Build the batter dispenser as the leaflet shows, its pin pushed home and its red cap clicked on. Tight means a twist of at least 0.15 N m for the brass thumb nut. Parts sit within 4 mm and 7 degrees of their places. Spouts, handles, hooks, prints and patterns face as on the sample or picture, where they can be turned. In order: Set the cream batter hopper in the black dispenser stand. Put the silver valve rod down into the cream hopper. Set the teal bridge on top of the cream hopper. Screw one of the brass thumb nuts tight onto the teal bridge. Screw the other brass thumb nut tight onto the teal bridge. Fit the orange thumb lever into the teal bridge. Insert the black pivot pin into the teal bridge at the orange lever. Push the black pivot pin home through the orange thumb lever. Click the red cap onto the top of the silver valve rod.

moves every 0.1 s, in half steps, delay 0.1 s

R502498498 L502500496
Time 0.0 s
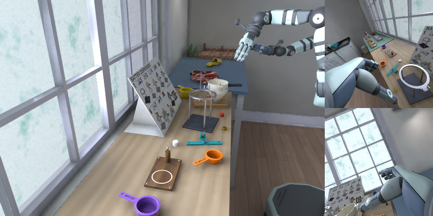C524 R644579653424513436436469571081t513490603i518589604m503590605r489590602e762563666 L585562540457589511525500597080t513510603i518411604m503411605r489410602e667522529

R502494498 L502496496
R502484496e496486500 L502486498e496488504
R502472496e496472500 L502472498e496472502
R502460496e496460500 L500460498e496460502
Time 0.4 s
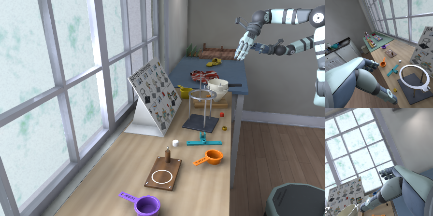C524 R644577653424512436436470571081t513490603i518589604m503590605r489590602e762562666 L585560540457589511525500597080t513510603i518411604m503411605r489410602e667521529

R502450498e498454500 L500452496e499458506
R500442498e498450498 L502446496e499458508
R500450496e498454498 L502450496e499460506
R502456496e496458500 L502456498e496460504
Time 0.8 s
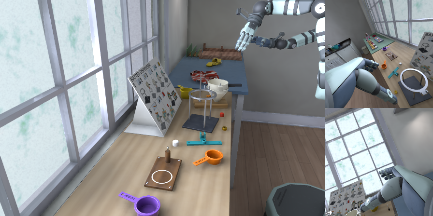C524 R644566653424512436436469571081t513490603i518589604m503590605r489590602e763553666 L586549540457589511525500597080t513510603i518411604m503411605r489410602e668512530

R502458498e496458500 L500460498e496460502
R502458498e496458500 L500460498e496460502
R500458496e496460500 L502458496e498460502
R500458496e496460500 L502458496e498460502
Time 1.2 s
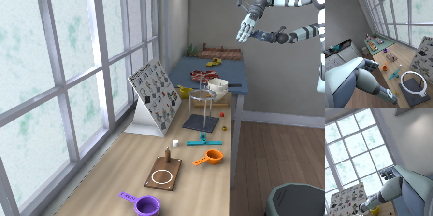C524 R644557653424513436436470571081t513490603i518589604m503590605r489590602e763542666 L585539540457589511525500597080t513510603i518411604m503411605r489410602e668501530

R502456498e496458500 L502458496e498460502
R502456498e498458500 L502458496e496460502
R502458496e496460500 L502460498e496460502
R502460496e496460500 L500460498e496460502
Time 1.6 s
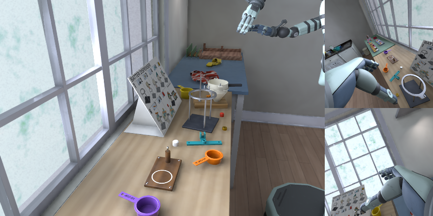C524 R644548653424513436436470571081t513490603i518589604m503590605r489590602e763533666 L586530540457589511524500597080t513510603i518411604m503411605r489410602e668492530

R502462498e494460503 L500464496e496460500
R502472498e492464503 L502472496e496460496
R500484496 L502486496e496476498
R500494496
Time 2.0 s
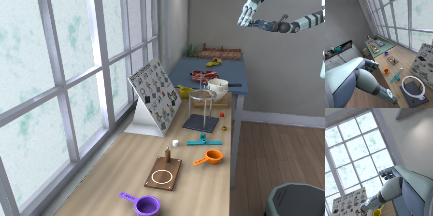C524 R644542653424512436436470571081t513490603i518589604m503590605r489590602e762526666 L585524540457589511524500597080t513510603i518411604m503411605r489410602e667484529

hold
hold
hold
R506504501507510491500t500501500i500499500m500499500r500499500 L489502511502510504500e500500500
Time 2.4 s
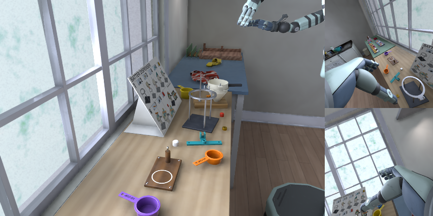C524 R644542654424513436436470571081t513490603i518589604m503590605r489590602e762526666 L585525540457589511525500597080t513510603i518411604m503411605r489410602e667484529

R509512507512522485500t500504501i500496501m500496500r500496500 L477508525503520508500e499500494
R511516509514528480500t500507501i500493501m500493500r500493500 L468514534503528510500e490500487
R509516509514528478500t500509501i500491501m500490500r500490500 L462518540505532511500
R507516509513526476500t500511500i500490500m500489500r500489500 L457520543507534511500
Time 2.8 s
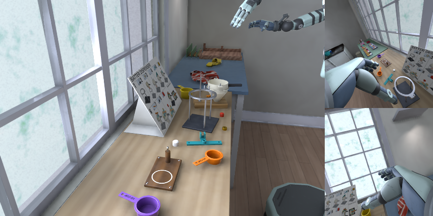C524 R646546657417528453445471578073t513496604i518582606m503583605r490583602e766520663 L579527548454586521542500591080t513510603i518411604m503411605r489410602e666484526

R505518509511526475500t500511500i500490500m500489500r500489500 L455520543507534511500e462508470
R505518511509528475500t500505500i500498500m500499500r500495500 L460522541507534511500
R507518511509528475500t501520499i500489500m500493500r500496500 L466524540509534511500
R509516509509528475500t500503500i500498500m500498500 L474524535509532511500
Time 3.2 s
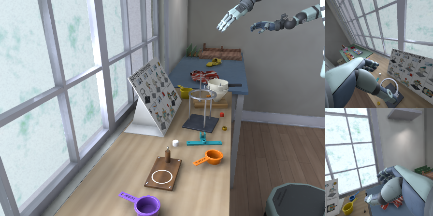C524 R647551660416547472457474586053t513508605i518573606m503575605r490573602e763509656 L570532558455581537563500577080t513510603i518411604m503411605r489410602e659486519

R509516509507528473500t500507500i500497500m500497500r500498500 L481528532509532509500
R507518511505528473500t499494500m500499500 L489532529511534509500
R505518511503528473500i500501500 L497536527511534509500
R505518511501528474500t500495500 L504538522511534507500
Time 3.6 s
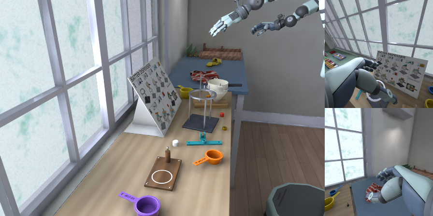C524 R648555664423563490470478593048t512511605i518570606m503571605r490572602e753496644 L567539566460575553580500560080t513510603i518411604m503411605r489410602e654488510

R506516513501528474500 L512542519513534507500
R508518513499528474500 L522546518513534505500
R508518513499528474500 L530548515513534505500e462536434
R508518515497528474500 L536550512513532505500e455552425
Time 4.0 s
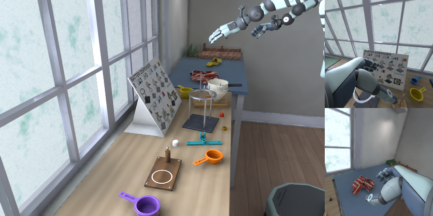C524 R650559667436577505486482597050t513508605i518571606m503571605r490572602e740489633 L571548570473568568593500538080t513510603i518411604m503411605r489410602e647493496

R506520513495528474500 L537552510513532505500e453562425
R504520514493528475500 L537554510512534503500e460566432
R506520515493528475500 L538550512512532503500e465566442
R508520517491526477500 L533544510512528501500e473560455
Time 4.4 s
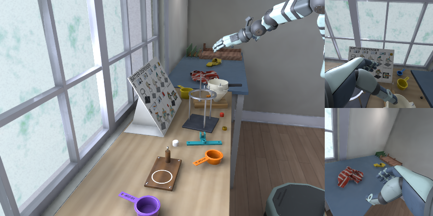C524 R651564670454588513503488599050t513508605i518571606m503571605r490572602e728489626 L579560573489561579599500515080t513510603i518411604m503411605r489410602e639507482

R508518519491526477500 L527532509508522501500e478546466
R508520521489528477500 L519516506504512502500
R508520519487528477500
R508518517488526479500
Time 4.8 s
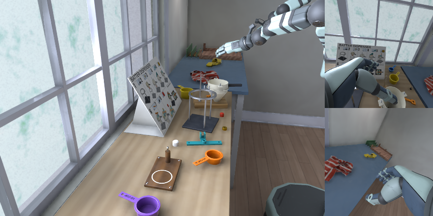C524 R652569674472595513522494597050t513508605i518571606m503571605r490572602e717493624 L582564575496557582600500504080t513510603i518411604m503411605r489410602e636513477

R506516515488522481500
R505510509493512489500
hold
hold
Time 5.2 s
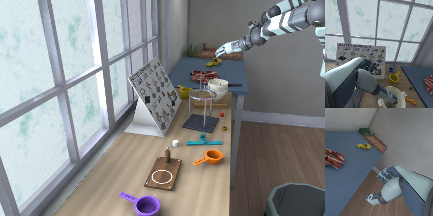C524 R653571676482598509531497595050t513508605i518571606m503571605r490572602e710497623 L582565575496557582600500505080t513510603i518411604m503411605r489410602e636513477

hold
hold
hold
hold
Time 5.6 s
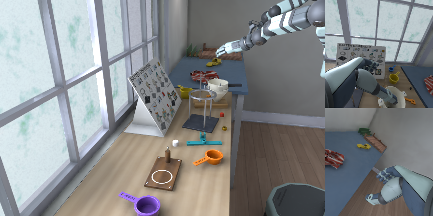C524 R653571676482598510531496595050t513508605i518571606m503571605r490572602e710496623 L582564575496557582600500505080t513510603i518411604m503411605r489410602e636513477

R504498502 L504498502
R506498501
hold
hold
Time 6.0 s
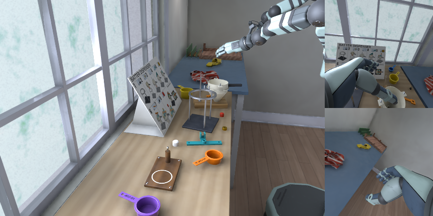C524 R653571676482598510531496595050t513508605i518571606m503571605r490572602e711496623 L583564575496557582600500505080t513510603i518411604m503411605r489410602e636513477

L504498500
B499503504
B495512516
B490524533
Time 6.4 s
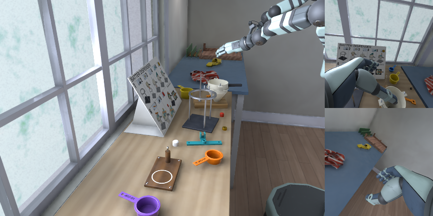C524 R651572675481598509529497596050t513508605i518571606m503571605r490572602e709496621 L582564572495558581600500506080t513510603i518411604m503411605r489410602e637513473

B484536549
R499490478502502500500 B480544560
B478549567
R502496494 B477550568
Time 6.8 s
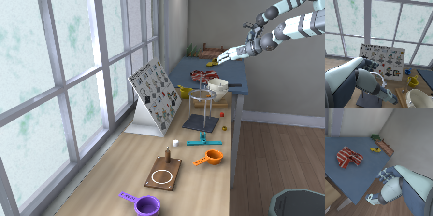C524 R626571638480598506514496599050t513508605i518571606m503571605r490572602e693496597 L575564526481557580597500523080t513510603i518411604m503411605r489410602e647514439

B479546564
B482539554
B487529541
B492518525
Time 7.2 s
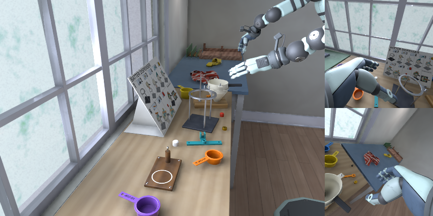C524 R609570601479598503497496600050t513508605i518571606m503571605r490572602e681496572 L578564481468557576592500538080t513510603i518411604m503411605r489410602e661513409

hold
hold
hold
hold
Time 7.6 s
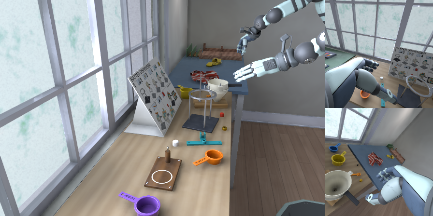C524 R608571599479598502496497600050t513508605i518571606m503571605r490572602e680497570 L578564479467558575592500540080t513510603i518411604m503411605r489410602e663512407

hold
hold
hold
hold
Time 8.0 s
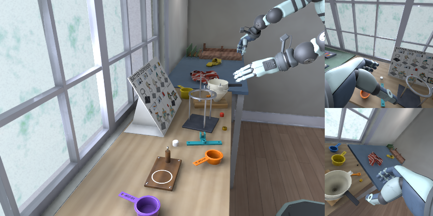C524 R608571598479598503496496600050t513508605i518571606m503571605r490572602e680496569 L578564478467557575592500540080t513510603i518411604m503411605r489410602e664513406

hold
hold
R504528501
R504556499
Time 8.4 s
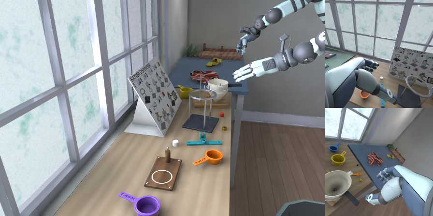C524 R608573599479598502496497600050t513508605i518571606m503571605r490572602e679497570 L578564479467558575592500540080t513510603i518411604m503411605r489410602e663513406

R504580499
R503592503
R505596505
R505594505
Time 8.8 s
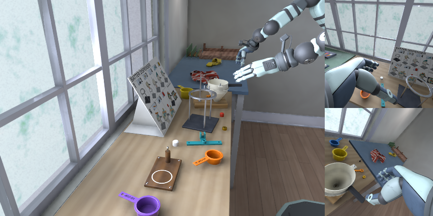C524 R608592599479598503496496600050t513508605i518571606m503571605r490572602e672505572 L578564478467557575592500540080t513510603i518411604m503411605r489410602e663513406

R506580502
R506560500
R504532501
R504510501
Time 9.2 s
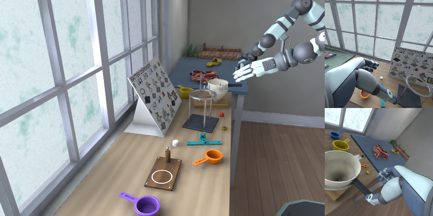C524 R608605599479598503496496600050t513508605i518571606m503571605r490572602e666512573 L578564478467557575592500540080t513510603i518411604m503411605r489410602e664513406

hold
hold
hold
R495512505
R488526505498502501500
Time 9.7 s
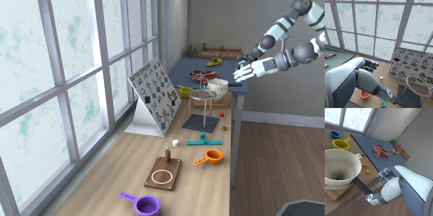C524 R608605599479598503496496600050t513508605i518571606m503571605r490572602e666513573 L578564478467557575592500540080t513510603i518411604m503411605r489410602e663513406

R490532506
R495528505
R498524501
R498524499
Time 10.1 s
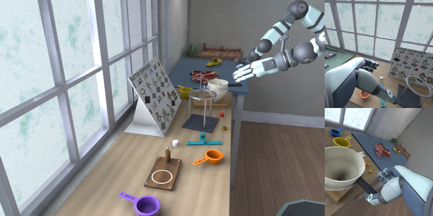C524 R606612600479598502497497600050t513508605i518571606m503571605r490572602e663517574 L578564478467557575592500540080t513510603i518411604m503411605r489410602e663513406

R496524501
R495522503
R499514502
hold
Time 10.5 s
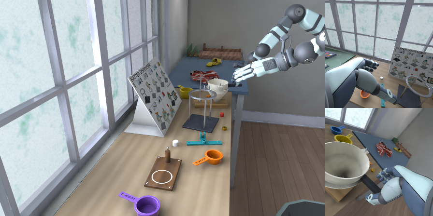C524 R604616600479598502496497600050t513508605i518571606m503571605r490572602e661521573 L578564478467557575592500540080t513510603i518411604m503411605r489410602e663513406

hold
Rt500501500i500499500m500498500r500498500
Rt500505500i500496500m500495500r500495500
Rm500495500
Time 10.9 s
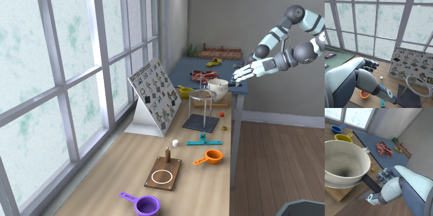C524 R604617600479598502496497600050t513508605i518571606m503571605r490571602e660521573 L578564478467557575592500540080t513510603i518411604m503411605r489410602e663513406

R501498502i500496500m500495500r500495500
Rt500504500i500495500m500495500r500495500
Rt500504500i500495500m500495500r500495500
Rt500504500i500494500m500495500r500495500
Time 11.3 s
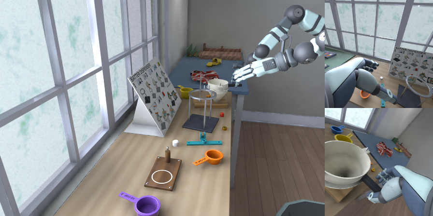C524 R604617600479598502496497600038t513514605i518565606m503564605r490564602e660521573 L578564478467557575592500540080t513510603i518411604m503411605r489410602e663513406

Rt500504500i500494500m500495500r500495500
Rt500504500i500494500m500495500r500495500
Rt500505500i500494500m500495500r500495500
Rt500505500i500494500m500495500r500495500
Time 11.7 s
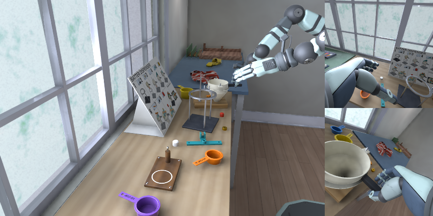C524 R604617600479598502496497600028t513518605i518558606m504558605r490559602e660521573 L578564478467557575592500540080t513510603i518411604m503411605r489410602e663513406

Rt500505500i500493500m500495500r500495500
Rt500505500i500493500m500495500r500495500
Rt500505500i500493500m500494500r500495500
Rt499500500i500498500m500494500r500495500
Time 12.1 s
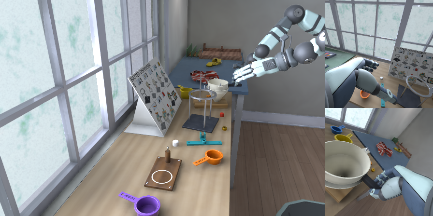C524 R604617600479598502496497600016t513523605i518551606m504551606r490552602e660521573 L578564478467557575592500540080t513510603i518411604m503411605r489410602e663513406

Ri500499499m500494500r500494500
Rt500511497i500492497m500498498r500493500
Rt502526491i499485495m500496497r500494500
Rt504537483i499480491m500493495r501495498
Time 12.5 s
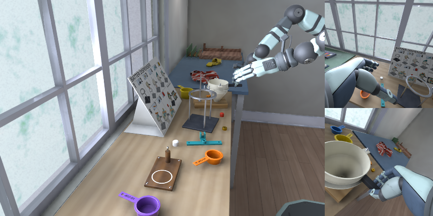C524 R604617600479598502496497600013t513522605i518548606m503548605r489546603e660521573 L578564478467557575592500540080t513510603i518411604m503411605r489410602e663513406

Rt505538481i498479490m500492496r501493497
Ri499478489m501491496r501492496 L504498501
Ri500477489
Rt503537482
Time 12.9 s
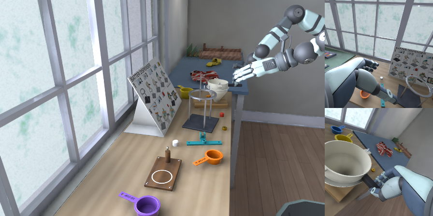C524 R604617600479598502496497600011t514524605i517548606m504547605r489545603e660521573 L578564478467557575592500540080t513510603i518411604m503411605r489410602e663513406

hold
R503500503500500500500
hold
R504498501500500508500
R506496502500500516500
R506494502501500521500
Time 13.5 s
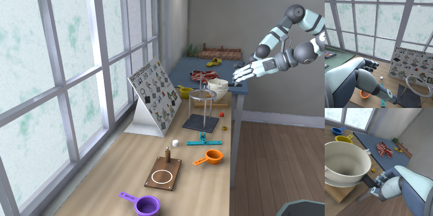C524 R604617600473596502496497600011t514524605i517548606m504547605r489545603e661520575 L578564478467557575592500540080t513510603i518411604m503411605r489410602e663513406

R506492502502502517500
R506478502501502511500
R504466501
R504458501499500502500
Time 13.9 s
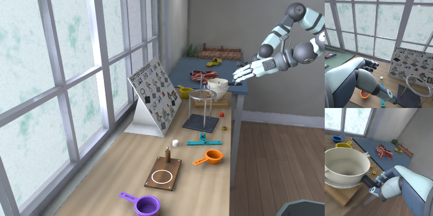C524 R604613600466594503497496600011t515525605i517549606m504547605r489544602e663517575 L578564478467557575592500540080t513510603i518411604m503411605r489410602e664513406

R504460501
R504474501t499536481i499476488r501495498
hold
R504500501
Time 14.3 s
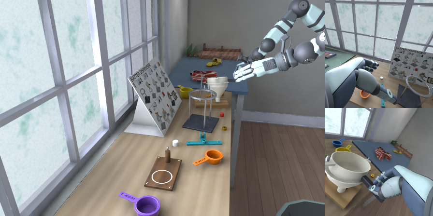C524 R605608600465594503497496600000t517532603i517540603m504549606r489544603e665514575 L578564478467557575592500540080t513510603i518411604m503411605r489410602e664513406

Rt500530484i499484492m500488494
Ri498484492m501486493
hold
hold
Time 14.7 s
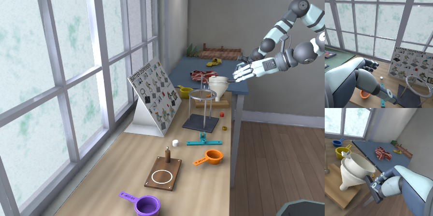C524 R604608600466594503497496600000t520535602i518542605m504550607r490541601e665514575 L578564478467557575592500540080t513510603i518411604m503411605r489410602e663513406

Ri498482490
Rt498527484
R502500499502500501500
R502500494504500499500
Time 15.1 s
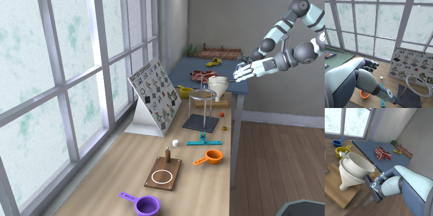C524 R605608600465594503497496600000t520535602i518541605m504550607r490540601e665514575 L578564478467557575592500540080t513510603i518411604m503411605r489410602e663513406

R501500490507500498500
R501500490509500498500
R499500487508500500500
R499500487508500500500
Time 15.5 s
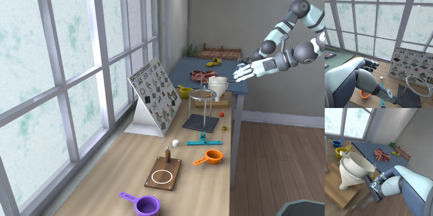C524 R604608597467594508497490599000t521535602i518541604m504550607r490540601e663515570 L578564478467557575592500540080t513510603i518411604m503411605r489410602e663513406

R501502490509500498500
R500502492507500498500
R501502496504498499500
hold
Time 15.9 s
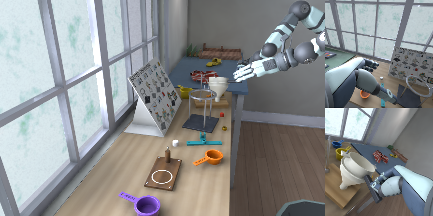C524 R604608596468594513497485599000t521535602i518541604m504550607r490540601e662517567 L578564478467557575592500540080t513510603i518411604m503411605r489410602e663513406

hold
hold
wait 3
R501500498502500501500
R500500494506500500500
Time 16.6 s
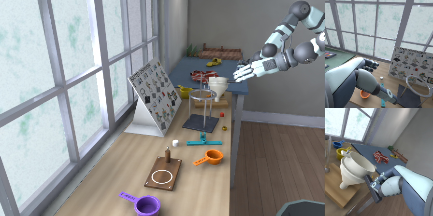C524 R604608596467594513496485599000t521535602i518541605m504550607r490540601e662517566 L578564478467557575592500540080t513510603i518411604m503411605r489410602e663513406

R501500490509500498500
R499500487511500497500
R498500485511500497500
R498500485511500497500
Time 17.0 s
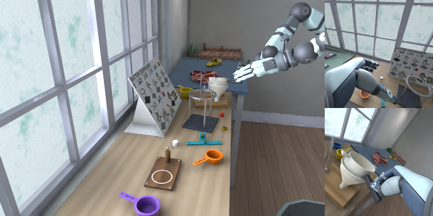C524 R603608593469593520496478597000t521535602i518541605m504550607r490540600e660519560 L578564478467557575592500540080t513510603i518411604m503411605r489410602e663513406

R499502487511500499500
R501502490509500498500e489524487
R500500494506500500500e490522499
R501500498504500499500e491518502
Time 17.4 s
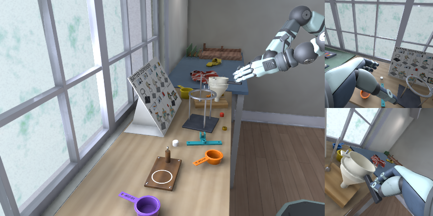C524 R602608590471592526496471596000t521535602i518541604m504549607r490539600e658523557 L578564478467557575592500540080t513510603i518411604m503411605r489410602e663513406

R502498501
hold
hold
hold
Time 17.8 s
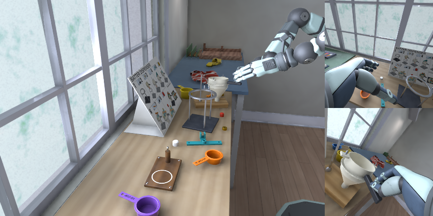C524 R602609590471592527495470595000t521535602i518541604m505549607r490539600e658524557 L578564478467557575592500540080t513510603i518411604m503411605r489410602e664513406

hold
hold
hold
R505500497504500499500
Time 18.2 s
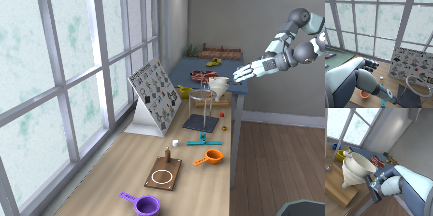C524 R602609590471592527495470595000t522535602i518541604m505549607r490539600e658524557 L578564478467557575592500540080t513510603i518411604m503411605r489410602e664513406

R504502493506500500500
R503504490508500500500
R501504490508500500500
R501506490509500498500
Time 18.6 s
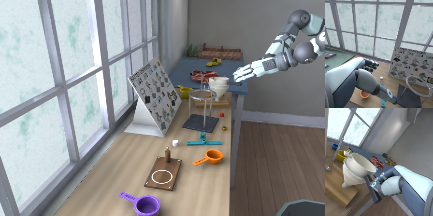C524 R602609588472590532495466594000t522535602i518541604m504549607r490539600e657527553 L578564478467557575592500540080t513510603i518411604m503411605r489410602e664513406

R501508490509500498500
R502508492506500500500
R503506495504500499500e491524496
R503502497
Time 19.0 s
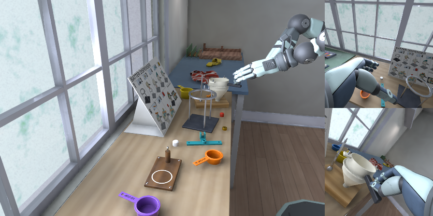C524 R602611586473589536495461592000t522535602i518541604m504549607r490539600e656531550 L578564478467557575592500540080t513510603i518411604m503411605r489410602e664513406

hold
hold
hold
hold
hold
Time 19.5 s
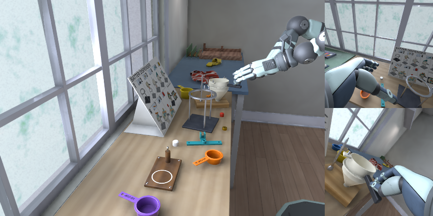C524 R601612586473589537495460592000t522535602i518541604m505549607r490539600e656532551 L578564478467557575592500540080t513510603i518411604m503411605r489410602e663513406

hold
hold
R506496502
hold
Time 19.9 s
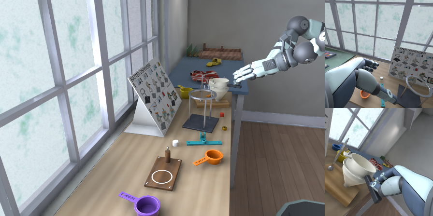C524 R602612586473589537495460592000t522535602i518541604m505549607r490539600e656532551 L578564478467557575592500540080t513510603i518411604m503411605r489410602e664513406

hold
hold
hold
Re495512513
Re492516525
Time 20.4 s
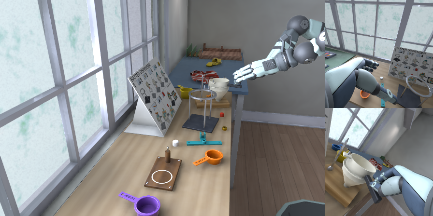C524 R602611586473589537495460592000t522535602i518541604m505549607r490539600e655532551 L578564478467557575592500540080t513510603i518411604m503411605r489410602e664513406

R503500497502500501500e491520518
R504502493506500502500e491526502
R504506491508500500500e494526482
R503506490508500500500
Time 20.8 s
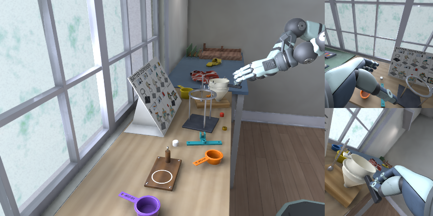C524 R602612585473587540495457590000t522535602i518541604m505549607r490539600e654536551 L578564478467557575592500540080t513510603i518411604m503411605r489410602e663513406

R504506493506500500500
R505504497
R504500499
hold
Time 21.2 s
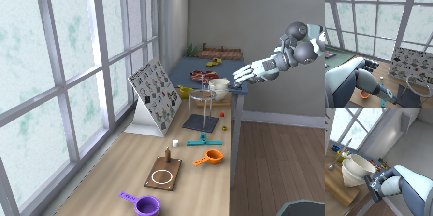C524 R602613584473586543495454589000t522535602i518541604m505549607r490539600e654538549 L578564478467557575592500540080t513510603i518411604m503411605r489410602e663513406

hold
hold
hold
R507500506502494501500
R510500511502486501500
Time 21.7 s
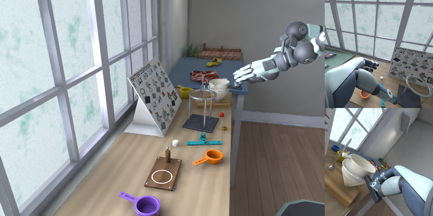C524 R602613584473586543495454589000t522535602i518541604m505549607r490539600e654538549 L578564478467557575592500540080t513510603i518411604m503411605r489410602e663513406

R516498519500478500500
R520498526499470502500
R521500530499466502500
R521500532498464499500
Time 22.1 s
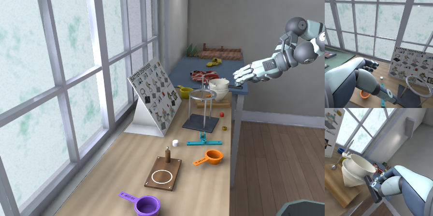C524 R604613587465586538479453586000t522535602i518541604m505549607r490539600e655530556 L578564478467557575592500540080t513510603i518411604m503411605r489410602e663513406

R516500533498464499500
R514500535500464500500
R512500534500464500500
R510500532500466500500
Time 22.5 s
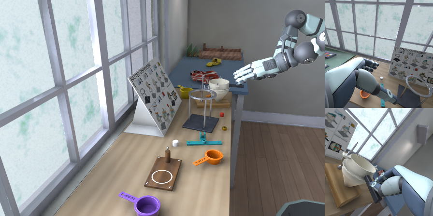C524 R607614594457586527456454577000t522535602i518541604m505549607r490539600e658524566 L578564478467557575592500540080t513510603i518411604m503411605r489410602e663513406

R508500525500474500500
R506498516500484500500t497525486i498484491m500487493
R504498507499492502500t495517492i499492495m499493495r499506501
Rt493496500i500510501m499505498r499512502
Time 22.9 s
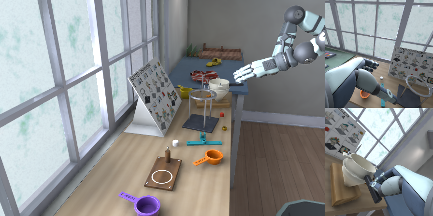C524 R608614598453586520445454569000t522535602i518540604m505549607r490539600e660522571 L578564478467557575592500540080t513510603i518411604m503411605r489410602e663513406

R502500501500500500500t491482502i501519501m499509498r499520502
Rt491480503i500516501m500511500r500516501
R503498503i500514501m500511501
Rt498493500i500507500m500506500r500507500
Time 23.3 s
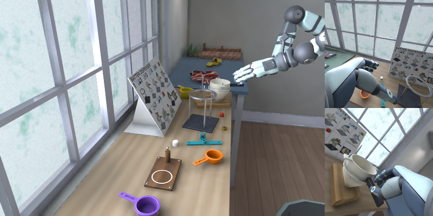C524 R608614598453586519444454569025t514520605i518557605m503558605r489558602e660522572 L578564478467557575592500540080t513510603i518411604m503411605r489410602e663513406

Rm500503500
Rr500503500
hold
hold
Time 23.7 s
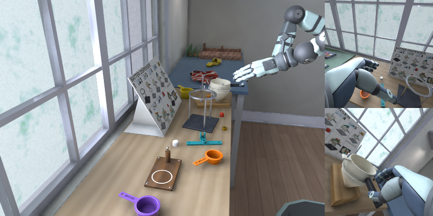C524 R608614598453586519444454569034t513516604i518563605m503563605r489563602e660522572 L578564478467557575592500540080t513510603i518411604m503411605r489410602e663513406

hold
R504496501
R509478498
R513458497
R516450496
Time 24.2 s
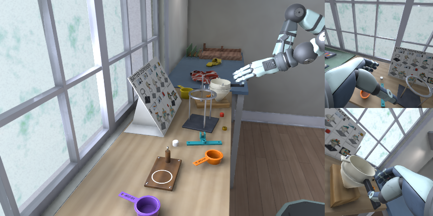C524 R609609598453586519444454569034t513516604i518563605m503563605r489563602e662517572 L578564478467557575592500540080t513510603i518411604m503411605r489410602e663513406

R514454495
R509472498
R504490501
hold
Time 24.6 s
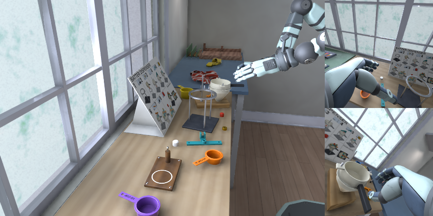C524 R611603597453586519444454569034t513516604i518563605m503563605r489563602e666512571 L578564478467557575592500540080t513510603i518411604m503411605r489410602e663513406

hold
hold
hold
R515490514505500489500t500498500i500502500m500502500r500502500
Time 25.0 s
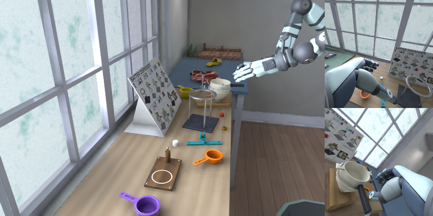C524 R610603597453586519444454569034t513516604i518563605m503563605r489563602e666512571 L578564478467557575592500540080t513510603i518411604m503411605r489410602e663513406

R525482529508502477500t500494500i500505500m500505500r500505500
R534476538510502470500i500506500m500506500r500506500
R537476541513502466500m500504500
R537474541515502467500
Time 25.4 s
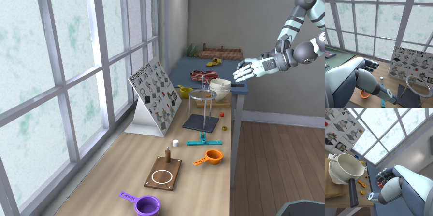C524 R617599604471592527436461566045t513511604i518568605m503568605r489569602e673504575 L578564478467557575592500540080t513510603i518411604m503411605r489410602e663513406

R537474541515504467500
R537474541515504467500
R536474543515504467500
R536476543515504467500
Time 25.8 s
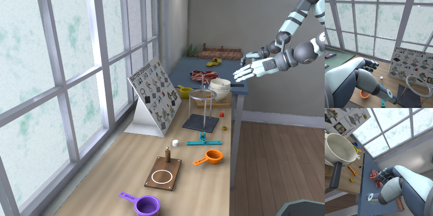C524 R625594613495593537429471564046t513511604i518569605m503569605r489569602e679498576 L578564478467557575592500540080t513510603i518411604m503411605r489410602e663513406

R536476543515502465500e514492502
R536476543515500465500
R536478543513500466500
R535480542508494469500
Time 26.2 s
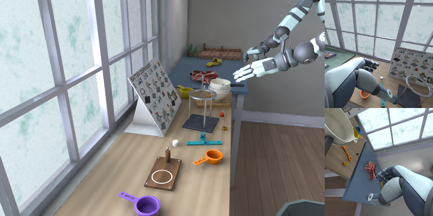C524 R633589622519586547424483562046t513511604i518569605m503569605r489569602e683496576 L578564478467557575592500540080t513510603i518411604m503411605r489410602e663513406

R531482541504490470500
R525484538496484474500
R519488532491480477500
R512494526486480482500
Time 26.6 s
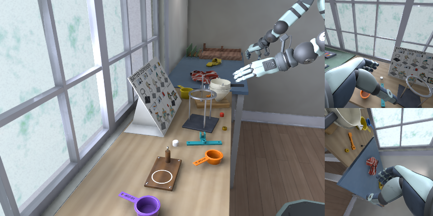C524 R638586630530582548415500553046t513511604i518569605m503569605r489569602e689493581 L578564478467557575592500540080t513510603i518411604m503411605r489410602e663513406

R507496520484480483500
R504496518484478483500
R504498518484476483500
R504498516486478484500
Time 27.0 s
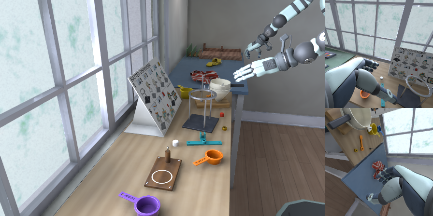C524 R639585633533584544410515541046t513511604i518569605m503569605r489569602e694493587 L578564478467557575592500540080t513510603i518411604m503411605r489410602e663513406

R504498516486478482500
R504498516487478480500
R502498515487478480500
R502498515489480480500
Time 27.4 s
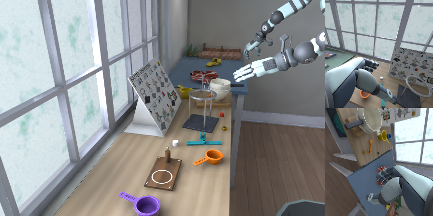C524 R640585637539583540408533521046t513511604i518569605m503569605r489569602e697494593 L578564478467557575592500540080t513510603i518411604m503411605r489410602e663513406

R504500516491478479500
R504500516491478477500
R502498515493478478500
R503498513495478478500
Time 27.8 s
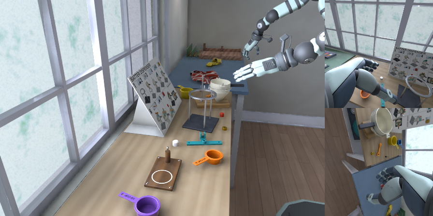C524 R640585641545579542413548504046t513511604i518569605m503569605r489569602e694496594 L578564478467557575592500540080t513510603i518411604m503411605r489410602e663513406

R503500513495480478500
R505500514496480476500
R505500514498478477500
R504500516500478477500
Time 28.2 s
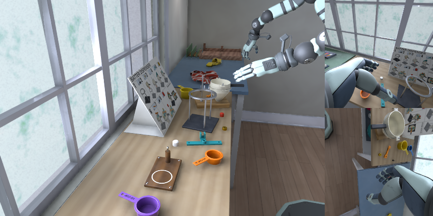C524 R641585644551572548423563489046t513511604i518569605m503569605r489569602e687499592 L578564478467557575592500540080t513510603i518411604m503411605r489410602e663513406

R503500513502478478500
R503500513502478478500
R505500514504478476500
R507500514506478477500
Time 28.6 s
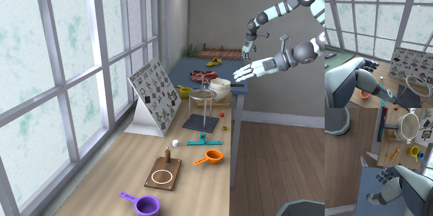C524 R641584647554562557438575478046t513511604i518569605m503569605r489569602e680503589 L578564478467557575592500540080t513510603i518411604m503411605r489410602e663513406

R505500512506478477500
R505502512508478477500
R505502512509478480500
R505500514509478480500
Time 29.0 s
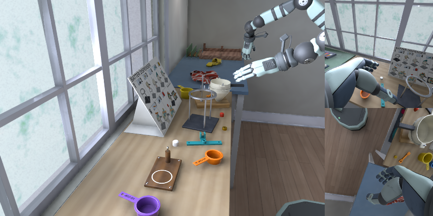C524 R641584650553549569455585474046t513511604i518569605m503569605r489569602e674506584 L578564478467557575592500540080t513510603i518411604m503411605r489410602e663513406

R507500514511480480500
R507502514513478481500
R507502512513478481500
R507502512515478481500
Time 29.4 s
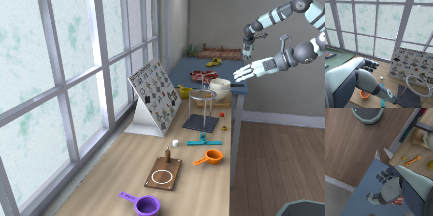C524 R642584653547535581473593476046t513511604i518569605m503569605r489569602e669510578 L578564478467557575592500540080t513510603i518411604m503411605r489410602e664513406

R507502514515478481500
R509500515517478484500
R507502514519478484500
R509502515519476484500
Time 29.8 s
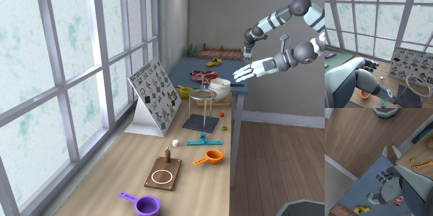C524 R642584656536519591488598485046t513511604i518569605m503569605r489569602e665513573 L578564478467557575592500540080t513510603i518411604m503411605r489410602e664513406

R509502515518476486500e488514482
R509500515520478489500e488514484
R507502512519480490500e486516482
R506502508514486493500e490514489
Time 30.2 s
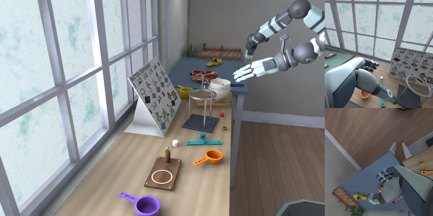C524 R643584659523504597499600496046t513511604i518569605m503569605r489569602e664514569 L578564478467557575592500540080t513510603i518411604m503411605r489410602e664513406

Re497508497
hold
hold
B500501500
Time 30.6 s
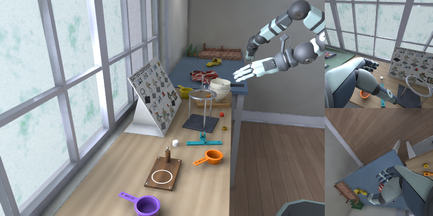C524 R643584660519500598501600500046t513511604i518569605m503569605r489569602e663516568 L578564478467557575592500540080t513510603i518411604m503411605r489410602e664513406

B499506503
R502498501 B498516508
B497528513
B497540517
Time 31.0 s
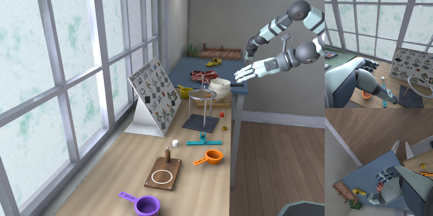C524 R639585654517500599500600500046t513511604i518569605m503569605r489569602e660516560 L578564471466558574591501542080t513510603i518411604m503411605r489410602e665513399

B496548520
B495553523
B494556525
B494556525
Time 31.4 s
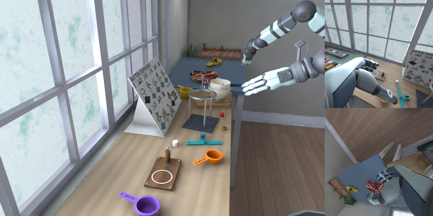C524 R625584623510499599501600500046t513511604i518569605m503569605r489569602e653516534 L576565437461557572588500548080t513510603i518411604m503411605r489410602e668513373

B494553524
B494548521
B495541518
B497531514
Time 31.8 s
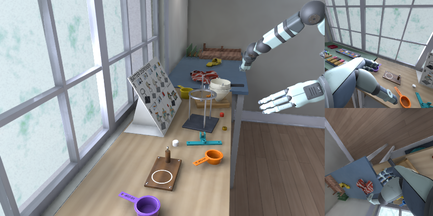C524 R614583596504499600501600501046t513511604i518569605m503569605r489569602e648516509 L578564406456557569585500553080t513510603i518411604m503411605r489410602e673513349

B499520509
hold
hold
hold
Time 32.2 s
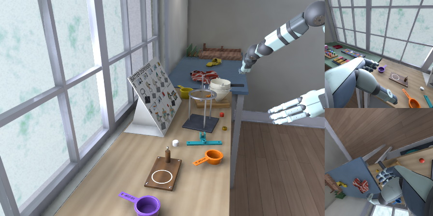C524 R611584589502500600501600500046t513511604i518569605m503569605r489569602e646516503 L578564399455557569584500555080t513510603i518411604m503411605r489410602e674513343

hold
hold
hold
hold
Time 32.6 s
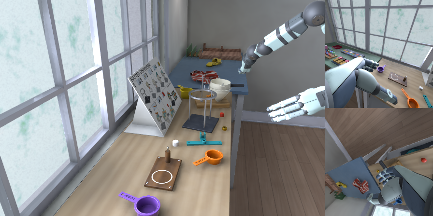C524 R612584590502500600500600500046t513511604i518569605m503569605r489569602e647516502 L578564400455557569584500555080t513510603i518411604m503411605r489410602e674513343

hold
hold
hold
E498500
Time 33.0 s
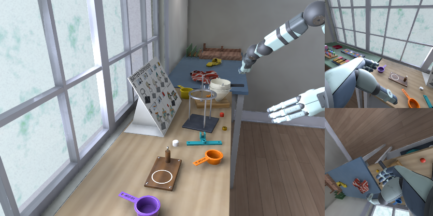C524 R612584590502500600501600500046t513511604i518569605m503569605r489569602e646516502 L578564400455557569584500555080t513510603i518411604m503411605r489410602e674513343

R503498499 E483499
E454498
E419496
E388495
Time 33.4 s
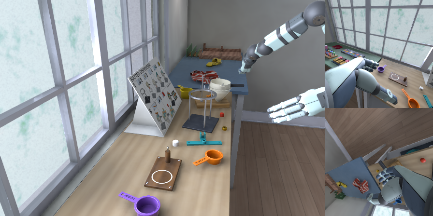C524 R612584589502500600501600500046t513511604i518569605m503569605r489569602e647516502 L578564400455557569584500555080t513510603i518411604m503411605r489410602e674513343

E370494
E367494
E381494
E409496
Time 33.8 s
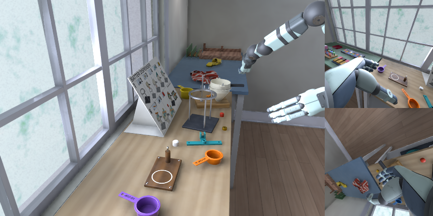C524 R612584590502500600501600500046t513511604i518569605m503569605r489569602e647516502 L578564400455557569584500555080t513510603i518411604m503411605r489410602e674513343

E445498
hold
L503498501
hold
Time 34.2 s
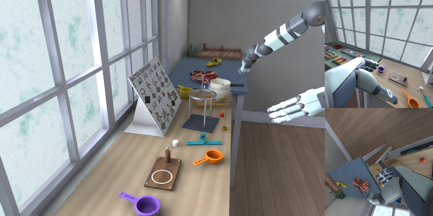C524 R612584590502500600501600500046t513511604i518569605m503569605r489569602e647516502 L578564400455557569584500555080t513510603i518411604m503411605r489410602e674513343

hold
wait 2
R504526498
R503556496
R502578495
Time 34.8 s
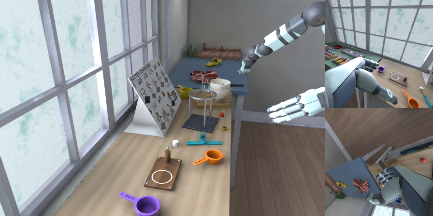C524 R612588589502500600500600500046t513511604i518569605m503569605r489569602e645519503 L578564400455557569584500555080t513510603i518411604m503411605r489410602e674513343

R501588493
R503592492
R505588493498500501500
R505574493
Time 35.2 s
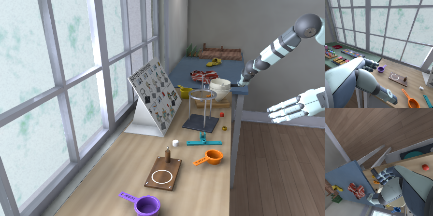C524 R611606587503500600501600500046t513511604i518569605m503569605r489569602e639532504 L578564400455557569584500555080t513510603i518411604m503411605r489410602e674513343

R504558495
R504532498
R503512501
hold
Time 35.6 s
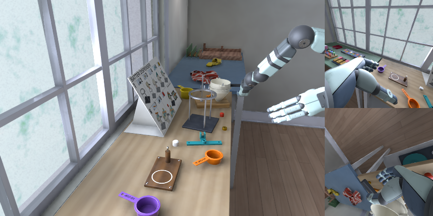C524 R612616587503500600500600500046t513511604i518569605m503569605r489569602e637538505 L578564400455557569584500555080t513510603i518411604m503411605r489410602e674513343

hold
R503498501
hold
hold
R505506515t500502500i500497500m500497500r500497500
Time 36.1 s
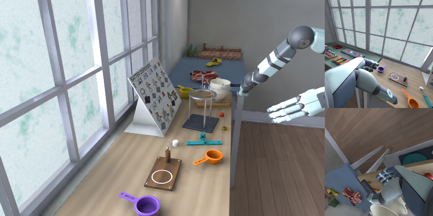C524 R612617587503500600500600500046t513511604i518569605m503569605r489569602e637538505 L578564400455557569584500555080t513510603i518411604m503411605r489410602e674513343

R509514527501502502500t500508500i500496500m500498500r500495500
R510514533t500502500i500499500m500499500r500499500
R507508532t500502500i500497500m500497500r500497500
R506504530t501510498i500493499m500496499
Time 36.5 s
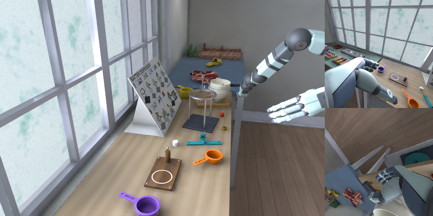C524 R613619593504500600500600500039t513514604i518566605m503566605r489566602e637540509 L578564400455557569584500555080t513510603i518411604m503411605r489410602e674513343

R505502527t500500501i500499500m500499500r500499500
R504500525t500504500i500497500m500498500r500499500
R503498523t499496501i500502501m500500501
R504498516i500501500m500499500
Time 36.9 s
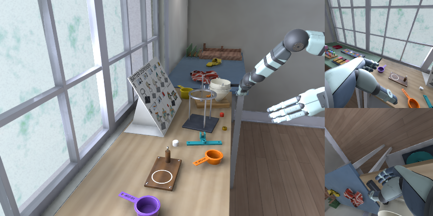C524 R613619598504500600500600500032t513518604i518562605m503564605r489564602e637542513 L578564400455557569584500555080t513510603i518411604m503411605r489410602e674513343

Rt500497500
hold
Rt500502500i500498500m500498500r500498500
Rt500504500m500499500r500497500
Rt501515497i499492499m500496499
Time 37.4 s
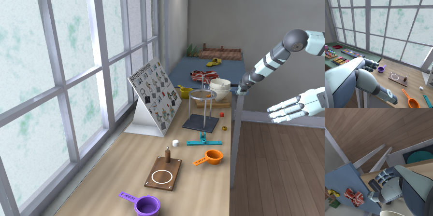C524 R613619599503500600500600500033t513517604i518562605m504562605r489563602e637542513 L578564400455557569584500555080t513510603i518411604m503411605r489410602e674513343

Rt500501500i500498500m500499500
Rm500499500
hold
hold
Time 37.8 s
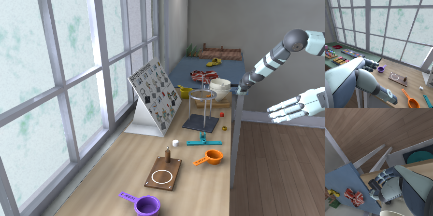C524 R613619599503500600500600500028t513519604i518560605m504561605r489561602e637542513 L578564400455557569584500555080t513510603i518411604m503411605r489410602e674513343

hold
hold
hold
R502500499
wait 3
R501502502t500501500r500498500
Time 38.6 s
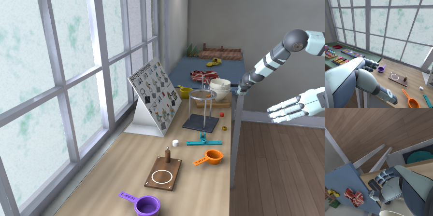C524 R613619598503500600500600500029t512518604i518560605m504561605r489561602e637542513 L578564400455557569584500555080t513510603i518411604m503411605r489410602e674513343

Rt501506499i500497500m500499500r500494500
Rt500501500i500499500r500499500
Rt500503500i500496500m500496500r500497500
Rt500503500i500496500m500496500r500495500
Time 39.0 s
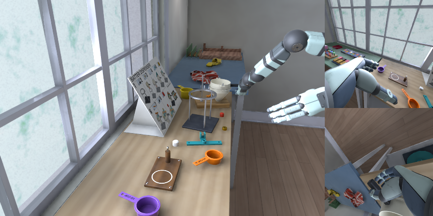C524 R613620598503500600500600500025t513521604i518558605m504560605r489558602e637542513 L578564400455557569584500555080t513510603i518411604m503411605r489410602e674513343

Rt500503500i500496500m500496500r500495500
Rt500503500i500495500m500496500r500495500
Rt500503500i500495500m500496500r500495500
Rt500503500i500495500m500496500r500495500
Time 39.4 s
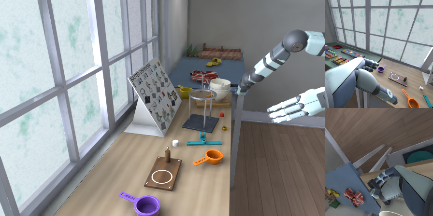C524 R613620598503500600500600500016t513524604i518552605m504554605r489552602e637542513 L578564400455557569584500555080t513510603i518411604m503411605r489410602e674513343

Rt500498500i500495500m500495500r500495500
Ri500495500m500495500r500495500
Ri499500500m500495500r500500499
Ri500501500m500495500
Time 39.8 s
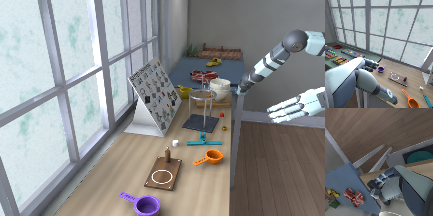C524 R613620598503500600500600500014t513522604i518548606m504548605r489547603e637542513 L578564400455557569584500555080t513510603i518411604m503411605r489410602e674513343

Rm500495500r500502500
Rt501508499i500495499m500499499r501500500
Rt502518495i499489496m500497497r500499500
Rt503526491i499485494m500494496r500497499
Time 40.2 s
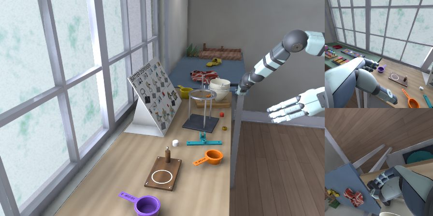C524 R613620598503500600500600500011t513524604i518548605m503548605r490549602e637542513 L578564400455557569584500555080t513510603i518411604m503411605r489410602e674513343

Ri499486494m500492496r500497499
R503500501t502524491i499485494m501491496
hold
hold
hold
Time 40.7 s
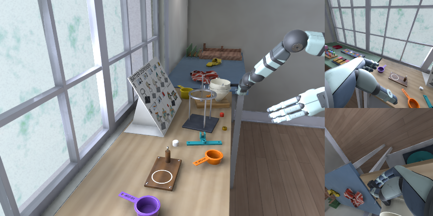C524 R613620599504500600500600500010t512525604i516547605m504547605r489548602e637542513 L578564400455557569584500555080t513510603i518411604m503411605r489410602e674513343

R503496501
R503492501
R503488501
R503486501
R504486500
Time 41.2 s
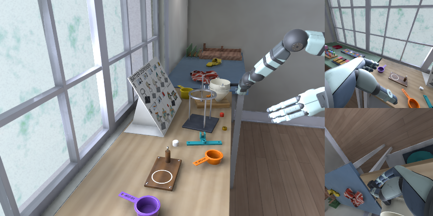C524 R613619599503500600500600500010t512525604i516547605m504547605r489548602e637541513 L578564400455557569584500555080t513510603i518411604m503411605r489410602e674513343

R504488500
hold
R503496501
hold
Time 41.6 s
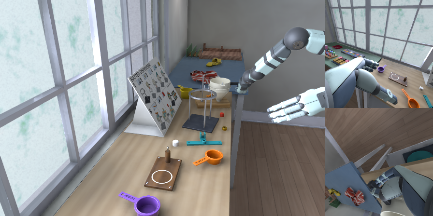C524 R613617599503500600500600500010t512525604i516547605m504547605r489548602e637540513 L578564400455557569584500555080t513510603i518411604m503411605r489410602e674513343

hold
R503498501498500501500
hold
hold
hold
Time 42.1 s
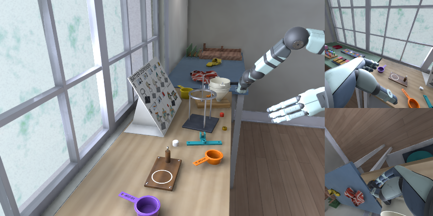C524 R613617599503500600500600500010t512525604i516547605m504547605r489548602e637539513 L578564400455557569584500555080t513510603i518411604m503411605r489410602e674513343

R504496500501500502500
R504490500
R503484501500500504500
R503478501
R503474501500500504500
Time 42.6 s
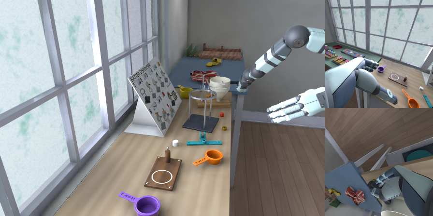C524 R613615599503500600498600500010t511525604i516547605m504548605r489549602e638538513 L578564400455557569584500555080t513510603i518411604m503411605r489410602e674513343

R504472500
R503474501
R502480499
R503488501t506525490r501495498
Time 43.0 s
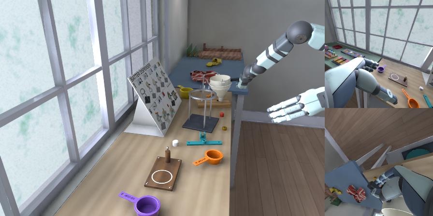C524 R613610599503500600497600500010t510524604i516546605m504548605r489550603e639534512 L578564400455557569584500555080t513510603i518411604m503411605r489410602e674513343

hold
hold
Rt508525490i501488494
hold
hold
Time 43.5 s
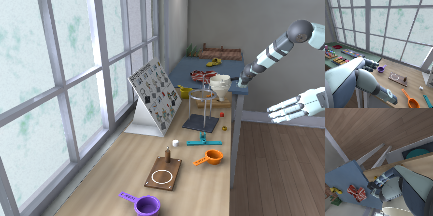C524 R613609599503500600497600500010t510524604i517545605m504548605r490551602e639533512 L578564400455557569584500555080t513510603i518411604m503411605r489410602e674513343

R502498499500500504500t509532485i499485493m500489494r500494497
R502498499499500507500t509533484m500488494r500493497
R503496501501500511500
R503494501500500513500t508533484r500494498e504490512
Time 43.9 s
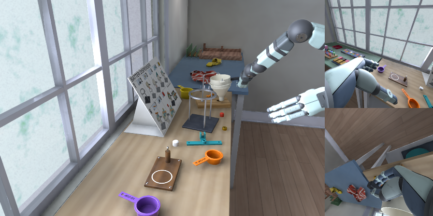C524 R613609598503501600496600500010t511525604i519545605m504548605r490550602e639532512 L578564400455557569584500555080t513510603i518411604m503411605r489410602e674513343

R503494501500500513500
R503496501500500513500
R503496501502500513500
R502496499500500509500
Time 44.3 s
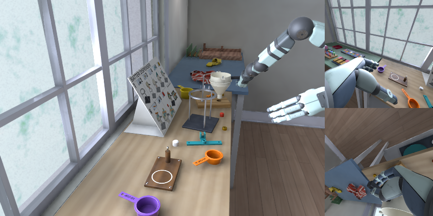C524 R613608599503501600487599500009t511525604i520545605m505548605r489551602e640530513 L578564400455557569584500555080t513510603i518411604m503411605r489410602e674513343

hold
hold
Rt509533484m499487493r501493497
hold
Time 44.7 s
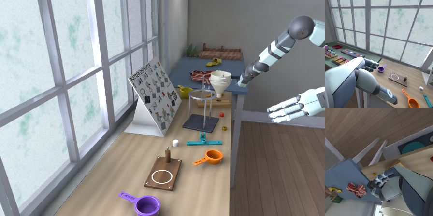C524 R613608598503501600484599500009t511525604i520546605m504548605r489550602e640529513 L578564400455557569584500555080t513510603i518411604m503411605r489410602e674513343

hold
R500474500501494502500m503491495r500496498
R500450500501490502500
R499432498501488502500
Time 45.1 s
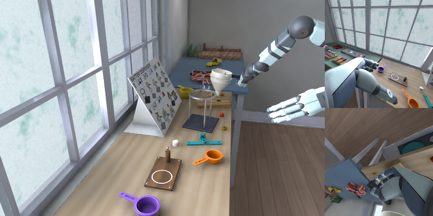C524 R613605599501500600484599500009t513525604i520546605m501547605r489548601e642525512 L578564400455558568584500555080t513510603i518411604m503411605r489410602e674513343

R499426498500486500500i497483492m502490495r501497499
R496422497498486501500
R495422498498486501500
R491426496500482500500i500481491m502488494
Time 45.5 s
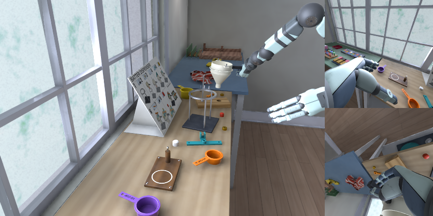C524 R612589598491501600484599498010t512525604i516547605m502548605r490549601e648513509 L578564400455557569584500555080t513510603i518411604m503411605r489410602e674513343

R487428491500480500500
R476434483501476502500
R466442477501470502500
R456456471501466502500
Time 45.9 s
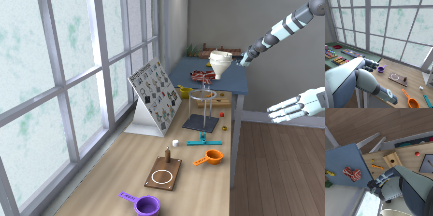C524 R606575595475501597486599495009t513525604i517546605m505548605r490550602e655504506 L578564400455557569584500555080t513510603i518411604m503411605r489410602e674513343

R449468465500464500500
R445482463498464501500m499487493
R441488463499462503500e507494510
R440492461499462503500e505496513
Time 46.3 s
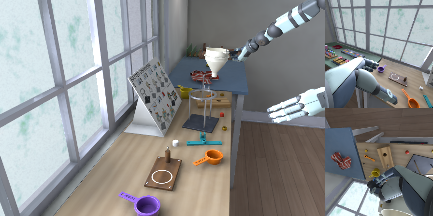C524 R596569588453501588487599492009t513525604i517546605m506548605r490550602e658501505 L578564400455557569584500555080t513510603i518411604m503411605r489410602e674513343

R440492461501464502500e501500515
R441490463501464502500i500482491m497486492r500495498e499502516
R441490463498462501500
R441490463498462501500
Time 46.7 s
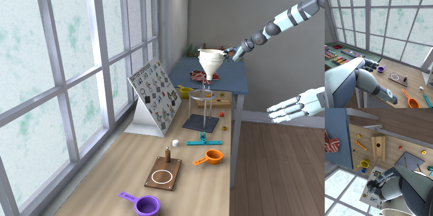C524 R580568578428500570490599489009t513525604i517546605m507548605r490550602e659501509 L578564400455557569584500555080t513510603i518411604m503411605r489410602e674513343

R443492462498464501500
R444498465498466501500
R451508469499468503500
R465528480499478503500e472532512
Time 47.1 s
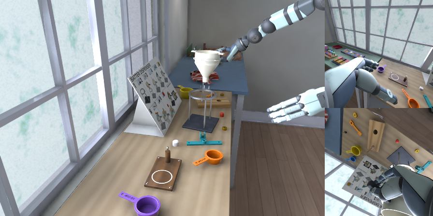C524 R568567570414501551493599487009t513525604i516546605m507547605r490549601e657503512 L578564400455557569584500555080t513510603i518411604m503411605r489410602e674513343

R480544488498486501500e467538501
R495554494e470536502
R501556497e477532507
R504556500e479532511
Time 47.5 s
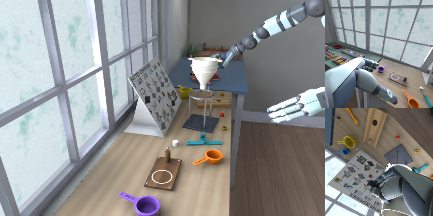C524 R562577567409501541495599486009t513525604i516546605m507547605r490549601e651511514 L578564400455557569584500555080t513510603i518411604m503411605r489410602e674513343

R505554502e479532511
R504550503e480530510
R503544501
R503526501
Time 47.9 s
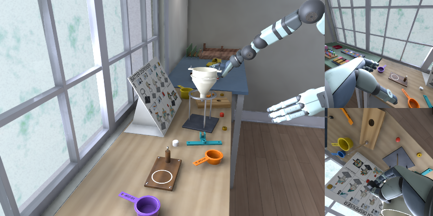C524 R562589567409501541495599486009t513525604i516546605m507547605r490549601e647517515 L578564400455557569584500555080t513510603i518411604m503411605r489410602e674513343

hold
R504496500
hold
hold
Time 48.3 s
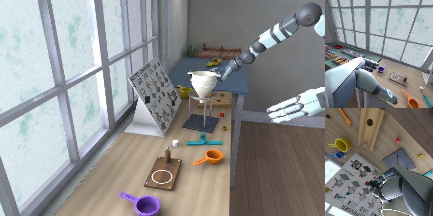C524 R562591567409501541494599486009t513525604i516546605m507547605r490549601e646517515 L578564400455557569584500555080t513510603i518411604m503411605r489410602e674513343

hold
hold
R503502501504502498500
R505508502507504496500
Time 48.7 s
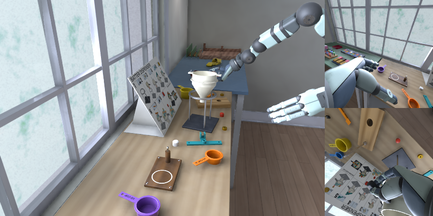C524 R562591567409501541495599486009t513525604i516546605m507547605r490549601e646517515 L578564400455557569584500555080t513510603i518411604m503411605r489410602e674513343

R506512504509506495500
R506512504509506495500
R505514502508506498500
R503516501504504500500
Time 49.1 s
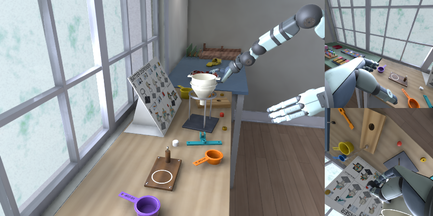C524 R562594567411501545498600494009t513525604i516546605m507547605r490549601e644520511 L578564400455557569584500555080t513510603i518411604m503411605r489410602e674513343

R504518503
R504516503
R503510501
hold
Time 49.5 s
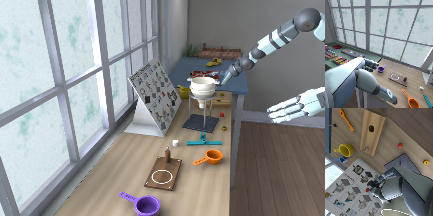C524 R563597568411500546498600495009t513525604i516546605m507547605r490549601e643522511 L578564400455557569584500555080t513510603i518411604m503411605r489410602e674513343

hold
hold
hold
R503500501501498502500
R501504502
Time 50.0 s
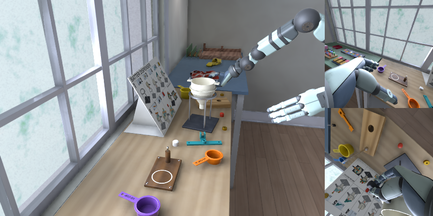C524 R562598567411500546498600496009t513525604i516546605m507547605r490549601e643523511 L578564400455557569584500555080t513510603i518411604m503411605r489410602e674513343

R501508502
R503508501
R503510501
R503510501
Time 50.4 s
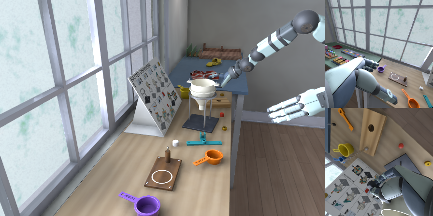C524 R562600568411500545498600496009t513525604i516546605m507547605r490549601e642524511 L578564400455557569584500555080t513510603i518411604m503411605r489410602e674513343

R503510501
R503512501496500502500
R503512501495500503500
R501512502495500503500
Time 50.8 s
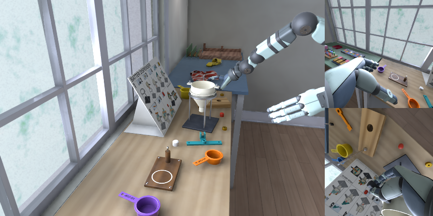C524 R562603568411500545497600495009t513525604i516546605m507547605r490549601e641526512 L578564400455557569584500555080t513510603i518411604m503411605r489410602e674513343

R501508502
R503504501
R504502500
R506502499
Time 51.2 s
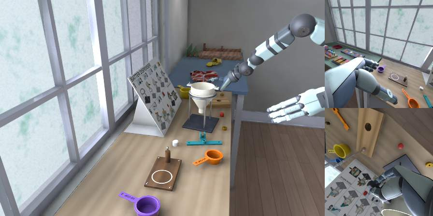C524 R562604568411500545497600494009t513525604i516546605m507547605r490549601e641527513 L578564400455557569584500555080t513510603i518411604m503411605r489410602e674513343

R506500499496500502500
R504500500
R503502501
R501504502
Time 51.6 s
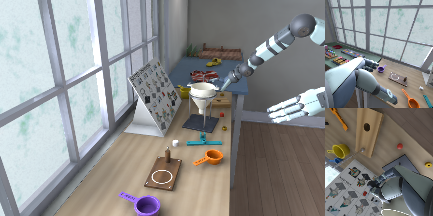C524 R562605568411500545496600493009t513525604i516546605m507547605r490549601e641528513 L578564400455557569584500555080t513510603i518411604m503411605r489410602e674513343

R501504502497500504500
R503504501
R503504501
hold
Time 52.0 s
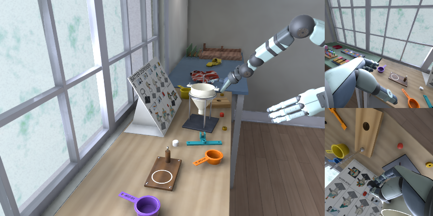C524 R562606568411499545495600492009t513525604i516546605m507547605r490549601e641529513 L578564400455557569584500555080t513510603i518411604m503411605r489410602e674513343

hold
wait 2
Rt504518494i500490496m498492496r500498499
R504498500500500500500t499500500i500499500m500499500r500500501
Rt500499500i500501500m500501500r500501500
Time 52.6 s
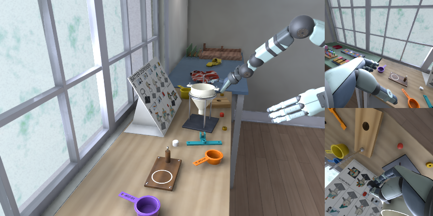C524 R562607568411499545495600493011t512523604i516546605m506547605r490549601e640529513 L578564400455557569584500555080t513510603i518411604m503411605r489410602e674513343

Rr500501500
Rt501501500i500502500m501501500r500501499
Rt501500500m501501500r500502500
Rt501497499i499505500m501505500r500505500
Rt501494499i500511500m500509500r500509501
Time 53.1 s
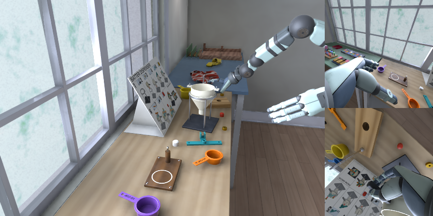C524 R562606568411499545495600492015t512521605i516548605m507550605r490551601e641529513 L578564400455557569584500555080t513510603i518411604m503411605r489410602e674513343

Rt501492499i501514500m499511500r500511501
Rt500492500i501514500m499511500r500512500
Rt500496501m498508500r500508500
Rr500504500
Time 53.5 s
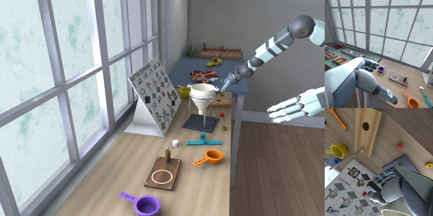C524 R562607568411499545495600492037t513513604i517562605m506562605r490564602e641529513 L578564400455557569584500555080t513510603i518411604m503411605r489410602e674513343

Rm498502500
Rt500501500
hold
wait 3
R510500497
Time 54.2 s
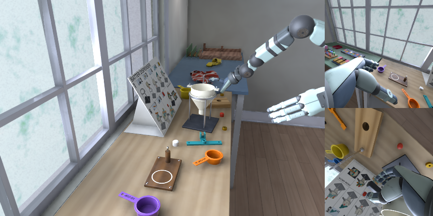C524 R562606568411499545495600492040t513513605i517565605m504565605r489566602e641529513 L578564400455557569584500555080t513510603i518411604m503411605r489410602e674513343

R526500489
R539496485e509478491
R548492484
R548488489
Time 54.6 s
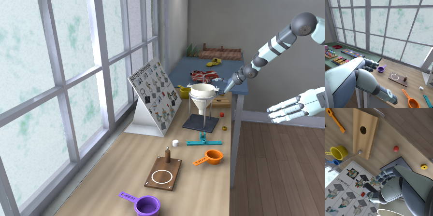C524 R569606565411499545495600492040t513513605i517565605m504565605r489566602e642524511 L578564400455557569584500555080t513510603i518411604m503411605r489410602e674514343

R544486493
R533488499
hold
R505498502
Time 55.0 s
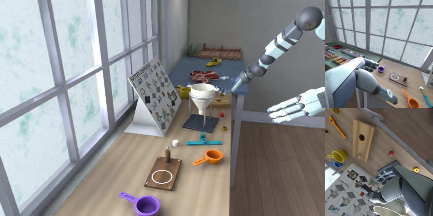C524 R576604564411499545495600492040t513513605i517565605m504565605r489566602e644521510 L578564400455557569584500555080t513510603i518411604m503411605r489410602e674513343

hold
hold
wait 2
Rt500497500i501504501m500502500r500499500
Rt500490501i501512502m500508501r500488495
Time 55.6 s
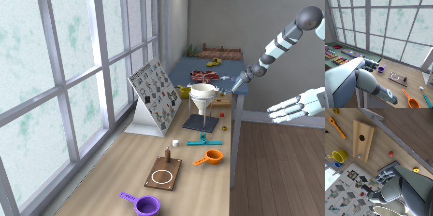C524 R576604564411499545495600492041t513513605i517566605m504566605r489566602e644520510 L578564400455557569584500555080t513510603i518411604m503411605r489410602e674513343

Rt500482500i502518500m501516501r501472480
Rt500480499i502516499m501520500r502470464
Rt500486498i502512497m501516499r503481463
Ri501507498
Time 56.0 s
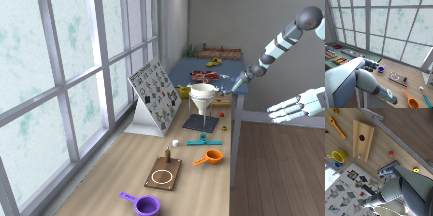C524 R576604564411499545495600492081t513492604i520586605m505586606r492534569e644520510 L578564400455557569584500555080t513510603i518411604m503411605r489410602e674513343

Rr500499490
Rr500500495
R503498501499502498500t500501500i500499500m500498500r500500496
R505488497495510489500t500505501i500496500m500495500
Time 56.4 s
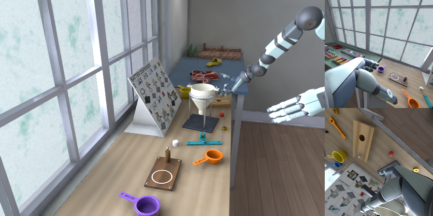C524 R576604564411500546496600492081t513490603i520586605m505589605r492533557e644520510 L578564400455557569584500555080t513510603i518411604m503411605r489410602e674513343

R509478495487518480500t500508501i500493500m500491500
R511470495485524474500t500510501i500493499m500490500
R511472495482526473500t500511500m500489500
R509472495481526476500t500511500i500494499m501489500
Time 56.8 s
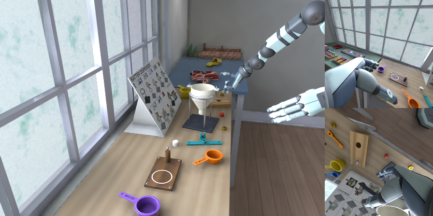C524 R578600563421520558510598481063t513501605i520576606m505577605r492533556e648514506 L578564400455557569584500555080t513510603i518411604m503411605r489410602e674513343

R509474495481524476500t500511500i500493500m501489500
R508474498479524477500t500511500i500490500m500489500
R508474498477524478500t500504500i500490500m500495500
R510474497477524478500t500503500i500495500m500495500
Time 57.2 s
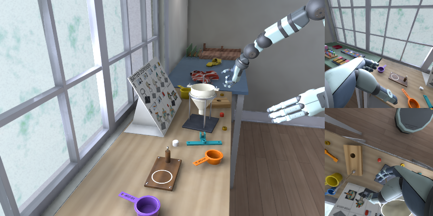C524 R579595562437541566521591464040t513513605i520566605m505565605r492533556e650510508 L578564400455557569584500555080t513510603i518411604m503411605r489410602e674513343

R510474497477524480500t500503500i500496500m500498500
R508474498475524481500t499500500i500499500m500499500
R509474500475524481500t500508499i500495499m500496499r500501499
R511476499476524483500t500501500i500499500m500499500r500501500
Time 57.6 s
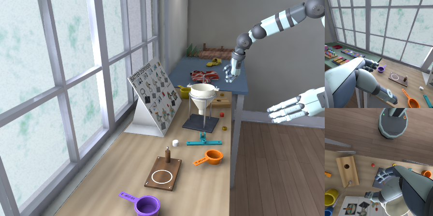C524 R581590561456561566525579444035t513515605i520562605m505563605r492534555e651510515 L578564400455557569584500555080t513510603i518411604m503411605r489410602e674513343

R511476499474526484500t500506499i500497499m500497499
R508474498472526485500t500498500i500502500m500502500
R509474500471524488500
R509476500472524489500
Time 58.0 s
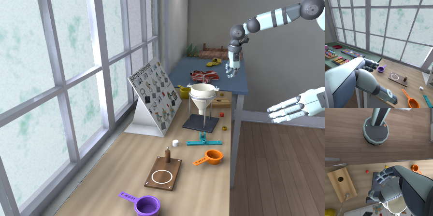C524 R583586560474575560522566428031t513518604i520561605m505561605r492534555e652512523 L578564400455557569584500555080t513510603i518411604m503411605r489410602e674513343

R510476502470524490500t500499500
R512476501470524490500
R512476501471524492500
R509476500470524495500
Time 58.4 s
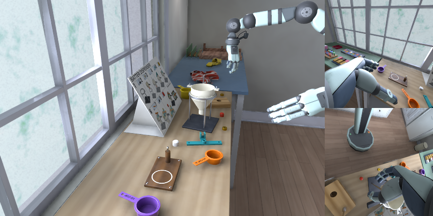C524 R585581560491589544510545411034t513516604i520563605m505563605r492534555e653518536 L578564400455557569584500555080t513510603i518411604m503411605r489410602e674514343

R511476499469524496500
R512476501469524496500
R512476501470524498500
R513476500470524499500
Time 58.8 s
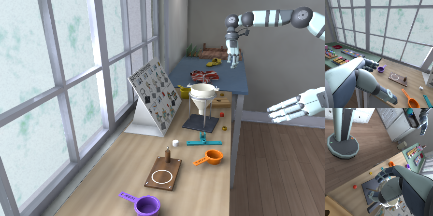C524 R587576559500597523494523403034t513516604i520563605m505563605r492534555e655523545 L578564400455557569584500555080t513510603i518411604m503411605r489410602e674514343

R513478498471524501500
R513478498470522502500
R513480498472520503500
R509488500483514502500
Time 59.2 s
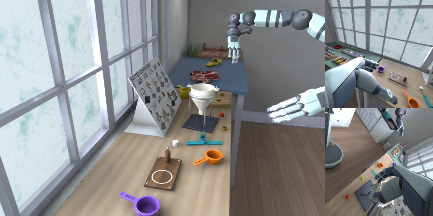C524 R589572559501600502477502403034t513516604i520563605m505563605r492534555e660525552 L578564400455557569584500555080t513510603i518411604m503411605r489410602e674514343

R506494499
hold
hold
hold
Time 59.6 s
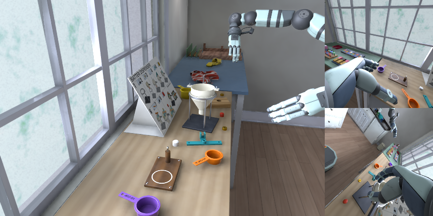C524 R589571559500600499475499403034t513516604i520563605m505563605r492534555e661525553 L578564400455557569584500555080t513510603i518411604m503411605r489410602e674513343

hold
hold
R505500497
hold
hold
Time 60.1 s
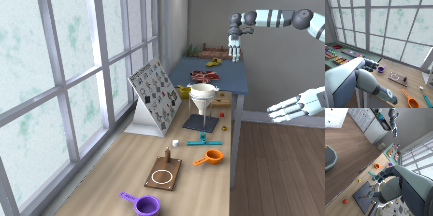C524 R590571558500600499475500403034t513516604i520563605m505563605r492534555e661525553 L578564400455557568584500555080t513510603i518411604m503411605r489410602e674513343

hold
B503498500
B510491499
B521482497
B531473496
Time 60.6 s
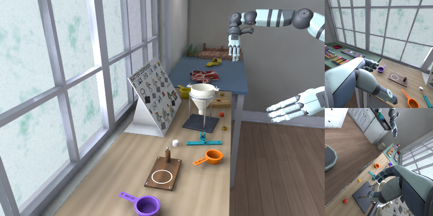C524 R589570559500600500475500403034t513516604i520563605m505563605r492534555e659525554 L577564401455557569584500555080t513510603i518411604m503411605r489410602e673513344

B540466495
B545462494
R498502505500500500500 B547460494
B545461495
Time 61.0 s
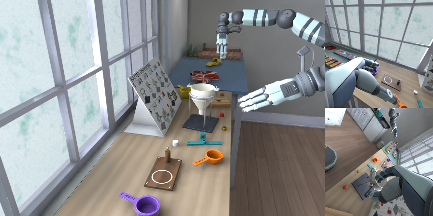C524 R573572581501600499473499404034t513516604i520563605m505563605r492534555e642525576 L559565423457558569585500553080t513510603i518411604m503411605r489410602e652513366

B541464495
B534470495
B525478497
B515487498
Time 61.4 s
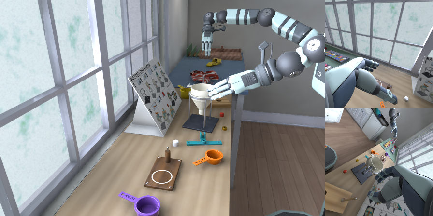C524 R562572598500600499472500404034t513516604i520563605m505563605r492534555e634524589 L545564440457558570585500552080t513510603i518411604m503411605r489410602e640514379

hold
hold
hold
hold
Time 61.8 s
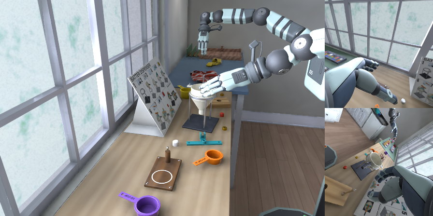C524 R559571601500600500472500404034t513516604i520563605m505563605r492534555e631524593 L543564443458557570586500552080t513510603i518411604m503411605r489410602e637514382

hold
hold
hold
R506496499
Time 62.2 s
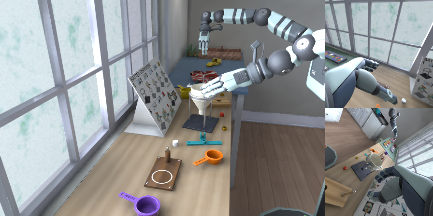C524 R559572601500600500472500404034t513516604i520563605m505563605r492534555e630525593 L542565444458558570586500552080t513510603i518411604m503411605r489410602e636513383

hold
hold
R503528496
R501560497
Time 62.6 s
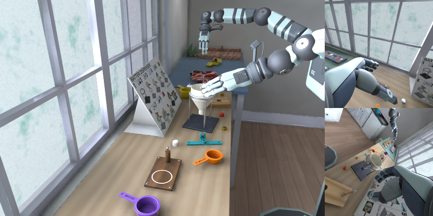C524 R559571601500600500472500404034t513516604i520563605m505563605r492534555e630525593 L543564443458557570586500552080t513510603i518411604m503411605r489410602e637513383

R500584500
R502590499
R504582498501498502500
R505562497
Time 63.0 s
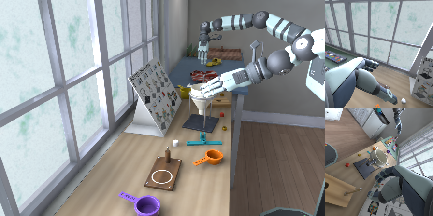C524 R559589601501600500472500404034t513516604i520563605m505563605r492534555e630531596 L542564444458558570586500552080t513510603i518411604m503411605r489410602e637513383

R504532495
R503510496
hold
hold
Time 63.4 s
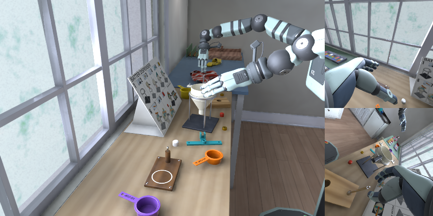C524 R559596601500600500473500404034t513516604i520563605m505563605r492534555e629533596 L542564443458557570586500552080t513510603i518411604m503411605r489410602e637513383

hold
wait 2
R503496501
hold
hold
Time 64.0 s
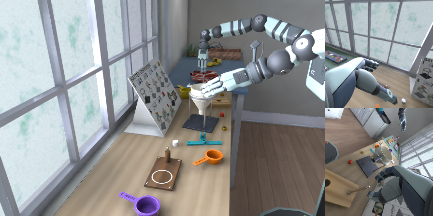C524 R559595601500600500473500404034t513516604i520563605m505563605r492534555e629533596 L542564443458557570586500552080t513510603i518411604m503411605r489410602e637513383

R504498498
hold
R504502498
R505518497
R504534495
R505538497
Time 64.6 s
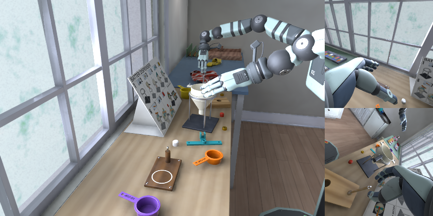C524 R559599600500600500473500404034t513516604i520563605m505563605r492534555e629534596 L542564443458557570586500552080t513510603i518411604m503411605r489410602e637513383

R504534498
R504530498
R504528498
R504516498
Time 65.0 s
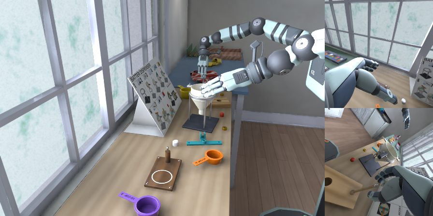C524 R559606600500600500473500404034t513516604i520563605m505563605r492534555e628537597 L542564443458557570586500552080t513510603i518411604m503411605r489410602e636513383

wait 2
Rt500501500i500499500m500499500
Rt500505500i500496500m500496500
hold
Rt500504500i500496500m500496500
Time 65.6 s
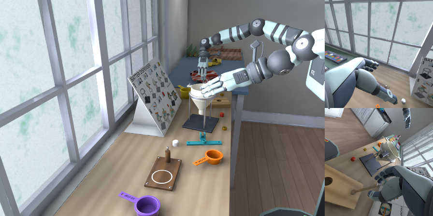C524 R559607600500600500473500404028t513520604i520560605m505560605r492534555e628538597 L542564443458557570586500552080t513510603i518411604m503411605r489410602e637513383

Rt500504500i500496500m500496500
Ri500496500m500496500
Rt500503500i500496500m500496500
Rt500504500i500496500m500496500
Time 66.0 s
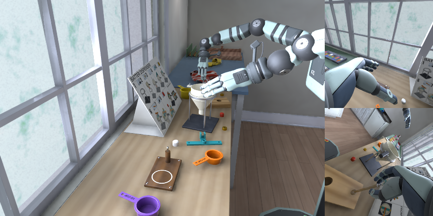C524 R559607600500600500473500404020t513523604i520555605m505555605r492534555e628538597 L542564443458557570586500552080t513510603i518411604m503411605r489410602e637513383

Ri500496500m500496500
Rt500504500i500496500m500496500
Rt500504500i500496500m500496500
Rt500504500i500496500m500496500
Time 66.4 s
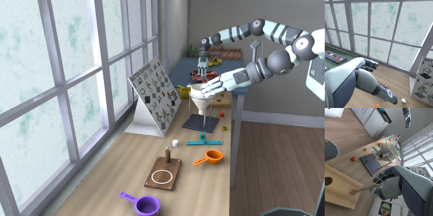C524 R559607600500600500473500404012t513527604i520551605m505551605r492534555e628538597 L542564443458557570586500552080t513510603i518411604m503411605r489410602e637513383

Rt500504500i500496500m500496500
Rt500504500i500496500m500496500
Rt499504500i500496500m500496500
Rt499501500i500495500m499500500
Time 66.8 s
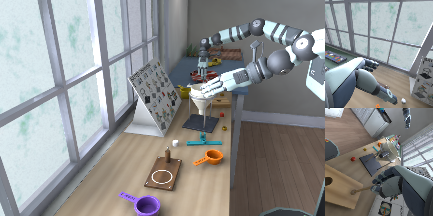C524 R559607600500600500473500404003t513531605i520546605m505547605r492534555e628538597 L542564443458557570586500552080t513510603i518411604m503411605r489410602e637513383

Rt500502499i500499500m500499499
R503500501t500506498i500499499m500497498r500500499
Rt501507498r500500497
Ri499499499m500496499
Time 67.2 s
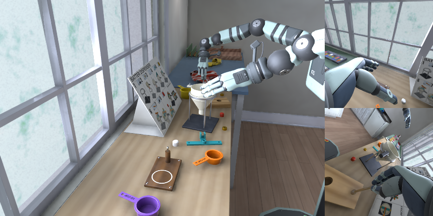C524 R559607600500600500473500404000t513533604i520544605m505547605r492534554e628538597 L542564443458557570586500552080t513510603i518411604m503411605r489410602e636513383

R504498498
Rt499503499r500500498
Rr500500498
Ri500499500r500500498
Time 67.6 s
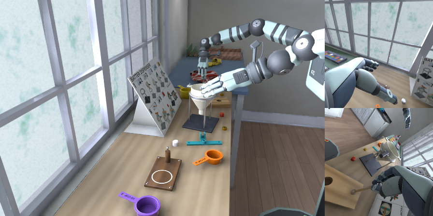C524 R559607600500600500473500404000t514533604i519544605m506546605r492534551e628538597 L542564443458557570586500552080t513510603i518411604m503411605r489410602e636513383

Rr500501498
hold
hold
R504482498
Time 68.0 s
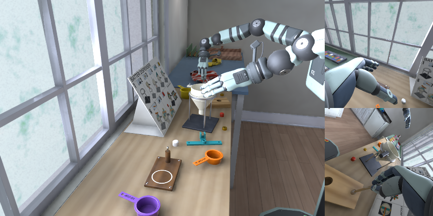C524 R559607600500600500473500404000t514532604i519544605m506546605r492535550e628538597 L542564443458557570586500552080t513510603i518411604m503411605r489410602e636513383

R504464498
R504456498
R503454496
R501452490500502500500t499505498m499496498
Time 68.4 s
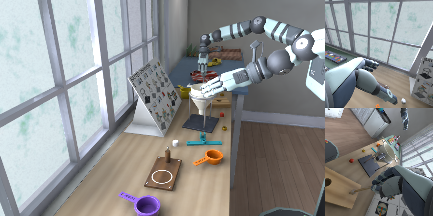C524 R559599600500600500473500404000t514532604i519544605m506546605r492535550e629534597 L542564443458557570586500552080t513510603i518411604m503411605r489410602e637513383

R501446481500504500500t499506498i500498499
R499432469500506500500t499507498m500495498r499500499
R495414457500508500500m500495498
R493404449500508500500r500500498
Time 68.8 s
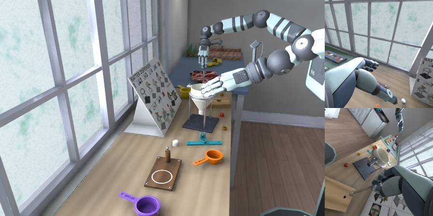C524 R558585594500600500468500405000t513533604i520543604m505546605r491535549e632524594 L542564444458558570586500552080t513510603i518411604m503411605r489410602e637513383

R493400447500508500500
R493400447500508500500
R494402448500510500500
R492404445500510500500
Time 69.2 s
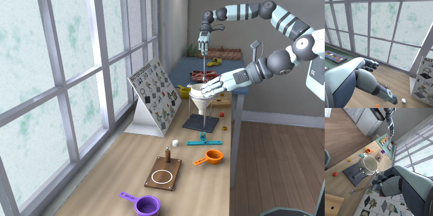C524 R556564583500600500462500407000t513533604i520543604m505546606r492535548e635514589 L542564443458557570586500552080t513510603i518411604m503411605r489410602e637513383

R491408439498512501500
R490418428498514501500
R488432415500514500500
R484462406500516500500
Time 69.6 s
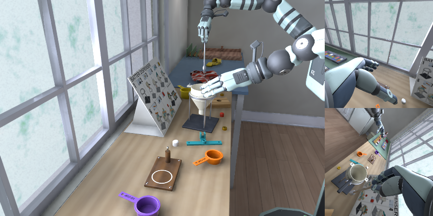C524 R553547568500600500453500412000t513533604i520543604m505546606r492535547e636506582 L542564443458557570586500552080t513510603i518411604m503411605r489410602e636513383

R482492398500518500500
R483520400500518500500e486494475
R485538408498518501500
R490550432498512501500
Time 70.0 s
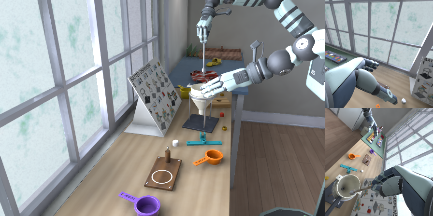C524 R549550547500600500442500419000t513533604i520543604m505546606r492535547e634504576 L542564443458557570586500552080t513510603i518411604m503411605r489410602e636513383

R496554459500508500500
R499554482
R502552495
R504550503
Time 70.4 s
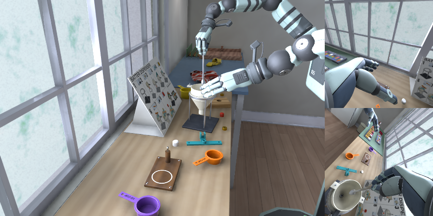C524 R547562541500600500439500421000t513533604i520543604m505546606r492535547e631506577 L542564443458557570586500552080t513510603i518411604m503411605r489410602e636513383

R504546503498500501500
R503528501
hold
Rt498506498i500499500m500494497r500501500
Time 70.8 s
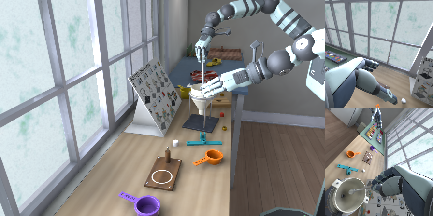C524 R547568541500600499439499421000t513533604i520543604m505546606r492535547e630509578 L542564443458557570586500552080t513510603i518411604m503411605r489410602e636513383

hold
hold
hold
R504498503
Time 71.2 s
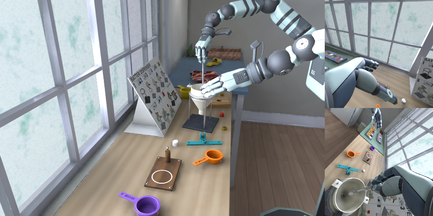C524 R547568541500600499439499421000t513533604i520543605m506546605r492536547e630508578 L542564443458557570586500552080t513510603i518411604m503411605r489410602e636513383

R503498505
hold
hold
hold
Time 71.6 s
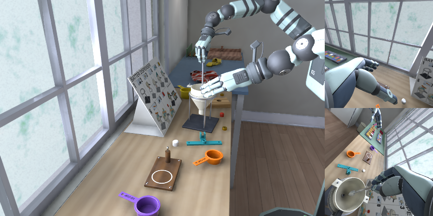C524 R547568541500600499439499421000t513533604i520543605m506546605r492536547e631509579 L542564443458557570586500552080t513510603i518411604m503411605r489410602e636513383

hold
hold
hold
hold
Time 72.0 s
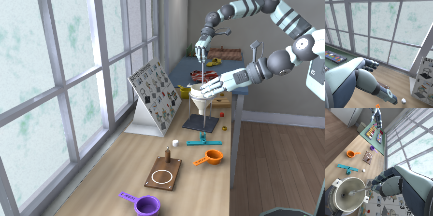C524 R547568541500600499439499421000t513533604i520543605m506546605r492536547e631509579 L542564443458557570586500552080t513510603i518411604m503411605r489410602e636513383

hold
R504506500
R504514500501500502500
R505524502500500504500
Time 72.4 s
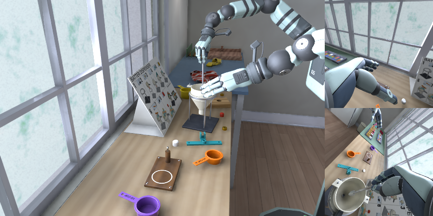C524 R547569541500600499439499421000t513533604i520543605m506546605r492536547e630509579 L542564443458557570586500552080t513510603i518411604m503411605r489410602e636513383

R506532503
R508542502500500504500
R508548502498500505500
R507544501498500505500
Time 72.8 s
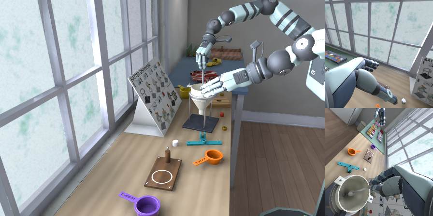C524 R548579541496600499439497421000t513533604i520543605m506546605r492536547e630511582 L542564443458557570586500552080t513510603i518411604m503411605r489410602e636513383

R507536501
R507528501499500503500
R505520502499500503500
R504508500
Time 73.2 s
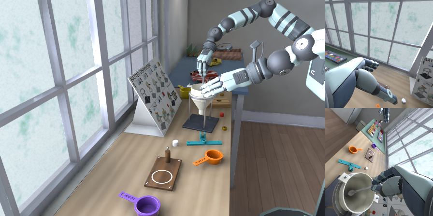C524 R549586541494600499439495421000t513533604i520543605m506546605r492536547e629514584 L542564443458557570586500552080t513510603i518411604m503411605r489410602e636513383

R503500501
hold
hold
hold
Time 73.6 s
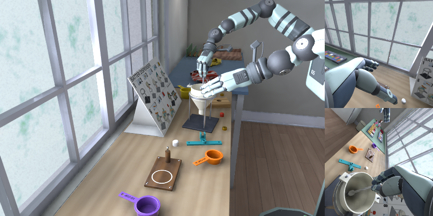C524 R549586541494600499439495421000t513533604i520543605m506546605r492536547e629514584 L542564443458557570586500552080t513510603i518411604m503411605r489410602e636513383

hold
hold
hold
R503500501
hold
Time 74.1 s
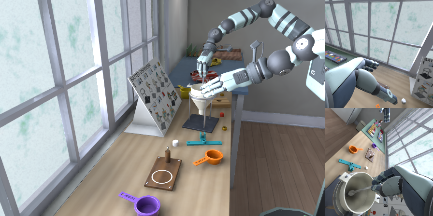C524 R549586541494600499439495421000t513533604i520543605m506546605r492536547e629514584 L542564443458557570586500552080t513510603i518411604m503411605r489410602e636513383

R503502501
R503504501
R503504501
R503504501
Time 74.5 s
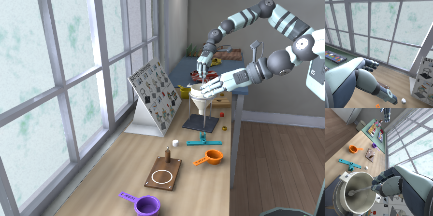C524 R549587541494600499439495421000t513533604i520543605m506546605r492536547e629514584 L542564443458557570586500552080t513510603i518411604m503411605r489410602e636513383

hold
R503502501
hold
hold
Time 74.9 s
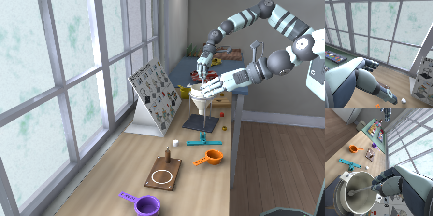C524 R549588541494600499439495421000t513533604i520543605m506546605r492536547e629515584 L542564443458557570586500552080t513510603i518411604m503411605r489410602e636513383

hold
R503500501
R503504501
R503508501
R503510501
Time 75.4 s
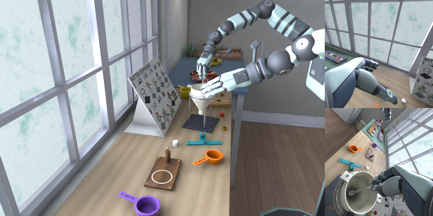C524 R549589541494600499439495421000t513533604i520543605m506546605r492536547e628515584 L542564443458557570586500552080t513510603i518411604m503411605r489410602e636513383

R503510501
R503508501
R504506500
hold
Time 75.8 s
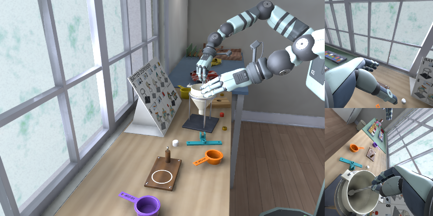C524 R549591541494600499439495421000t513533604i520543605m506546605r492536547e628516584 L542564443458557570586500552080t513510603i518411604m503411605r489410602e636513383

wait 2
R503500501
R503504501
R503506501t500506498i499500500m499493496
R503506501
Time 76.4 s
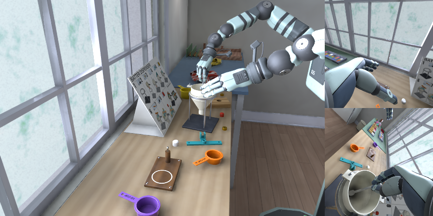C524 R549592541494600499439495421000t513533604i520543605m506546605r492536547e627517584 L542564443458557570586500552080t513510603i518411604m503411605r489410602e636513383

R503506501
R504508503
R504508503
R503506501
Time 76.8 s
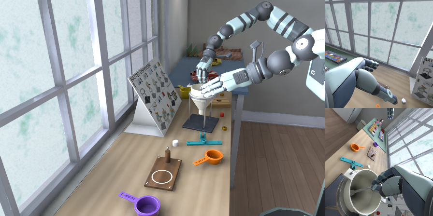C524 R549594541494600499439495421000t514533604i519544605m505546605r492536547e627518584 L542564443458557570586500552080t513510603i518411604m503411605r489410602e636513383

R503506501
R503498501
Rt498506498m500495498
hold
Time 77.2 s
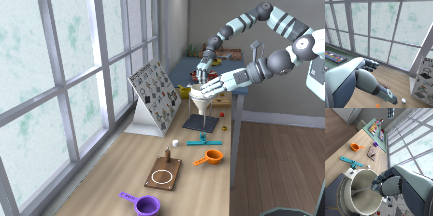C524 R549594541494600499439495421000t514533604i519544605m505545605r492536547e627518584 L542564443458557570586500552080t513510603i518411604m503411605r489410602e636513383

hold
hold
hold
Rt498504499m500495498
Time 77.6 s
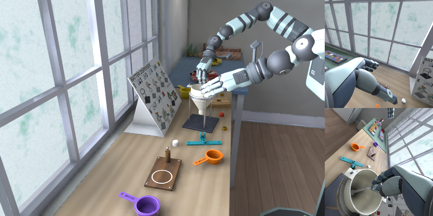C524 R549594541494600499439495421000t513533604i519544605m505546605r492536547e627518584 L542564443458557570586500552080t513510603i518411604m503411605r489410602e636513383

Rt499502499m500498499
Rt501500500i500501500m500501500
Rt500499500
Ri500502500m500501500
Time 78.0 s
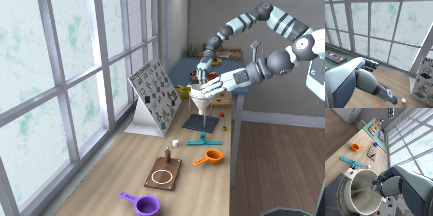C524 R549594541494600499439495421001t514532604i519544605m505547606r492536547e627518584 L542564443458557570586500552080t513510603i518411604m503411605r489410602e636513383

Rt500499500i500502500
Rt500497500i500504500m500503500
Rt499494500i500509500m500507499r500499502
Rt499491500i500512500m500511499r500499504
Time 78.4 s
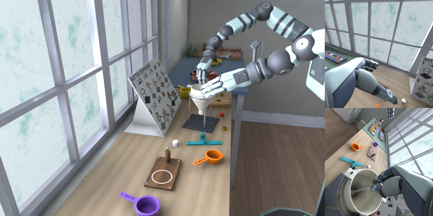C524 R549594541494600499439495421005t514530605i519547605m505549605r492536547e627518584 L542564443458557570586500552080t513510603i518411604m503411605r489410602e636513383

Rt499489500i500512501m500511500r500499504
Rt500491500i501509501r500499505
Rt500494500i501505500r500499504
Rr500499503
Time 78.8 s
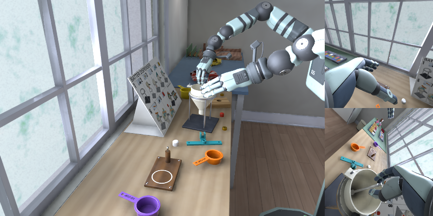C524 R549594541494600499439495421027t513520605i519560606m505560605r492535552e627518584 L542564443458557570586500552080t513510603i518411604m503411605r489410602e636513383

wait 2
Rr500500501
hold
R503484501
R503468501
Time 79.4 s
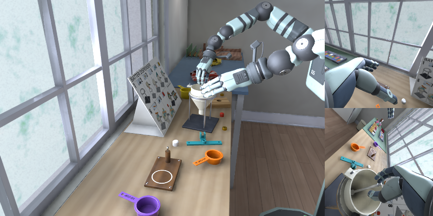C524 R549594541494600499439495421032t513517605i520562605m505561605r492534556e627517584 L542564443458557570586500552080t513510603i518411604m503411605r489410602e636513383

R503458501
R503458501
R503458501
R504464503
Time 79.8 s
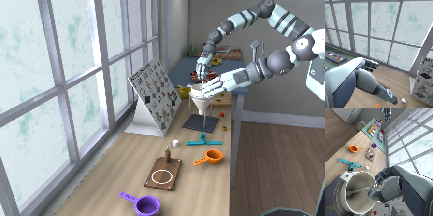C524 R549586541494600499439495421032t513517605i520562605m505561605r492534556e630513583 L542564443458557570586500552080t513510603i518411604m503411605r489410602e636513383

R503476501
hold
R503498501
hold
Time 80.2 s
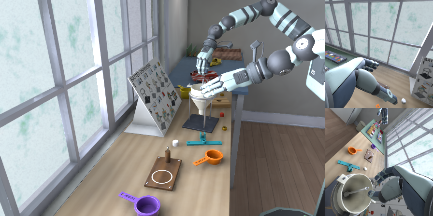C524 R549582541494600499439495421032t513517605i520562605m505561605r492534556e630512583 L542564443458557570586500552080t513510603i518411604m503411605r489410602e636513383

hold
R503488496499510498500t500497500i500503500m500503500
R500476488497518495500t500493500i500506500m500507500
R498472471494526494500t500491500i500508500m500509500
R497476458493532492500
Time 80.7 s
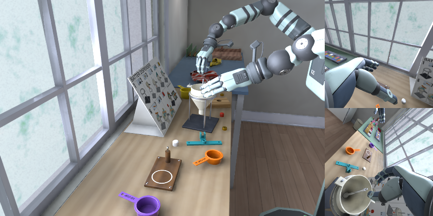C524 R548579540496600498432496426040t513513605i520566605m505566605r492534556e631510581 L542564443458557570586500552080t513510603i518411604m503411605r489410602e636513383

R496482447492534490500
R494490439492536490500
R494496435491536491500
R495500434492534493500
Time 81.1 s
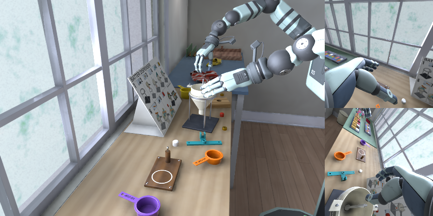C524 R547576529501600493417497444049t513508605i520570605m505570605r492534556e629508576 L542564443458557570586500552080t513510603i518411604m503411605r489410602e636513383

R495508434490534494500
R495520434490534494500
R496544438488534495500
R495568446489532497500e457536464
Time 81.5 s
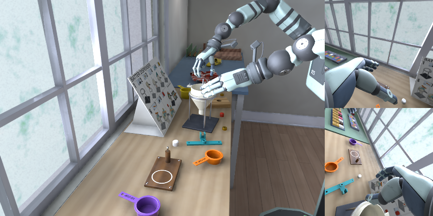C524 R545579513504599485405499470050t513508605i520570605m505571605r492534556e623509564 L542564443458557570586500552080t513510603i518411604m503411605r489410602e636513383

R497588458491528496500e454548471
R499598473494522497500
R500604484496516500500
R502606492496510500500
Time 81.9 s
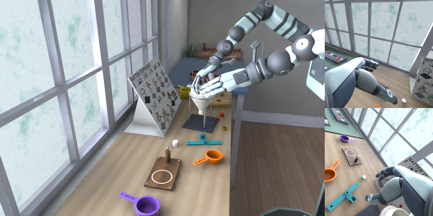C524 R544598504503598479401500488050t513508605i520570605m505571605r492534556e614519559 L542564443458557570586500552080t513510603i518411604m503411605r489410602e636513383

R503606494496508500500
R503604496496508500500
R503604496497508499500
R501602497498508501500
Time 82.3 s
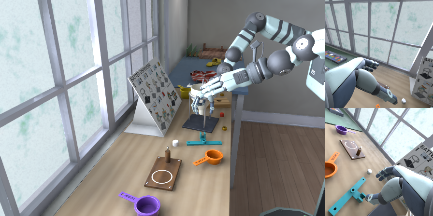C524 R544621502501597476400500495050t513508605i520570605m505571605r492534556e607533555 L542564443458557570586500552080t513510603i518411604m503411605r489410602e636513383

R502588499498508501500
R504568498e489560492
R503536501498502501500
R504512503
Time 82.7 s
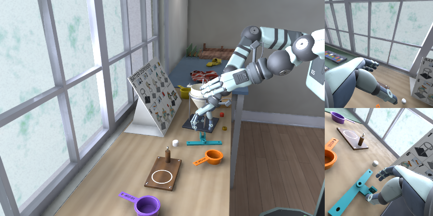C524 R544639501501597475400500499050t513508605i520570605m505571605r492534556e604545553 L542565443458557570586500552080t513510603i518411604m503411605r489410602e637513383

hold
R503498501
hold
hold
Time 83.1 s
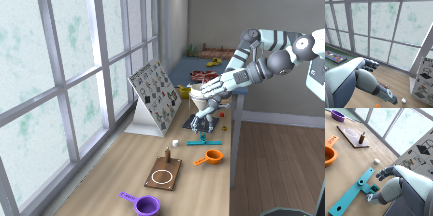C524 R544639501500597474400500499050t513508605i520570605m505571605r492534556e604545553 L542564443458557570586500552080t513510603i518411604m503411605r489410602e637513383

hold
hold
R505508509
R506520515
R504528516
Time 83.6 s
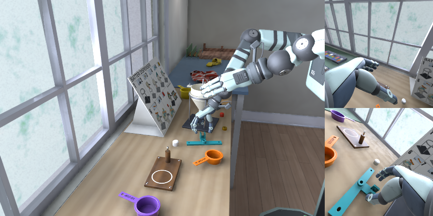C524 R544640502500597474400500499050t513508605i520570605m505571605r492534556e604547554 L542564443458557570586500552080t513510603i518411604m503411605r489410602e636513383

R501526511
R503516505
hold
hold
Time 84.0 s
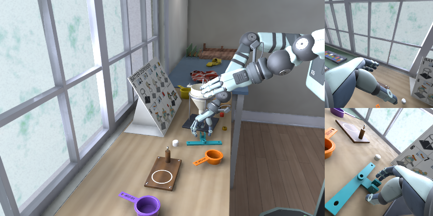C524 R544645504500597474400500499050t513508605i520570605m505571605r492534556e604549554 L542564443458557570586500552080t513510603i518411604m503411605r489410602e636513383

Rt500502500i500498500m500498500
Rt500505500i500494500m500495500
Rt500505500
Rt500505500i500495500m500495500
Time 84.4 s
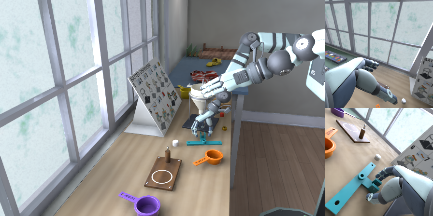C524 R544645504500597474400500499042t513512605i520566605m505567605r492534556e604549554 L542564443458557570586500552080t513510603i518411604m503411605r489410602e636513383

Rt500504500i500495500m500495500
Rt500504500i500495500m500495500
Rt500504500i500495500m500495500
Rt500504500i500495500m500495500
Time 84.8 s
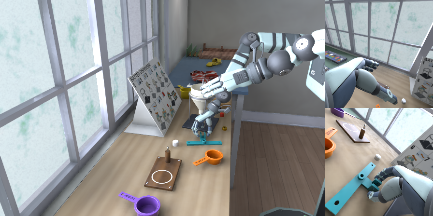C524 R544645504500597474400500499032t513516605i520560605m505561605r492534556e604549554 L542564443458557570586500552080t513510603i518411604m503411605r489410602e636513383

Rt500505500i500496500m500495500
Rt500505500i500495500m500495500
Rt500505500i500495500m500495500
Rt500503500i500497500m500495500
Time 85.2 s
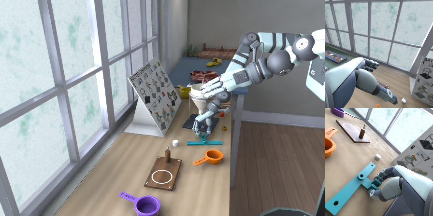C524 R544645504500597474400500499023t513520605i520556605m505556605r492534556e604549554 L542564443458557570586500552080t513510603i518411604m503411605r489410602e636513383

Rt500505499m500498499
Rt501513496i499495498m500496497r500500498
Rt502521493i498491497m499492496
Rt502522493i498490497m499491496r500500497
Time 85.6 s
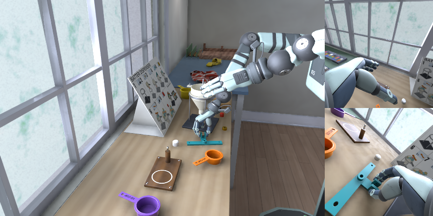C524 R544645504500597474400500499020t513522604i520555605m505555605r492534554e604549554 L542564443458557570586500552080t513510603i518411604m503411605r489410602e636513383

Ri498489496m499490496
Rr500500498
Rr500500498
Ri499489497r500500498
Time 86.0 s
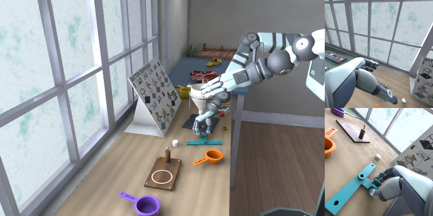C524 R544645504500597474400500499020t513522604i519554605m504554605r492534551e604549554 L542564443458557570586500552080t513510603i518411604m503411605r489410602e636513383

hold
R501494502r500500498
R501474502
R504450503
R504426503m500491497r500501498
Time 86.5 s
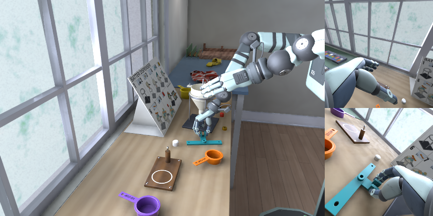C524 R544642504500597474400500499020t513522604i520554605m504554605r492534549e605545555 L542564443458557570586500552080t513510603i518411604m503411605r489410602e637513383

R503408501
R503394501
R504388503
R504386503t501521493r500501499
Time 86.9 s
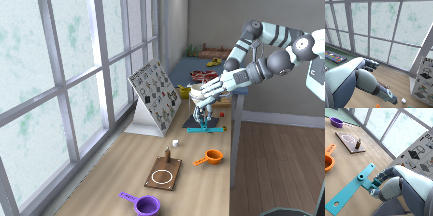C524 R544622504500597474400500499020t513522604i520554605m505554605r492535548e609530558 L542564443458557570586500552080t513510603i518411604m503411605r489410602e637513383

R504386503
R502386508500502500500e532442512
R506388515500504500500e534446516
R508392532497508499500
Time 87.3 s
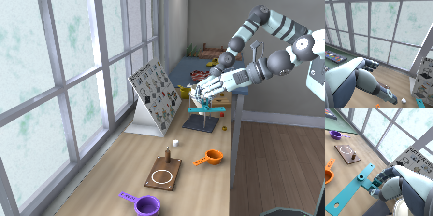C524 R544598505500597474400500500020t512522604i520554605m505555605r492536547e616516560 L542564443458557570586500552080t513510603i518411604m503411605r489410602e636513383

R511400549497514499500
R516420574496520500500
R519442592494524501500
R521466607494526501500
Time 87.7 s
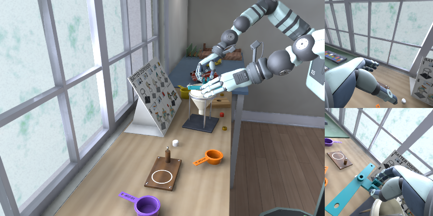C524 R547579517496596472401500512020t512522604i520554605m505555605r492536547e626507570 L542564443458557570586500552080t513510603i518411604m503411605r489410602e636513383

R521484612494528501500
R522496614492530502500
R523500608492530502500e539514566
R521508591494526501500
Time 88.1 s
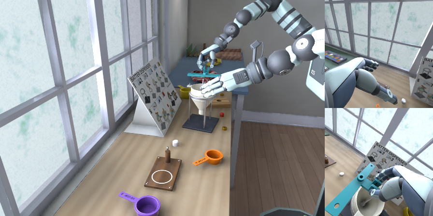C524 R550576540489594468405500533020t512522604i520554605m505555605r492536547e636508584 L542564443458557570586500552080t513510603i518411604m503411605r489410602e636513383

R515518569492518502500
R510532538492510502500
R504538516493504504500
R502526504495500503500t503521493m500490496
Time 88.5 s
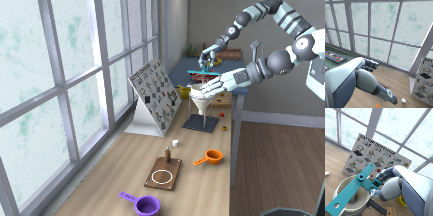C524 R553581552484592464410501543020t512522604i520554605m505555605r492536547e639512592 L542564443458557570586500552080t513510603i518411604m503411605r489410602e636513383

R503508501
hold
R504498500
hold
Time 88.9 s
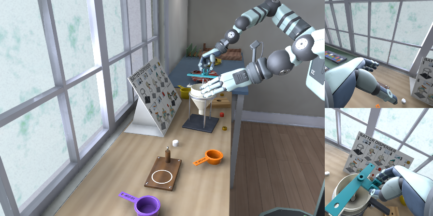C524 R553583552483591463410501543020t512522604i520554605m505555605r492536547e639513593 L542564443458557570586500552080t513510603i518411604m503411605r489410602e636513383

hold
hold
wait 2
R504498498
hold
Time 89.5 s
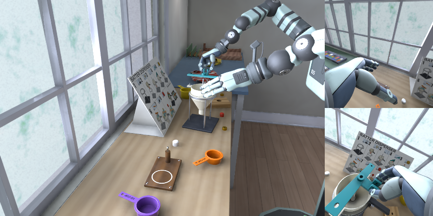C524 R553583552483591463410501543020t512522604i520554605m505555605r492536547e639513593 L542564443458557570586500552080t513510603i518411604m503411605r489410602e636513383

hold
hold
R504506498497502504500
R505514497494502506500
R504516500
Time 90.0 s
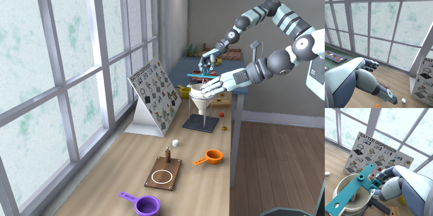C524 R553584552481591462410500544020t512522604i520554605m505555605r492536547e639514594 L542564443458557570586500552080t513510603i518411604m503411605r489410602e636513383

R503512501
R502510499
R502510499
hold
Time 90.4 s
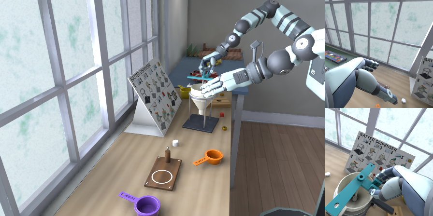C524 R553587552481590461410500544020t512522604i520554605m505555605r492536547e638516594 L542564443458557570586500552080t513510603i518411604m503411605r489410602e636513383

hold
hold
Rt504521493
hold
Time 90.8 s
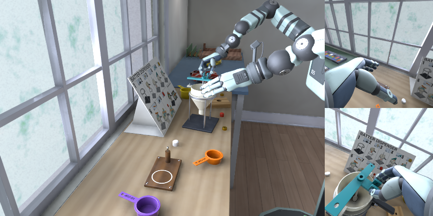C524 R553588552481590461410500544020t512522604i520554605m505554605r492536547e638516594 L542564443458557570586500552080t513510603i518411604m503411605r489410602e636513383

hold
R505500504496500502500
R504502507495502503500
R504506507495502503500
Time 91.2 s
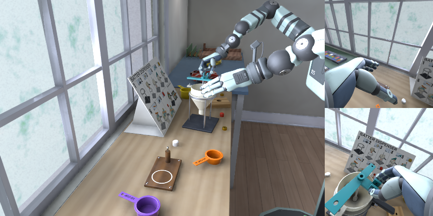C524 R553588552479589459410500544020t514522604i520554605m505554605r492536547e639517595 L542564443458557570586500552080t513510603i518411604m503411605r489410602e636513383

R505506504
R504506503502500499500
R502504499505500497500
R500502496513500495500
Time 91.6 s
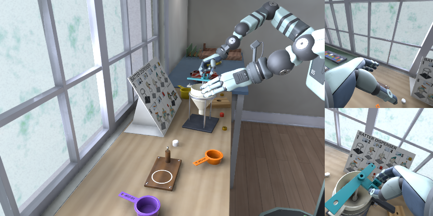C524 R553590553480589460411500545020t514522604i520554605m505554605r492536547e639517595 L542564443458557570586500552080t513510603i518411604m503411605r489410602e636513383

R499498494518500492500t501521493m500491497
R500496491520500491500
R501498493517500493500
R501498497509500495500
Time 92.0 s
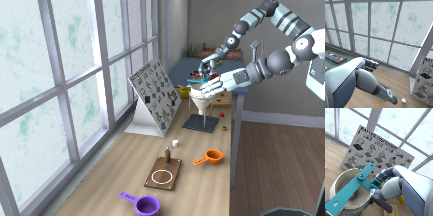C524 R553590551485595472410499544020t513522604i520554605m506555605r492536547e634512588 L542564443458557570586500552080t513510603i518411604m503411605r489410602e636513383

R503498501
hold
hold
hold
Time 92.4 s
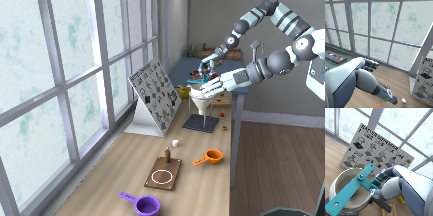C524 R553590551486595473410500544020t513522604i520554605m506555605r492536547e634512587 L542564443458557570586500552080t513510603i518411604m503411605r489410602e636513383

hold
R503504501503498501500
R503510501504496503500
hold
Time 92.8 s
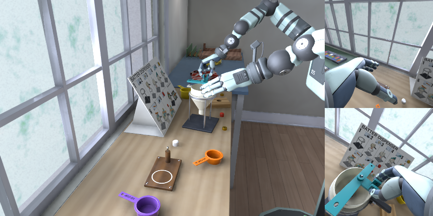C524 R553591551486596474410498543020t513522604i520554605m506555605r492536547e633512587 L542564443458557570586500552080t513510603i518411604m503411605r489410602e636513383

hold
hold
R503498501
R503502501
R501506502
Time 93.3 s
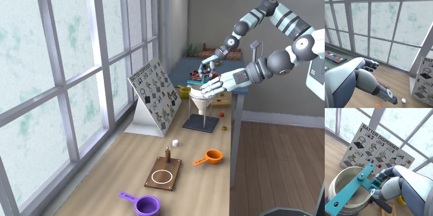C524 R553591551486596474410498543020t513522604i520554605m506555605r492536547e633513587 L542564443458557570586500552080t513510603i518411604m503411605r489410602e636513383

R501510502
R503510501
R504508500
R504508500
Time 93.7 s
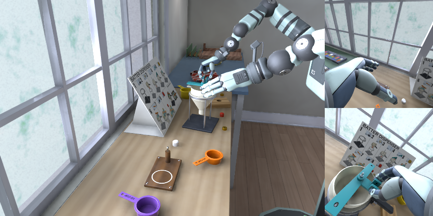C524 R553593552486596474410498543020t513522604i520554605m506555605r492536547e632514587 L542564443458557570586500552080t513510603i518411604m503411605r489410602e636513383

R503508501
R503508501
hold
R503502501
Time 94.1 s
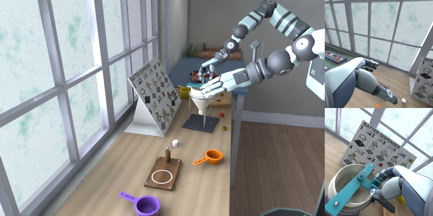C524 R553595551486596474410498543020t513522604i520554605m506555605r492536547e632514587 L542564443458557570586500552080t513510603i518411604m503411605r489410602e636513383

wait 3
Rt501511497i499494498m499495498
Rt500501500i500499500m500499500
Rt500499500i500501500m500501500
hold
Rt500500499i500501500m500501500
Rt500499500i500501500m500501500
Rt500495500i500506500m500506500
Rt500491500i500509500m500509500r500499504
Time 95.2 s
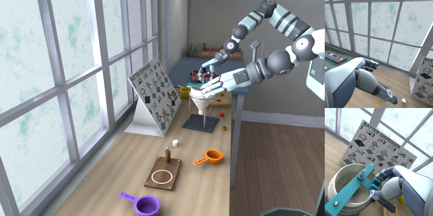C524 R553595552486596474410498543026t513519604i520558606m506558606r492536547e632515587 L542564443458557570586500552080t513510603i518411604m503411605r489410602e636513383

Rt500491500i500510500m500510500
Rt500494500r500500505
Rt500498500r500499505
hold
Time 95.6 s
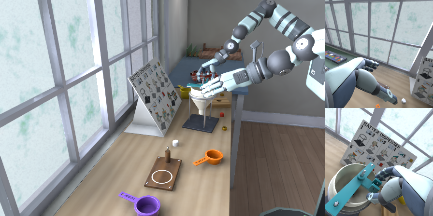C524 R553595551486596474410498543044t513511604i520567606m506567606r492535551e632515587 L542564443458557570586500552080t513510603i518411604m503411605r489410602e636513383

Rr500499503
hold
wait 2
R504486503
R506466506
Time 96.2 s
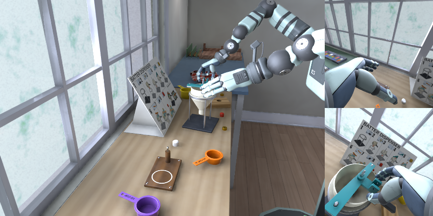C524 R553595552486596474410498543044t513511604i520567606m506568606r492534555e632514587 L542564443458557570586500552080t513510603i518411604m503411605r489410602e636513383

R507450508
R508448507e521484505
R506460506e514492504
R505480504
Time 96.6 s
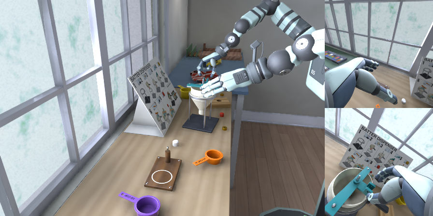C524 R554585553485596474410498543044t513511604i520567606m506568606r492534555e637511588 L542564443458557570586500552080t513510603i518411604m503411605r489410602e636513383

hold
hold
hold
hold
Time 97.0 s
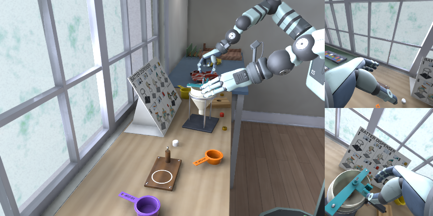C524 R554584553486596474410498543044t513511604i520567606m506568606r492534555e637510588 L542564443458557570586500552080t513510603i518411604m503411605r489410602e636513383

hold
R515498526502490499500t500501500i500499500m500499500
R526498552505480497500
R538498573505470497500
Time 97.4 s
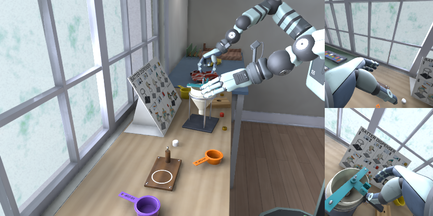C524 R556584558489596475407498536043t513511604i520567606m506567606r492534555e641512593 L542565443458557570586500552080t513510603i518411604m503411605r489410602e636513383

R544498583506466499500
R546500587508464498500
R544500583508464498500
R541502582509464500500
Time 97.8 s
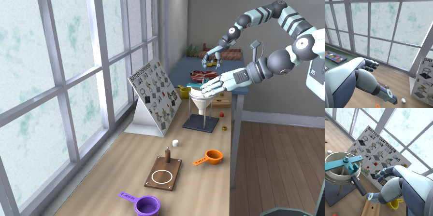C524 R565584576496597478401498511043t513512604i520567606m506567606r492534555e656518605 L542564444458557570586500552080t513510603i518411604m503411605r489410602e636513383

R543510581509464500500
R544518583509464500500
R544528583509464500500e534540525
R545538582509464500500
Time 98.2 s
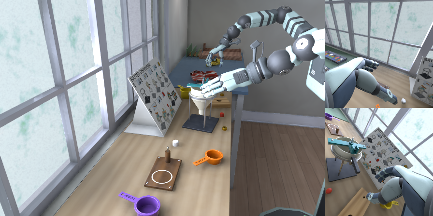C524 R573587591501598482401498488043t513512604i520567606m506567606r492534555e664524611 L542564443458557570586500552080t513510603i518411604m503411605r489410602e636513383

R544548581510466501500
R540556576510468501500
R539564570508468502500
R537570567508470502500
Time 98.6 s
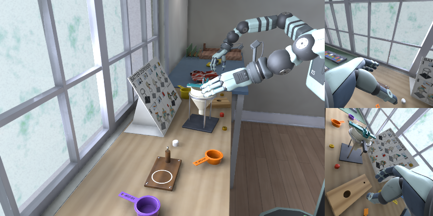C524 R583600610503599489408499461043t513512604i520567606m506567606r492534555e669533615 L542564444458557570586500552080t513510603i518411604m503411605r489410602e636513383

R536574565506472503500
R534576561506472503500
R536578560506474503500
R533578560506474503500
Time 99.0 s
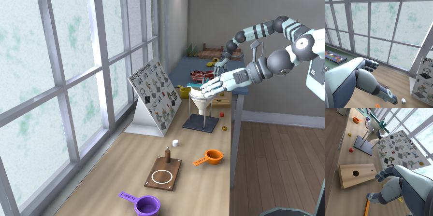C524 R590617624503600494418499443043t513512604i520567606m506567606r492534555e665538616 L542564444458558570586500552080t513510603i518411604m503411605r489410602e636513383

R535578559506474503500
R533578560505474504500
R532574558505474504500
R530568550504478503500
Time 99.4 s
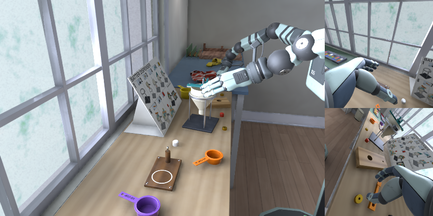C524 R597634637501600498431499428043t513512604i520567606m506567606r492534555e657549615 L542564444458558570586500552080t513510603i518411604m503411605r489410602e636513383

R524554539504482503500
R516530521
R509510504
hold
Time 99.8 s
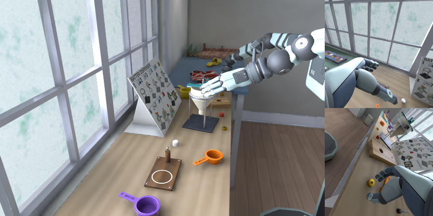C524 R600641643500600500437500422043t513512604i520567606m506567606r492534555e653559614 L542564444458558570586500552080t513510603i518411604m503411605r489410602e636513383

hold
hold
hold
R502498499
hold
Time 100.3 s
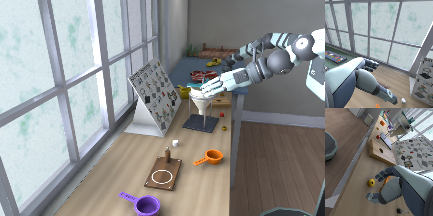C524 R600641643500600500437500423043t513512604i520567606m506567606r492534555e653559614 L542564444458558570586500552080t513510603i518411604m503411605r489410602e636513383

R500504491
R492516482500498500500
R489526481
R496530489
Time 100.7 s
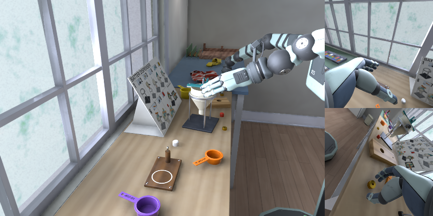C524 R598645641500600500437500422043t513512604i520567606m506567606r492534555e652561614 L542564444458557570586500552080t513510603i518411604m503411605r489410602e636513383

R502522495
hold
hold
hold
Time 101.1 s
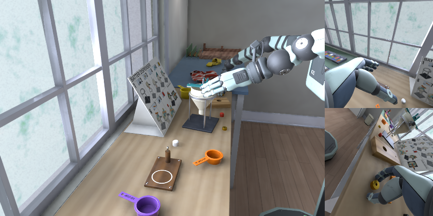C524 R598648640500600500437500422042t513512604i520567606m506567605r492534555e651563613 L542564444458558570586500552080t513510603i518411604m503411605r489410602e636513383

R501500497
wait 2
R502498499
Rm499501500
hold
R502500499
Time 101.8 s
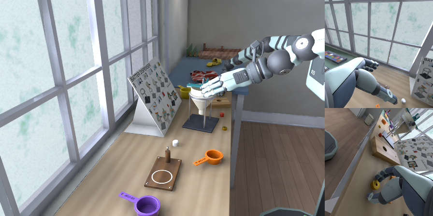C524 R598648640500600500437500422042t513512604i520566606m505567605r492534555e651563613 L542564444458558570586500552080t513510603i518411604m503411605r489410602e636513383

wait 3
Ri499500500
hold
hold
R504496498m501500500
R505494497t500502501i500498500m501498500
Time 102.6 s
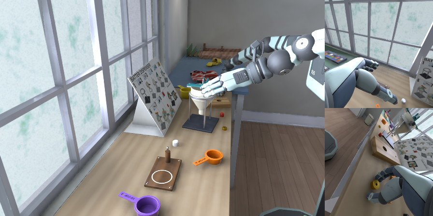C524 R598648640500600500437500422042t513512604i519567606m505567605r492534555e651563613 L542564444458557570586500552080t513510603i518411604m503411605r489410602e636513383

Rt500505500i500495500m500495500
Rm500495500
Rt500505500i500495500m500495500
Rt500504500i500494500m500495500
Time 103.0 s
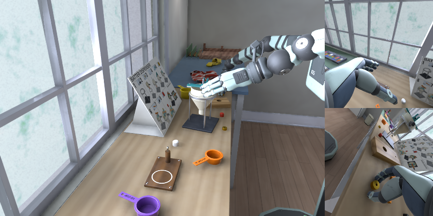C524 R599647640500600500437500422033t513516604i519562606m505562605r492534555e652563614 L542564444458558570586500552080t513510603i518411604m503411605r489410602e636513383

Rt500504500i500494500m500495500
Rt500505500i500494500m500495500
Ri500494500m500495500
Rt500505500i500494500m500495500
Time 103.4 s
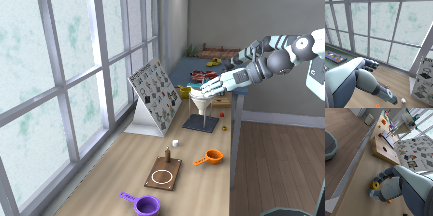C524 R599647640500600500437500422023t513521605i519555606m505557605r492534555e652563614 L542564444458558570586500552080t513510603i518411604m503411605r489410602e636513383

Rt500505500i500494500m500495500
Rt499500500i500498500m500497500
Rt500505499i500497499m500498499
Rt501510497i500496498m500497498r500500498
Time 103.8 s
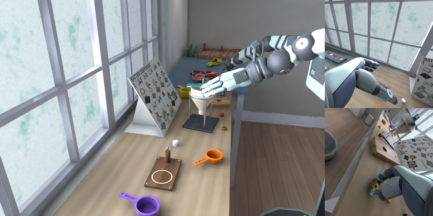C524 R599647640500600500437500422018t512522605i520551606m505553606r492534555e652563614 L542564444458557570586500552080t513510603i518411604m503411605r489410602e636513383

Rt501514496i499495498m500496498
Rt501512496r500500497
Rt501512497i499493498m499493498
Rr500500498
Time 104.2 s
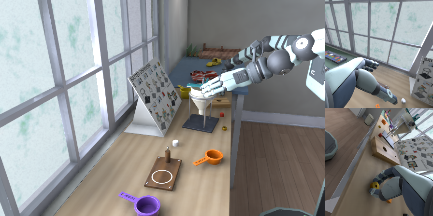C524 R599647640500600500437500422016t513524604i520551605m506553605r492534552e652563614 L542564444458558570586500552080t513510603i518411604m503411605r489410602e636513383

Rr500500498
hold
Rr500500498
hold
R503496496r500500498
hold
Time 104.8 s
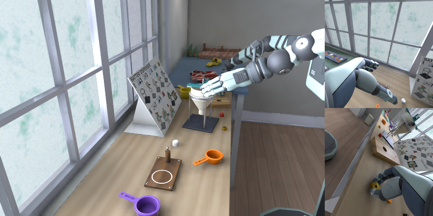C524 R599647640500600500437500422016t513523605i520550605m505552606r492534550e652562614 L542564444458558570586500552080t513510603i518411604m503411605r489410602e636513383

R503496496
Rr500501499
hold
hold
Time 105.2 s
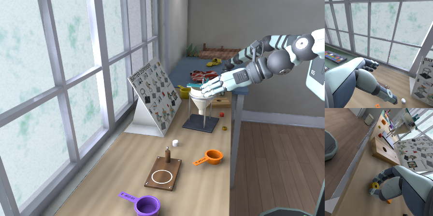C524 R599647640500600500437500422016t513523605i520550605m505553606r492535548e652562614 L542564444458558570586500552080t513510603i518411604m503411605r489410602e636513383

R501474493
R498452483500502500500t502513496m500494497r499501499
R495442462
R494442439500502500500e532428508
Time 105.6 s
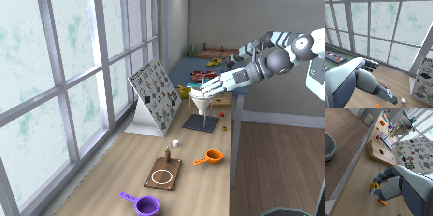C524 R598640636500600500437500423015t513523604i520550605m505552605r491536547e655552615 L542564444458558570586500552080t513510603i518411604m503411605r489410602e636513383

R492438424500504500500
R492434415502504499500
R490432412500504500500
R489430410500504500500
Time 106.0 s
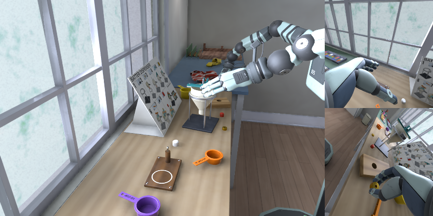C524 R596629622500600500434500424015t513524604i520550605m505552605r491536547e662542616 L542564444458558570586500552080t513510603i518411604m503411605r489410602e636513383

R489430410500504500500
R488430408500504500500
R489432410
R489432410498504501500
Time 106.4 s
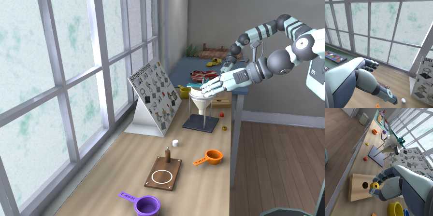C524 R593613600500600500432500427015t513524604i520550605m505552605r491536547e670533615 L542564444458557570586500552080t513510603i518411604m503411605r489410602e636513383

R487432411e502476492
R487432411500504500500e494472489
R489432410500504500500
R491434409500504500500
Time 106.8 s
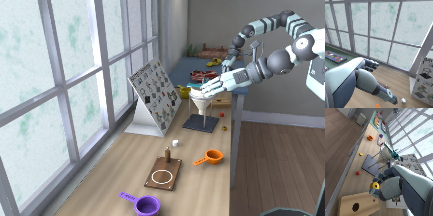C524 R590599582500600500430500429015t513524604i520550605m505552605r491536547e670527613 L542564444458558570586500552080t513510603i518411604m503411605r489410602e636513383

R489434410500504500500
R489434410498504501500
R490438416498504501500
R492444424
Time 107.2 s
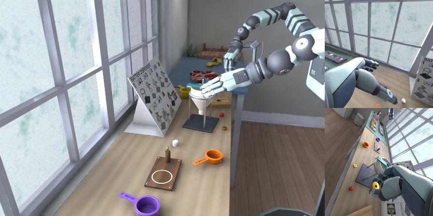C524 R587587565500600500428500431015t513524604i520550605m505552605r491536547e667519609 L542564443458557570586500552080t513510603i518411604m503411605r489410602e636513383

R496462447500502500500
R499484478
R501496497
hold
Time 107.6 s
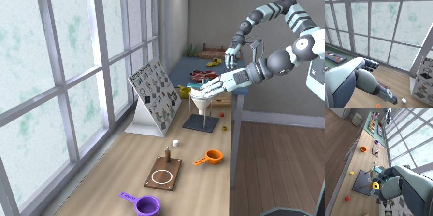C524 R586580556500600501427500432015t513524604i520550605m505552605r491536547e663512604 L542564443458557570586500552080t513510603i518411604m503411605r489410602e636513383

hold
hold
hold
R504500503
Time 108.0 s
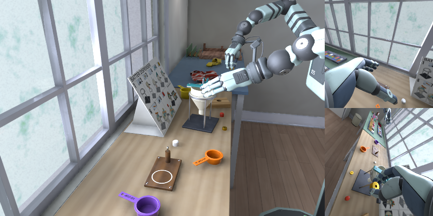C524 R586580556500600500427500432015t513524604i520550605m505552605r491536547e663512604 L542564443458557570586500552080t513510603i518411604m503411605r489410602e636513383

hold
hold
hold
hold
B501501501
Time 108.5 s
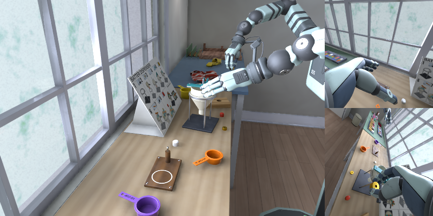C524 R586580557500600500427500432015t513524604i520550605m505552605r491536547e664512604 L542564443458557570586500552080t513510603i518411604m503411605r489410602e636513383

B509507509
B520517522
B530526534
B532528536
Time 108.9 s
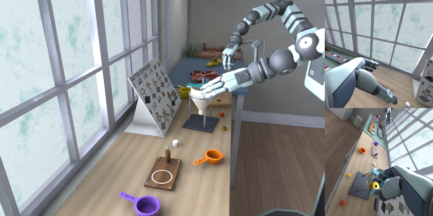C524 R576580547499600500431499428015t513524604i520550605m505552605r491536547e649512597 L539563432453558567582501557080t513510603i518411604m503411605r489410602e634513375

B527523530
B515513516
hold
hold
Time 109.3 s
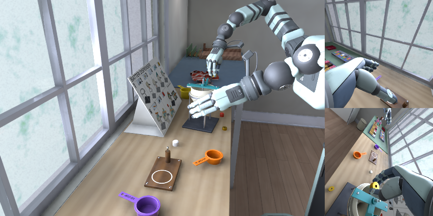C524 R560581531501600501435502424015t513524604i520550605m505552605r491536547e635513590 L530566414450557565579499561080t513510603i518411604m503411605r489410602e633513367

hold
hold
hold
hold
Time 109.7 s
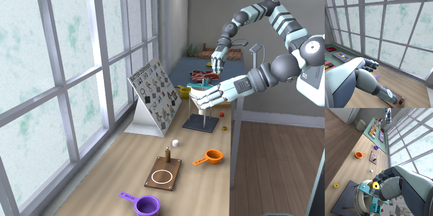C524 R564580535500600500435500424015t513524604i520550605m505552605r491536547e635512590 L533564418450558565579500561080t513510603i518411604m503411605r489410602e632513368

hold
hold
hold
R511518506
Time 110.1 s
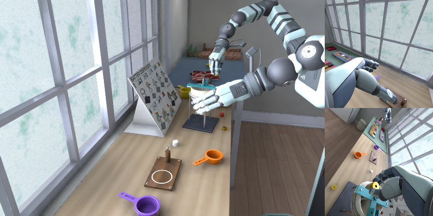C524 R563580534500600500435500424015t513524604i520550605m505552605r491536547e635512590 L533564417450557565579500561080t513510603i518411604m503411605r489410602e633513367

R509540501498498501500
R504550498
R502546499
R504528498 L502500499
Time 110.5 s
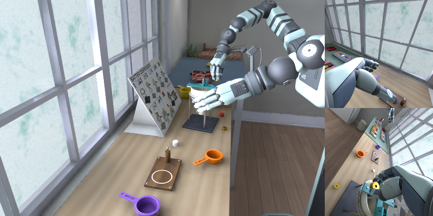C524 R564590534500600500436500423015t513524604i520550605m505552605r491536547e633516592 L532564417450558565579500561080t513510603i518411604m503411605r489410602e632513367

hold
hold
hold
hold
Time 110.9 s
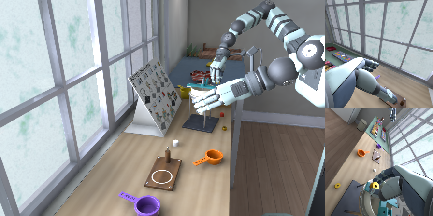C524 R565591534499600500436499423015t513524604i520550605m505552605r491536547e633516592 L532564417450557565579500561080t513510603i518411604m503411605r489410602e632513367

hold
hold
hold
hold
R502498499
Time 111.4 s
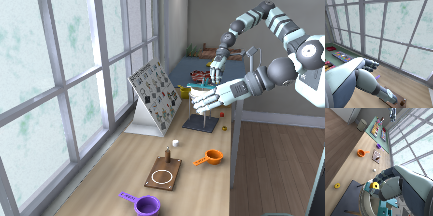C524 R564591534500600500436500423015t513524604i520550605m505552605r491536547e633516592 L532564417450557565579500561080t513510603i518411604m503411605r489410602e632513367

hold
hold
hold
R501506497
R498514496t501512497i498493498
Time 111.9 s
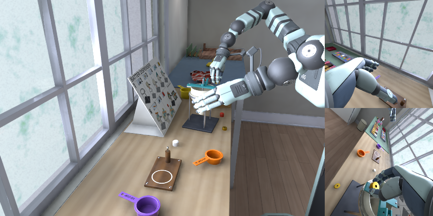C524 R564591534500600500436499423015t513524604i520550605m505552605r491536547e632516592 L532565417450557565579500561080t513510603i518411604m503411605r489410602e632513367

R498516496
R500512500
R502506499
L504498500
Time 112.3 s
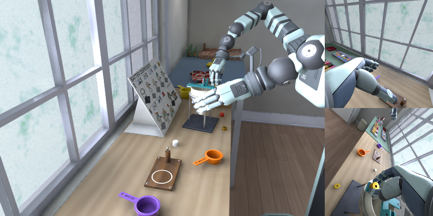C524 R563594533500600500436500423016t513523604i520550606m505552605r491536547e630517591 L532565417450557565579500561080t513510603i518411604m503411605r489410602e632513367

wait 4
R503500501
R503502501
hold
R503502501501500497500
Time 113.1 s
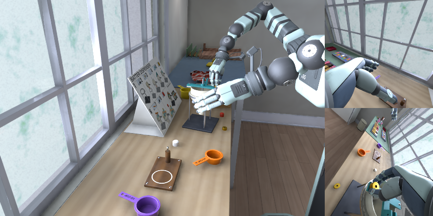C524 R563594533499600500436499423016t513523604i520550606m505552605r491536547e630517591 L532564417450557565579500561080t513510603i518411604m503411605r489410602e632513367

hold
hold
R504502500500508500500t500512497m500496499
R504502500500542500500
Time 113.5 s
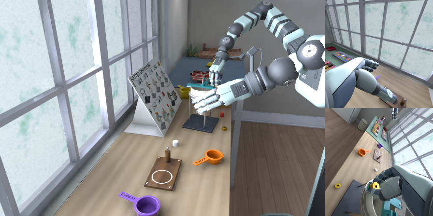C524 R563595533501600500434500425015t513523604i520550606m505552605r491536547e630517591 L532564417450557565579500561080t513510603i518411604m503411605r489410602e632513367

R503504501500578500500
R503504501500596500500
R505502502502600499500
R505504502502600499500
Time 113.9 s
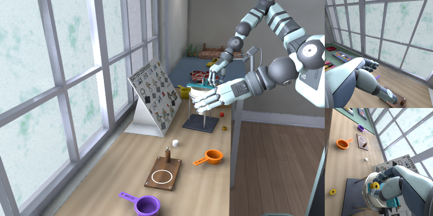C524 R564595533501600500402501478016t512523604i520550606m505553605r491536547e627507582 L532564417450557565579500561080t513510603i518411604m503411605r489410602e632513367

R503502501501602502500t503513497m500494498
R502502499500602500500
R503504501500602500500
R503504501501602502500
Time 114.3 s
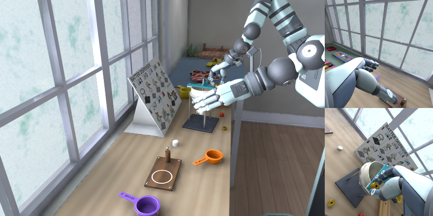C524 R563594534501600500413501549015t512523604i520550606m505553605r491536547e616495552 L532565417450557565579500561080t513510603i518411604m503411605r489410602e632513367

R504502500503602501500
R504502500500602500500
R504502500500600500500
R504502500500600500500
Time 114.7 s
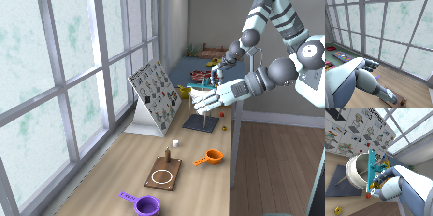C524 R563594534500600500460500592015t512524604i520551606m506553605r491536547e610496536 L532565417450557565579500561080t513510603i518411604m503411605r489410602e632513367

R504502500500600500500
R504502500500602500500
R504504498500576500500
R502504499500536500500
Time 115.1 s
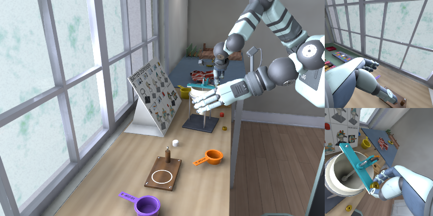C524 R563594534500600501535499594015t513524604i520551606m506553605r491536547e600505526 L532565417450557565579500561080t513510603i518411604m503411605r489410602e633513367

hold
R505502502
hold
hold
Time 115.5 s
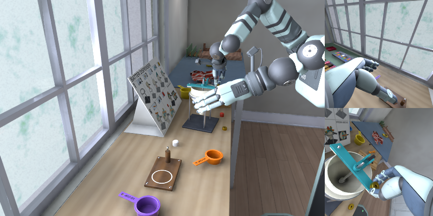C524 R563594534500600501538499592015t514524605i520551606m506553605r491536547e600506526 L532565417450557565579500561080t513510603i518411604m503411605r489410602e633513367

R503502501
hold
R503500503
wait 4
R503500503
hold
hold
hold
Rt501508498i499495498m500496498
R503502501t500502500i500499500m500499500
Rt500499500i500501500m500501500e499502487
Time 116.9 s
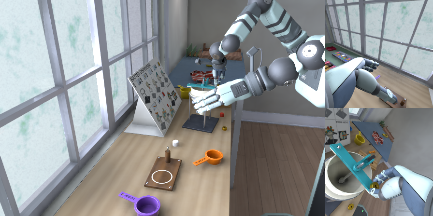C524 R563594534501600501538499592016t513523605i520551606m506553605r491536547e600506526 L532565417450557565579500561080t513510603i518411604m503411605r489410602e633513367

R502502499
Rt500499500i500501500m500501500
Ri500501500m500501500
Rt500496500i499504500m500504500
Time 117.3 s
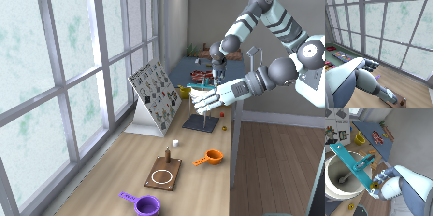C524 R563594534501600501538499592019t513522605i520553606m506555606r491536547e600506525 L532564417450557565579500561080t513510603i518411604m503411605r489410602e633513367

Rt500494499i500510499m500508499r500499503
Rt500495500i500510499r501498505
Rt500498500i500506500m500504500r501498506
Rr500499505
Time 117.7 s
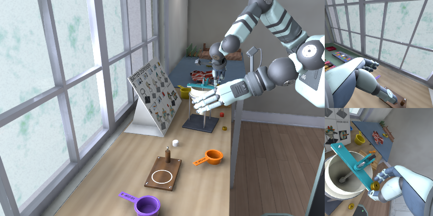C524 R563595534501600501538499592033t513517605i520562605m506562605r491534550e600506525 L532565417450557565579500561080t513510603i518411604m503411605r489410602e633513367

Ri500499500r500500504
Rt499500500
R503498503
R505498502498486501500t500498500i500502500m500502500e512488497
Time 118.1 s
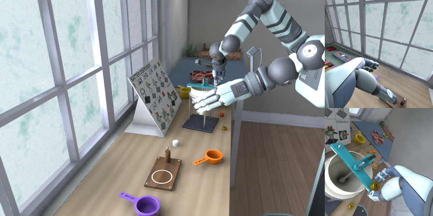C524 R563595534501600501538499592033t513517605i520562605m506562605r492534555e600506525 L532564417450557565579500561080t513510603i518411604m503411605r489410602e633513367

R505496502498446501500t500497500i500503500
R503496503498408501500m500502500
R505498502498390501500
R503498503500388500500
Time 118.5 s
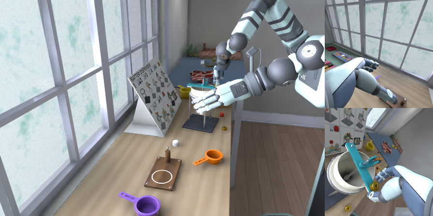C524 R563594534501600500492500600037t513514605i520564605m506564605r492534555e608497528 L532565416450557565579500561080t513510603i518411604m503411605r489410602e633513367

R501500502500388500500
R498500501498388501500
R500500500498390501500e535492611
R501500502499394503500
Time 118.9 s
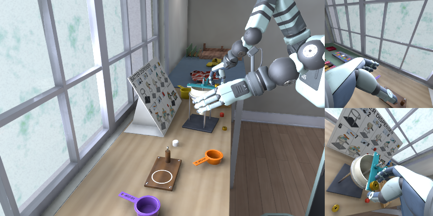C524 R563594534501600500421501562038t512514605i520564605m506564605r492534555e617492545 L532564416450557565579500561080t513510603i518411604m503411605r489410602e632513367

R502500504501400502500
R502498504501404502500
R503498501500404500500
R503498501500404500500
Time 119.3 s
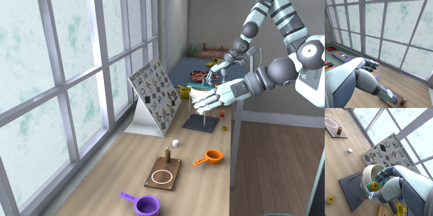C524 R563595534501600500400501493038t512514605i520564605m506564605r492534555e627501575 L532564417450557565579500561080t513510603i518411604m503411605r489410602e632513367

R500500500501400502500
R500500500501392502500
R502500499503388501500e483536522
R502500499501388502500
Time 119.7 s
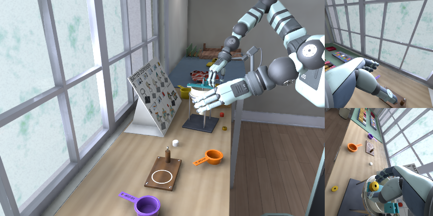C524 R563595534501600500425500434038t512514605i520564605m506564605r492534555e630510586 L532564417450557565579500561080t513510603i518411604m503411605r489410602e632513367

R502500499500386500500
R504500500500386500500
R506500498500386500500t500504500i500497500m500497500
R506500498500388500500i500498500m500498500
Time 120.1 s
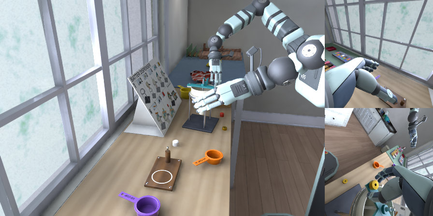C524 R563595534500600500498500400038t512514605i520564605m506564605r492534555e619511581 L532564417450558565579500561080t513510603i518411604m503411605r489410602e632513367

R506498500502388499500t501509498i500496499m500496499r500500499
R506498500502388499500t500502500i500498500m500498500r500500501
R504498500499410498500t500503500r500499500
R504500500499452498500t499497501i500501501r500500501
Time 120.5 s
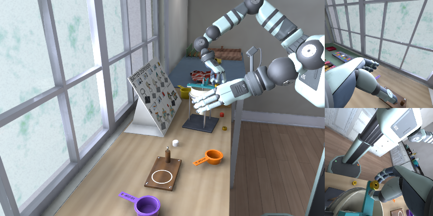C524 R563595534500600500578500438028t513520604i520561605m506561605r492534555e602508554 L532565417450557565579500561080t513510603i518411604m503411605r489410602e633513367

Ri501500500
Rt500498500i500499500
Rt500501500i500498500m500499500
hold
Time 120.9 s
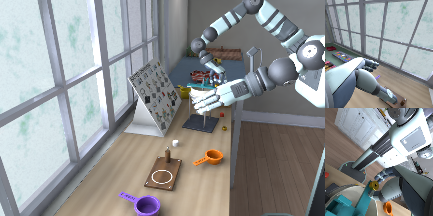C524 R564595534500600500585500448030t512518605i520560605m506561605r492534556e602507552 L532564417450557565579500561080t513510603i518411604m503411605r489410602e633513367

hold
hold
hold
hold
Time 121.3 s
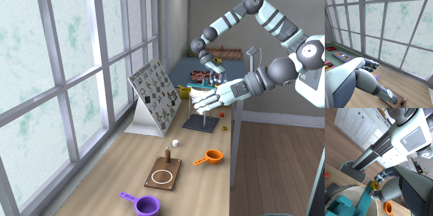C524 R564595534500600500585500448027t513520605i520559606m506560605r492534556e602507552 L532565417450557565579500561080t513510603i518411604m503411605r489410602e633513367

hold
hold
hold
hold
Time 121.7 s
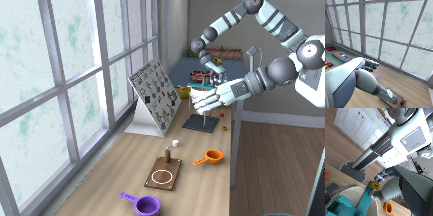C524 R564595534500600500585500448027t513520605i520559606m506560605r492534556e602507552 L532565417450557565579500561080t513510603i518411604m503411605r489410602e633513367

hold
hold
R503500503
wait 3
Rt500504500i500496500m500497500
R503498503t500505500i500494500m500495500
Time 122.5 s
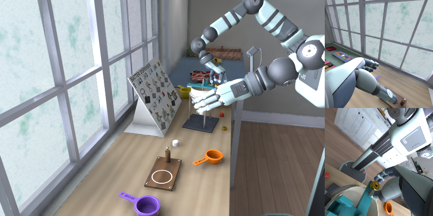C524 R564595534500600500585500448027t513520605i520559606m506560605r492534556e602507552 L532565417450557565579500561080t513510603i518411604m503411605r489410602e633513367

R503498503499518503500t500505500i500494500m500495500
R503498503499558503500t500505500i500494500m500495500
R503498503500590500500t500500499i500499500m500495500
R503498503500600500500t500503499i500498499m500499499
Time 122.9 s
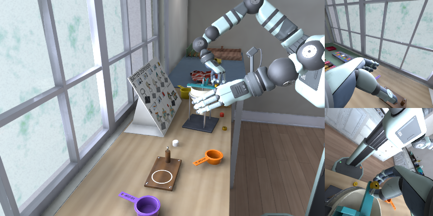C524 R564595534500600500560501420019t512523605i520553606m506554606r492534556e607508564 L532565416450557565579500561080t513510603i518411604m503411605r489410602e633513367

R503500501500602500500t501508498i499496499m499498499r500500499
R502498499498602501500t502511497i499495498m499497498r500500497
R501498497500602500500t502511498
R501498497500602500500t502511497i499495498m500495498
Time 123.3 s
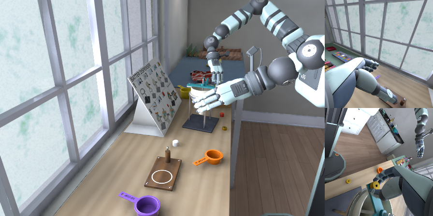C524 R564595534500600501490501401017t512524604i520553605m505554605r492534554e621510581 L532564417450557565579500561080t513510603i518411604m503411605r489410602e633513367

R499498498501602502500t502512497i499494498r500500498
R500498500501602502500m500495498r500500498
R500498500500602500500r500500498
R500498500500602500500r500500498
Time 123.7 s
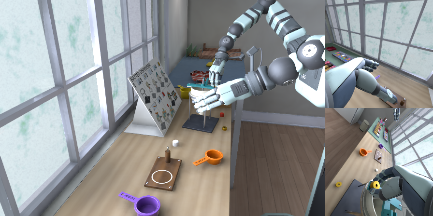C524 R564595534501600501425501434016t512525604i520553605m505554605r492534551e630508585 L532564417450557565579500561080t513510603i518411604m503411605r489410602e633513367

R499498498500602500500r500500498
R499498498500602500500
R501498497498602501500r500501498
R502498499498602501500
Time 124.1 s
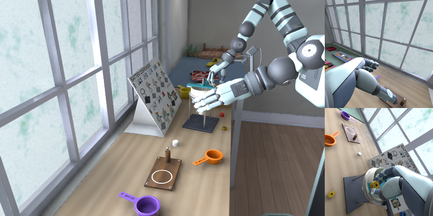C524 R563595534501600500400501503016t512525604i520553605m505554605r492534549e624496565 L532564417450557565579500561080t513510603i518411604m503411605r489410602e632513367

R503498501498602501500t502511497r500501498
R503498501501604502500t501508498i499495499m500496499
R503498501501604502500r500501499
R503498503499604503500t502509498
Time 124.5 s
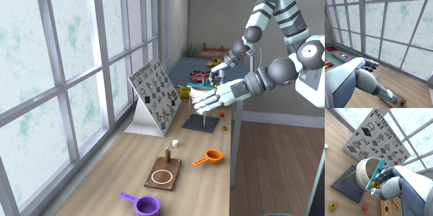C524 R563595534501600500423501563017t512525604i520553605m505554605r492535548e618491541 L532565417450557565579500561080t513510603i518411604m503411605r489410602e632513367

R503498503498604501500t502511497i499494498m500495498
R502498506500602500500t502512497i499493498m500494498
R504498505500602500500
R503498503500602500500
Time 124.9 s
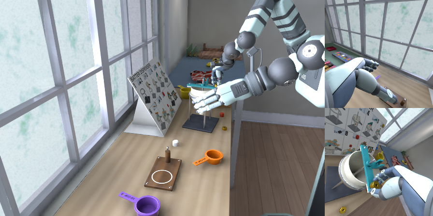C524 R563595534500600500487500599016t512525605i521553605m505554605r492536547e610496526 L532565417450557565579500561080t513510603i518411604m503411605r489410602e632513367

R505498502500590500500t501508498i499496499m500497499
R505498502500552500500t500502500i500499500m500499500
Rt500499500i500501500m500501500
R505498502
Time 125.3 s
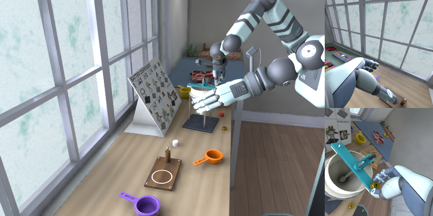C524 R563595534500600500538500592018t512523605i521553606m505555606r492536547e602503523 L532565417450557565579500561080t513510603i518411604m503411605r489410602e633513367

Rt500499500i500501500m500501500
Ri500501500m500501500
Rt500496500i500504500m500504500
Rt500494499i499508499m500506499r500499503
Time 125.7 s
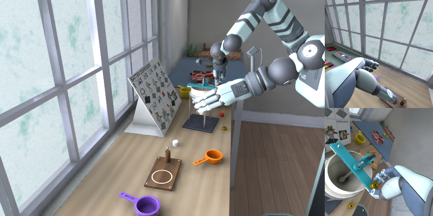C524 R564595534500600500538500593022t512522605i521556606m505557606r492536547e603503523 L532565417450557565579500561080t513510603i518411604m503411605r489410602e633513367

Rm500505500r500499504
Rt501497500i499504500m500503500r500499504
Rr500499505
Rr500499504
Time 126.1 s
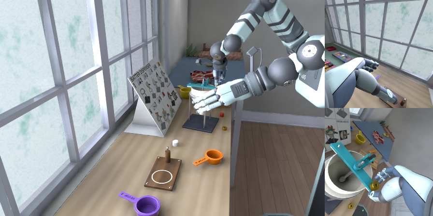C524 R564595534500600500538500593033t512517605i520562605m505561605r492534552e603503523 L532565417450557565579500561080t513510603i518411604m503411605r489410602e633513367

R501500502500488500500t500498500i500501500m500502500r500499503
R501498502500450500500t500497500i500502500m500503500r500500502
R503496503500416500500
R505494502498400501500
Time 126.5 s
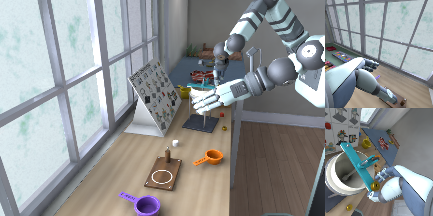C524 R563595534500600500514500599036t513515605i520564605m505564605r492534555e604502523 L532565417450557565579500561080t513510603i518411604m503411605r489410602e633513367

R503494501498398501500
R501498502501398502500
R500500500501400502500
R500500500500400500500
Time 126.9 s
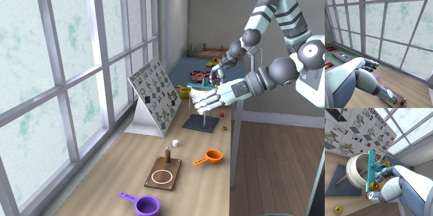C524 R564594534500600500443500582038t513514605i520564605m505565605r492534556e614493529 L533564417450557565579500561080t513510603i518411604m503411605r489410602e633513367

R500500500500398500500
R501500502500398500500
R502498504500398500500
R502498504500398500500
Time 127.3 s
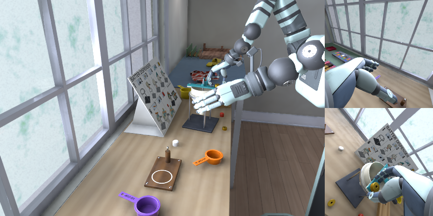C524 R563594533501600500401501512038t513514605i520564605m505565605r492534556e624493558 L532565417450557565579500561080t513510603i518411604m503411605r489410602e632513367

R503500503501398502500
R503500501503398501500
R503500501503396501500
R502500499502396499500
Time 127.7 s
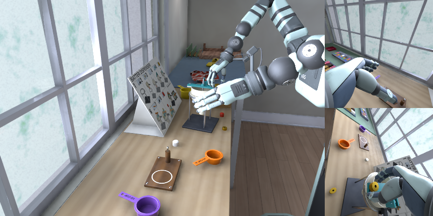C524 R564595534500600501419501442038t513514605i520564605m505565605r492534556e630504581 L532564417450557565579500561080t513510603i518411604m503411605r489410602e632513367

R502500499500396500500
R503498501501398502500
R503498503501398502500
R504500500500398500500
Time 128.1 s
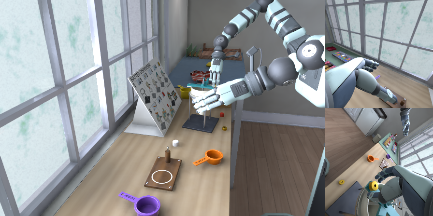C524 R563594534499600501481501402038t513514605i520564605m505565605r492534556e623508580 L532564417450557565579500561080t513510603i518411604m503411605r489410602e632513367

R506500500502398499500t500504500i500497500m500497500
R506500500502398499500t500505500i500498500m500498500
R504500500500398500500t500503500i500498500
R504500500499398498500t500502500i500498500m500499500
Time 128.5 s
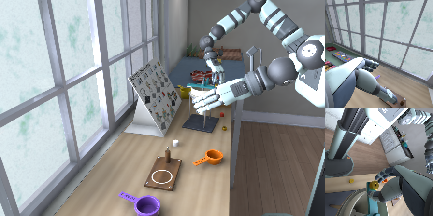C524 R564595534498600500553501415032t513518605i520562605m505563605r492534556e609507565 L532565417450558565579500561080t513510603i518411604m503411605r489410602e633513367

R504498500499404498500t500502500i500498500m500498500
R504498500500440500500m500499500
R505500502500478500500t500507499i500497499m500497499r500500499
Rt500501500i500499500m500499500r500499500
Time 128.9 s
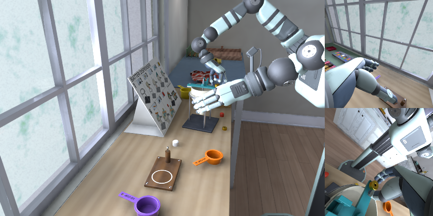C524 R564595534499600499585501448029t513519605i520560605m505561605r492534556e602507552 L532565416450557565579500561080t513510603i518411604m503411605r489410602e633513367

R504500505m500498500r500499500
Rt500498500r500500501
hold
hold
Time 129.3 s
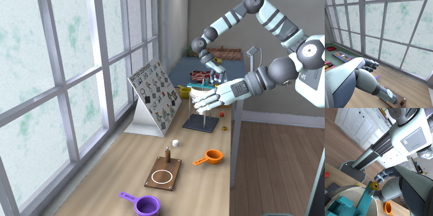C524 R564595534499600499585500448027t512520604i520559605m505559605r492534556e602507552 L532564417450557565579500561080t513510603i518411604m503411605r489410602e633513367

hold
Rt500502500i500498500m500498500
Rt500505500i500495500m500495500r500500499
R501500502502508499500i500495500
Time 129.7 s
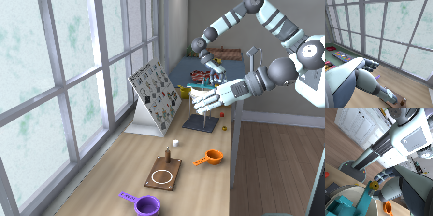C524 R564595534499600499585500448024t513521604i520558605m505557605r492534556e602507552 L532565417450557565579500561080t513510603i518411604m503411605r489410602e633513367

R501500502502542499500t500505500i500494500m500495500
R503500501500578500500t500499500i500494500m500495500
R503500503498598501500i500499500m500495500
R503500503500602500500t501502500i500498500m500499500
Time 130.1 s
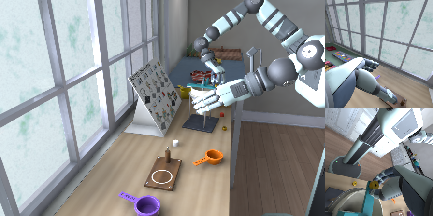C524 R564595534500600500551501414019t512521605i520553606m505552606r492534555e609507565 L532565417450557565579500561080t513510603i518411604m503411605r489410602e633513367

R501500502500602500500t501508498i499497499m500499499
R499498498500602500500t502513497i499494498m500498498r500500498
R501498497500602500500t502514496i499493498m500496498
R501498497500600500500r500500497
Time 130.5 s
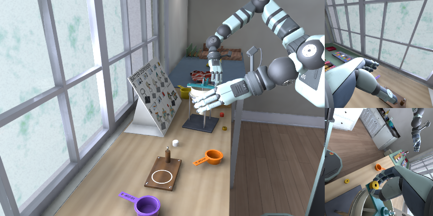C524 R563595534501600501478501402016t512523604i520553606m505552605r492534554e622507579 L532564417450557565579500561080t513510603i518411604m503411605r489410602e633513367

R501498497500600500500
R501498497500602500500r500500498
R501498497500602500500t503512497r500500498
R501498497500602500500
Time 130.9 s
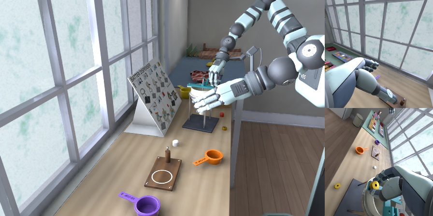C524 R563595534502600500418501443016t511524604i520552606m505552605r492534551e630503579 L532564417450558565579500561080t513510603i518411604m503411605r489410602e632513367

R501498497501602502500r500500498
R501498497501602502500
R501498497500602500500r500500498
R501500497500602500500
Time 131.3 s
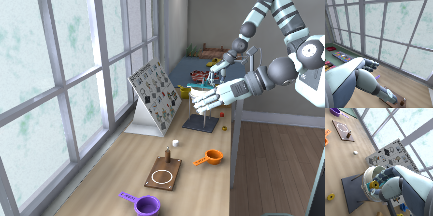C524 R563595534501600499401501515016t512524604i520553606m505552605r492534549e624492556 L532564417450558565579500561080t513510603i518411604m503411605r489410602e632513367

R501500497502602499500
R502498499502602499500i498493497m500495498r500501499
R503498501500604500500
R503500501500604500500
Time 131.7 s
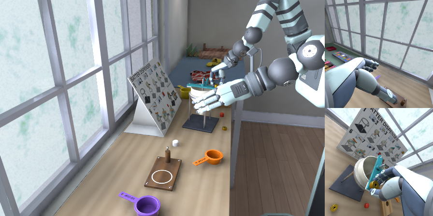C524 R563595534500600499430501572016t512524604i520553606m505552605r492534548e619490534 L532565416450557565579500561080t513510603i518411604m503411605r489410602e632513367

R503500501500602500500
R503498503500602500500t503512497r500501499
R503498503500602500500
R503498503500600500500t502510497i499493498m500496498
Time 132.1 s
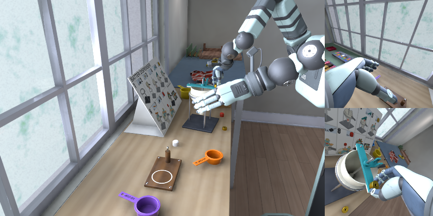C524 R563595534499600499508501600016t513524604i520553605m505552605r492535547e608499521 L532565417450557565579500561080t513510603i518411604m503411605r489410602e632513367

R503500503500568500500t500504499i500497499m500499499
R505500502500528500500t499500500i500501500m500501500r500499501
R505498502t500499500
Rm500501500
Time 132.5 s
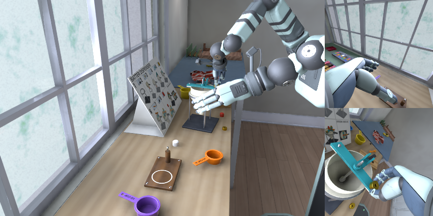C524 R563595534499600499539501592018t512522604i520554605m505553605r492535547e604502520 L532565417450557565579500561080t513510603i518411604m503411605r489410602e633513367

Rt500499500i500501500m500501500
Rt500498500i500502500m500503500
Rt500495500i500507500m500507500r500500501
Rt500495500m500507500r500499504
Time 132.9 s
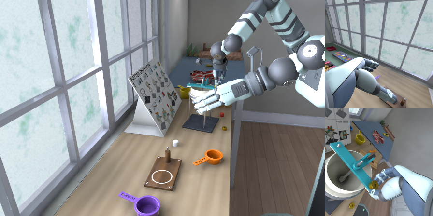C524 R564595534499600499538501592022t512521605i520556606m505555605r492535548e604502520 L532565417450557565579500561080t513510603i518411604m503411605r489410602e633513367

Rt500497500r500499505
Rm500503500r500499505
Rr500500504
R503498501500496500500
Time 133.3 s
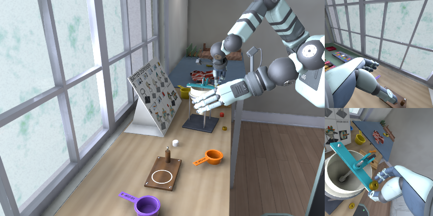C524 R564595534499600499538501592032t512517605i520562606m505562605r492533554e604502520 L532565417450557565579500561080t513510603i518411604m503411605r489410602e633513367

R503498501500466500500t501497500i500503500m500503500
R502496504500426500500r500500501
R503494503501404502500
R504496500501400502500
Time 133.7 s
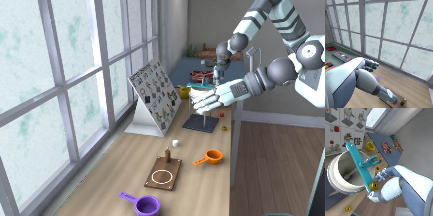C524 R563594534499600500494500600037t513515605i520564606m505564605r492534555e611497521 L532565417450557565579500561080t513510603i518411604m503411605r489410602e633513367

R502498499500400500500
R500500500500398500500
R499500503500398500500
R499500503500398500500
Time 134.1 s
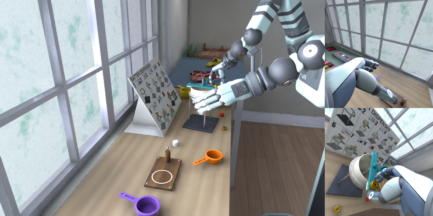C524 R563594533500600500427500569038t513514604i520565606m505565605r492534555e619490530 L532565416450557565579500561080t513510603i518411604m503411605r489410602e632513367

R501498502500398500500
R503498501501398502500
R503498501501398502500
R503500503502398499500
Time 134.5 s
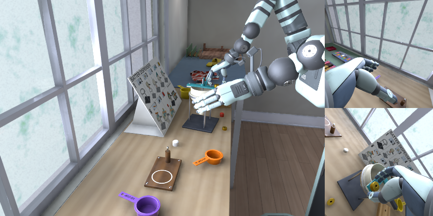C524 R563594533500600500400500501038t513514604i520565606m505565605r492534555e626492559 L532564417450557565579500561080t513510603i518411604m503411605r489410602e632513367

R502500504502398499500
R501500502503398501500
R502500499501396502500
R502498499501396502500
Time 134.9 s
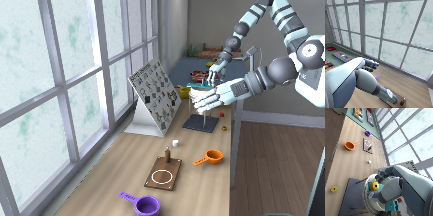C524 R563595534500600501420500440038t513514604i520565606m505565605r492534555e630500576 L532564417450557565579500561080t513510603i518411604m503411605r489410602e632513367

R503498501501398502500
R504500500500398500500
R504500500500398500500
R504500500500398500500t500503500i500498500m500499500
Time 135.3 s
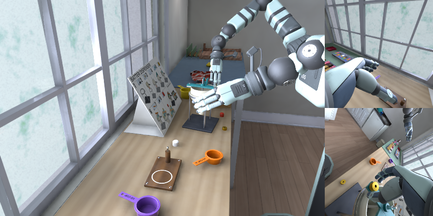C524 R563595534499600500483500402038t513514604i520565606m505565605r492534555e623505578 L532564417450557565579500561080t513510603i518411604m503411605r489410602e632513367

R504500500500398500500t500502500i500499500m500500501
R505500502502398499500t500506499i500497499m500498499r500500499
R507498501502398499500t500502500i500497500m500498500r499500500
R506498500500398500500i500499500m500499500r499500500
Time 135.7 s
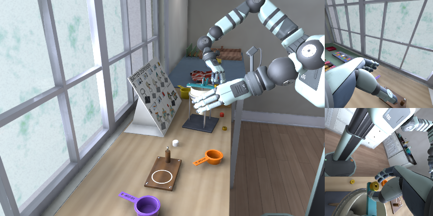C524 R564595534499600500555501416032t513518604i520562605m505563605r492534555e609507565 L532565417450558565579500561080t513510603i518411604m503411605r489410602e633513367

R504500500500424500500t500504500i500497500m500497500r500500499
R504500500500466500500t500501500r501500500
R503500503t500501500i500498500m500499500
Rt500505499i500497500m500498500r500500499
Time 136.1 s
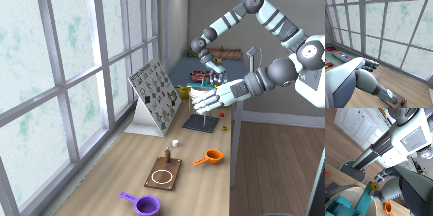C524 R564595534499600500585500448028t513519604i520559605m505561605r492534555e602507551 L532565416450557565579500561080t513510603i518411604m503411605r489410602e633513367

R503500503500500500500t500511498i499495499m500495499r500500497
Rt500511498i499495499
Rt500497500i500502500m500500501r500500502
Rt499494501m500502501
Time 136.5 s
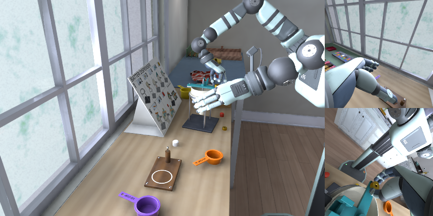C524 R564595534499600500585500448019t513524604i519555605m505557604r492534553e601507551 L532565417450557565579500561080t513510603i518411604m503411605r489410602e633513367

Rt499493501
Rt499497501m500501500
Rt500501500m500499500
Rt500506500i500497500m500496500
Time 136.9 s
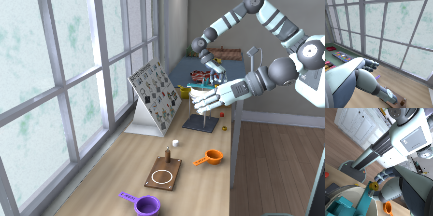C524 R564595534499600500585500448028t512519605i520559605m505559605r492534556e602507551 L532564417450557565579500561080t513510603i518411604m503411605r489410602e633513367

R503502501t500507500i500496500m500495500
R503502501500526500500t500506500m500495500
R504500498500566500500t500500499i500496501m500495500
R504498500500594500500i500496500m500497500
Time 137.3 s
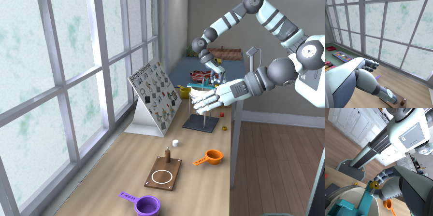C524 R564595534499600500572501430020t512522605i520555605m505553606r492534556e604507557 L532565416450557565579500561080t513510603i518411604m503411605r489410602e633513367

R503498503500602500500i500495500m500500499
R503498503498602501500i500494500m500502500
R502498499498602501500t501504499i500498499m500498499
R499500498500602500500t502509499i499497499m500495499r500500498
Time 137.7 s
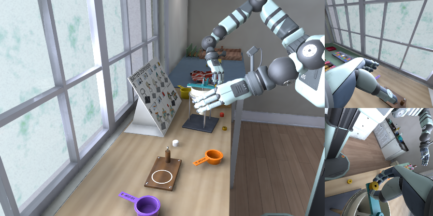C524 R564595534499600500504500400019t511521604i520551606m505553605r492534556e617506573 L532564417450557565579500561080t513510603i518411604m503411605r489410602e633513367

R499500498500602500500t502513497i499496498m500493498
R502498499500602500500r500500497
R502498499500600500500t502512497i499494498
R501498497500600500500r500500498
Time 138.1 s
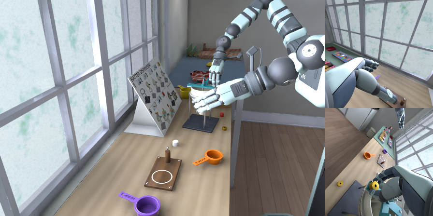C524 R563595534500600500435500424016t511522604i520552605m506551605r492534553e628502578 L532564417450557565579500561080t513510603i518411604m503411605r489410602e633513367

R503498497500602500500r500500498
R503498497500602500500t503512497r500500498
R501498497500602500500
R501498497500602500500r500500498
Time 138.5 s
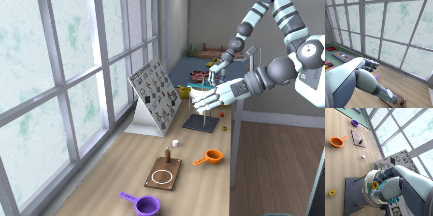C524 R563595534501600500401501489016t511523604i520552605m506551605r492534551e627493562 L532564417450558565579500561080t513510603i518411604m503411605r489410602e632513367

R502498495500602500500
R503498497500602500500
R502500499500602500500m499494497r500501498
R502500499500602500500
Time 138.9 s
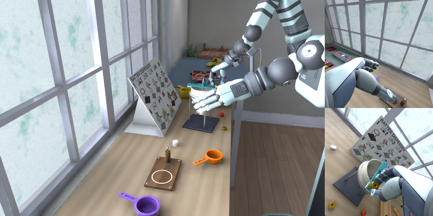C524 R563595534500600499420501559016t512523604i520552605m506551605r492534549e621489532 L532565417450557565579500561080t513510603i518411604m503411605r489410602e632513367

R503498501500602500500
R503498501500604500500
R503500501499604498500m500494498r500501499
R503500501499602498500
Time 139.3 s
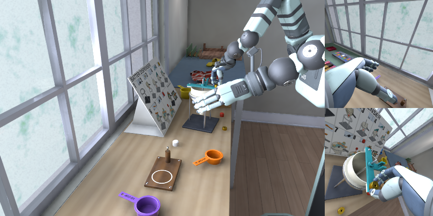C524 R563595534500600499482501598016t512523604i520552605m505551605r492535547e613495519 L532564417450557565579500561080t513510603i518411604m503411605r489410602e632513367

R503498503500602500500
R503498503500582500500t501506499i500497499m500497499
R503500503500542500500t500501500i500499500m500500499
R503498503500512500500t500499500i500501500m500501500r500499501
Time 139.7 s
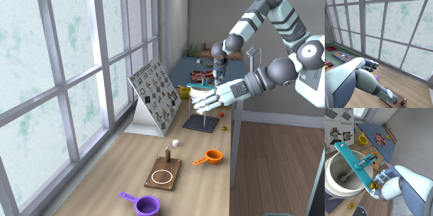C524 R563595534499600499538501593017t512522604i520552605m505551605r492536547e606502518 L532565417450557565579500561080t513510603i518411604m503411605r489410602e633513367

R505498502
Rt501500500i500501500m500501500
R503500501t500499500i500502500m500501500
Rt500496500i500505500m500505500
Rt500494500i500508500m500509500r500499503
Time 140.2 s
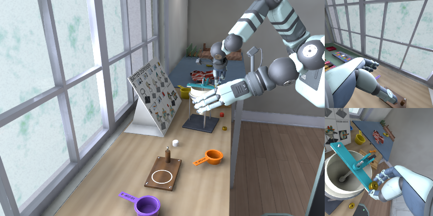C524 R564595534499600499538501592021t512520604i520554606m505553605r492535548e605502518 L532565417450557565579500561080t513510603i518411604m503411605r489410602e633513367

Rt500496500r500499505
Rt500499500r500500506
hold
Rr500500503
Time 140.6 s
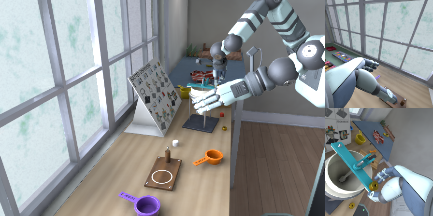C524 R563595534499600499538501592033t512516604i520561606m505561605r492534553e605502518 L532565417450557565579500561080t513510603i518411604m503411605r489410602e633513367

R503498501500480500500t500499500i500502500m500503500
R503498501500442500500t500498500i500503500
R503496503501412502500m500503500
R503494503501400502500
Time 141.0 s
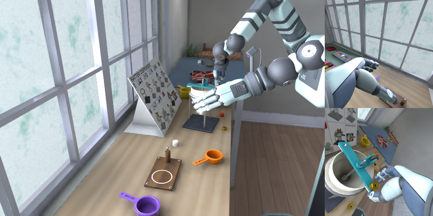C524 R563595534500600499511501599036t512515604i520564606m505564605r492534555e611497518 L532565417450557565579500561080t513510603i518411604m503411605r489410602e633513367

R503496501500398500500
R500498500500398500500
R498500501500398500500
R498500501501398502500
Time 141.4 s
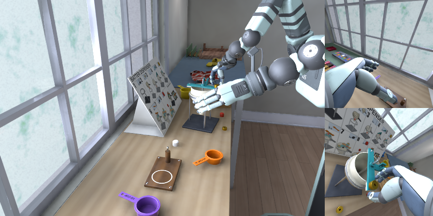C524 R564594533500600499448500585038t512515604i520565606m505565605r492534555e618491521 L533564416450557565579500561080t513510603i518411604m503411605r489410602e632513367

R501500502501400502500
R503498501501398502500
R503498503500398500500
R502500504501398502500
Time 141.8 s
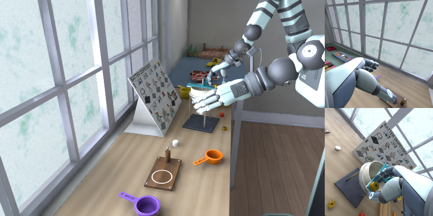C524 R563594533500600500402500518038t512515604i520565606m505565605r492534555e625489551 L532565417450557565579500561080t513510603i518411604m503411605r489410602e632513367

R502500504501398502500
R503500501503396501500
R503498501503396501500
R503498501501396502500
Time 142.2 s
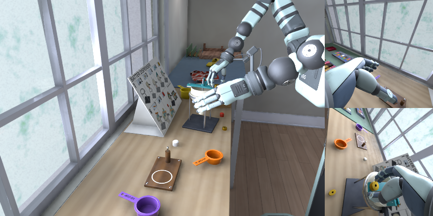C524 R563595534500600500416500446038t512515604i520565606m505565605r492534555e629499574 L532564417450557565579500561080t513510603i518411604m503411605r489410602e632513367

R503500501501398502500
R503500501503398501500
R504500500503398501500
R504500500500398500500t501501500i500498500
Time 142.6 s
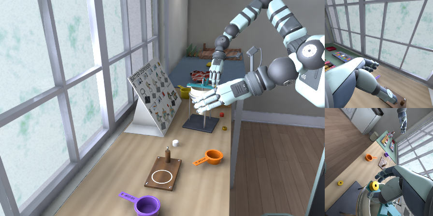C524 R563595534499600500475500403038t512515604i520565606m505565605r492534555e621504574 L532564417450557565579500561080t513510603i518411604m503411605r489410602e632513367

R504500500500398500500t501503500i500496500m500496500
R504500500502398499500t501504500i500497500m500499500
R506498500502398499500t500501500
R506498500500398500500i500499500m500500501
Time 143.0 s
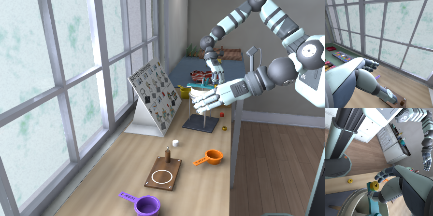C524 R563595534499600500549501413032t513517604i520561606m505563605r492534555e607506561 L532565417450558565579500561080t513510603i518411604m503411605r489410602e633513367

R504500500500410500500t500504499i500496499m500497499
R503500501500448500500t500502500i500498500m500498500
R503500503t500501500
Rt500504500i499498500m500498500
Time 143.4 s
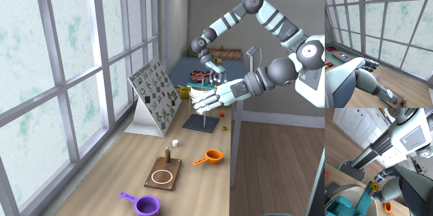C524 R563595534499600499585500448028t513519604i520559605m505561605r492534555e601507550 L532565416450557565579500561080t513510603i518411604m503411605r489410602e633513367

Rt500501500i499500500
Rt500499500i500501500m500499500
Rt500499500i500501500m500499500
hold
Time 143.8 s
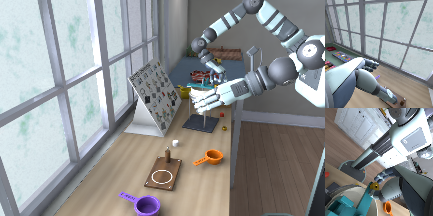C524 R564595534499600499585500448027t513520604i520559605m505560605r492534555e601507550 L532564417450557565579500561080t513510603i518411604m503411605r489410602e633513367

hold
hold
hold
Rt500502500i500497500m500498500
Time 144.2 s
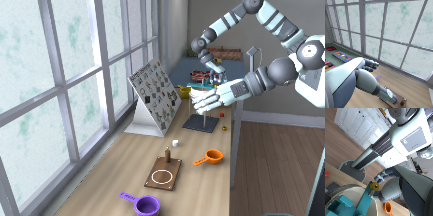C524 R564595534499600499585500448027t513520604i519559605m505559605r492534555e601507550 L532565417450557565579500561080t513510603i518411604m503411605r489410602e633513367

R502500499502500499500t500504500i500495500m500496500
R501502497504512498500i500495500m500496500
R501502497502550499500t500501500i500495500m500496500
R502500499500586500500t500498500i500495500m500496500
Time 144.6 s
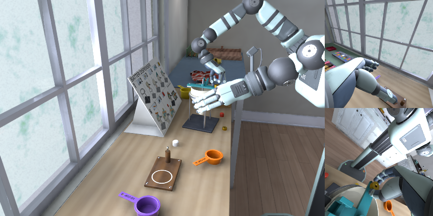C524 R563595533500600501576501435020t513522604i520554606m505555605r492534555e602507554 L532565416450557565579500561080t513510603i518411604m503411605r489410602e633513367

R503498503498600501500i500498500m500496500
R502498504498602501500i500500499m500495500
R501498502500600500500t500505499i500497499m500499499
R499500498500600500500t500509498i500495498m500497498r500500498
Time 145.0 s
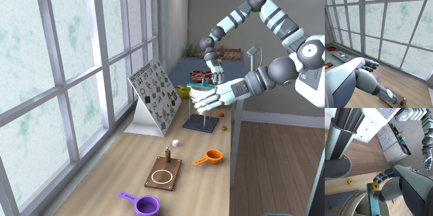C524 R564595534500600500521500402020t513520604i520553605m505553606r492534555e611506567 L533564417450557565579500561080t513510603i518411604m503411605r489410602e633513367

R499500498500602500500t501513497i499493498m500496497
R500498500500602500500t501510498i499495499r500500497
R500498500500602500500t502511498i499495499
R500498500500602500500r500500498
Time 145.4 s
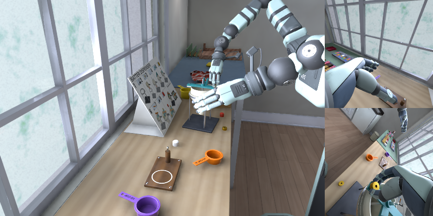C524 R563595533501600500441501419017t512523604i520551605m505553605r492534552e626501575 L532564417450557565579500561080t513510603i518411604m503411605r489410602e633513367

R502498499500602500500i499494498r500500498
R502498499500602500500m500495498r500500498
R501498497500602500500
R499500498500602500500r500500498
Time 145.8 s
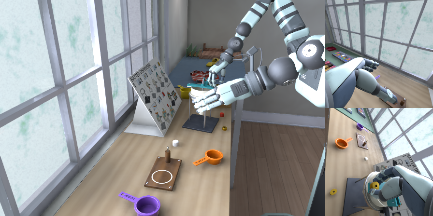C524 R563595533502600500402502481017t512523604i520551605m505553605r492534550e627492561 L532564417450557565579500561080t513510603i518411604m503411605r489410602e632513367

R502500499500602500500
R502498499500602500500
R502498499498602501500r500501499
R503500501499604503500
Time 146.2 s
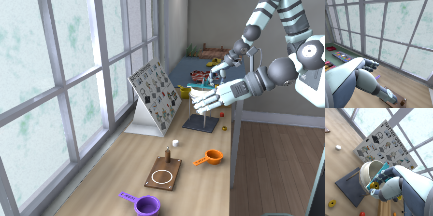C524 R563595533501600499415501552017t512523604i520551605m505553605r492534548e622489531 L532565416450557565579500561080t513510603i518411604m503411605r489410602e632513367

R503500503500604500500
R503498501500604500500
R503498501500604500500m499495499r500501499
R503498503498602501500
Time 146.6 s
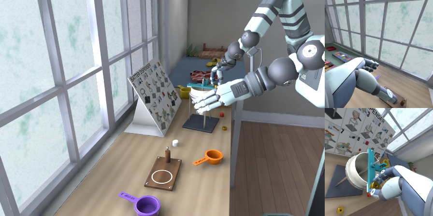C524 R563595533500600499475501597017t513523604i520551605m505553605r492535548e615495516 L532565417450557565579500561080t513510603i518411604m503411605r489410602e632513367

R503498503498602501500
R505500502500594500500t502507498i499495498m500496498
R504500500500560500500t501502499i500498499m500499499
R503498501t499500500i500501500m500501500
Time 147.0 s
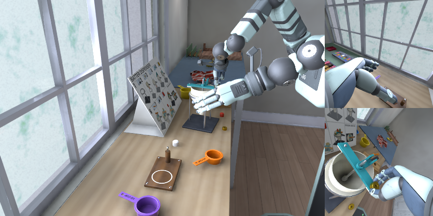C524 R563595534499600499537501593017t513523604i521552605m505553605r492536547e606501516 L532565417450557565579500561080t513510603i518411604m503411605r489410602e633513367

Rt500499500
Rt500499500i500501500m500501500
Rt500499500i500501500m500501500
Rt500497500i500503500m500503500
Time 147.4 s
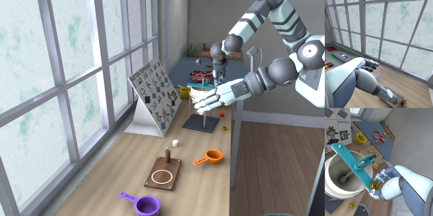C524 R563595533499600499538501593021t513522604i521554605m505555605r492536547e606502516 L532565417450557565579500561080t513510603i518411604m503411605r489410602e633513367

R503500503t500494500i500509500m500507500r500499503
Rt500496500i499508500r500499504
Ri499505500m501504500r500499505
Rr500499505
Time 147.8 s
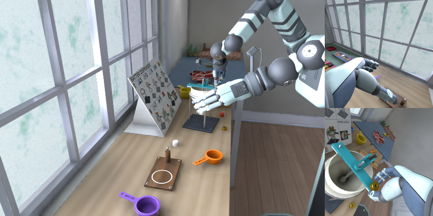C524 R563595534499600499537501593032t513517604i520562605m505561605r492535550e606501516 L532565417450557565579500561080t513510603i518411604m503411605r489410602e633513367

Rr500499504
R503498501500494500500t500499500i500501500m500501500
R501498502500460500500t500497500i500503500m500503500
R502496504500420500500r500500501
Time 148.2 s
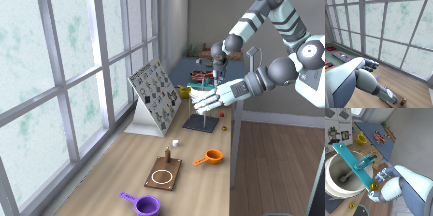C524 R563595533499600499533501594033t512517604i520562605m505562605r492534555e606501516 L532565417450557565579500561080t513510603i518411604m503411605r489410602e633513367

R505496502501402502500
R504496500501398502500
R503498501500398500500
R499498503500398500500
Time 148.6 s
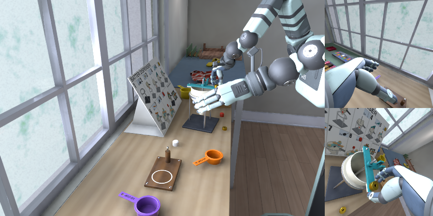C524 R563594533500600499454501589038t512514604i520565605m506565605r492534555e618492518 L533564416450557565579500561080t513510603i518411604m503411605r489410602e633513367

R498500501500400500500
R500500500499400503500
R501500502499398503500
R503498501501398502500
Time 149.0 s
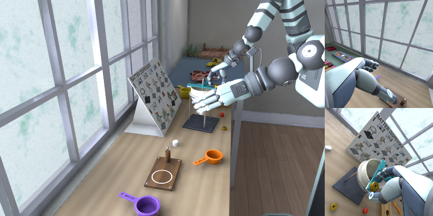C524 R563595533500600498406501534038t512514604i520565605m506565605r492534555e623488537 L532565416450557565579500561080t513510603i518411604m503411605r489410602e632513367

R502498504503398501500
R502500504503398501500
R501500502503396501500
R503498501503396501500
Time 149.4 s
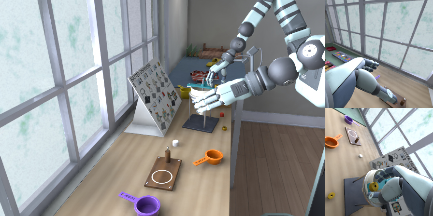C524 R563595533500600500408500461038t512514604i520565605m506565605r492534555e628495566 L532564417450557565579500561080t513510603i518411604m503411605r489410602e632513367

R503498501501396502500
R503500501501396502500
R503500501501398502500
R504500500501398502500
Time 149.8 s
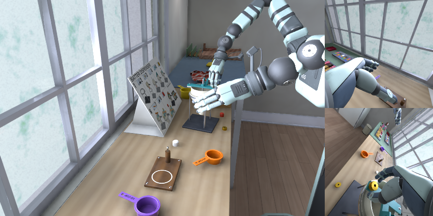C524 R563595534499600500460500408038t512514604i520565605m506565605r492534555e624502574 L532564417450557565579500561080t513510603i518411604m503411605r489410602e632513367

R504500500501398502500
R504500500501398502500t500503500i500497500m500497500
R504500500503398501500i500499500m500498500
R506498500502398499500t501507499i500497499m500496499r500500499
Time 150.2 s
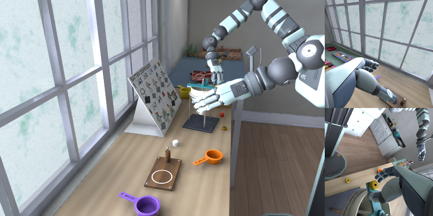C524 R563595534498600500533500406035t512516604i520563605m506563605r492534555e611505565 L532564417450558565579500561080t513510603i518411604m503411605r489410602e633513367

R506498500500398500500t500502500i500497500m500498500r499500500
R505500502500402500500t500502500m500498500
R505500502500432500500i500499500m500498500r500500501
Rm500499500
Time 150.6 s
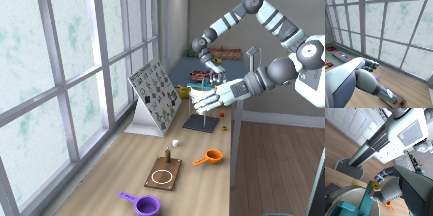C524 R563595534499600498584500446029t513519604i520561605m505560605r491534555e601507550 L532565417450557565579500561080t513510603i518411604m503411605r489410602e633513367

R503500503500496500500t500505499i500497499m500497499r500500499
Rt500501500i500499500m500499500r500500499
Rt500502500i500499500m500498500
Rt500498501m500501501r500500501
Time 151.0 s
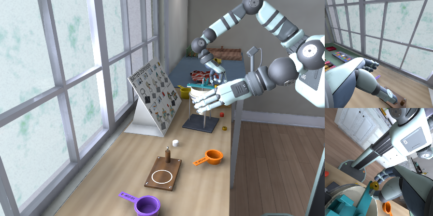C524 R564595534499600498585500448025t513521604i520559605m505558605r491534555e601508550 L532564417450557565579500561080t513510603i518411604m503411605r489410602e633513367

Rm500501500
hold
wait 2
Rt500504500i500499500m500497500
R503500501502500499500t500506500i500496500m500495500
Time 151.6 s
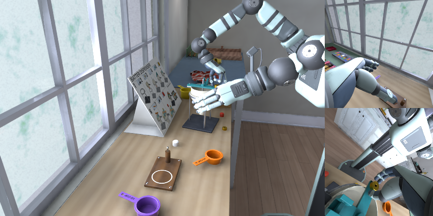C524 R563595534499600499585500448027t513519605i520559605m506559605r491534556e601508550 L532564417450557565579500561080t513510603i518411604m503411605r489410602e633513367

R502502499504516498500
R502502499502554499500t500503500i500496500m500495500
R504500498500586500500t500500499i500496500m500495500
R505498502500600500500m500497500
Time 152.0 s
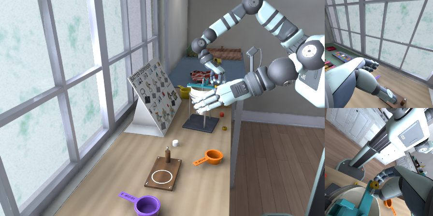C524 R563595533499600500569501428019t512523605i520555605m506554605r491534556e605507558 L532565416450557565579500561080t513510603i518411604m503411605r489410602e633513367

R503498503500602500500t501506499i500501500m500499499r500500499
R500498500500602500500t501511498i499500500m500498499r500500498
R499498498500602500500t502515497i499498499m499496498r500500497
R501498497500600500500i499496499m499495498
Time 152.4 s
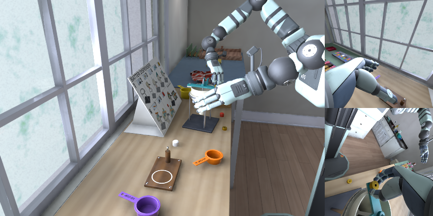C524 R563595534500600501501501400018t512524605i520555605m506554605r491534555e617503570 L532564417450557565579500561080t513510603i518411604m503411605r489410602e633513367

R501498497498600501500i500495499m499494498r500500498
R500498496498602501500r500500498
R501498497500602500500m500495498r500500498
R501498497500590500500r500500498
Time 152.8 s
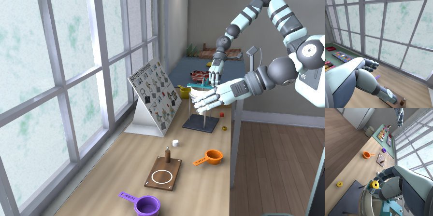C524 R563595534501600500432500427017t512524605i520554605m505553605r491534552e627498571 L532564417450557565579500561080t513510603i518411604m503411605r489410602e632513367

R499498498500566500500
R499498498501544502500r500500498
R499498498501534502500
R500498500500532500500
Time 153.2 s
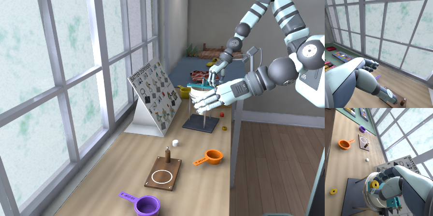C524 R563595533500600499407500464017t512524605i520554605m505553605r491534550e628494564 L532564417450557565579500561080t513510603i518411604m503411605r489410602e632513367

R500498500500532500500r500501498
R500498500500534500500
R502500499500554500500
R502500499500580500500
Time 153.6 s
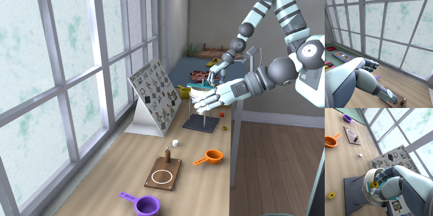C524 R563595534501600499401501490017t513524605i520554605m505553605r491535548e626490553 L532564417450557565579500561080t513510603i518411604m503411605r489410602e632513367

R502500499502598499500t501512497r500501499
R502500499500602500500
R501498502498604501500
R502498504498604501500
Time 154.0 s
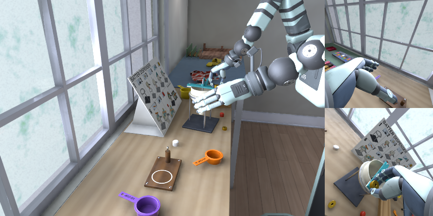C524 R563595533500600499417501556017t512525605i520554605m505554605r491536547e622489524 L532565416450557565579500561080t513510603i518411604m503411605r489410602e632513367

R502500506498604501500
R502498506500604500500
R502498504500604500500
R502498504498604501500
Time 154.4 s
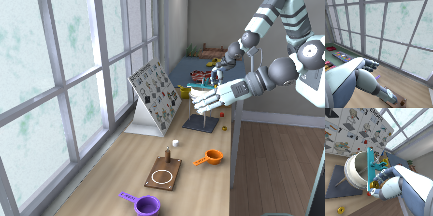C524 R563595533499600499478500598017t512524605i520554605m505553605r491536547e614496514 L532564417450557565579500561080t513510603i518411604m503411605r489410602e632513367

R504500505498602501500
R504500505497572499500
R503498503499534498500
hold
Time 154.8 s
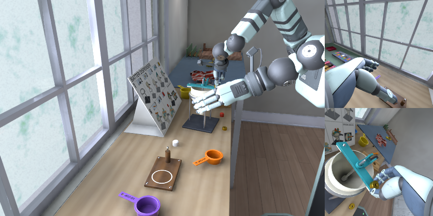C524 R563595533499600499537501593017t512524605i520554605m505553605r491536547e607501514 L532565417450557565579500561080t513510603i518411604m503411605r489410602e632513367

hold
Ri499495498r500501500
R502500504t502510497
Rt501505499i499498499m500498499
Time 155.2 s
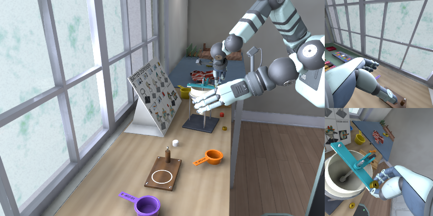C524 R564595534499600500538501592017t512525605i520554605m505553605r491536547e607501514 L532565417450557565579500561080t513510603i518411604m503411605r489410602e633513367

Rt500499500i500500501m500501500r500499500
Ri500501500
R503498503i500501500m500501500
Rt500499500i500501500m500501500
Rt500499500i500502500m500502500
Rt500494500i500505500m500505500r500500501
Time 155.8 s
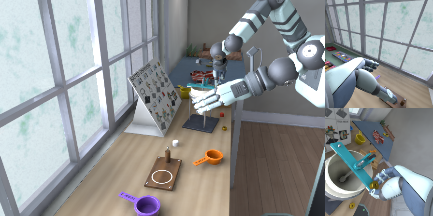C524 R563595534499600500538501592021t512522605i520556605m505555605r491535547e607501514 L532565417450557565579500561080t513510603i518411604m503411605r489410602e632513367

Ri500506500m500506500r500499504
Rt501496500i500504500r500500506
hold
Rr500499505
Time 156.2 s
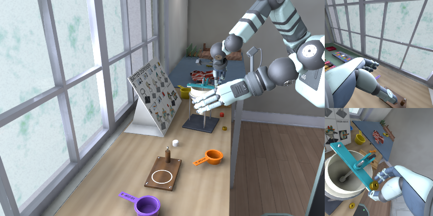C524 R564595534499600500538501592032t512517605i520561605m505561605r491535551e607501514 L532565417450557565579500561080t513510603i518411604m503411605r489410602e632513367

hold
R501498502
R500498500500498500500r500500501
R500498500499468498500t500497500i500503500m500503500e507492506
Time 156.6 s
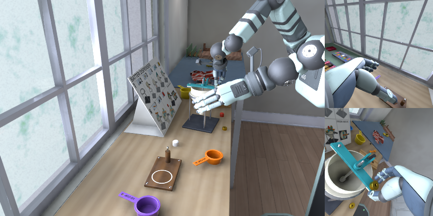C524 R563595534499600500538501592032t513517605i520561605m505562605r491534555e607501514 L532565417450557565579500561080t513510603i518411604m503411605r489410602e633513367

R501496502499424498500e523474523
R503496503500396500500e535462533
R503496501501388502500
R503498501498388501500
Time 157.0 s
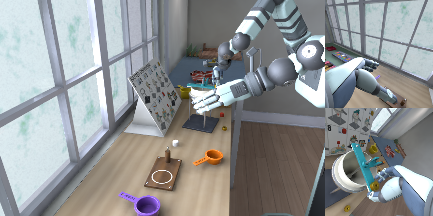C524 R563594533500600499482501598037t512514605i520564605m505564606r491534555e614494520 L532565417450557565579500561080t513510603i518411604m503411605r489410602e633513367

R500500500498388501500
R500500500500388500500
R500500500500392500500
R501500502498396501500
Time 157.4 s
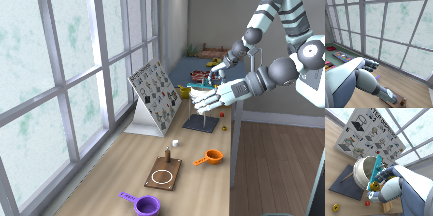C524 R563594533501600500416501554038t512514605i520564605m505565606r491534555e622489536 L532564416450557565579500561080t513510603i518411604m503411605r489410602e632513367

R501500502499402503500
R502500504501404502500
R502498504503404501500
R501498502500402500500e520552611
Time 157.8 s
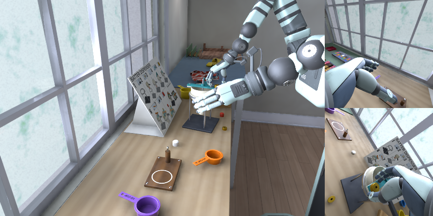C524 R563595533501600500401501485038t512514605i520564605m505565606r491534555e627494565 L532564417450557565579500561080t513510603i518411604m503411605r489410602e632513367

R503500501500396500500
R503500501500390500500
R503500501501388502500
R503500501501386502500
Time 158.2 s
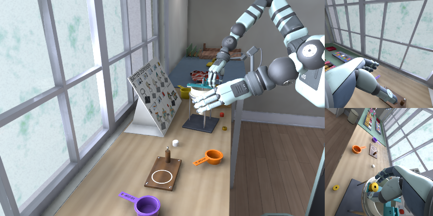C524 R563595533501600500440501420038t512514605i520564605m505565606r491534555e626503577 L532564417450557565579500561080t513510603i518411604m503411605r489410602e632513367

R504500500500386500500
R506498500500386500500t500503500i500498500m500498500
R506498500500388500500i500499500m500499500
R504500500500388500500t500508499i500497500m500497499r500500499
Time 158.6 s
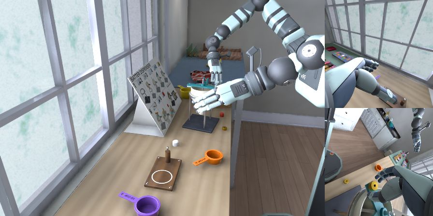C524 R563595534500600501519501402036t513515605i520564605m505564605r491534555e612506568 L532565417450558565579500561080t513510603i518411604m503411605r489410602e632513367

R505500502502388499500t500502500m500497500r500500501
R507500501502392499500t500504499m500498499r501500500
R506498500500430500500t500498500i500499500m500499500r500500501
R504498500500474500500
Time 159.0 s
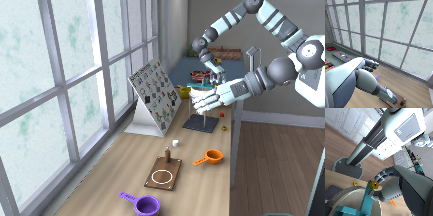C524 R563595534499600501583501444029t513520604i520561605m505561605r492534555e601507550 L532565417450557565579500561080t513510603i518411604m503411605r489410602e633513367

R504500505500496500500
Rt500501500i500498500
Rt500502500
Rt501507499i499497500m500497500r500500498
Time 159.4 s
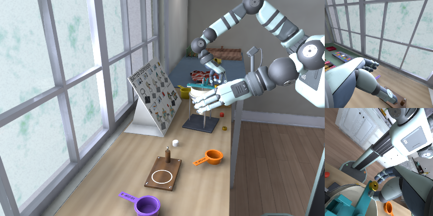C524 R564595534499600501586501448029t512519604i520560605m505561605r492534556e601507550 L532564417450557565579500561080t513510603i518411604m503411605r489410602e633513367

Rt500501500i500499500m500498500r500500499
Rt500499500
Rr500500501
hold
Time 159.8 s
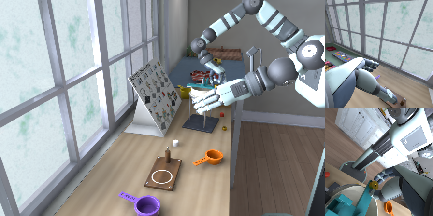C524 R563595534500600501585501448026t513520604i520559605m505559605r492534555e601507550 L532565417450557565579500561080t513510603i518411604m503411605r489410602e633513367

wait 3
Rt500503500i500497500m500498500
R503500503497500499500t500504500i500495500m500496500
R503502503497518499500t500504500i500495500m500496500
R503502501500558500500t500502500i500495500m500496500
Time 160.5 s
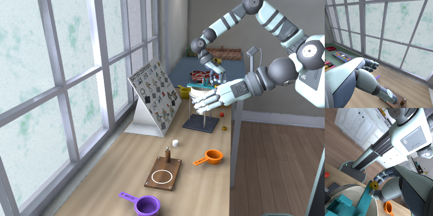C524 R563595534500600500583500444021t513522604i520555605m505556605r492534556e601508552 L532565417450557565579500561080t513510603i518411604m503411605r489410602e633513367

R503500501500590500500t500499500i500494500m500496500
R503498503498602501500i500499500m500496500
R501498502499602503500t501501500i499498499m501500500
R500500500500602500500t501507499i499497499m500498499r500500499
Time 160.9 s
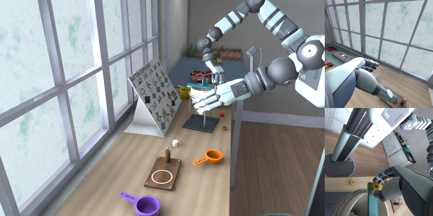C524 R564595534500600500535500406020t512521604i521553606m505554606r492534556e609507565 L532564417450557565579500561080t513510603i518411604m503411605r489410602e633513367

R498500501500602500500t501511498i499494498m500496498r500500497
R497498499500602500500m500495498
R498498501500602500500i499494498m500495498
R498498501500602500500t501509497r500500498
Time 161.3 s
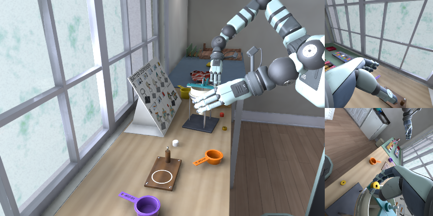C524 R563595533501600500453500411016t512524604i520551605m506554605r492534553e625503576 L532564417450557565579500561080t513510603i518411604m503411605r489410602e632513367

R500498500500602500500m499494497r500500498
R498498501500602500500t502510497r500500498
R497498503501584502500t505510498r500500498
R497498503501546502500
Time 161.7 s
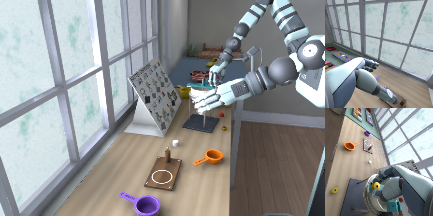C524 R563595533501600500408500462015t507525604i520548604m506556605r492534551e628496569 L532564417450557565579500561080t513510603i518411604m503411605r489410602e632513367

Rt509510498i499498500m499492498r500501498
hold
hold
Rt507510497i499496498r500501498
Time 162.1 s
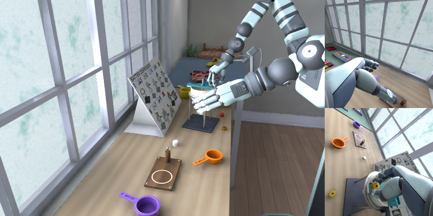C524 R563595533500600500405500468016t510524604i520550605m505555606r492535549e628495567 L532564417450557565579500561080t513510603i518411604m503411605r489410602e632513367

hold
Rt507512497m500492497
Rt508520493i498492497m500488495
Rt509527489i497488496m500484493
Ri497488495
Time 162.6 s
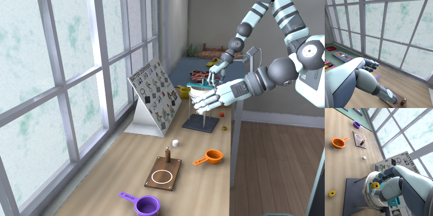C524 R563595533500600500405500468014t511525604i520549605m506555605r491536547e628495567 L532565417450557565579500561080t513510603i518411604m503411605r489410602e632513367

hold
Rm498484493
Rt509527488
R503500503500502500500
R503500503500512500500
R502498504500526500500
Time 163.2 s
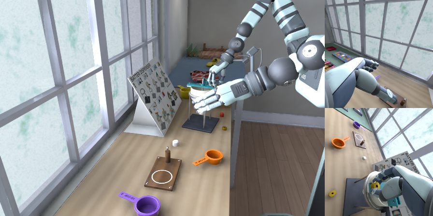C524 R563595533500600500405500469014t511525604i520549605m505555605r491536547e628495567 L532564417450557565579500561080t513510603i518411604m503411605r489410602e632513367

R501498502500534500500
R502498504500536500500t511526488i497488495m499484492
R502500504500536500500
R502500506500534500500
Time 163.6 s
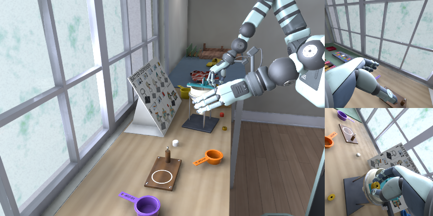C524 R563595533500600499400500494013t508526603i520548604m505555605r491536547e626491557 L532565416450557565579500561080t513510603i518411604m503411605r489410602e632513367

R502500504500492500500t514527488
R504500505500480500500
hold
hold
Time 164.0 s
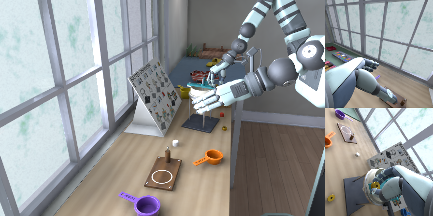C524 R563595533500600499400500490014t511526604i520549605m504554605r491536547e626492559 L532564417450558565579500561080t513510603i518411604m503411605r489410602e632513367

hold
hold
hold
Rt511523490i497489495m500487494
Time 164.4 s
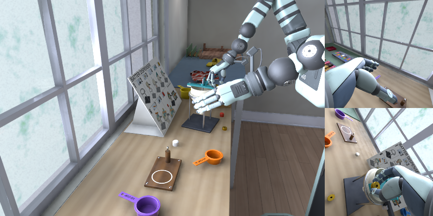C524 R563595533500600499400500490014t511526604i520549605m504554605r491536547e626492559 L532565417450557565579500561080t513510603i518411604m503411605r489410602e632513367

Rt505510497i499495498m500494498
Rt499500500i501500500m500500501
Rt500499500i500501500m500501500
hold
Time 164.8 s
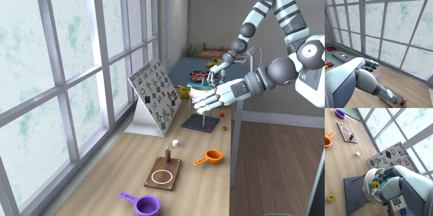C524 R563595533500600499400500491017t509524604i521550605m504556606r491536547e626492559 L532564417450557565579500561080t513510603i518411604m503411605r489410602e633513367

R501498502t501500500i499501500m500500499
Rt501498500i500502500m500502499
Rt502494500i500508500m500506500r500499502
Rt503492500i500512500m500507500r500499504
Rt502495500i499510500m501504500r500499504
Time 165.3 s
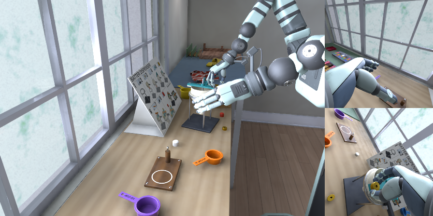C524 R563595533500600499400500491022t510521604i521553605m504559605r492536547e626492559 L532564417450557565579500561080t513510603i518411604m503411605r489410602e632513367

Rt501498500i499504500m501501500r500499505
Rm501499500r500499504
Rm500499500r500499504
Rr500500502
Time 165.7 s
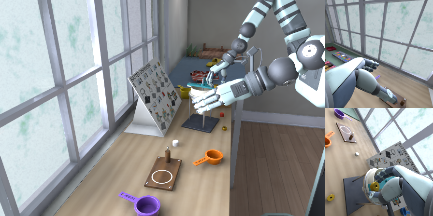C524 R563595533500600499400500491033t512516604i520562605m505562605r492534554e626492559 L532565417450557565579500561080t513510603i518411604m503411605r489410602e632513367

hold
hold
R503472501t500499500i500502500m500502500
R503448501
R504438500
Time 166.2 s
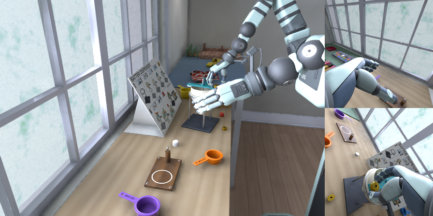C524 R563591533500600499400500491034t512516604i520563605m505563605r492534555e631490558 L532565417450558565579500561080t513510603i518411604m503411605r489410602e632513367

R504446500
R503468501
R501488502
hold
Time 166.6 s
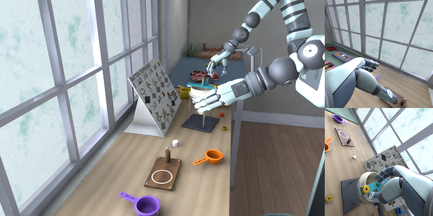C524 R563582533500600499400500491036t512516604i520564605m505564605r492534555e637487558 L533564417450557565579500561080t513510603i518411604m503411605r489410602e632513367

hold
R513478499500496500500t501497500i500502500m500502500e509532574
R524452496500490500500i500503500m500503500e521558623
R532430500500488500500e524570620
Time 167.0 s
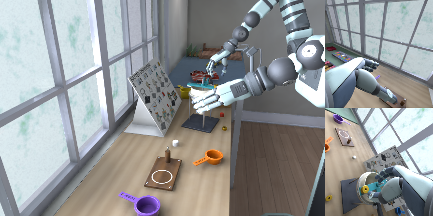C524 R563581532500600499401500490037t512515604i520564605m505564605r492534555e638490564 L532565416450557565579500561080t513510603i518411604m503411605r489410602e632513367

R538416502500486500500m500501500e522566590
R542402498501484502500e521556567
R543398493503482501500e516538543
R544398491502480499500e512522523
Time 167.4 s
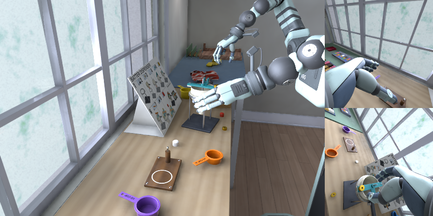C524 R572561532499600499403499478041t513513604i520566605m505567605r492534555e644505587 L532564417450558565579500561080t513510603i518411604m503411605r489410602e632513367

R544398491501480497500e508508510
R546400492500480500500e507500501
R550404490500476500500e506496498
R547438489500472500500e499504503
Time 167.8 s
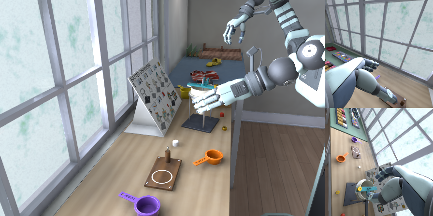C524 R581540530500600499407499463041t513513604i520566605m505567605r492534555e646507588 L532564417450557565579500561080t513510603i518411604m503411605r489410602e632513367

R537498489502470499500e491524519
R518556492502472499500e481546532
R503590497500478500500e474560537
R493604499500486500500e477558533
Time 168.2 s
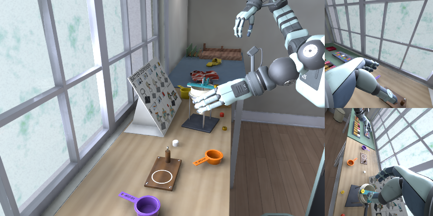C524 R587542528500600500417500445041t513513604i520566605m505567605r492534555e643515594 L532564417450557565579500561080t513510603i518411604m503411605r489410602e632513367

R491608499500488500500e481554527
R492608497500490500500
R494608496498490501500
R492606497498490501500
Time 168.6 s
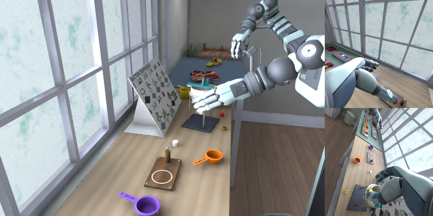C524 R585563527500600500421500439041t513513604i520566605m505567605r492534555e640523598 L532564417450558565579500561080t513510603i518411604m503411605r489410602e632513367

R490606498500490500500
R488608498500488500500
R490608498500488500500
R492606497500490500500
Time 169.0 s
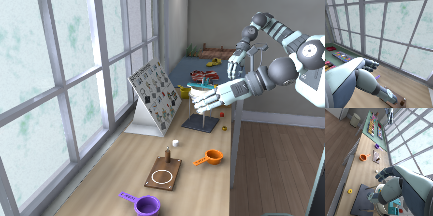C524 R582589527501600500427500432041t513513604i520566605m505567605r492534555e635535601 L532564417450557565579500561080t513510603i518411604m503411605r489410602e632513367

R492606497498490501500
R490606498499490503500
R490606498501490502500
R490606498500490500500
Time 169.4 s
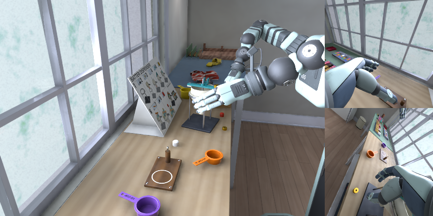C524 R580612526500600500432500426041t513513604i520566605m505567605r492534555e629543601 L532564417450557565579500561080t513510603i518411604m503411605r489410602e632513367

R490608498500490500500
R490602498499490503500
R490590498499490503500
R495566498500492500500
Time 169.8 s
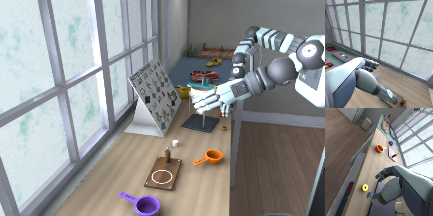C524 R578635526500600500438500421041t513513604i520566605m505567605r492534555e620551598 L532565417450558565579500561080t513510603i518411604m503411605r489410602e632513367

R499532498
hold
hold
hold
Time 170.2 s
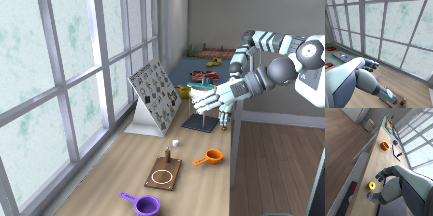C524 R577642525501600500440501420041t513513604i520566605m505567605r492534555e618552597 L532565417450557565579500561080t513510603i518411604m503411605r489410602e633513367

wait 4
R502498499
hold
hold
R497512497e492514497
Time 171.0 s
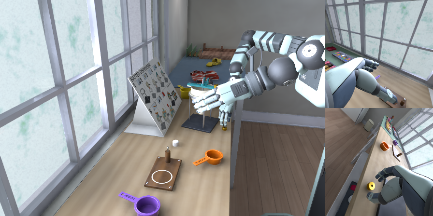C524 R577641525501600500440500420041t513513604i520566605m505567605r492534555e618552597 L532564417450557565579500561080t513510603i518411604m503411605r489410602e632513367

R491526495499500503500e486520493
R492530497e485518491
R497526499
R503516501
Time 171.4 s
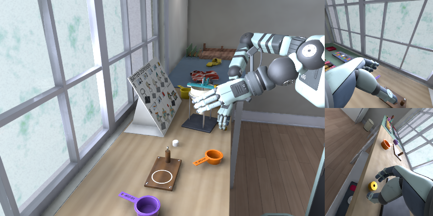C524 R575646525500600500440499420041t513513604i520566605m505567605r492534555e616555595 L532564417450557565579500561080t513510603i518411604m503411605r489410602e632513367

hold
hold
hold
hold
R500500500
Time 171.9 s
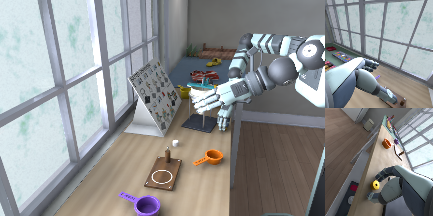C524 R576648525499600500440499420041t513513604i520566605m505567605r492534555e616556595 L532564417450557565579500561080t513510603i518411604m503411605r489410602e632513367

hold
R502502499
hold
R503502501
Rt500499501
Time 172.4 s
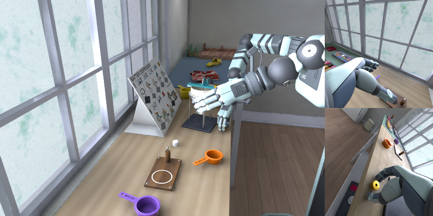C524 R575648525499600500440499420041t513513604i520566605m505567605r492534555e615557595 L532564417450557565579500561080t513510603i518411604m503411605r489410602e632513367

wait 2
R505500502
R506498504501502497500t500501500i500499500m500498500
Rt500505500i500495500m500495500
R503498501500500500500
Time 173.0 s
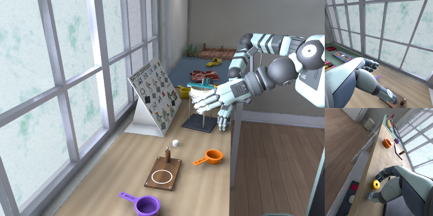C524 R576648525501600500440501420039t513514605i520565605m505565605r492534555e615556595 L532564417450557565579500561080t513510603i518411604m503411605r489410602e632513367

Rt500505500i500495500m500495500
Rt500505500i500496500m500495500
Rt500504500i500496500m500495500
Rt500505500i500496500m500495500
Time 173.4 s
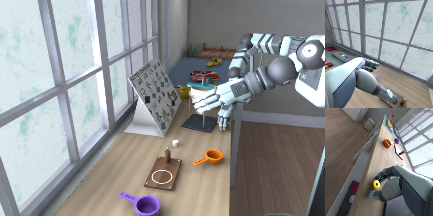C524 R576648525501600500440501420027t513520605i520559605m505558605r492534555e615556595 L532564417450557565579500561080t513510603i518411604m503411605r489410602e632513367

Rt500505500i500496500m500495500
Rt500505500i500496500m500495500
Rt500505500i500496500m500495500
Rt500500499i500496500m500500499
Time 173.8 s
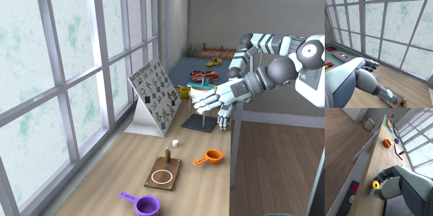C524 R576648525501600500440501420019t513523605i520555605m505554606r492534555e616556595 L532564417450557565579500561080t513510603i518411604m503411605r489410602e632513367

Ri500498500
Rt500507499i500499500m500497499
Rt501513497i499498499m500494498r500500498
Rt501510498i500499499m500495499
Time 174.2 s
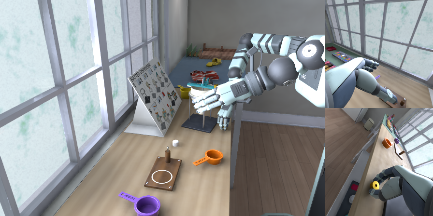C524 R576648525501600500440501420018t513523605i520554605m505554605r492534555e616556595 L532564417450557565579500561080t513510603i518411604m503411605r489410602e632513367

Rt500509498i499497499r500500497
Rt500509498m500494498
Rr500500498
Rr500500498
R503494501
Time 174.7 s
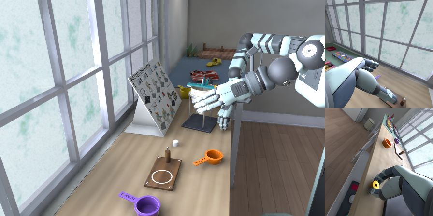C524 R576648525501600500440501420017t513524605i520554605m506554605r492534552e616556595 L532564417450557565579500561080t513510603i518411604m503411605r489410602e632513367

R503476503r500500498
R506454504
R514430507
R523414514i500497499r500501498
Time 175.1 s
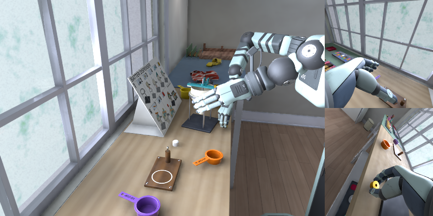C524 R576641526500600500440500420017t513524605i520554605m506554605r492534549e620552597 L532565417450557565579500561080t513510603i518411604m503411605r489410602e632513367

R527404519
R528400521t500510497i500496499m499493498
R528398521t501512497r500501499
R528400521t501513496m499492497
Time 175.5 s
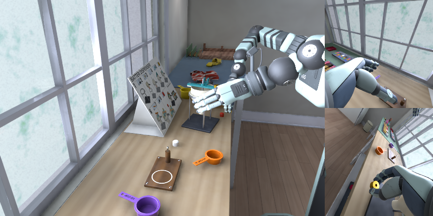C524 R582621529500600500440500420017t513524605i520554605m505554606r492535548e634545603 L532564417450557565579500561080t513510603i518411604m503411605r489410602e632513367

R527400523i499496499r500501499
R523400529
R515404541t500512497i499495499
R503414555
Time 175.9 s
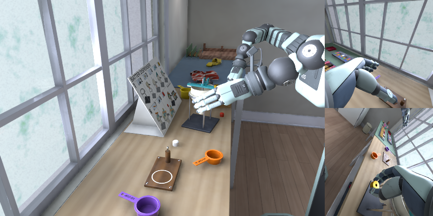C524 R586599535500600500440500420016t513525605i520554605m505554606r492536547e646546606 L532564417450557565579500561080t513510603i518411604m503411605r489410602e632513367

R476440568
R449464575
R430474570
R418472558
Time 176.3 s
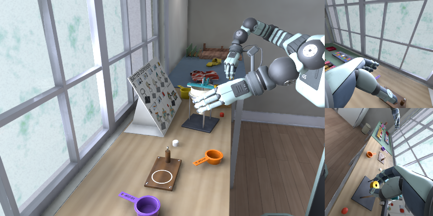C524 R580588550501600499440500420016t513525605i520554605m505554606r492536547e646545605 L532564417450557565579500561080t513510603i518411604m503411605r489410602e632513367

R413468547501500502500e445456482
R417466539
R431470531
R447476524
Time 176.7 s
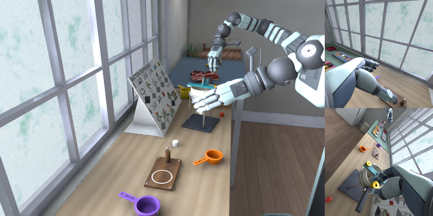C524 R561582560500600499440500420016t513525605i520554605m505554606r492536547e635535601 L532565417450558565579500561080t513510603i518411604m503411605r489410602e632513367

R473488513
Rt500510497i500497499m500493497
Rt500508498m500494497
hold
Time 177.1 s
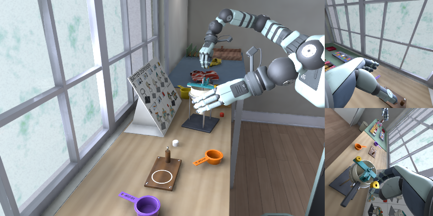C524 R556580562500600499440500420017t513525605i520554605m505554605r492536547e633533600 L532564417450558565579500561080t513510603i518411604m503411605r489410602e633513367

Ri499498499
R502498499r500500501
B502498505
B508493519
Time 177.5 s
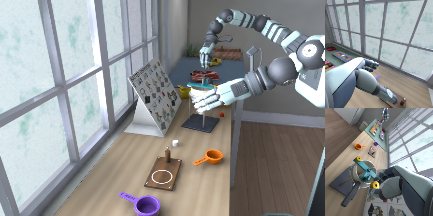C524 R556580562500600500440500420017t513524605i520554605m505553605r492536547e632533600 L532564417450557565579500561080t513510603i518411604m503411605r489410602e633513367

B515487537
B520484549
B521483550
B518486541
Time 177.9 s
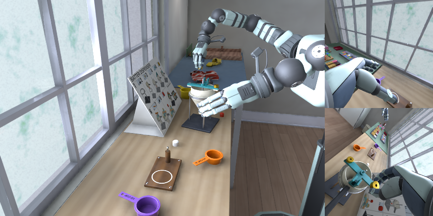C524 R541580554500600500449500414017t513524605i519554605m505553605r492536547e609533600 L534564407443557559572500570080t513510603i518411604m503411605r489410602e639513370

B510492524
hold
hold
hold
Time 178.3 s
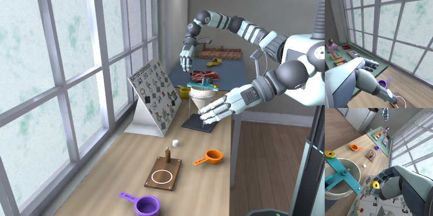C524 R531580550500600499455500411017t513524605i519554605m505554605r492536547e602533600 L533565403440558555567500574080t513510603i518411604m503411605r489410602e643514371

hold
hold
hold
hold
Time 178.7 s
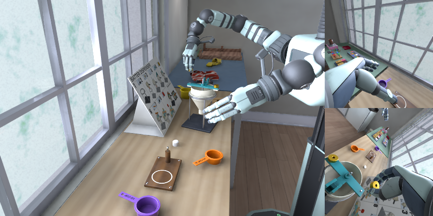C524 R533580549500600500454500411017t513524605i519554605m505553605r492536547e602533600 L535565402440557555568500574080t513510603i518411604m503411605r489410602e642513371

hold
hold
R506500499
R502514502t499509498
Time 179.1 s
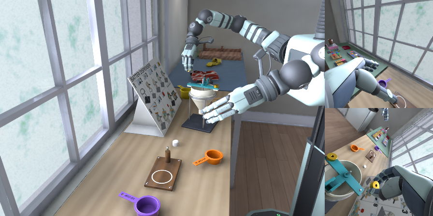C524 R533580550500600499454499411017t513524605i519554605m505553605r492536547e602533600 L535564402440557555568500574080t513510603i518411604m503411605r489410602e642513371

R503528505
R505536505
R505538503
R504534501
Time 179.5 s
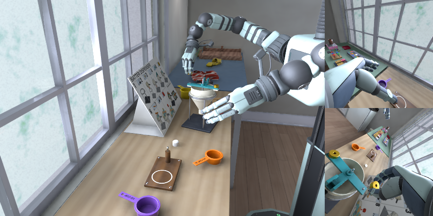C524 R533586550500600500454500411017t512524605i519554605m505554605r492536547e603536601 L534565402440558555568500574080t513510603i518411604m503411605r489410602e642513371

R504528499
R503516497
hold
R502500500
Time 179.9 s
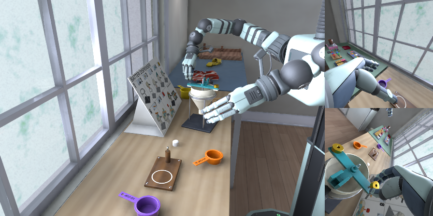C524 R534591550500600500454500411017t512524605i519554605m505554605r492536547e603538602 L535564402440557555568500574080t513510603i518411604m503411605r489410602e642513371

hold
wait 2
R504506499502500500500
R505514497
R503516497
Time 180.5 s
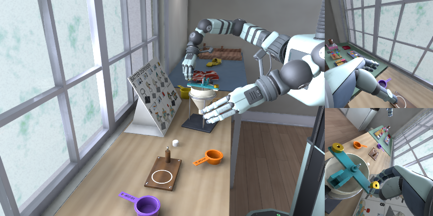C524 R534592550500600500454500411017t512524605i519554605m505554605r492536547e603538602 L535564402440557555568500574080t513510603i518411604m503411605r489410602e642513371

R502514500
hold
hold
R504500499
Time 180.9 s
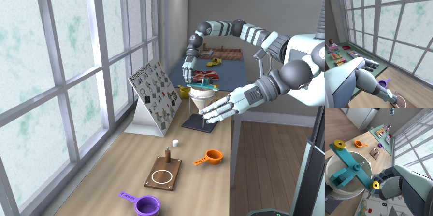C524 R534595550500600500454501411017t512524605i519554605m505554605r492536547e603539602 L535564402440557555568500574080t513510603i518411604m503411605r489410602e642513371

hold
hold
Rt500510497m500493498
Rt501511497i500497500
Rt501513496i500496499m500492497r500500499
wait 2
Rt500510497i499497499m500493497
Rt500508498i499498500m500494498
Rt500510498m500493498
Rt500509498m500494498
Rt500510497m500493497
R502500500500508500500t501512497i500497499
R502500500500542500500i500496499m500492497
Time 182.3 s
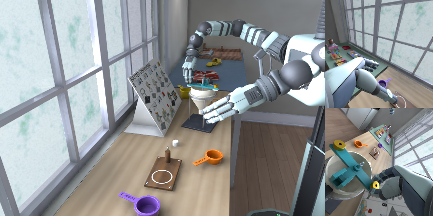C524 R534595550500600500454501411017t512524605i519554605m505553605r492536547e603539602 L535564402440557555568500574080t513510603i518411604m503411605r489410602e642513371

R502500502500580502500
R504500501500600502500t501513496
R504500501500604500500
R502502500500604500500
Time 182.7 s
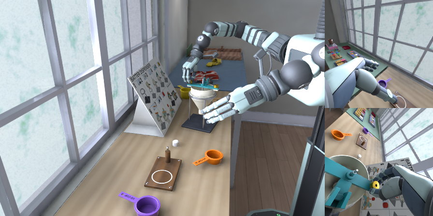C524 R534595550500600501418501443016t512524605i520553605m505553605r492536547e607541604 L535564402440557555568500574080t513510603i518411604m503411605r489410602e642513371

R502502500500604500500
R502502500500604502500
R502502500500604502500 L502500500
R502502500500604500500
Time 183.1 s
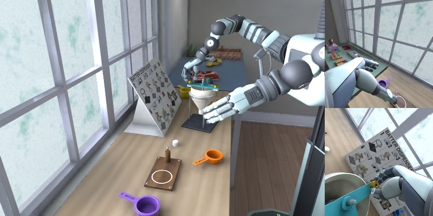C524 R534595550500600500403500524016t512525604i520553605m505554605r492536547e593526590 L535564402440557555567500574080t513510603i518411604m503411605r489410602e642513371

R502502500500604500500
R504502501502606500500
R504502501502606500500
R504502501500606500500
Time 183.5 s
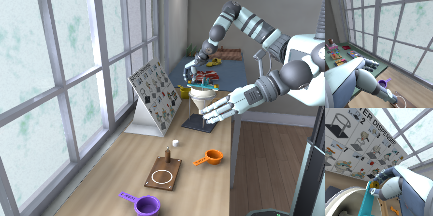C524 R534595550500600501447499585016t513525604i520553605m505554605r492536547e581511562 L535565402440557555567500574080t513510603i518411604m503411605r489410602e642513371

R505502503500604500500
R505502503500604500500
R504502501500598500500
R504502501498562500500
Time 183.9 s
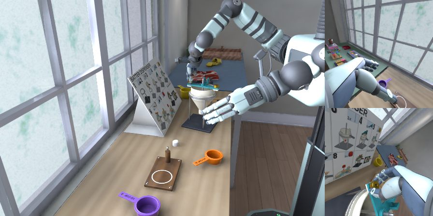C524 R534595550500600501520499598016t513524604i520553605m505553605r492536547e575512540 L535565402440557555567500574080t513510603i518411604m503411605r489410602e642513371

hold
hold
hold
R504502501500500500500
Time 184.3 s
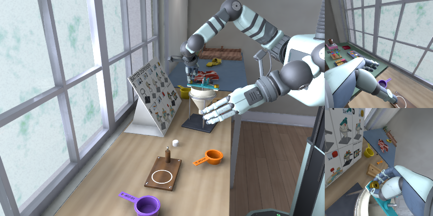C524 R534595550500600501537499593016t513524605i520553605m505553605r492536547e575513538 L535565402440557555568500574080t513510603i518411604m503411605r489410602e642513371

hold
hold
Rt500509498i499497499m500494498
Rt500503499i500499499m500498499e499500488
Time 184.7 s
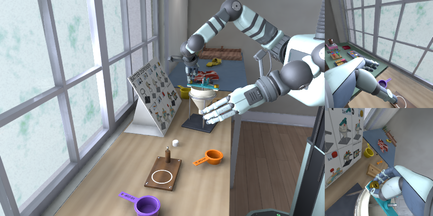C524 R534595550499600502538499593016t513524605i520553605m505553605r492536547e575513538 L535565402440557555568500574080t513510603i518411604m503411605r489410602e642513371

Rt500499500i500501500m500501500
hold
Ri500501500m500501500
Rt500499500i500501500m500501500
Rt500497500i500503500m500503500
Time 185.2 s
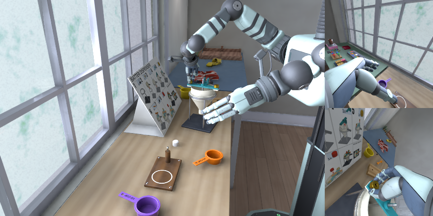C524 R534595550500600501538499593020t514522605i520555605m506555605r492536547e575512537 L535565402440557555568500574080t513510603i518411604m503411605r489410602e642513371

Rt499493500i500508500m500507500r500499502
Rt499495500i500506500r500499504
Rr500499504
Rr500499505
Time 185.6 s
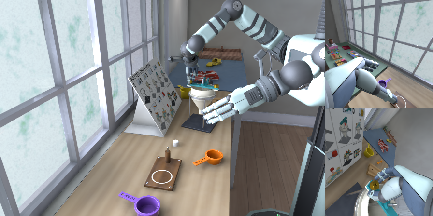C524 R534595550500600501537499593032t513517605i520561605m506561605r492535550e575512537 L535565402440557555568500574080t513510603i518411604m503411605r489410602e642513371

Rr500499505
hold
R503498503498500498500e500500492
R501498504495492497500t500499500i500502500m500502500r500500501e508490488
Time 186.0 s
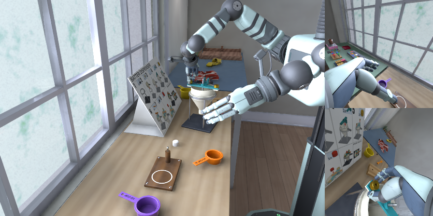C524 R534595550500600501538499593033t513516605i520561605m506562605r492534555e575512536 L535565402440557555568500574080t513510603i518411604m503411605r489410602e642513371

R501496504498454498500t500498500i500503500m500503500e530460489
R503496503500412500500
R506496501500392500500t500498500
R504498501498388500500
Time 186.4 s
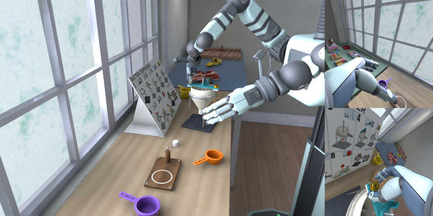C524 R534594550502600500485500599037t513515605i520564605m506564605r492534555e584502539 L535565402440557555568500574080t513510603i518411604m503411605r489410602e642513371

R501500504498388500500
R498502502498388500500
R500502500500390502500
R502500502500392502500
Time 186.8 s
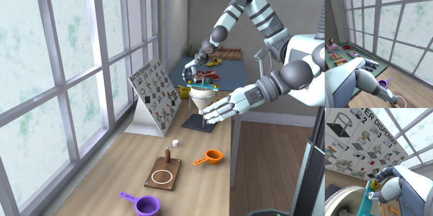C524 R534595550502600500423501564038t513514605i520564605m506565605r492534555e592496551 L535565402440557555568500574080t513510603i518411604m503411605r489410602e642513371

R502500502500394500500e557508600
R502500502500394500500e549508571
R502498500500390502500
R500498498500388502500
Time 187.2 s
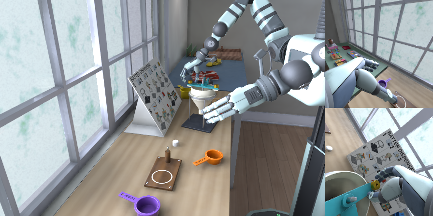C524 R534595550501600501402501481038t513514605i520564605m506565605r492534555e606499576 L535564402440557555568500574080t513510603i518411604m503411605r489410602e642513371

R500500500500386500500
R500500502500386500500
R502500502500386500500
R502500500500386502500t500502500i500499500m500499500
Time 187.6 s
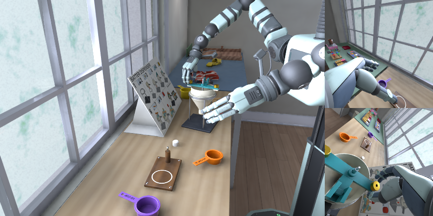C524 R534595550500600501439501421038t513514605i520564605m506565605r492534555e605505583 L535564403440557555568500574080t513510603i518411604m503411605r489410602e642513371

R503498497500386500500t500504500i500496500m500496500
R505498497500388500500t500505499i499498500m500498500
R506498499500388500500t500501500
R504500501500390500500t500501500
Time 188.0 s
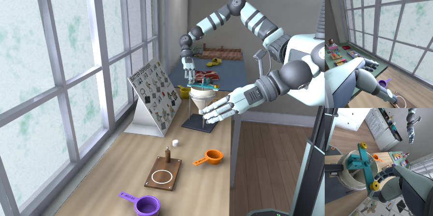C524 R534595550498600500528501404031t513518604i520562605m506562605r492534555e588512574 L535565402440558555568500574080t513510603i518411604m503411605r489410602e642513371

R504500501500424498500t500504500i500498500m500498500
Rt500501500m500498500
R506498501500496500500t500504500
Rt499500500
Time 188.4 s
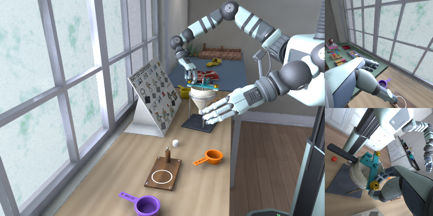C524 R534595550499600499559500419028t513520604i520560605m506561605r492534555e582515569 L534565402440558555568500574080t513510603i518411604m503411605r489410602e642513371

Rt500501500m500499500
Rt500499500i500499500
hold
hold
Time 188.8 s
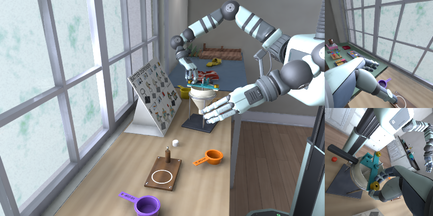C524 R534595550499600499558500419027t512520604i520559605m506560605r492534555e582515569 L535565402440557555568500574080t513510603i518411604m503411605r489410602e642513371

hold
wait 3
Rt500501500
R502498502t500505500i500496500m500496500
R502496502502502498500
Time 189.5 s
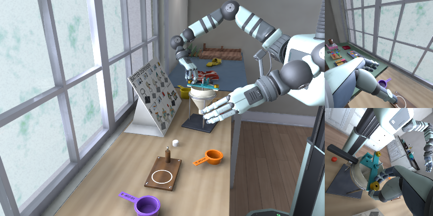C524 R534595550499600500558500419027t512520605i520559605m506559605r492534555e582515569 L535565402440557555568500574080t513510603i518411604m503411605r489410602e642513371

R500496502502534498500t500505500i500496500m500495500
R502498500500574500500t500499500i500496500m500495500
R504498501500596500500i500496500m500495500
R504500501500600500500t501502499i501500500m499500500
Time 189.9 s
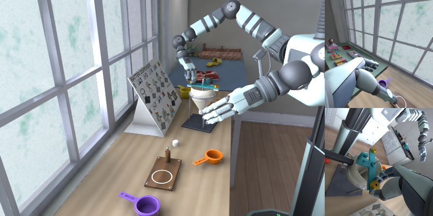C524 R534595550500600500526500404020t512522605i520554605m506554605r492534555e589512576 L534565402440558555568500574080t513510603i518411604m503411605r489410602e642513371

R502500500500602500500t501509498i500500499m500500499
R498500498500602500500t501512497i499498499m500497498r500500498
R498502498500602500500t501512497i499496499m500494498
R498502500500602502500r500500497
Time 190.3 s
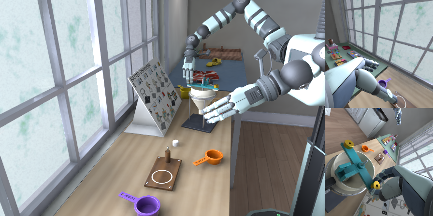C524 R534595550501600500453500411017t512525604i520554605m506555605r492534554e602506582 L535564402440557555568500574080t513510603i518411604m503411605r489410602e642513371

R500500500500602502500m499493498
R500500500500602500500r500500498
R500500500500602500500r500500498
R500500500500602500500
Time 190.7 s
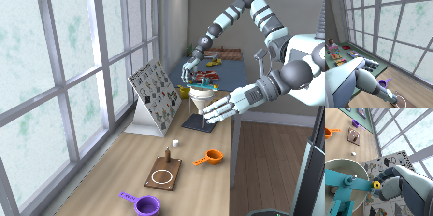C524 R533595550501600500406501467016t512525604i520553605m505554605r492534552e606499576 L535564402440557555568500574080t513510603i518411604m503411605r489410602e642513371

R500500500500602500500r500500498
R500500502500602500500
R502500500500602500500t500508498m500495498r500501498
R502498502500604502500t500510498m500494498r500501498
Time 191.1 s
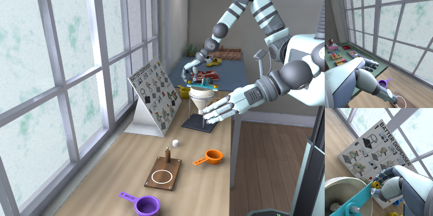C524 R533595550501600500408501540016t512525604i520553605m505554605r492534549e597493551 L535565402440557555567500574080t513510603i518411604m503411605r489410602e642513371

R502498502500604502500
R503498503500604502500t501509498m500494498r500501499
R505496503498604502500t500506498i500498499m500495498r500501499
R505496505498602502500t500507498
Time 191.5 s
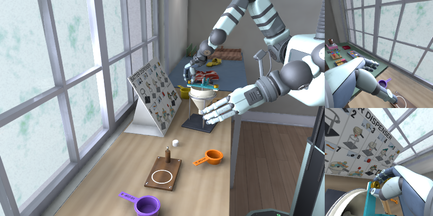C524 R533595550500600501461499592017t512525604i520553605m505555605r492535548e588498533 L535565402440557555568500574080t513510603i518411604m503411605r489410602e642513371

R505496505500602502500t500506498
R505496503500600502500m500496499
R504498501500568502500t500503499i500499500m500498499
R502498502500528500500t500500501i500501500m500501500
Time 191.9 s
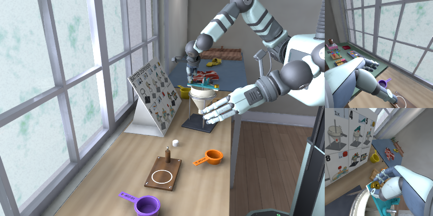C524 R533594550498600501532499595017t512524604i520553605m505555605r492536547e580507528 L535565402440557555568500574080t513510603i518411604m503411605r489410602e642513371

R505498503t500499500
R505498503i500501500m500501500
Rt500499500i500501500m500501500
Rt500498500i500503500m500502500
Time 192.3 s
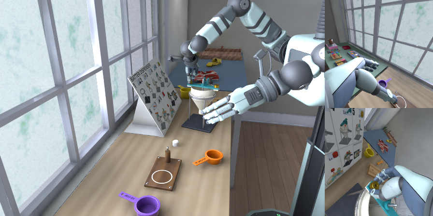C524 R534594550499600502537499593020t512522605i520554605m505556606r492536547e579508527 L535565402440557555568500574080t513510603i518411604m503411605r489410602e642513371

Rt500494500i500506500m500506500r500499502
Rm500505500r500499504
Rt501496500r500498505
Ri500502501r500499505
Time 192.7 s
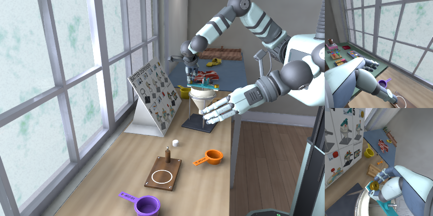C524 R533594550499600501537499593031t512517605i520560605m505561606r492535550e579508527 L535565402440557555568500574080t513510603i518411604m503411605r489410602e642513371

Rr500499504
R502500502500498502500r500500503
R503498503500466500500t500497500i500503500m500503500r500500502
R501496504500426500500
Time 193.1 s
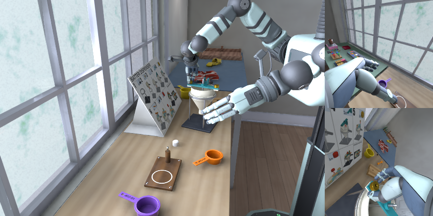C524 R533595550498600502534499594033t513516605i520561606m505562606r492534555e581506528 L535565402440557555568500574080t513510603i518411604m503411605r489410602e642513371

R502496502500404500500t500498500
R504498499500398498500
R502500502500398498500
R498502502500398500500
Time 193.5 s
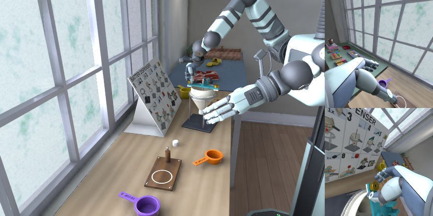C524 R534594549499600501465499594038t513514605i520564606m505565606r492534555e591496535 L535565402440557555568500574080t513510603i518411604m503411605r489410602e642513371

R498502502500400500500
R500502502500400498500
R500500502500398498500
R502500502500398500500
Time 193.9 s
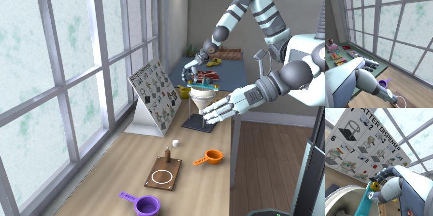C524 R533595549500600500411500545038t513514605i520564606m505565606r492534555e599492554 L535565402440557555568500574080t513510603i518411604m503411605r489410602e642513371

R502500502502398500500
R502500502502398500500
R500500502502396500500
R500498500502396500500
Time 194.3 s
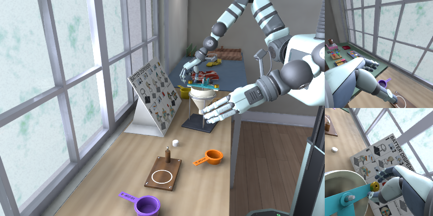C524 R533595549501600501404501473038t513514605i520564606m505565606r492534555e606499576 L535564402440557555568500574080t513510603i518411604m503411605r489410602e642513371

R502498500502396500500
R504498499502398500500
R504498501500398500500
R504496501500398498500t500504500i500497500m500497500
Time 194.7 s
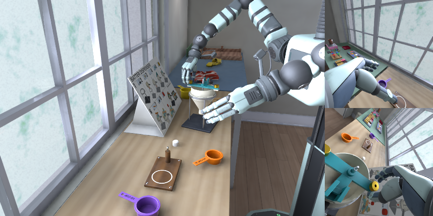C524 R533595549500600502449502414038t513514605i520564606m505565606r492534555e600505579 L535565402440557555568500574080t513510603i518411604m503411605r489410602e642513371

R506496501500398498500m500498499
R506498501502398498500t500502500i500498500m500498500
R506498501502398498500t500502500i500498500m500498500
R506498499500400498500t500501500m500499500
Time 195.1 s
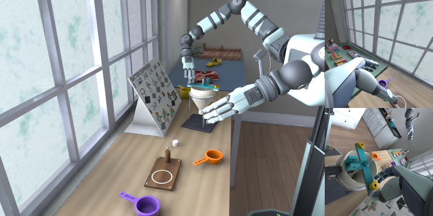C524 R534595550500600502522502402032t513517605i520562606m505562605r492534555e586511572 L535565402440558555568500574080t513510603i518411604m503411605r489410602e642513371

R504498499500432498500
R504498501500472500500t500505499i499497499m500497499
Rt500501500i500499500m500498500
Rt500504500i500497500m500498500
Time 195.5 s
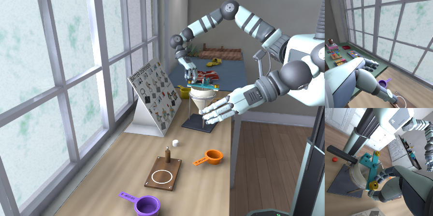C524 R534594550499600502559502419027t513520604i520559605m505560605r492534555e582514567 L534565402440557555568500574080t513510603i518411604m503411605r489410602e642513371

R504500501t500499500i500501500
hold
Ri500501500
hold
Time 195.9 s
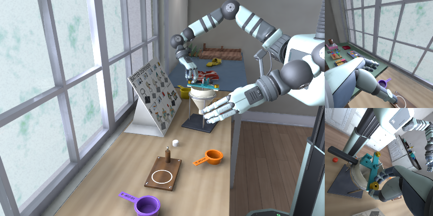C524 R534594550499600502558502419027t513520604i520559605m505559605r492534555e582514567 L535565402440557555568500574080t513510603i518411604m503411605r489410602e642513371

Rt500501500
R502500500498500498500t500504500i500496500m500496500
R502504500496502499500i500495500
R502506500498534498500t500504500i500495500m500495500
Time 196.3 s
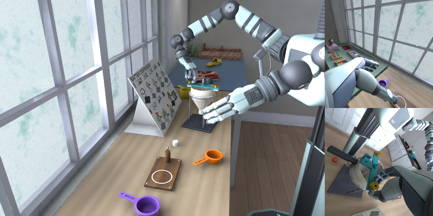C524 R534595550500600501558501419023t513521604i520557605m505557605r492534555e581515568 L535565402440557555568500574080t513510603i518411604m503411605r489410602e642513371

R502502500500574500500t500499500i500495500m500495500
R502500500500596500500i500495500m500495500
R502500500498602500500t500501500i500499500m500499500
R502500500500602500500t501508498i499499499m500499499r500500499
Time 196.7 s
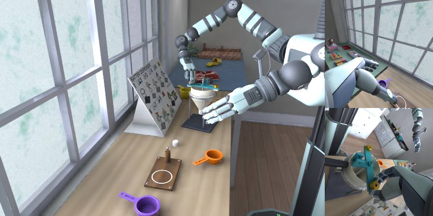C524 R534596549501600500508500400019t512521604i520552606m505552605r492534555e592510577 L535565402440557555568500574080t513510603i518411604m503411605r489410602e642513371

R500502500500602500500t501513497i499499499m500498498r500500497
R500502498500602502500t502513497i499497499m500496498
R500500500500600502500i499495499
R500502500500600500500r500500498
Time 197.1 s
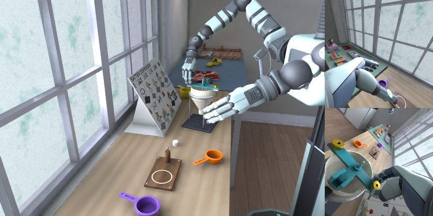C524 R534596549500600500437500422017t512524604i520553605m505554605r492534553e603503580 L535564402440557555568500574080t513510603i518411604m503411605r489410602e642513371

R500502500500602498500m499493498r500500498
R498502500502602500500i500497499m499492497r500500498
R498500500502602500500i500496498m499492497r500500498
R500500500500602500500m500495498r500500498
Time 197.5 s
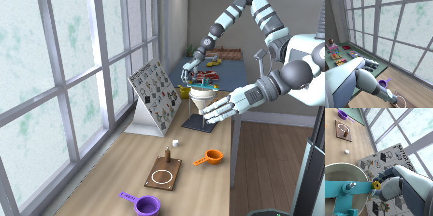C524 R533596549501600500403501476017t509524604i520552605m505554605r492534551e604498573 L535564402440557555568500574080t513510603i518411604m503411605r489410602e642513371

R500498500500604500500
R502498498500604502500t512511498i498495499m500494498r500501498
R502496498500604502500t512511499m500494498
R501496496498604500500
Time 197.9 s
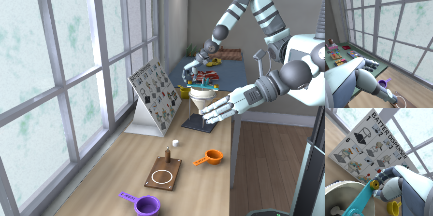C524 R533596550500600500417500556011t506528603i520552605m505551604r492534548e595493542 L535565402440558555568500574080t513510603i518411604m503411605r489410602e642513371

R500498498500604500500i499494499r500501499
R498498498500604502500t505507498
R498496500498604502500r500501499
R500496500498604502500
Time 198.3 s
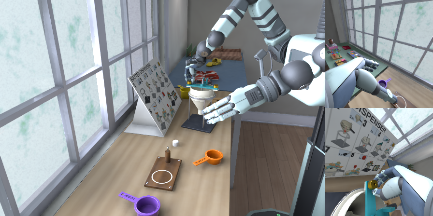C524 R534595550499600501479499598009t507528603i520552606m505548603r492536547e586500529 L535565402440557555567500574080t513510603i518411604m503411605r489410602e642513371

R502496500498602500500t504506498i499496498
R502498500498570500500t502503499i500498499
R502498500498530500500t500500501i500501500
Rt501499500m500501500
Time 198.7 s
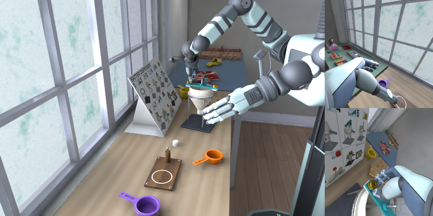C524 R534595550499600501535499594009t506528603i520552605m505548603r492536547e580507526 L534565402440557555568500574080t513510603i518411604m503411605r489410602e642513371

Rt501499500i500501500m500502500
R502500500i500502500
R502502500t501498500i500503500m500503500
Rt502494500i500507500m500507501r500499502
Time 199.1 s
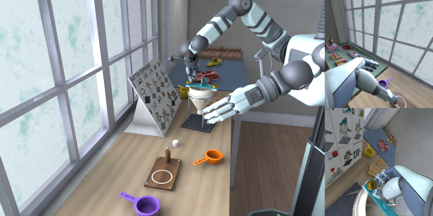C524 R534595549499600501538500593013t506526603i520554605m505549603r492536547e580507526 L535565402440557555568500574080t513510603i518411604m503411605r489410602e642513371

Rt503491501i500508500m500510502r500498505
Rt504493501m500509502r500498507
Rt504496501m500506501
Rr500500504
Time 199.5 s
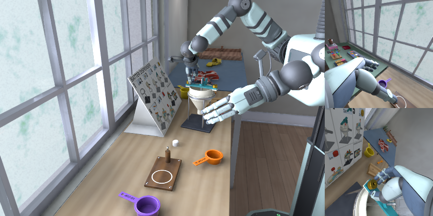C524 R534595549499600501537500593030t510518604i521562605m505559605r492534552e580507526 L535565402440557555568500574080t513510603i518411604m503411605r489410602e642513371

R502500502500498500500i499499500m500501500
R501498504500466502500t501497500i499502500m500504500
R501496504500426502500i500503500r500500501
R502496502500404500500i500503500
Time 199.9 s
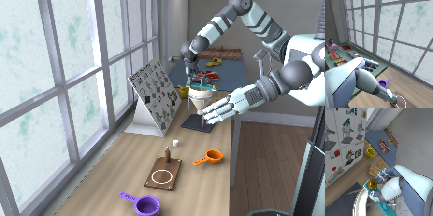C524 R533595549498600501521500598034t512516604i520562605m505563605r492534555e584503528 L534565402440557555568500574080t513510603i518411604m503411605r489410602e642513371

R504498499502398500500t500498500
R502500502500398500500
R500502502500398500500
R498502500500398502500
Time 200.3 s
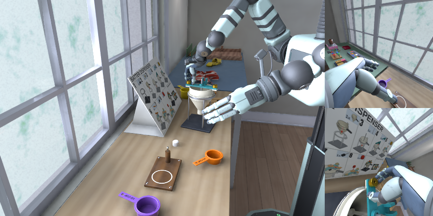C524 R534595549499600500449499586038t512514604i520565605m505565605r492534555e593494536 L535565402440557555568500574080t513510603i518411604m503411605r489410602e642513371

R498502502502400502500
R500500502502400502500
R503500503502398500500
R503500503502398500500
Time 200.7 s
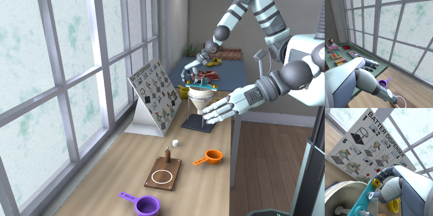C524 R533595548498600500404498529038t513514604i520565605m505565605r492534555e601492558 L535565402440557555568500574080t513510603i518411604m503411605r489410602e642513371

R501500504502398502500
R500500502502398502500
R502498500502396502500
R502498500502396502500
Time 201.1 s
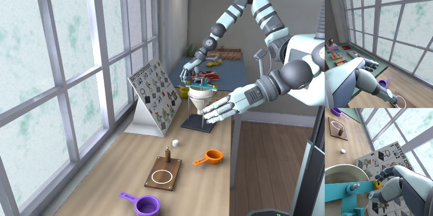C524 R534596549498600500410498456038t513514604i520565605m505565605r492534555e605500577 L535564403440557555568500574080t513510603i518411604m503411605r489410602e642513371

R502498502502396500500
R504498501502398500500
R506498501502398500500t500503500i500497500m500498500
R506496501502398500500t500502500i500499500m500499500
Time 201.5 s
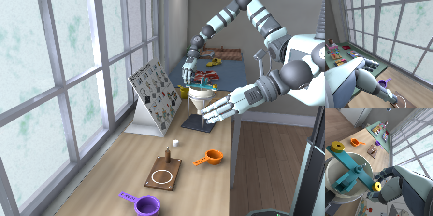C524 R534595549498600500465499406038t513514604i520565605m505565605r492534555e597507578 L535565402440557555568500574080t513510603i518411604m503411605r489410602e642513371

R504496501502398500500t500507499i500497499m500497499r500500499
R504498499500398500500t500502500i500498500m500498500r500500501
R506498499500402500500t500502500m500499500r499500500
R506498501502432500500t500499501i500501501m500501501r500500501
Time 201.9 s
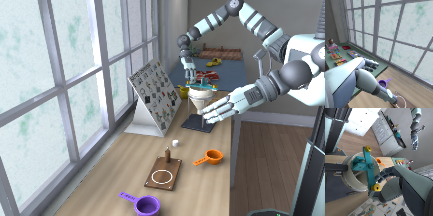C524 R534595549498600499539500408031t513518604i520562605m505562605r492534555e584514570 L535565402440558555568500574080t513510603i518411604m503411605r489410602e642513371

R504498501502472500500t500501500i500498500m500497500
Rt500503500m500499500r500500499
Rt500509498i500495499m500496499r500500498
R504500501t501512498i500494499m500495499r500500497
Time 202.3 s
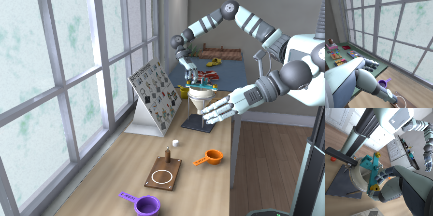C524 R534595549498600500558501418030t513518605i520560605m505561605r492534556e582514568 L535565402440557555568500574080t513510603i518411604m503411605r489410602e642513371

R502500500500500500500t500499500i501500500m500499500r500500501
Ri500502501
Rt499494501
hold
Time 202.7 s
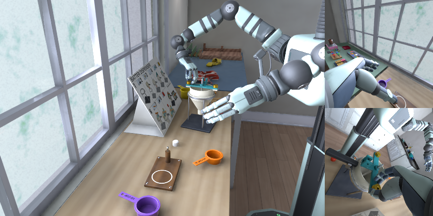C524 R534595549498600500558500418026t513521604i520559605m505559605r491534555e582515568 L535565402440557555568500574080t513510603i518411604m503411605r489410602e642513371

Rt500499500
Rt500502500i500497500
R498500498500500498500t500506500i500494500m500496501
R493500495499502496500i500493499m500496500
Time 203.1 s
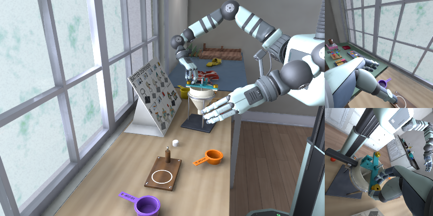C524 R534595549499600500558500418026t513520605i520558606m505559605r491534556e582515568 L535565402440557555568500574080t513510603i518411604m503411605r489410602e642513371

R493502495500534498500t500505500i500493499m500495500
R497502497500574500500t500499500i500494500m500495500
R502500498500596500500i500497500m500499500
R502500500500602500500t500506498i499499499m500499499r500500499
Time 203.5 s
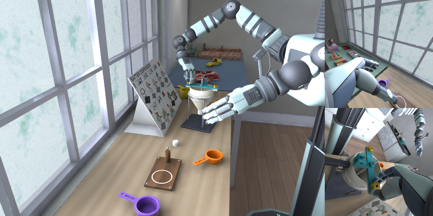C524 R532595548500600499517499401019t513521605i520550606m505554606r491534556e587512574 L535565402440557555568500574080t513510603i518411604m503411605r489410602e642513371

R502502500500602500500t501513497i499499499m500498498r500500498
R500502500500602500500t501514497m500496498r500500497
R498502498502602500500i499496499m500495498
R498502498502602500500m500494498r500500498
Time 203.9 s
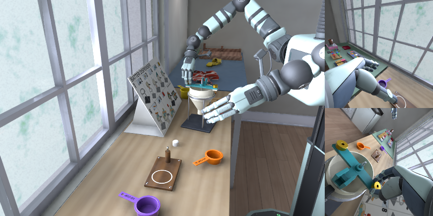C524 R533596548501600500444500417016t513524604i520551605m505555605r491534553e600504578 L535564402440557555568500574080t513510603i518411604m503411605r489410602e642513371

R498502500500600500500r500500498
R498502502500600500500t502511497r500500498
R498502502500602500500
R498500502500604500500t505513497r500500498
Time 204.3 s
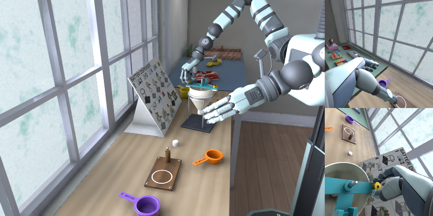C524 R532596548501600499403501476018t507523604i519549605m506558606r491534551e603497570 L535564402440557555568500574080t513510603i518411604m503411605r489410602e642513371

R500500500500602500500
R502498498502602500500
R501496496502604500500t513513498i499494498m499493498r500501498
R502496498500604500500
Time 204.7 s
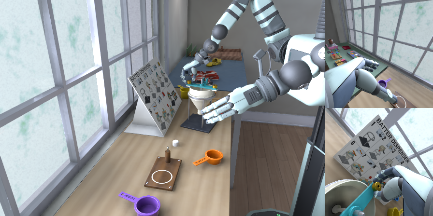C524 R532595548501600500413501549015t505526604i520550605m505556606r491534549e597492546 L534565402440558555568500574080t513510603i518411604m503411605r489410602e642513371

R502498500500604502500t508510498m499490497
R502498502500604502500
R505498503500604500500t501510497m500490496r500501499
R507498503498602500500t503511497m500490496
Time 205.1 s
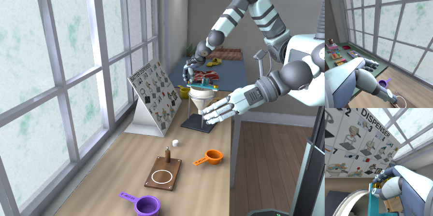C524 R532595549500600500470500595012t510528604i519546604m506558607r491535548e589498529 L534565402440557555568500574080t513510603i518411604m503411605r489410602e642513371

R506498501498602500500r500501499
R506498501498600498500m499491497
R504498499498568498500t501501500i500503501m499495498r500500501
R502500500t500490502i501510502m499503500r500499504
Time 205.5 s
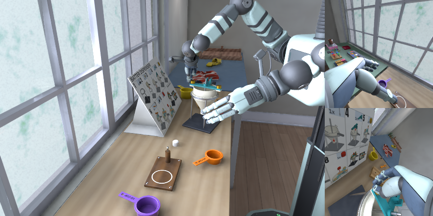C524 R532595549499600500531500595000t513536602i519545603m506553605r491536547e581506525 L535565402440557555568500574080t513510603i518411604m503411605r489410602e642513371

R502500502500504500500t500483503i501515502m500509501r500497506
Rt500483502i500513501m500509501r500498506
Ri500508500r500499505
hold
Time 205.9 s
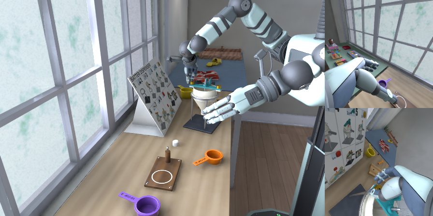C524 R532594549499600500536500593029t513519604i520561605m505561606r491533554e580508525 L535565402440557555568500574080t513510603i518411604m503411605r489410602e642513371

hold
R501500504498498500500t499500500i500499500m500499500
R503498503498466500500t500497500i500503500m500503499
R503496503500426500500
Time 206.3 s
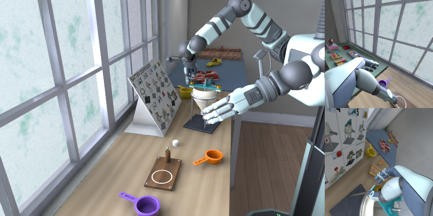C524 R532595549500600499527501596032t513517604i520562605m505562605r491534555e581506526 L534565402440557555568500574080t513510603i518411604m503411605r489410602e642513371

R504496501500404500500m500503500
R502498500500398500500
R500500500498398502500
R498502502498400502500
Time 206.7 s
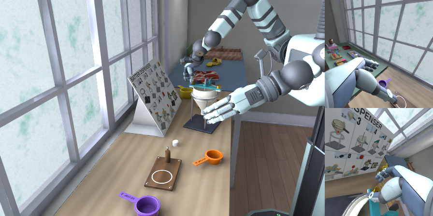C524 R532594548500600499456501590038t513514604i520565605m505565605r491534555e591496532 L535565402440557555568500574080t513510603i518411604m503411605r489410602e642513371

R498502502500400502500
R500502502500398500500
R502500502500398500500
R503500503500398502500t499500500
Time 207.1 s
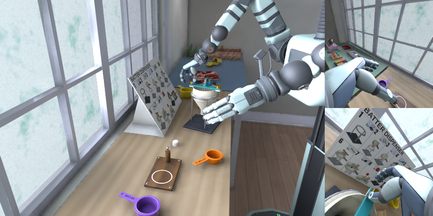C524 R532595548501600499407501536038t515514605i520565605m505565605r491534555e598492550 L535565402440557555568500574080t513510603i518411604m503411605r489410602e642513371

R503500505500398502500t497500500
R502500508500398500500
R500500508500398500500t495500500
R497500507500398502500t494501500
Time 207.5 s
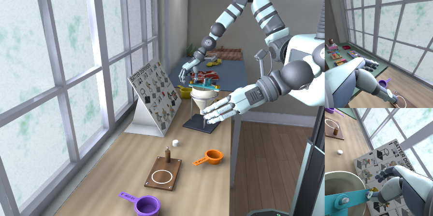C524 R532595547501600499407500463040t516512605i520565605m505565605r491534555e603497572 L535564402440557555568500574080t513510603i518411604m503411605r489410602e642513371

R497500507500398502500t493502499
R499500504500396500500t493504499
R501498504500396500500t494504499
R501496504502396500500t498502500i500498500m500497500
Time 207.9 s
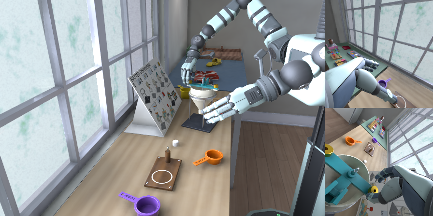C524 R532595548500600499457499410040t511512604i520565605m505565605r491534555e597505577 L535564402440557555568500574080t513510603i518411604m503411605r489410602e642513371

R502498502502396498500t501502500i500499500m500499500
R504498501502398498500t503506500i500497500m500496499r500500499
R506498501502398498500t502511499i499495500m500495499r500500497
R506496501502400500500t501501500i500499500m500499500r500500501
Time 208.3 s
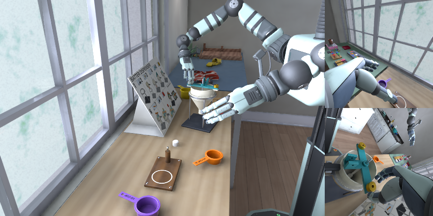C524 R532595548501600500532500405031t512517604i520561605m505561605r491534554e584513571 L534565402440558555568500574080t513510603i518411604m503411605r489410602e642513371

R504498501502432500500t500499500i500498500m500499500r500500501
Rt500503500i500498500m500499500
R504500501500496500500t501509499i500496499m500496499r500501498
Rt501500500i500499500m500500501r500500501
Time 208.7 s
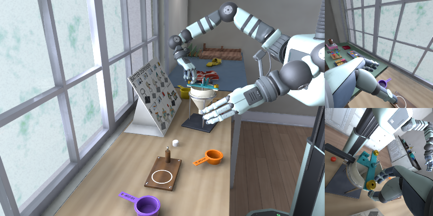C524 R532594548500600501559501419026t513520604i520559605m505559605r491534555e580516567 L535565402440557555568500574080t513510603i518411604m503411605r489410602e642513371

Rt500499500r500500501
Rm500501501
hold
hold
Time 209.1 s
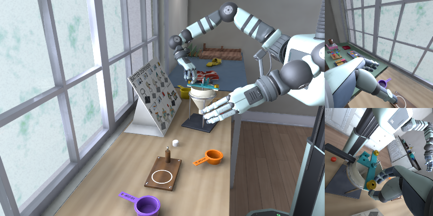C524 R533595548501600501559501419027t513520604i520559605m505559606r491534556e580517567 L535565402440557555568500574080t513510603i518411604m503411605r489410602e642513371

Ri500499500m500498499
R508502507t500504500i500496500m500495499
R511504512498502500500i500495500m500495500
R508504508498534500500t500504500i500495500m500495500
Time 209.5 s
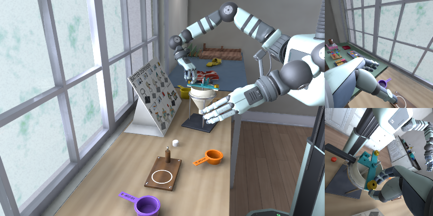C524 R533595549500600501558500419021t512522604i520556605m505555605r491534556e580516567 L535565402440557555568500574080t513510603i518411604m503411605r489410602e642513371

R505502503498574500500t500498500i500495500m500496500
R504502501500596500500i501500500m500495500
R504502501500602500500i500501500m500495500
R502502500500604502500m500495500
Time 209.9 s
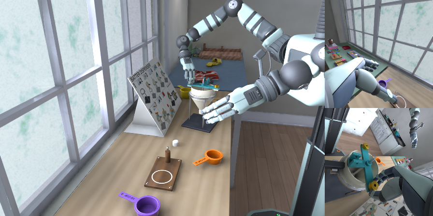C524 R533596550501600500499500400020t511519604i520553605m505550605r491534556e590509574 L535564402440557555568500574080t513510603i518411604m503411605r489410602e642513371

R500502498498602502500m500495500
R498502498498602500500t501505500i500498500m500498499r500500499
R500502500500602500500t502511498i499495499m499498498r500500498
R500502500500602500500t503516497i499494499m499497498r500500497
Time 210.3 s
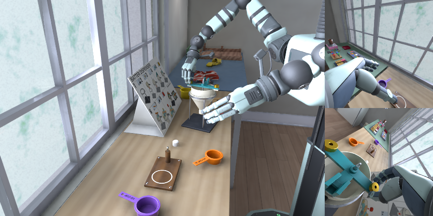C524 R533596549500600499431499428021t510518605i520552605m506550606r491534555e601501576 L535564402440557555568500574080t513510603i518411604m503411605r489410602e642513371

R500500500500602500500t504515497i499496499
R500500502500602498500t504513497i500498499m500493497r500500498
R498502502500602498500t504513497r500500498
R500500498500602500500
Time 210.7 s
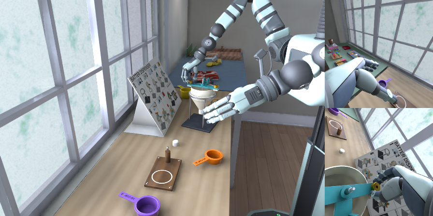C524 R533596550500600499400500494018t507520604i520550604m506551606r491534552e602494563 L535564402440557555568500574080t513510603i518411604m503411605r489410602e642513371

R501500496500602500500r500500498
R501498496498604500500t511512498i499495499m499491497r500500498
R501498494498604500500
R501498494498602500500t508509499r500501498
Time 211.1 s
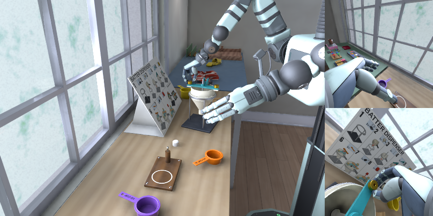C524 R533596550499600499423500564009t507526603i520550605m505546604r491534550e596492538 L535565402440558555568500574080t513510603i518411604m503411605r489410602e642513371

R501498496498602500500r500501498
R500498498496604499500t504507499
R498498500496604499500r500501499
R500498502498604500500r500501499
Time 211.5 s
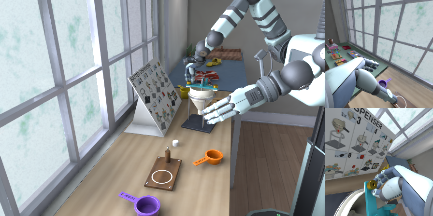C524 R533595550498600498479502598008t508526603i520550605m505542603r491535548e590497529 L535565402440557555567500574080t513510603i518411604m503411605r489410602e642513371

R502498500498602500500t504506499i499496499
R502496498498570500500t502503499i500499499
R502498498498530500500t501500500i500501500r500499501
R504498499t500499500m500501500
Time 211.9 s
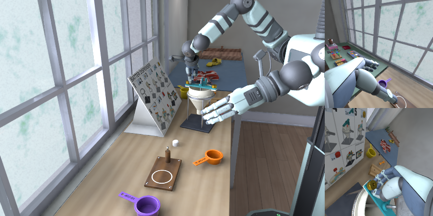C524 R533595550496600499537502593008t507526603i520551605m505542603r491536547e582505526 L534565402440557555568500574080t513510603i518411604m503411605r489410602e642513371

Rt501499500i500501500m500502500
Rt501499500i500501500
Rt501497500i500503500m500503500
Rt501494500i500506500m500508501r500500501
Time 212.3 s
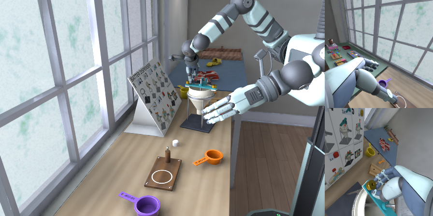C524 R534595550496600499537503593012t507524603i520553605m505544603r491535548e582505526 L535565402440557555568500574080t513510603i518411604m503411605r489410602e642513371

R502502500t503491501i500509500m500515502r500499504
Rt504493501m500514502r500499505
Rt504497501m500510501r500499505
hold
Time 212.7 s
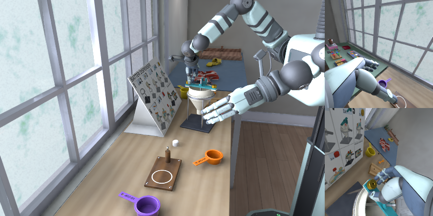C524 R534595550496600499537503593031t511516604i520561605m505560605r491534553e582506526 L535565402440557555568500574080t513510603i518411604m503411605r489410602e642513371

R502498502500498500500t501501500r500500502
R501498504500466500500t501498500i500503500m500504500
R501498504502426502500r500500501
R502496502503404503500t500497500
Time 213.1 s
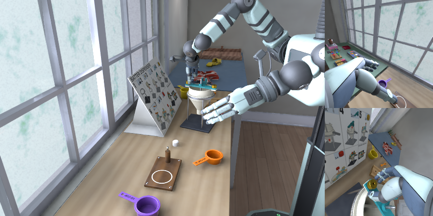C524 R533595550497600498521502598034t512516604i520563605m505563605r491534555e583504526 L534565402440557555568500574080t513510603i518411604m503411605r489410602e642513371

R504498501503400503500
R502500502502400502500t500499500
R498502502502398502500
R498502500502398502500
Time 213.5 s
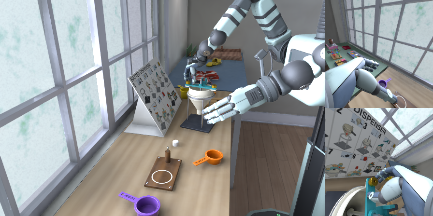C524 R534595549497600498441500581038t512514604i520564605m505565605r491533555e594493533 L535565402440557555568500574080t513510603i518411604m503411605r489410602e642513371

R500502500501398504500
R500500502501398504500
R503500503503398503500
R503502505505398503500
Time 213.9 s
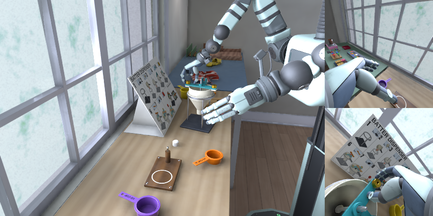C524 R533595549497600497402498520038t513514604i520565605m505565605r491533555e601492556 L535565402440557555568500574080t513510603i518411604m503411605r489410602e642513371

R501502504505398503500
R500500502505398503500
R500498500503396503500
R502496500503396503500
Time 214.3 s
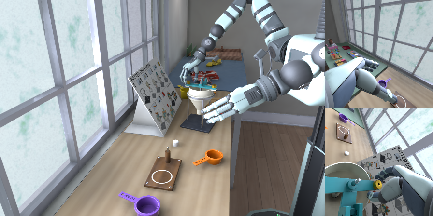C524 R533596549498600497415496447038t513514604i520565605m505565605r491533555e604499575 L535564402440557555568500574080t513510603i518411604m503411605r489410602e642513371

R504498501505398503500
R504498501505398503500
R504498501502398502500t500503500i500498500m500498500
R504498501502398502500t500501500i499500500m500500501
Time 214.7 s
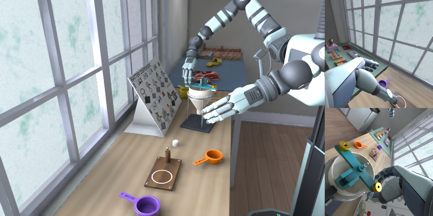C524 R533595549497600498465497406038t513514604i520565605m505565605r491533555e598504577 L535565402440557555568500574080t513510603i518411604m503411605r489410602e642513371

R504498501505398503500t500505499i499498500m500498500
R506498501505398503500t500502500i500498500m500498500
R506496501502400502500t500502500i500499500m500499500
R506498501502432500500t500499500
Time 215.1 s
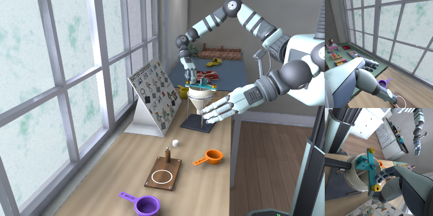C524 R534595550497600498547500412032t513518604i520562605m505563605r491533555e583514570 L535565402440558555568500574080t513510603i518411604m503411605r489410602e642513371

Rt500502500i500497500m500497500
R506500501500496500500i500499500m500498500
R504498501t500507499i500497500m500497499r500501498
Rt500511498i500496500m500496499r500500497
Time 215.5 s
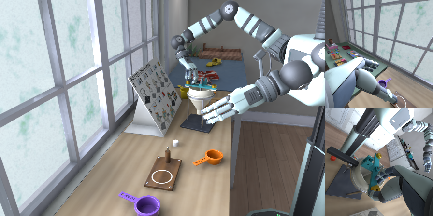C524 R534595550497600498558500418029t513519604i520561605m505561605r491534555e581515568 L535565402440557555568500574080t513510603i518411604m503411605r489410602e642513371

Ri500496499
Rt500497501i500500501m500500501r500500502
Rt499493502i500502501
Rt499492502
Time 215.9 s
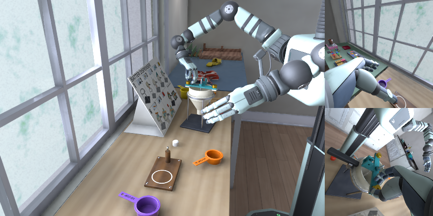C524 R534595550497600498557500418025t513522604i520559606m505559605r491534555e581515568 L535565402440557555568500574080t513510603i518411604m503411605r489410602e642513371

Rt500497500r500500501
hold
Rt500501500
Rt500502500i500497500m500498500
R495500497502500498500t500506500i500493500m500495500
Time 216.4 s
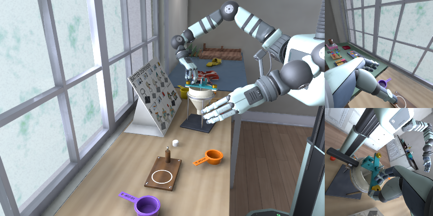C524 R534595550497600498557500418027t513519605i520559606m505559606r491534556e581515568 L535565402440557555568500574080t513510603i518411604m503411605r489410602e642513371

R488502494505502495500t500506500m500494500
R489502496503534495500t500506500i500493500m500494500
R495502497502574498500t500499500i500493500m500494500
R500502498500596500500i500493499m500499499
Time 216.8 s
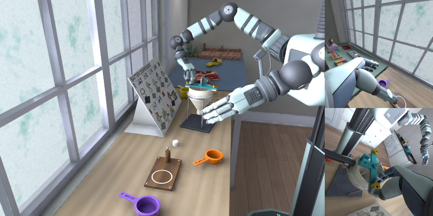C524 R532595549500600500535500406017t514523605i520551606m505555606r491534556e583515570 L535565402440557555568500574080t513510603i518411604m503411605r489410602e642513371

R500504500500602500500t499505499i500497499m500497499
R498504502500602500500t500512497i499498498m500496498r500500498
R498504500500602500500t501516496i499498499m500494498
R498504500500602500500i499496498r500500497
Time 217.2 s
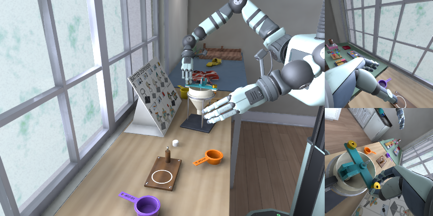C524 R532596548501600500462500407015t513524605i520549605m505554606r491534554e595505574 L535564402440557555568500574080t513510603i518411604m503411605r489410602e642513371

R498504502500602500500m500493497
R498504502500602500500r500500498
R498502502500604498500t501512496r500500498
R500502502502604498500t502513496i499496499r500500498
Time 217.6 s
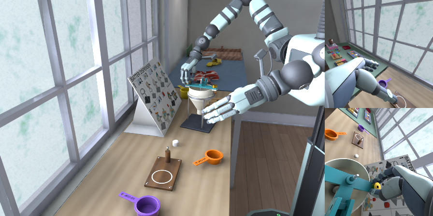C524 R532596548501600499409501458016t508523604i520547604m507556606r491534552e602498570 L535564402440557555568500574080t513510603i518411604m503411605r489410602e642513371

R500500502502602500500
R502500502502602500500r500500498
R504502501502604500500
R506500499502604500500t503512497i499495498m499493497r500501498
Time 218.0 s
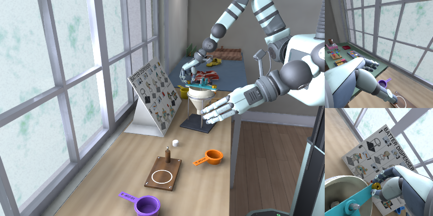C524 R531596549501600499405501531014t509525604i520548605m506555606r492534549e598492548 L535565402440558555567500574080t513510603i518411604m503411605r489410602e642513371

R506500499502604500500
R504498501500602502500
R505498503500602502500t502509498m500491497r500501499
R507498505500604500500
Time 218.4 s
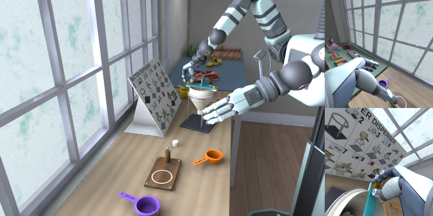C524 R531595548499600500451500587013t508526604i520546604m506557606r491535548e592496529 L535565402440557555568500574080t513510603i518411604m503411605r489410602e642513371

R507496503500604498500m499491497r500501499
R507496503500602498500t506511498i499499500
R508498500500600498500
R508500500498568498500t504504499i500504501m498493497r500500501
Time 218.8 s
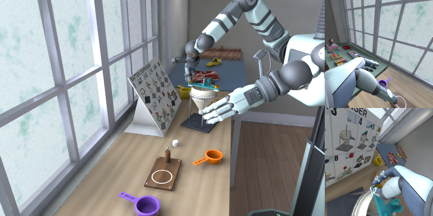C524 R531594549499600501524499597003t512534603i519544604m506554606r491536547e582506523 L535565402440557555568500574080t513510603i518411604m503411605r489410602e642513371

R504500499498528498500t501492501i501511501m499501499r500499504
Rt500484502i501516501m500510501r500498506
Rt499484502i501514501m500511501r500499505
R500500502500500500500r500499504
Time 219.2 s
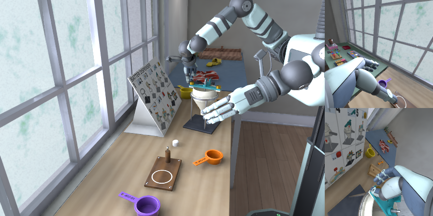C524 R532594549500600500536500593019t513525604i520556605m505557605r492534552e580508522 L535565402440557555568500574080t513510603i518411604m503411605r489410602e642513371

Rr500499503
hold
R503500503500496500500r500500501
R503498503498466500500t500497500i500503500m500503500
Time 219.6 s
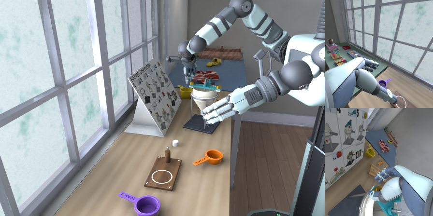C524 R531595549500600501535499594032t512517604i520561605m505562605r492533555e580508522 L534565402440557555568500574080t513510603i518411604m503411605r489410602e642513371

R503496503498426500500
R504496501498404500500
R504498501498400500500
R500502500498398500500
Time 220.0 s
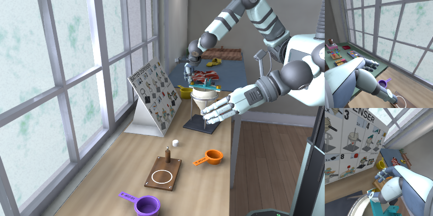C524 R532594549501600500473501596037t512515604i520564605m505565605r492534555e589498526 L535565402440557555568500574080t513510603i518411604m503411605r489410602e642513371

R498502500500398502500
R498502502500400502500t500499500
R503502503498400500500
R503502503498398500500
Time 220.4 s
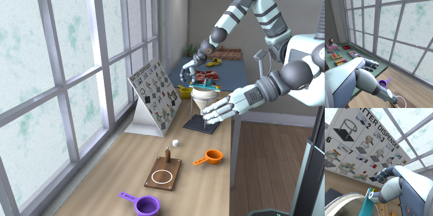C524 R531595548501600499415501552038t515514605i520564605m505565605r492534555e597492540 L535565402440557555568500574080t513510603i518411604m503411605r489410602e642513371

R503500505500398500500
R502500508500398500500t496500500
R500500508498398502500t495501500
R500500508498398502500
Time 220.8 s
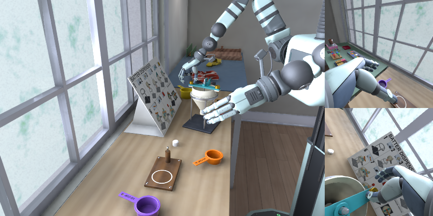C524 R532595547501600499402501480040t516512605i520564605m505565605r492534555e602494564 L535564402440557555568500574080t513510603i518411604m503411605r489410602e642513371

R498500509500398500500t494503499
R497500507500398500500
R498500502498396500500t495504499
R500498502500396498500t497504499
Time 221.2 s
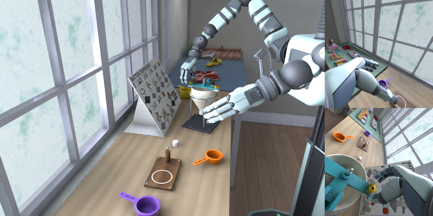C524 R532595548500600499442500419039t511513604i520564605m505565605r492534555e598502574 L535564402440557555568500574080t513510603i518411604m503411605r489410602e642513371

R503498503500398498500t501501500i500498500m500498500
R505498503500398498500t503501500i499500500m500500501
R507498503500398500500t503505500i499497500m500498500r500500499
R505496503500398500500t502502500m500498500r501500500
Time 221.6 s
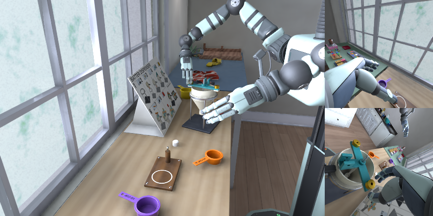C524 R532595548501600500514500401035t512516604i520563605m505564605r492534555e586512571 L535565402440558555568500574080t513510603i518411604m503411605r489410602e642513371

R504498501500402498500i500499500r501500500
R504500501500434498500t500499501r500500501
R504500501502472500500t500502500i500498500m500497500
Ri500498500m500498500r499500500
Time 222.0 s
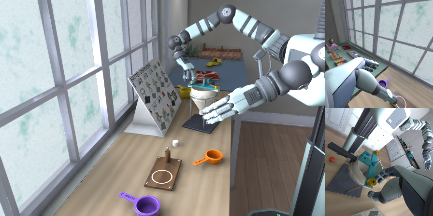C524 R532595548502600501559500419032t513517604i520561605m505561605r492534556e578519567 L534565402440558555568500574080t513510603i518411604m503411605r489410602e642513371

Rt500501500i501500500m500499500
hold
Rt500504500i500498500m500498500r500500499
Rt501509499i499495500m500496499r500500498
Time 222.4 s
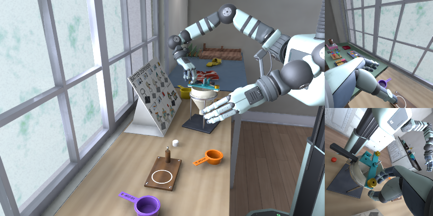C524 R532594548502600501559500419030t513518604i520561605m505560605r491534555e578518567 L535564402440557555568500574080t513510603i518411604m503411605r489410602e642513371

Rt500499500i499500500m500499500r501500500
Rt500498500i500499500r500500501
hold
hold
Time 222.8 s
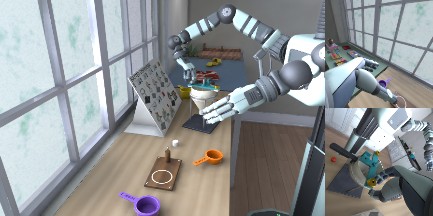C524 R532594548502600501559500419027t513520604i520560605m505559605r491534555e578519567 L535565402440557555568500574080t513510603i518411604m503411605r489410602e642513371

R507500503498500500500t500502500m500498500
R513504505497500503500t500504500m500495500
R518506506497516505500
R513504503498554502500t500503500m500495500
R506500501500588500500t500503500m500495500
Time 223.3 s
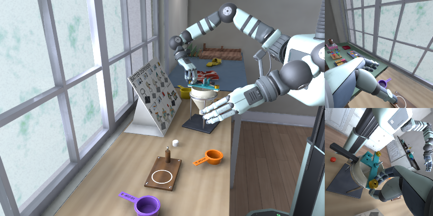C524 R534596549500600500551500414021t513523604i520559605m505554605r491534556e582515569 L534565402440557555568500574080t513510603i518411604m503411605r489410602e642513371

R504500499500600500500t500499500m500495500
R504498501500482500500m500495500
Rt501500500m500499500
R496504501t501506499i500498500m500499499r500500499
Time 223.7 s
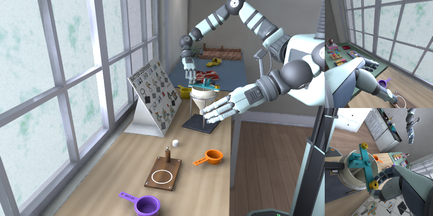C524 R535595549500600499533500405020t512521604i520559605m505550606r491534556e583514569 L536564402439557555567500574080t513510603i518411604m503411605r489410602e642513371

Rt501505499r500500498
Rt500504499m500499499
R507498503500508502500t500506499i499497499m500498499r500500497
R504500499500542500500t501510498i499496499m500496498
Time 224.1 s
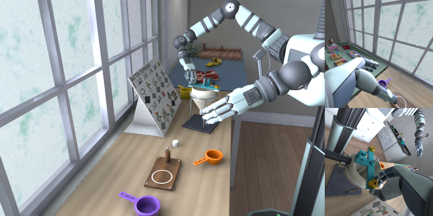C524 R534596549500600499534499406017t512524604i520557605m505550605r491534554e584513570 L535565402440557555568500574080t513510603i518411604m503411605r489410602e642513371

R502500498500578500500i499496499m500495498r500500498
R502500498500596500500t502508498r500500498
R504500499500600500500m500496499r500500498
R502500500500600500500t503509498r500500498
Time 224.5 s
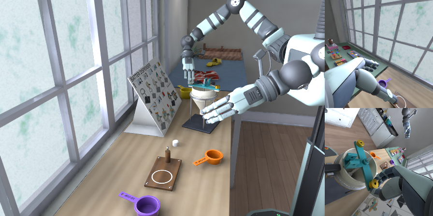C524 R534596549500600499479499402014t512525604i519555605m505549604r491534551e594505572 L535564402440557555568500574080t513510603i518411604m503411605r489410602e642513371

R500502498502602500500t503511497m500495498r500501498
R500502498502602500500r500501498
R502502498500602502500r500501498
R500500498498584502500m499496499
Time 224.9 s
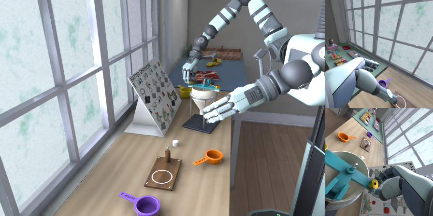C524 R534596549500600500424500435014t511525604i519555605m506548604r491535549e600498569 L535564403440557555568500574080t513510603i518411604m503411605r489410602e642513371

R499500496498556502500
R497500497500540500500t504510497i500497499m499498499r500501499
R500500498500534500500t505510497
R500498498500534500500t505509498m500499499
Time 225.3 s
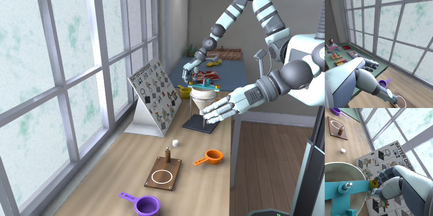C524 R534596549499600500402499481011t511527603i520555605m505545603r491536547e602493560 L535564402440557555568500574080t513510603i518411604m503411605r489410602e642513371

R500498498500534500500i499495499m500499500
R502498498500546500500
R502498498500570500500m500499500
R499498496500590500500t504507498i500495499m500499500
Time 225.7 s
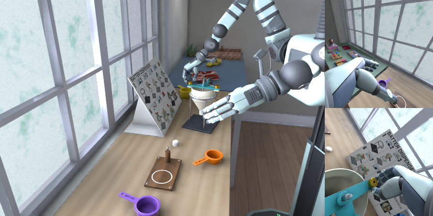C524 R534596550500600500401500513008t512529603i519555605m505544603r491536547e600490547 L535564403440558555568500574080t513510603i518411604m503411605r489410602e642513371

R499498496498600502500m500499500
R499498496498602502500t504507498m500498500
R499498496498602502500t502506499
R500498498497602503500t501505499i500499500
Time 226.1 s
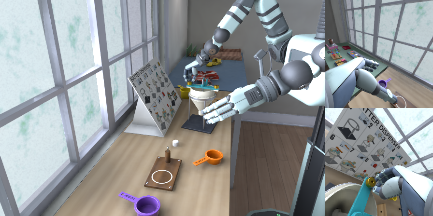C524 R534596550499600500434499575001t512533602i519550604m505543603r491536547e595494526 L535565402440557555567500574080t513510603i518411604m503411605r489410602e642513371

R500498500497602503500t501505499i500499500m500499500
R500498502496602501500i500498500m500498499
R500502502500474500500t502503499m500497499
R500502500t502504499i500498500
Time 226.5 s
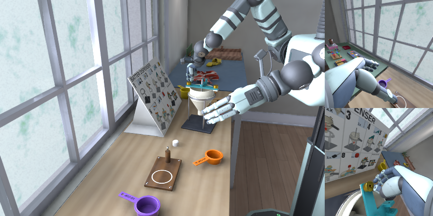C524 R534595550497600499493500600000t511537602i519549604m505543604r491536547e591497523 L535565402440557555568500574080t513510603i518411604m503411605r489410602e642513371

hold
hold
Ri500499500m500496499
Rt500497501i500502501m500499500r500501499
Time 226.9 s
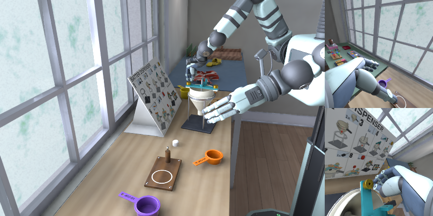C524 R534595550497600499464500593000t513537602i519547604m505543604r491536547e593496523 L535564402440557555567500574080t513510603i518411604m503411605r489410602e642513371

R500500502r500500501
Rt501498501r500499502
Rt500493502i500504501m501505501r500499504
Rt500486502i500509501m501514501r500499504
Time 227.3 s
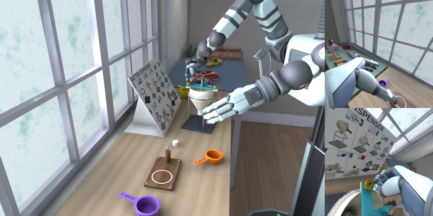C524 R534595550497600499464500593000t513536602i519549605m505543604r491536548e593496523 L535565402440557555568500574080t513510603i518411604m503411605r489410602e642513371

Rt500482502i500512501m500516501r500499505
Rt500482501i500509500m500514500r500499505
Rt501486501r500499504
Rt501489500
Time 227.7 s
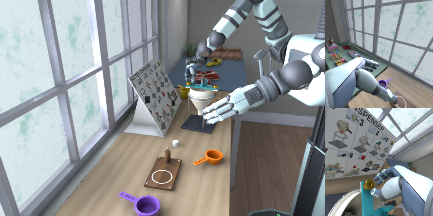C524 R534595550497600499464500593028t512520604i520561606m505559605r491534554e593496523 L535565402440557555568500574080t513510603i518411604m503411605r489410602e642513371

Rt501493500
R500500502500500498500
R498498498501500496500t500502500
R495498495503492495500t500505500i500499500m500499500
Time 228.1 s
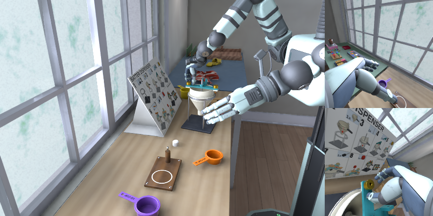C524 R534595549498600499464500593038t513511604i520561605m505561605r491534555e593496523 L535565402440557555568500574080t513510603i518411604m503411605r489410602e642513371

R497500497501466496500t500504500i500498500
R500502500500444498500t500501500i500499500
R503502503500434500500t500503500
R505502503500440500500t500504500i500498500m500498500
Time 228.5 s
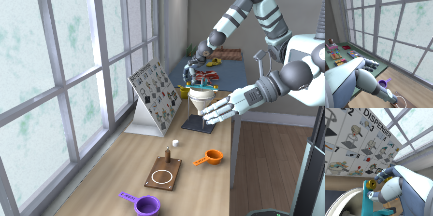C524 R533595548501600500439500579033t514515604i520560605m505561605r491534555e595494526 L535565402440557555568500574080t513510603i518411604m503411605r489410602e642513371

R503504503500464500500t499508499i500496499m500496499r500500498
R501506504t500511498i500494499m500494499
Rt499511498i500495499m500495499r500500497
R500504502t499499501i500503501m500502501r500500499
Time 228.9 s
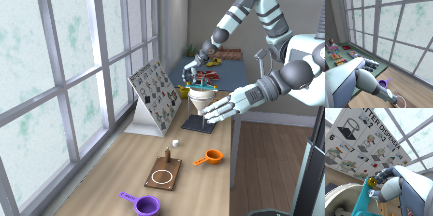C524 R533596548501600500423500564021t514522603i520556605m505556604r491534554e596492530 L535564402440557555568500574080t513510603i518411604m503411605r489410602e642513371

Rt499495502r500500502
Rt499493502
Rt499493501
Rt499492501
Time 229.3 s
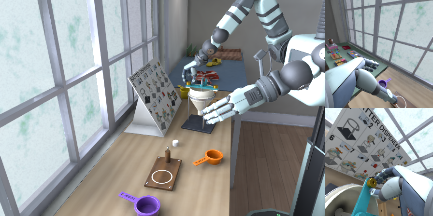C524 R533595549501600500423500564023t513523604i520559606m505559605r491534555e596492530 L535565402440557555568500574080t513510603i518411604m503411605r489410602e642513371

Rt499492501
Rt499492501
R502506500
R496504491
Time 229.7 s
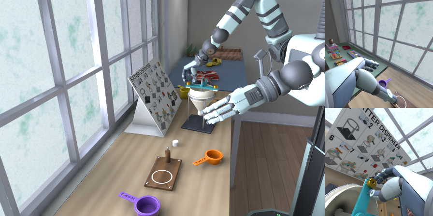C524 R533595549500600500423500564027t512520604i520559606m505559605r491534555e596492530 L535565402440557555568500574080t513510603i518411604m503411605r489410602e642513371

R492504483498500502500t500500501i500496500m500497500
R495504487t502504501i500494500m500495500
Rt503506500i500494500m500495500
R502506500500502500500t503507500i500493500m500495500
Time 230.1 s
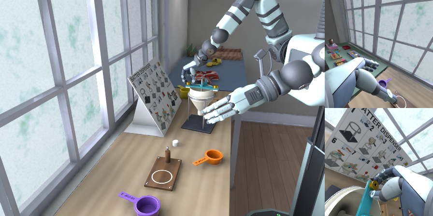C524 R532595546500600500423500563022t510520605i520555606m505555605r491534555e596493529 L535565402440557555568500574080t513510603i518411604m503411605r489410602e642513371

R500506502t503508500i500498500m500495500
Ri500498499m500497500
Rt502509499i500499499m500500499
Rt502507499i500495499m500497499
Rt503518494i499489497m499491496r500500499
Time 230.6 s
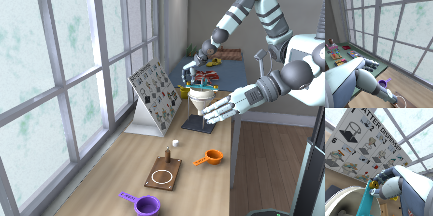C524 R532595546500600500423500564017t510524606i520554606m505553606r491534555e596493529 L535565402440557555568500574080t513510603i518411604m503411605r489410602e642513371

Rt505527489i498484495m499486494r500500497
Rt505532485i497482493m499484492
hold
Rt506531486r500500498
Rr500500498
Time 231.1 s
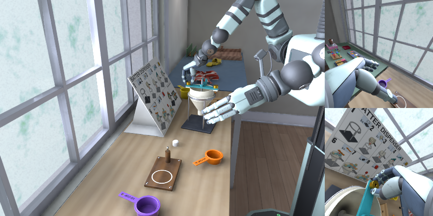C524 R532595546500600500423500564013t510526605i521552606m505551605r491534552e596493529 L535565402440557555568500574080t513510603i518411604m503411605r489410602e642513371

Rr500500498
R500504500500506500500
R500504502500518500500r500501498
R500504502500528500500
R500504502500534500500
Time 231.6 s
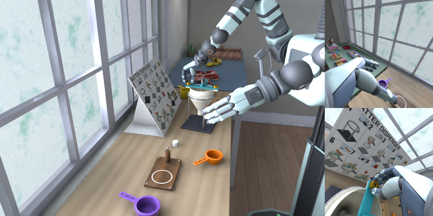C524 R532595546500600500428500570013t509526605i521552606m505551605r491534549e595494526 L535565402440557555568500574080t513510603i518411604m503411605r489410602e642513371

R503504503500536500500t509531486r500501498
R503504503500536500500
R503504503500534500500
R503504503500534500500
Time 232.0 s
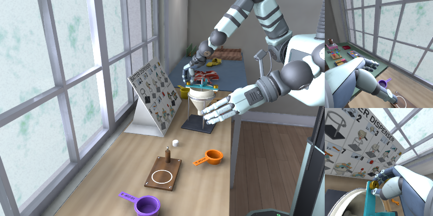C524 R531595546500600500447500585012t507527604i522551605m505551605r491536547e593496522 L535565402440557555568500574080t513510603i518411604m503411605r489410602e642513371

R503502505500536500500
R503502505500536500500t512531486i496484493r500501500
R503502503500536502500
R505502503500536502500
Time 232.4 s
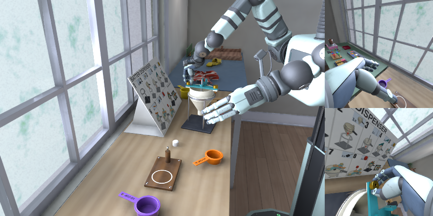C524 R532595547500600500469500595012t508526604i522551605m505551605r491536547e590499520 L535565402440557555568500574080t513510603i518411604m503411605r489410602e642513371

R505502505500536500500
R503502505500536500500t512531486i494483493
R503502505500536500500
R505502503500534500500
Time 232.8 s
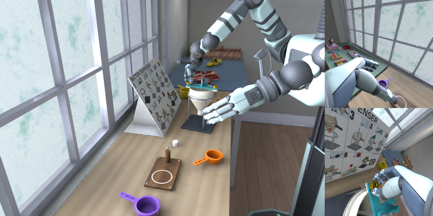C524 R532595547500600500490500599012t508527604i522551605m505550605r491537547e588501520 L535565402440557555568500574080t513510603i518411604m503411605r489410602e642513371

R505502503500532500500
R503502503500524500500
R501504504500518500500t505532485i499482493m500489494
R501502504498514502500
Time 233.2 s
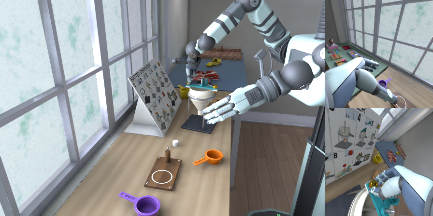C524 R533595547500600500512500599013t517525605i517553606m505548604r491537547e585504519 L535565402440557555568500574080t513510603i518411604m503411605r489410602e642513371

R499502504498512502500t500532485i499481492
R499502504500512500500
R499502504500512500500
Rt499532485m500490495
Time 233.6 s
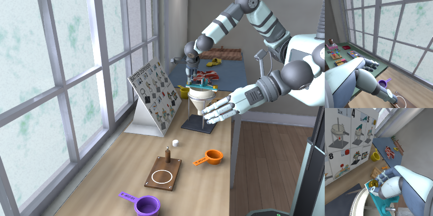C524 R533595547500600500520500598013t516525605i517554606m505548604r491537547e584505519 L535564402440557555568500574080t513510603i518411604m503411605r489410602e642513371

hold
hold
Rt498532485
R501500504500500500500
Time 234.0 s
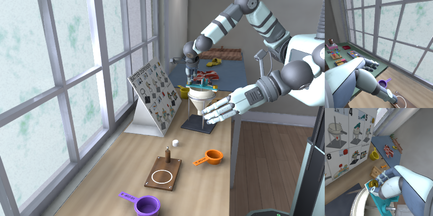C524 R533595547500600500521500598013t515525605i517554606m505548605r491537547e584505520 L535565402440557555568500574080t513510603i518411604m503411605r489410602e642513371

hold
Rt498532486m500490495
hold
R503500503500500500500t498531486i500481493
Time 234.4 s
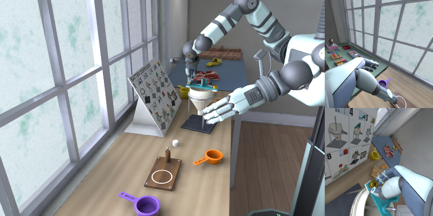C524 R533595547501600500521500598013t513525605i517553606m505549605r491537547e584505519 L535565402440557555568500574080t513510603i518411604m503411605r489410602e642513371

hold
hold
hold
hold
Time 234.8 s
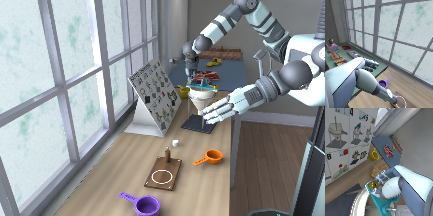C524 R533595548501600500521500598013t507526605i518552606m505550605r491537547e584505519 L535565402440557555568500574080t513510603i518411604m503411605r489410602e642513371

hold
hold
R503498503
Rt505529487i499483493
R503500503t502515496i500492498m500494498
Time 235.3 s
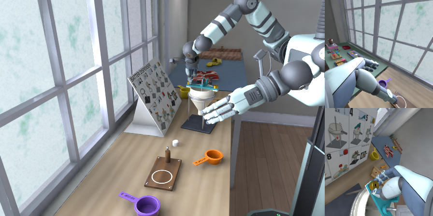C524 R533595547501600500521500598013t507526604i519552606m506550605r491537547e584505519 L535565402440557555568500574080t513510603i518411604m503411605r489410602e642513371

R501500504500502502500t501500500i499500500m500499500
Rt500499500i499501500m500501500
R500502502498502502500i499502500
Rt500501500i499501500m500501500
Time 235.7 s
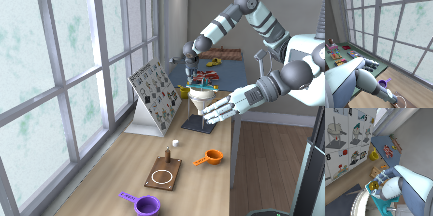C524 R533595548500600500522500598017t507523605i519553606m506552606r491537547e584505519 L535565402440557555568500574080t513510603i518411604m503411605r489410602e642513371

Rt500500499i499502500m500502500
R502500502500500500500t501495499i499506499m500505499r500500501
Rt504492499i500509499m500510499r500499504
R503500503t505492500i501508500r500498505
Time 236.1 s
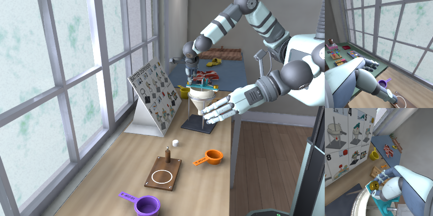C524 R533595547500600500522500597023t507521604i518557605m506555605r491537548e584505520 L535565402440557555568500574080t513510603i518411604m503411605r489410602e642513371

Rt504497500i501503500m500505500r500498506
Ri501500500
Rr500499503
R501498504
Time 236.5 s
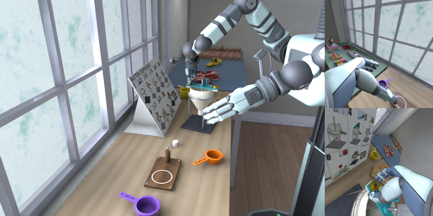C524 R533596548500600500522500597034t512516604i519562605m506562605r491534554e584505520 L535565402440557555568500574080t513510603i518411604m503411605r489410602e642513371

R502498508t501499500i500501500m500501500
R502498508500472500500t501498500i500503500m500503500
R501498506500430500500
R502498502500402500500
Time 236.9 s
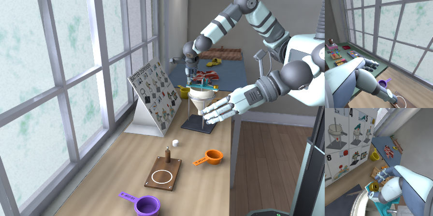C524 R532595548500600500508500600036t513515604i520564605m506564605r491534555e587502520 L534565402440557555568500574080t513510603i518411604m503411605r489410602e642513371

R502498500500394500500
R500498498498392500500
R498500498498392500500
R498500500498392502500
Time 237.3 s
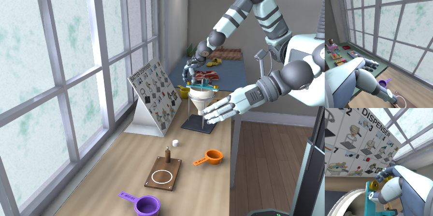C524 R532595548500600499435501576038t513515604i520565605m506565605r491534555e596493528 L535565402440557555568500574080t513510603i518411604m503411605r489410602e642513371

R498500500500392502500
R498500500500394502500
R500500500500396500500
R502500502500394500500
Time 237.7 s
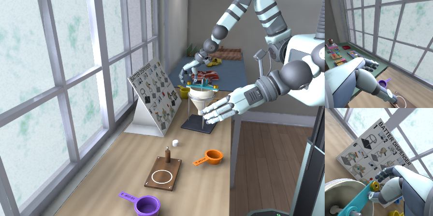C524 R532596547500600499400500509038t513515604i520565605m506565605r491534555e600492552 L535565402440557555568500574080t513510603i518411604m503411605r489410602e642513371

R503500503500392502500
R503498503500392502500
R503498503500392500500
R505500503500392500500
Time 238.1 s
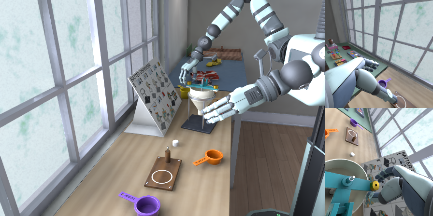C524 R532596548500600500417500444038t513515604i520565605m506565605r491534555e600497567 L535564402440557555568500574080t513510603i518411604m503411605r489410602e642513371

R505500503500392500500
R507500503500392500500t500503500i500497500m499497500
R507500503500392500500i500499500m499499500
R507498503500392500500t501512498i500494499m500495499r500500499
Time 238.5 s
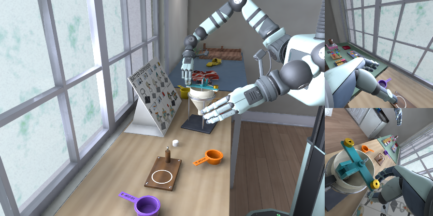C524 R532596548501600500483500402037t513515604i520564605m506564605r491534555e590507570 L535565402440557555568500574080t513510603i518411604m503411605r489410602e642513371

R507498503500392500500t500502500i501500500m500498500r500500501
R512500508500418498500i501499500m500500501
R512500510500460500500t500504500i500498500m500497500r500500499
R514500509t500507499i499496500m500496499r500500498
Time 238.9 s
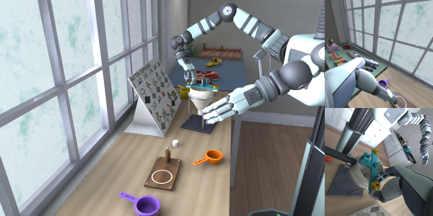C524 R533596549500600500556500417030t513520604i520563605m505562605r491534556e579518567 L534565402440558555568500574080t513510603i518411604m503411605r489410602e642513371

Rt500508499m500496499r500500497
R505500503t500508498i500495499m500495499
Rt499494501i501500500m500500501r500500502
Rm500501501
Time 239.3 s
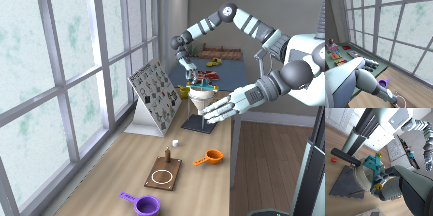C524 R534596550500600500557500418016t513529602i519557605m505558604r491534553e579517567 L535564402440557555568500574080t513510603i518411604m503411605r489410602e642513371

hold
R502500502500500500500t500496501m500501501
Rm500501501
hold
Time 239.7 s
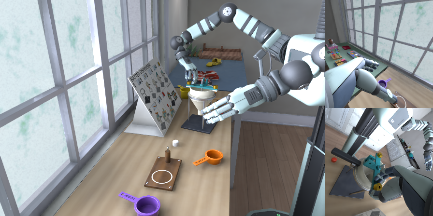C524 R534596550500600500557500418027t512520604i520559605m505559605r491534555e579517567 L535565402440557555568500574080t513510603i518411604m503411605r489410602e642513371

R501500496t500503500i500498500
R495500489t500505500i500496500
R493498485500522500500t500505500
R496500491500562500500t500504500i500496500
R499500496500592500500t500499500i500496500
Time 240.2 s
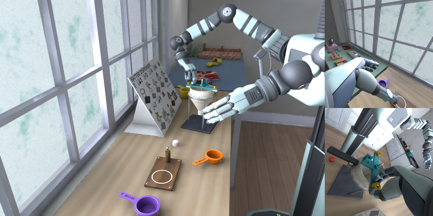C524 R533596548501600500547500412021t513524604i520556605m505559605r491534555e581515568 L535565402440557555568500574080t513510603i518411604m503411605r489410602e642513371

R502498498500602500500i500496500
R502498498500602500500t501501499i500501500m500498499
R499500496500602500500t501507499i499500500m500496499r500500499
R495500497500602502500t501511497i499498499m500494498r500500497
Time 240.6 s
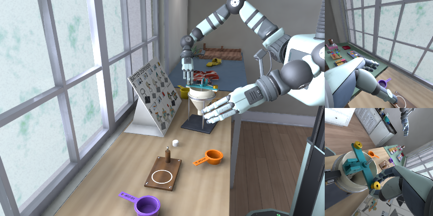C524 R533596547501600500475500403020t512523604i520553605m505559605r491534555e592504570 L535564402440557555568500574080t513510603i518411604m503411605r489410602e642513371

R495498497500602502500i499497499
R497498497500602500500t501510498i499496499
R495498497500602500500r500500498
R496498499500602500500t501510497m499495498r500500498
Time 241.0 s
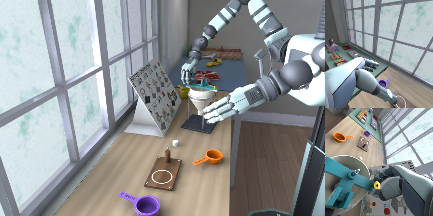C524 R532596547501600499415500447018t512525604i520552605m506558605r491534553e600495563 L535564402440557555568500574080t513510603i518411604m503411605r489410602e642513371

R497498497500602500500t503512497r500500498
R497498497500580502500r500500498
R495498497500540502500
R498500498498512500500t504510498m500496499r500501498
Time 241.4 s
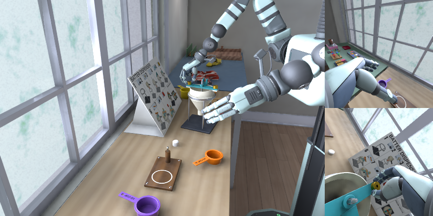C524 R532595546500600499400500507017t509525604i520552605m505556604r491534550e599491547 L535565402440557555568500574080t513510603i518411604m503411605r489410602e642513371

R498500502498502500500t502511497i500496499r500501498
Rt502512497
Rt502519494i499492498m500493498r500501499
Rt503528488i498487495m500488495
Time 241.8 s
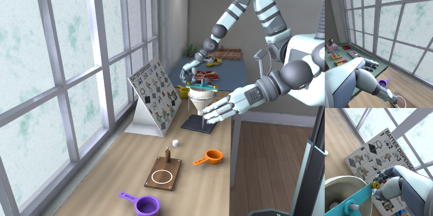C524 R532595546500600499400500510016t510525604i520552605m505556605r491535548e599491547 L535564402440557555568500574080t513510603i518411604m503411605r489410602e642513371

Rt503528488r500501499
Rt503529488i498487495m500487495
hold
Ri497489496
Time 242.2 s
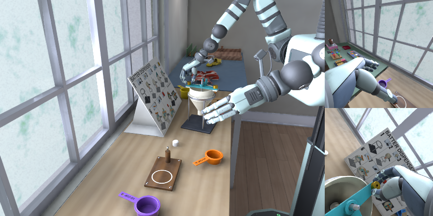C524 R532595546500600499400500510014t507526604i521550604m506555605r491536547e599491547 L535565402440557555568500574080t513510603i518411604m503411605r489410602e642513371

Rt506528488m499486494
hold
hold
R500498500500512500500
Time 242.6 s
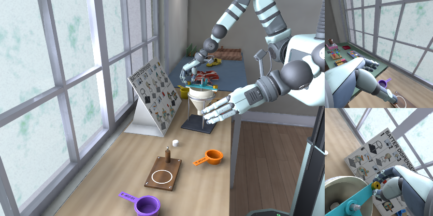C524 R532595546500600499400500510013t504527603i520550604m506556605r491536547e599491547 L535565402440557555568500574080t513510603i518411604m503411605r489410602e642513371

R500498502500526500500
R500498502500532500500
R500498502500532500500t510525490i498492496m499487494
R500498502500532500500t510523492i498493497m499487495
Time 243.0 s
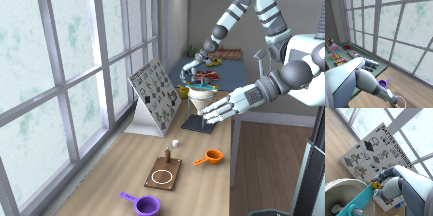C524 R531595546500600499404500527012t503527603i520549604m506556605r491536547e598491539 L535565402440557555568500574080t513510603i518411604m503411605r489410602e642513371

R500498502500532498500t510519494i499495498m499489496
R502498502500532498500
R502498502500534500500
R502498502500534500500i498493498
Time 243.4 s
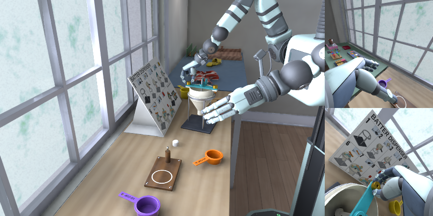C524 R531595546500600499413501549014t506527604i520550605m505556605r491536547e597492532 L535565402440557555568500574080t513510603i518411604m503411605r489410602e642513371

R502498502500532500500
R502498502500532500500
R503498503500534500500
R503498503500534500500
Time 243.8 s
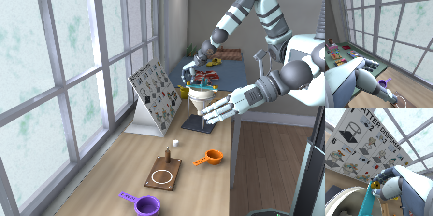C524 R531595546500600499428500569014t507527604i520551605m505556605r491536547e596493526 L535565402440557555568500574080t513510603i518411604m503411605r489410602e642513371

R505498503500532500500t504520493i498491497
R505498503500532498500
R505498503500532498500
R503498503500532500500
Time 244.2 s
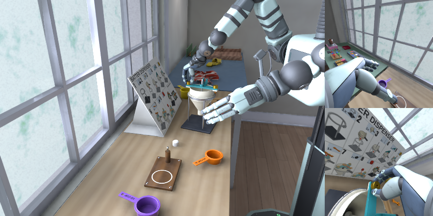C524 R531595546500600499447501585014t506527604i520551605m505556605r491536547e594496522 L535565402440557555568500574080t513510603i518411604m503411605r489410602e642513371

R505498505500530500500
R505498505500520500500
Rt505521493m500488495
Rt505523491i498490496m500487494
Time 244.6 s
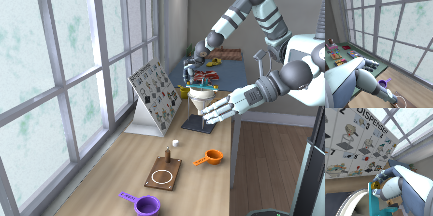C524 R531595546500600499463501593014t506527604i520551605m505556605r491536547e592497520 L535565402440557555568500574080t513510603i518411604m503411605r489410602e642513371

R505498503t506526489i498488495m500486493
Rt504521492i498491496m500489495
Rt501507498i499497499m500496499
Rt500499500i499501500m500500501
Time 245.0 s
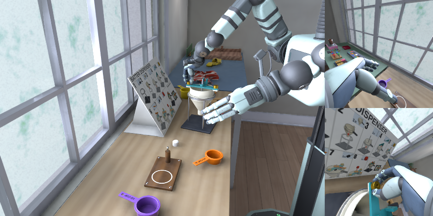C524 R531595546500600499463501593014t506527604i521551605m505556605r491536547e592497520 L535565402440557555568500574080t513510603i518411604m503411605r489410602e642513371

Rm500501500
Rt500499500i500501500
Ri500501500m500501499
Rt500497500i500503500m499502500
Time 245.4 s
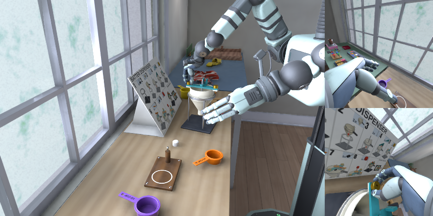C524 R531595546500600499463501593018t506525604i521553605m505558605r491536547e592497520 L535565402440557555568500574080t513510603i518411604m503411605r489410602e642513371

Rt502492500i499508500m499507500r500499502
Rt504492500i499510500m500508500r500498505
Rt505495500m501505500r500498505
Rt504498500i500502500m501500500r500499505
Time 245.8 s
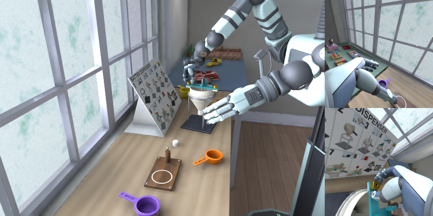C524 R532595547500600499463501593033t509518604i520562605m505565605r491534550e592497520 L535565402440557555568500574080t513510603i518411604m503411605r489410602e642513371

Rm500497500r500500504
Rt502500500i500498500m500497500
R498498500m500498500r500500502
R496498499500492500500t501497500i500502500m500501500
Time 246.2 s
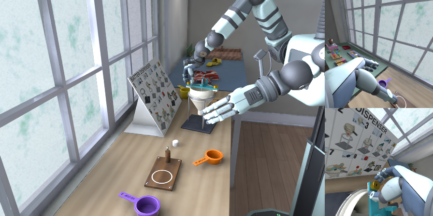C524 R532595546500600499463501593033t512517604i520562605m505563605r491534555e592497520 L535565402440557555568500574080t513510603i518411604m503411605r489410602e642513371

R496498499500458500500i500503500m500502500
R498498498500422500500
R502498500500402500500
R502498502500398500500
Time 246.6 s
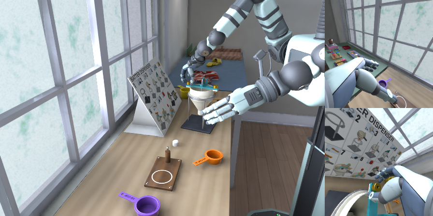C524 R530595545501600500430501572037t513515604i520564605m505564605r491534555e596493527 L535565402440557555568500574080t513510603i518411604m503411605r489410602e642513371

R500500502500398500500
R500500502500398500500
R502500502500398500500
R503500503500398500500
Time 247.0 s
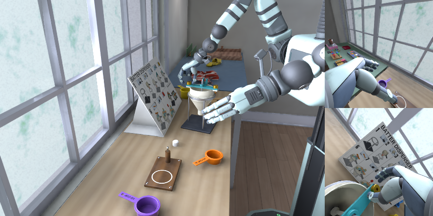C524 R530595545501600500400501505038t513514604i520565605m505564605r491534555e599491550 L535565402440557555568500574080t513510603i518411604m503411605r489410602e642513371

R505500503500396500500
R505500503500396500500
R505500503500398500500
R505498503498398502500
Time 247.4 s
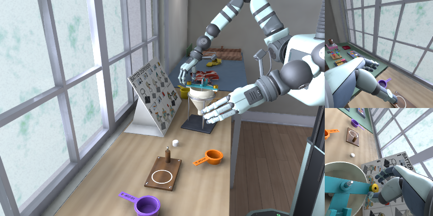C524 R531595546501600501424501435038t513514604i520565605m505564605r491534555e597498566 L535564402440557555568500574080t513510603i518411604m503411605r489410602e642513371

R505498503498398502500
R505500503500398500500t500502500i500498500m500499500
R507500503502398500500t500501500i500499500m500499500
R507500503500398500500t501508499i500496499m500496499r500500499
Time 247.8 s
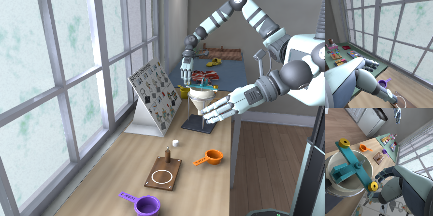C524 R531595547500600501488501401036t513515604i520564605m505564605r491534555e587508568 L535565402440557555568500574080t513510603i518411604m503411605r489410602e642513371

R507498503500398500500t500501500i500499500m500499500r501500500
R507498505500406500500t500503500i500496500m500496500r500500501
R510498508502442500500t500504500i500498500m500498500r500501500
R512500510502480498500t500499500i500500501m500500501r499500500
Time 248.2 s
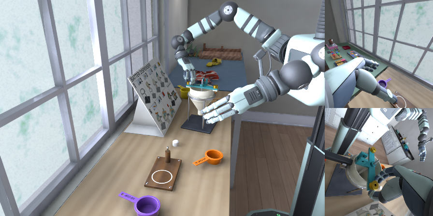C524 R532595547499600500555501417030t513519604i520561605m505561605r492534556e578518566 L535565402440558555568500574080t513510603i518411604m503411605r489410602e642513371

R512498506500498498500t500500501i500500501m500499500
Rt500510498i499494499m500494498r500500499
Rt500499501i500498500m500498500r501500500
Rt500499501
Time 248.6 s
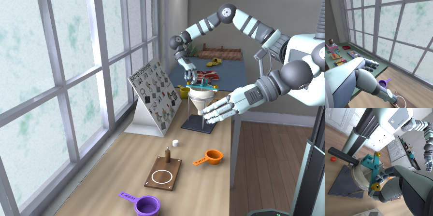C524 R533595549500600500558500419026t513521604i520560606m505559605r491534555e578518566 L535564402440557555568500574080t513510603i518411604m503411605r489410602e642513371

Rt500495501m500502501r500500501
Ri500501500
R504500501
hold
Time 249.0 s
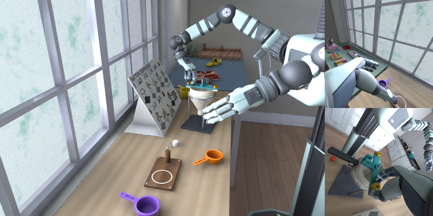C524 R533595548500600500558500419027t513520605i520559606m505559605r492534556e578518566 L535565402440557555568500574080t513510603i518411604m503411605r489410602e642513371

Rt500503500i500497500m500498500
R499500496t500506500i500494500m500495500
R496500493500506502500
R498500492500542502500t500505500i500494500m500495500
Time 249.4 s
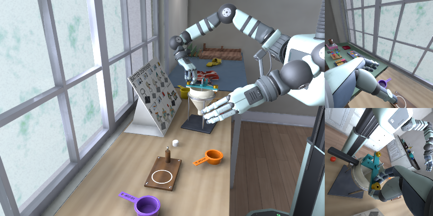C524 R533595548500600500558500418021t513523605i520555606m505556605r492534556e578518566 L535565402440557555568500574080t513510603i518411604m503411605r489410602e642513371

R501500494500580500500t499500500i500494500m500500499
R502500498498598500500i500494500
R505498503500476500500t500505498i500499499m500498499r500500499
Rt502508498m500496500r500500498
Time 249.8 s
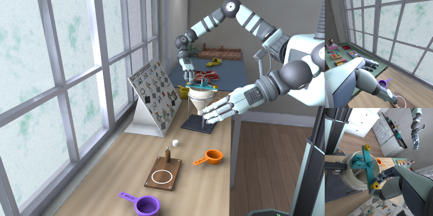C524 R532595547500600500513500401018t512522605i520550606m505556605r492534556e584511568 L535565402440557555568500574080t513510603i518411604m503411605r489410602e642513371

Rt501506499i499500499
Rr500500497
Rt498503500i499497500m500496499
Rt497506499i499495499m500494498
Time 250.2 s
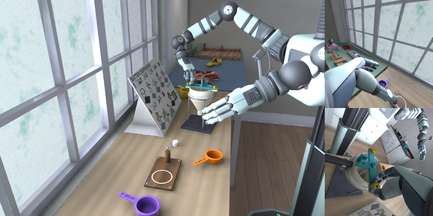C524 R532595547500600501541501409015t514525604i520551605m506555606r492534554e580515567 L534565402440558555568500574080t513510603i518411604m503411605r489410602e642513371

R500502500500512502500t498511497i499494498m499492497r500500498
R500502498500550502500r500500498
R497502497500584502500r500500498
R498502498498600502500i500496499r500500498
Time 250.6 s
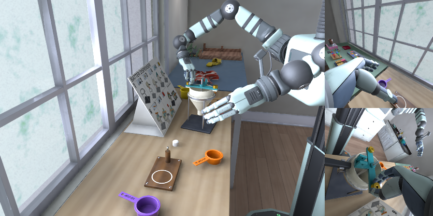C524 R533595547500600501519501402014t513525605i519549605m505555605r492534551e585510567 L535565402440557555568500574080t513510603i518411604m503411605r489410602e642513371

R498500498497602503500r500501498
R498500498496602501500
R495500497498602500500
R497500497498602500500r500501498
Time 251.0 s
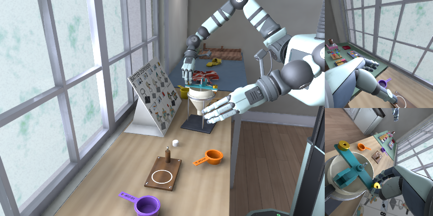C524 R532595546499600500448499415014t513525605i520549605m505554605r492535549e595499565 L535564402440557555568500574080t513510603i518411604m503411605r489410602e642513371

R498500498498600500500
R498500498498600498500
R500500498498600498500
R500500498500600498500
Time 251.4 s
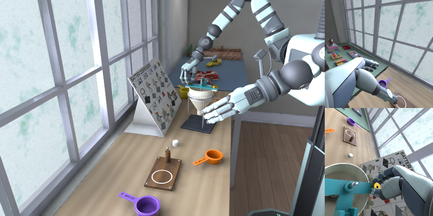C524 R531595545500600499404499473014t512525605i520548605m505554605r492536547e599492553 L535565402440557555567500574080t513510603i518411604m503411605r489410602e642513371

R502500498500590498500
R502500498498554500500
hold
Ri499499499m500492496
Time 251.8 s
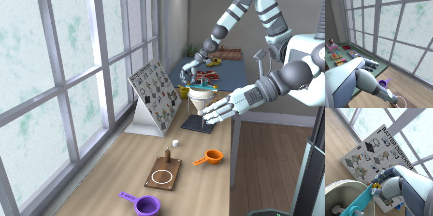C524 R531595545499600499403500523013t511525604i520548605m505555605r492536547e599491538 L535565402440557555568500574080t513510603i518411604m503411605r489410602e642513371

hold
R503500503500512500500
R502502502500546498500
R502502502500576498500
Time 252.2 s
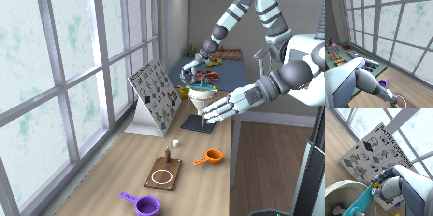C524 R531595545499600498405500531014t511526604i519549604m505555605r492536547e598491533 L535564403440557555568500574080t513510603i518411604m503411605r489410602e642513371

R504502499500590500500
R504502501500592498500
R507500505500594498500
R510500506500594498500
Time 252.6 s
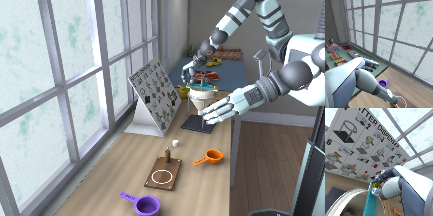C524 R531595545499600499436501577013t511527604i520549605m505556605r492536547e596494521 L534565402440557555567500574080t513510603i518411604m503411605r489410602e642513371

R508500508500592498500
R508500507500590498500t501508497i499496499m500489496
R507500505500592498500
R507500505500582498500
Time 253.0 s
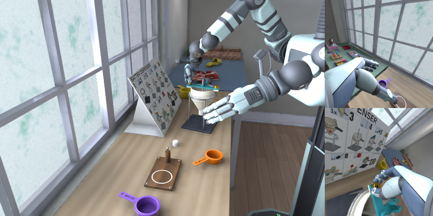C524 R531595546499600499506501600014t512527604i520549605m505556605r492536547e586504517 L535565402440557555568500574080t513510603i518411604m503411605r489410602e642513371

R505500503500546498500
R504498501500514500500
Rt501510498i500499500m500491497
R504498501498500500500
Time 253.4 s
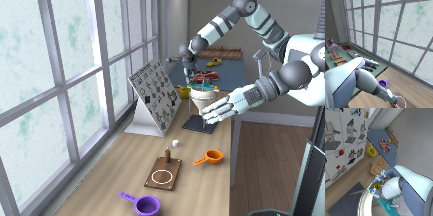C524 R532595547499600500535501594014t511525604i519548605m505555605r492536547e583507517 L535565402440557555568500574080t513510603i518411604m503411605r489410602e642513371

hold
hold
Rt501506498m499494497
Rt500501500i500499500m500498500
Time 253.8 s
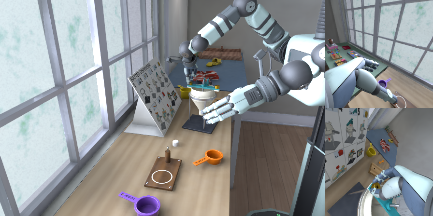C524 R532595547499600499536501593016t511524605i520550605m506557606r492536547e583507517 L535565402440557555568500574080t513510603i518411604m503411605r489410602e642513371

Rt500499500i500501500m500501500
hold
Rt500499500i500502500m500501500
Rt500499500m500501500
Rt500496500i500504500m500504500
Rt501493500i500511500m500507500r500499503
Ri500511500m500505500r500498505
Ri500507500r500498507
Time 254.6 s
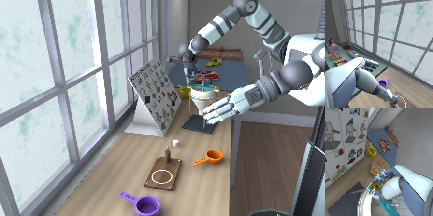C524 R532595546500600499535501594028t512519605i520557605m506562606r492535548e583507517 L535565402440557555568500574080t513510603i518411604m503411605r489410602e642513371

Rm499499500
Rr500500504
hold
R498498500502500500500
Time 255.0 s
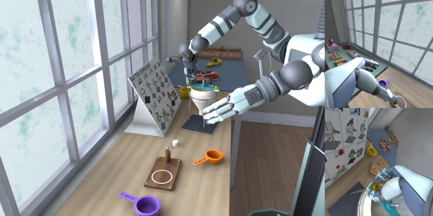C524 R532595546499600499535501594033t512517605i520562605m505562606r492534555e583507517 L535565402440557555568500574080t513510603i518411604m503411605r489410602e642513371

R496498499502486498500t501498500i500502500m500502500
R498498498502444498500t501497500i500503500
R500498500500406500500m500502500
R502498500500392500500
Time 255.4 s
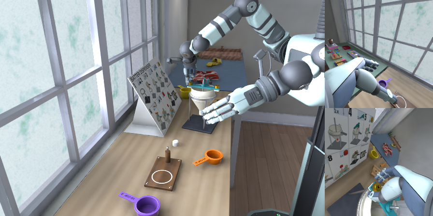C524 R530595546501600500518500598035t513516605i520563605m505563606r492534555e585506516 L534565402440557555568500574080t513510603i518411604m503411605r489410602e642513371

R502498500500390500500
R500498500498388500500
R498500500498388500500
R496500501498388502500
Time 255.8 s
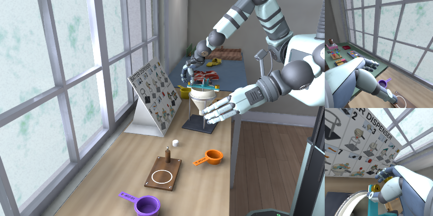C524 R531594545501600500433501574038t513514605i520565605m505564606r492534555e596494523 L535565402440557555568500574080t513510603i518411604m503411605r489410602e642513371

R496500499498388502500
R498500498500392500500
R500500500500392500500
R502500502500390500500t499500500
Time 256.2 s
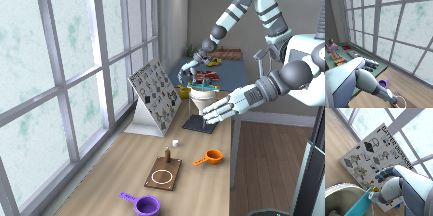C524 R530595544501600500400501503038t513514605i520565605m505564606r492534555e598491546 L535565402440557555568500574080t513510603i518411604m503411605r489410602e642513371

R503500505500388502500
R502500508500388502500
R502502510500386500500t495501500
R502502510500386500500t494500500
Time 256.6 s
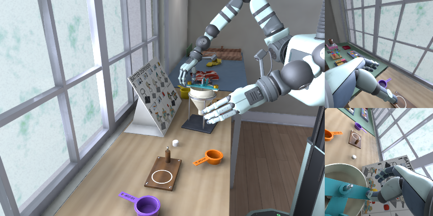C524 R530595544500600500422500437038t517514605i520565605m505564606r492534555e596496561 L535565402440557555568500574080t513510603i518411604m503411605r489410602e642513371

R502502510500386500500t495502500i500498500m500497500
R502502510500386500500i500499500m500499500
R502500508502386500500t497506499i499497500m500497499r500500499
R501500506502386500500t497510498i499495499m500495498r500500497
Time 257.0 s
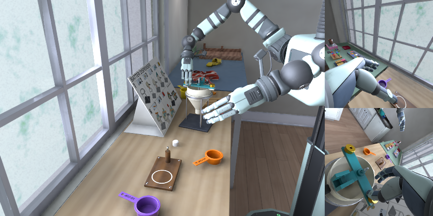C524 R531595545499600499493499400034t516517605i520564605m505563606r492534555e586508567 L535564402440557555568500574080t513510603i518411604m503411605r489410602e642513371

R503500505502398500500t497507499m500496499
R506500509502438500500t497508498i500495499m500495499
R510500508502476500500t497506499i500496500m500496500r500500498
Rt497506499i500496500m500496500r500500498
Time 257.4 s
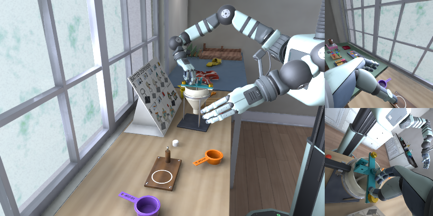C524 R531596547499600499558500418019t516526603i519558604m505557604r492534552e577520566 L534565402440558555568500574080t513510603i518411604m503411605r489410602e642513371

R507498503t497491502i501502501m500503501r500500503
R504498501t498490502r500500504
hold
Ri500501500
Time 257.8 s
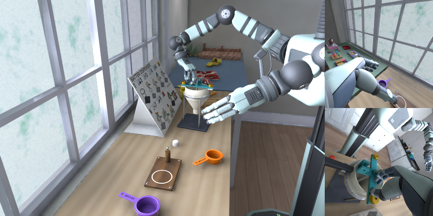C524 R532595547499600499559500419023t514523604i520559605m505559605r492534555e577520566 L535565402440557555568500574080t513510603i518411604m503411605r489410602e642513371

Rt498495500
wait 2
Rt498500500i500499500m500499500
Rt499499500i500501500m500501500
Rt499503500i500498500m500498500
Rt499507498i499496499m500496499r500500498
Rt499509498i499495499m500495499
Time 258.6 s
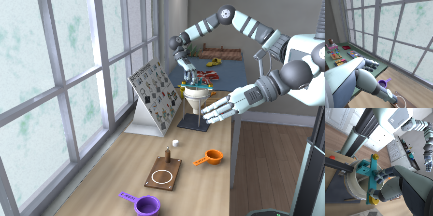C524 R532595547499600500559500419021t514524604i520557605m505558605r492534555e577520566 L535565402440557555568500574080t513510603i518411604m503411605r489410602e642513371

Rt500509498i499495499m500495499r500500497
Rt500506499
Ri500497500r500500498
R504494501t499492502i501503501m500502501r500500503
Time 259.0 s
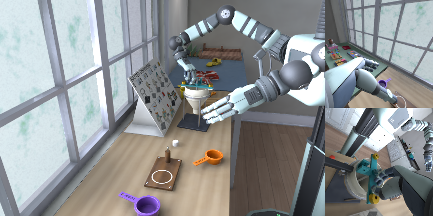C524 R532595547500600500559500419008t514532602i519552604m505553604r492534552e577520566 L535565402440557555568500574080t513510603i518411604m503411605r489410602e642513371

R504478501
R502464502500502500500t499490502i501505501m500504501
R500464500500508500500t499491501i500506501m500506501
R498472502500516500500t500492501i500507501m500507501
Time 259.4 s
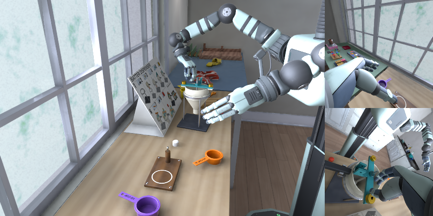C524 R532591547500600500558500418021t513523604i520556605m505556605r492534555e578518567 L535565402440557555568500574080t513510603i518411604m503411605r489410602e642513371

R497486503500526500500i500505500
R495494503500534500500m500503500
R493498504500536500500
R493498504500538500500
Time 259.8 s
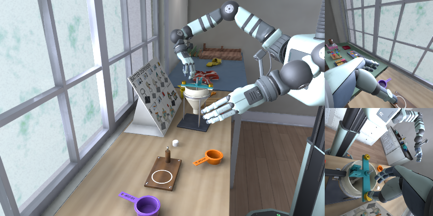C524 R530588548500600500537500407033t513517605i520562605m505562605r492534555e582515569 L535565402440557555568500574080t513510603i518411604m503411605r489410602e642513371

R493500504500540500500
R493498504500540500500
R493498504500538500500
R493498504500538500500
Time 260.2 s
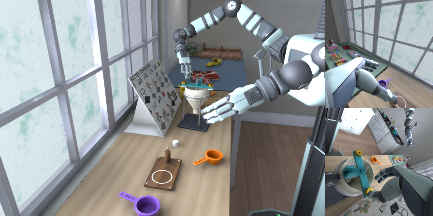C524 R528588549500600500512500401034t513516605i520562605m505563605r492534555e585512569 L535565402440557555568500574080t513510603i518411604m503411605r489410602e642513371

R490498502500538500500
R493500504500538500500t500499500i500501500m500501500
R495500503500538500500
R498502502500540500500
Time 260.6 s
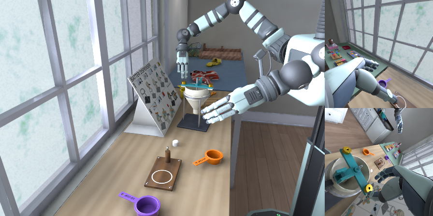C524 R526588550501600500480500402035t513516605i520563605m505563605r492534555e589507569 L535565402440557555568500574080t513510603i518411604m503411605r489410602e642513371

R500504500500540500500
R502506500500538502500
R502506500500538502500
R502506502500538500500
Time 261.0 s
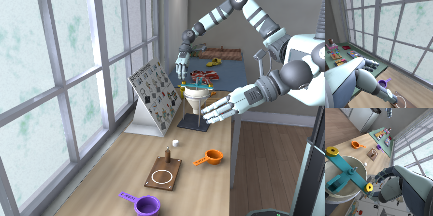C524 R526589549500600500452500412035t513516605i520563605m505563605r492534555e593502567 L535565402440557555568500574080t513510603i518411604m503411605r489410602e642513371

R502506502500538500500
R502506502500536500500
R502506500500532500500
R502504500500526500500
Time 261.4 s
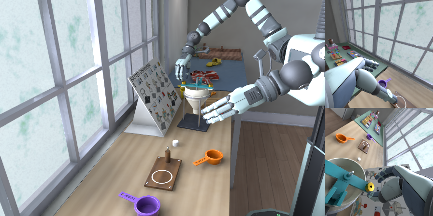C524 R526591550500600500431500428035t513516605i520563605m505563605r492534555e595499565 L535565402440557555568500574080t513510603i518411604m503411605r489410602e642513371

R502502502500514500500
R502500502
hold
R502498502500500500500
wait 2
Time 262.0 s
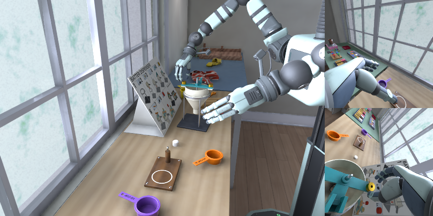C524 R526591550500600500426500432035t513516605i520563605m505563605r492534555e596498565 L535565402440557555568500574080t513510603i518411604m503411605r489410602e642513371

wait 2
R503508497t500502500m500499500
R503516497t500501500i500498500m500498500
R504520499500500502500
R502516500
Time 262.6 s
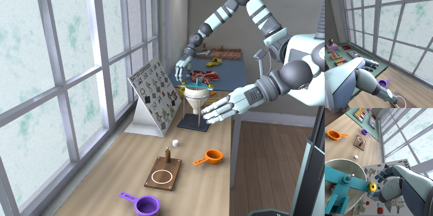C524 R526594549500600500426500432033t513517605i520562605m505562605r492534555e595499565 L535565402440557555568500574080t513510603i518411604m503411605r489410602e642513371

R502510502
hold
hold
Rt500501500
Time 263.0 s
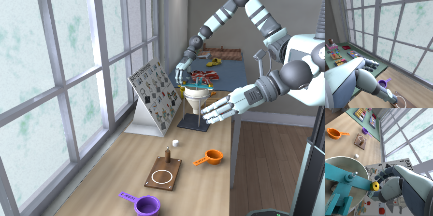C524 R526596549500600500426500432032t513517605i520561605m505562605r492534555e594500565 L535565402440557555568500574080t513510603i518411604m503411605r489410602e642513371

Rt500506499i500498500m500497499
Rt500502500i500499500m500499500
hold
hold
Rt500499500
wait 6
Rt500504500i500496500m500496500
Rt500505500i500495500m500495500
Rt500505500i500495500m500495500
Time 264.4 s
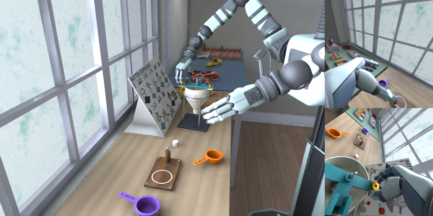C524 R526595549499600500426500432026t513520605i520558605m505559605r492534555e594500565 L535565402440557555568500574080t513510603i518411604m503411605r489410602e642513371

Rt500500499i500495500m500495500
Rt500499500i500495500m500495500
Ri500495500m500495500
Ri500494500m500499500
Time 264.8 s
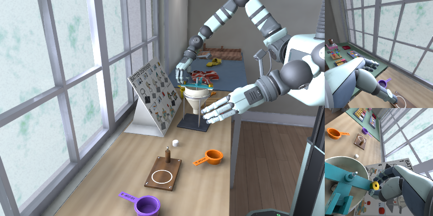C524 R526595549499600500426500432020t513520605i520553606m505553606r492534555e594500565 L535565402440557555568500574080t513510603i518411604m503411605r489410602e642513371

Ri500496500
Rt501513497i499496498m500495498r500500499
Rt502524493i498491496m500489495r500500497
Rt502520494i498492496m500491496
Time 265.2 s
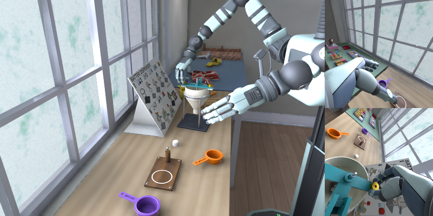C524 R526595549500600500426500432016t513522604i520550605m505551605r492534554e594500565 L535565402440557555568500574080t513510603i518411604m503411605r489410602e642513371

Rt501519494i498491497m499491496
Rt501520493i498490496m499490495r500500498
Rr500500498
Rr500500498
Rr500500498
hold
R504498501500508500500r500501498
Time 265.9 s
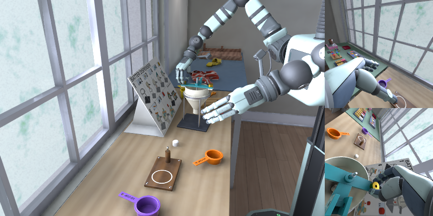C524 R526596549500600500426500432015t513523604i520550605m505551605r492534550e594500565 L535565402440557555568500574080t513510603i518411604m503411605r489410602e642513371

R504498501500522500500
R502498502500532500500
R502498500500536500500i498491497r500501499
R502498500500538500500
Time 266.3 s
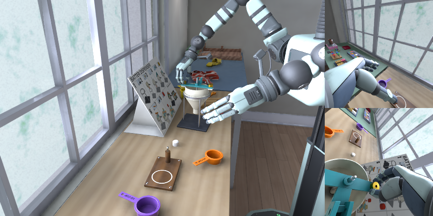C524 R526596550500600500416500446015t511523604i520549605m505552605r492535548e596498562 L535565402440557555568500574080t513510603i518411604m503411605r489410602e642513371

R502498500500536500500
R502498500500536500500t505521493m499488495r500501499
R502498500500536500500t506523492i499491496
R502498502500536500500t507526490i498489495m499486493
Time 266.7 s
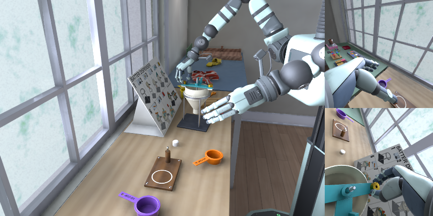C524 R526595549500600500404500471015t510523604i519549605m505552605r492536547e597495557 L535565402440557555568500574080t513510603i518411604m503411605r489410602e642513371

R502500502500536500500t507528489i498488495m500485493
R502500502500536500500t508528489
R504498501500536500500
R504498501500532500500i498490496m498484492
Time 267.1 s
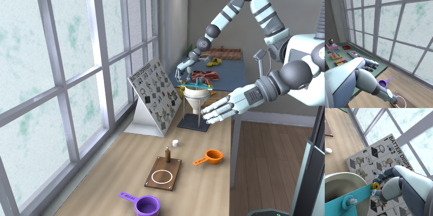C524 R526595550500600500400500496014t508523604i520548604m507552605r492537547e596493550 L535565402440557555568500574080t513510603i518411604m503411605r489410602e642513371

R504500501500522500500t511528489
R504500501500516500500
R504500501500512500500t513528488m496482491
R504500501500512498500
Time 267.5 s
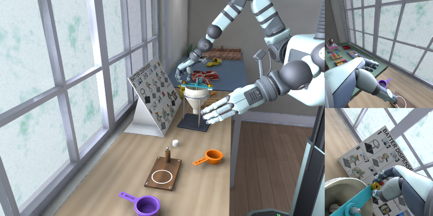C524 R526595550499600500401499511013t507524604i520547604m509553605r492537547e596493546 L535565402440557555568500574080t513510603i518411604m503411605r489410602e642513371

R504500501500514498500t515528488m495481490
R504500501500514500500
R504500501500512500500t516527488
R502498502500500500500
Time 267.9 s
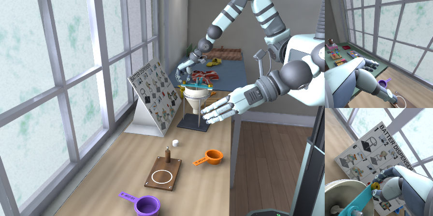C524 R525595550499600500402499520013t506525603i520547604m508553606r492537547e596493543 L535565402440557555568500574080t513510603i518411604m503411605r489410602e642513371

Rt518528488
hold
hold
hold
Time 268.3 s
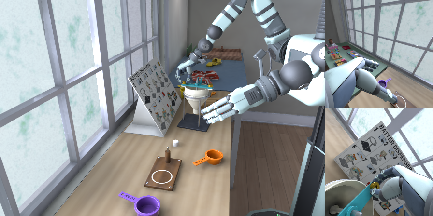C524 R525595550499600500402499519014t512524604i520549605m507553605r492537547e596493543 L535565402440557555568500574080t513510603i518411604m503411605r489410602e642513371

Rt510524490i498490496m498484492
Rt504511497i499496498m499493497
Rt499500500i500501500m499500500
Rt500499500m499501500
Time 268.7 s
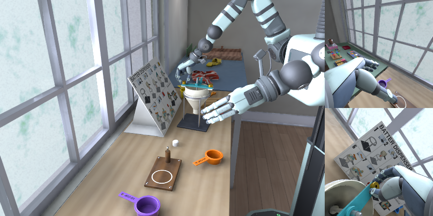C524 R525595550500600500402500519016t512523604i521549605m507553605r492537547e596493543 L535565402440557555568500574080t513510603i518411604m503411605r489410602e642513371

R502500502500500500500i500501500
R502500502t501500500i500501500m500500499
Rt501498500i500502500m500502500
Rt501495500i500508500m500506500r500499502
Rt501492500i499511500m499509500r500498505
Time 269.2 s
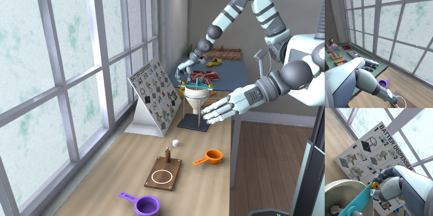C524 R526595549500600500402500519020t512521604i521552605m507556605r492537547e596493543 L535565402440557555568500574080t513510603i518411604m503411605r489410602e642513371

Rt501492500i499509500m499506500r500498505
Rt500494500m499502500r500498505
Rt500498500r500499504
Rt499502500
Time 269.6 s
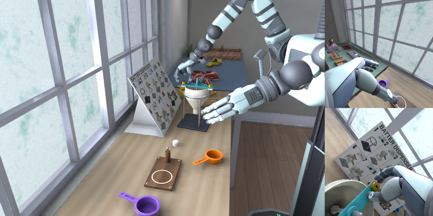C524 R526595549500600500402500519036t513513604i520562605m506562605r492534553e596493543 L535565402440557555568500574080t513510603i518411604m503411605r489410602e642513371

Rr500500502
Rt499503500
Rt500503500
hold
R502498502t500500501i500502500m500502500
R502478502t500499500
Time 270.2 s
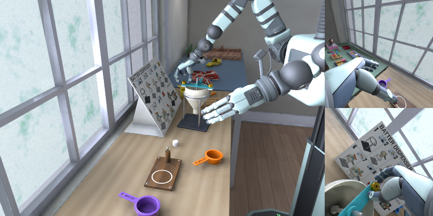C524 R526595549500600500402500519033t513516604i520562605m506562605r492534555e596493543 L535565402440557555568500574080t513510603i518411604m503411605r489410602e642513371

R502452502
R502440502
R504442501
R504462501
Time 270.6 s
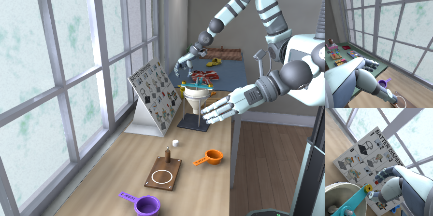C524 R526585549499600500402499519036t512515604i520564605m506564605r492534555e603488543 L535565402440557555568500574080t513510603i518411604m503411605r489410602e642513371

hold
hold
hold
hold
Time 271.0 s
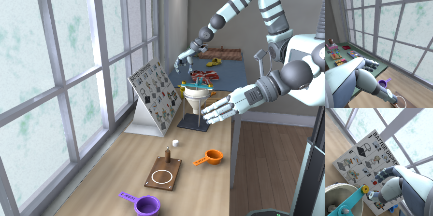C524 R526583549500600500402500519036t512515604i520564605m506564605r492534555e604488542 L535565402440557555568500574080t513510603i518411604m503411605r489410602e642513371

hold
E499500
E486502
E459505
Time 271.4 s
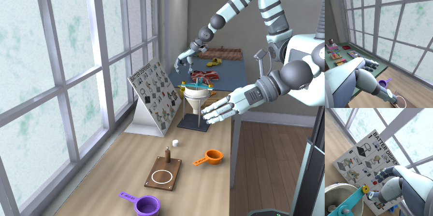C524 R526583549500600500402500519036t512515604i520564605m506564605r492534555e604488542 L535565402440557555568500574080t513510603i518411604m503411605r489410602e642513371

E428510
E407513
E407513
E429510
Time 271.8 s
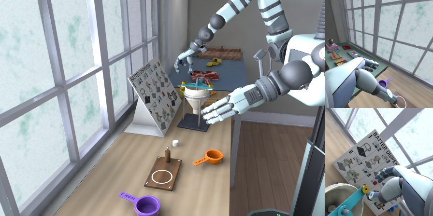C524 R526583549500600500402500519036t512515604i520564605m506564605r492534555e604488543 L535565402440557555568500574080t513510603i518411604m503411605r489410602e642513371

R502498503
hold
hold
hold
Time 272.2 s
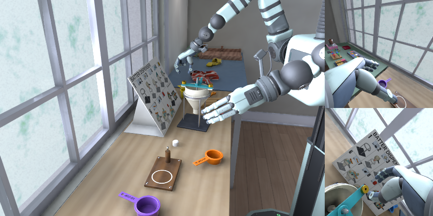C524 R526583550500600500402500519036t512515604i520564605m506564605r492534555e604488543 L535565402440557555568500574080t513510603i518411604m503411605r489410602e642513371

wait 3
Rt500499500i500501500m500499500
Rt500494501i499507502m499492496
Rt500485501i496517501m499481483
Rt500478499i495521499m499475467
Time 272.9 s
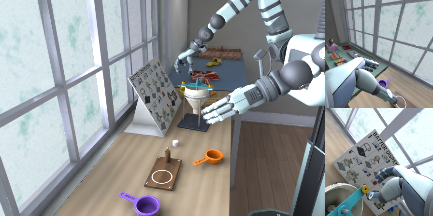C524 R526583550500600500402500519041t512510605i519572607m505554600r492534555e604488543 L535565402440557555568500574080t513510603i518411604m503411605r489410602e642513371

Rt501480498i495517497m500482463
Rm500493477
Rt500494499i498504499m501498491
Rm501500496
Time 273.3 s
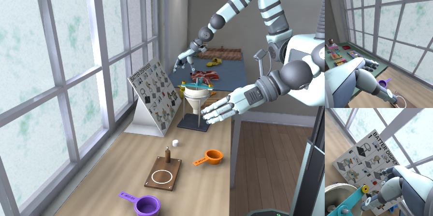C524 R526583550500600500402500519060t513490604i514588604m505537566r492534555e604488543 L535565402440557555568500574080t513510603i518411604m503411605r489410602e642513371

hold
R511500516498502501500t500503501i499491502
R528498545494506502500t500506501i499489501
R545498574489510502500t500510501i500489501
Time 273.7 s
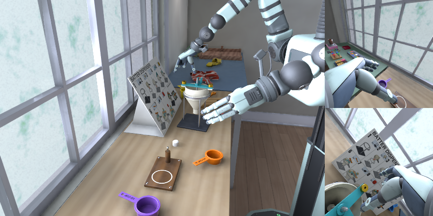C524 R528583553499600499402499521055t513492604i513581605m506537563r492534555e606487546 L535565402440557555568500574080t513510603i518411604m503411605r489410602e642513371

R557500594487512503500t500511501i500491500e539496561
R562500600485512505500t500511500i500495500e534496542
R562500600485512505500t500511500i500495500e524498525
R560504598485512505500t500503500i500495500e511502522
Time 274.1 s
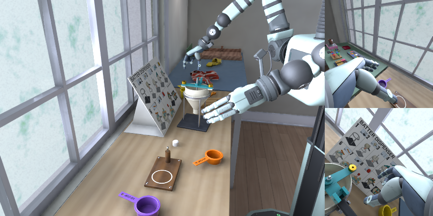C524 R540583573495599488404499530037t513505605i513573605m506537563r492534555e614486556 L535564403440557555568500574080t513510603i518411604m503411605r489410602e642513371

R559508597487512503500t500503500e499508527
R559518597487512503500t500502500e489516536
R559526597485512505500e478524545
R559536597487512506500t500499500i500499500e470534554
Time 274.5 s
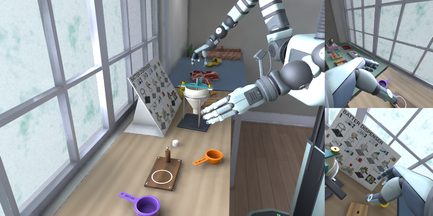C524 R552587593491597479407500538032t513509605i513569605m506537563r492534555e613489563 L535565402440557555568500574080t513510603i518411604m503411605r489410602e642513371

R557546594488512505500t500506499i500491499m500500499r500500499e465546564
R554556588488512505500t500501500i500499500m499500500r500501500e462558572
R550562581490510506500i500502500r500500501e463570577
R549568576490510506500r500500501e478578582
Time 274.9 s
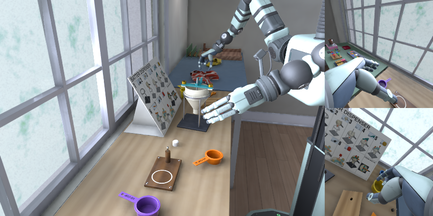C524 R563598612485595472411500545029t513511605i513566605m505537562r492534555e605501578 L535564402440557555568500574080t513510603i518411604m503411605r489410602e642513371

R547574573491510505500e505580585
R545578572491510505500m501500500e512586582
R546580569492510507500e521590577
R546578569492510507500
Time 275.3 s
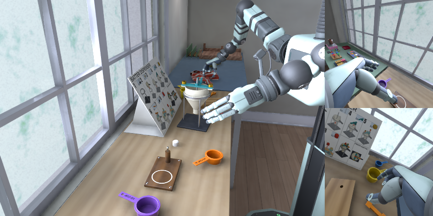C524 R572612625481592467414500550031t512510605i513569605m505537562r492534556e606514592 L535564403440557555568500574080t513510603i518411604m503411605r489410602e642513371

R544578567492510507500
R544580567492510507500e546606553
R543580569492510507500e552614545
R542572564492508507500
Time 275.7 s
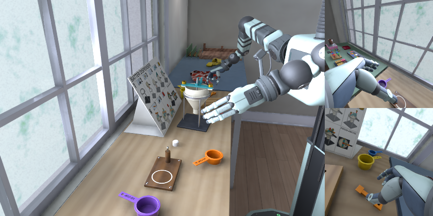C524 R582632642474589462418500557031t512510605i513569605m506537562r492534556e618541608 L535565403440558555568500574080t513510603i518411604m503411605r489410602e642513371

R537560555494506505500
R527542538497506503500
R513518515
hold
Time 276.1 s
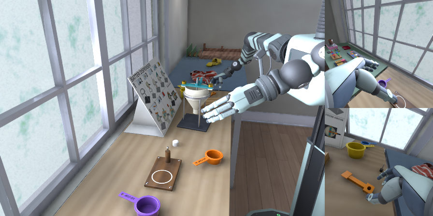C524 R587641650470586460420500560031t512510605i513569605m506537562r492534556e626556611 L535564403440558555568500574080t513510603i518411604m503411605r489410602e642513371

hold
R500496500
hold
hold
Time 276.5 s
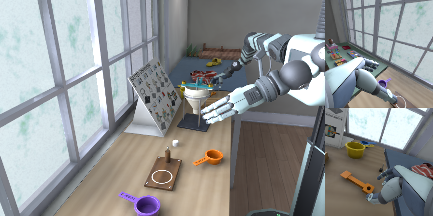C524 R587641650470587460420500560031t512510605i513569605m506537562r492534556e627557611 L535565402440558555568500574080t513510603i518411604m503411605r489410602e642513371

hold
hold
hold
hold
R502496496
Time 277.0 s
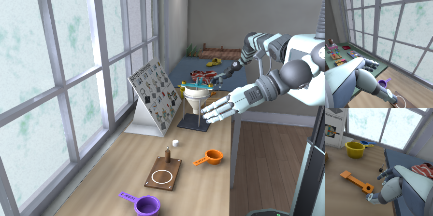C524 R587641650470587460420500560031t512510605i513569605m506537562r492534556e627557611 L535564403440558555568500574080t513510603i518411604m503411605r489410602e642513371

hold
hold
hold
R498514489498498501500
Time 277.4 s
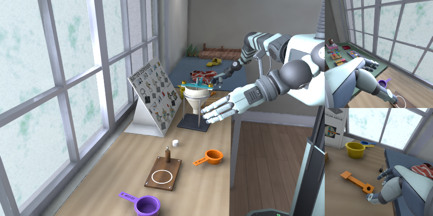C524 R587641650470587460420500560031t512510605i513569605m506537562r492534556e626556611 L535564403440558555568500574080t513510603i518411604m503411605r489410602e642513371

R493528480
R490530479
R491522484
R497512490
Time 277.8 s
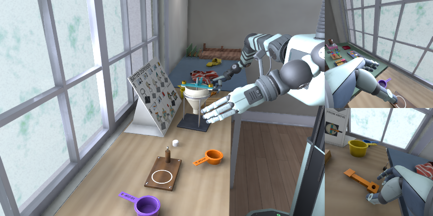C524 R585646647470586459420500559031t512510605i513569605m506537562r492534556e627559611 L535564403440558555568500574080t513510603i518411604m503411605r489410602e642513371

hold
hold
Rt500502500i500498500
Rt500505500i500495500
hold
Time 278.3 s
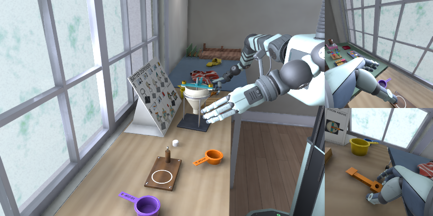C524 R585648646470586459420500559028t513511605i513567605m506537562r492534556e627559611 L535564403440558555568500574080t513510603i518411604m503411605r489410602e642513371

Rt500504500i500495500
Rt500504500i500495500
Rt500505500i500495500
Ri500495500
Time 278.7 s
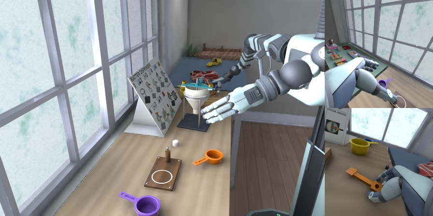C524 R585648646470586459420500559020t513516605i513561605m506537562r492534556e627559611 L535564403440558555568500574080t513510603i518411604m503411605r489410602e642513371

Rt500505500i500495500
Rt500505500i500495500
Rt500505500i500495500
Rt499506500i500495500
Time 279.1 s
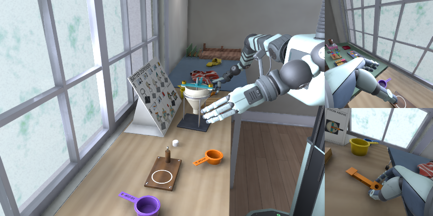C524 R585648646470586459420500559013t513521605i513556606m506537562r492534556e627559611 L535564403440558555568500574080t513510603i518411604m503411605r489410602e642513371

Rt500504499i501496499r500500499
Rt500509497i501491497m500500498r500500498
Rt501514495i502486495m500500497r500500497
Rt501515496
Rt501515496i502486496m500500497r500500498
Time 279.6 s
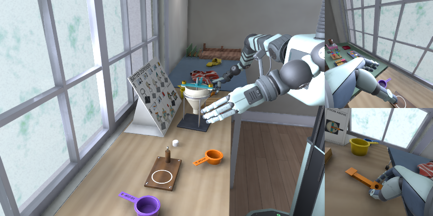C524 R585648646470586459420500559011t513522604i513554605m506537560r492534554e627559611 L535564403440558555568500574080t513510603i518411604m503411605r489410602e642513371

Rr500500498
Rm500500497r500500498
hold
R502494499m500500497r500500498
R502474499500504500500
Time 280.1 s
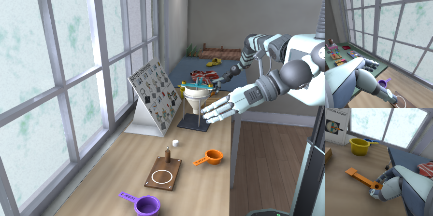C524 R585647646470586459420500559011t513522604i513554605m506537556r492534551e627559611 L535564403440558555568500574080t513510603i518411604m503411605r489410602e642513371

R500452497500508500500
R496436495500518500500m500500498r500501498
R490430495500530500500e449418483
R489428493500536500500
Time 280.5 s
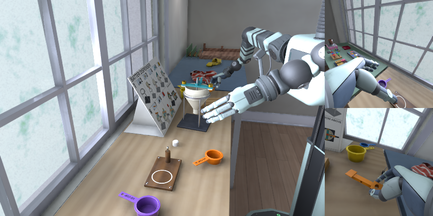C524 R583635646465586464428500570011t513522604i513554605m506537554r492535548e619545609 L535564403440558555568500574080t513510603i518411604m503411605r489410602e642513371

R489428493500538500500
R489426496500538500500m500501499r500501499
R488426495500538500500
R488426495500538500500
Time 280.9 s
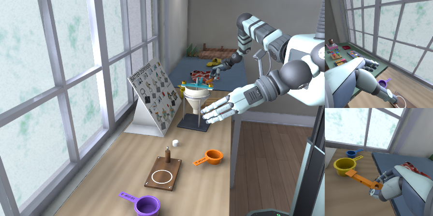C524 R580620646456587476451500587011t513522604i513554605m506538553r492536547e609527601 L535565403440558555568500574080t513510603i518411604m503411605r489410602e642513371

R488426495498538501500
R488426495500538500500
R486428493500538500500
R486428493499538498500
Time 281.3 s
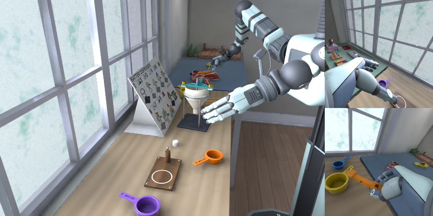C524 R577605645451586489477499597012t513522604i513554605m506538553r492536547e602511587 L535564403440558555567500574080t513510603i518411604m503411605r489410602e642513371

R488428495499540498500
R488426495500540500500
R488426495500538500500
R486428496500538500500
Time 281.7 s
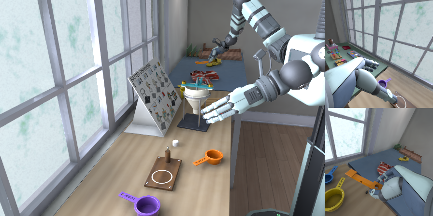C524 R573589645450586503506500600012t513522604i513554605m506538553r492536547e595501568 L535565402440558555567500574080t513510603i518411604m503411605r489410602e642513371

R486428496500540500500
R486430496500540500500
R486432496500538500500
R488440492500538500500
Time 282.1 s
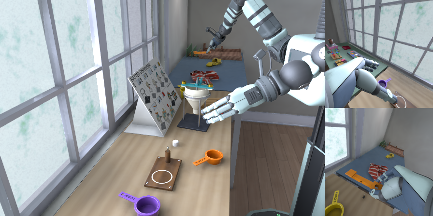C524 R570574644453586518534500594012t513522604i513554605m506538553r492536547e590498551 L535565402440558555567500574080t513510603i518411604m503411605r489410602e642513371

R491446489500540500500
R494456487500540500500
R494466484500538500500
R496474480500538500500
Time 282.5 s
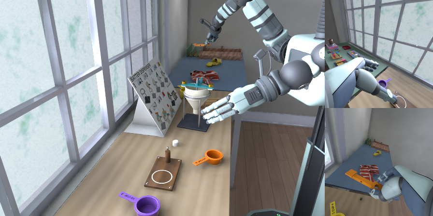C524 R568565642459586529557499582012t513522604i513554605m506538553r492536547e588498543 L535565402440557555568500574080t513510603i518411604m503411605r489410602e642513371

R499482477500538500500
R502492472500538500500
R504500471500538500500
R505510466499538498500
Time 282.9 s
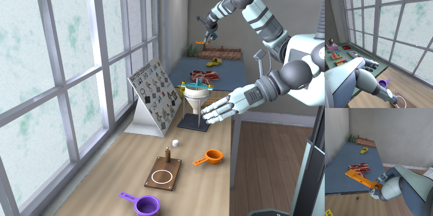C524 R568562636470586541580500560012t513522604i513554605m506538553r492536547e584502535 L535565402440557555568500574080t513510603i518411604m503411605r489410602e642513371

R507514465500538500500
R508516464500540500500e481522484
R508518464498540501500e482520489
R507518465500538500500
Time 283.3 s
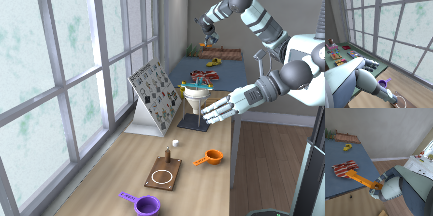C524 R569566628483586547594500534012t513522604i513554605m506538553r492536547e581505531 L535565402440557555568500574080t513510603i518411604m503411605r489410602e642513371

R507518465500538500500
R508518464499538498500
R508518464497538500500
R507518465498538501500
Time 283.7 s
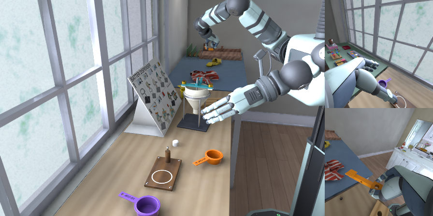C524 R571570620497587550600500506012t513522604i513554605m506538553r492536547e579507532 L535565402440557555568500574080t513510603i518411604m503411605r489410602e642513371

R507516465500538500500
R507518465500540500500
R507518465500540500500
R507518465500538500500
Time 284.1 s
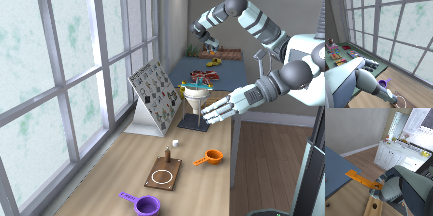C524 R572573614510586549598500481012t513522604i513554605m506538553r492536547e578508534 L535565402440557555568500574080t513510603i518411604m503411605r489410602e642513371

R508518467500538500500
R508516467498538501500t502514496
R508516467498538501500
R507516468499534498500
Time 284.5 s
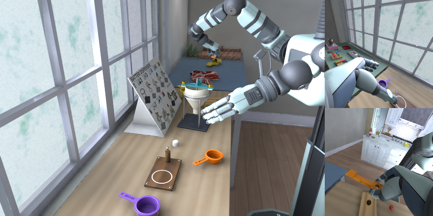C524 R574577605524586544587500451011t513522604i513554605m506538553r492536547e579507542 L535565402440557555568500574080t513510603i518411604m503411605r489410602e642513371

R506514474499530498500
R504508486500518500500e498506523
Re496506511
hold
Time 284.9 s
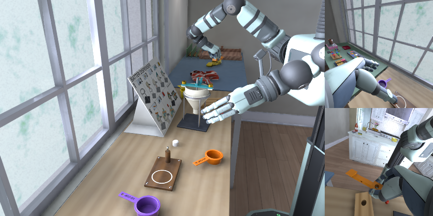C524 R575579601531586540579500439011t513522604i513554605m506538553r492536547e579508546 L535565402440557555568500574080t513510603i518411604m503411605r489410602e642513371

R503498500
hold
hold
R504500502
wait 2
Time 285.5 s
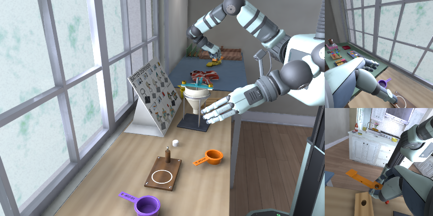C524 R575579601531586540580500439011t513522604i513554605m506538553r492536547e579508546 L535565402440557555568500574080t513510603i518411604m503411605r489410602e642513371

hold
B502504504
B507514515
B514528530
B520540543
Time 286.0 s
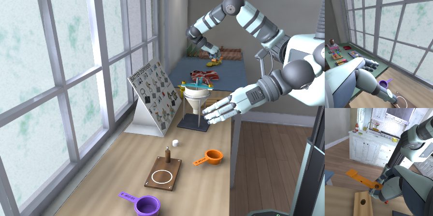C524 R571580597529587540581499442011t513522604i513554605m506538553r492536547e574508536 L536564397438558553565501576080t513510603i518411604m503411605r489410602e645513364

B524548551
B524550553
B522546549
B518536539
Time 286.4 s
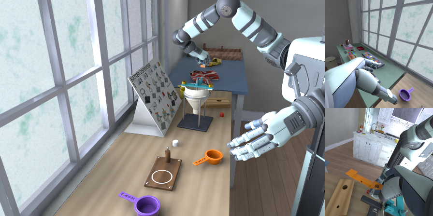C524 R550579562524586545588500453011t513522604i513554605m506538553r492536547e564508509 L542566359432557545555499584080t513510603i518411604m503411605r489410602e654514346

B511522524
R505506522
hold
hold
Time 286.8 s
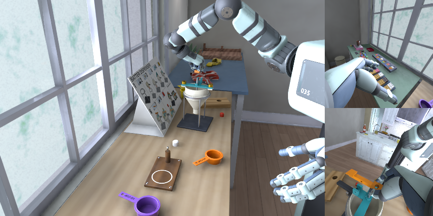C524 R542579543520586546592500460011t513522604i513554605m506538553r492536547e559508492 L550565340428557540548500588080t513510603i518411604m503411605r489410602e661513336

hold
Ri503485495
hold
hold
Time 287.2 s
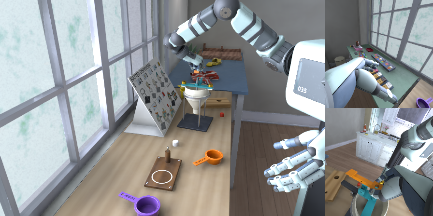C524 R542580545521586546592499460011t513522604i513554605m506538553r492536547e559508492 L549565342428558540548500588080t513510603i518411604m503411605r489410602e661513336

hold
hold
hold
R498508501
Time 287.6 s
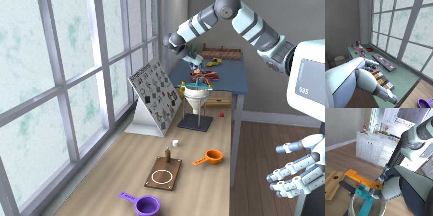C524 R542579545520586546592500460011t513522604i514554605m506538553r492536547e559508491 L550564341428557540548500588080t513510603i518411604m503411605r489410602e661513335

R497516495
R498522496
R502522499499500498500
R504514503
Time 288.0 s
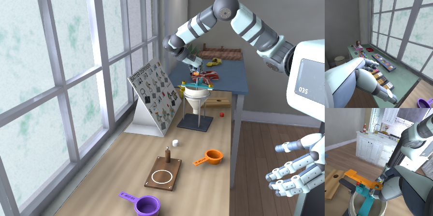C524 R541582544521586546592500460011t513522604i514554605m506538553r492536547e558509493 L549565341428557540548500588080t513510603i518411604m503411605r489410602e661513336

hold
hold
hold
hold
hold
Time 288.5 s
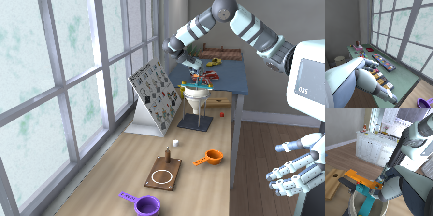C524 R541584544521586546592499460011t513522604i514554605m506538553r492536547e557510493 L549565341428557540548500588080t513510603i518411604m503411605r489410602e661513336

hold
R500500500
hold
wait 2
R504502500506500495500
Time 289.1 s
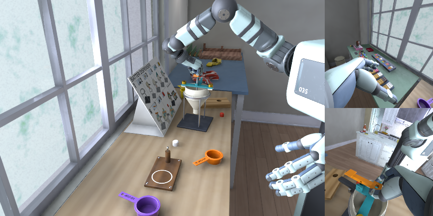C524 R541584544521586546592499460011t513522604i514554605m506538553r492536547e557510493 L549565341428557540548500588080t513510603i518411604m503411605r489410602e661513336

R505506497512500492500e478532482
R504510498512500492500
R504512498508500494500
R504514500
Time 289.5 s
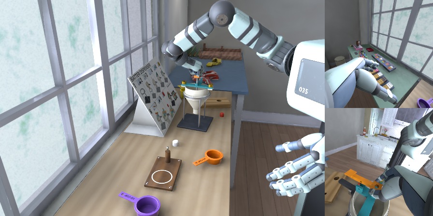C524 R541586544525582551591497460011t513522604i514554605m506538553r492536547e554514491 L549565341428557540548500588080t513510603i518411604m503411605r489410602e661513336

R505514502
R504510503t502514497i501485495
hold
hold
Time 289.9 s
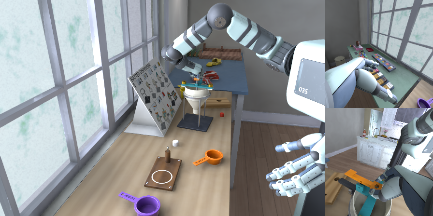C524 R542588544526581552591496460012t513522605i513554605m506538553r492536547e553516491 L550564341428557540548500588080t513510603i518411604m503411605r489410602e661513336

hold
hold
hold
R505500502500496500500
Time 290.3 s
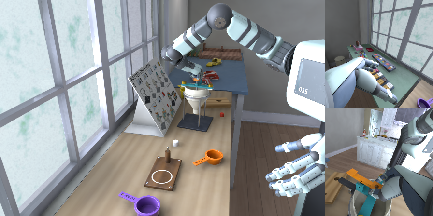C524 R542588544526581552591496460012t514522605i513554605m506538552r492536547e553516491 L549565341428557540548500588080t513510603i518411604m503411605r489410602e661513336

R505500502499492498500
R504502500
hold
R501504502
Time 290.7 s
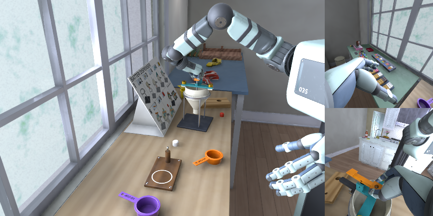C524 R542589543525581553593495463012t514522605i513554605m506538552r492536547e553516491 L549565341428557540548500588080t513510603i518411604m503411605r489410602e661513336

hold
R503502501
R504502500
R504502500
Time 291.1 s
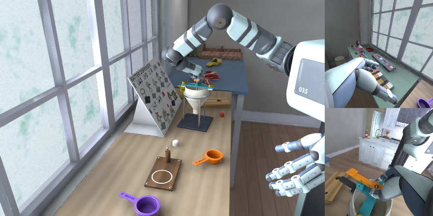C524 R542590544525581553593495463012t514522605i513554605m506538552r492536547e553516491 L549565341428557540548500588080t513510603i518411604m503411605r489410602e661513336

R503502501
R501506502
R501508502
R503508501
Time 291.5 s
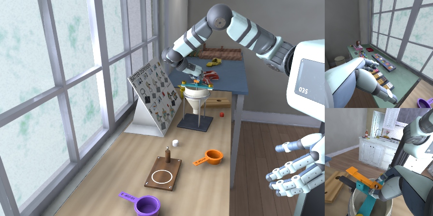C524 R542591544525581553593495463012t514522605i513554605m506538552r492536547e553517492 L549565341428557540548500588080t513510603i518411604m503411605r489410602e661513336

R503508501
R503508501
R503506501
Rt500515496
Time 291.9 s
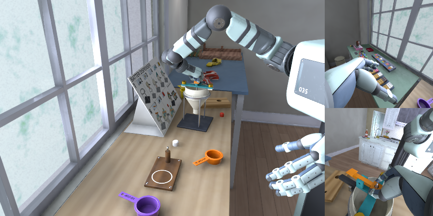C524 R542593544525581553593495463012t514522605i513554605m506538552r492536547e552517492 L549565341428557540548500588080t513510603i518411604m503411605r489410602e661513336

hold
R503500501
hold
hold
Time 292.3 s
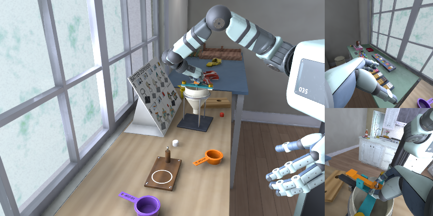C524 R542593544525581553593495463012t513522605i513554605m506538552r492536547e552517493 L549565341428557540548500588080t513510603i518411604m503411605r489410602e661513336

Rt501511497i502489496
Rt500504499i500496499
Rt500499500i500501500
hold
Rt500499500i500501500
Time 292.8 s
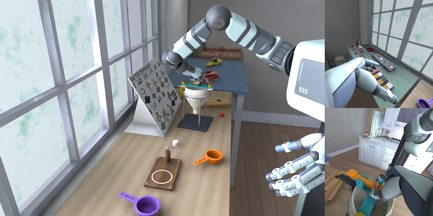C524 R542593544525581553593495463014t513521605i512556605m506538552r492536547e552517493 L549565341428557540548500588080t513510603i518411604m503411605r489410602e661513336

Rt500499500
Rt500497500i500503500
Rt500494500i500507500m500499503r500499502
Rt499494500i500508500m500499506r500499504
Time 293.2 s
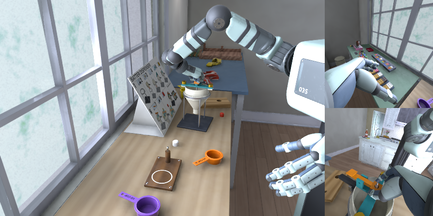C524 R542593544525581553593495463017t513519605i512558605m506538553r492536547e552517493 L549565341428557540548500588080t513510603i518411604m503411605r489410602e661513336

Rm500498506r500499504
Rm499499506r500499505
Rm499500504r500499504
Rr500499504
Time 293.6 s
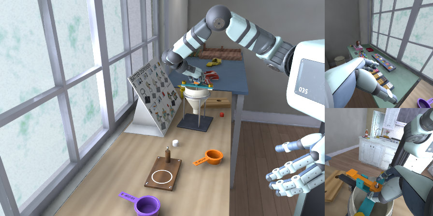C524 R542593544525581553593495463024t513514605i512565605m505536560r492534553e552517493 L549565341428557540548500588080t513510603i518411604m503411605r489410602e661513336

Rm500501502r500500502
R503496501t500501500m500500501
R501484497
R499468494
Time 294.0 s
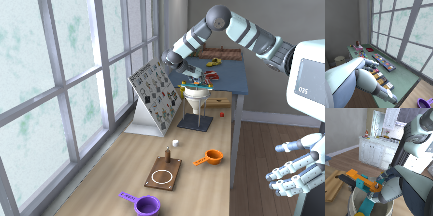C524 R542592543525581553593495463024t513514605i512565605m505537562r492534555e553517492 L549565341428557540548500588080t513510603i518411604m503411605r489410602e661513336

R498460492
R498460492
R498462492
R499466494
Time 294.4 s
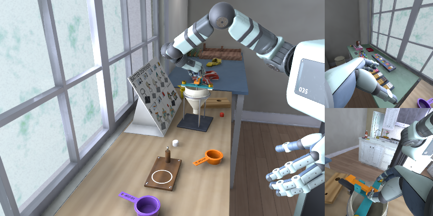C524 R541583541525581553593495463024t513514605i512565605m505536562r492534555e554515487 L549565341428557540548500588080t513510603i518411604m503411605r489410602e661513336

R501480497
R502492499
hold
hold
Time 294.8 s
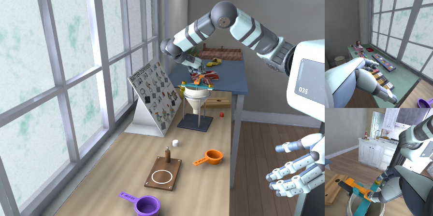C524 R541581541525581553593495463024t513514605i512565605m505536562r492534555e555514485 L549565341428557540548500588080t513510603i518411604m503411605r489410602e661513336

hold
R492498524501486502500t500501500i500499500
R483494547503472501500
R480492557504464500500
R478492558504462500500
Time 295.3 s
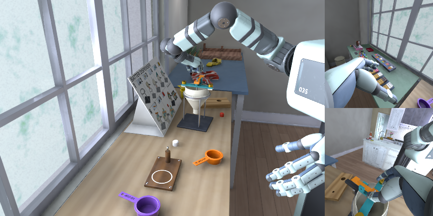C524 R538580547518581557597496475023t513515605i512564605m505536562r492534555e554515484 L549565341428557540548500588080t513510603i518411604m503411605r489410602e661513336

R479494560505462502500
R477494561505462502500
R479492560505464502500
R479492560505464502500
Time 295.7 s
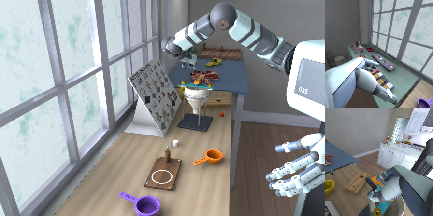C524 R532578560501578562600497503023t513515605i512564605m505536562r492534555e554515485 L549565341428557540548500588080t513510603i518411604m503411605r489410602e661513336

R477492561505462502500
R477492561505462502500
R479492560505462504500
R480490562505462504500
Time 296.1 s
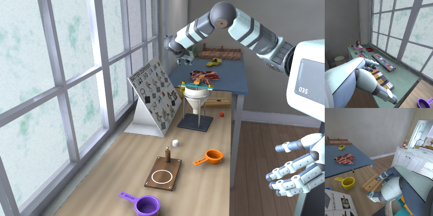C524 R526577573483576563595497530023t513515605i512564605m505536562r492534555e555513488 L549565341428557540548500587080t513510603i518411604m503411605r489410602e661513336

R480492562505464504500
R478492563505464504500
R477492561505462504500
R477492561505462504500e503494532
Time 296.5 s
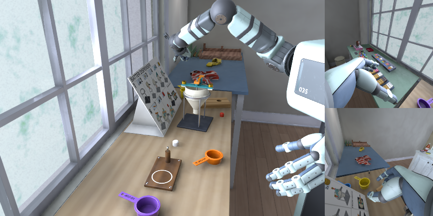C524 R520575586464574557584498555023t513515605i512564605m505536562r492534555e556511495 L549565341428557540548500587080t513510603i518411604m503411605r489410602e661513336

R477492561503462505500e503496537
R478490563503462505500
R478490563503464505500
R478490563503464505500
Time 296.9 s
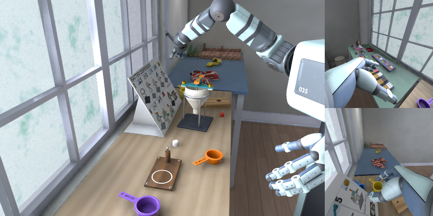C524 R515573599447571547565499576023t513515605i512564605m505536562r492534555e558510505 L549565341428557540548500587080t513510603i518411604m503411605r489410602e661513336

R478492563503462505500
R478492563501462506500
R478492558501466506500
R483492551500470504500
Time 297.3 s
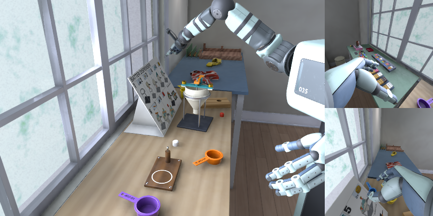C524 R509572612434568531543500590023t513515605i512564605m505536562r492534555e562510519 L549564341428557540548500587080t513510603i518411604m503411605r489410602e661513336

R490494530501482502500
R500496509501494502500
hold
hold
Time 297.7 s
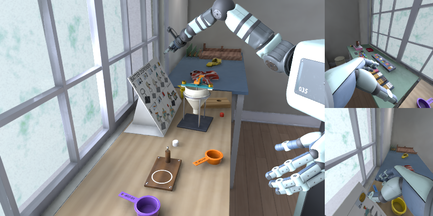C524 R507572617430567524532500595023t513515605i512564605m505536562r492534555e563511524 L549564342428558539548500587080t513510603i518411604m503411605r489410602e661513336

hold
hold
hold
R504498500
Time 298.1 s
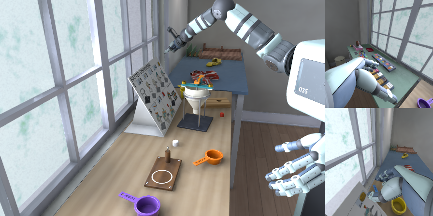C524 R507571617430567524533500595023t513515605i512564605m505536562r492534555e563511524 L549565341428558540548500588080t513510603i518411604m503411605r489410602e661513336

R504496498
hold
hold
hold
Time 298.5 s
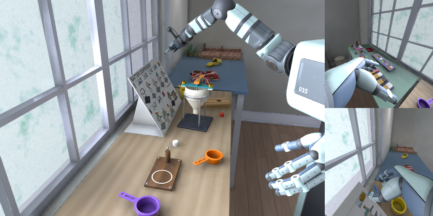C524 R507571617430567524533500595023t513515605i512564605m505536562r492534555e563510524 L549565341428557540548500588080t513510603i518411604m503411605r489410602e661513336

B498500496
B493498482
B485496464
B479495449
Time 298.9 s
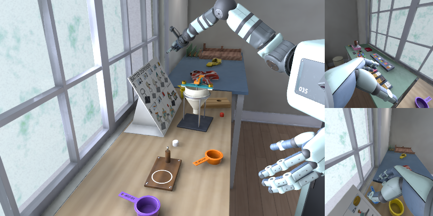C524 R517571625432567528537500593023t513515605i512564605m505536562r492534555e570510530 L545565347431558544553500585080t513510603i518411604m503411605r489410602e658513337

B475494440
B474494437
B475494442
B481496455
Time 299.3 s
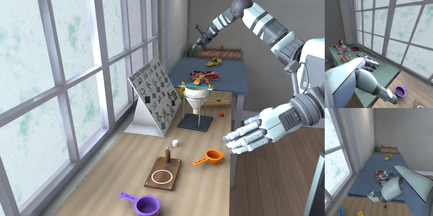C524 R561572654437567539553501585023t513515605i512564605m505536562r492534555e594510550 L539564376439558555567501574080t513510603i518411604m503411605r489410602e646513344

B488497471
hold
hold
hold
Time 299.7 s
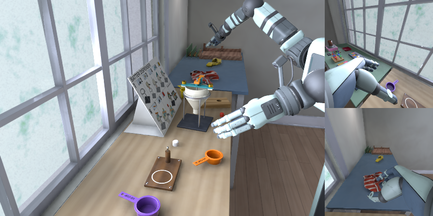C524 R573571659439567542557500582023t513515605i512564605m505536562r492534555e602510554 L538564382442557558571500571080t513510603i518411604m503411605r489410602e643513346

hold
hold
hold
hold
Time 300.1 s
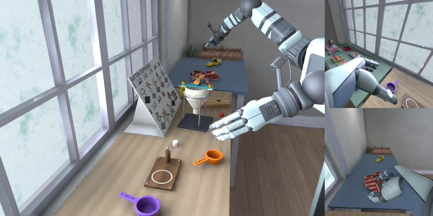C524 R573571659439567542558500582023t513515605i512564605m505536562r492534555e602510554 L538564383442558558571500571080t513510603i518411604m503411605r489410602e643513346

hold
hold
R502530496
R504564496
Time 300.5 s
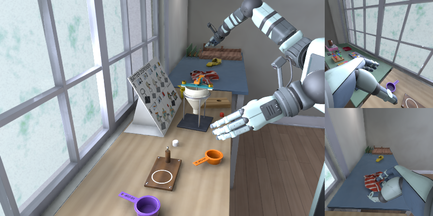C524 R573573658439567542557500582023t513515605i512564605m505536562r492534555e601511555 L537565382442557558571500571080t513510603i518411604m503411605r489410602e643513346

R507586496
R507594496
R507598496
R506596495
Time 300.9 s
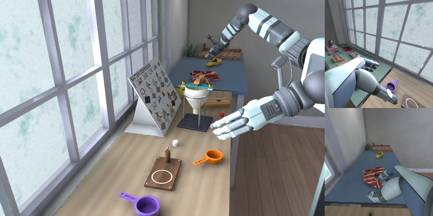C524 R574591658439567542557500582023t513515605i512564605m505536562r492534555e599518558 L537564383442558558571500571080t513510603i518411604m503411605r489410602e643513346

R504596493e482564522
R504596493
R503596494
R506596495
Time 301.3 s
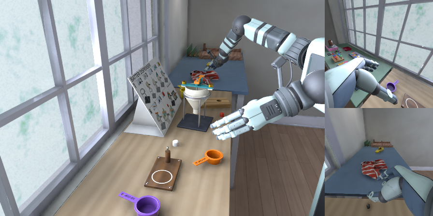C524 R574614657439567542557500582023t513515605i512564605m505536562r492534555e596535565 L537565382442558558571500571080t513510603i518411604m503411605r489410602e643513346

R506594495
R506592495
R506582495e497578508
R506566495e497566503
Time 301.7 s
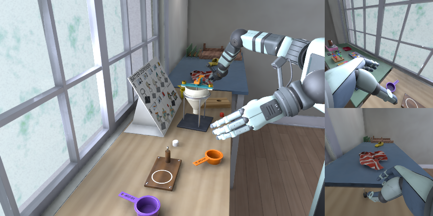C524 R575632656439567543558500582023t513515605i512564605m505536562r492534555e596547568 L537564383442558558571500571080t513510603i518411604m503411605r489410602e643513346

R503536494e501536501
R503510497
hold
hold
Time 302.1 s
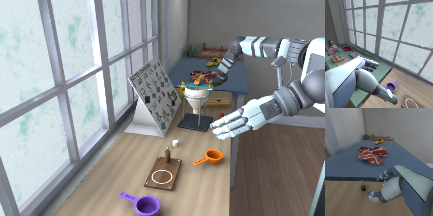C524 R575639656439567543557500582023t513515605i512564605m505536562r492534555e596556569 L537564383442558558571500571080t513510603i518411604m503411605r489410602e643513346

hold
hold
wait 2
R499496499
hold
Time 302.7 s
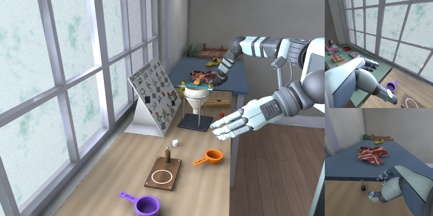C524 R575639656439567542557500582023t513515605i512564605m505536562r492534555e596556569 L537565383442558558571500571080t513510603i518411604m503411605r489410602e643513346

hold
hold
R487512509
R474526522
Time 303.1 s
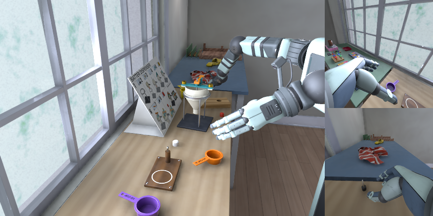C524 R573640657439567542557500582023t513515605i512564605m505536562r492534555e596557569 L537564382442557558571500571080t513510603i518411604m503411605r489410602e643513346

R471530525
R475528520501502501500
R480522516
R484516512
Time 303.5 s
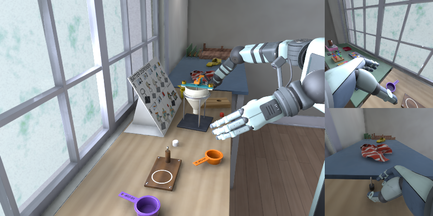C524 R567646662439567543558500581023t513515605i512564605m505536562r492534555e599571568 L537564383442558558571500571080t513510603i518411604m503411605r489410602e643513346

R491508505
hold
hold
Rt499500499i500499500
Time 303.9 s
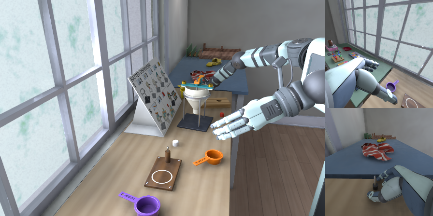C524 R566647663439566544558500581023t513515604i513564605m505536562r492534555e600575568 L537565382442557558571500571080t513510603i518411604m503411605r489410602e643513346

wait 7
Rt499500501
hold
hold
hold
R502496496499498499500
R503494494t499502500i500498500
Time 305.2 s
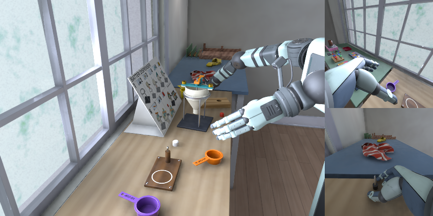C524 R566647662439567543558500582022t513516605i513564605m505536562r492534555e600574568 L537564382442557558571500571080t513510603i518411604m503411605r489410602e643513346

R504494496t500506500i500495500
Ri500495500
Rt500506500i500495500
Rt500506500i500494500
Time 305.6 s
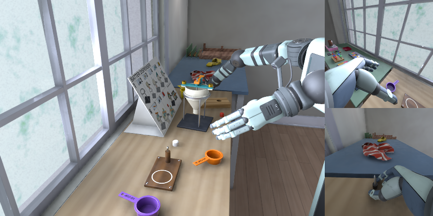C524 R566647662439567542557500582014t513521605i513559606m505536562r492534555e599572568 L537564383442558558571500571080t513510603i518411604m503411605r489410602e643513346

Ri500494500
Rt500506500i500494500
Rt500506500i500494500
Rt500506500i501494500
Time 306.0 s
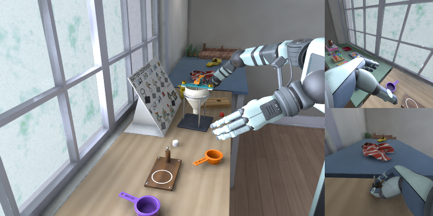C524 R566647662439567542557500582005t513527605i513553606m505536562r492534555e599572568 L537564383442558558571500571080t513510603i518411604m503411605r489410602e643513346

R503498497t500502499i500497499
Rt500506498i501493498r500500499
Rt501511496i502490496m500500497r500500497
Rt501513496i502488496
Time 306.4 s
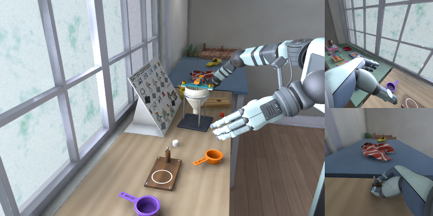C524 R566647662439567542557500582003t513528605i513551606m505536562r492534554e599572568 L537564383442558558571500571080t513510603i518411604m503411605r489410602e643513346

Rt501512496
Rt501513496i501488496m500500497r500500498
Rr500500498
Rm500500497r500500498
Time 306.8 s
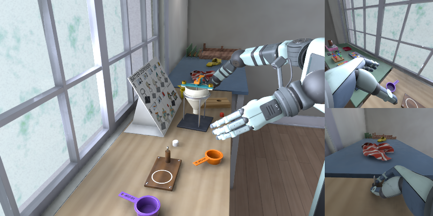C524 R566647662439567542557500582002t513529605i513551606m505537558r492534552e599572568 L537564383442558558571500571080t513510603i518411604m503411605r489410602e643513346

R501494499
R502474496m500500497r500500498
R505454487497498497500
R511440465492496488500e471402492
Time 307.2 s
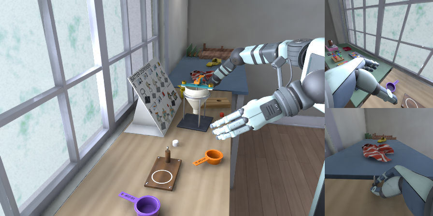C524 R566642661440568542557500582002t512529605i513551606m505537555r492534549e598565569 L537564383442558558571500571080t513510603i518411604m503411605r489410602e643513346

R517432443486494483500m500501498r500501498e468380481 Le499500501
R521424431482494478500e475374471
R524422426481494477500e483382464
R525422424480492475500
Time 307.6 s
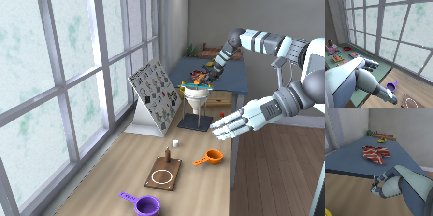C524 R570628647449580530554502584003t512529605i513551606m505538553r492535547e592539563 L537564382442557558571500571080t513510603i518411604m503411605r489410602e643513346

R525424424480492475500t502512496r500501499
R522426424481494474500
R522426424481494474500
R521426423480492472500
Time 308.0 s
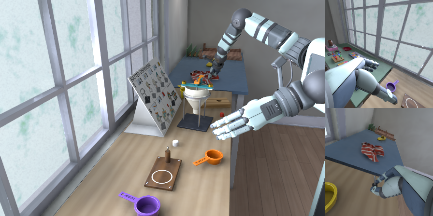C524 R576613631463592516550505586003t513529605i513551606m505538553r492536546e593519552 L537564383442558558571500571080t513510603i518411604m503411605r489410602e643513346

R517428421480492472500
R511434418480492472500
R506438415478492471500
R500444412480492470500
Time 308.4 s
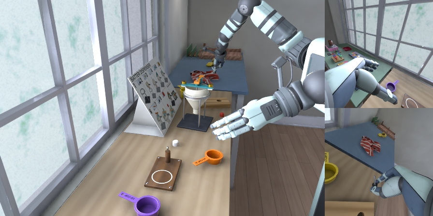C524 R579599613482598500547508588003t513529605i513551606m505538553r492536546e595505537 L537565382442557558571500571080t513510603i518411604m503411605r489410602e643513346

R493450411480492470500
R486456409478490468500e488488426
R480462409478490468500
R473470410481492468500
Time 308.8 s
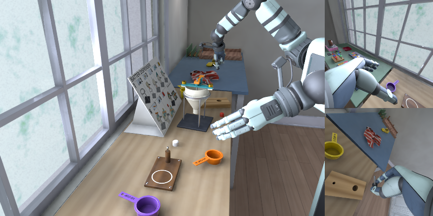C524 R577589593505599485543511590003t513529605i513551606m505538553r492536546e593501521 L537565382442557558571500571080t513510603i518411604m503411605r489410602e643513346

R469476408480492470500
R466480408480492470500
R465484410481492468500
R462486410481492468500
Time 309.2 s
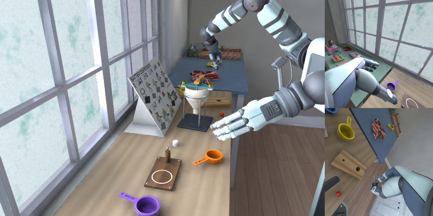C524 R570585573528592473541514590003t513529605i513551606m505538553r492536546e590504511 L537565382442557558571500571080t513510603i518411604m503411605r489410602e643513346

R462486410481492468500
R462486410481492468500
R465492415483494470500
R474508434487496477500 L504498502
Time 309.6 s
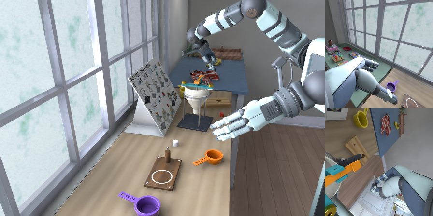C524 R562582556548581465539516591003t513529605i513551606m505538553r492536546e587508506 L537565382442557558571500571080t513510603i518411604m503411605r489410602e643513346

R483526456491496484500
R494538479
R502540496
R503528503
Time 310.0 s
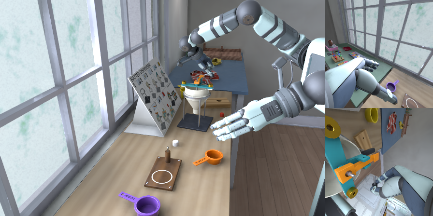C524 R559589547556573462538517591003t513529605i513551606m505538553r492536546e582515505 L537565382442557558571500571080t513510603i518411604m503411605r489410602e643513346

R503510503
hold
hold
hold
hold
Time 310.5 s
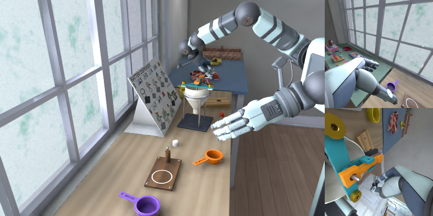C524 R559590547556574462539518591003t513529605i513551606m505538553r492536546e582515505 L538565382442557558571500571080t513510603i518411604m503411605r489410602e643513346

hold
R504500504
hold
R504500504
R503500503
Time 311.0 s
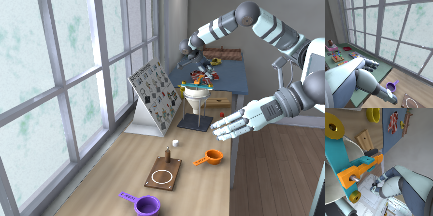C524 R559590548556574462539518591003t513529605i513551606m505538553r492536546e582515506 L538565382442557558571500571080t513510603i518411604m503411605r489410602e643513346

hold
hold
R500508503500504497500
R497516506499508496500
R494518508497508497500
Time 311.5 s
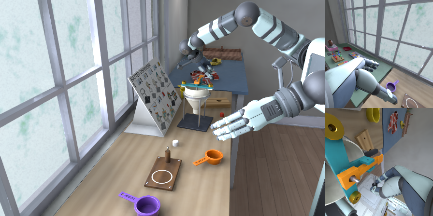C524 R559591548556573461541517590003t513529605i513551606m505538553r492536546e581517508 L538565382442557558571500571080t513510603i518411604m503411605r489410602e643513346

R494512508497506497500
R497506506
hold
hold
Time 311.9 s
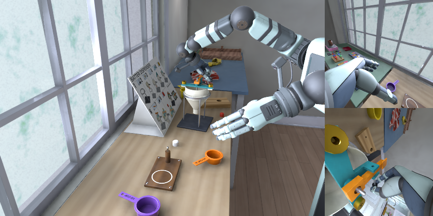C524 R558594549556571458544517588003t513529605i513551606m505538553r492536546e579519510 L537565382442558558571500571080t513510603i518411604m503411605r489410602e643513346

hold
R503500500
hold
hold
hold
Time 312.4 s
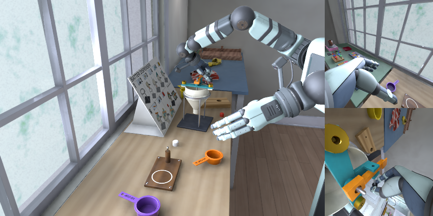C524 R558594549556571458544517588003t513529605i513551606m505538553r492536546e579519510 L537565382442557558571500571080t513510603i518411604m503411605r489410602e643513346

hold
R500500500
R496500501
R494500503
R496500504
R496500504
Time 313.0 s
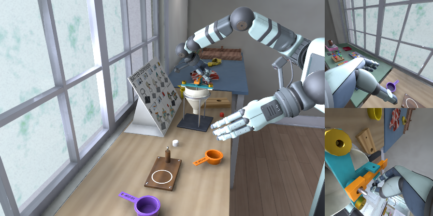C524 R556594549556571458544517588003t513529605i513551606m505538553r492536546e579520511 L538565382442557558571500571080t513510603i518411604m503411605r489410602e643513346

R497498503
R498498504
R498498504
R497500503
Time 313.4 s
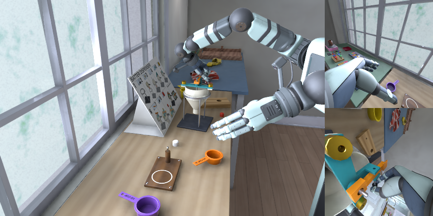C524 R555594550556571458544517588003t513529605i513551606m505538553r492536546e578521511 L538565382442557558571500571080t513510603i518411604m503411605r489410602e643513346

R501500501
hold
hold
hold
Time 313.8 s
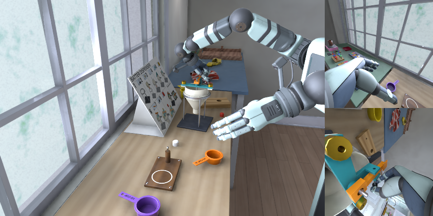C524 R555594550556571458544517588003t513529605i513551606m505538553r492536546e578521511 L538565382442557558571500571080t513510603i518411604m503411605r489410602e643513346

hold
hold
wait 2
R501500504
hold
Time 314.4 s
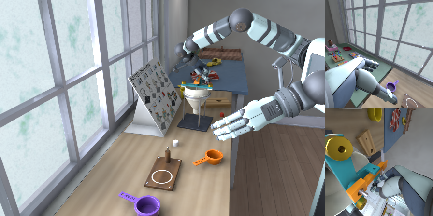C524 R555594550556571458544517588003t513529605i513551606m505538553r492536546e578521511 L538565382442557558571500571080t513510603i518411604m503411605r489410602e643513346

R503498503
R501496501
R500498500
R500500497
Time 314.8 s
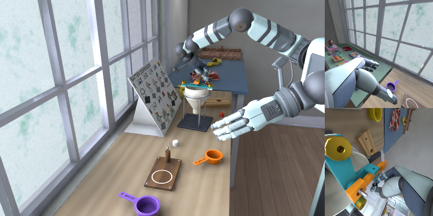C524 R555594550556571458544517588003t512529605i513551606m505538553r492536546e578521511 L538565382442557558571500571080t513510603i518411604m503411605r489410602e643513346

hold
R500500500
R501502501
R504502502
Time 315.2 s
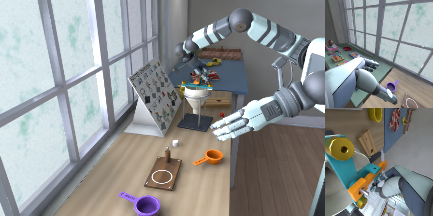C524 R555594549556571458544517588003t513529605i513551606m505538553r492536546e578521511 L537565382442557558571500571080t513510603i518411604m503411605r489410602e643513346

R506500503
R505500506
R504498504
R501498501
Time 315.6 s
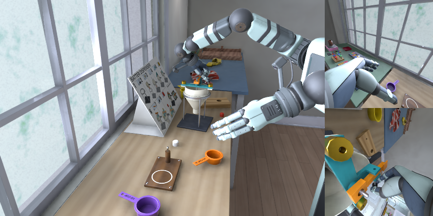C524 R555594550556571458544517588003t513529605i513551606m505538553r492536546e578521511 L538565382442557558571500571080t513510603i518411604m503411605r489410602e643513346

hold
hold
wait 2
R500498503
R497498503
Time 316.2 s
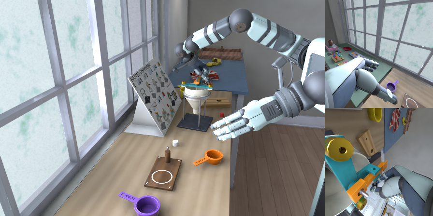C524 R555594550556571458544517588003t513529605i513551606m505538553r492536546e578521511 L538565382442557558571500571080t513510603i518411604m503411605r489410602e643513346

R496500504
hold
R503498500
hold
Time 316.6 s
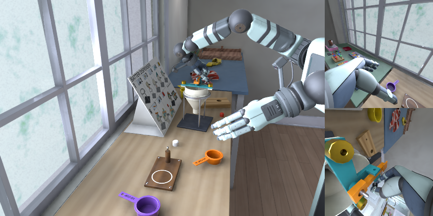C524 R555594550556571458544517588003t512529605i513551606m505538553r492536546e578522512 L538565382442557558571500571080t513510603i518411604m503411605r489410602e643513346

hold
R503500503
hold
Ri502487495
hold
R500500503
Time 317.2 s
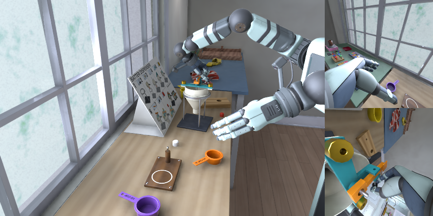C524 R555594550556571458544517588003t513529605i513551605m505538553r492536546e578522512 L538565382442557558571500571080t513510603i518411604m503411605r489410602e643513346

R497500503
R501500501
hold
hold
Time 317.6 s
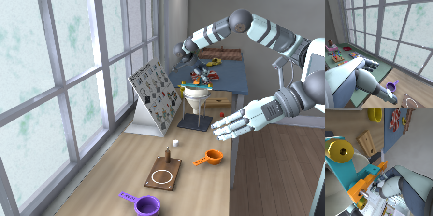C524 R554594550556571458544517588003t513529605i513551605m505538553r492536546e578522512 L538565382442557558571500571080t513510603i518411604m503411605r489410602e643513346

hold
hold
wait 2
R500498500
hold
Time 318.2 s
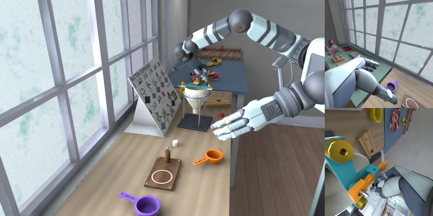C524 R554594550556571458544517588003t513529605i513551605m505538553r492536546e578522512 L538565382442557558571500571080t513510603i518411604m503411605r489410602e643513346

R499498501
hold
hold
hold
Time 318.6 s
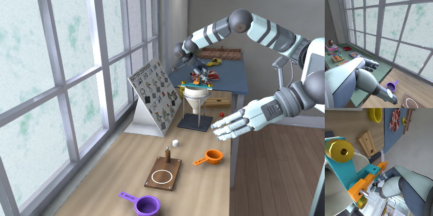C524 R554594550556571458544517588003t513529605i513551605m505538553r492536546e578522512 L538565382442557558571500571080t513510603i518411604m503411605r489410602e643513346

hold
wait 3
R503500503
R503500506
R503498506
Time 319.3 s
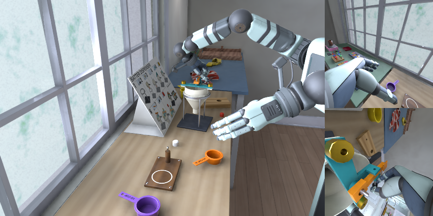C524 R554594550556571458544517588003t513529605i513551605m505538553r492536546e578522512 L538565382442557558571500571080t513510603i518411604m503411605r489410602e643513346

R503498506
R503498506
R503500506
hold
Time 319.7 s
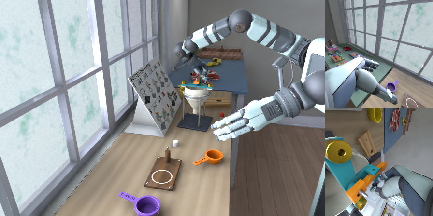C524 R554594550556571458544517588003t512529605i513550605m505538553r492536546e578522512 L538565382442557558571500571080t513510603i518411604m503411605r489410602e643513346

R500500506
hold
hold
hold
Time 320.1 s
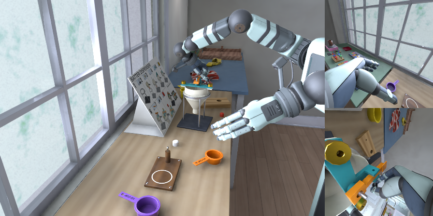C524 R554594551556571458544517588003t512529605i513550605m505538553r492536546e578522512 L538565382442557558571500571080t513510603i518411604m503411605r489410602e643513346

hold
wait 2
R504498504
hold
R505500506
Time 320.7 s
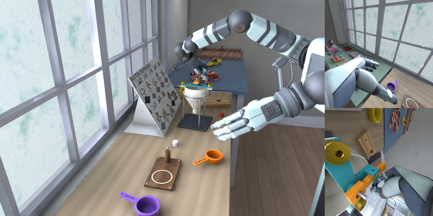C524 R555593551556571458544517588003t512529605i513550605m505538553r492536546e578522512 L538565382442557558571500571080t513510603i518411604m503411605r489410602e643513346

R505500506
R504498507
hold
R503500506
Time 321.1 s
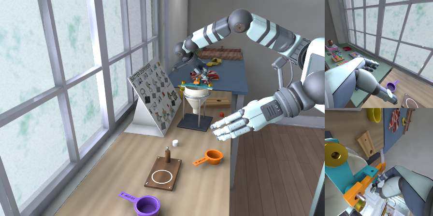C524 R555593552556571458544517588003t511528605i513550605m505538553r492536546e578522512 L538565382442557558571500571080t513510603i518411604m503411605r489410602e643513346

hold
R500500503
R500500503
Rt505513496i502489497
hold
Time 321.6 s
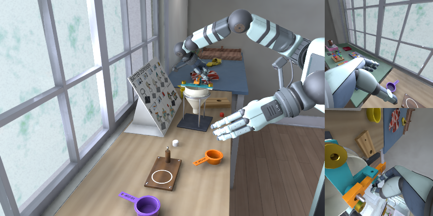C524 R555594552556571458544517588003t511528605i513550605m505538553r492536546e578522513 L538565382442557558571500571080t513510603i518411604m503411605r489410602e643513346

hold
hold
hold
hold
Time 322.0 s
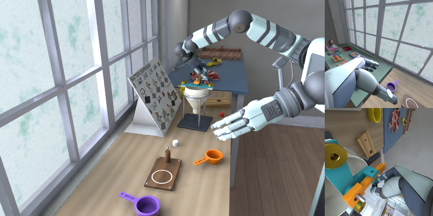C524 R555594552556571458544517588003t511528605i514550606m505538553r492536546e578522513 L538565382442557558571500571080t513510603i518411604m503411605r489410602e643513346

R500500500
R499500499
R497498494
R497498494
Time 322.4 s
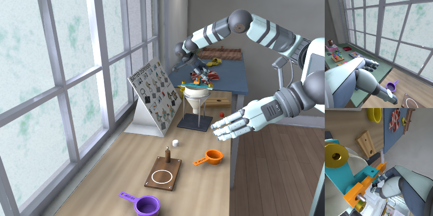C524 R555594552556571458544517588003t512528605i514550606m505538553r492536546e578522512 L538565382442557558571500571080t513510603i518411604m503411605r489410602e643513346

R497498494t505514496i501489496
R497500494
R499500496
hold
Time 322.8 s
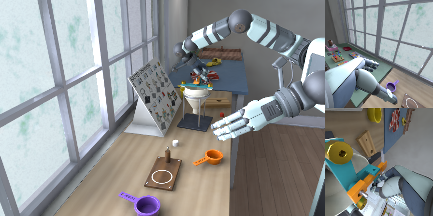C524 R554594550556571458544517588003t513529605i513551606m505538553r492536546e578522512 L538565382442557558571500571080t513510603i518411604m503411605r489410602e643513346

R503498506
R504498510t502512496
R507498513
R507498516
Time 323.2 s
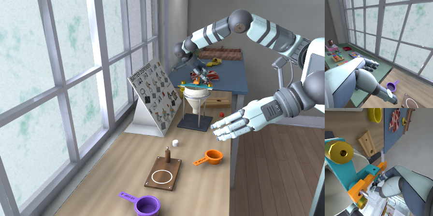C524 R554593551556571458544517588003t514529605i513551606m505538553r492536546e578522512 L538565382442557558571500571080t513510603i518411604m503411605r489410602e643513346

R505500514
R504502510
hold
hold
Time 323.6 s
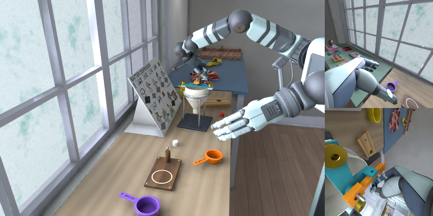C524 R555593552556571458544517588003t512528605i513550605m505538553r492536546e578522513 L538565382442557558571500571080t513510603i518411604m503411605r489410602e643513346

R499502501
R497502497
R497502494
R497500491
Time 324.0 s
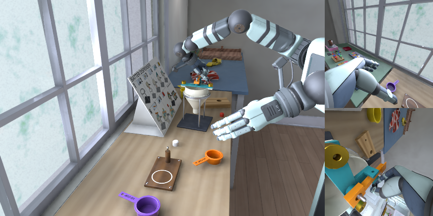C524 R554594552556571458544517588003t512528605i513550605m505538553r492536546e578523512 L538565382442557558571500571080t513510603i518411604m503411605r489410602e643513346

R497498494
R499498496
R501498501
R503498506
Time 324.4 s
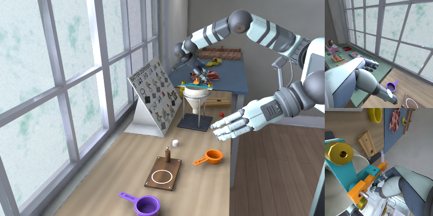C524 R554594550556571458544517588003t514529605i513550606m505538553r492536546e578522512 L538565382442557558571500571080t513510603i518411604m503411605r489410602e643513346

R503500509
R502500511
hold
hold
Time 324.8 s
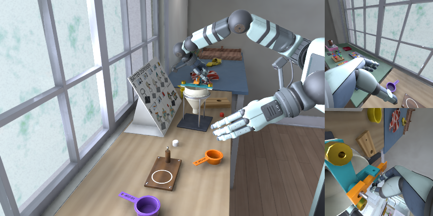C524 R554594551556571458544517588003t513528605i513550605m505538553r492536546e578523512 L538565382442557558571500571080t513510603i518411604m503411605r489410602e643513346

hold
hold
hold
R507500502
R514500500
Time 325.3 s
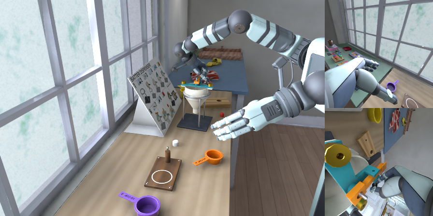C524 R554594551556571458544517588003t513528605i513550605m505538553r492536546e578522512 L538565382442557558571500571080t513510603i518411604m503411605r489410602e643513346

R517500498
R519498496
R519494494
R515490489
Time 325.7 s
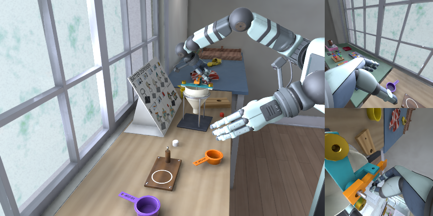C524 R557593550556571458544517588003t515528605i513550605m505538553r492536546e579520511 L538565382442557558571500571080t513510603i518411604m503411605r489410602e643513346

R505486485
R501484483
R499488490
Rt500513496
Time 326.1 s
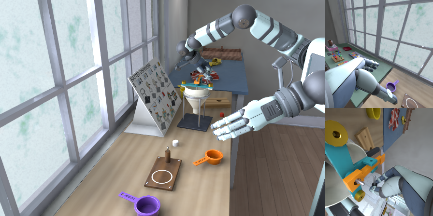C524 R558591547556571458544517588003t515528605i513550605m505538553r492536546e580518509 L537565382442557558571500571080t513510603i518411604m503411605r489410602e643513346

hold
hold
hold
R503498500
hold
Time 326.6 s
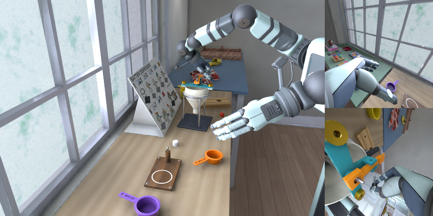C524 R558590547556571458544517588003t514529605i513550605m505538553r492536546e580518509 L538565382442557558571500571080t513510603i518411604m503411605r489410602e643513346

hold
R495498486
R487498468
R483498461
R483500461
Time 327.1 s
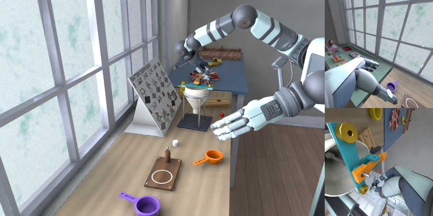C524 R555590542556571458544517588003t514529605i513550605m505538553r492536546e580518507 L538565382442557558571500571080t513510603i518411604m503411605r489410602e643513346

R483500464t499513496i502488496
R485502470
R485504481
R486508491
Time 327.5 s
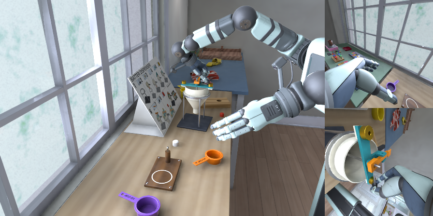C524 R551591535556571458544517588003t512529605i513550606m505538553r492536546e579520506 L538565382442557558571500571080t513510603i518411604m503411605r489410602e643513346

R486510500
R489510505
R494506505
hold
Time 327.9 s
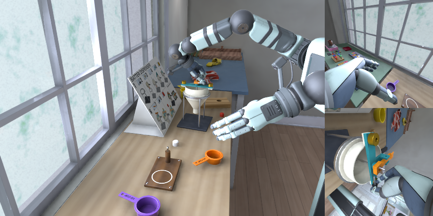C524 R548593535556571458544517588003t512529605i513550606m505538553r492536546e578523507 L537565382442557558571500571080t513510603i518411604m503411605r489410602e643513346

hold
hold
hold
hold
R503500506
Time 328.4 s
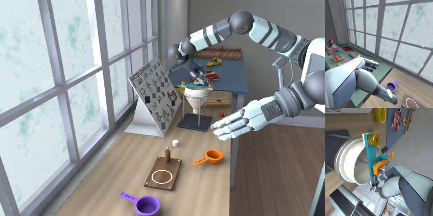C524 R548593535556571458544517588003t512529605i513550606m505538553r492536546e578523507 L538565382442557558571500571080t513510603i518411604m503411605r489410602e643513346

R504500507
R505500509
R505498509t502512496
hold
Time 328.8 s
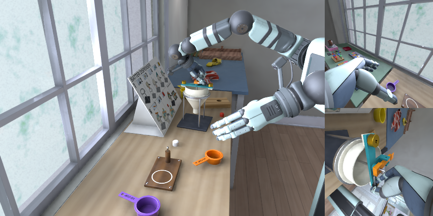C524 R548593536556571458544517588003t512529605i513550606m505538553r492536546e578523507 L538565382442557558571500571080t513510603i518411604m503411605r489410602e643513346

hold
hold
hold
hold
R504502504
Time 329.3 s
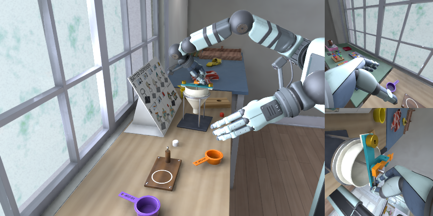C524 R548593537556571458544517588003t513529605i513550606m505538553r492536546e578523507 L538565382442557558571500571080t513510603i518411604m503411605r489410602e643513346

R505504506
hold
hold
R503500503
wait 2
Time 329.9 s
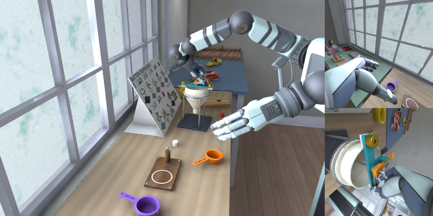C524 R549593537556571458544517588003t513529605i513550606m505538553r492536546e578523508 L538565382442557558571500571080t513510603i518411604m503411605r489410602e643513346

hold
R507494496
R513490493
R520488498
R524486508
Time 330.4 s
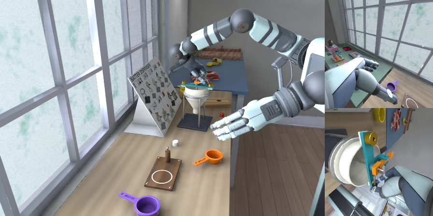C524 R551592536556571458544517588003t513529605i513550606m505538553r492536546e579520506 L537565382442557558571500571080t513510603i518411604m503411605r489410602e643513346

R525488523
R523496539
R522502547
R520504547
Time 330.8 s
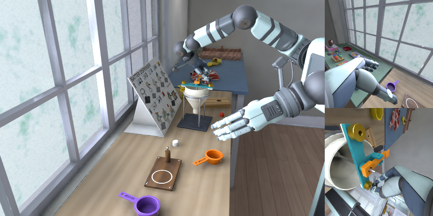C524 R555591543556571458544518588003t513529605i513550606m505538553r492536546e580518508 L538565382442557558571500571080t513510603i518411604m503411605r489410602e643513346

R516506540
R512508530
R509504516
hold
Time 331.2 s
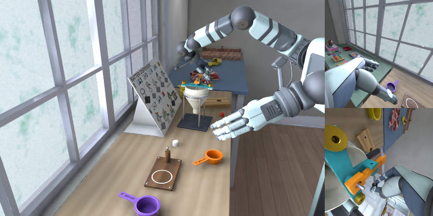C524 R558592550556571458544518588003t513529605i513550606m505538553r492536546e579519510 L538565382442557558571500571080t513510603i518411604m503411605r489410602e643513346

hold
hold
R501500501
hold
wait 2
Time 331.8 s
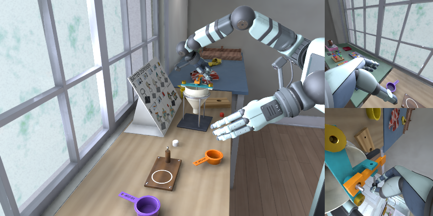C524 R557592550556571458544517588003t513529605i513550606m505538553r492536546e579519510 L538565382442557558571500571080t513510603i518411604m503411605r489410602e643513346

R501504504
R500508506
R497506506
R496504504
hold
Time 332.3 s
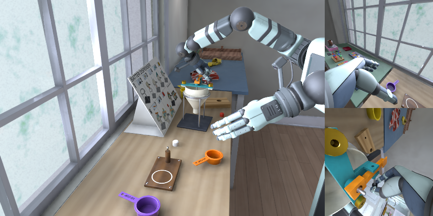C524 R557593550556571458544517588003t513529605i513550606m505538553r492536546e579521511 L538565382442557558571500571080t513510603i518411604m503411605r489410602e643513346

hold
R503498500
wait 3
R500498500
R499498501
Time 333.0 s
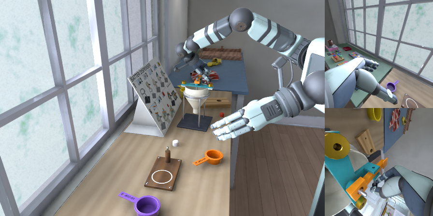C524 R556594550556571458544517588003t513529605i513550606m505538553r492536546e579521511 L538565382442557558571500571080t513510603i518411604m503411605r489410602e643513346

R497498503
R497498503
R497500503
R500500503
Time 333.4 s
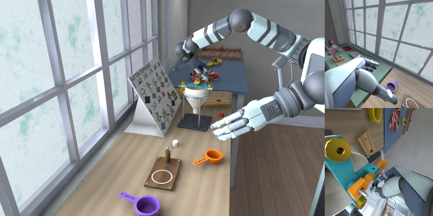C524 R555593551556571458544517588003t513529605i513550606m505538553r492536546e578522511 L538565382442557558571500571080t513510603i518411604m503411605r489410602e643513346

hold
R501498501
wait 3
R500500503
R498500504
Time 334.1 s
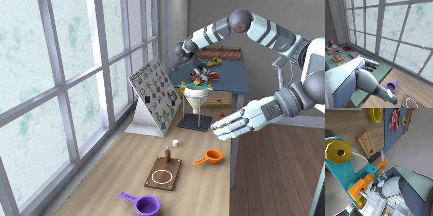C524 R555593551556571458544517588003t513529605i513550606m505538553r492536546e578522512 L538565382442557558571500571080t513510603i518411604m503411605r489410602e643513346

R498500504
R497500503
hold
hold
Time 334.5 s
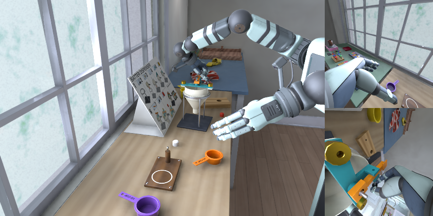C524 R554593551556571458544517588003t512529605i513550606m505538553r492536546e578523512 L538565382442557558571500571080t513510603i518411604m503411605r489410602e643513346

hold
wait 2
L503514541500508500500
L502532581501514501500
L500540599501518501500
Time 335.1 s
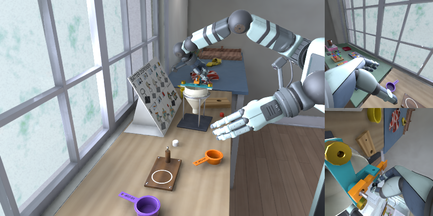C524 R554593551556571458544517588003t512529605i513550606m505538553r492536546e578523512 L538567387444557560573500568080t513510603i518411604m503410605r489410602e639512347

L499540602501518501500
L501540603501518501500
L502540602503518500500
L502540602503518500500
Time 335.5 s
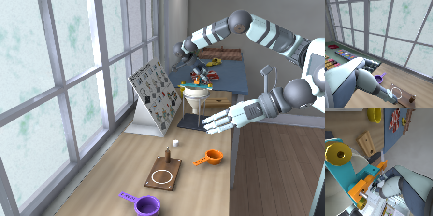C524 R554594551556571458544517588003t512529605i513550606m505538553r492536546e578523512 L537574406451556566580500559080t513510603i518411604m503410605r489410602e627511352

L501540600501518501500
L501540600501518501500
L501540600501520501500
L501538600503520500500
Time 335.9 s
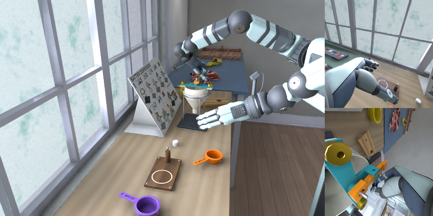C524 R554594551556571458544517588003t512529605i513550606m505538553r492536546e578523512 L537584431461555574588500547080t513510603i518411604m503410605r489410602e607514366

L502538599504518502500
L502540599503518503500
L500540599501518501500
L500540599503518500500
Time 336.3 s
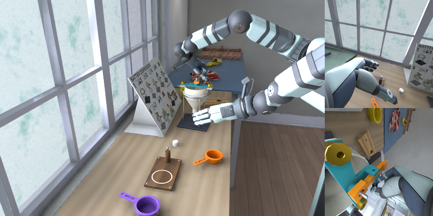C524 R554594551556571458544517588003t512529605i513550606m505538553r492536546e578523512 L537593452471554579594500534080t513510603i518411604m503410605r489410602e594521379

Rt503512496 L501540600503518500500
R501498501 L502538599503518500500
L501538598501518501500
L501538598501518501500
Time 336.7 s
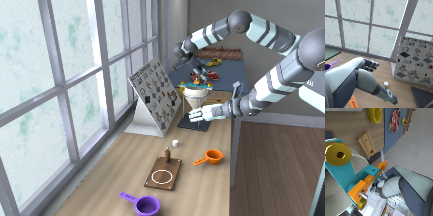C524 R554594551556571458544517588003t512529605i513550606m505538553r492536546e578523512 L537602474482552583598500521080t513510603i518411604m503410605r489410602e585530394

L501540600503518500500
L501540600503518500500
L501540598503518500500
L501538595501518501500
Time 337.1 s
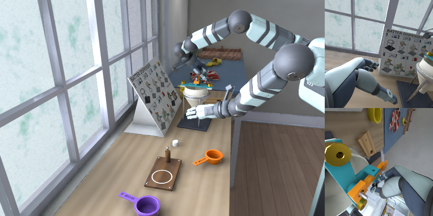C524 R554594551556571458544518588003t512529605i513550606m505538553r492536546e578523512 L537611495494551586600500507080t513510603i518411604m503410605r489410602e581541410

L501536595501516501500
L501534592503516500500e505568567
Re497506503 L502530581503514500500e507574548
L501518545501508501500e505554523
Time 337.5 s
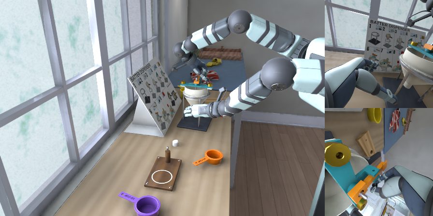C524 R554594552556571458544518588003t512528605i513550606m505538553r492536546e578522512 L537619516505550586600500495080t513510603i518411604m503410605r489410602e582555423

L501506513500502500500
hold
Rt504513496
hold
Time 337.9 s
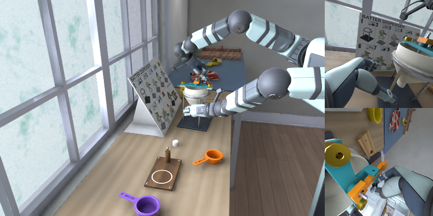C524 R554594551556571458544517588003t512529605i513550606m505538553r492536546e578522512 L537621520507550586600500492080t513510603i518411604m503410605r489410602e582557424

hold
hold
hold
L502498496
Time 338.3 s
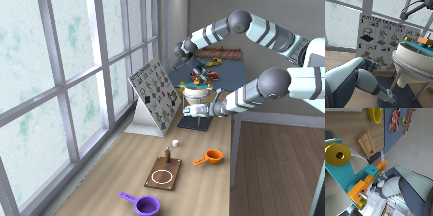C524 R554594551556571458544518588003t513529605i513550606m505538553r492536546e578522512 L537621520507550586600500493080t513510603i518411604m503410605r489410602e582557424

L503498494
hold
hold
L501498499
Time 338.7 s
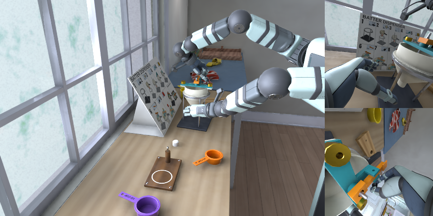C524 R554594551556571458544518588003t513528605i513550606m505538553r492536546e578522512 L537620519506550586600500493080t513510603i518411604m503410605r489410602e582557424

hold
R506498497
R509498497
R511498495
R511498495
hold
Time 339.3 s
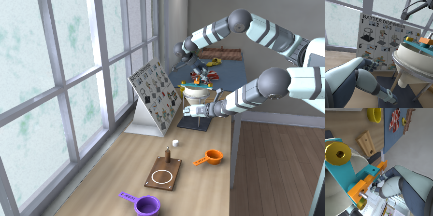C524 R555594551556571458544518588003t514528605i513550606m505538553r492536546e578521511 L537621519507550586600500493080t513510603i518411604m503410605r489410602e582557424

R507498496
hold
hold
Rt500512496
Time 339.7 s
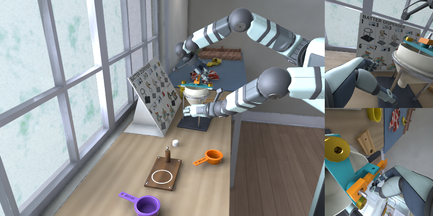C524 R555594551556571458544518588003t515528605i513550606m505538553r492536546e578521511 L537620519506550586600500493080t513510603i518411604m503410605r489410602e582557424

hold
hold
hold
hold
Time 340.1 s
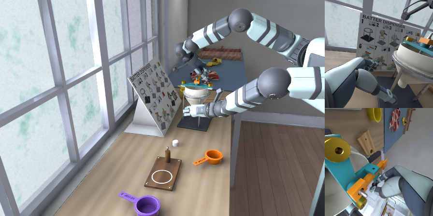C524 R555594551556571458544518588003t514528605i513550606m505538553r492536546e578521511 L537620519507550586600500493080t513510603i518411604m503410605r489410602e582557424

R506496495
R504496493
hold
hold
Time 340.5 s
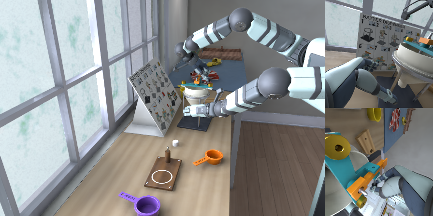C524 R556593550556571458544518588003t514528605i513550606m505538553r492536546e579521511 L537620519507550586600500493080t513510603i518411604m503410605r489410602e582557424

hold
R501498499
R500498497
R499498499
R499498499
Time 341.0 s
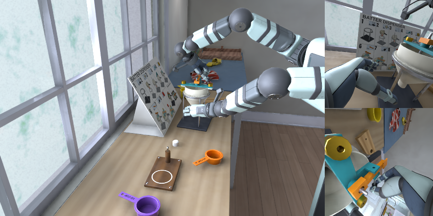C524 R555593550556571458544518588003t514528605i513550606m505538553r492536546e578521511 L537620519507550586600500493080t513510603i518411604m503410605r489410602e582557424

R501498501t499512496
hold
R503498503
R503498503
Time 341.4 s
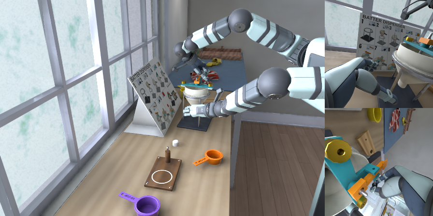C524 R555593551556571458544518588003t513529605i513550606m505538553r492536546e578521511 L537621519507550586600500493080t513510603i518411604m503410605r489410602e582557424

hold
hold
hold
hold
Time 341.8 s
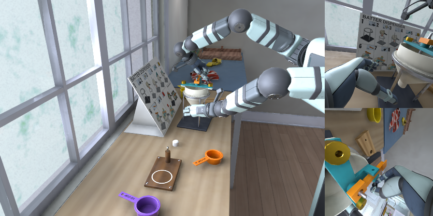C524 R555593551556571458544518588003t512529605i513550606m505538553r492536546e578522512 L537620519507550586600500493080t513510603i518411604m503410605r489410602e582557424

hold
R503500497
R502500496
R500500497
R499498499
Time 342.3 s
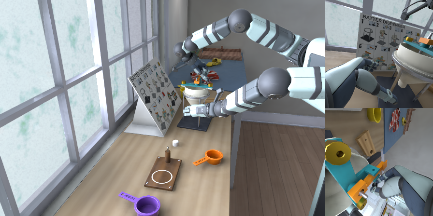C524 R554594551556571458544517588003t512529605i513550606m505538553r492536546e578522512 L537620519507550586600500493080t513510603i518411604m503410605r489410602e582557424

hold
R500498500
hold
Rt503512496
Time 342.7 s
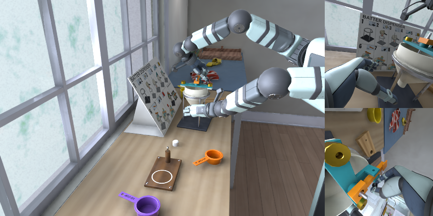C524 R554594551556571458544518588003t512529605i513550606m505538553r492536546e578522512 L537620519507550586600500493080t513510603i518411604m503410605r489410602e582557424

hold
hold
hold
R503498497
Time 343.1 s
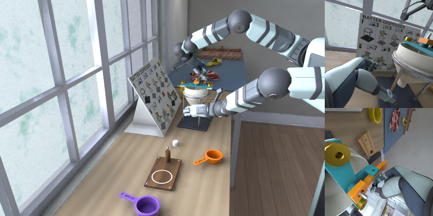C524 R554594552556571458544518588003t512528605i513550606m505538553r492536546e578522512 L537620519507550586600500493080t513510603i518411604m503410605r489410602e582557424

R504498496
hold
R504498496
hold
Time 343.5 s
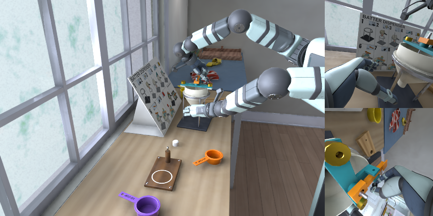C524 R554594551556571458544518588003t513528605i513550606m505538553r492536546e578522512 L537621519507550586600500493080t513510603i518411604m503410605r489410602e582557424

R502498496
hold
R501498499
hold
hold
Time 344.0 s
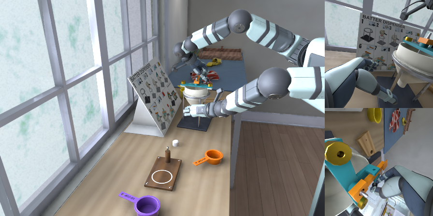C524 R554594551556571458544518588003t513529605i513550606m505538553r492536546e578522512 L537620519506550586600500493080t513510603i518411604m503410605r489410602e582557424

R501498499
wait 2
Lt504498501i500498499
Lt528480501i501489495m500493499r500498499
Lt548454491i503481490m500482495r499490496
Lt545432474i504472480m500473490r497480490
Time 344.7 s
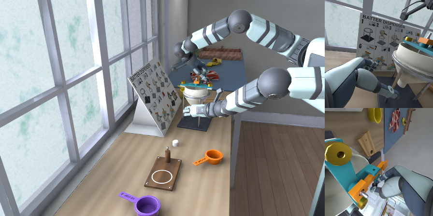C524 R554594551556571458544518588003t513529605i513550606m505538553r492536546e578522512 L537620519507550586600500493080t529501605i518406602m503407605r489409602e582557424

Lt515424461m500474487r497477487
Lt489442466m500481488r497479485
Lm500490492r498488489
Lt489491496i500500499m500496497r499495495
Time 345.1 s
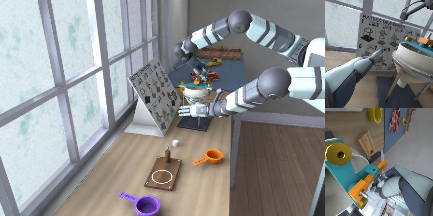C524 R554594551556571458544518588003t513529605i513550606m505538553r492536546e578522512 L537620519507550586600500493025t554417565i521384587m503375590r486381585e582557424

Lt495503504i495517513m500516510r500506505
Lt494516510i493544521m500557514r502537517
Lt486528510i494564516m501583488r504574503
Lt476536502i498558505m502568465r505575471
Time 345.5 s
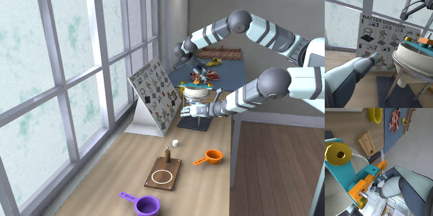C524 R554594551556571458544518588003t513529605i513550606m505538553r492536546e578522512 L537620519507550586600500493000t543429574i514423607m504430603r487418601e582557424

Lt475533494m501534463r505548456
Lt484522494i500513497
Lt491511496i500505498
Lt496502497i500503499m501500495r500500496
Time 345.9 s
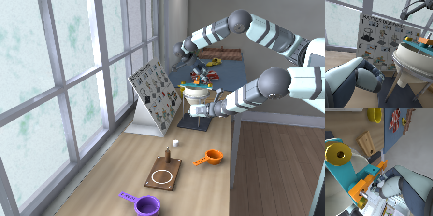C524 R554594551556571458544518588003t513529605i513550606m505538553r492536546e578522512 L537620519507550586600500493000t520461569i514458605m505464566r492466557e582557424

L503490497496502504500t497502499i500503499
L507476496490508510500
L509462495484512515500i500502500
L509454495482512519500t500501500
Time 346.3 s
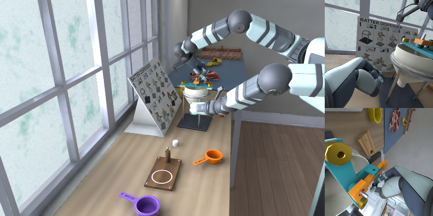C524 R554594551556571458544518588003t513529605i513550606m505538553r492536546e578522512 L538618519507555583599504489000t518462568i515461604m506463562r492466556e582554424

L510450496484512521500i500500501
L511450495482512522500i500499501e504454493
L511450495482514522500e503462489
L510450493485514522500
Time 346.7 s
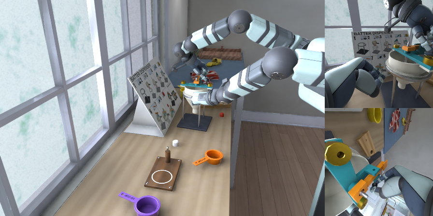C524 R554594551556571458544518588003t513529605i513550606m505538553r492536546e578522512 L540606518504568574596519477000t518463568i515461604m506463562r492466556e583540423

L509450495486514524500
L511450495488514525500
L513454496489512527500
L511458498489512527500
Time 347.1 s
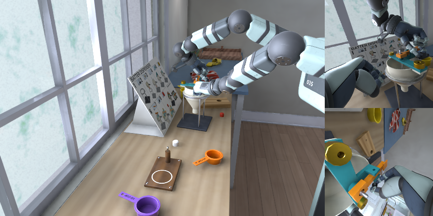C524 R554594551556571458544518588003t513529605i513550606m505538553r492536546e578522512 L541597517499574567589531467000t518463568i515460604m506463562r492466556e585532423

Rt500512496i502487495 L512466507491514525500
L514476517492514527500e503498506
L516486526493512528500e494518505
L519494532496512528500e493526510
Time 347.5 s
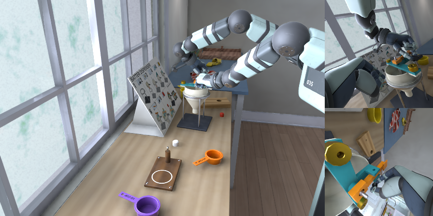C524 R554594551556571458544518588003t512528605i513550605m505538553r492536546e578522512 L544591520489578562576547455000t518463568i515460604m506463562r492466556e587527424

L519496535498512527500e494528517
L520498536499512528500e494532517
L519498535499512528500e494534517
L517500533501512524500e494536514
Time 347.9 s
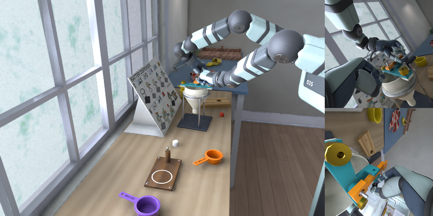C524 R554594551556571458544518588003t512528605i513550605m505538553r492536546e578522512 L547591528479576562561560448000t518463568i515460604m506463562r492466556e586533427

L515500530501510518500e493538512
L512504527501506513500e493542510
Rt502512497 L509506524e495538513
L508508523e500530514
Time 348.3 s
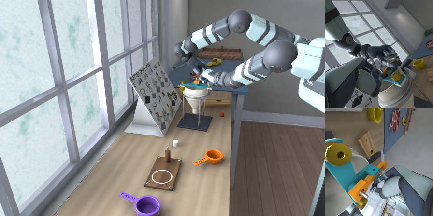C524 R554594551556571458544517588003t512528605i513550605m505538553r492536546e578522512 L549592535475573563552565445000t518463568i515460604m506463562r492466556e585541430

L507506516501500501500e500524511
L505502506
hold
L503498497
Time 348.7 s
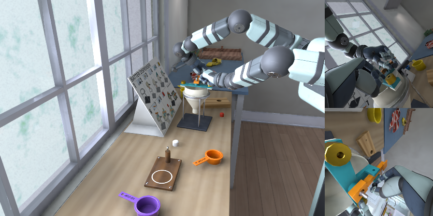C524 R554594551556571458544518588003t513528605i513550605m505538553r492536546e578522512 L549593537474573563552566445000t518463568i515460604m506463562r492466556e585543431

hold
hold
L501502499
L501506501e497520500
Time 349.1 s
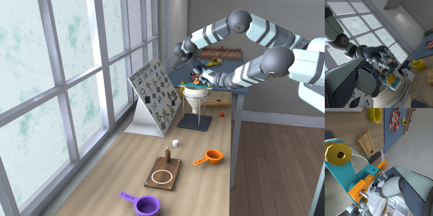C524 R554594551556571458544518588003t513528605i513550605m505538553r492536546e578522512 L549594537474573563552566445000t518463568i515460604m506463562r492466556e585543431

L501508501e496526498
L500508500e497522500
Le499512499
hold
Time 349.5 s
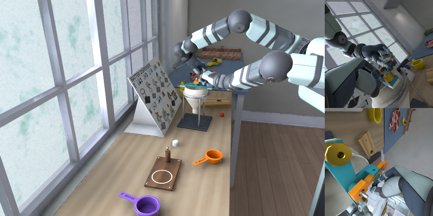C524 R554594551556571458544518588003t513528605i513550605m505538553r492536546e578522512 L549595538474573563552566445000t518463568i515460604m506463562r492466556e584547431

hold
hold
L501504499
L501510499
L504514499i500501500
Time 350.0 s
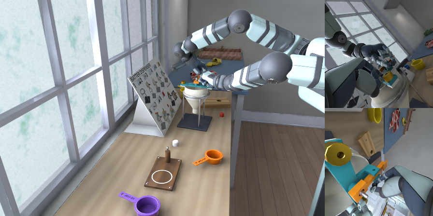C524 R554594551556571458544518588003t513528605i513550605m505538553r492536546e578522512 L549596538474573564552566446000t518463568i515459605m506463562r492466556e584548431

L503516497
L501518499i500502499
L500518500i500503499
L500520500
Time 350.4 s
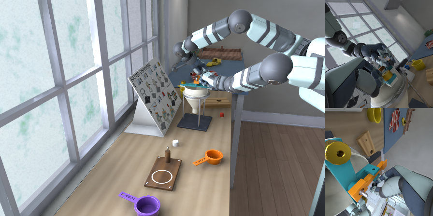C524 R554593551556571458544517588003t514528605i513550605m505538553r492536546e578523512 L549596538474572565551567446000t518463568i514457605m506463562r492466556e584549431

L500522500i500503499
hold
R500500500 Li501504499
hold
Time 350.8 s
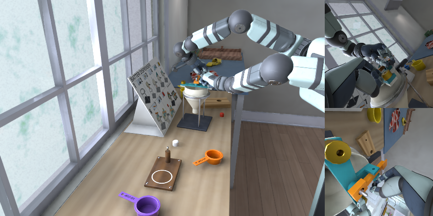C524 R554593551556571458544517588003t513528605i513550605m505538553r492536546e577523512 L549597538474572565551567446000t518463568i514455606m506463562r492466556e584549431

hold
Li501507498
L501520501i501508497
Li501509497
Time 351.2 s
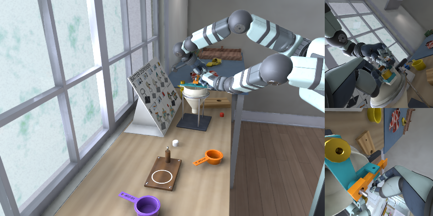C524 R554594551556571458544517588003t513528605i513550605m505538553r492536546e577523512 L549597538474572565551567446000t518463568i514454606m506463562r492466556e584549431

hold
L503520500i501512496
L503522500
Li502513496
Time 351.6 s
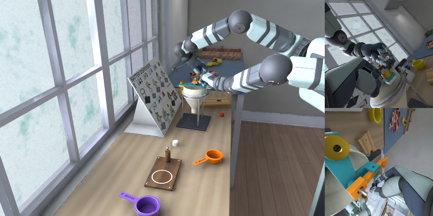C524 R554593551556571458544518588003t513528605i513550605m505538553r492536546e578523512 L549597538474571565551567447000t518463568i513452607m506463562r492466556e584549431

Li502514495
Li503516495
L504522499i503517494
Li503518494
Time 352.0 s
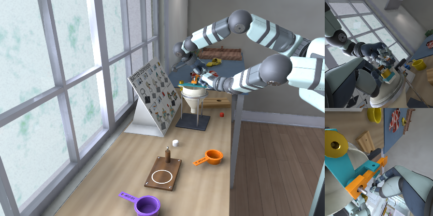C524 R554593551556571458544518588003t513528605i513550605m505538553r492536546e578523512 L548597538473571565551567447000t518463568i514451607m506463562r492466556e584549431

Li503519493
Li503520493
Rt500513496i502488496 Li504521492
Li504522492
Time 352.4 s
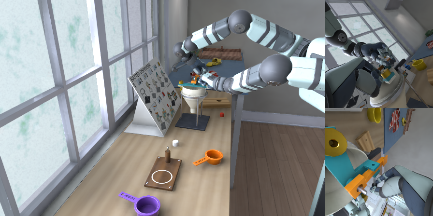C524 R554593551556571458544518588003t513528605i513550605m505538553r492536546e578523512 L548597538473571565551568447000t518463568i513453607m506463562r492466556e584549431

hold
Li504522491
L509524497i505523490
L509524497i505523490
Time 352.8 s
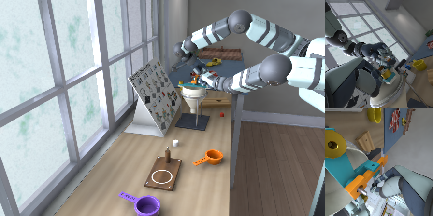C524 R554594551556571458544518588003t513528605i513550605m505538553r492536546e578523512 L548597538473571565551568447000t518463568i514456606m506463562r492466556e584549431

Li505524489
R501498499504498499500t502518493i503483493r500500501
R500498500510496496500t502521492i504480492 L509524497i505523489
R500496500516492493500i504479491
R500496500520490492500t502521492
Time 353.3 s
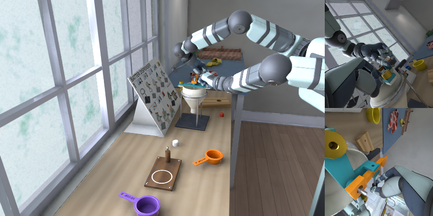C524 R554593552558572462542512590002t513529605i513550605m505538553r492536547e577525508 L548596538473571565551568447000t518463568i514458605m506463562r492466556e584549431

R501496499520490492500 L510524496i505523489
R503496500517492492500
R501496501511494495500
Li506523488
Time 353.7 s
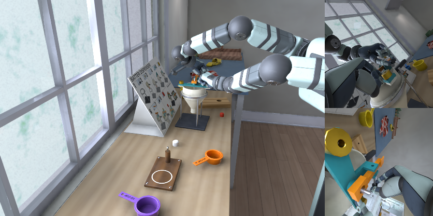C524 R554593552565573476537498593002t513529605i513550605m505538553r492536547e576529501 L548596538473571565551568447000t518463568i514458605m506463562r492466556e584549432

hold
Li506524488
Li506524487
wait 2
R500502497
R499504496 Li506524487
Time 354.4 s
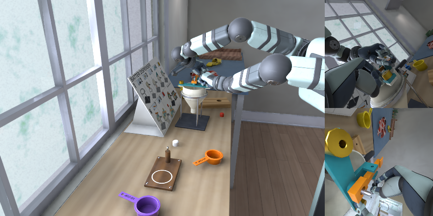C524 R553593552565573477536497593002t513529605i513550605m505538553r492536547e576529501 L548596539473571565551568447000t518463568i514459605m506463562r492466556e584549432

R497502497
R496500498 L509524495
R497500500
R497500500
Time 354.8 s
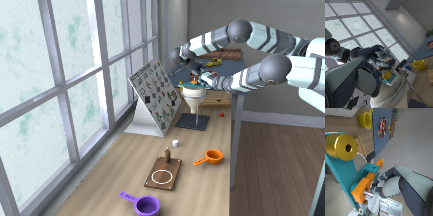C524 R552594552565573477536497593002t513529605i513550605m505538553r492536547e575530502 L548596539473571565551568447000t518463568i514459605m506463562r492466556e584549431

R499498499501500501500
L511524495
hold
hold
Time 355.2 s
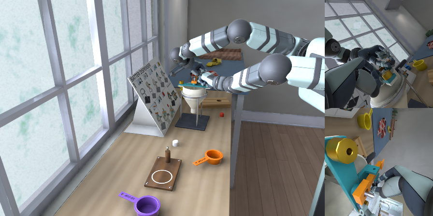C524 R552593552565573478536497593002t513529605i513550605m505538553r492536547e575530502 L548596539473571565551568447000t518463568i514459605m506463562r492466556e584549431

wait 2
R500498497
R499498499 Li506524486
R497498500
R497498500
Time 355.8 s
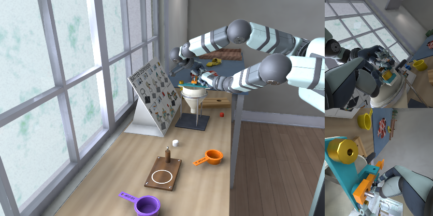C524 R551593553565573477536497593002t512529605i513550605m505538553r492536547e575531502 L548596539473571565551568447000t518463568i514459605m506463562r492466556e584549431

R497498500 Li506525485
hold
hold
Li507526485
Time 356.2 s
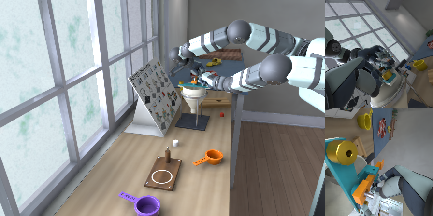C524 R551593553565573477536497593002t511529605i513550606m505538553r492536547e575531503 L548596538473571565551568447000t518463568i514458605m506463562r492466556e584549431

hold
Li507527484
hold
Rt505521492r500501499
Li507528484
Li507528483
R497500500
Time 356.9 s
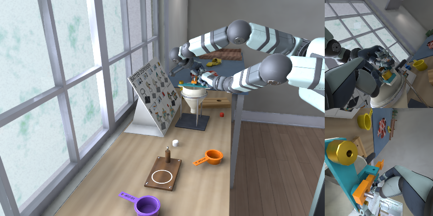C524 R551593553565573477536497593002t512529605i513550606m505538553r492537546e575531503 L548596539473571565551568447000t518463568i514459605m506463562r492466556e584549432

R494500500
hold
R494498500
Li507528483
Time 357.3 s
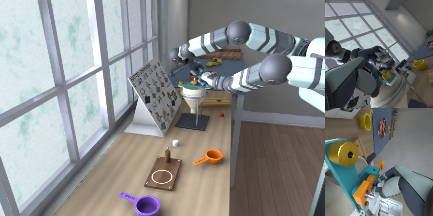C524 R551594553565573477536497593002t512529605i513550606m505538553r492537546e575532503 L548596539473571565551568447000t518463568i514459605m506463562r492466556e584549432

R496498501
hold
hold
hold
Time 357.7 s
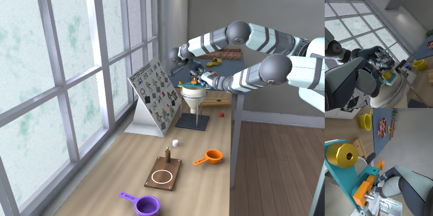C524 R551594553565573477536497593002t512529605i513550606m505538553r492537546e575532503 L548596539473571565551568447000t518463568i514459605m506463562r492466556e584549432

R503498497
R507498496
R509496495500504500500
R509494495500508500500 Li507527483
R507492493500514500500
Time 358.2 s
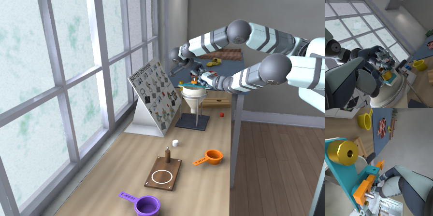C524 R551593552564573477537497593002t513529605i513550606m505538553r492537546e575531503 L548596539473571565551568447000t518463568i514460604m506463562r492466556e584549431

R506490492500516500500 Li507525484
R504492493500510500500 L507524493
R503496494500504500500
hold
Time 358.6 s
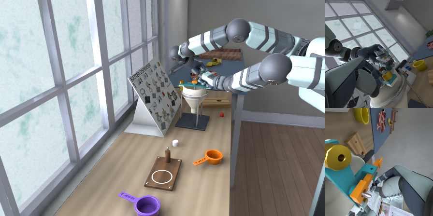C524 R552592551562573471545497589002t514529605i513550606m505538553r492537546e575530505 L548596539473571565551568447000t518463568i515461604m506463562r492466556e584549431

Li506524485
hold
R501498499
Li506523485
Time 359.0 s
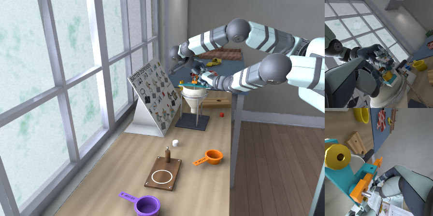C524 R552592551562573471546497589002t514529605i513550606m505538553r492537546e575530505 L548596539473571565551568447000t518463568i515461604m506463562r492466556e584549431

hold
L509524495i506523486
Li506524485
hold
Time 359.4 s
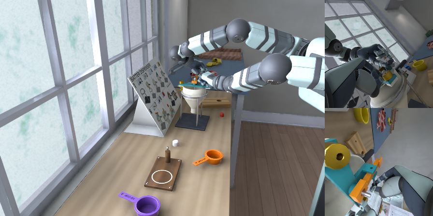C524 R552592551562573471546497589002t514529605i513550606m505538553r492537546e575530505 L548596539473571565551568447000t518463568i514460604m506463562r492466556e584549431

hold
R501498499
hold
R500500500 Li506525485
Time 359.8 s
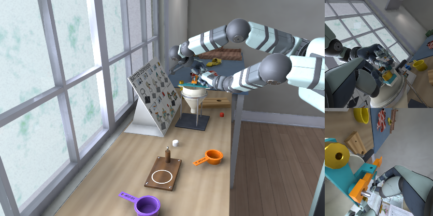C524 R552592551562573471546497589002t514529605i513550606m505538553r492537546e575530505 L548596539473571565551568447000t518463568i514460604m506463562r492466556e584549431

Rt501521491
hold
Li506525485
hold
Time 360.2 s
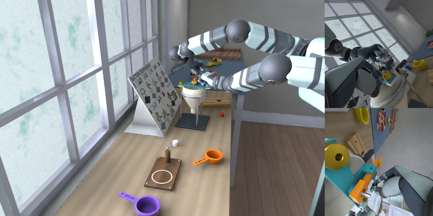C524 R552592552562573471546497589002t513529605i513550606m505538553r492537546e575530505 L548596539473571565551568447000t518463568i514460605m506463562r492466556e584549431

L509524495
hold
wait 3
R500498497
hold
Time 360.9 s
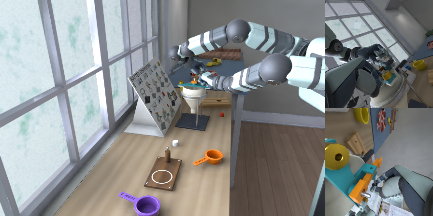C524 R552592551562573471546497589002t513529605i513550606m505538553r492537546e575531505 L548596539473571565551568447000t518463568i514460605m506463562r492466556e584549431

hold
R503500497
R507498496
R510494496
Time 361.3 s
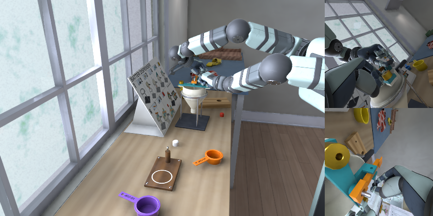C524 R552592551562573471546497589002t513529605i513550606m505538553r492537546e575530505 L548596539473571565551568447000t518463568i514460605m506463562r492466556e584549431

R510492496
R507494499
hold
hold
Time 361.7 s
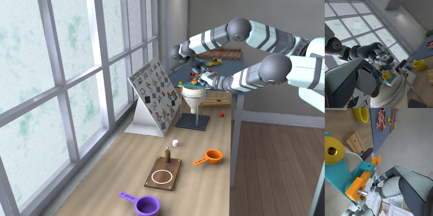C524 R553591551562573471546497589002t513529605i513550606m505538553r492537546e575529504 L548596539473571565551568447000t518463568i514460605m506463562r492466556e584549431

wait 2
R503504497500492500500
R503508500500484500500
R501508499500484500500
R500506500500486500500
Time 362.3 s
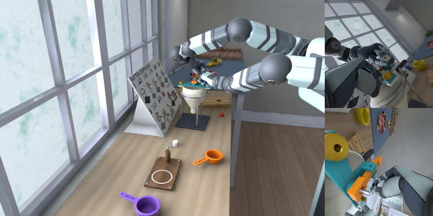C524 R553592552564573475539497592002t513529605i513550606m505538553r492537546e576529502 L548596539473571565551568447000t518463568i514460605m506463562r492466556e584549431

R499504501
R497502503500496500500
hold
R501500499501498501500
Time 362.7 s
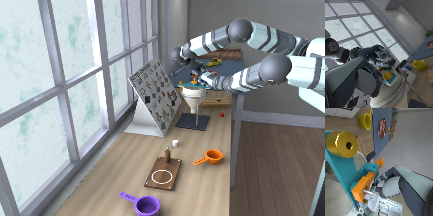C524 R552593552565573478534497594002t513529605i513550606m505538553r492537546e576530501 L548596539473571565551568447000t518463568i514460605m506463562r492466556e584549431

hold
hold
hold
R499498496
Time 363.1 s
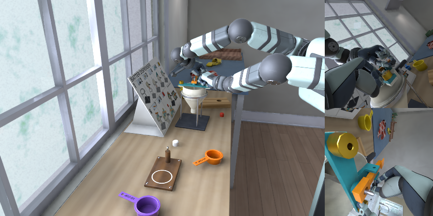C524 R552593552565573479533497594002t513529605i513550606m505538553r492537546e576530500 L548596539473571565551568447000t518463568i514460605m506463562r492466556e584549431

R497500497
R496500498
hold
R497498497
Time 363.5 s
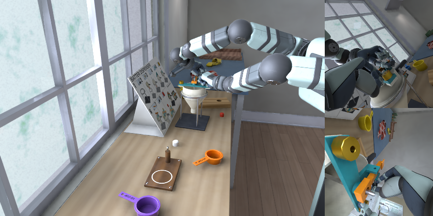C524 R551594552565573479533497594002t513530605i513550606m505538553r492537546e575531501 L548596539473571565551568447000t518463568i514460605m506463562r492466556e584549431

R499498496
R499500496
R500502497
R501502501
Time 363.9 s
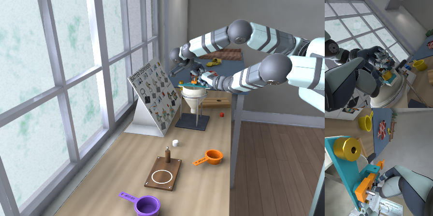C524 R551594552565573479533497594002t513530604i513551606m505538553r492537546e575531501 L548596539473571565551568447000t518463568i514460605m506463562r492466556e584549431

R503500503t502519492
R503496503
R501494501
R500494500
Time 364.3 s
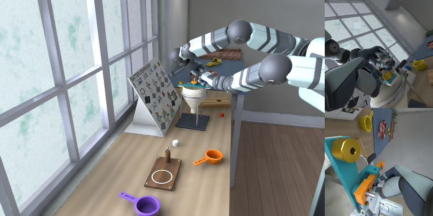C524 R551594553565573479533497594002t512529605i513550606m505538553r492537546e575531501 L548596539473571565551568447000t518463568i514460605m506463562r492466556e584549431

R500494497
R499496496
R499498493
R499500493
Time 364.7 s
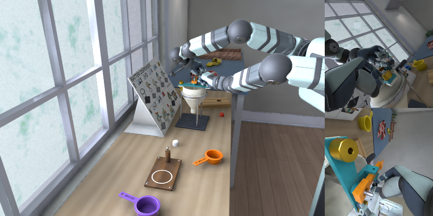C524 R551593552565573479533497594002t512530604i513550606m505538553r492537546e575531501 L548596539473571565551568447000t518463568i514460605m506463562r492466556e584549431

R499502493
R500502497
R500502500
R501500501
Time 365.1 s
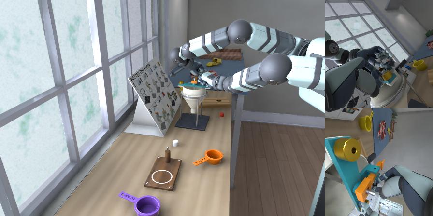C524 R551594552565573479534497594002t513530604i513550606m505538553r492537546e575531501 L548596539473571565551568447000t518463568i514460605m506463562r492466556e584549431

R501500501
R500498500
hold
hold
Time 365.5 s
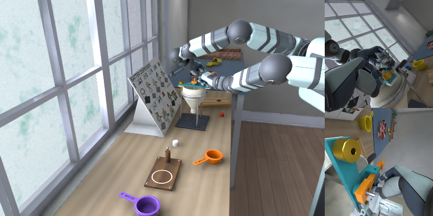C524 R551594552565573479533497594002t512530604i513550606m505538553r492537546e575531501 L548596539473571565551568447000t518463568i514460605m506463562r492466556e584549431

R500498500
hold
R499498499
R499498499
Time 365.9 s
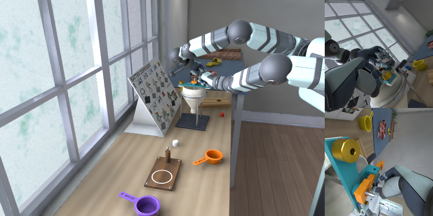C524 R551594552565573479533497594002t512530604i513550606m505538553r492537546e575531501 L548596539473571565551568447000t518463568i514460605m506463562r492466556e584549431

hold
Rt504520493
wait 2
Rt505529487i506470484r500499501
Rt506534482i508466479
R497498500t506534481i508465478
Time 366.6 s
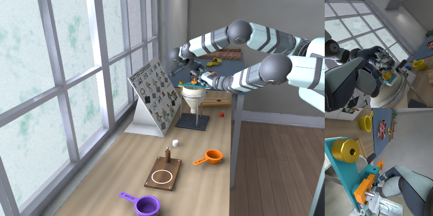C524 R551594553565573479534497594001t512530605i513550606m505538553r492536547e575531501 L548596539473571565551568447000t518463568i514460605m506463562r492466556e584549432

hold
R496498501
R494498500500500500500
R493498501
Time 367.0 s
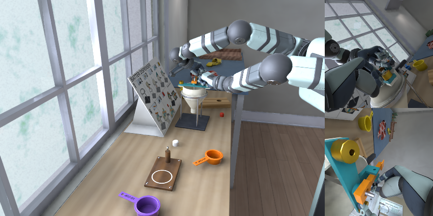C524 R551593553565573479534497594001t511530604i513550606m505538553r492536547e575532502 L548596539473571565551568447000t518463568i514460605m506463562r492466556e584549432

hold
hold
Li506524485
hold
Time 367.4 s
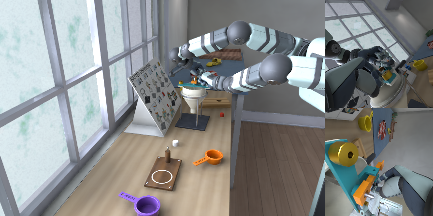C524 R550593553565573479534497594001t511531604i513550606m505538553r492536547e575532502 L548596539473571565551568447000t518463568i514459605m506463562r492466556e584549432

Rt509534481r500501499
Li506525485
hold
Li506526484
hold
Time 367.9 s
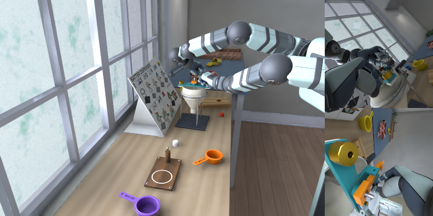C524 R550593553565573479534497594001t511530605i513550606m505538553r492537546e575532502 L548596538473571565551568447000t518463568i514459605m506463562r492466556e584549432

hold
R494498500
R493498501 Li506527484
R491500503
R490500501
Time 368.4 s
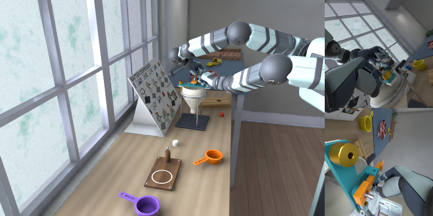C524 R550594553565573479534497594001t511530605i513550606m505538553r492537546e574533503 L548596538473571565551568447000t518463568i514459605m506463562r492466556e584549432

R492498500
R493496501
hold
hold
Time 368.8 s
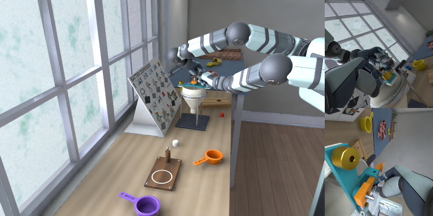C524 R549593553565573479534497594001t511530605i513550606m505538553r492537546e574533503 L548596539473571565551568447000t518463568i514460605m506463562r492466556e584549432

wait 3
R499498499
Li506526484
R501498499
R503498497t507527488i506472486
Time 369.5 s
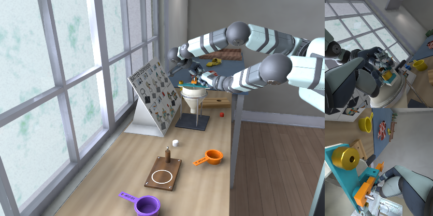C524 R549593553565573479534497594001t512530605i513550606m505538553r492537546e574533503 L548596539473571565551568447000t518463568i514460605m506463562r492466556e584549432

Rt502510497i501490497 Li506525484
Rt499500500i500501500
Rt499500500 Li506525485
Rt500500499i500501500 L510526493
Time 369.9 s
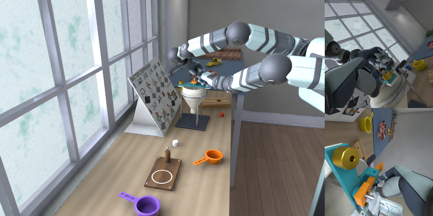C524 R549593553565573479534497594004t512528605i513553606m505538553r492537546e574532503 L548596539473571565551568447000t518463568i515460604m506463562r492466556e584549431

Rt500500499 Li506524485
Rt500498499i500502499 L509524495
Rt501493499i500506499m500499502r500499502
Rt501490500i500509499m500500504r500499504
Rm500499507r500499504
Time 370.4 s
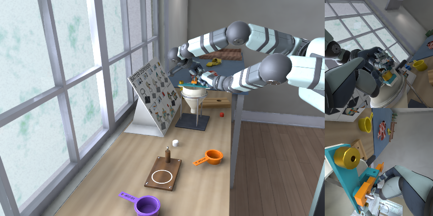C524 R549593553565573479534497594010t512524604i513556605m505537554r492536547e575532503 L548596539473571565551568447000t518463568i515461604m506463562r492466556e584549431

Ri500503500m500499506r500499504
Rm500500505r500499504
Rm500500503r500499504 Li506523486
Rr500499503
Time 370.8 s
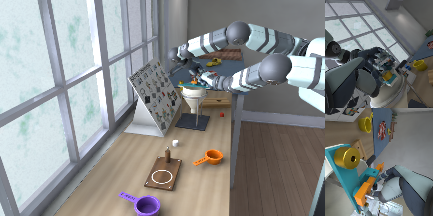C524 R549593553565573479534497594018t512518604i513561605m505536560r492535552e575532503 L548596539473571565551568447000t518463568i515461604m506463562r492466556e584549431

R502500496r500499502
Rt500501500
R503496497
R506480497 Li505523486
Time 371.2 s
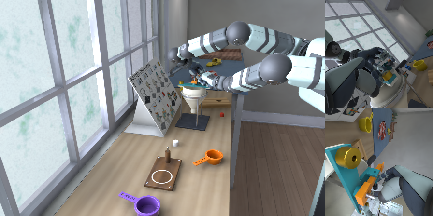C524 R549594553565573479534497594018t512518604i513561605m505536562r492534555e575532503 L548596539473571565551568447000t518463568i515461604m506463562r492466556e584549431

R507464496
R510454496 Li505522487
R511452495
R510456496
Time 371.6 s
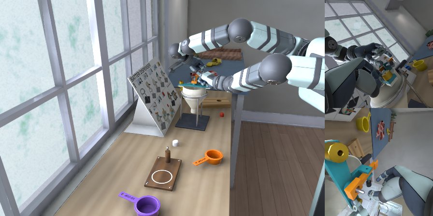C524 R550587553565573479534497594018t512518604i513561605m505536562r492534555e576529501 L548596539473571565551568447000t518463568i515461604m506463562r492466556e584549431

R507462496
R506476497 L509524495
hold
hold
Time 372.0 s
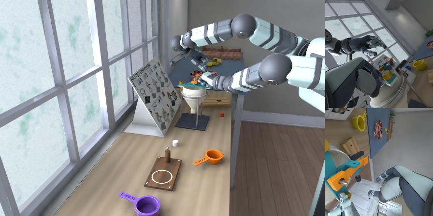C524 R552580552565573479534497594018t512518604i513561605m505536562r492534555e578525499 L548596539473571565551568447000t518463568i514460604m506463562r492466556e584549431

hold
Li505522487
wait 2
L507520496
L504518496e499516499
L503514497e496524493
L502510496e497516494
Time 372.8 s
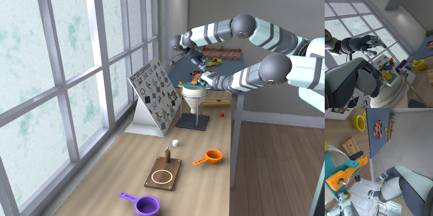C524 R552580552565573479534497594018t512518604i513561605m505536562r492534555e578525499 L548596539474571565551567447000t518463568i515461604m506463562r492466556e584550430

Re498500507 L503504494i505520488e499506496
L503500492
L500496486i504517490
L499496482i503513492
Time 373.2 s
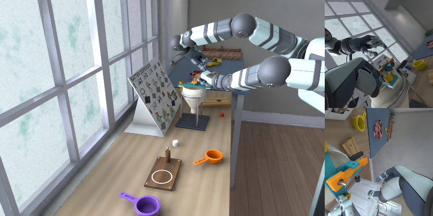C524 R551580552565573479534497594018t512518604i513561605m505536562r492534555e578525499 L547595538474572564552566446000t518463568i517471599m506463562r492466556e583550429

L495496477
L492494477i499496502
L494498481i498492504
L496498487i498491504
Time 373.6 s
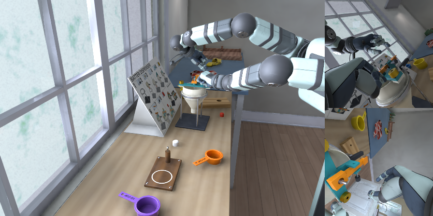C524 R551580552565573479534497594018t512518604i513561605m505536562r492534555e578525499 L546594534474573563552566445000t518464568i516470600m506463562r492466556e582548426

L500498492i499494502
L502498496i499497501
Li499497501
Li500499501
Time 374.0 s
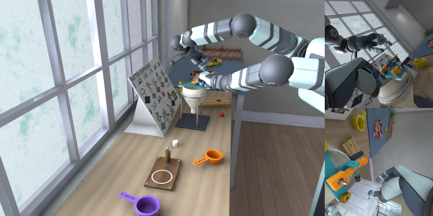C524 R552580552565573479534497594018t512518604i513561605m505536562r492534555e578525499 L545594533474573563552566445000t518463568i515462604m506463562r492466556e582548425

Li500499501
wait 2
L499506501
L497512506
L497516506
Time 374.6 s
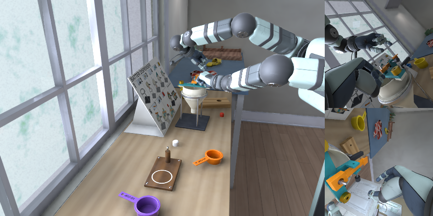C524 R552580552565573479534497594018t512518604i513561605m505536562r492534555e578525499 L544595534474573563552566445000t518463568i515460605m506463562r492466556e582549426

L499516501
L503514497
L507514496
L509508495
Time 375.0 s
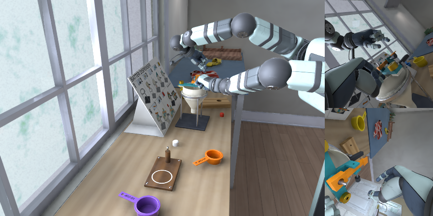C524 R551580552565573479534497594018t512518604i513561605m505536562r492534555e578525499 L544599534474573563552566445000t518463568i515460605m506463562r492466556e583552427

L509502492
L509498489
L510498490i500501500
L510498490i500502500
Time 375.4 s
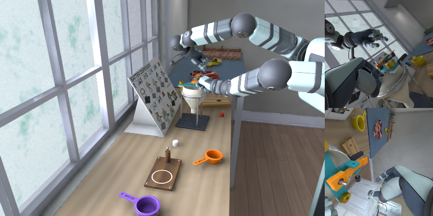C524 R551580552565573479534497594018t512518604i513561605m505536562r492534555e578525499 L545600533474573563552566445000t518463568i514458605m506463562r492466556e582552426

L512498489i500502499
L513498488i500504499
L513496488
L513496488i501507498
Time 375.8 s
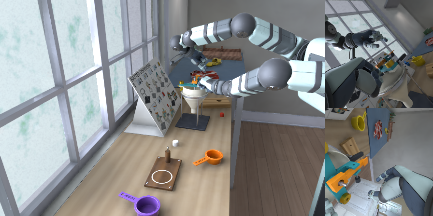C524 R551580553565573479534497594018t512518604i513561605m505536562r492534555e578525499 L547600532474573563552566445000t518463568i513453606m506463562r492466556e582551425

L513498488
L510498490i501508498
Li501507498
Li501508497
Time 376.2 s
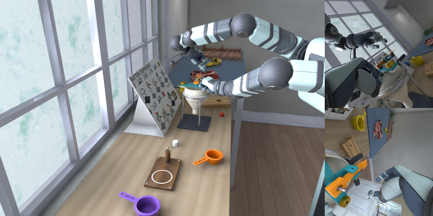C524 R551580552565573479534497594018t512518604i513561605m505536562r492534555e578525499 L548600531474573563552566445000t518463568i514455606m506463562r492466556e582550424

Li502510497
hold
hold
Li501510496
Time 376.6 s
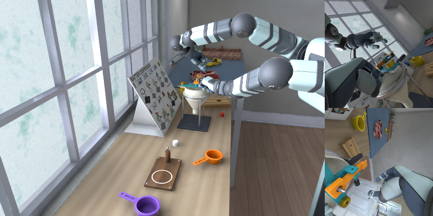C524 R551580552565573479534497594018t512518604i513561605m505536562r492534555e578525499 L548600531474573563552566445000t518463568i515457605m506463562r492466556e582550424

Li501510496
hold
Li502509497
hold
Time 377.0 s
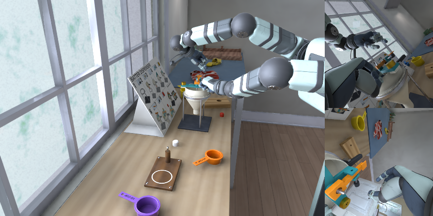C524 R551580552565573479534497594018t512518604i513561605m505536562r492534555e578525499 L548599531474573564552566445000t518463568i515461604m506463562r492466556e582550424

Li501507497
Li498507497
hold
hold
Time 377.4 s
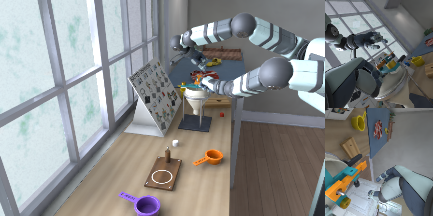C524 R551580552565573479534497594018t512518604i513561605m505536562r492534555e578525499 L548599531474573564552566445000t518463568i515462604m506463562r492466556e582550424

hold
Li501506498
Li501505498
hold
hold
Li500505498
Li500504498
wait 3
L500494497
L497484500
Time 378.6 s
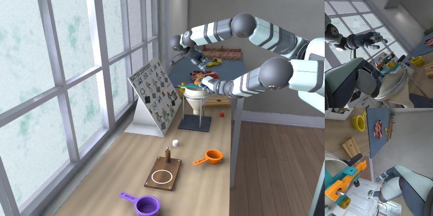C524 R551580552565573479534497594018t512518604i513561605m505536562r492534555e578525499 L548599531474573563552566445000t518463568i515462604m506463562r492466556e582550424

L499472496i500505498
L502462487i500503499
L504466466i500499501e494480462
L503472445
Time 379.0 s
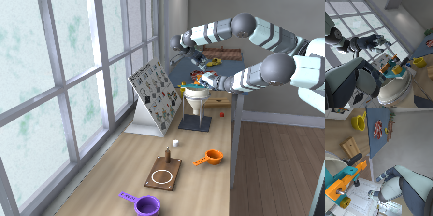C524 R552580552565573479534497594018t512518604i513561605m505536562r492534555e578525499 L548593528474573563552566445000t518464568i515464603m506463562r492466556e581545420

L500476418500498497500i500498501
L499476400499494496500
L498476395499486490500
L498478401499480484500i499498501
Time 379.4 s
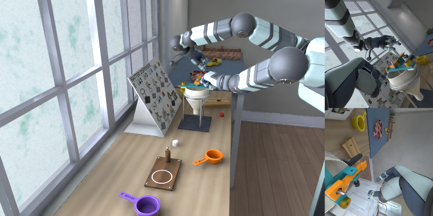C524 R551580552565573479534497594018t512518604i513561605m505536562r492534555e578525499 L547588509474574562557564448000t518463568i515462604m506463562r492466556e581538403

L496480408501476483500
L494482412501474483500e519476430
L494482412502474482500e522480433
L494482412502474482500e526476437
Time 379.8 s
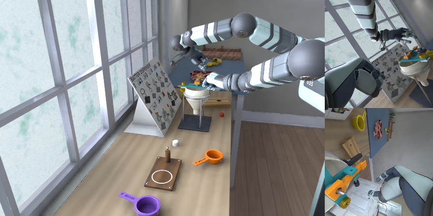C524 R552580552565573479534497594018t512518604i513561605m505536562r492534555e578525499 L546584489473577558573556461000t518463568i515461604m506463562r492466556e586532388

L496482414503474480500e529476440
L496484414505474482500
L494482412506474483500
L493482413506474483500
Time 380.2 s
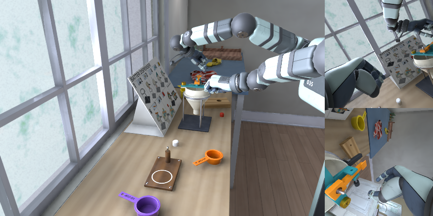C524 R552580552565573479534497594018t512518604i513561605m505536562r492534555e578525499 L544580471472578556586546478000t518463568i515461604m506463562r492466556e593527375

L493484413506474483500
L496484414509474483500
L496484414510474485500
L496482414512474486500
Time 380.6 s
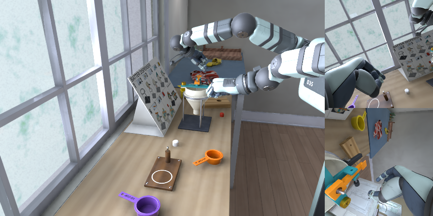C524 R551580552565573479534497594018t512518604i513561605m505536562r492534555e578525499 L543577455471578556593537496000t518463568i515461604m506463562r492466556e599524367

L494482412512474486500e544506451
L496484414513474488500
L496484414515474489500
L496482414515474489500
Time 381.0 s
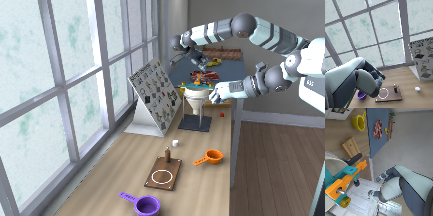C524 R552580552565573479534497594018t512518604i513561605m505536562r492534555e578525500 L541574433467574558594526520000t518463568i515461604m506463562r492466556e613524352

L496484414515474489500
L494482415514474492500
L494482415516474493500
L496484414516474493500
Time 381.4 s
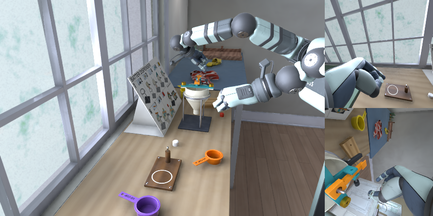C524 R552580552565573479534497594018t512518604i513561605m505536562r492534555e578525500 L540570415461570560590517540000t518463568i515461604m506463562r492466556e624528344

L497484415517474495500
L497484415517474495500
L497484415517472498500
L497484418517474498500
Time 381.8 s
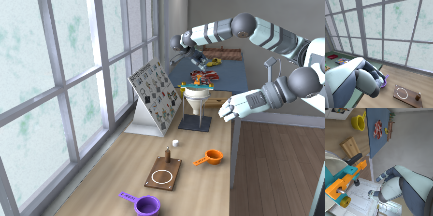C524 R552580552565573479534497594018t512518604i513561605m505536562r492534555e578525500 L538567396451563560581507558000t518463568i515461604m506463562r492466556e634533338

L496482422517476501500
L497486429514478500500
L499490458508486500500
L502496487503494500500
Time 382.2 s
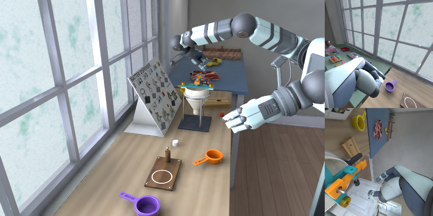C524 R552580552565573479534497594018t512518604i513561605m505536562r492534555e578525500 L537564382443557559571500570000t518463568i515461604m506463562r492466556e640538335

hold
hold
hold
hold
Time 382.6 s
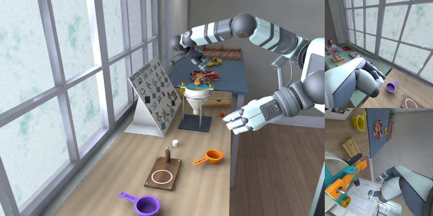C524 R552580552565573479534497594018t512518604i513561605m505536562r492534555e578525500 L537564382442557558571500571000t518463568i515461604m506463562r492466556e640538335

L504498504
L503498506
L503496506
hold
L503498503
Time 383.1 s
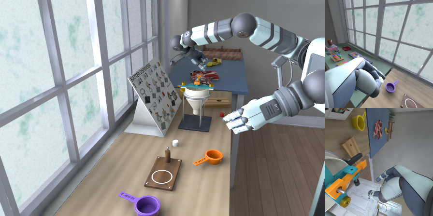C524 R552580552565573479534497594018t512518604i513561605m505536562r492534555e578525500 L537564382442557558571500571000t518463568i515461604m506463562r492466556e640538336

hold
Rt500499500i500501500m500500501
Rt500494501i501507502m500501509
Rt500484502i502516502m499508526
Rt500476500i505521500m499532539
Rt500477498i505519498m500545534
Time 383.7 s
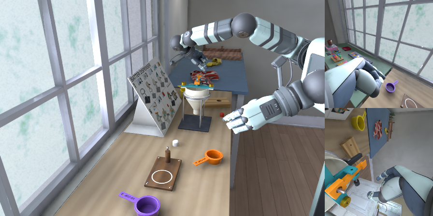C524 R552580552565573479534497594035t512508606i514573607m504539580r492534555e578525500 L537564382442557558571500571000t518463568i515461604m506463562r492466556e640538336

Ri505513497m501541517
Rm501527503
Rm501513499
hold
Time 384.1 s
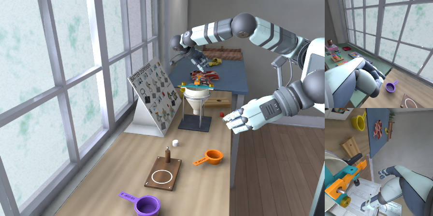C524 R552580552565573479534497594081t512490603i520589604m505585606r492534555e578525500 L537564382442557558571500571000t518463568i515461604m506463562r492466556e640538336

hold
Rm500501500
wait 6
R493470504501490504500t500506501i500494501m500497500
R480440508504478510500m500495500
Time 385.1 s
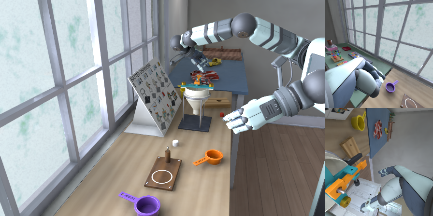C524 R551579552565573480533497594081t512490603i520589604m505589605r492534555e578524499 L537564382442557558571500571000t518463568i515461604m506463562r492466556e640538336

R473420509504470516500t500505501m500495500
R473412509502468517500m500496500
R471406510501466516500
R470408515501466516500
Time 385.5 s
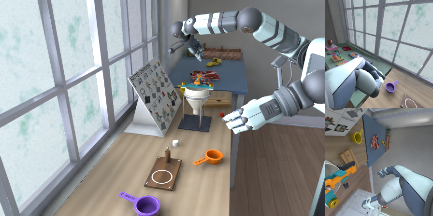C524 R545562554560580495512497599076t512495604i520583605m505584605r492534555e583517494 L537564382442557558571500571000t518463568i515461604m506463562r492466556e640538336

R468408516499466517500
R470410515498468518500
R471412513497468517500
R474416513497466517500
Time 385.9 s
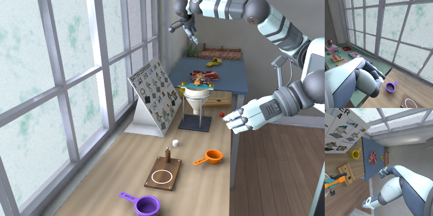C524 R537543557549587508488498599075t512495604i520583605m505583605r492534555e588509496 L537564382442557558571500571000t518463568i515461604m506463562r492466556e640538336

R480430511497466517500
R484446509494466517500
R490466507492466515500
R497482506492468515500
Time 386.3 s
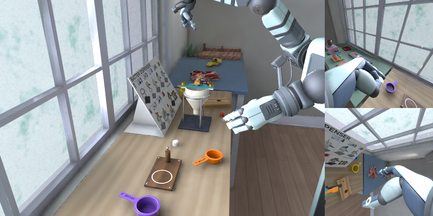C524 R532529559535592516463498593075t512495604i520583605m505583605r492534555e595501498 L537564382442557558571500571000t518463568i515461604m506463562r492466556e640538336

R501502501492468515500
R507518499490466515500
R514538498490466515500
R520556495488468514500e531486474
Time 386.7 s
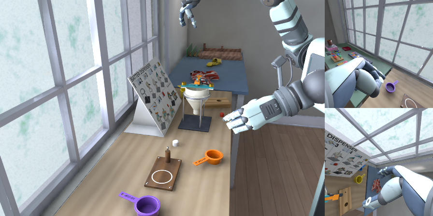C524 R531530559523596517444499583075t512495604i520583605m505583605r492534555e601497496 L537564382442557558571500571000t518463568i515461604m506463562r492466556e640538336

R526574492487468512500e528488480
R529586492487466512500e529484490
R533594491488466511500e524486499
R534598493487466509500e512490510
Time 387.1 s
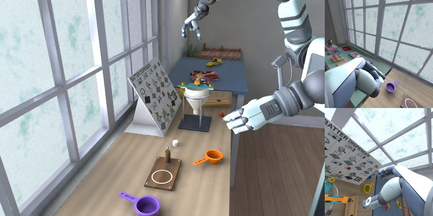C524 R536547557508599511424499565075t512495604i520583605m505583605r492534555e609492492 L537564382442557558571500571000t518463568i515461604m506463562r492466556e640537336

R534598493484468509500
R533598491484468509500
R533600491484466507500
R530596491484466507500e468506560
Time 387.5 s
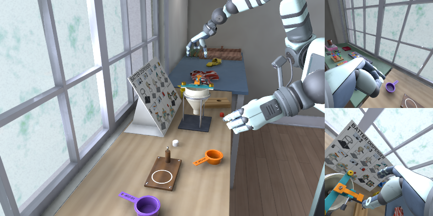C524 R543569554500600502410499544075t512495604i520583605m505583605r492534555e609491500 L537564382442557558571500571000t518463568i515461604m506463562r492466556e640537336

R527584494486472505500e464514561
R521566496489478502500
R514536498493488501500
R507512499
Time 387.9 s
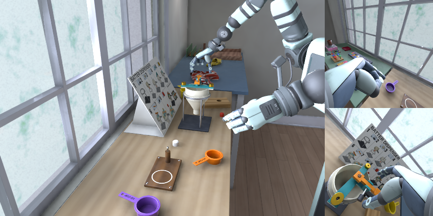C524 R548585552498600492404500526075t512495604i520583605m505583605r492534555e603493511 L537564382442557558571500571000t518463568i515461604m506463562r492466556e640538336

hold
hold
hold
hold
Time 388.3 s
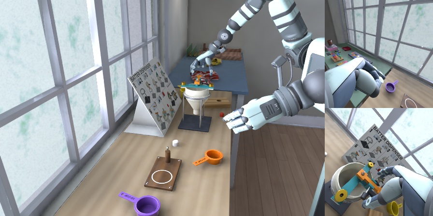C524 R548586551498600492403500526075t512495604i520583605m505583605r492534555e603493511 L537564382442557558571500571000t518463568i515461604m506463562r492466556e640538336

hold
hold
hold
R504500504
hold
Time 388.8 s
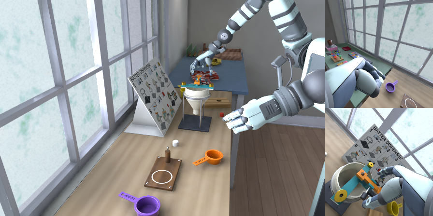C524 R548586552498600492403500526075t512495604i520583605m505583605r492534555e603493511 L537564382442557558571500571000t518463568i515461604m506463562r492466556e640538336

hold
hold
R503510503
R504520502
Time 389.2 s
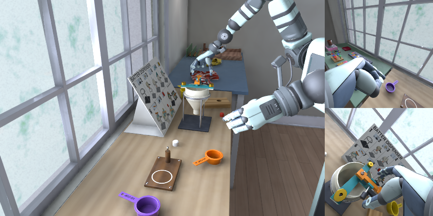C524 R548587552498600492403500526075t512495604i520583605m505583605r492534555e603493512 L537564382442557558571500571000t518463568i515461604m506463562r492466556e640538336

R504524502499498501500
R501522501
R501522501
R503518500
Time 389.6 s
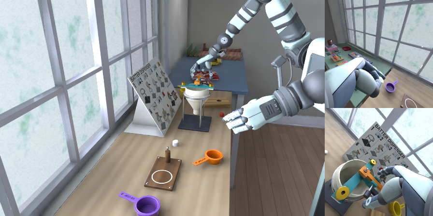C524 R548592552498600491403500525075t512495604i520583605m505583605r492534555e600495514 L537564382442557558571500571000t518463568i515461604m506463562r492466556e640538336

R503510500
hold
hold
hold
Rt500505500i500496500m500496500
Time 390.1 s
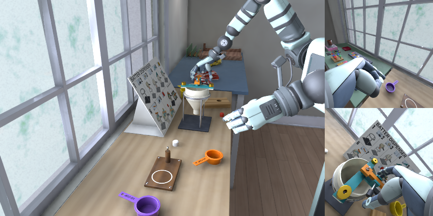C524 R548593552498600491403500525075t512496604i520583605m505583605r492534555e599496515 L537564382442557558571500571000t518463568i515461604m506463562r492466556e640538336

Rt500506500i500494500m500495500
Rt500506500m500495500
Rt500506500i500495500m500495500
Rt500506500i500494500m500495500
Rt500506500i500494500m500495500
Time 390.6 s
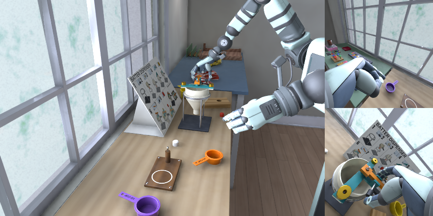C524 R548593552498600491403500525062t513502604i520577605m505578605r492534555e599496514 L537564382442557558571500571000t518463568i515461604m506463562r492466556e640538336

Rt500501500i500495500m500495500
Ri500499500m500495500
Rt500505500i500498500m500499500
Rt500510500i500496500m500497499r500500498
Rt501514500i500494500m500496499
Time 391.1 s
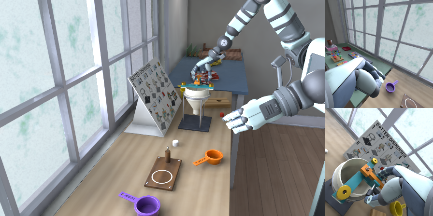C524 R548593552498600491403500525056t512504604i520573605m505573605r492534555e599496514 L537564382442557558571500571000t518463568i515461604m506463562r492466556e640538336

Rr500500497
Rt501513500i499493500m500494500
Rr500500498
Rr500500498
Rr500500498
Rr500500498
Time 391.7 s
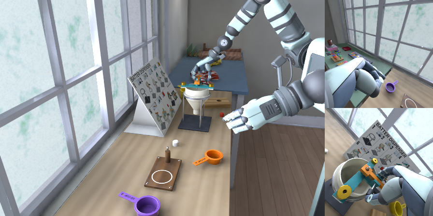C524 R548593552498600491403500525053t513507605i520572605m505573605r492534550e599496514 L537564382442557558571500571000t518463568i515461604m506463562r492466556e640538336

Rr500500498
Rr500501498
hold
Rr500501499
Rr500501499
hold
Rr500501499
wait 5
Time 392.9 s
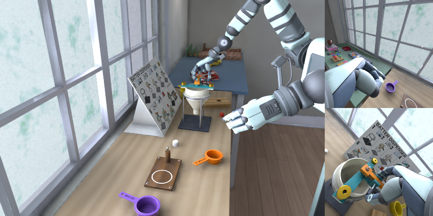C524 R548593552498600491403500525052t513507605i520572605m505572605r492536547e599496514 L537564382442557558571500571000t518463568i515461604m506463562r492466556e640538336

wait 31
R503500503500498500500
hold
R503500503500498500500
hold
hold
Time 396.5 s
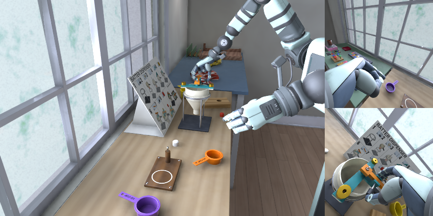C524 R548593552498600491403500524052t513507605i520572605m505572605r492536547e599496515 L537564382442557558571500571000t518463568i515461604m506463562r492466556e640538336

hold
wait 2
Rt501523496i499488499m500490498r500500501
Rt503537490i499480498m499482496
Rt504544485i499476496m499479494
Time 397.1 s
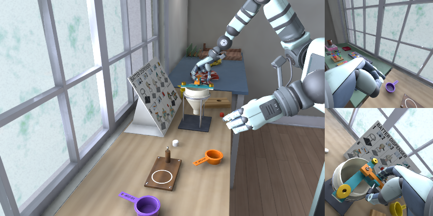C524 R548593552498600491403500524048t512510605i520571605m506571605r492536547e599496515 L537564382442557558571500571000t518463568i515461604m506463562r492466556e640538336

Rt505541483i498474494m499478493
Rt504535482i498473493m500476492r500500499
Rt504536482
hold
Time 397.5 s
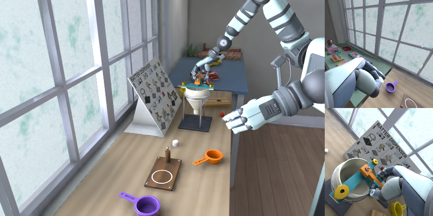C524 R548593553498600492403500524032t514522604i520566605m506565604r492536547e599496515 L537564382442557558571500571000t518463568i515461604m506463562r492466556e640538336

hold
hold
hold
hold
hold
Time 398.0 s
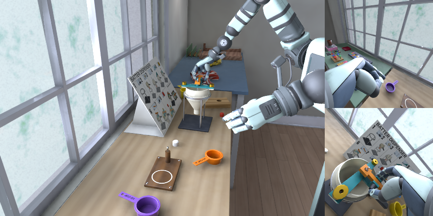C524 R548593553498600491403500524032t514521604i521566605m506565604r492536547e599496515 L537564383442557558571500571000t518463568i515461604m506463562r492466556e640538336

hold
R501498499
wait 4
R503498500
hold
hold
Rt502523492i498486497m499488497
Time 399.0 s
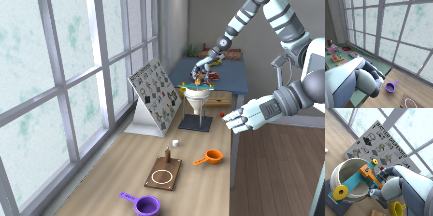C524 R548593553498600491403500524033t514520604i520565605m506565605r492536547e599496515 L537564383442557558571500571000t518463568i515461604m506463562r492466556e640538336

Rt500502500i500499500m500499500
Rt500499500i500501500m500501500
hold
Ri500501500
Rt500500499m500501500
Rt500496500i500504500m500504500
Rt500489500i500508500m500509500r500499504
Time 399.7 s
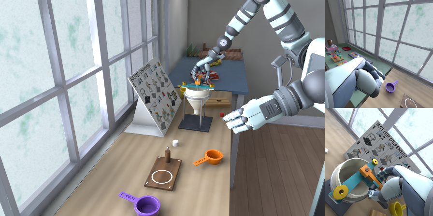C524 R548593552498600491403500524037t514518604i521568605m506567605r492536547e599496515 L537564382442557558571500571000t518463568i515461604m506463562r492466556e640538336

Rt499488500i500509500m500509500
Rt499492500i499504500m500505500r500499504
Rt499497500i499500500m499500500r500499505
Ri500497500m500498500
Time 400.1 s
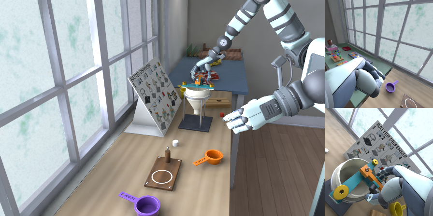C524 R548593552498600491403500524056t513507604i520576605m506576605r492535551e599496515 L537564382442557558571500571000t518463568i515461604m506463562r492466556e640538336

R503488500t500501500i500497500m500497500r500499503
R503464500i500497500m500497500
R504446502r500500501
R504440502i500498500
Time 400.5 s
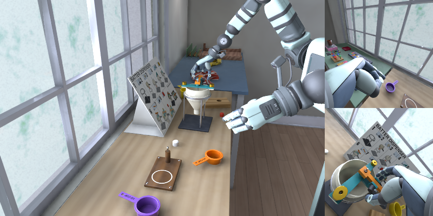C524 R548588552498600491403500524053t513507604i520572605m505572605r492533555e603493513 L537564382442557558571500571000t518463568i515461604m506463562r492466556e640538336

R503452500
R501476501
R500494503
hold
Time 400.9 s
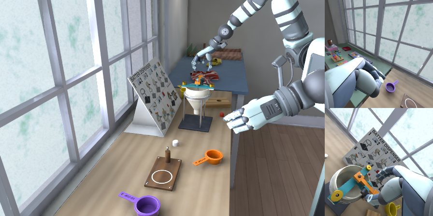C524 R548581552498600491403500524052t513507604i520571605m505572605r492534555e606491511 L537564382442557558571500571000t518463568i515461604m506463562r492466556e640538336

hold
hold
hold
hold
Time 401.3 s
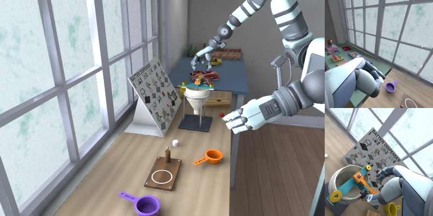C524 R548581552498600491403500524051t513507604i520571605m505572605r492534555e606491511 L537564382442557558571500571000t518463568i515461604m506463562r492466556e640538336

hold
R525484512491502503500t500504500i500497500m500497500
R550468527483504505500t500505500i500498500m500498500e537480537
R575472539476506506500t501519498i499491499m500491499r500500498e532486549
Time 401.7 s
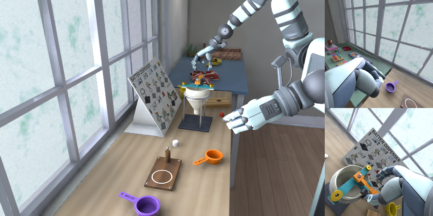C524 R551578554497599488403500525049t513509604i520570605m505571605r492534555e611488515 L537564382442557558571500571000t518463568i515461604m506463562r492466556e640538336

R586492542471508508500t500501500i500498500m500498500r499500500e515498560
R577534538474508508500r500500501e499512581
R558576530479506506500r500500501e491528602
R542602524484504504500
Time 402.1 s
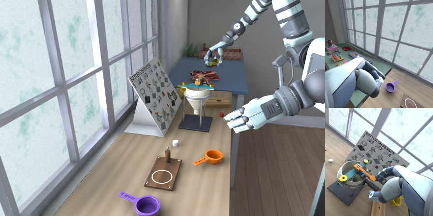C524 R567581561490595470405499530041t513513604i520567605m505567605r491534555e612490532 L538564382442557558571500571000t518463568i515461604m506463562r492466556e640537336

R535608520489502502500i500501500
R531608515490502504500
R529606514491502505500
R531606512491504503500
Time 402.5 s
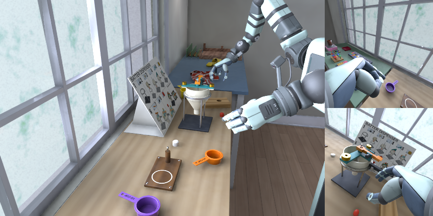C524 R574604564487591462405500532044t513511604i520567605m505568605r492534555e610505556 L537564383442557558571500571000t518463568i515461604m506463562r492466556e640538336

R529606514491504503500
R528608512491502503500
R528606512493502504500
R525592512494502503500
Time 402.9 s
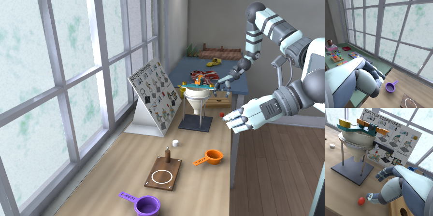C524 R579627567484588456406500533044t513511604i520568605m505568605r492534555e614526574 L537564383442557558571500571000t518463568i515461604m506463562r492466556e640537336

R520572509494502503500
R511540503
hold
hold
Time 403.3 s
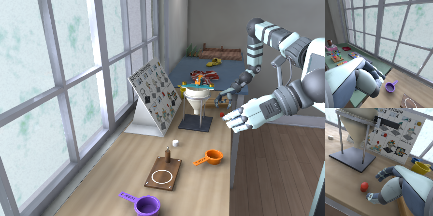C524 R583640569482587453406500534044t513511604i520568605m505568605r492534555e618536580 L537564383442557558571500571000t518463568i515461604m506463562r492466556e640537336

hold
hold
R503498500
hold
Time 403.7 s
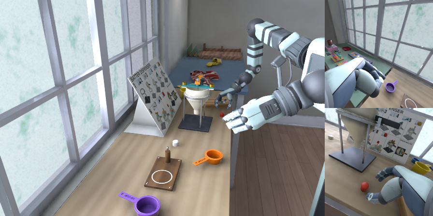C524 R582640568483587454406500535044t513511604i520568605m505568605r492534555e618536579 L537564383442557558571500571000t518463568i515461604m506463562r492466556e640537336

hold
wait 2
R501498499
R502498496
hold
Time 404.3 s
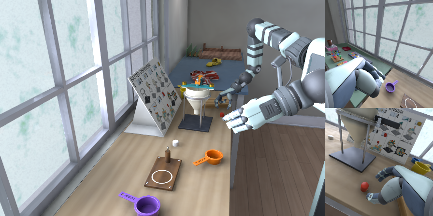C524 R582640568483587453406500535044t513511604i520568605m505568605r492534555e618536579 L537564383442557558571500571000t518463568i515461604m506463562r492466556e640537336

hold
hold
R499508487
R495518477499502499500
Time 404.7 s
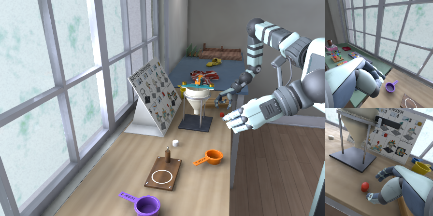C524 R582640568483587454406500534044t513511604i520568605m505568605r492534555e618536579 L537564383442557558571500571000t518463568i515461604m506463562r492466556e640537336

R497520476
R498518480500500500500
R498516483
R496514487
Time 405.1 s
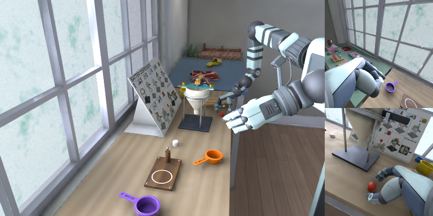C524 R581645563483587453406500535044t513511604i520568605m505568605r492534555e619539581 L537564383442557558571500571000t518463568i515461604m506463562r492466556e640537336

R497508491
hold
hold
Rt500502500i500498500m500499500
Rt500505500i500495500m500495500
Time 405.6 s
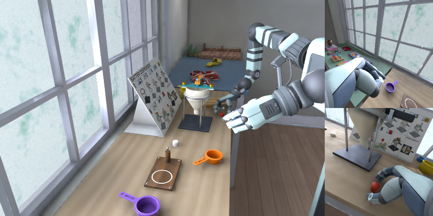C524 R580646562483587453406500535044t513511604i520567605m505568605r492534555e620541581 L537564383442557558571500571000t518463568i515461604m506463562r492466556e640537336

hold
Rt500505500i500495500m500495500
Rt500504500i500495500m500496500
Ri500495500m500496500
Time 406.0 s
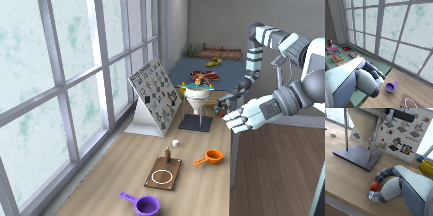C524 R580646562483587453406500535032t513517604i520561605m505562605r492534555e620541581 L537564383442557558571500571000t518463568i515461604m506463562r492466556e640537336

Rt500503500i500495500m500496500
Rt500504500i500495500m500496500
Ri500495500m500496500
Rt500504500i500495500m500496500
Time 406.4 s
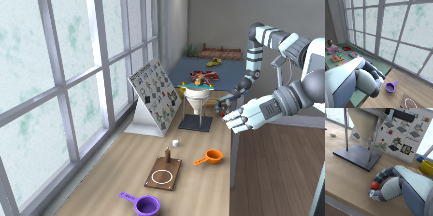C524 R580646562483587453406500535023t513521604i520555605m505557605r492534555e620541581 L537564383442557558571500571000t518463568i515461604m506463562r492466556e640537336

Rt500504500i500495500m500496500
Rt499504500i500495500m500496500
Rt499499500i500494500m500500501
Rt500503499i500498499m500499499
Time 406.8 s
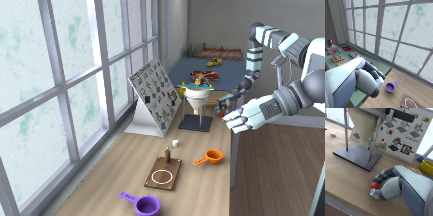C524 R580646562483587453406500535018t513522605i520550606m505554606r492534555e620541581 L537564383442557558571500571000t518463568i515461604m506463562r492466556e640537336

Rt501509497i499497498m500496498r500500498
Rt502515496i499496497m500495497
Rt501510498i499496499m500496499r500500497
Rt501510498i499495499
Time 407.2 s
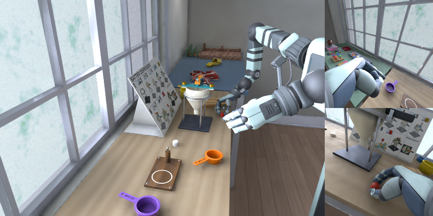C524 R580646562483587453406500535016t513524604i520550605m505554605r492534554e620541581 L537564383442557558571500571000t518463568i515461604m506463562r492466556e640537336

Rr500500498
Rm500495498r500500498
Ri499494498r500500498
R503496500t501510497r500500498
R501476499t501511497r500500498
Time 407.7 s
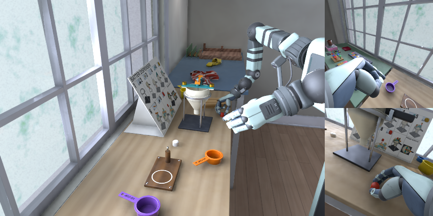C524 R580646562483587453406500535016t513524604i520550605m506554605r492534551e620541581 L537564383442557558571500571000t518463568i515461604m506463562r492466556e640537336

R497450497m499495498r500501498
R489426491r500501498
R482408487499498501500
R476398484r500501499
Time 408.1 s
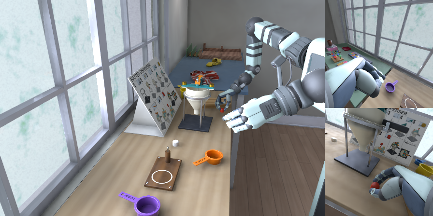C524 R579634561483587453406500535015t513524604i520550605m505554605r492535548e613527574 L537564383442557558571500571000t518463568i515461604m506463562r492466556e640537336

R475394485500498500500t501512497i499494498m500494498r500501499
R475392485
R475392485500498500500t501513496i498493498
R475394485e499418414
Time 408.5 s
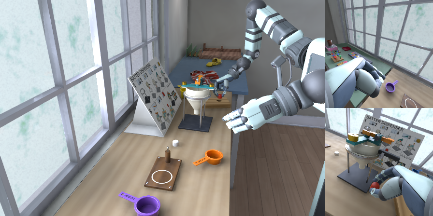C524 R573612558483587453406500534015t513524604i520550605m505554605r492536547e610507558 L537564383442557558571500571000t518463568i515461604m506463562r492466556e640537336

R475394485e495430404
R472396482500498500500e503440404
R467396482e503452404
R458400479500496500500e495464406
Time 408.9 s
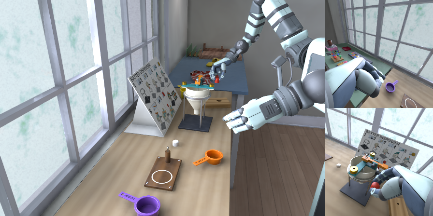C524 R566589554484587453406500533015t513525604i519550606m505554605r492536547e611493537 L537564383442557558571500571000t518463568i515461604m506463562r492466556e640537336

R450412473t501511497i499494497m500495498e496476419
R433442464497496500500t501509498i500494498e488492437
R421474459499496501500t500508498i500495498m500496499
R423508462499496501500
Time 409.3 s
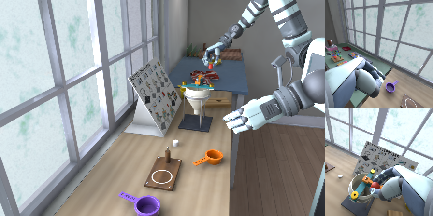C524 R554573547485587452405500530015t513524604i520550605m505554605r492536547e608491523 L537564382442557558571500571000t518463568i515461604m506463562r492466556e640538336

R439530470499496501500
R467542485
R490542495
R503526500
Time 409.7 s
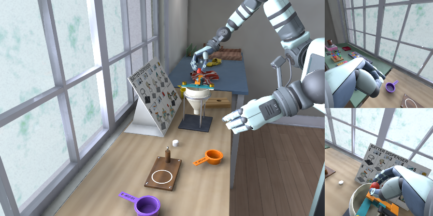C524 R542580542486586451404500528015t513524604i520550605m505554605r492536547e601496523 L537564382442557558571500571000t518463568i515461604m506463562r492466556e640538336

hold
hold
hold
hold
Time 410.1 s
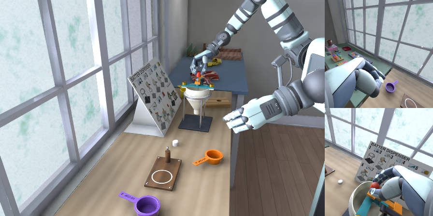C524 R543582542486586451404500528015t513524604i520550605m505554605r492536547e600496524 L537564382442557558571500571000t518463568i515461604m506463562r492466556e640538336

hold
hold
hold
hold
hold
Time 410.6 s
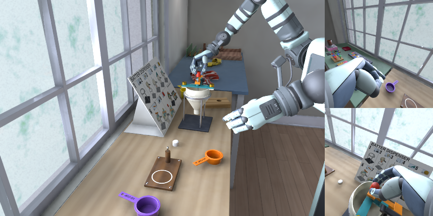C524 R542582542486586451404500528015t513524604i520550605m505554605r492536547e600496524 L537564382442557558571500571000t518463568i515461604m506463562r492466556e640538336

R504498502t501509497
hold
hold
hold
R500506503
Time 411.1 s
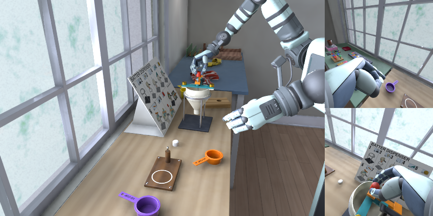C524 R543582542486586451404500528015t513524604i520550605m505554605r492536547e600496524 L537564382442557558571500571000t518463568i515461604m506463562r492466556e640538336

R500510506
R501512504
R501510501
hold
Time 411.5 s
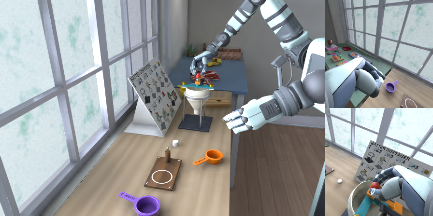C524 R542584543486586451404500528015t513524604i520550605m505554605r492536547e599497525 L537564382442557558571500571000t518463568i515461604m506463562r492466556e640538336

hold
hold
R504500502
R504504502
R501506501
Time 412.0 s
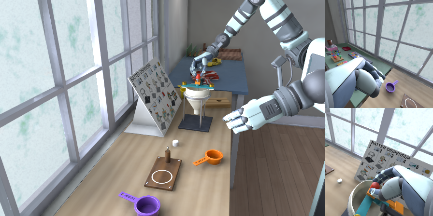C524 R542585542486586451404500528015t513524604i520550605m505554605r492536547e599497525 L537564382442557558571500571000t518463568i515461604m506463562r492466556e640538336

R501506501
R501508501
R501500501t501512497i498494498m500494497
R501498501t501513497
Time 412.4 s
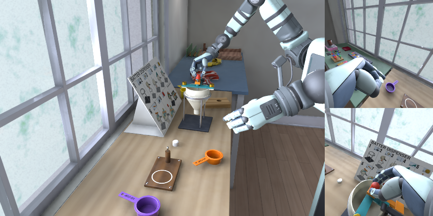C524 R542585542486586451404500528015t514524604i520550605m505554605r492536547e598498526 L537564382442557558571500571000t518463568i515461604m506463562r492466556e640538336

hold
Rm500495498
hold
hold
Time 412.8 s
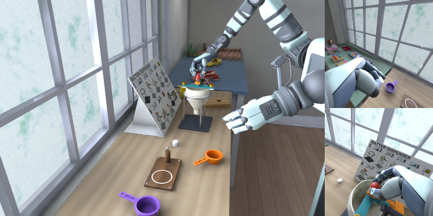C524 R542585542486586451404500528015t514524604i519550605m505553605r492536547e599498525 L537564382442557558571500571000t518463568i515461604m506463562r492466556e640538336

hold
R503502500t500509498i499495499m500496499
R503504500
R503506503
R503508503
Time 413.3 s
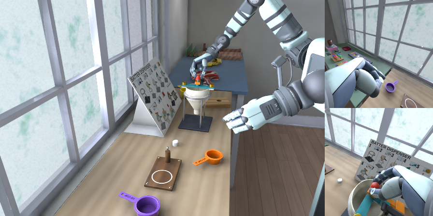C524 R542586542486586451404500528016t513524604i519550606m505554605r492536547e598498526 L537564382442557558571500571000t518463568i515461604m506463562r492466556e640538336

R503508500
R503506500
R503504500
hold
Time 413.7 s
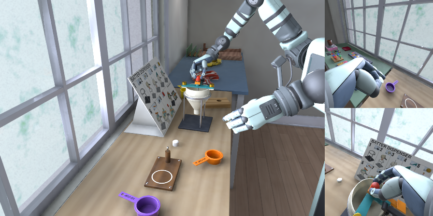C524 R542587542486586451404500528016t513524604i519550606m505554605r492536547e598499526 L537564382442557558571500571000t518463568i515461604m506463562r492466556e640538336

Rt500512497i499494498m500495498
Rt500513496i499493497m500494498
Rt501517495i499491497m499492497
Rt503528488i498486494m499487494r500500501
Rt505538479i497480490m499481490
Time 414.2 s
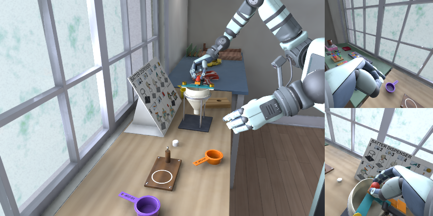C524 R542588542486586451404500528014t514525604i520550605m505553605r492536547e598499526 L537564382442557558571500571000t518463568i515461604m506463562r492466556e640538336

hold
Rt504538478i497479490m500480490r500500499
Rm503482491
hold
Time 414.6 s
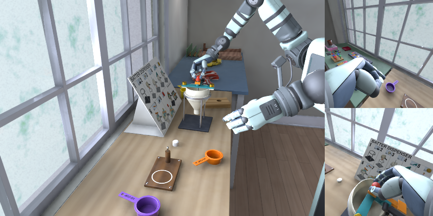C524 R542588542486586452404500528012t517526604i518550605m505552605r492536547e598499526 L537564382442557558571500571000t518463568i515461604m506463562r492466556e640538336

hold
R503506500
R503512500
R501514501
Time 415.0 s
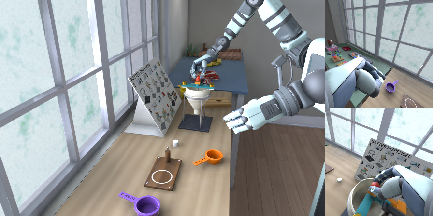C524 R542588542485586452404499528013t517526604i519550605m506552605r492536547e597499527 L537564382442557558571500571000t518463568i515461604m506463562r492466556e640538336

R503514503
R503516503
hold
R503518503
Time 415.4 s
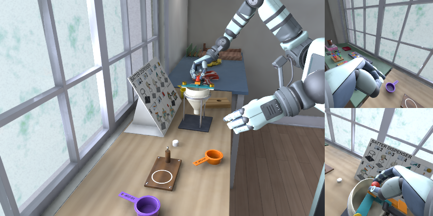C524 R542588542485586451404499528012t518526604i519550605m506552605r492536547e597499527 L538564382442557558571500571000t518463568i515461604m506463562r492466556e640537336

hold
hold
hold
R503522503
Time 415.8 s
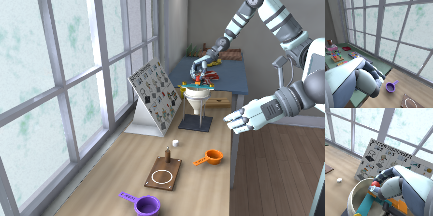C524 R542588542485586451404499528012t518526604i519550605m506552605r492536547e597500527 L538564382442557558571500571000t518463568i515461604m506463562r492466556e640537336

R504528502
R506530503
R504530504
R504532504
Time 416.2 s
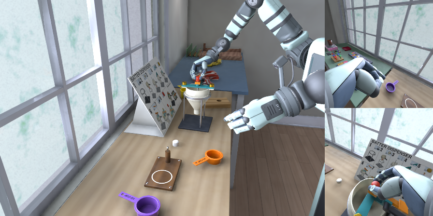C524 R542589542484586451404498528012t520527604i519550605m506551604r492536547e596500528 L538564382442557558571500571000t518463568i515461604m506463562r492466556e640537336

R506534503
R506534503
hold
R506536503
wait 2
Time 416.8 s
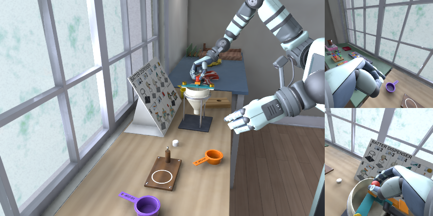C524 R542589542483586451404497527011t521527603i519551605m506551604r492536547e596501529 L538564382442557558571500571000t518463568i515461604m506463562r492466556e640537336

R503536503500502492500
hold
R506536503
hold
hold
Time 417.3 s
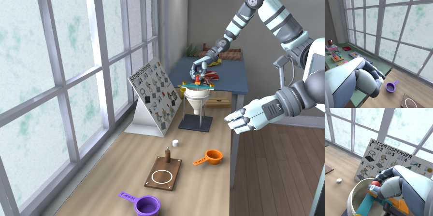C524 R542589542484586451404498528010t522527603i519550605m506551604r492536547e596501529 L538564382442557558571500571000t518463568i515461604m506463562r492466556e640537336

hold
hold
R506536503
R506538503
hold
R506540503
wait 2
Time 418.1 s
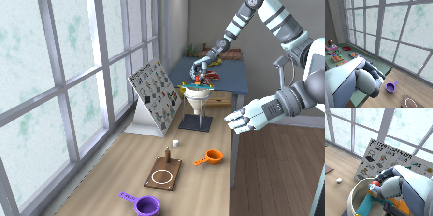C524 R542590542483586451404497528010t522528603i519550605m507551603r492536547e596501529 L538564382442557558571500571000t518463568i515461604m506463562r492466556e640537336

Rt497535479
hold
hold
R507522504
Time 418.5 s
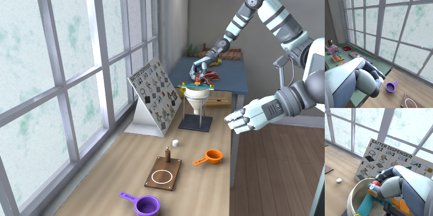C524 R542590542483586451404497528009t523529603i519550605m507551603r492536547e596501529 L538564382442557558571500571000t518463568i515461604m506463562r492466556e640537336

R507506504t498527487i498484493m498487494
R504504502t498510497i499494498m499495498
R506506500t500499500i500501500m501500500
Rm501501500
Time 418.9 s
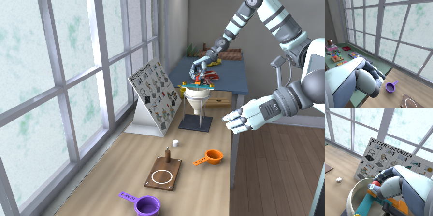C524 R542589542486586451404500528012t524526603i519550605m506551603r492536547e597500527 L537564382442557558571500571000t518463568i515461604m506463562r492466556e640538336

Rt500501499i500501500
Rt499500500m500501500
Rt499498500i499502500m500503500
Rt496493501i499507500m500508501r500499502
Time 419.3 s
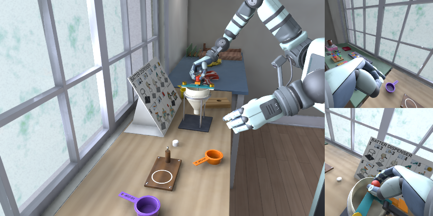C524 R542590542486586451404500528016t524525603i519553605m507553603r492536547e597500527 L537564382442557558571500571000t518463568i515461604m506463562r492466556e640538336

Rt491490501i500510499m500512501r500499504
Rt491492501m499509501r500500505
Rt493497501i501503500m498503501r500499505
Rm499498501r500499504
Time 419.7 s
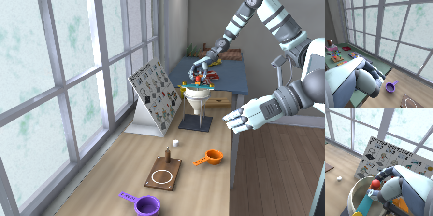C524 R542590542486586451404501528034t515516604i519562605m506564605r492535552e597500527 L537564382442557558571500571000t518463568i515461604m506463562r492466556e640538336

Rr500499503
Rt499500500m500499500r500500502
Rt499500500
Rr500500501
hold
R503498500
R503490500
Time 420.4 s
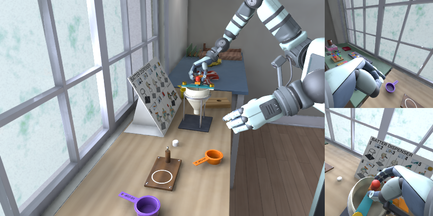C524 R542590542486586451404501528032t513517605i520561605m506562605r492534555e597500527 L537564382442557558571500571000t518463568i515461604m506463562r492466556e640538336

R503482500501498501500
R503484500
hold
hold
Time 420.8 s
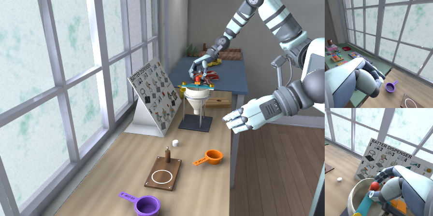C524 R542587542486586452404500528032t513517605i520561605m506562605r492534555e598498526 L537564382442557558571500571000t518463568i515461604m506463562r492466556e640538336

Rt500502500i500499500m500498500
Rt500505500i500495500m500495500
hold
Rt500505500i500495500m500495500
Rt500504500i500495500m500495500
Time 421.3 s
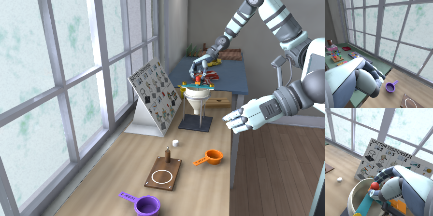C524 R542587542486587452404500527024t513521605i520557605m506557605r492534555e598498526 L537564382442557558571500571000t518463568i515461604m506463562r492466556e640538336

Rt500504500i500496500m500495500
Rt499504500i500495500m500497500
Rt499499500i500495500m500501500
Ri500495500
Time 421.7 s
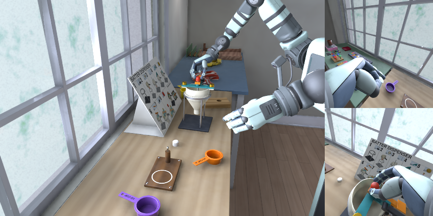C524 R542587542486586452404500527018t513523605i520552605m506555606r492534555e598498526 L537564382442557558571500571000t518463568i515461604m506463562r492466556e640538336

Rt501511497i499497499m499494498
Rt503527490i498490496m499486495r500500498
Rt503529488i498489495m499486494
Rt503529487i498487494m499486493r500500497
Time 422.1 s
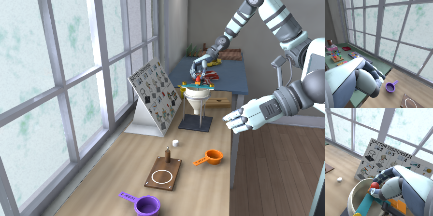C524 R542587542486587452404500527014t513525604i520551605m505554605r492534555e598498526 L537564382442557558571500571000t518463568i515461604m506463562r492466556e640538336

Rt503530486i498486494m499484493
Rt503531486i497486494r500500498
Rt504531485i497486494m500484492r500500498
Rt504532484m501483492r500500498
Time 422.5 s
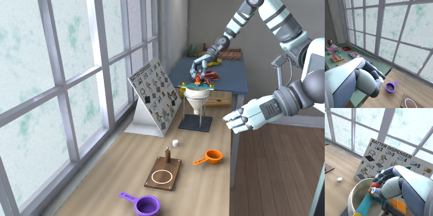C524 R542587542486587452404500527013t513526604i520550605m503553605r492534552e598498526 L537564382442557558571500571000t518463568i515461604m506463562r492466556e640538336

Ri498485494r500500498
Rt504535481i497483492m501482491r500500498
R501506501499500501500r500500498
R503512500t504536480r500501498
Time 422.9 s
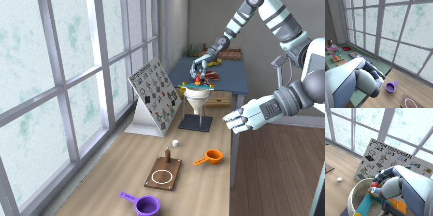C524 R542588542486587452404500528013t514526604i520550605m509553605r492534549e598499527 L537564382442557558571500571000t518463568i515461604m506463562r492466556e640538336

R504516502t504538478i497482491m495481490
R503520503t504539476i497480490m494479489
R501526501t504538477r500501499
R500528503i494482491
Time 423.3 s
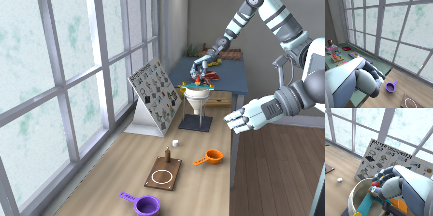C524 R543588542485586451404498527011t514528604i522550605m503554605r492535548e597499528 L538564382442557558571500571000t518463568i515461604m506463562r492466556e640537336

R501530504
R501532504
R500532503
R500532500
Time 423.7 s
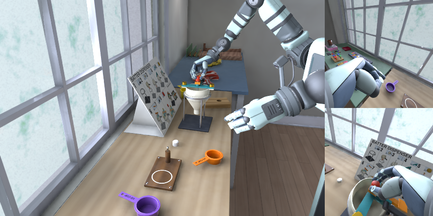C524 R543589542484586451404498527012t517528603i524550604m508554605r492536547e597500529 L538564382442557558571500571000t518463568i515461604m506463562r492466556e640537336

R500534500
hold
R500536500
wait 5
R499538501
hold
R500540500
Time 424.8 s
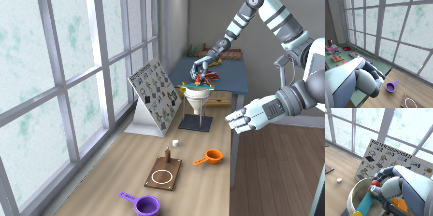C524 R543589542483586451404497527012t518528603i525550604m508554605r492536547e597500529 L538564382442557558571500571000t518463568i515461604m506463562r492466556e640537336

hold
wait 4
R497522500
R497508500t500529486i493485494m496483493
R499506499t500511497i497495499m498494498
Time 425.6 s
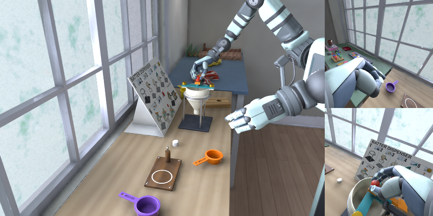C524 R543589542484586451404498527012t517528603i524551604m508555605r492536547e597500528 L538564382442557558571500571000t518463568i515461604m506463562r492466556e640537336

Rt501500500i501500500m501500500
R504508502t501500500i501500500m501501500
Rt500500499i501501500m501501500
Rt500500499m501501499
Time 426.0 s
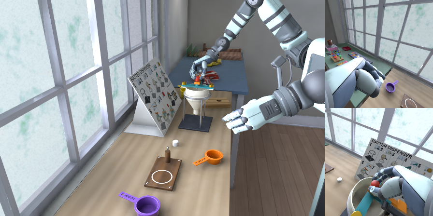C524 R542589543485586451404499527016t518526604i525553605m507556606r492536547e597499528 L537564382442557558571500571000t518463568i515461604m506463562r492466556e640538336

Rt500498499i500502499m502503499
Rt498493500i499507499m501507499r500499502
Rt495490501i497510500m499509500r500499504
Rt495492502i496508501m497505501r500499504
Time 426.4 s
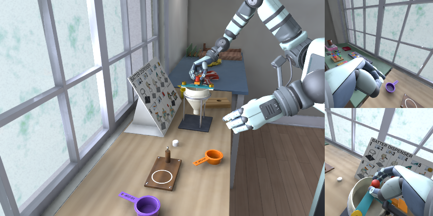C524 R542589542486586451404500527021t518524603i525555604m509559605r492535547e597499528 L537564382442557558571500571000t518463568i515461604m506463562r492466556e640538336

Rt497497501i497503501m497500501r500499505
Ri498500500m498497500r500499505
Rt499501500
Ri499499500
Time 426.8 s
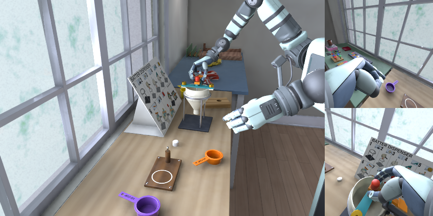C524 R542589542486586451404499527033t514517604i521562605m506562605r492534554e597499528 L537564382442557558571500571000t518463568i515461604m506463562r492466556e640538336

hold
hold
R503486500t500501500
R503474500503500500500t500506499i499497500m500497500r500500499
R501474499511500498500t500501500i500499500m500499500r500500501
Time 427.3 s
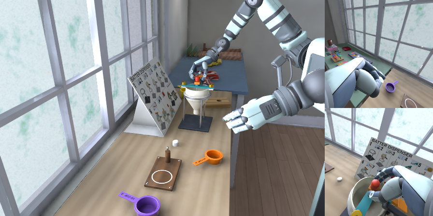C524 R542588542485586452404499528032t513517604i520561605m506562605r492534555e599498526 L537564383442557558571500571000t518463568i515461604m506463562r492466556e640538336

R503480497517500495500t500504500i500498500m500498500r500501500
R502486496526500492500t500498500i500501500m500501500r500500501
R502490496530500491500t500498500
R500494494531502490500i500501500
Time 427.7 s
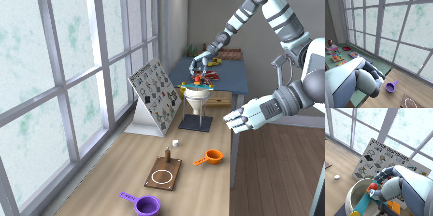C524 R542584542489593465404499527028t513520604i520560605m506560605r492534556e600495513 L537564382442557558571500571000t518463568i515461604m506463562r492466556e640538336

R499494496531502490500
R502494496531500490500
R503496497530500491500
R501498499526500492500e510504449
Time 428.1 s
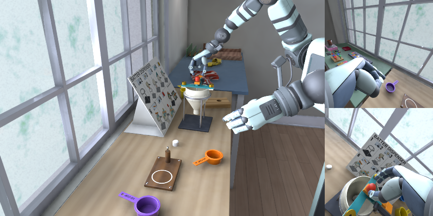C524 R542583542496599488404500528030t513518604i520561605m506561605r492534556e600497497 L537564382442557558571500571000t518463568i515461604m506463562r492466556e640538336

R501498499521500494500e517498471
R501496501
R503498503504500499500
hold
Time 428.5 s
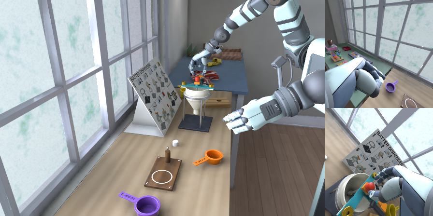C524 R542582541500600500404500528030t513518604i520561605m506561605r492534556e603497493 L537564382442557558571500571000t518463568i515461604m506463562r492466556e640538336

Rt500501500i500498500m500499500
Rt500505500i500495500m500495500
R501500501t500508500i500492500m500492500
Rt500510500i500490500m500490500
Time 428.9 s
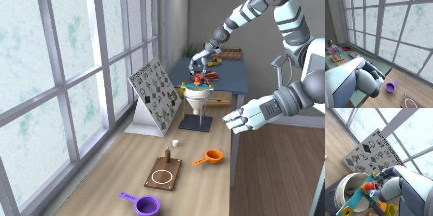C524 R542582541500600500404500528022t513522604i520556605m506557605r492534556e603497492 L537564382442557558571500571000t518463568i515461604m506463562r492466556e640538336

Rt500506500i500495500m500495500
Ri500495500m500495500
Rt500503500
Rt501508497i499495498m499495498r500500499
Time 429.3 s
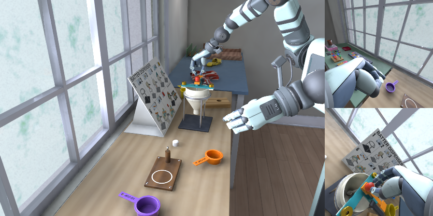C524 R542582541500600500404500528009t513528604i520549606m506550605r492534556e603497493 L537564382442557558571500571000t518463568i515461604m506463562r492466556e640538336

Rt500499500i500499500m500499500
Rt499500500i500499500
Rt501510497i499495498m500495498r500500499
Rt500498501i500501500m500501500r500500501
Rt500500501i500501500m500499500r500500501
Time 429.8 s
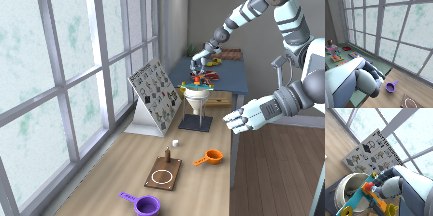C524 R542582541500600500404500528000t513535603i519545604m505546604r492534555e603497493 L537564382442557558571500571000t518463568i515461604m506463562r492466556e640538336

Rt499495502i501504502m500503502
hold
Ri500501500
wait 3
R503500503
hold
hold
R503504503
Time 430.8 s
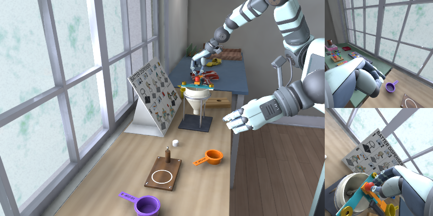C524 R542582542500600500404500528006t513530604i520549605m505548605r492534556e602497493 L537564382442557558571500571000t518463568i515461604m506463562r492466556e640538336

R503510503
R501512501
R501514501
R503514503
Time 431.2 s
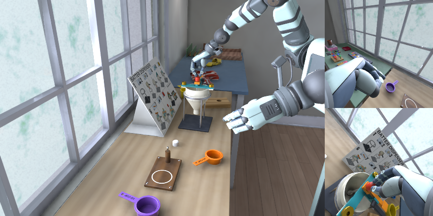C524 R542584542500600501404500528005t513530604i520549605m505547604r492534556e601498493 L537564382442557558571500571000t518463568i515461604m506463562r492466556e640538336

R504518502m500502501
R504522502m500503502
R504528502m500504503
R506530500m501505504
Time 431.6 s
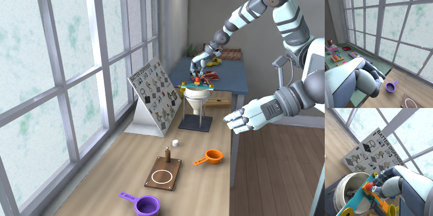C524 R541585542499600501404498528005t512529605i520548605m505545602r492534556e600498493 L538564382442557558571500571000t518463568i515461604m506463562r492466556e640538336

R506534500m501506505
R506536500t501502500m501507504
R507538502t501507498i500498499m500503502r500500499
R507540502t501512496i499496498m500500501r500500497
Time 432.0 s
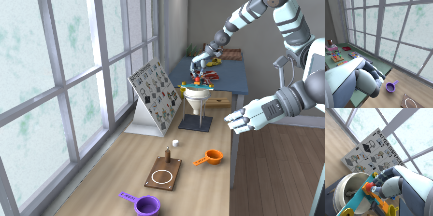C524 R541585542498600502404497528005t512530604i520549605m505546602r492534556e600498494 L538564382442557558571500571000t518463568i515461604m506463562r492466556e640537336

Rt502517494i499493498m500497501
Rt503522490i498490496m500494499
R504540502t504526487i498488495m499492498r500500498
Rt503525488r500500498
Rt503524489i498489496m499492499r500500498
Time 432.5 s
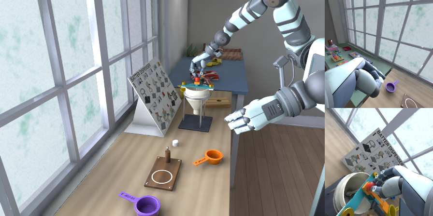C524 R542585542498600502404497528004t512531604i520548605m505547601r492534552e600499494 L538564382442557558571500571000t518463568i515461604m506463562r492466556e639537336

Rt503523490m500495500r500500498
Rt503519492i497489496m500500501r500500498
Rt503515494i498490497m501502502r500500498
R501540501t502512496i498492498m501504503r500501498
Rt502509497i498493498m501505503
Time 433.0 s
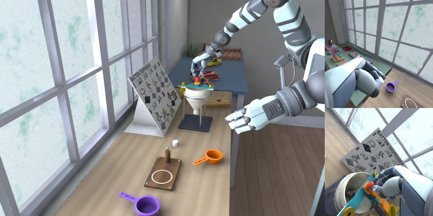C524 R542585542497600501404497528000t512533603i521550605m505541600r492534548e600499494 L538564382442557558571500571000t518463568i515461604m506463562r492466556e639537336

R501540501t501507498i498495498m500506503r500501499
Rt501505499i498495499r500501499
hold
Rt502510497i498492498m500504503
Rt502512495i498491497m500503502r500501499
Rt502512496
Rt502511497i499492498m501504503
R503542503t502512496m501503503e487506507
Re490504512
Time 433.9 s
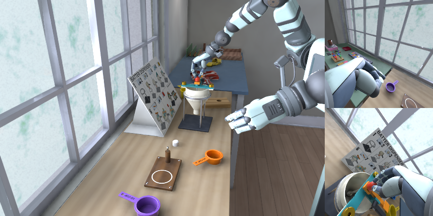C524 R542585542497600501404497528000t512533603i521551605m505541600r492536547e600498495 L538564382442557558571500571000t518463568i515461604m506463562r492466556e639537336

R501544501t502510496m500504502
Rt501508497i498493498m500505503e490508510
Rt501507498i498494498
hold
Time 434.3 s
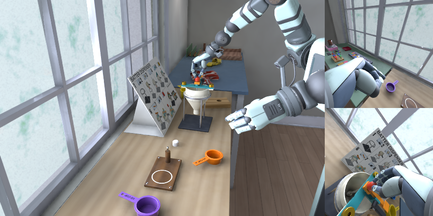C524 R542586542497600501404497528000t512533603i520550605m505541600r492536547e601497497 L538564382442557558571500571000t518463568i515461604m506463562r492466556e639537336

Rt502510497i498493498m500504503
Rt502512496i498492498m500503503
Rt502513495i498491497m500503502
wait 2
R500528503
R500514503t503513495
R500510503t502506498i499496499m501507504r500499502
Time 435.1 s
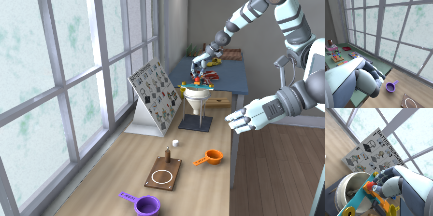C524 R542585542499600500404499528000t512534603i520551605m504542600r492536547e602496496 L538564382442557558571500571000t518463568i515461604m506463562r492466556e639537336

Rt501491501i500507500m501517505r500498505
Rt501481502i501514501m501519505r500499506
Rt501478502i501516501m501522505r500500506
Rt500482500i500514500m501526505r500499505
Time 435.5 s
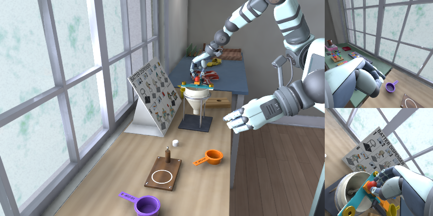C524 R542585542500600500404500528017t513523604i520559606m505547600r492535552e602496496 L537564382442557558571500571000t518463568i515461604m506463562r492466556e640537336

Rt500493500i499505500m500528506
Rt500499500i499500500m500526505
Rt500501500m500503501
Rm500493500
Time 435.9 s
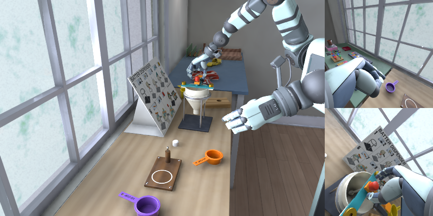C524 R541587542501600500404500528046t513512605i520566606m505576606r492534556e602496496 L537564382442557558571500571000t518463568i515461604m506463562r492466556e640538336

Rm500490499
hold
R503498503
R500482503
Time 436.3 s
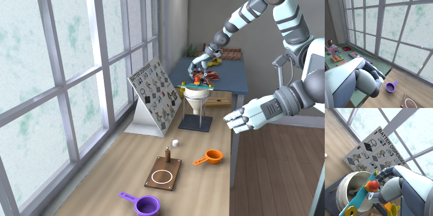C524 R542586542500600500404500528041t513513604i520566606m505566605r492534556e602496496 L537564382442557558571500571000t518463568i515461604m506463562r492466556e640538336

R501464501
R504452502
R504448502
R504452502
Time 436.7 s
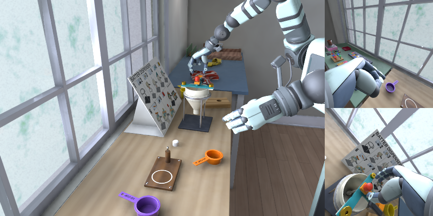C524 R542577542500600500404500528041t513513604i520566606m505566605r492534556e607493495 L537564382442557558571500571000t518463568i515461604m506463562r492466556e640538336

R503460503
R500476503
hold
hold
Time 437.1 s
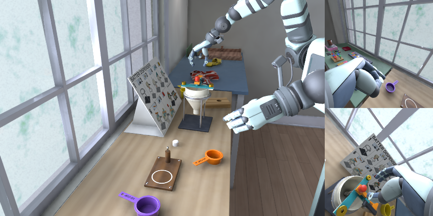C524 R542572542500600500404500528041t513513604i520566606m505566605r492534556e610491494 L537564382442557558571500571000t518463568i515461604m506463562r492466556e640538336

hold
hold
R497496494489504505500
R491492484477508508500
R485492478470510509500
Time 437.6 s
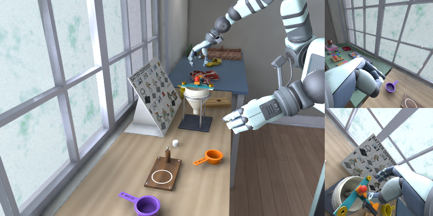C524 R542572541499600497404500529041t513513604i520566606m505566605r492534556e611491495 L537564382442557558571500571000t518463568i515461604m506463562r492466556e640538336

R484492477469510510500
R484490477468512513500
R485490475468512513500
R485492473467512514500
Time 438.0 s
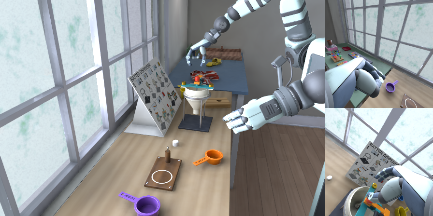C524 R537569534489596473407500538041t513513604i520566606m505566605r492534556e612488503 L537564382442557558571500571000t518463568i515461604m506463562r492466556e640538336

R484492474467512514500
R485492475468512516500e495500521
R485492475468512516500
R484494474471512516500
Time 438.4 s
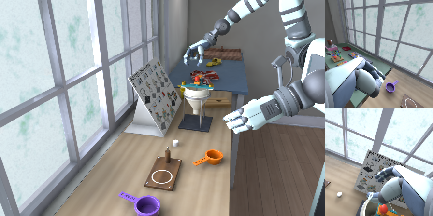C524 R533567527475585453411500546041t513513604i520566606m505566605r492534556e612488508 L537564382442557558571500571000t518463568i515461604m506463562r492466556e640538336

R485492473471510516500
R487492474470512517500
R487492474471512519500
R487494477475510518500
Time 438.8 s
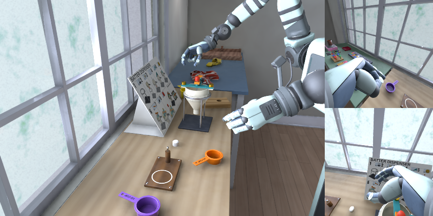C524 R529565521461569439416500554041t513513604i520566606m505566605r492534556e612488513 L537564382442557558571500571000t518463568i515461604m506463562r492466556e640538336

R489496480478508515500
R495498489
R500498497494502503500
hold
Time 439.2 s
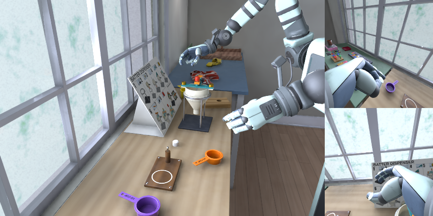C524 R526564517453558433418500557041t513513604i520566606m505566605r492534556e610489514 L537564382442557558571500571000t518463568i515461604m506463562r492466556e640538336

hold
R503500503
hold
hold
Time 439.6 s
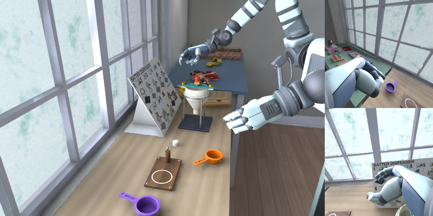C524 R526564517453557433418500558041t513513604i520566606m505566605r492534556e610489515 L537564382442557558571500571000t518463568i515461604m506463562r492466556e640538336

hold
hold
hold
hold
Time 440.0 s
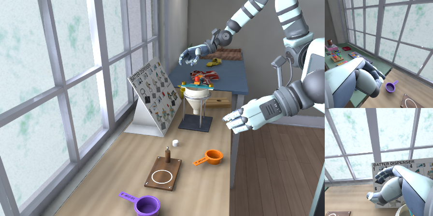C524 R526564517453557433418500558041t513513604i520566606m505566605r492534556e610489515 L537564382442557558571500571000t518463568i515461604m506463562r492466556e640538336

done
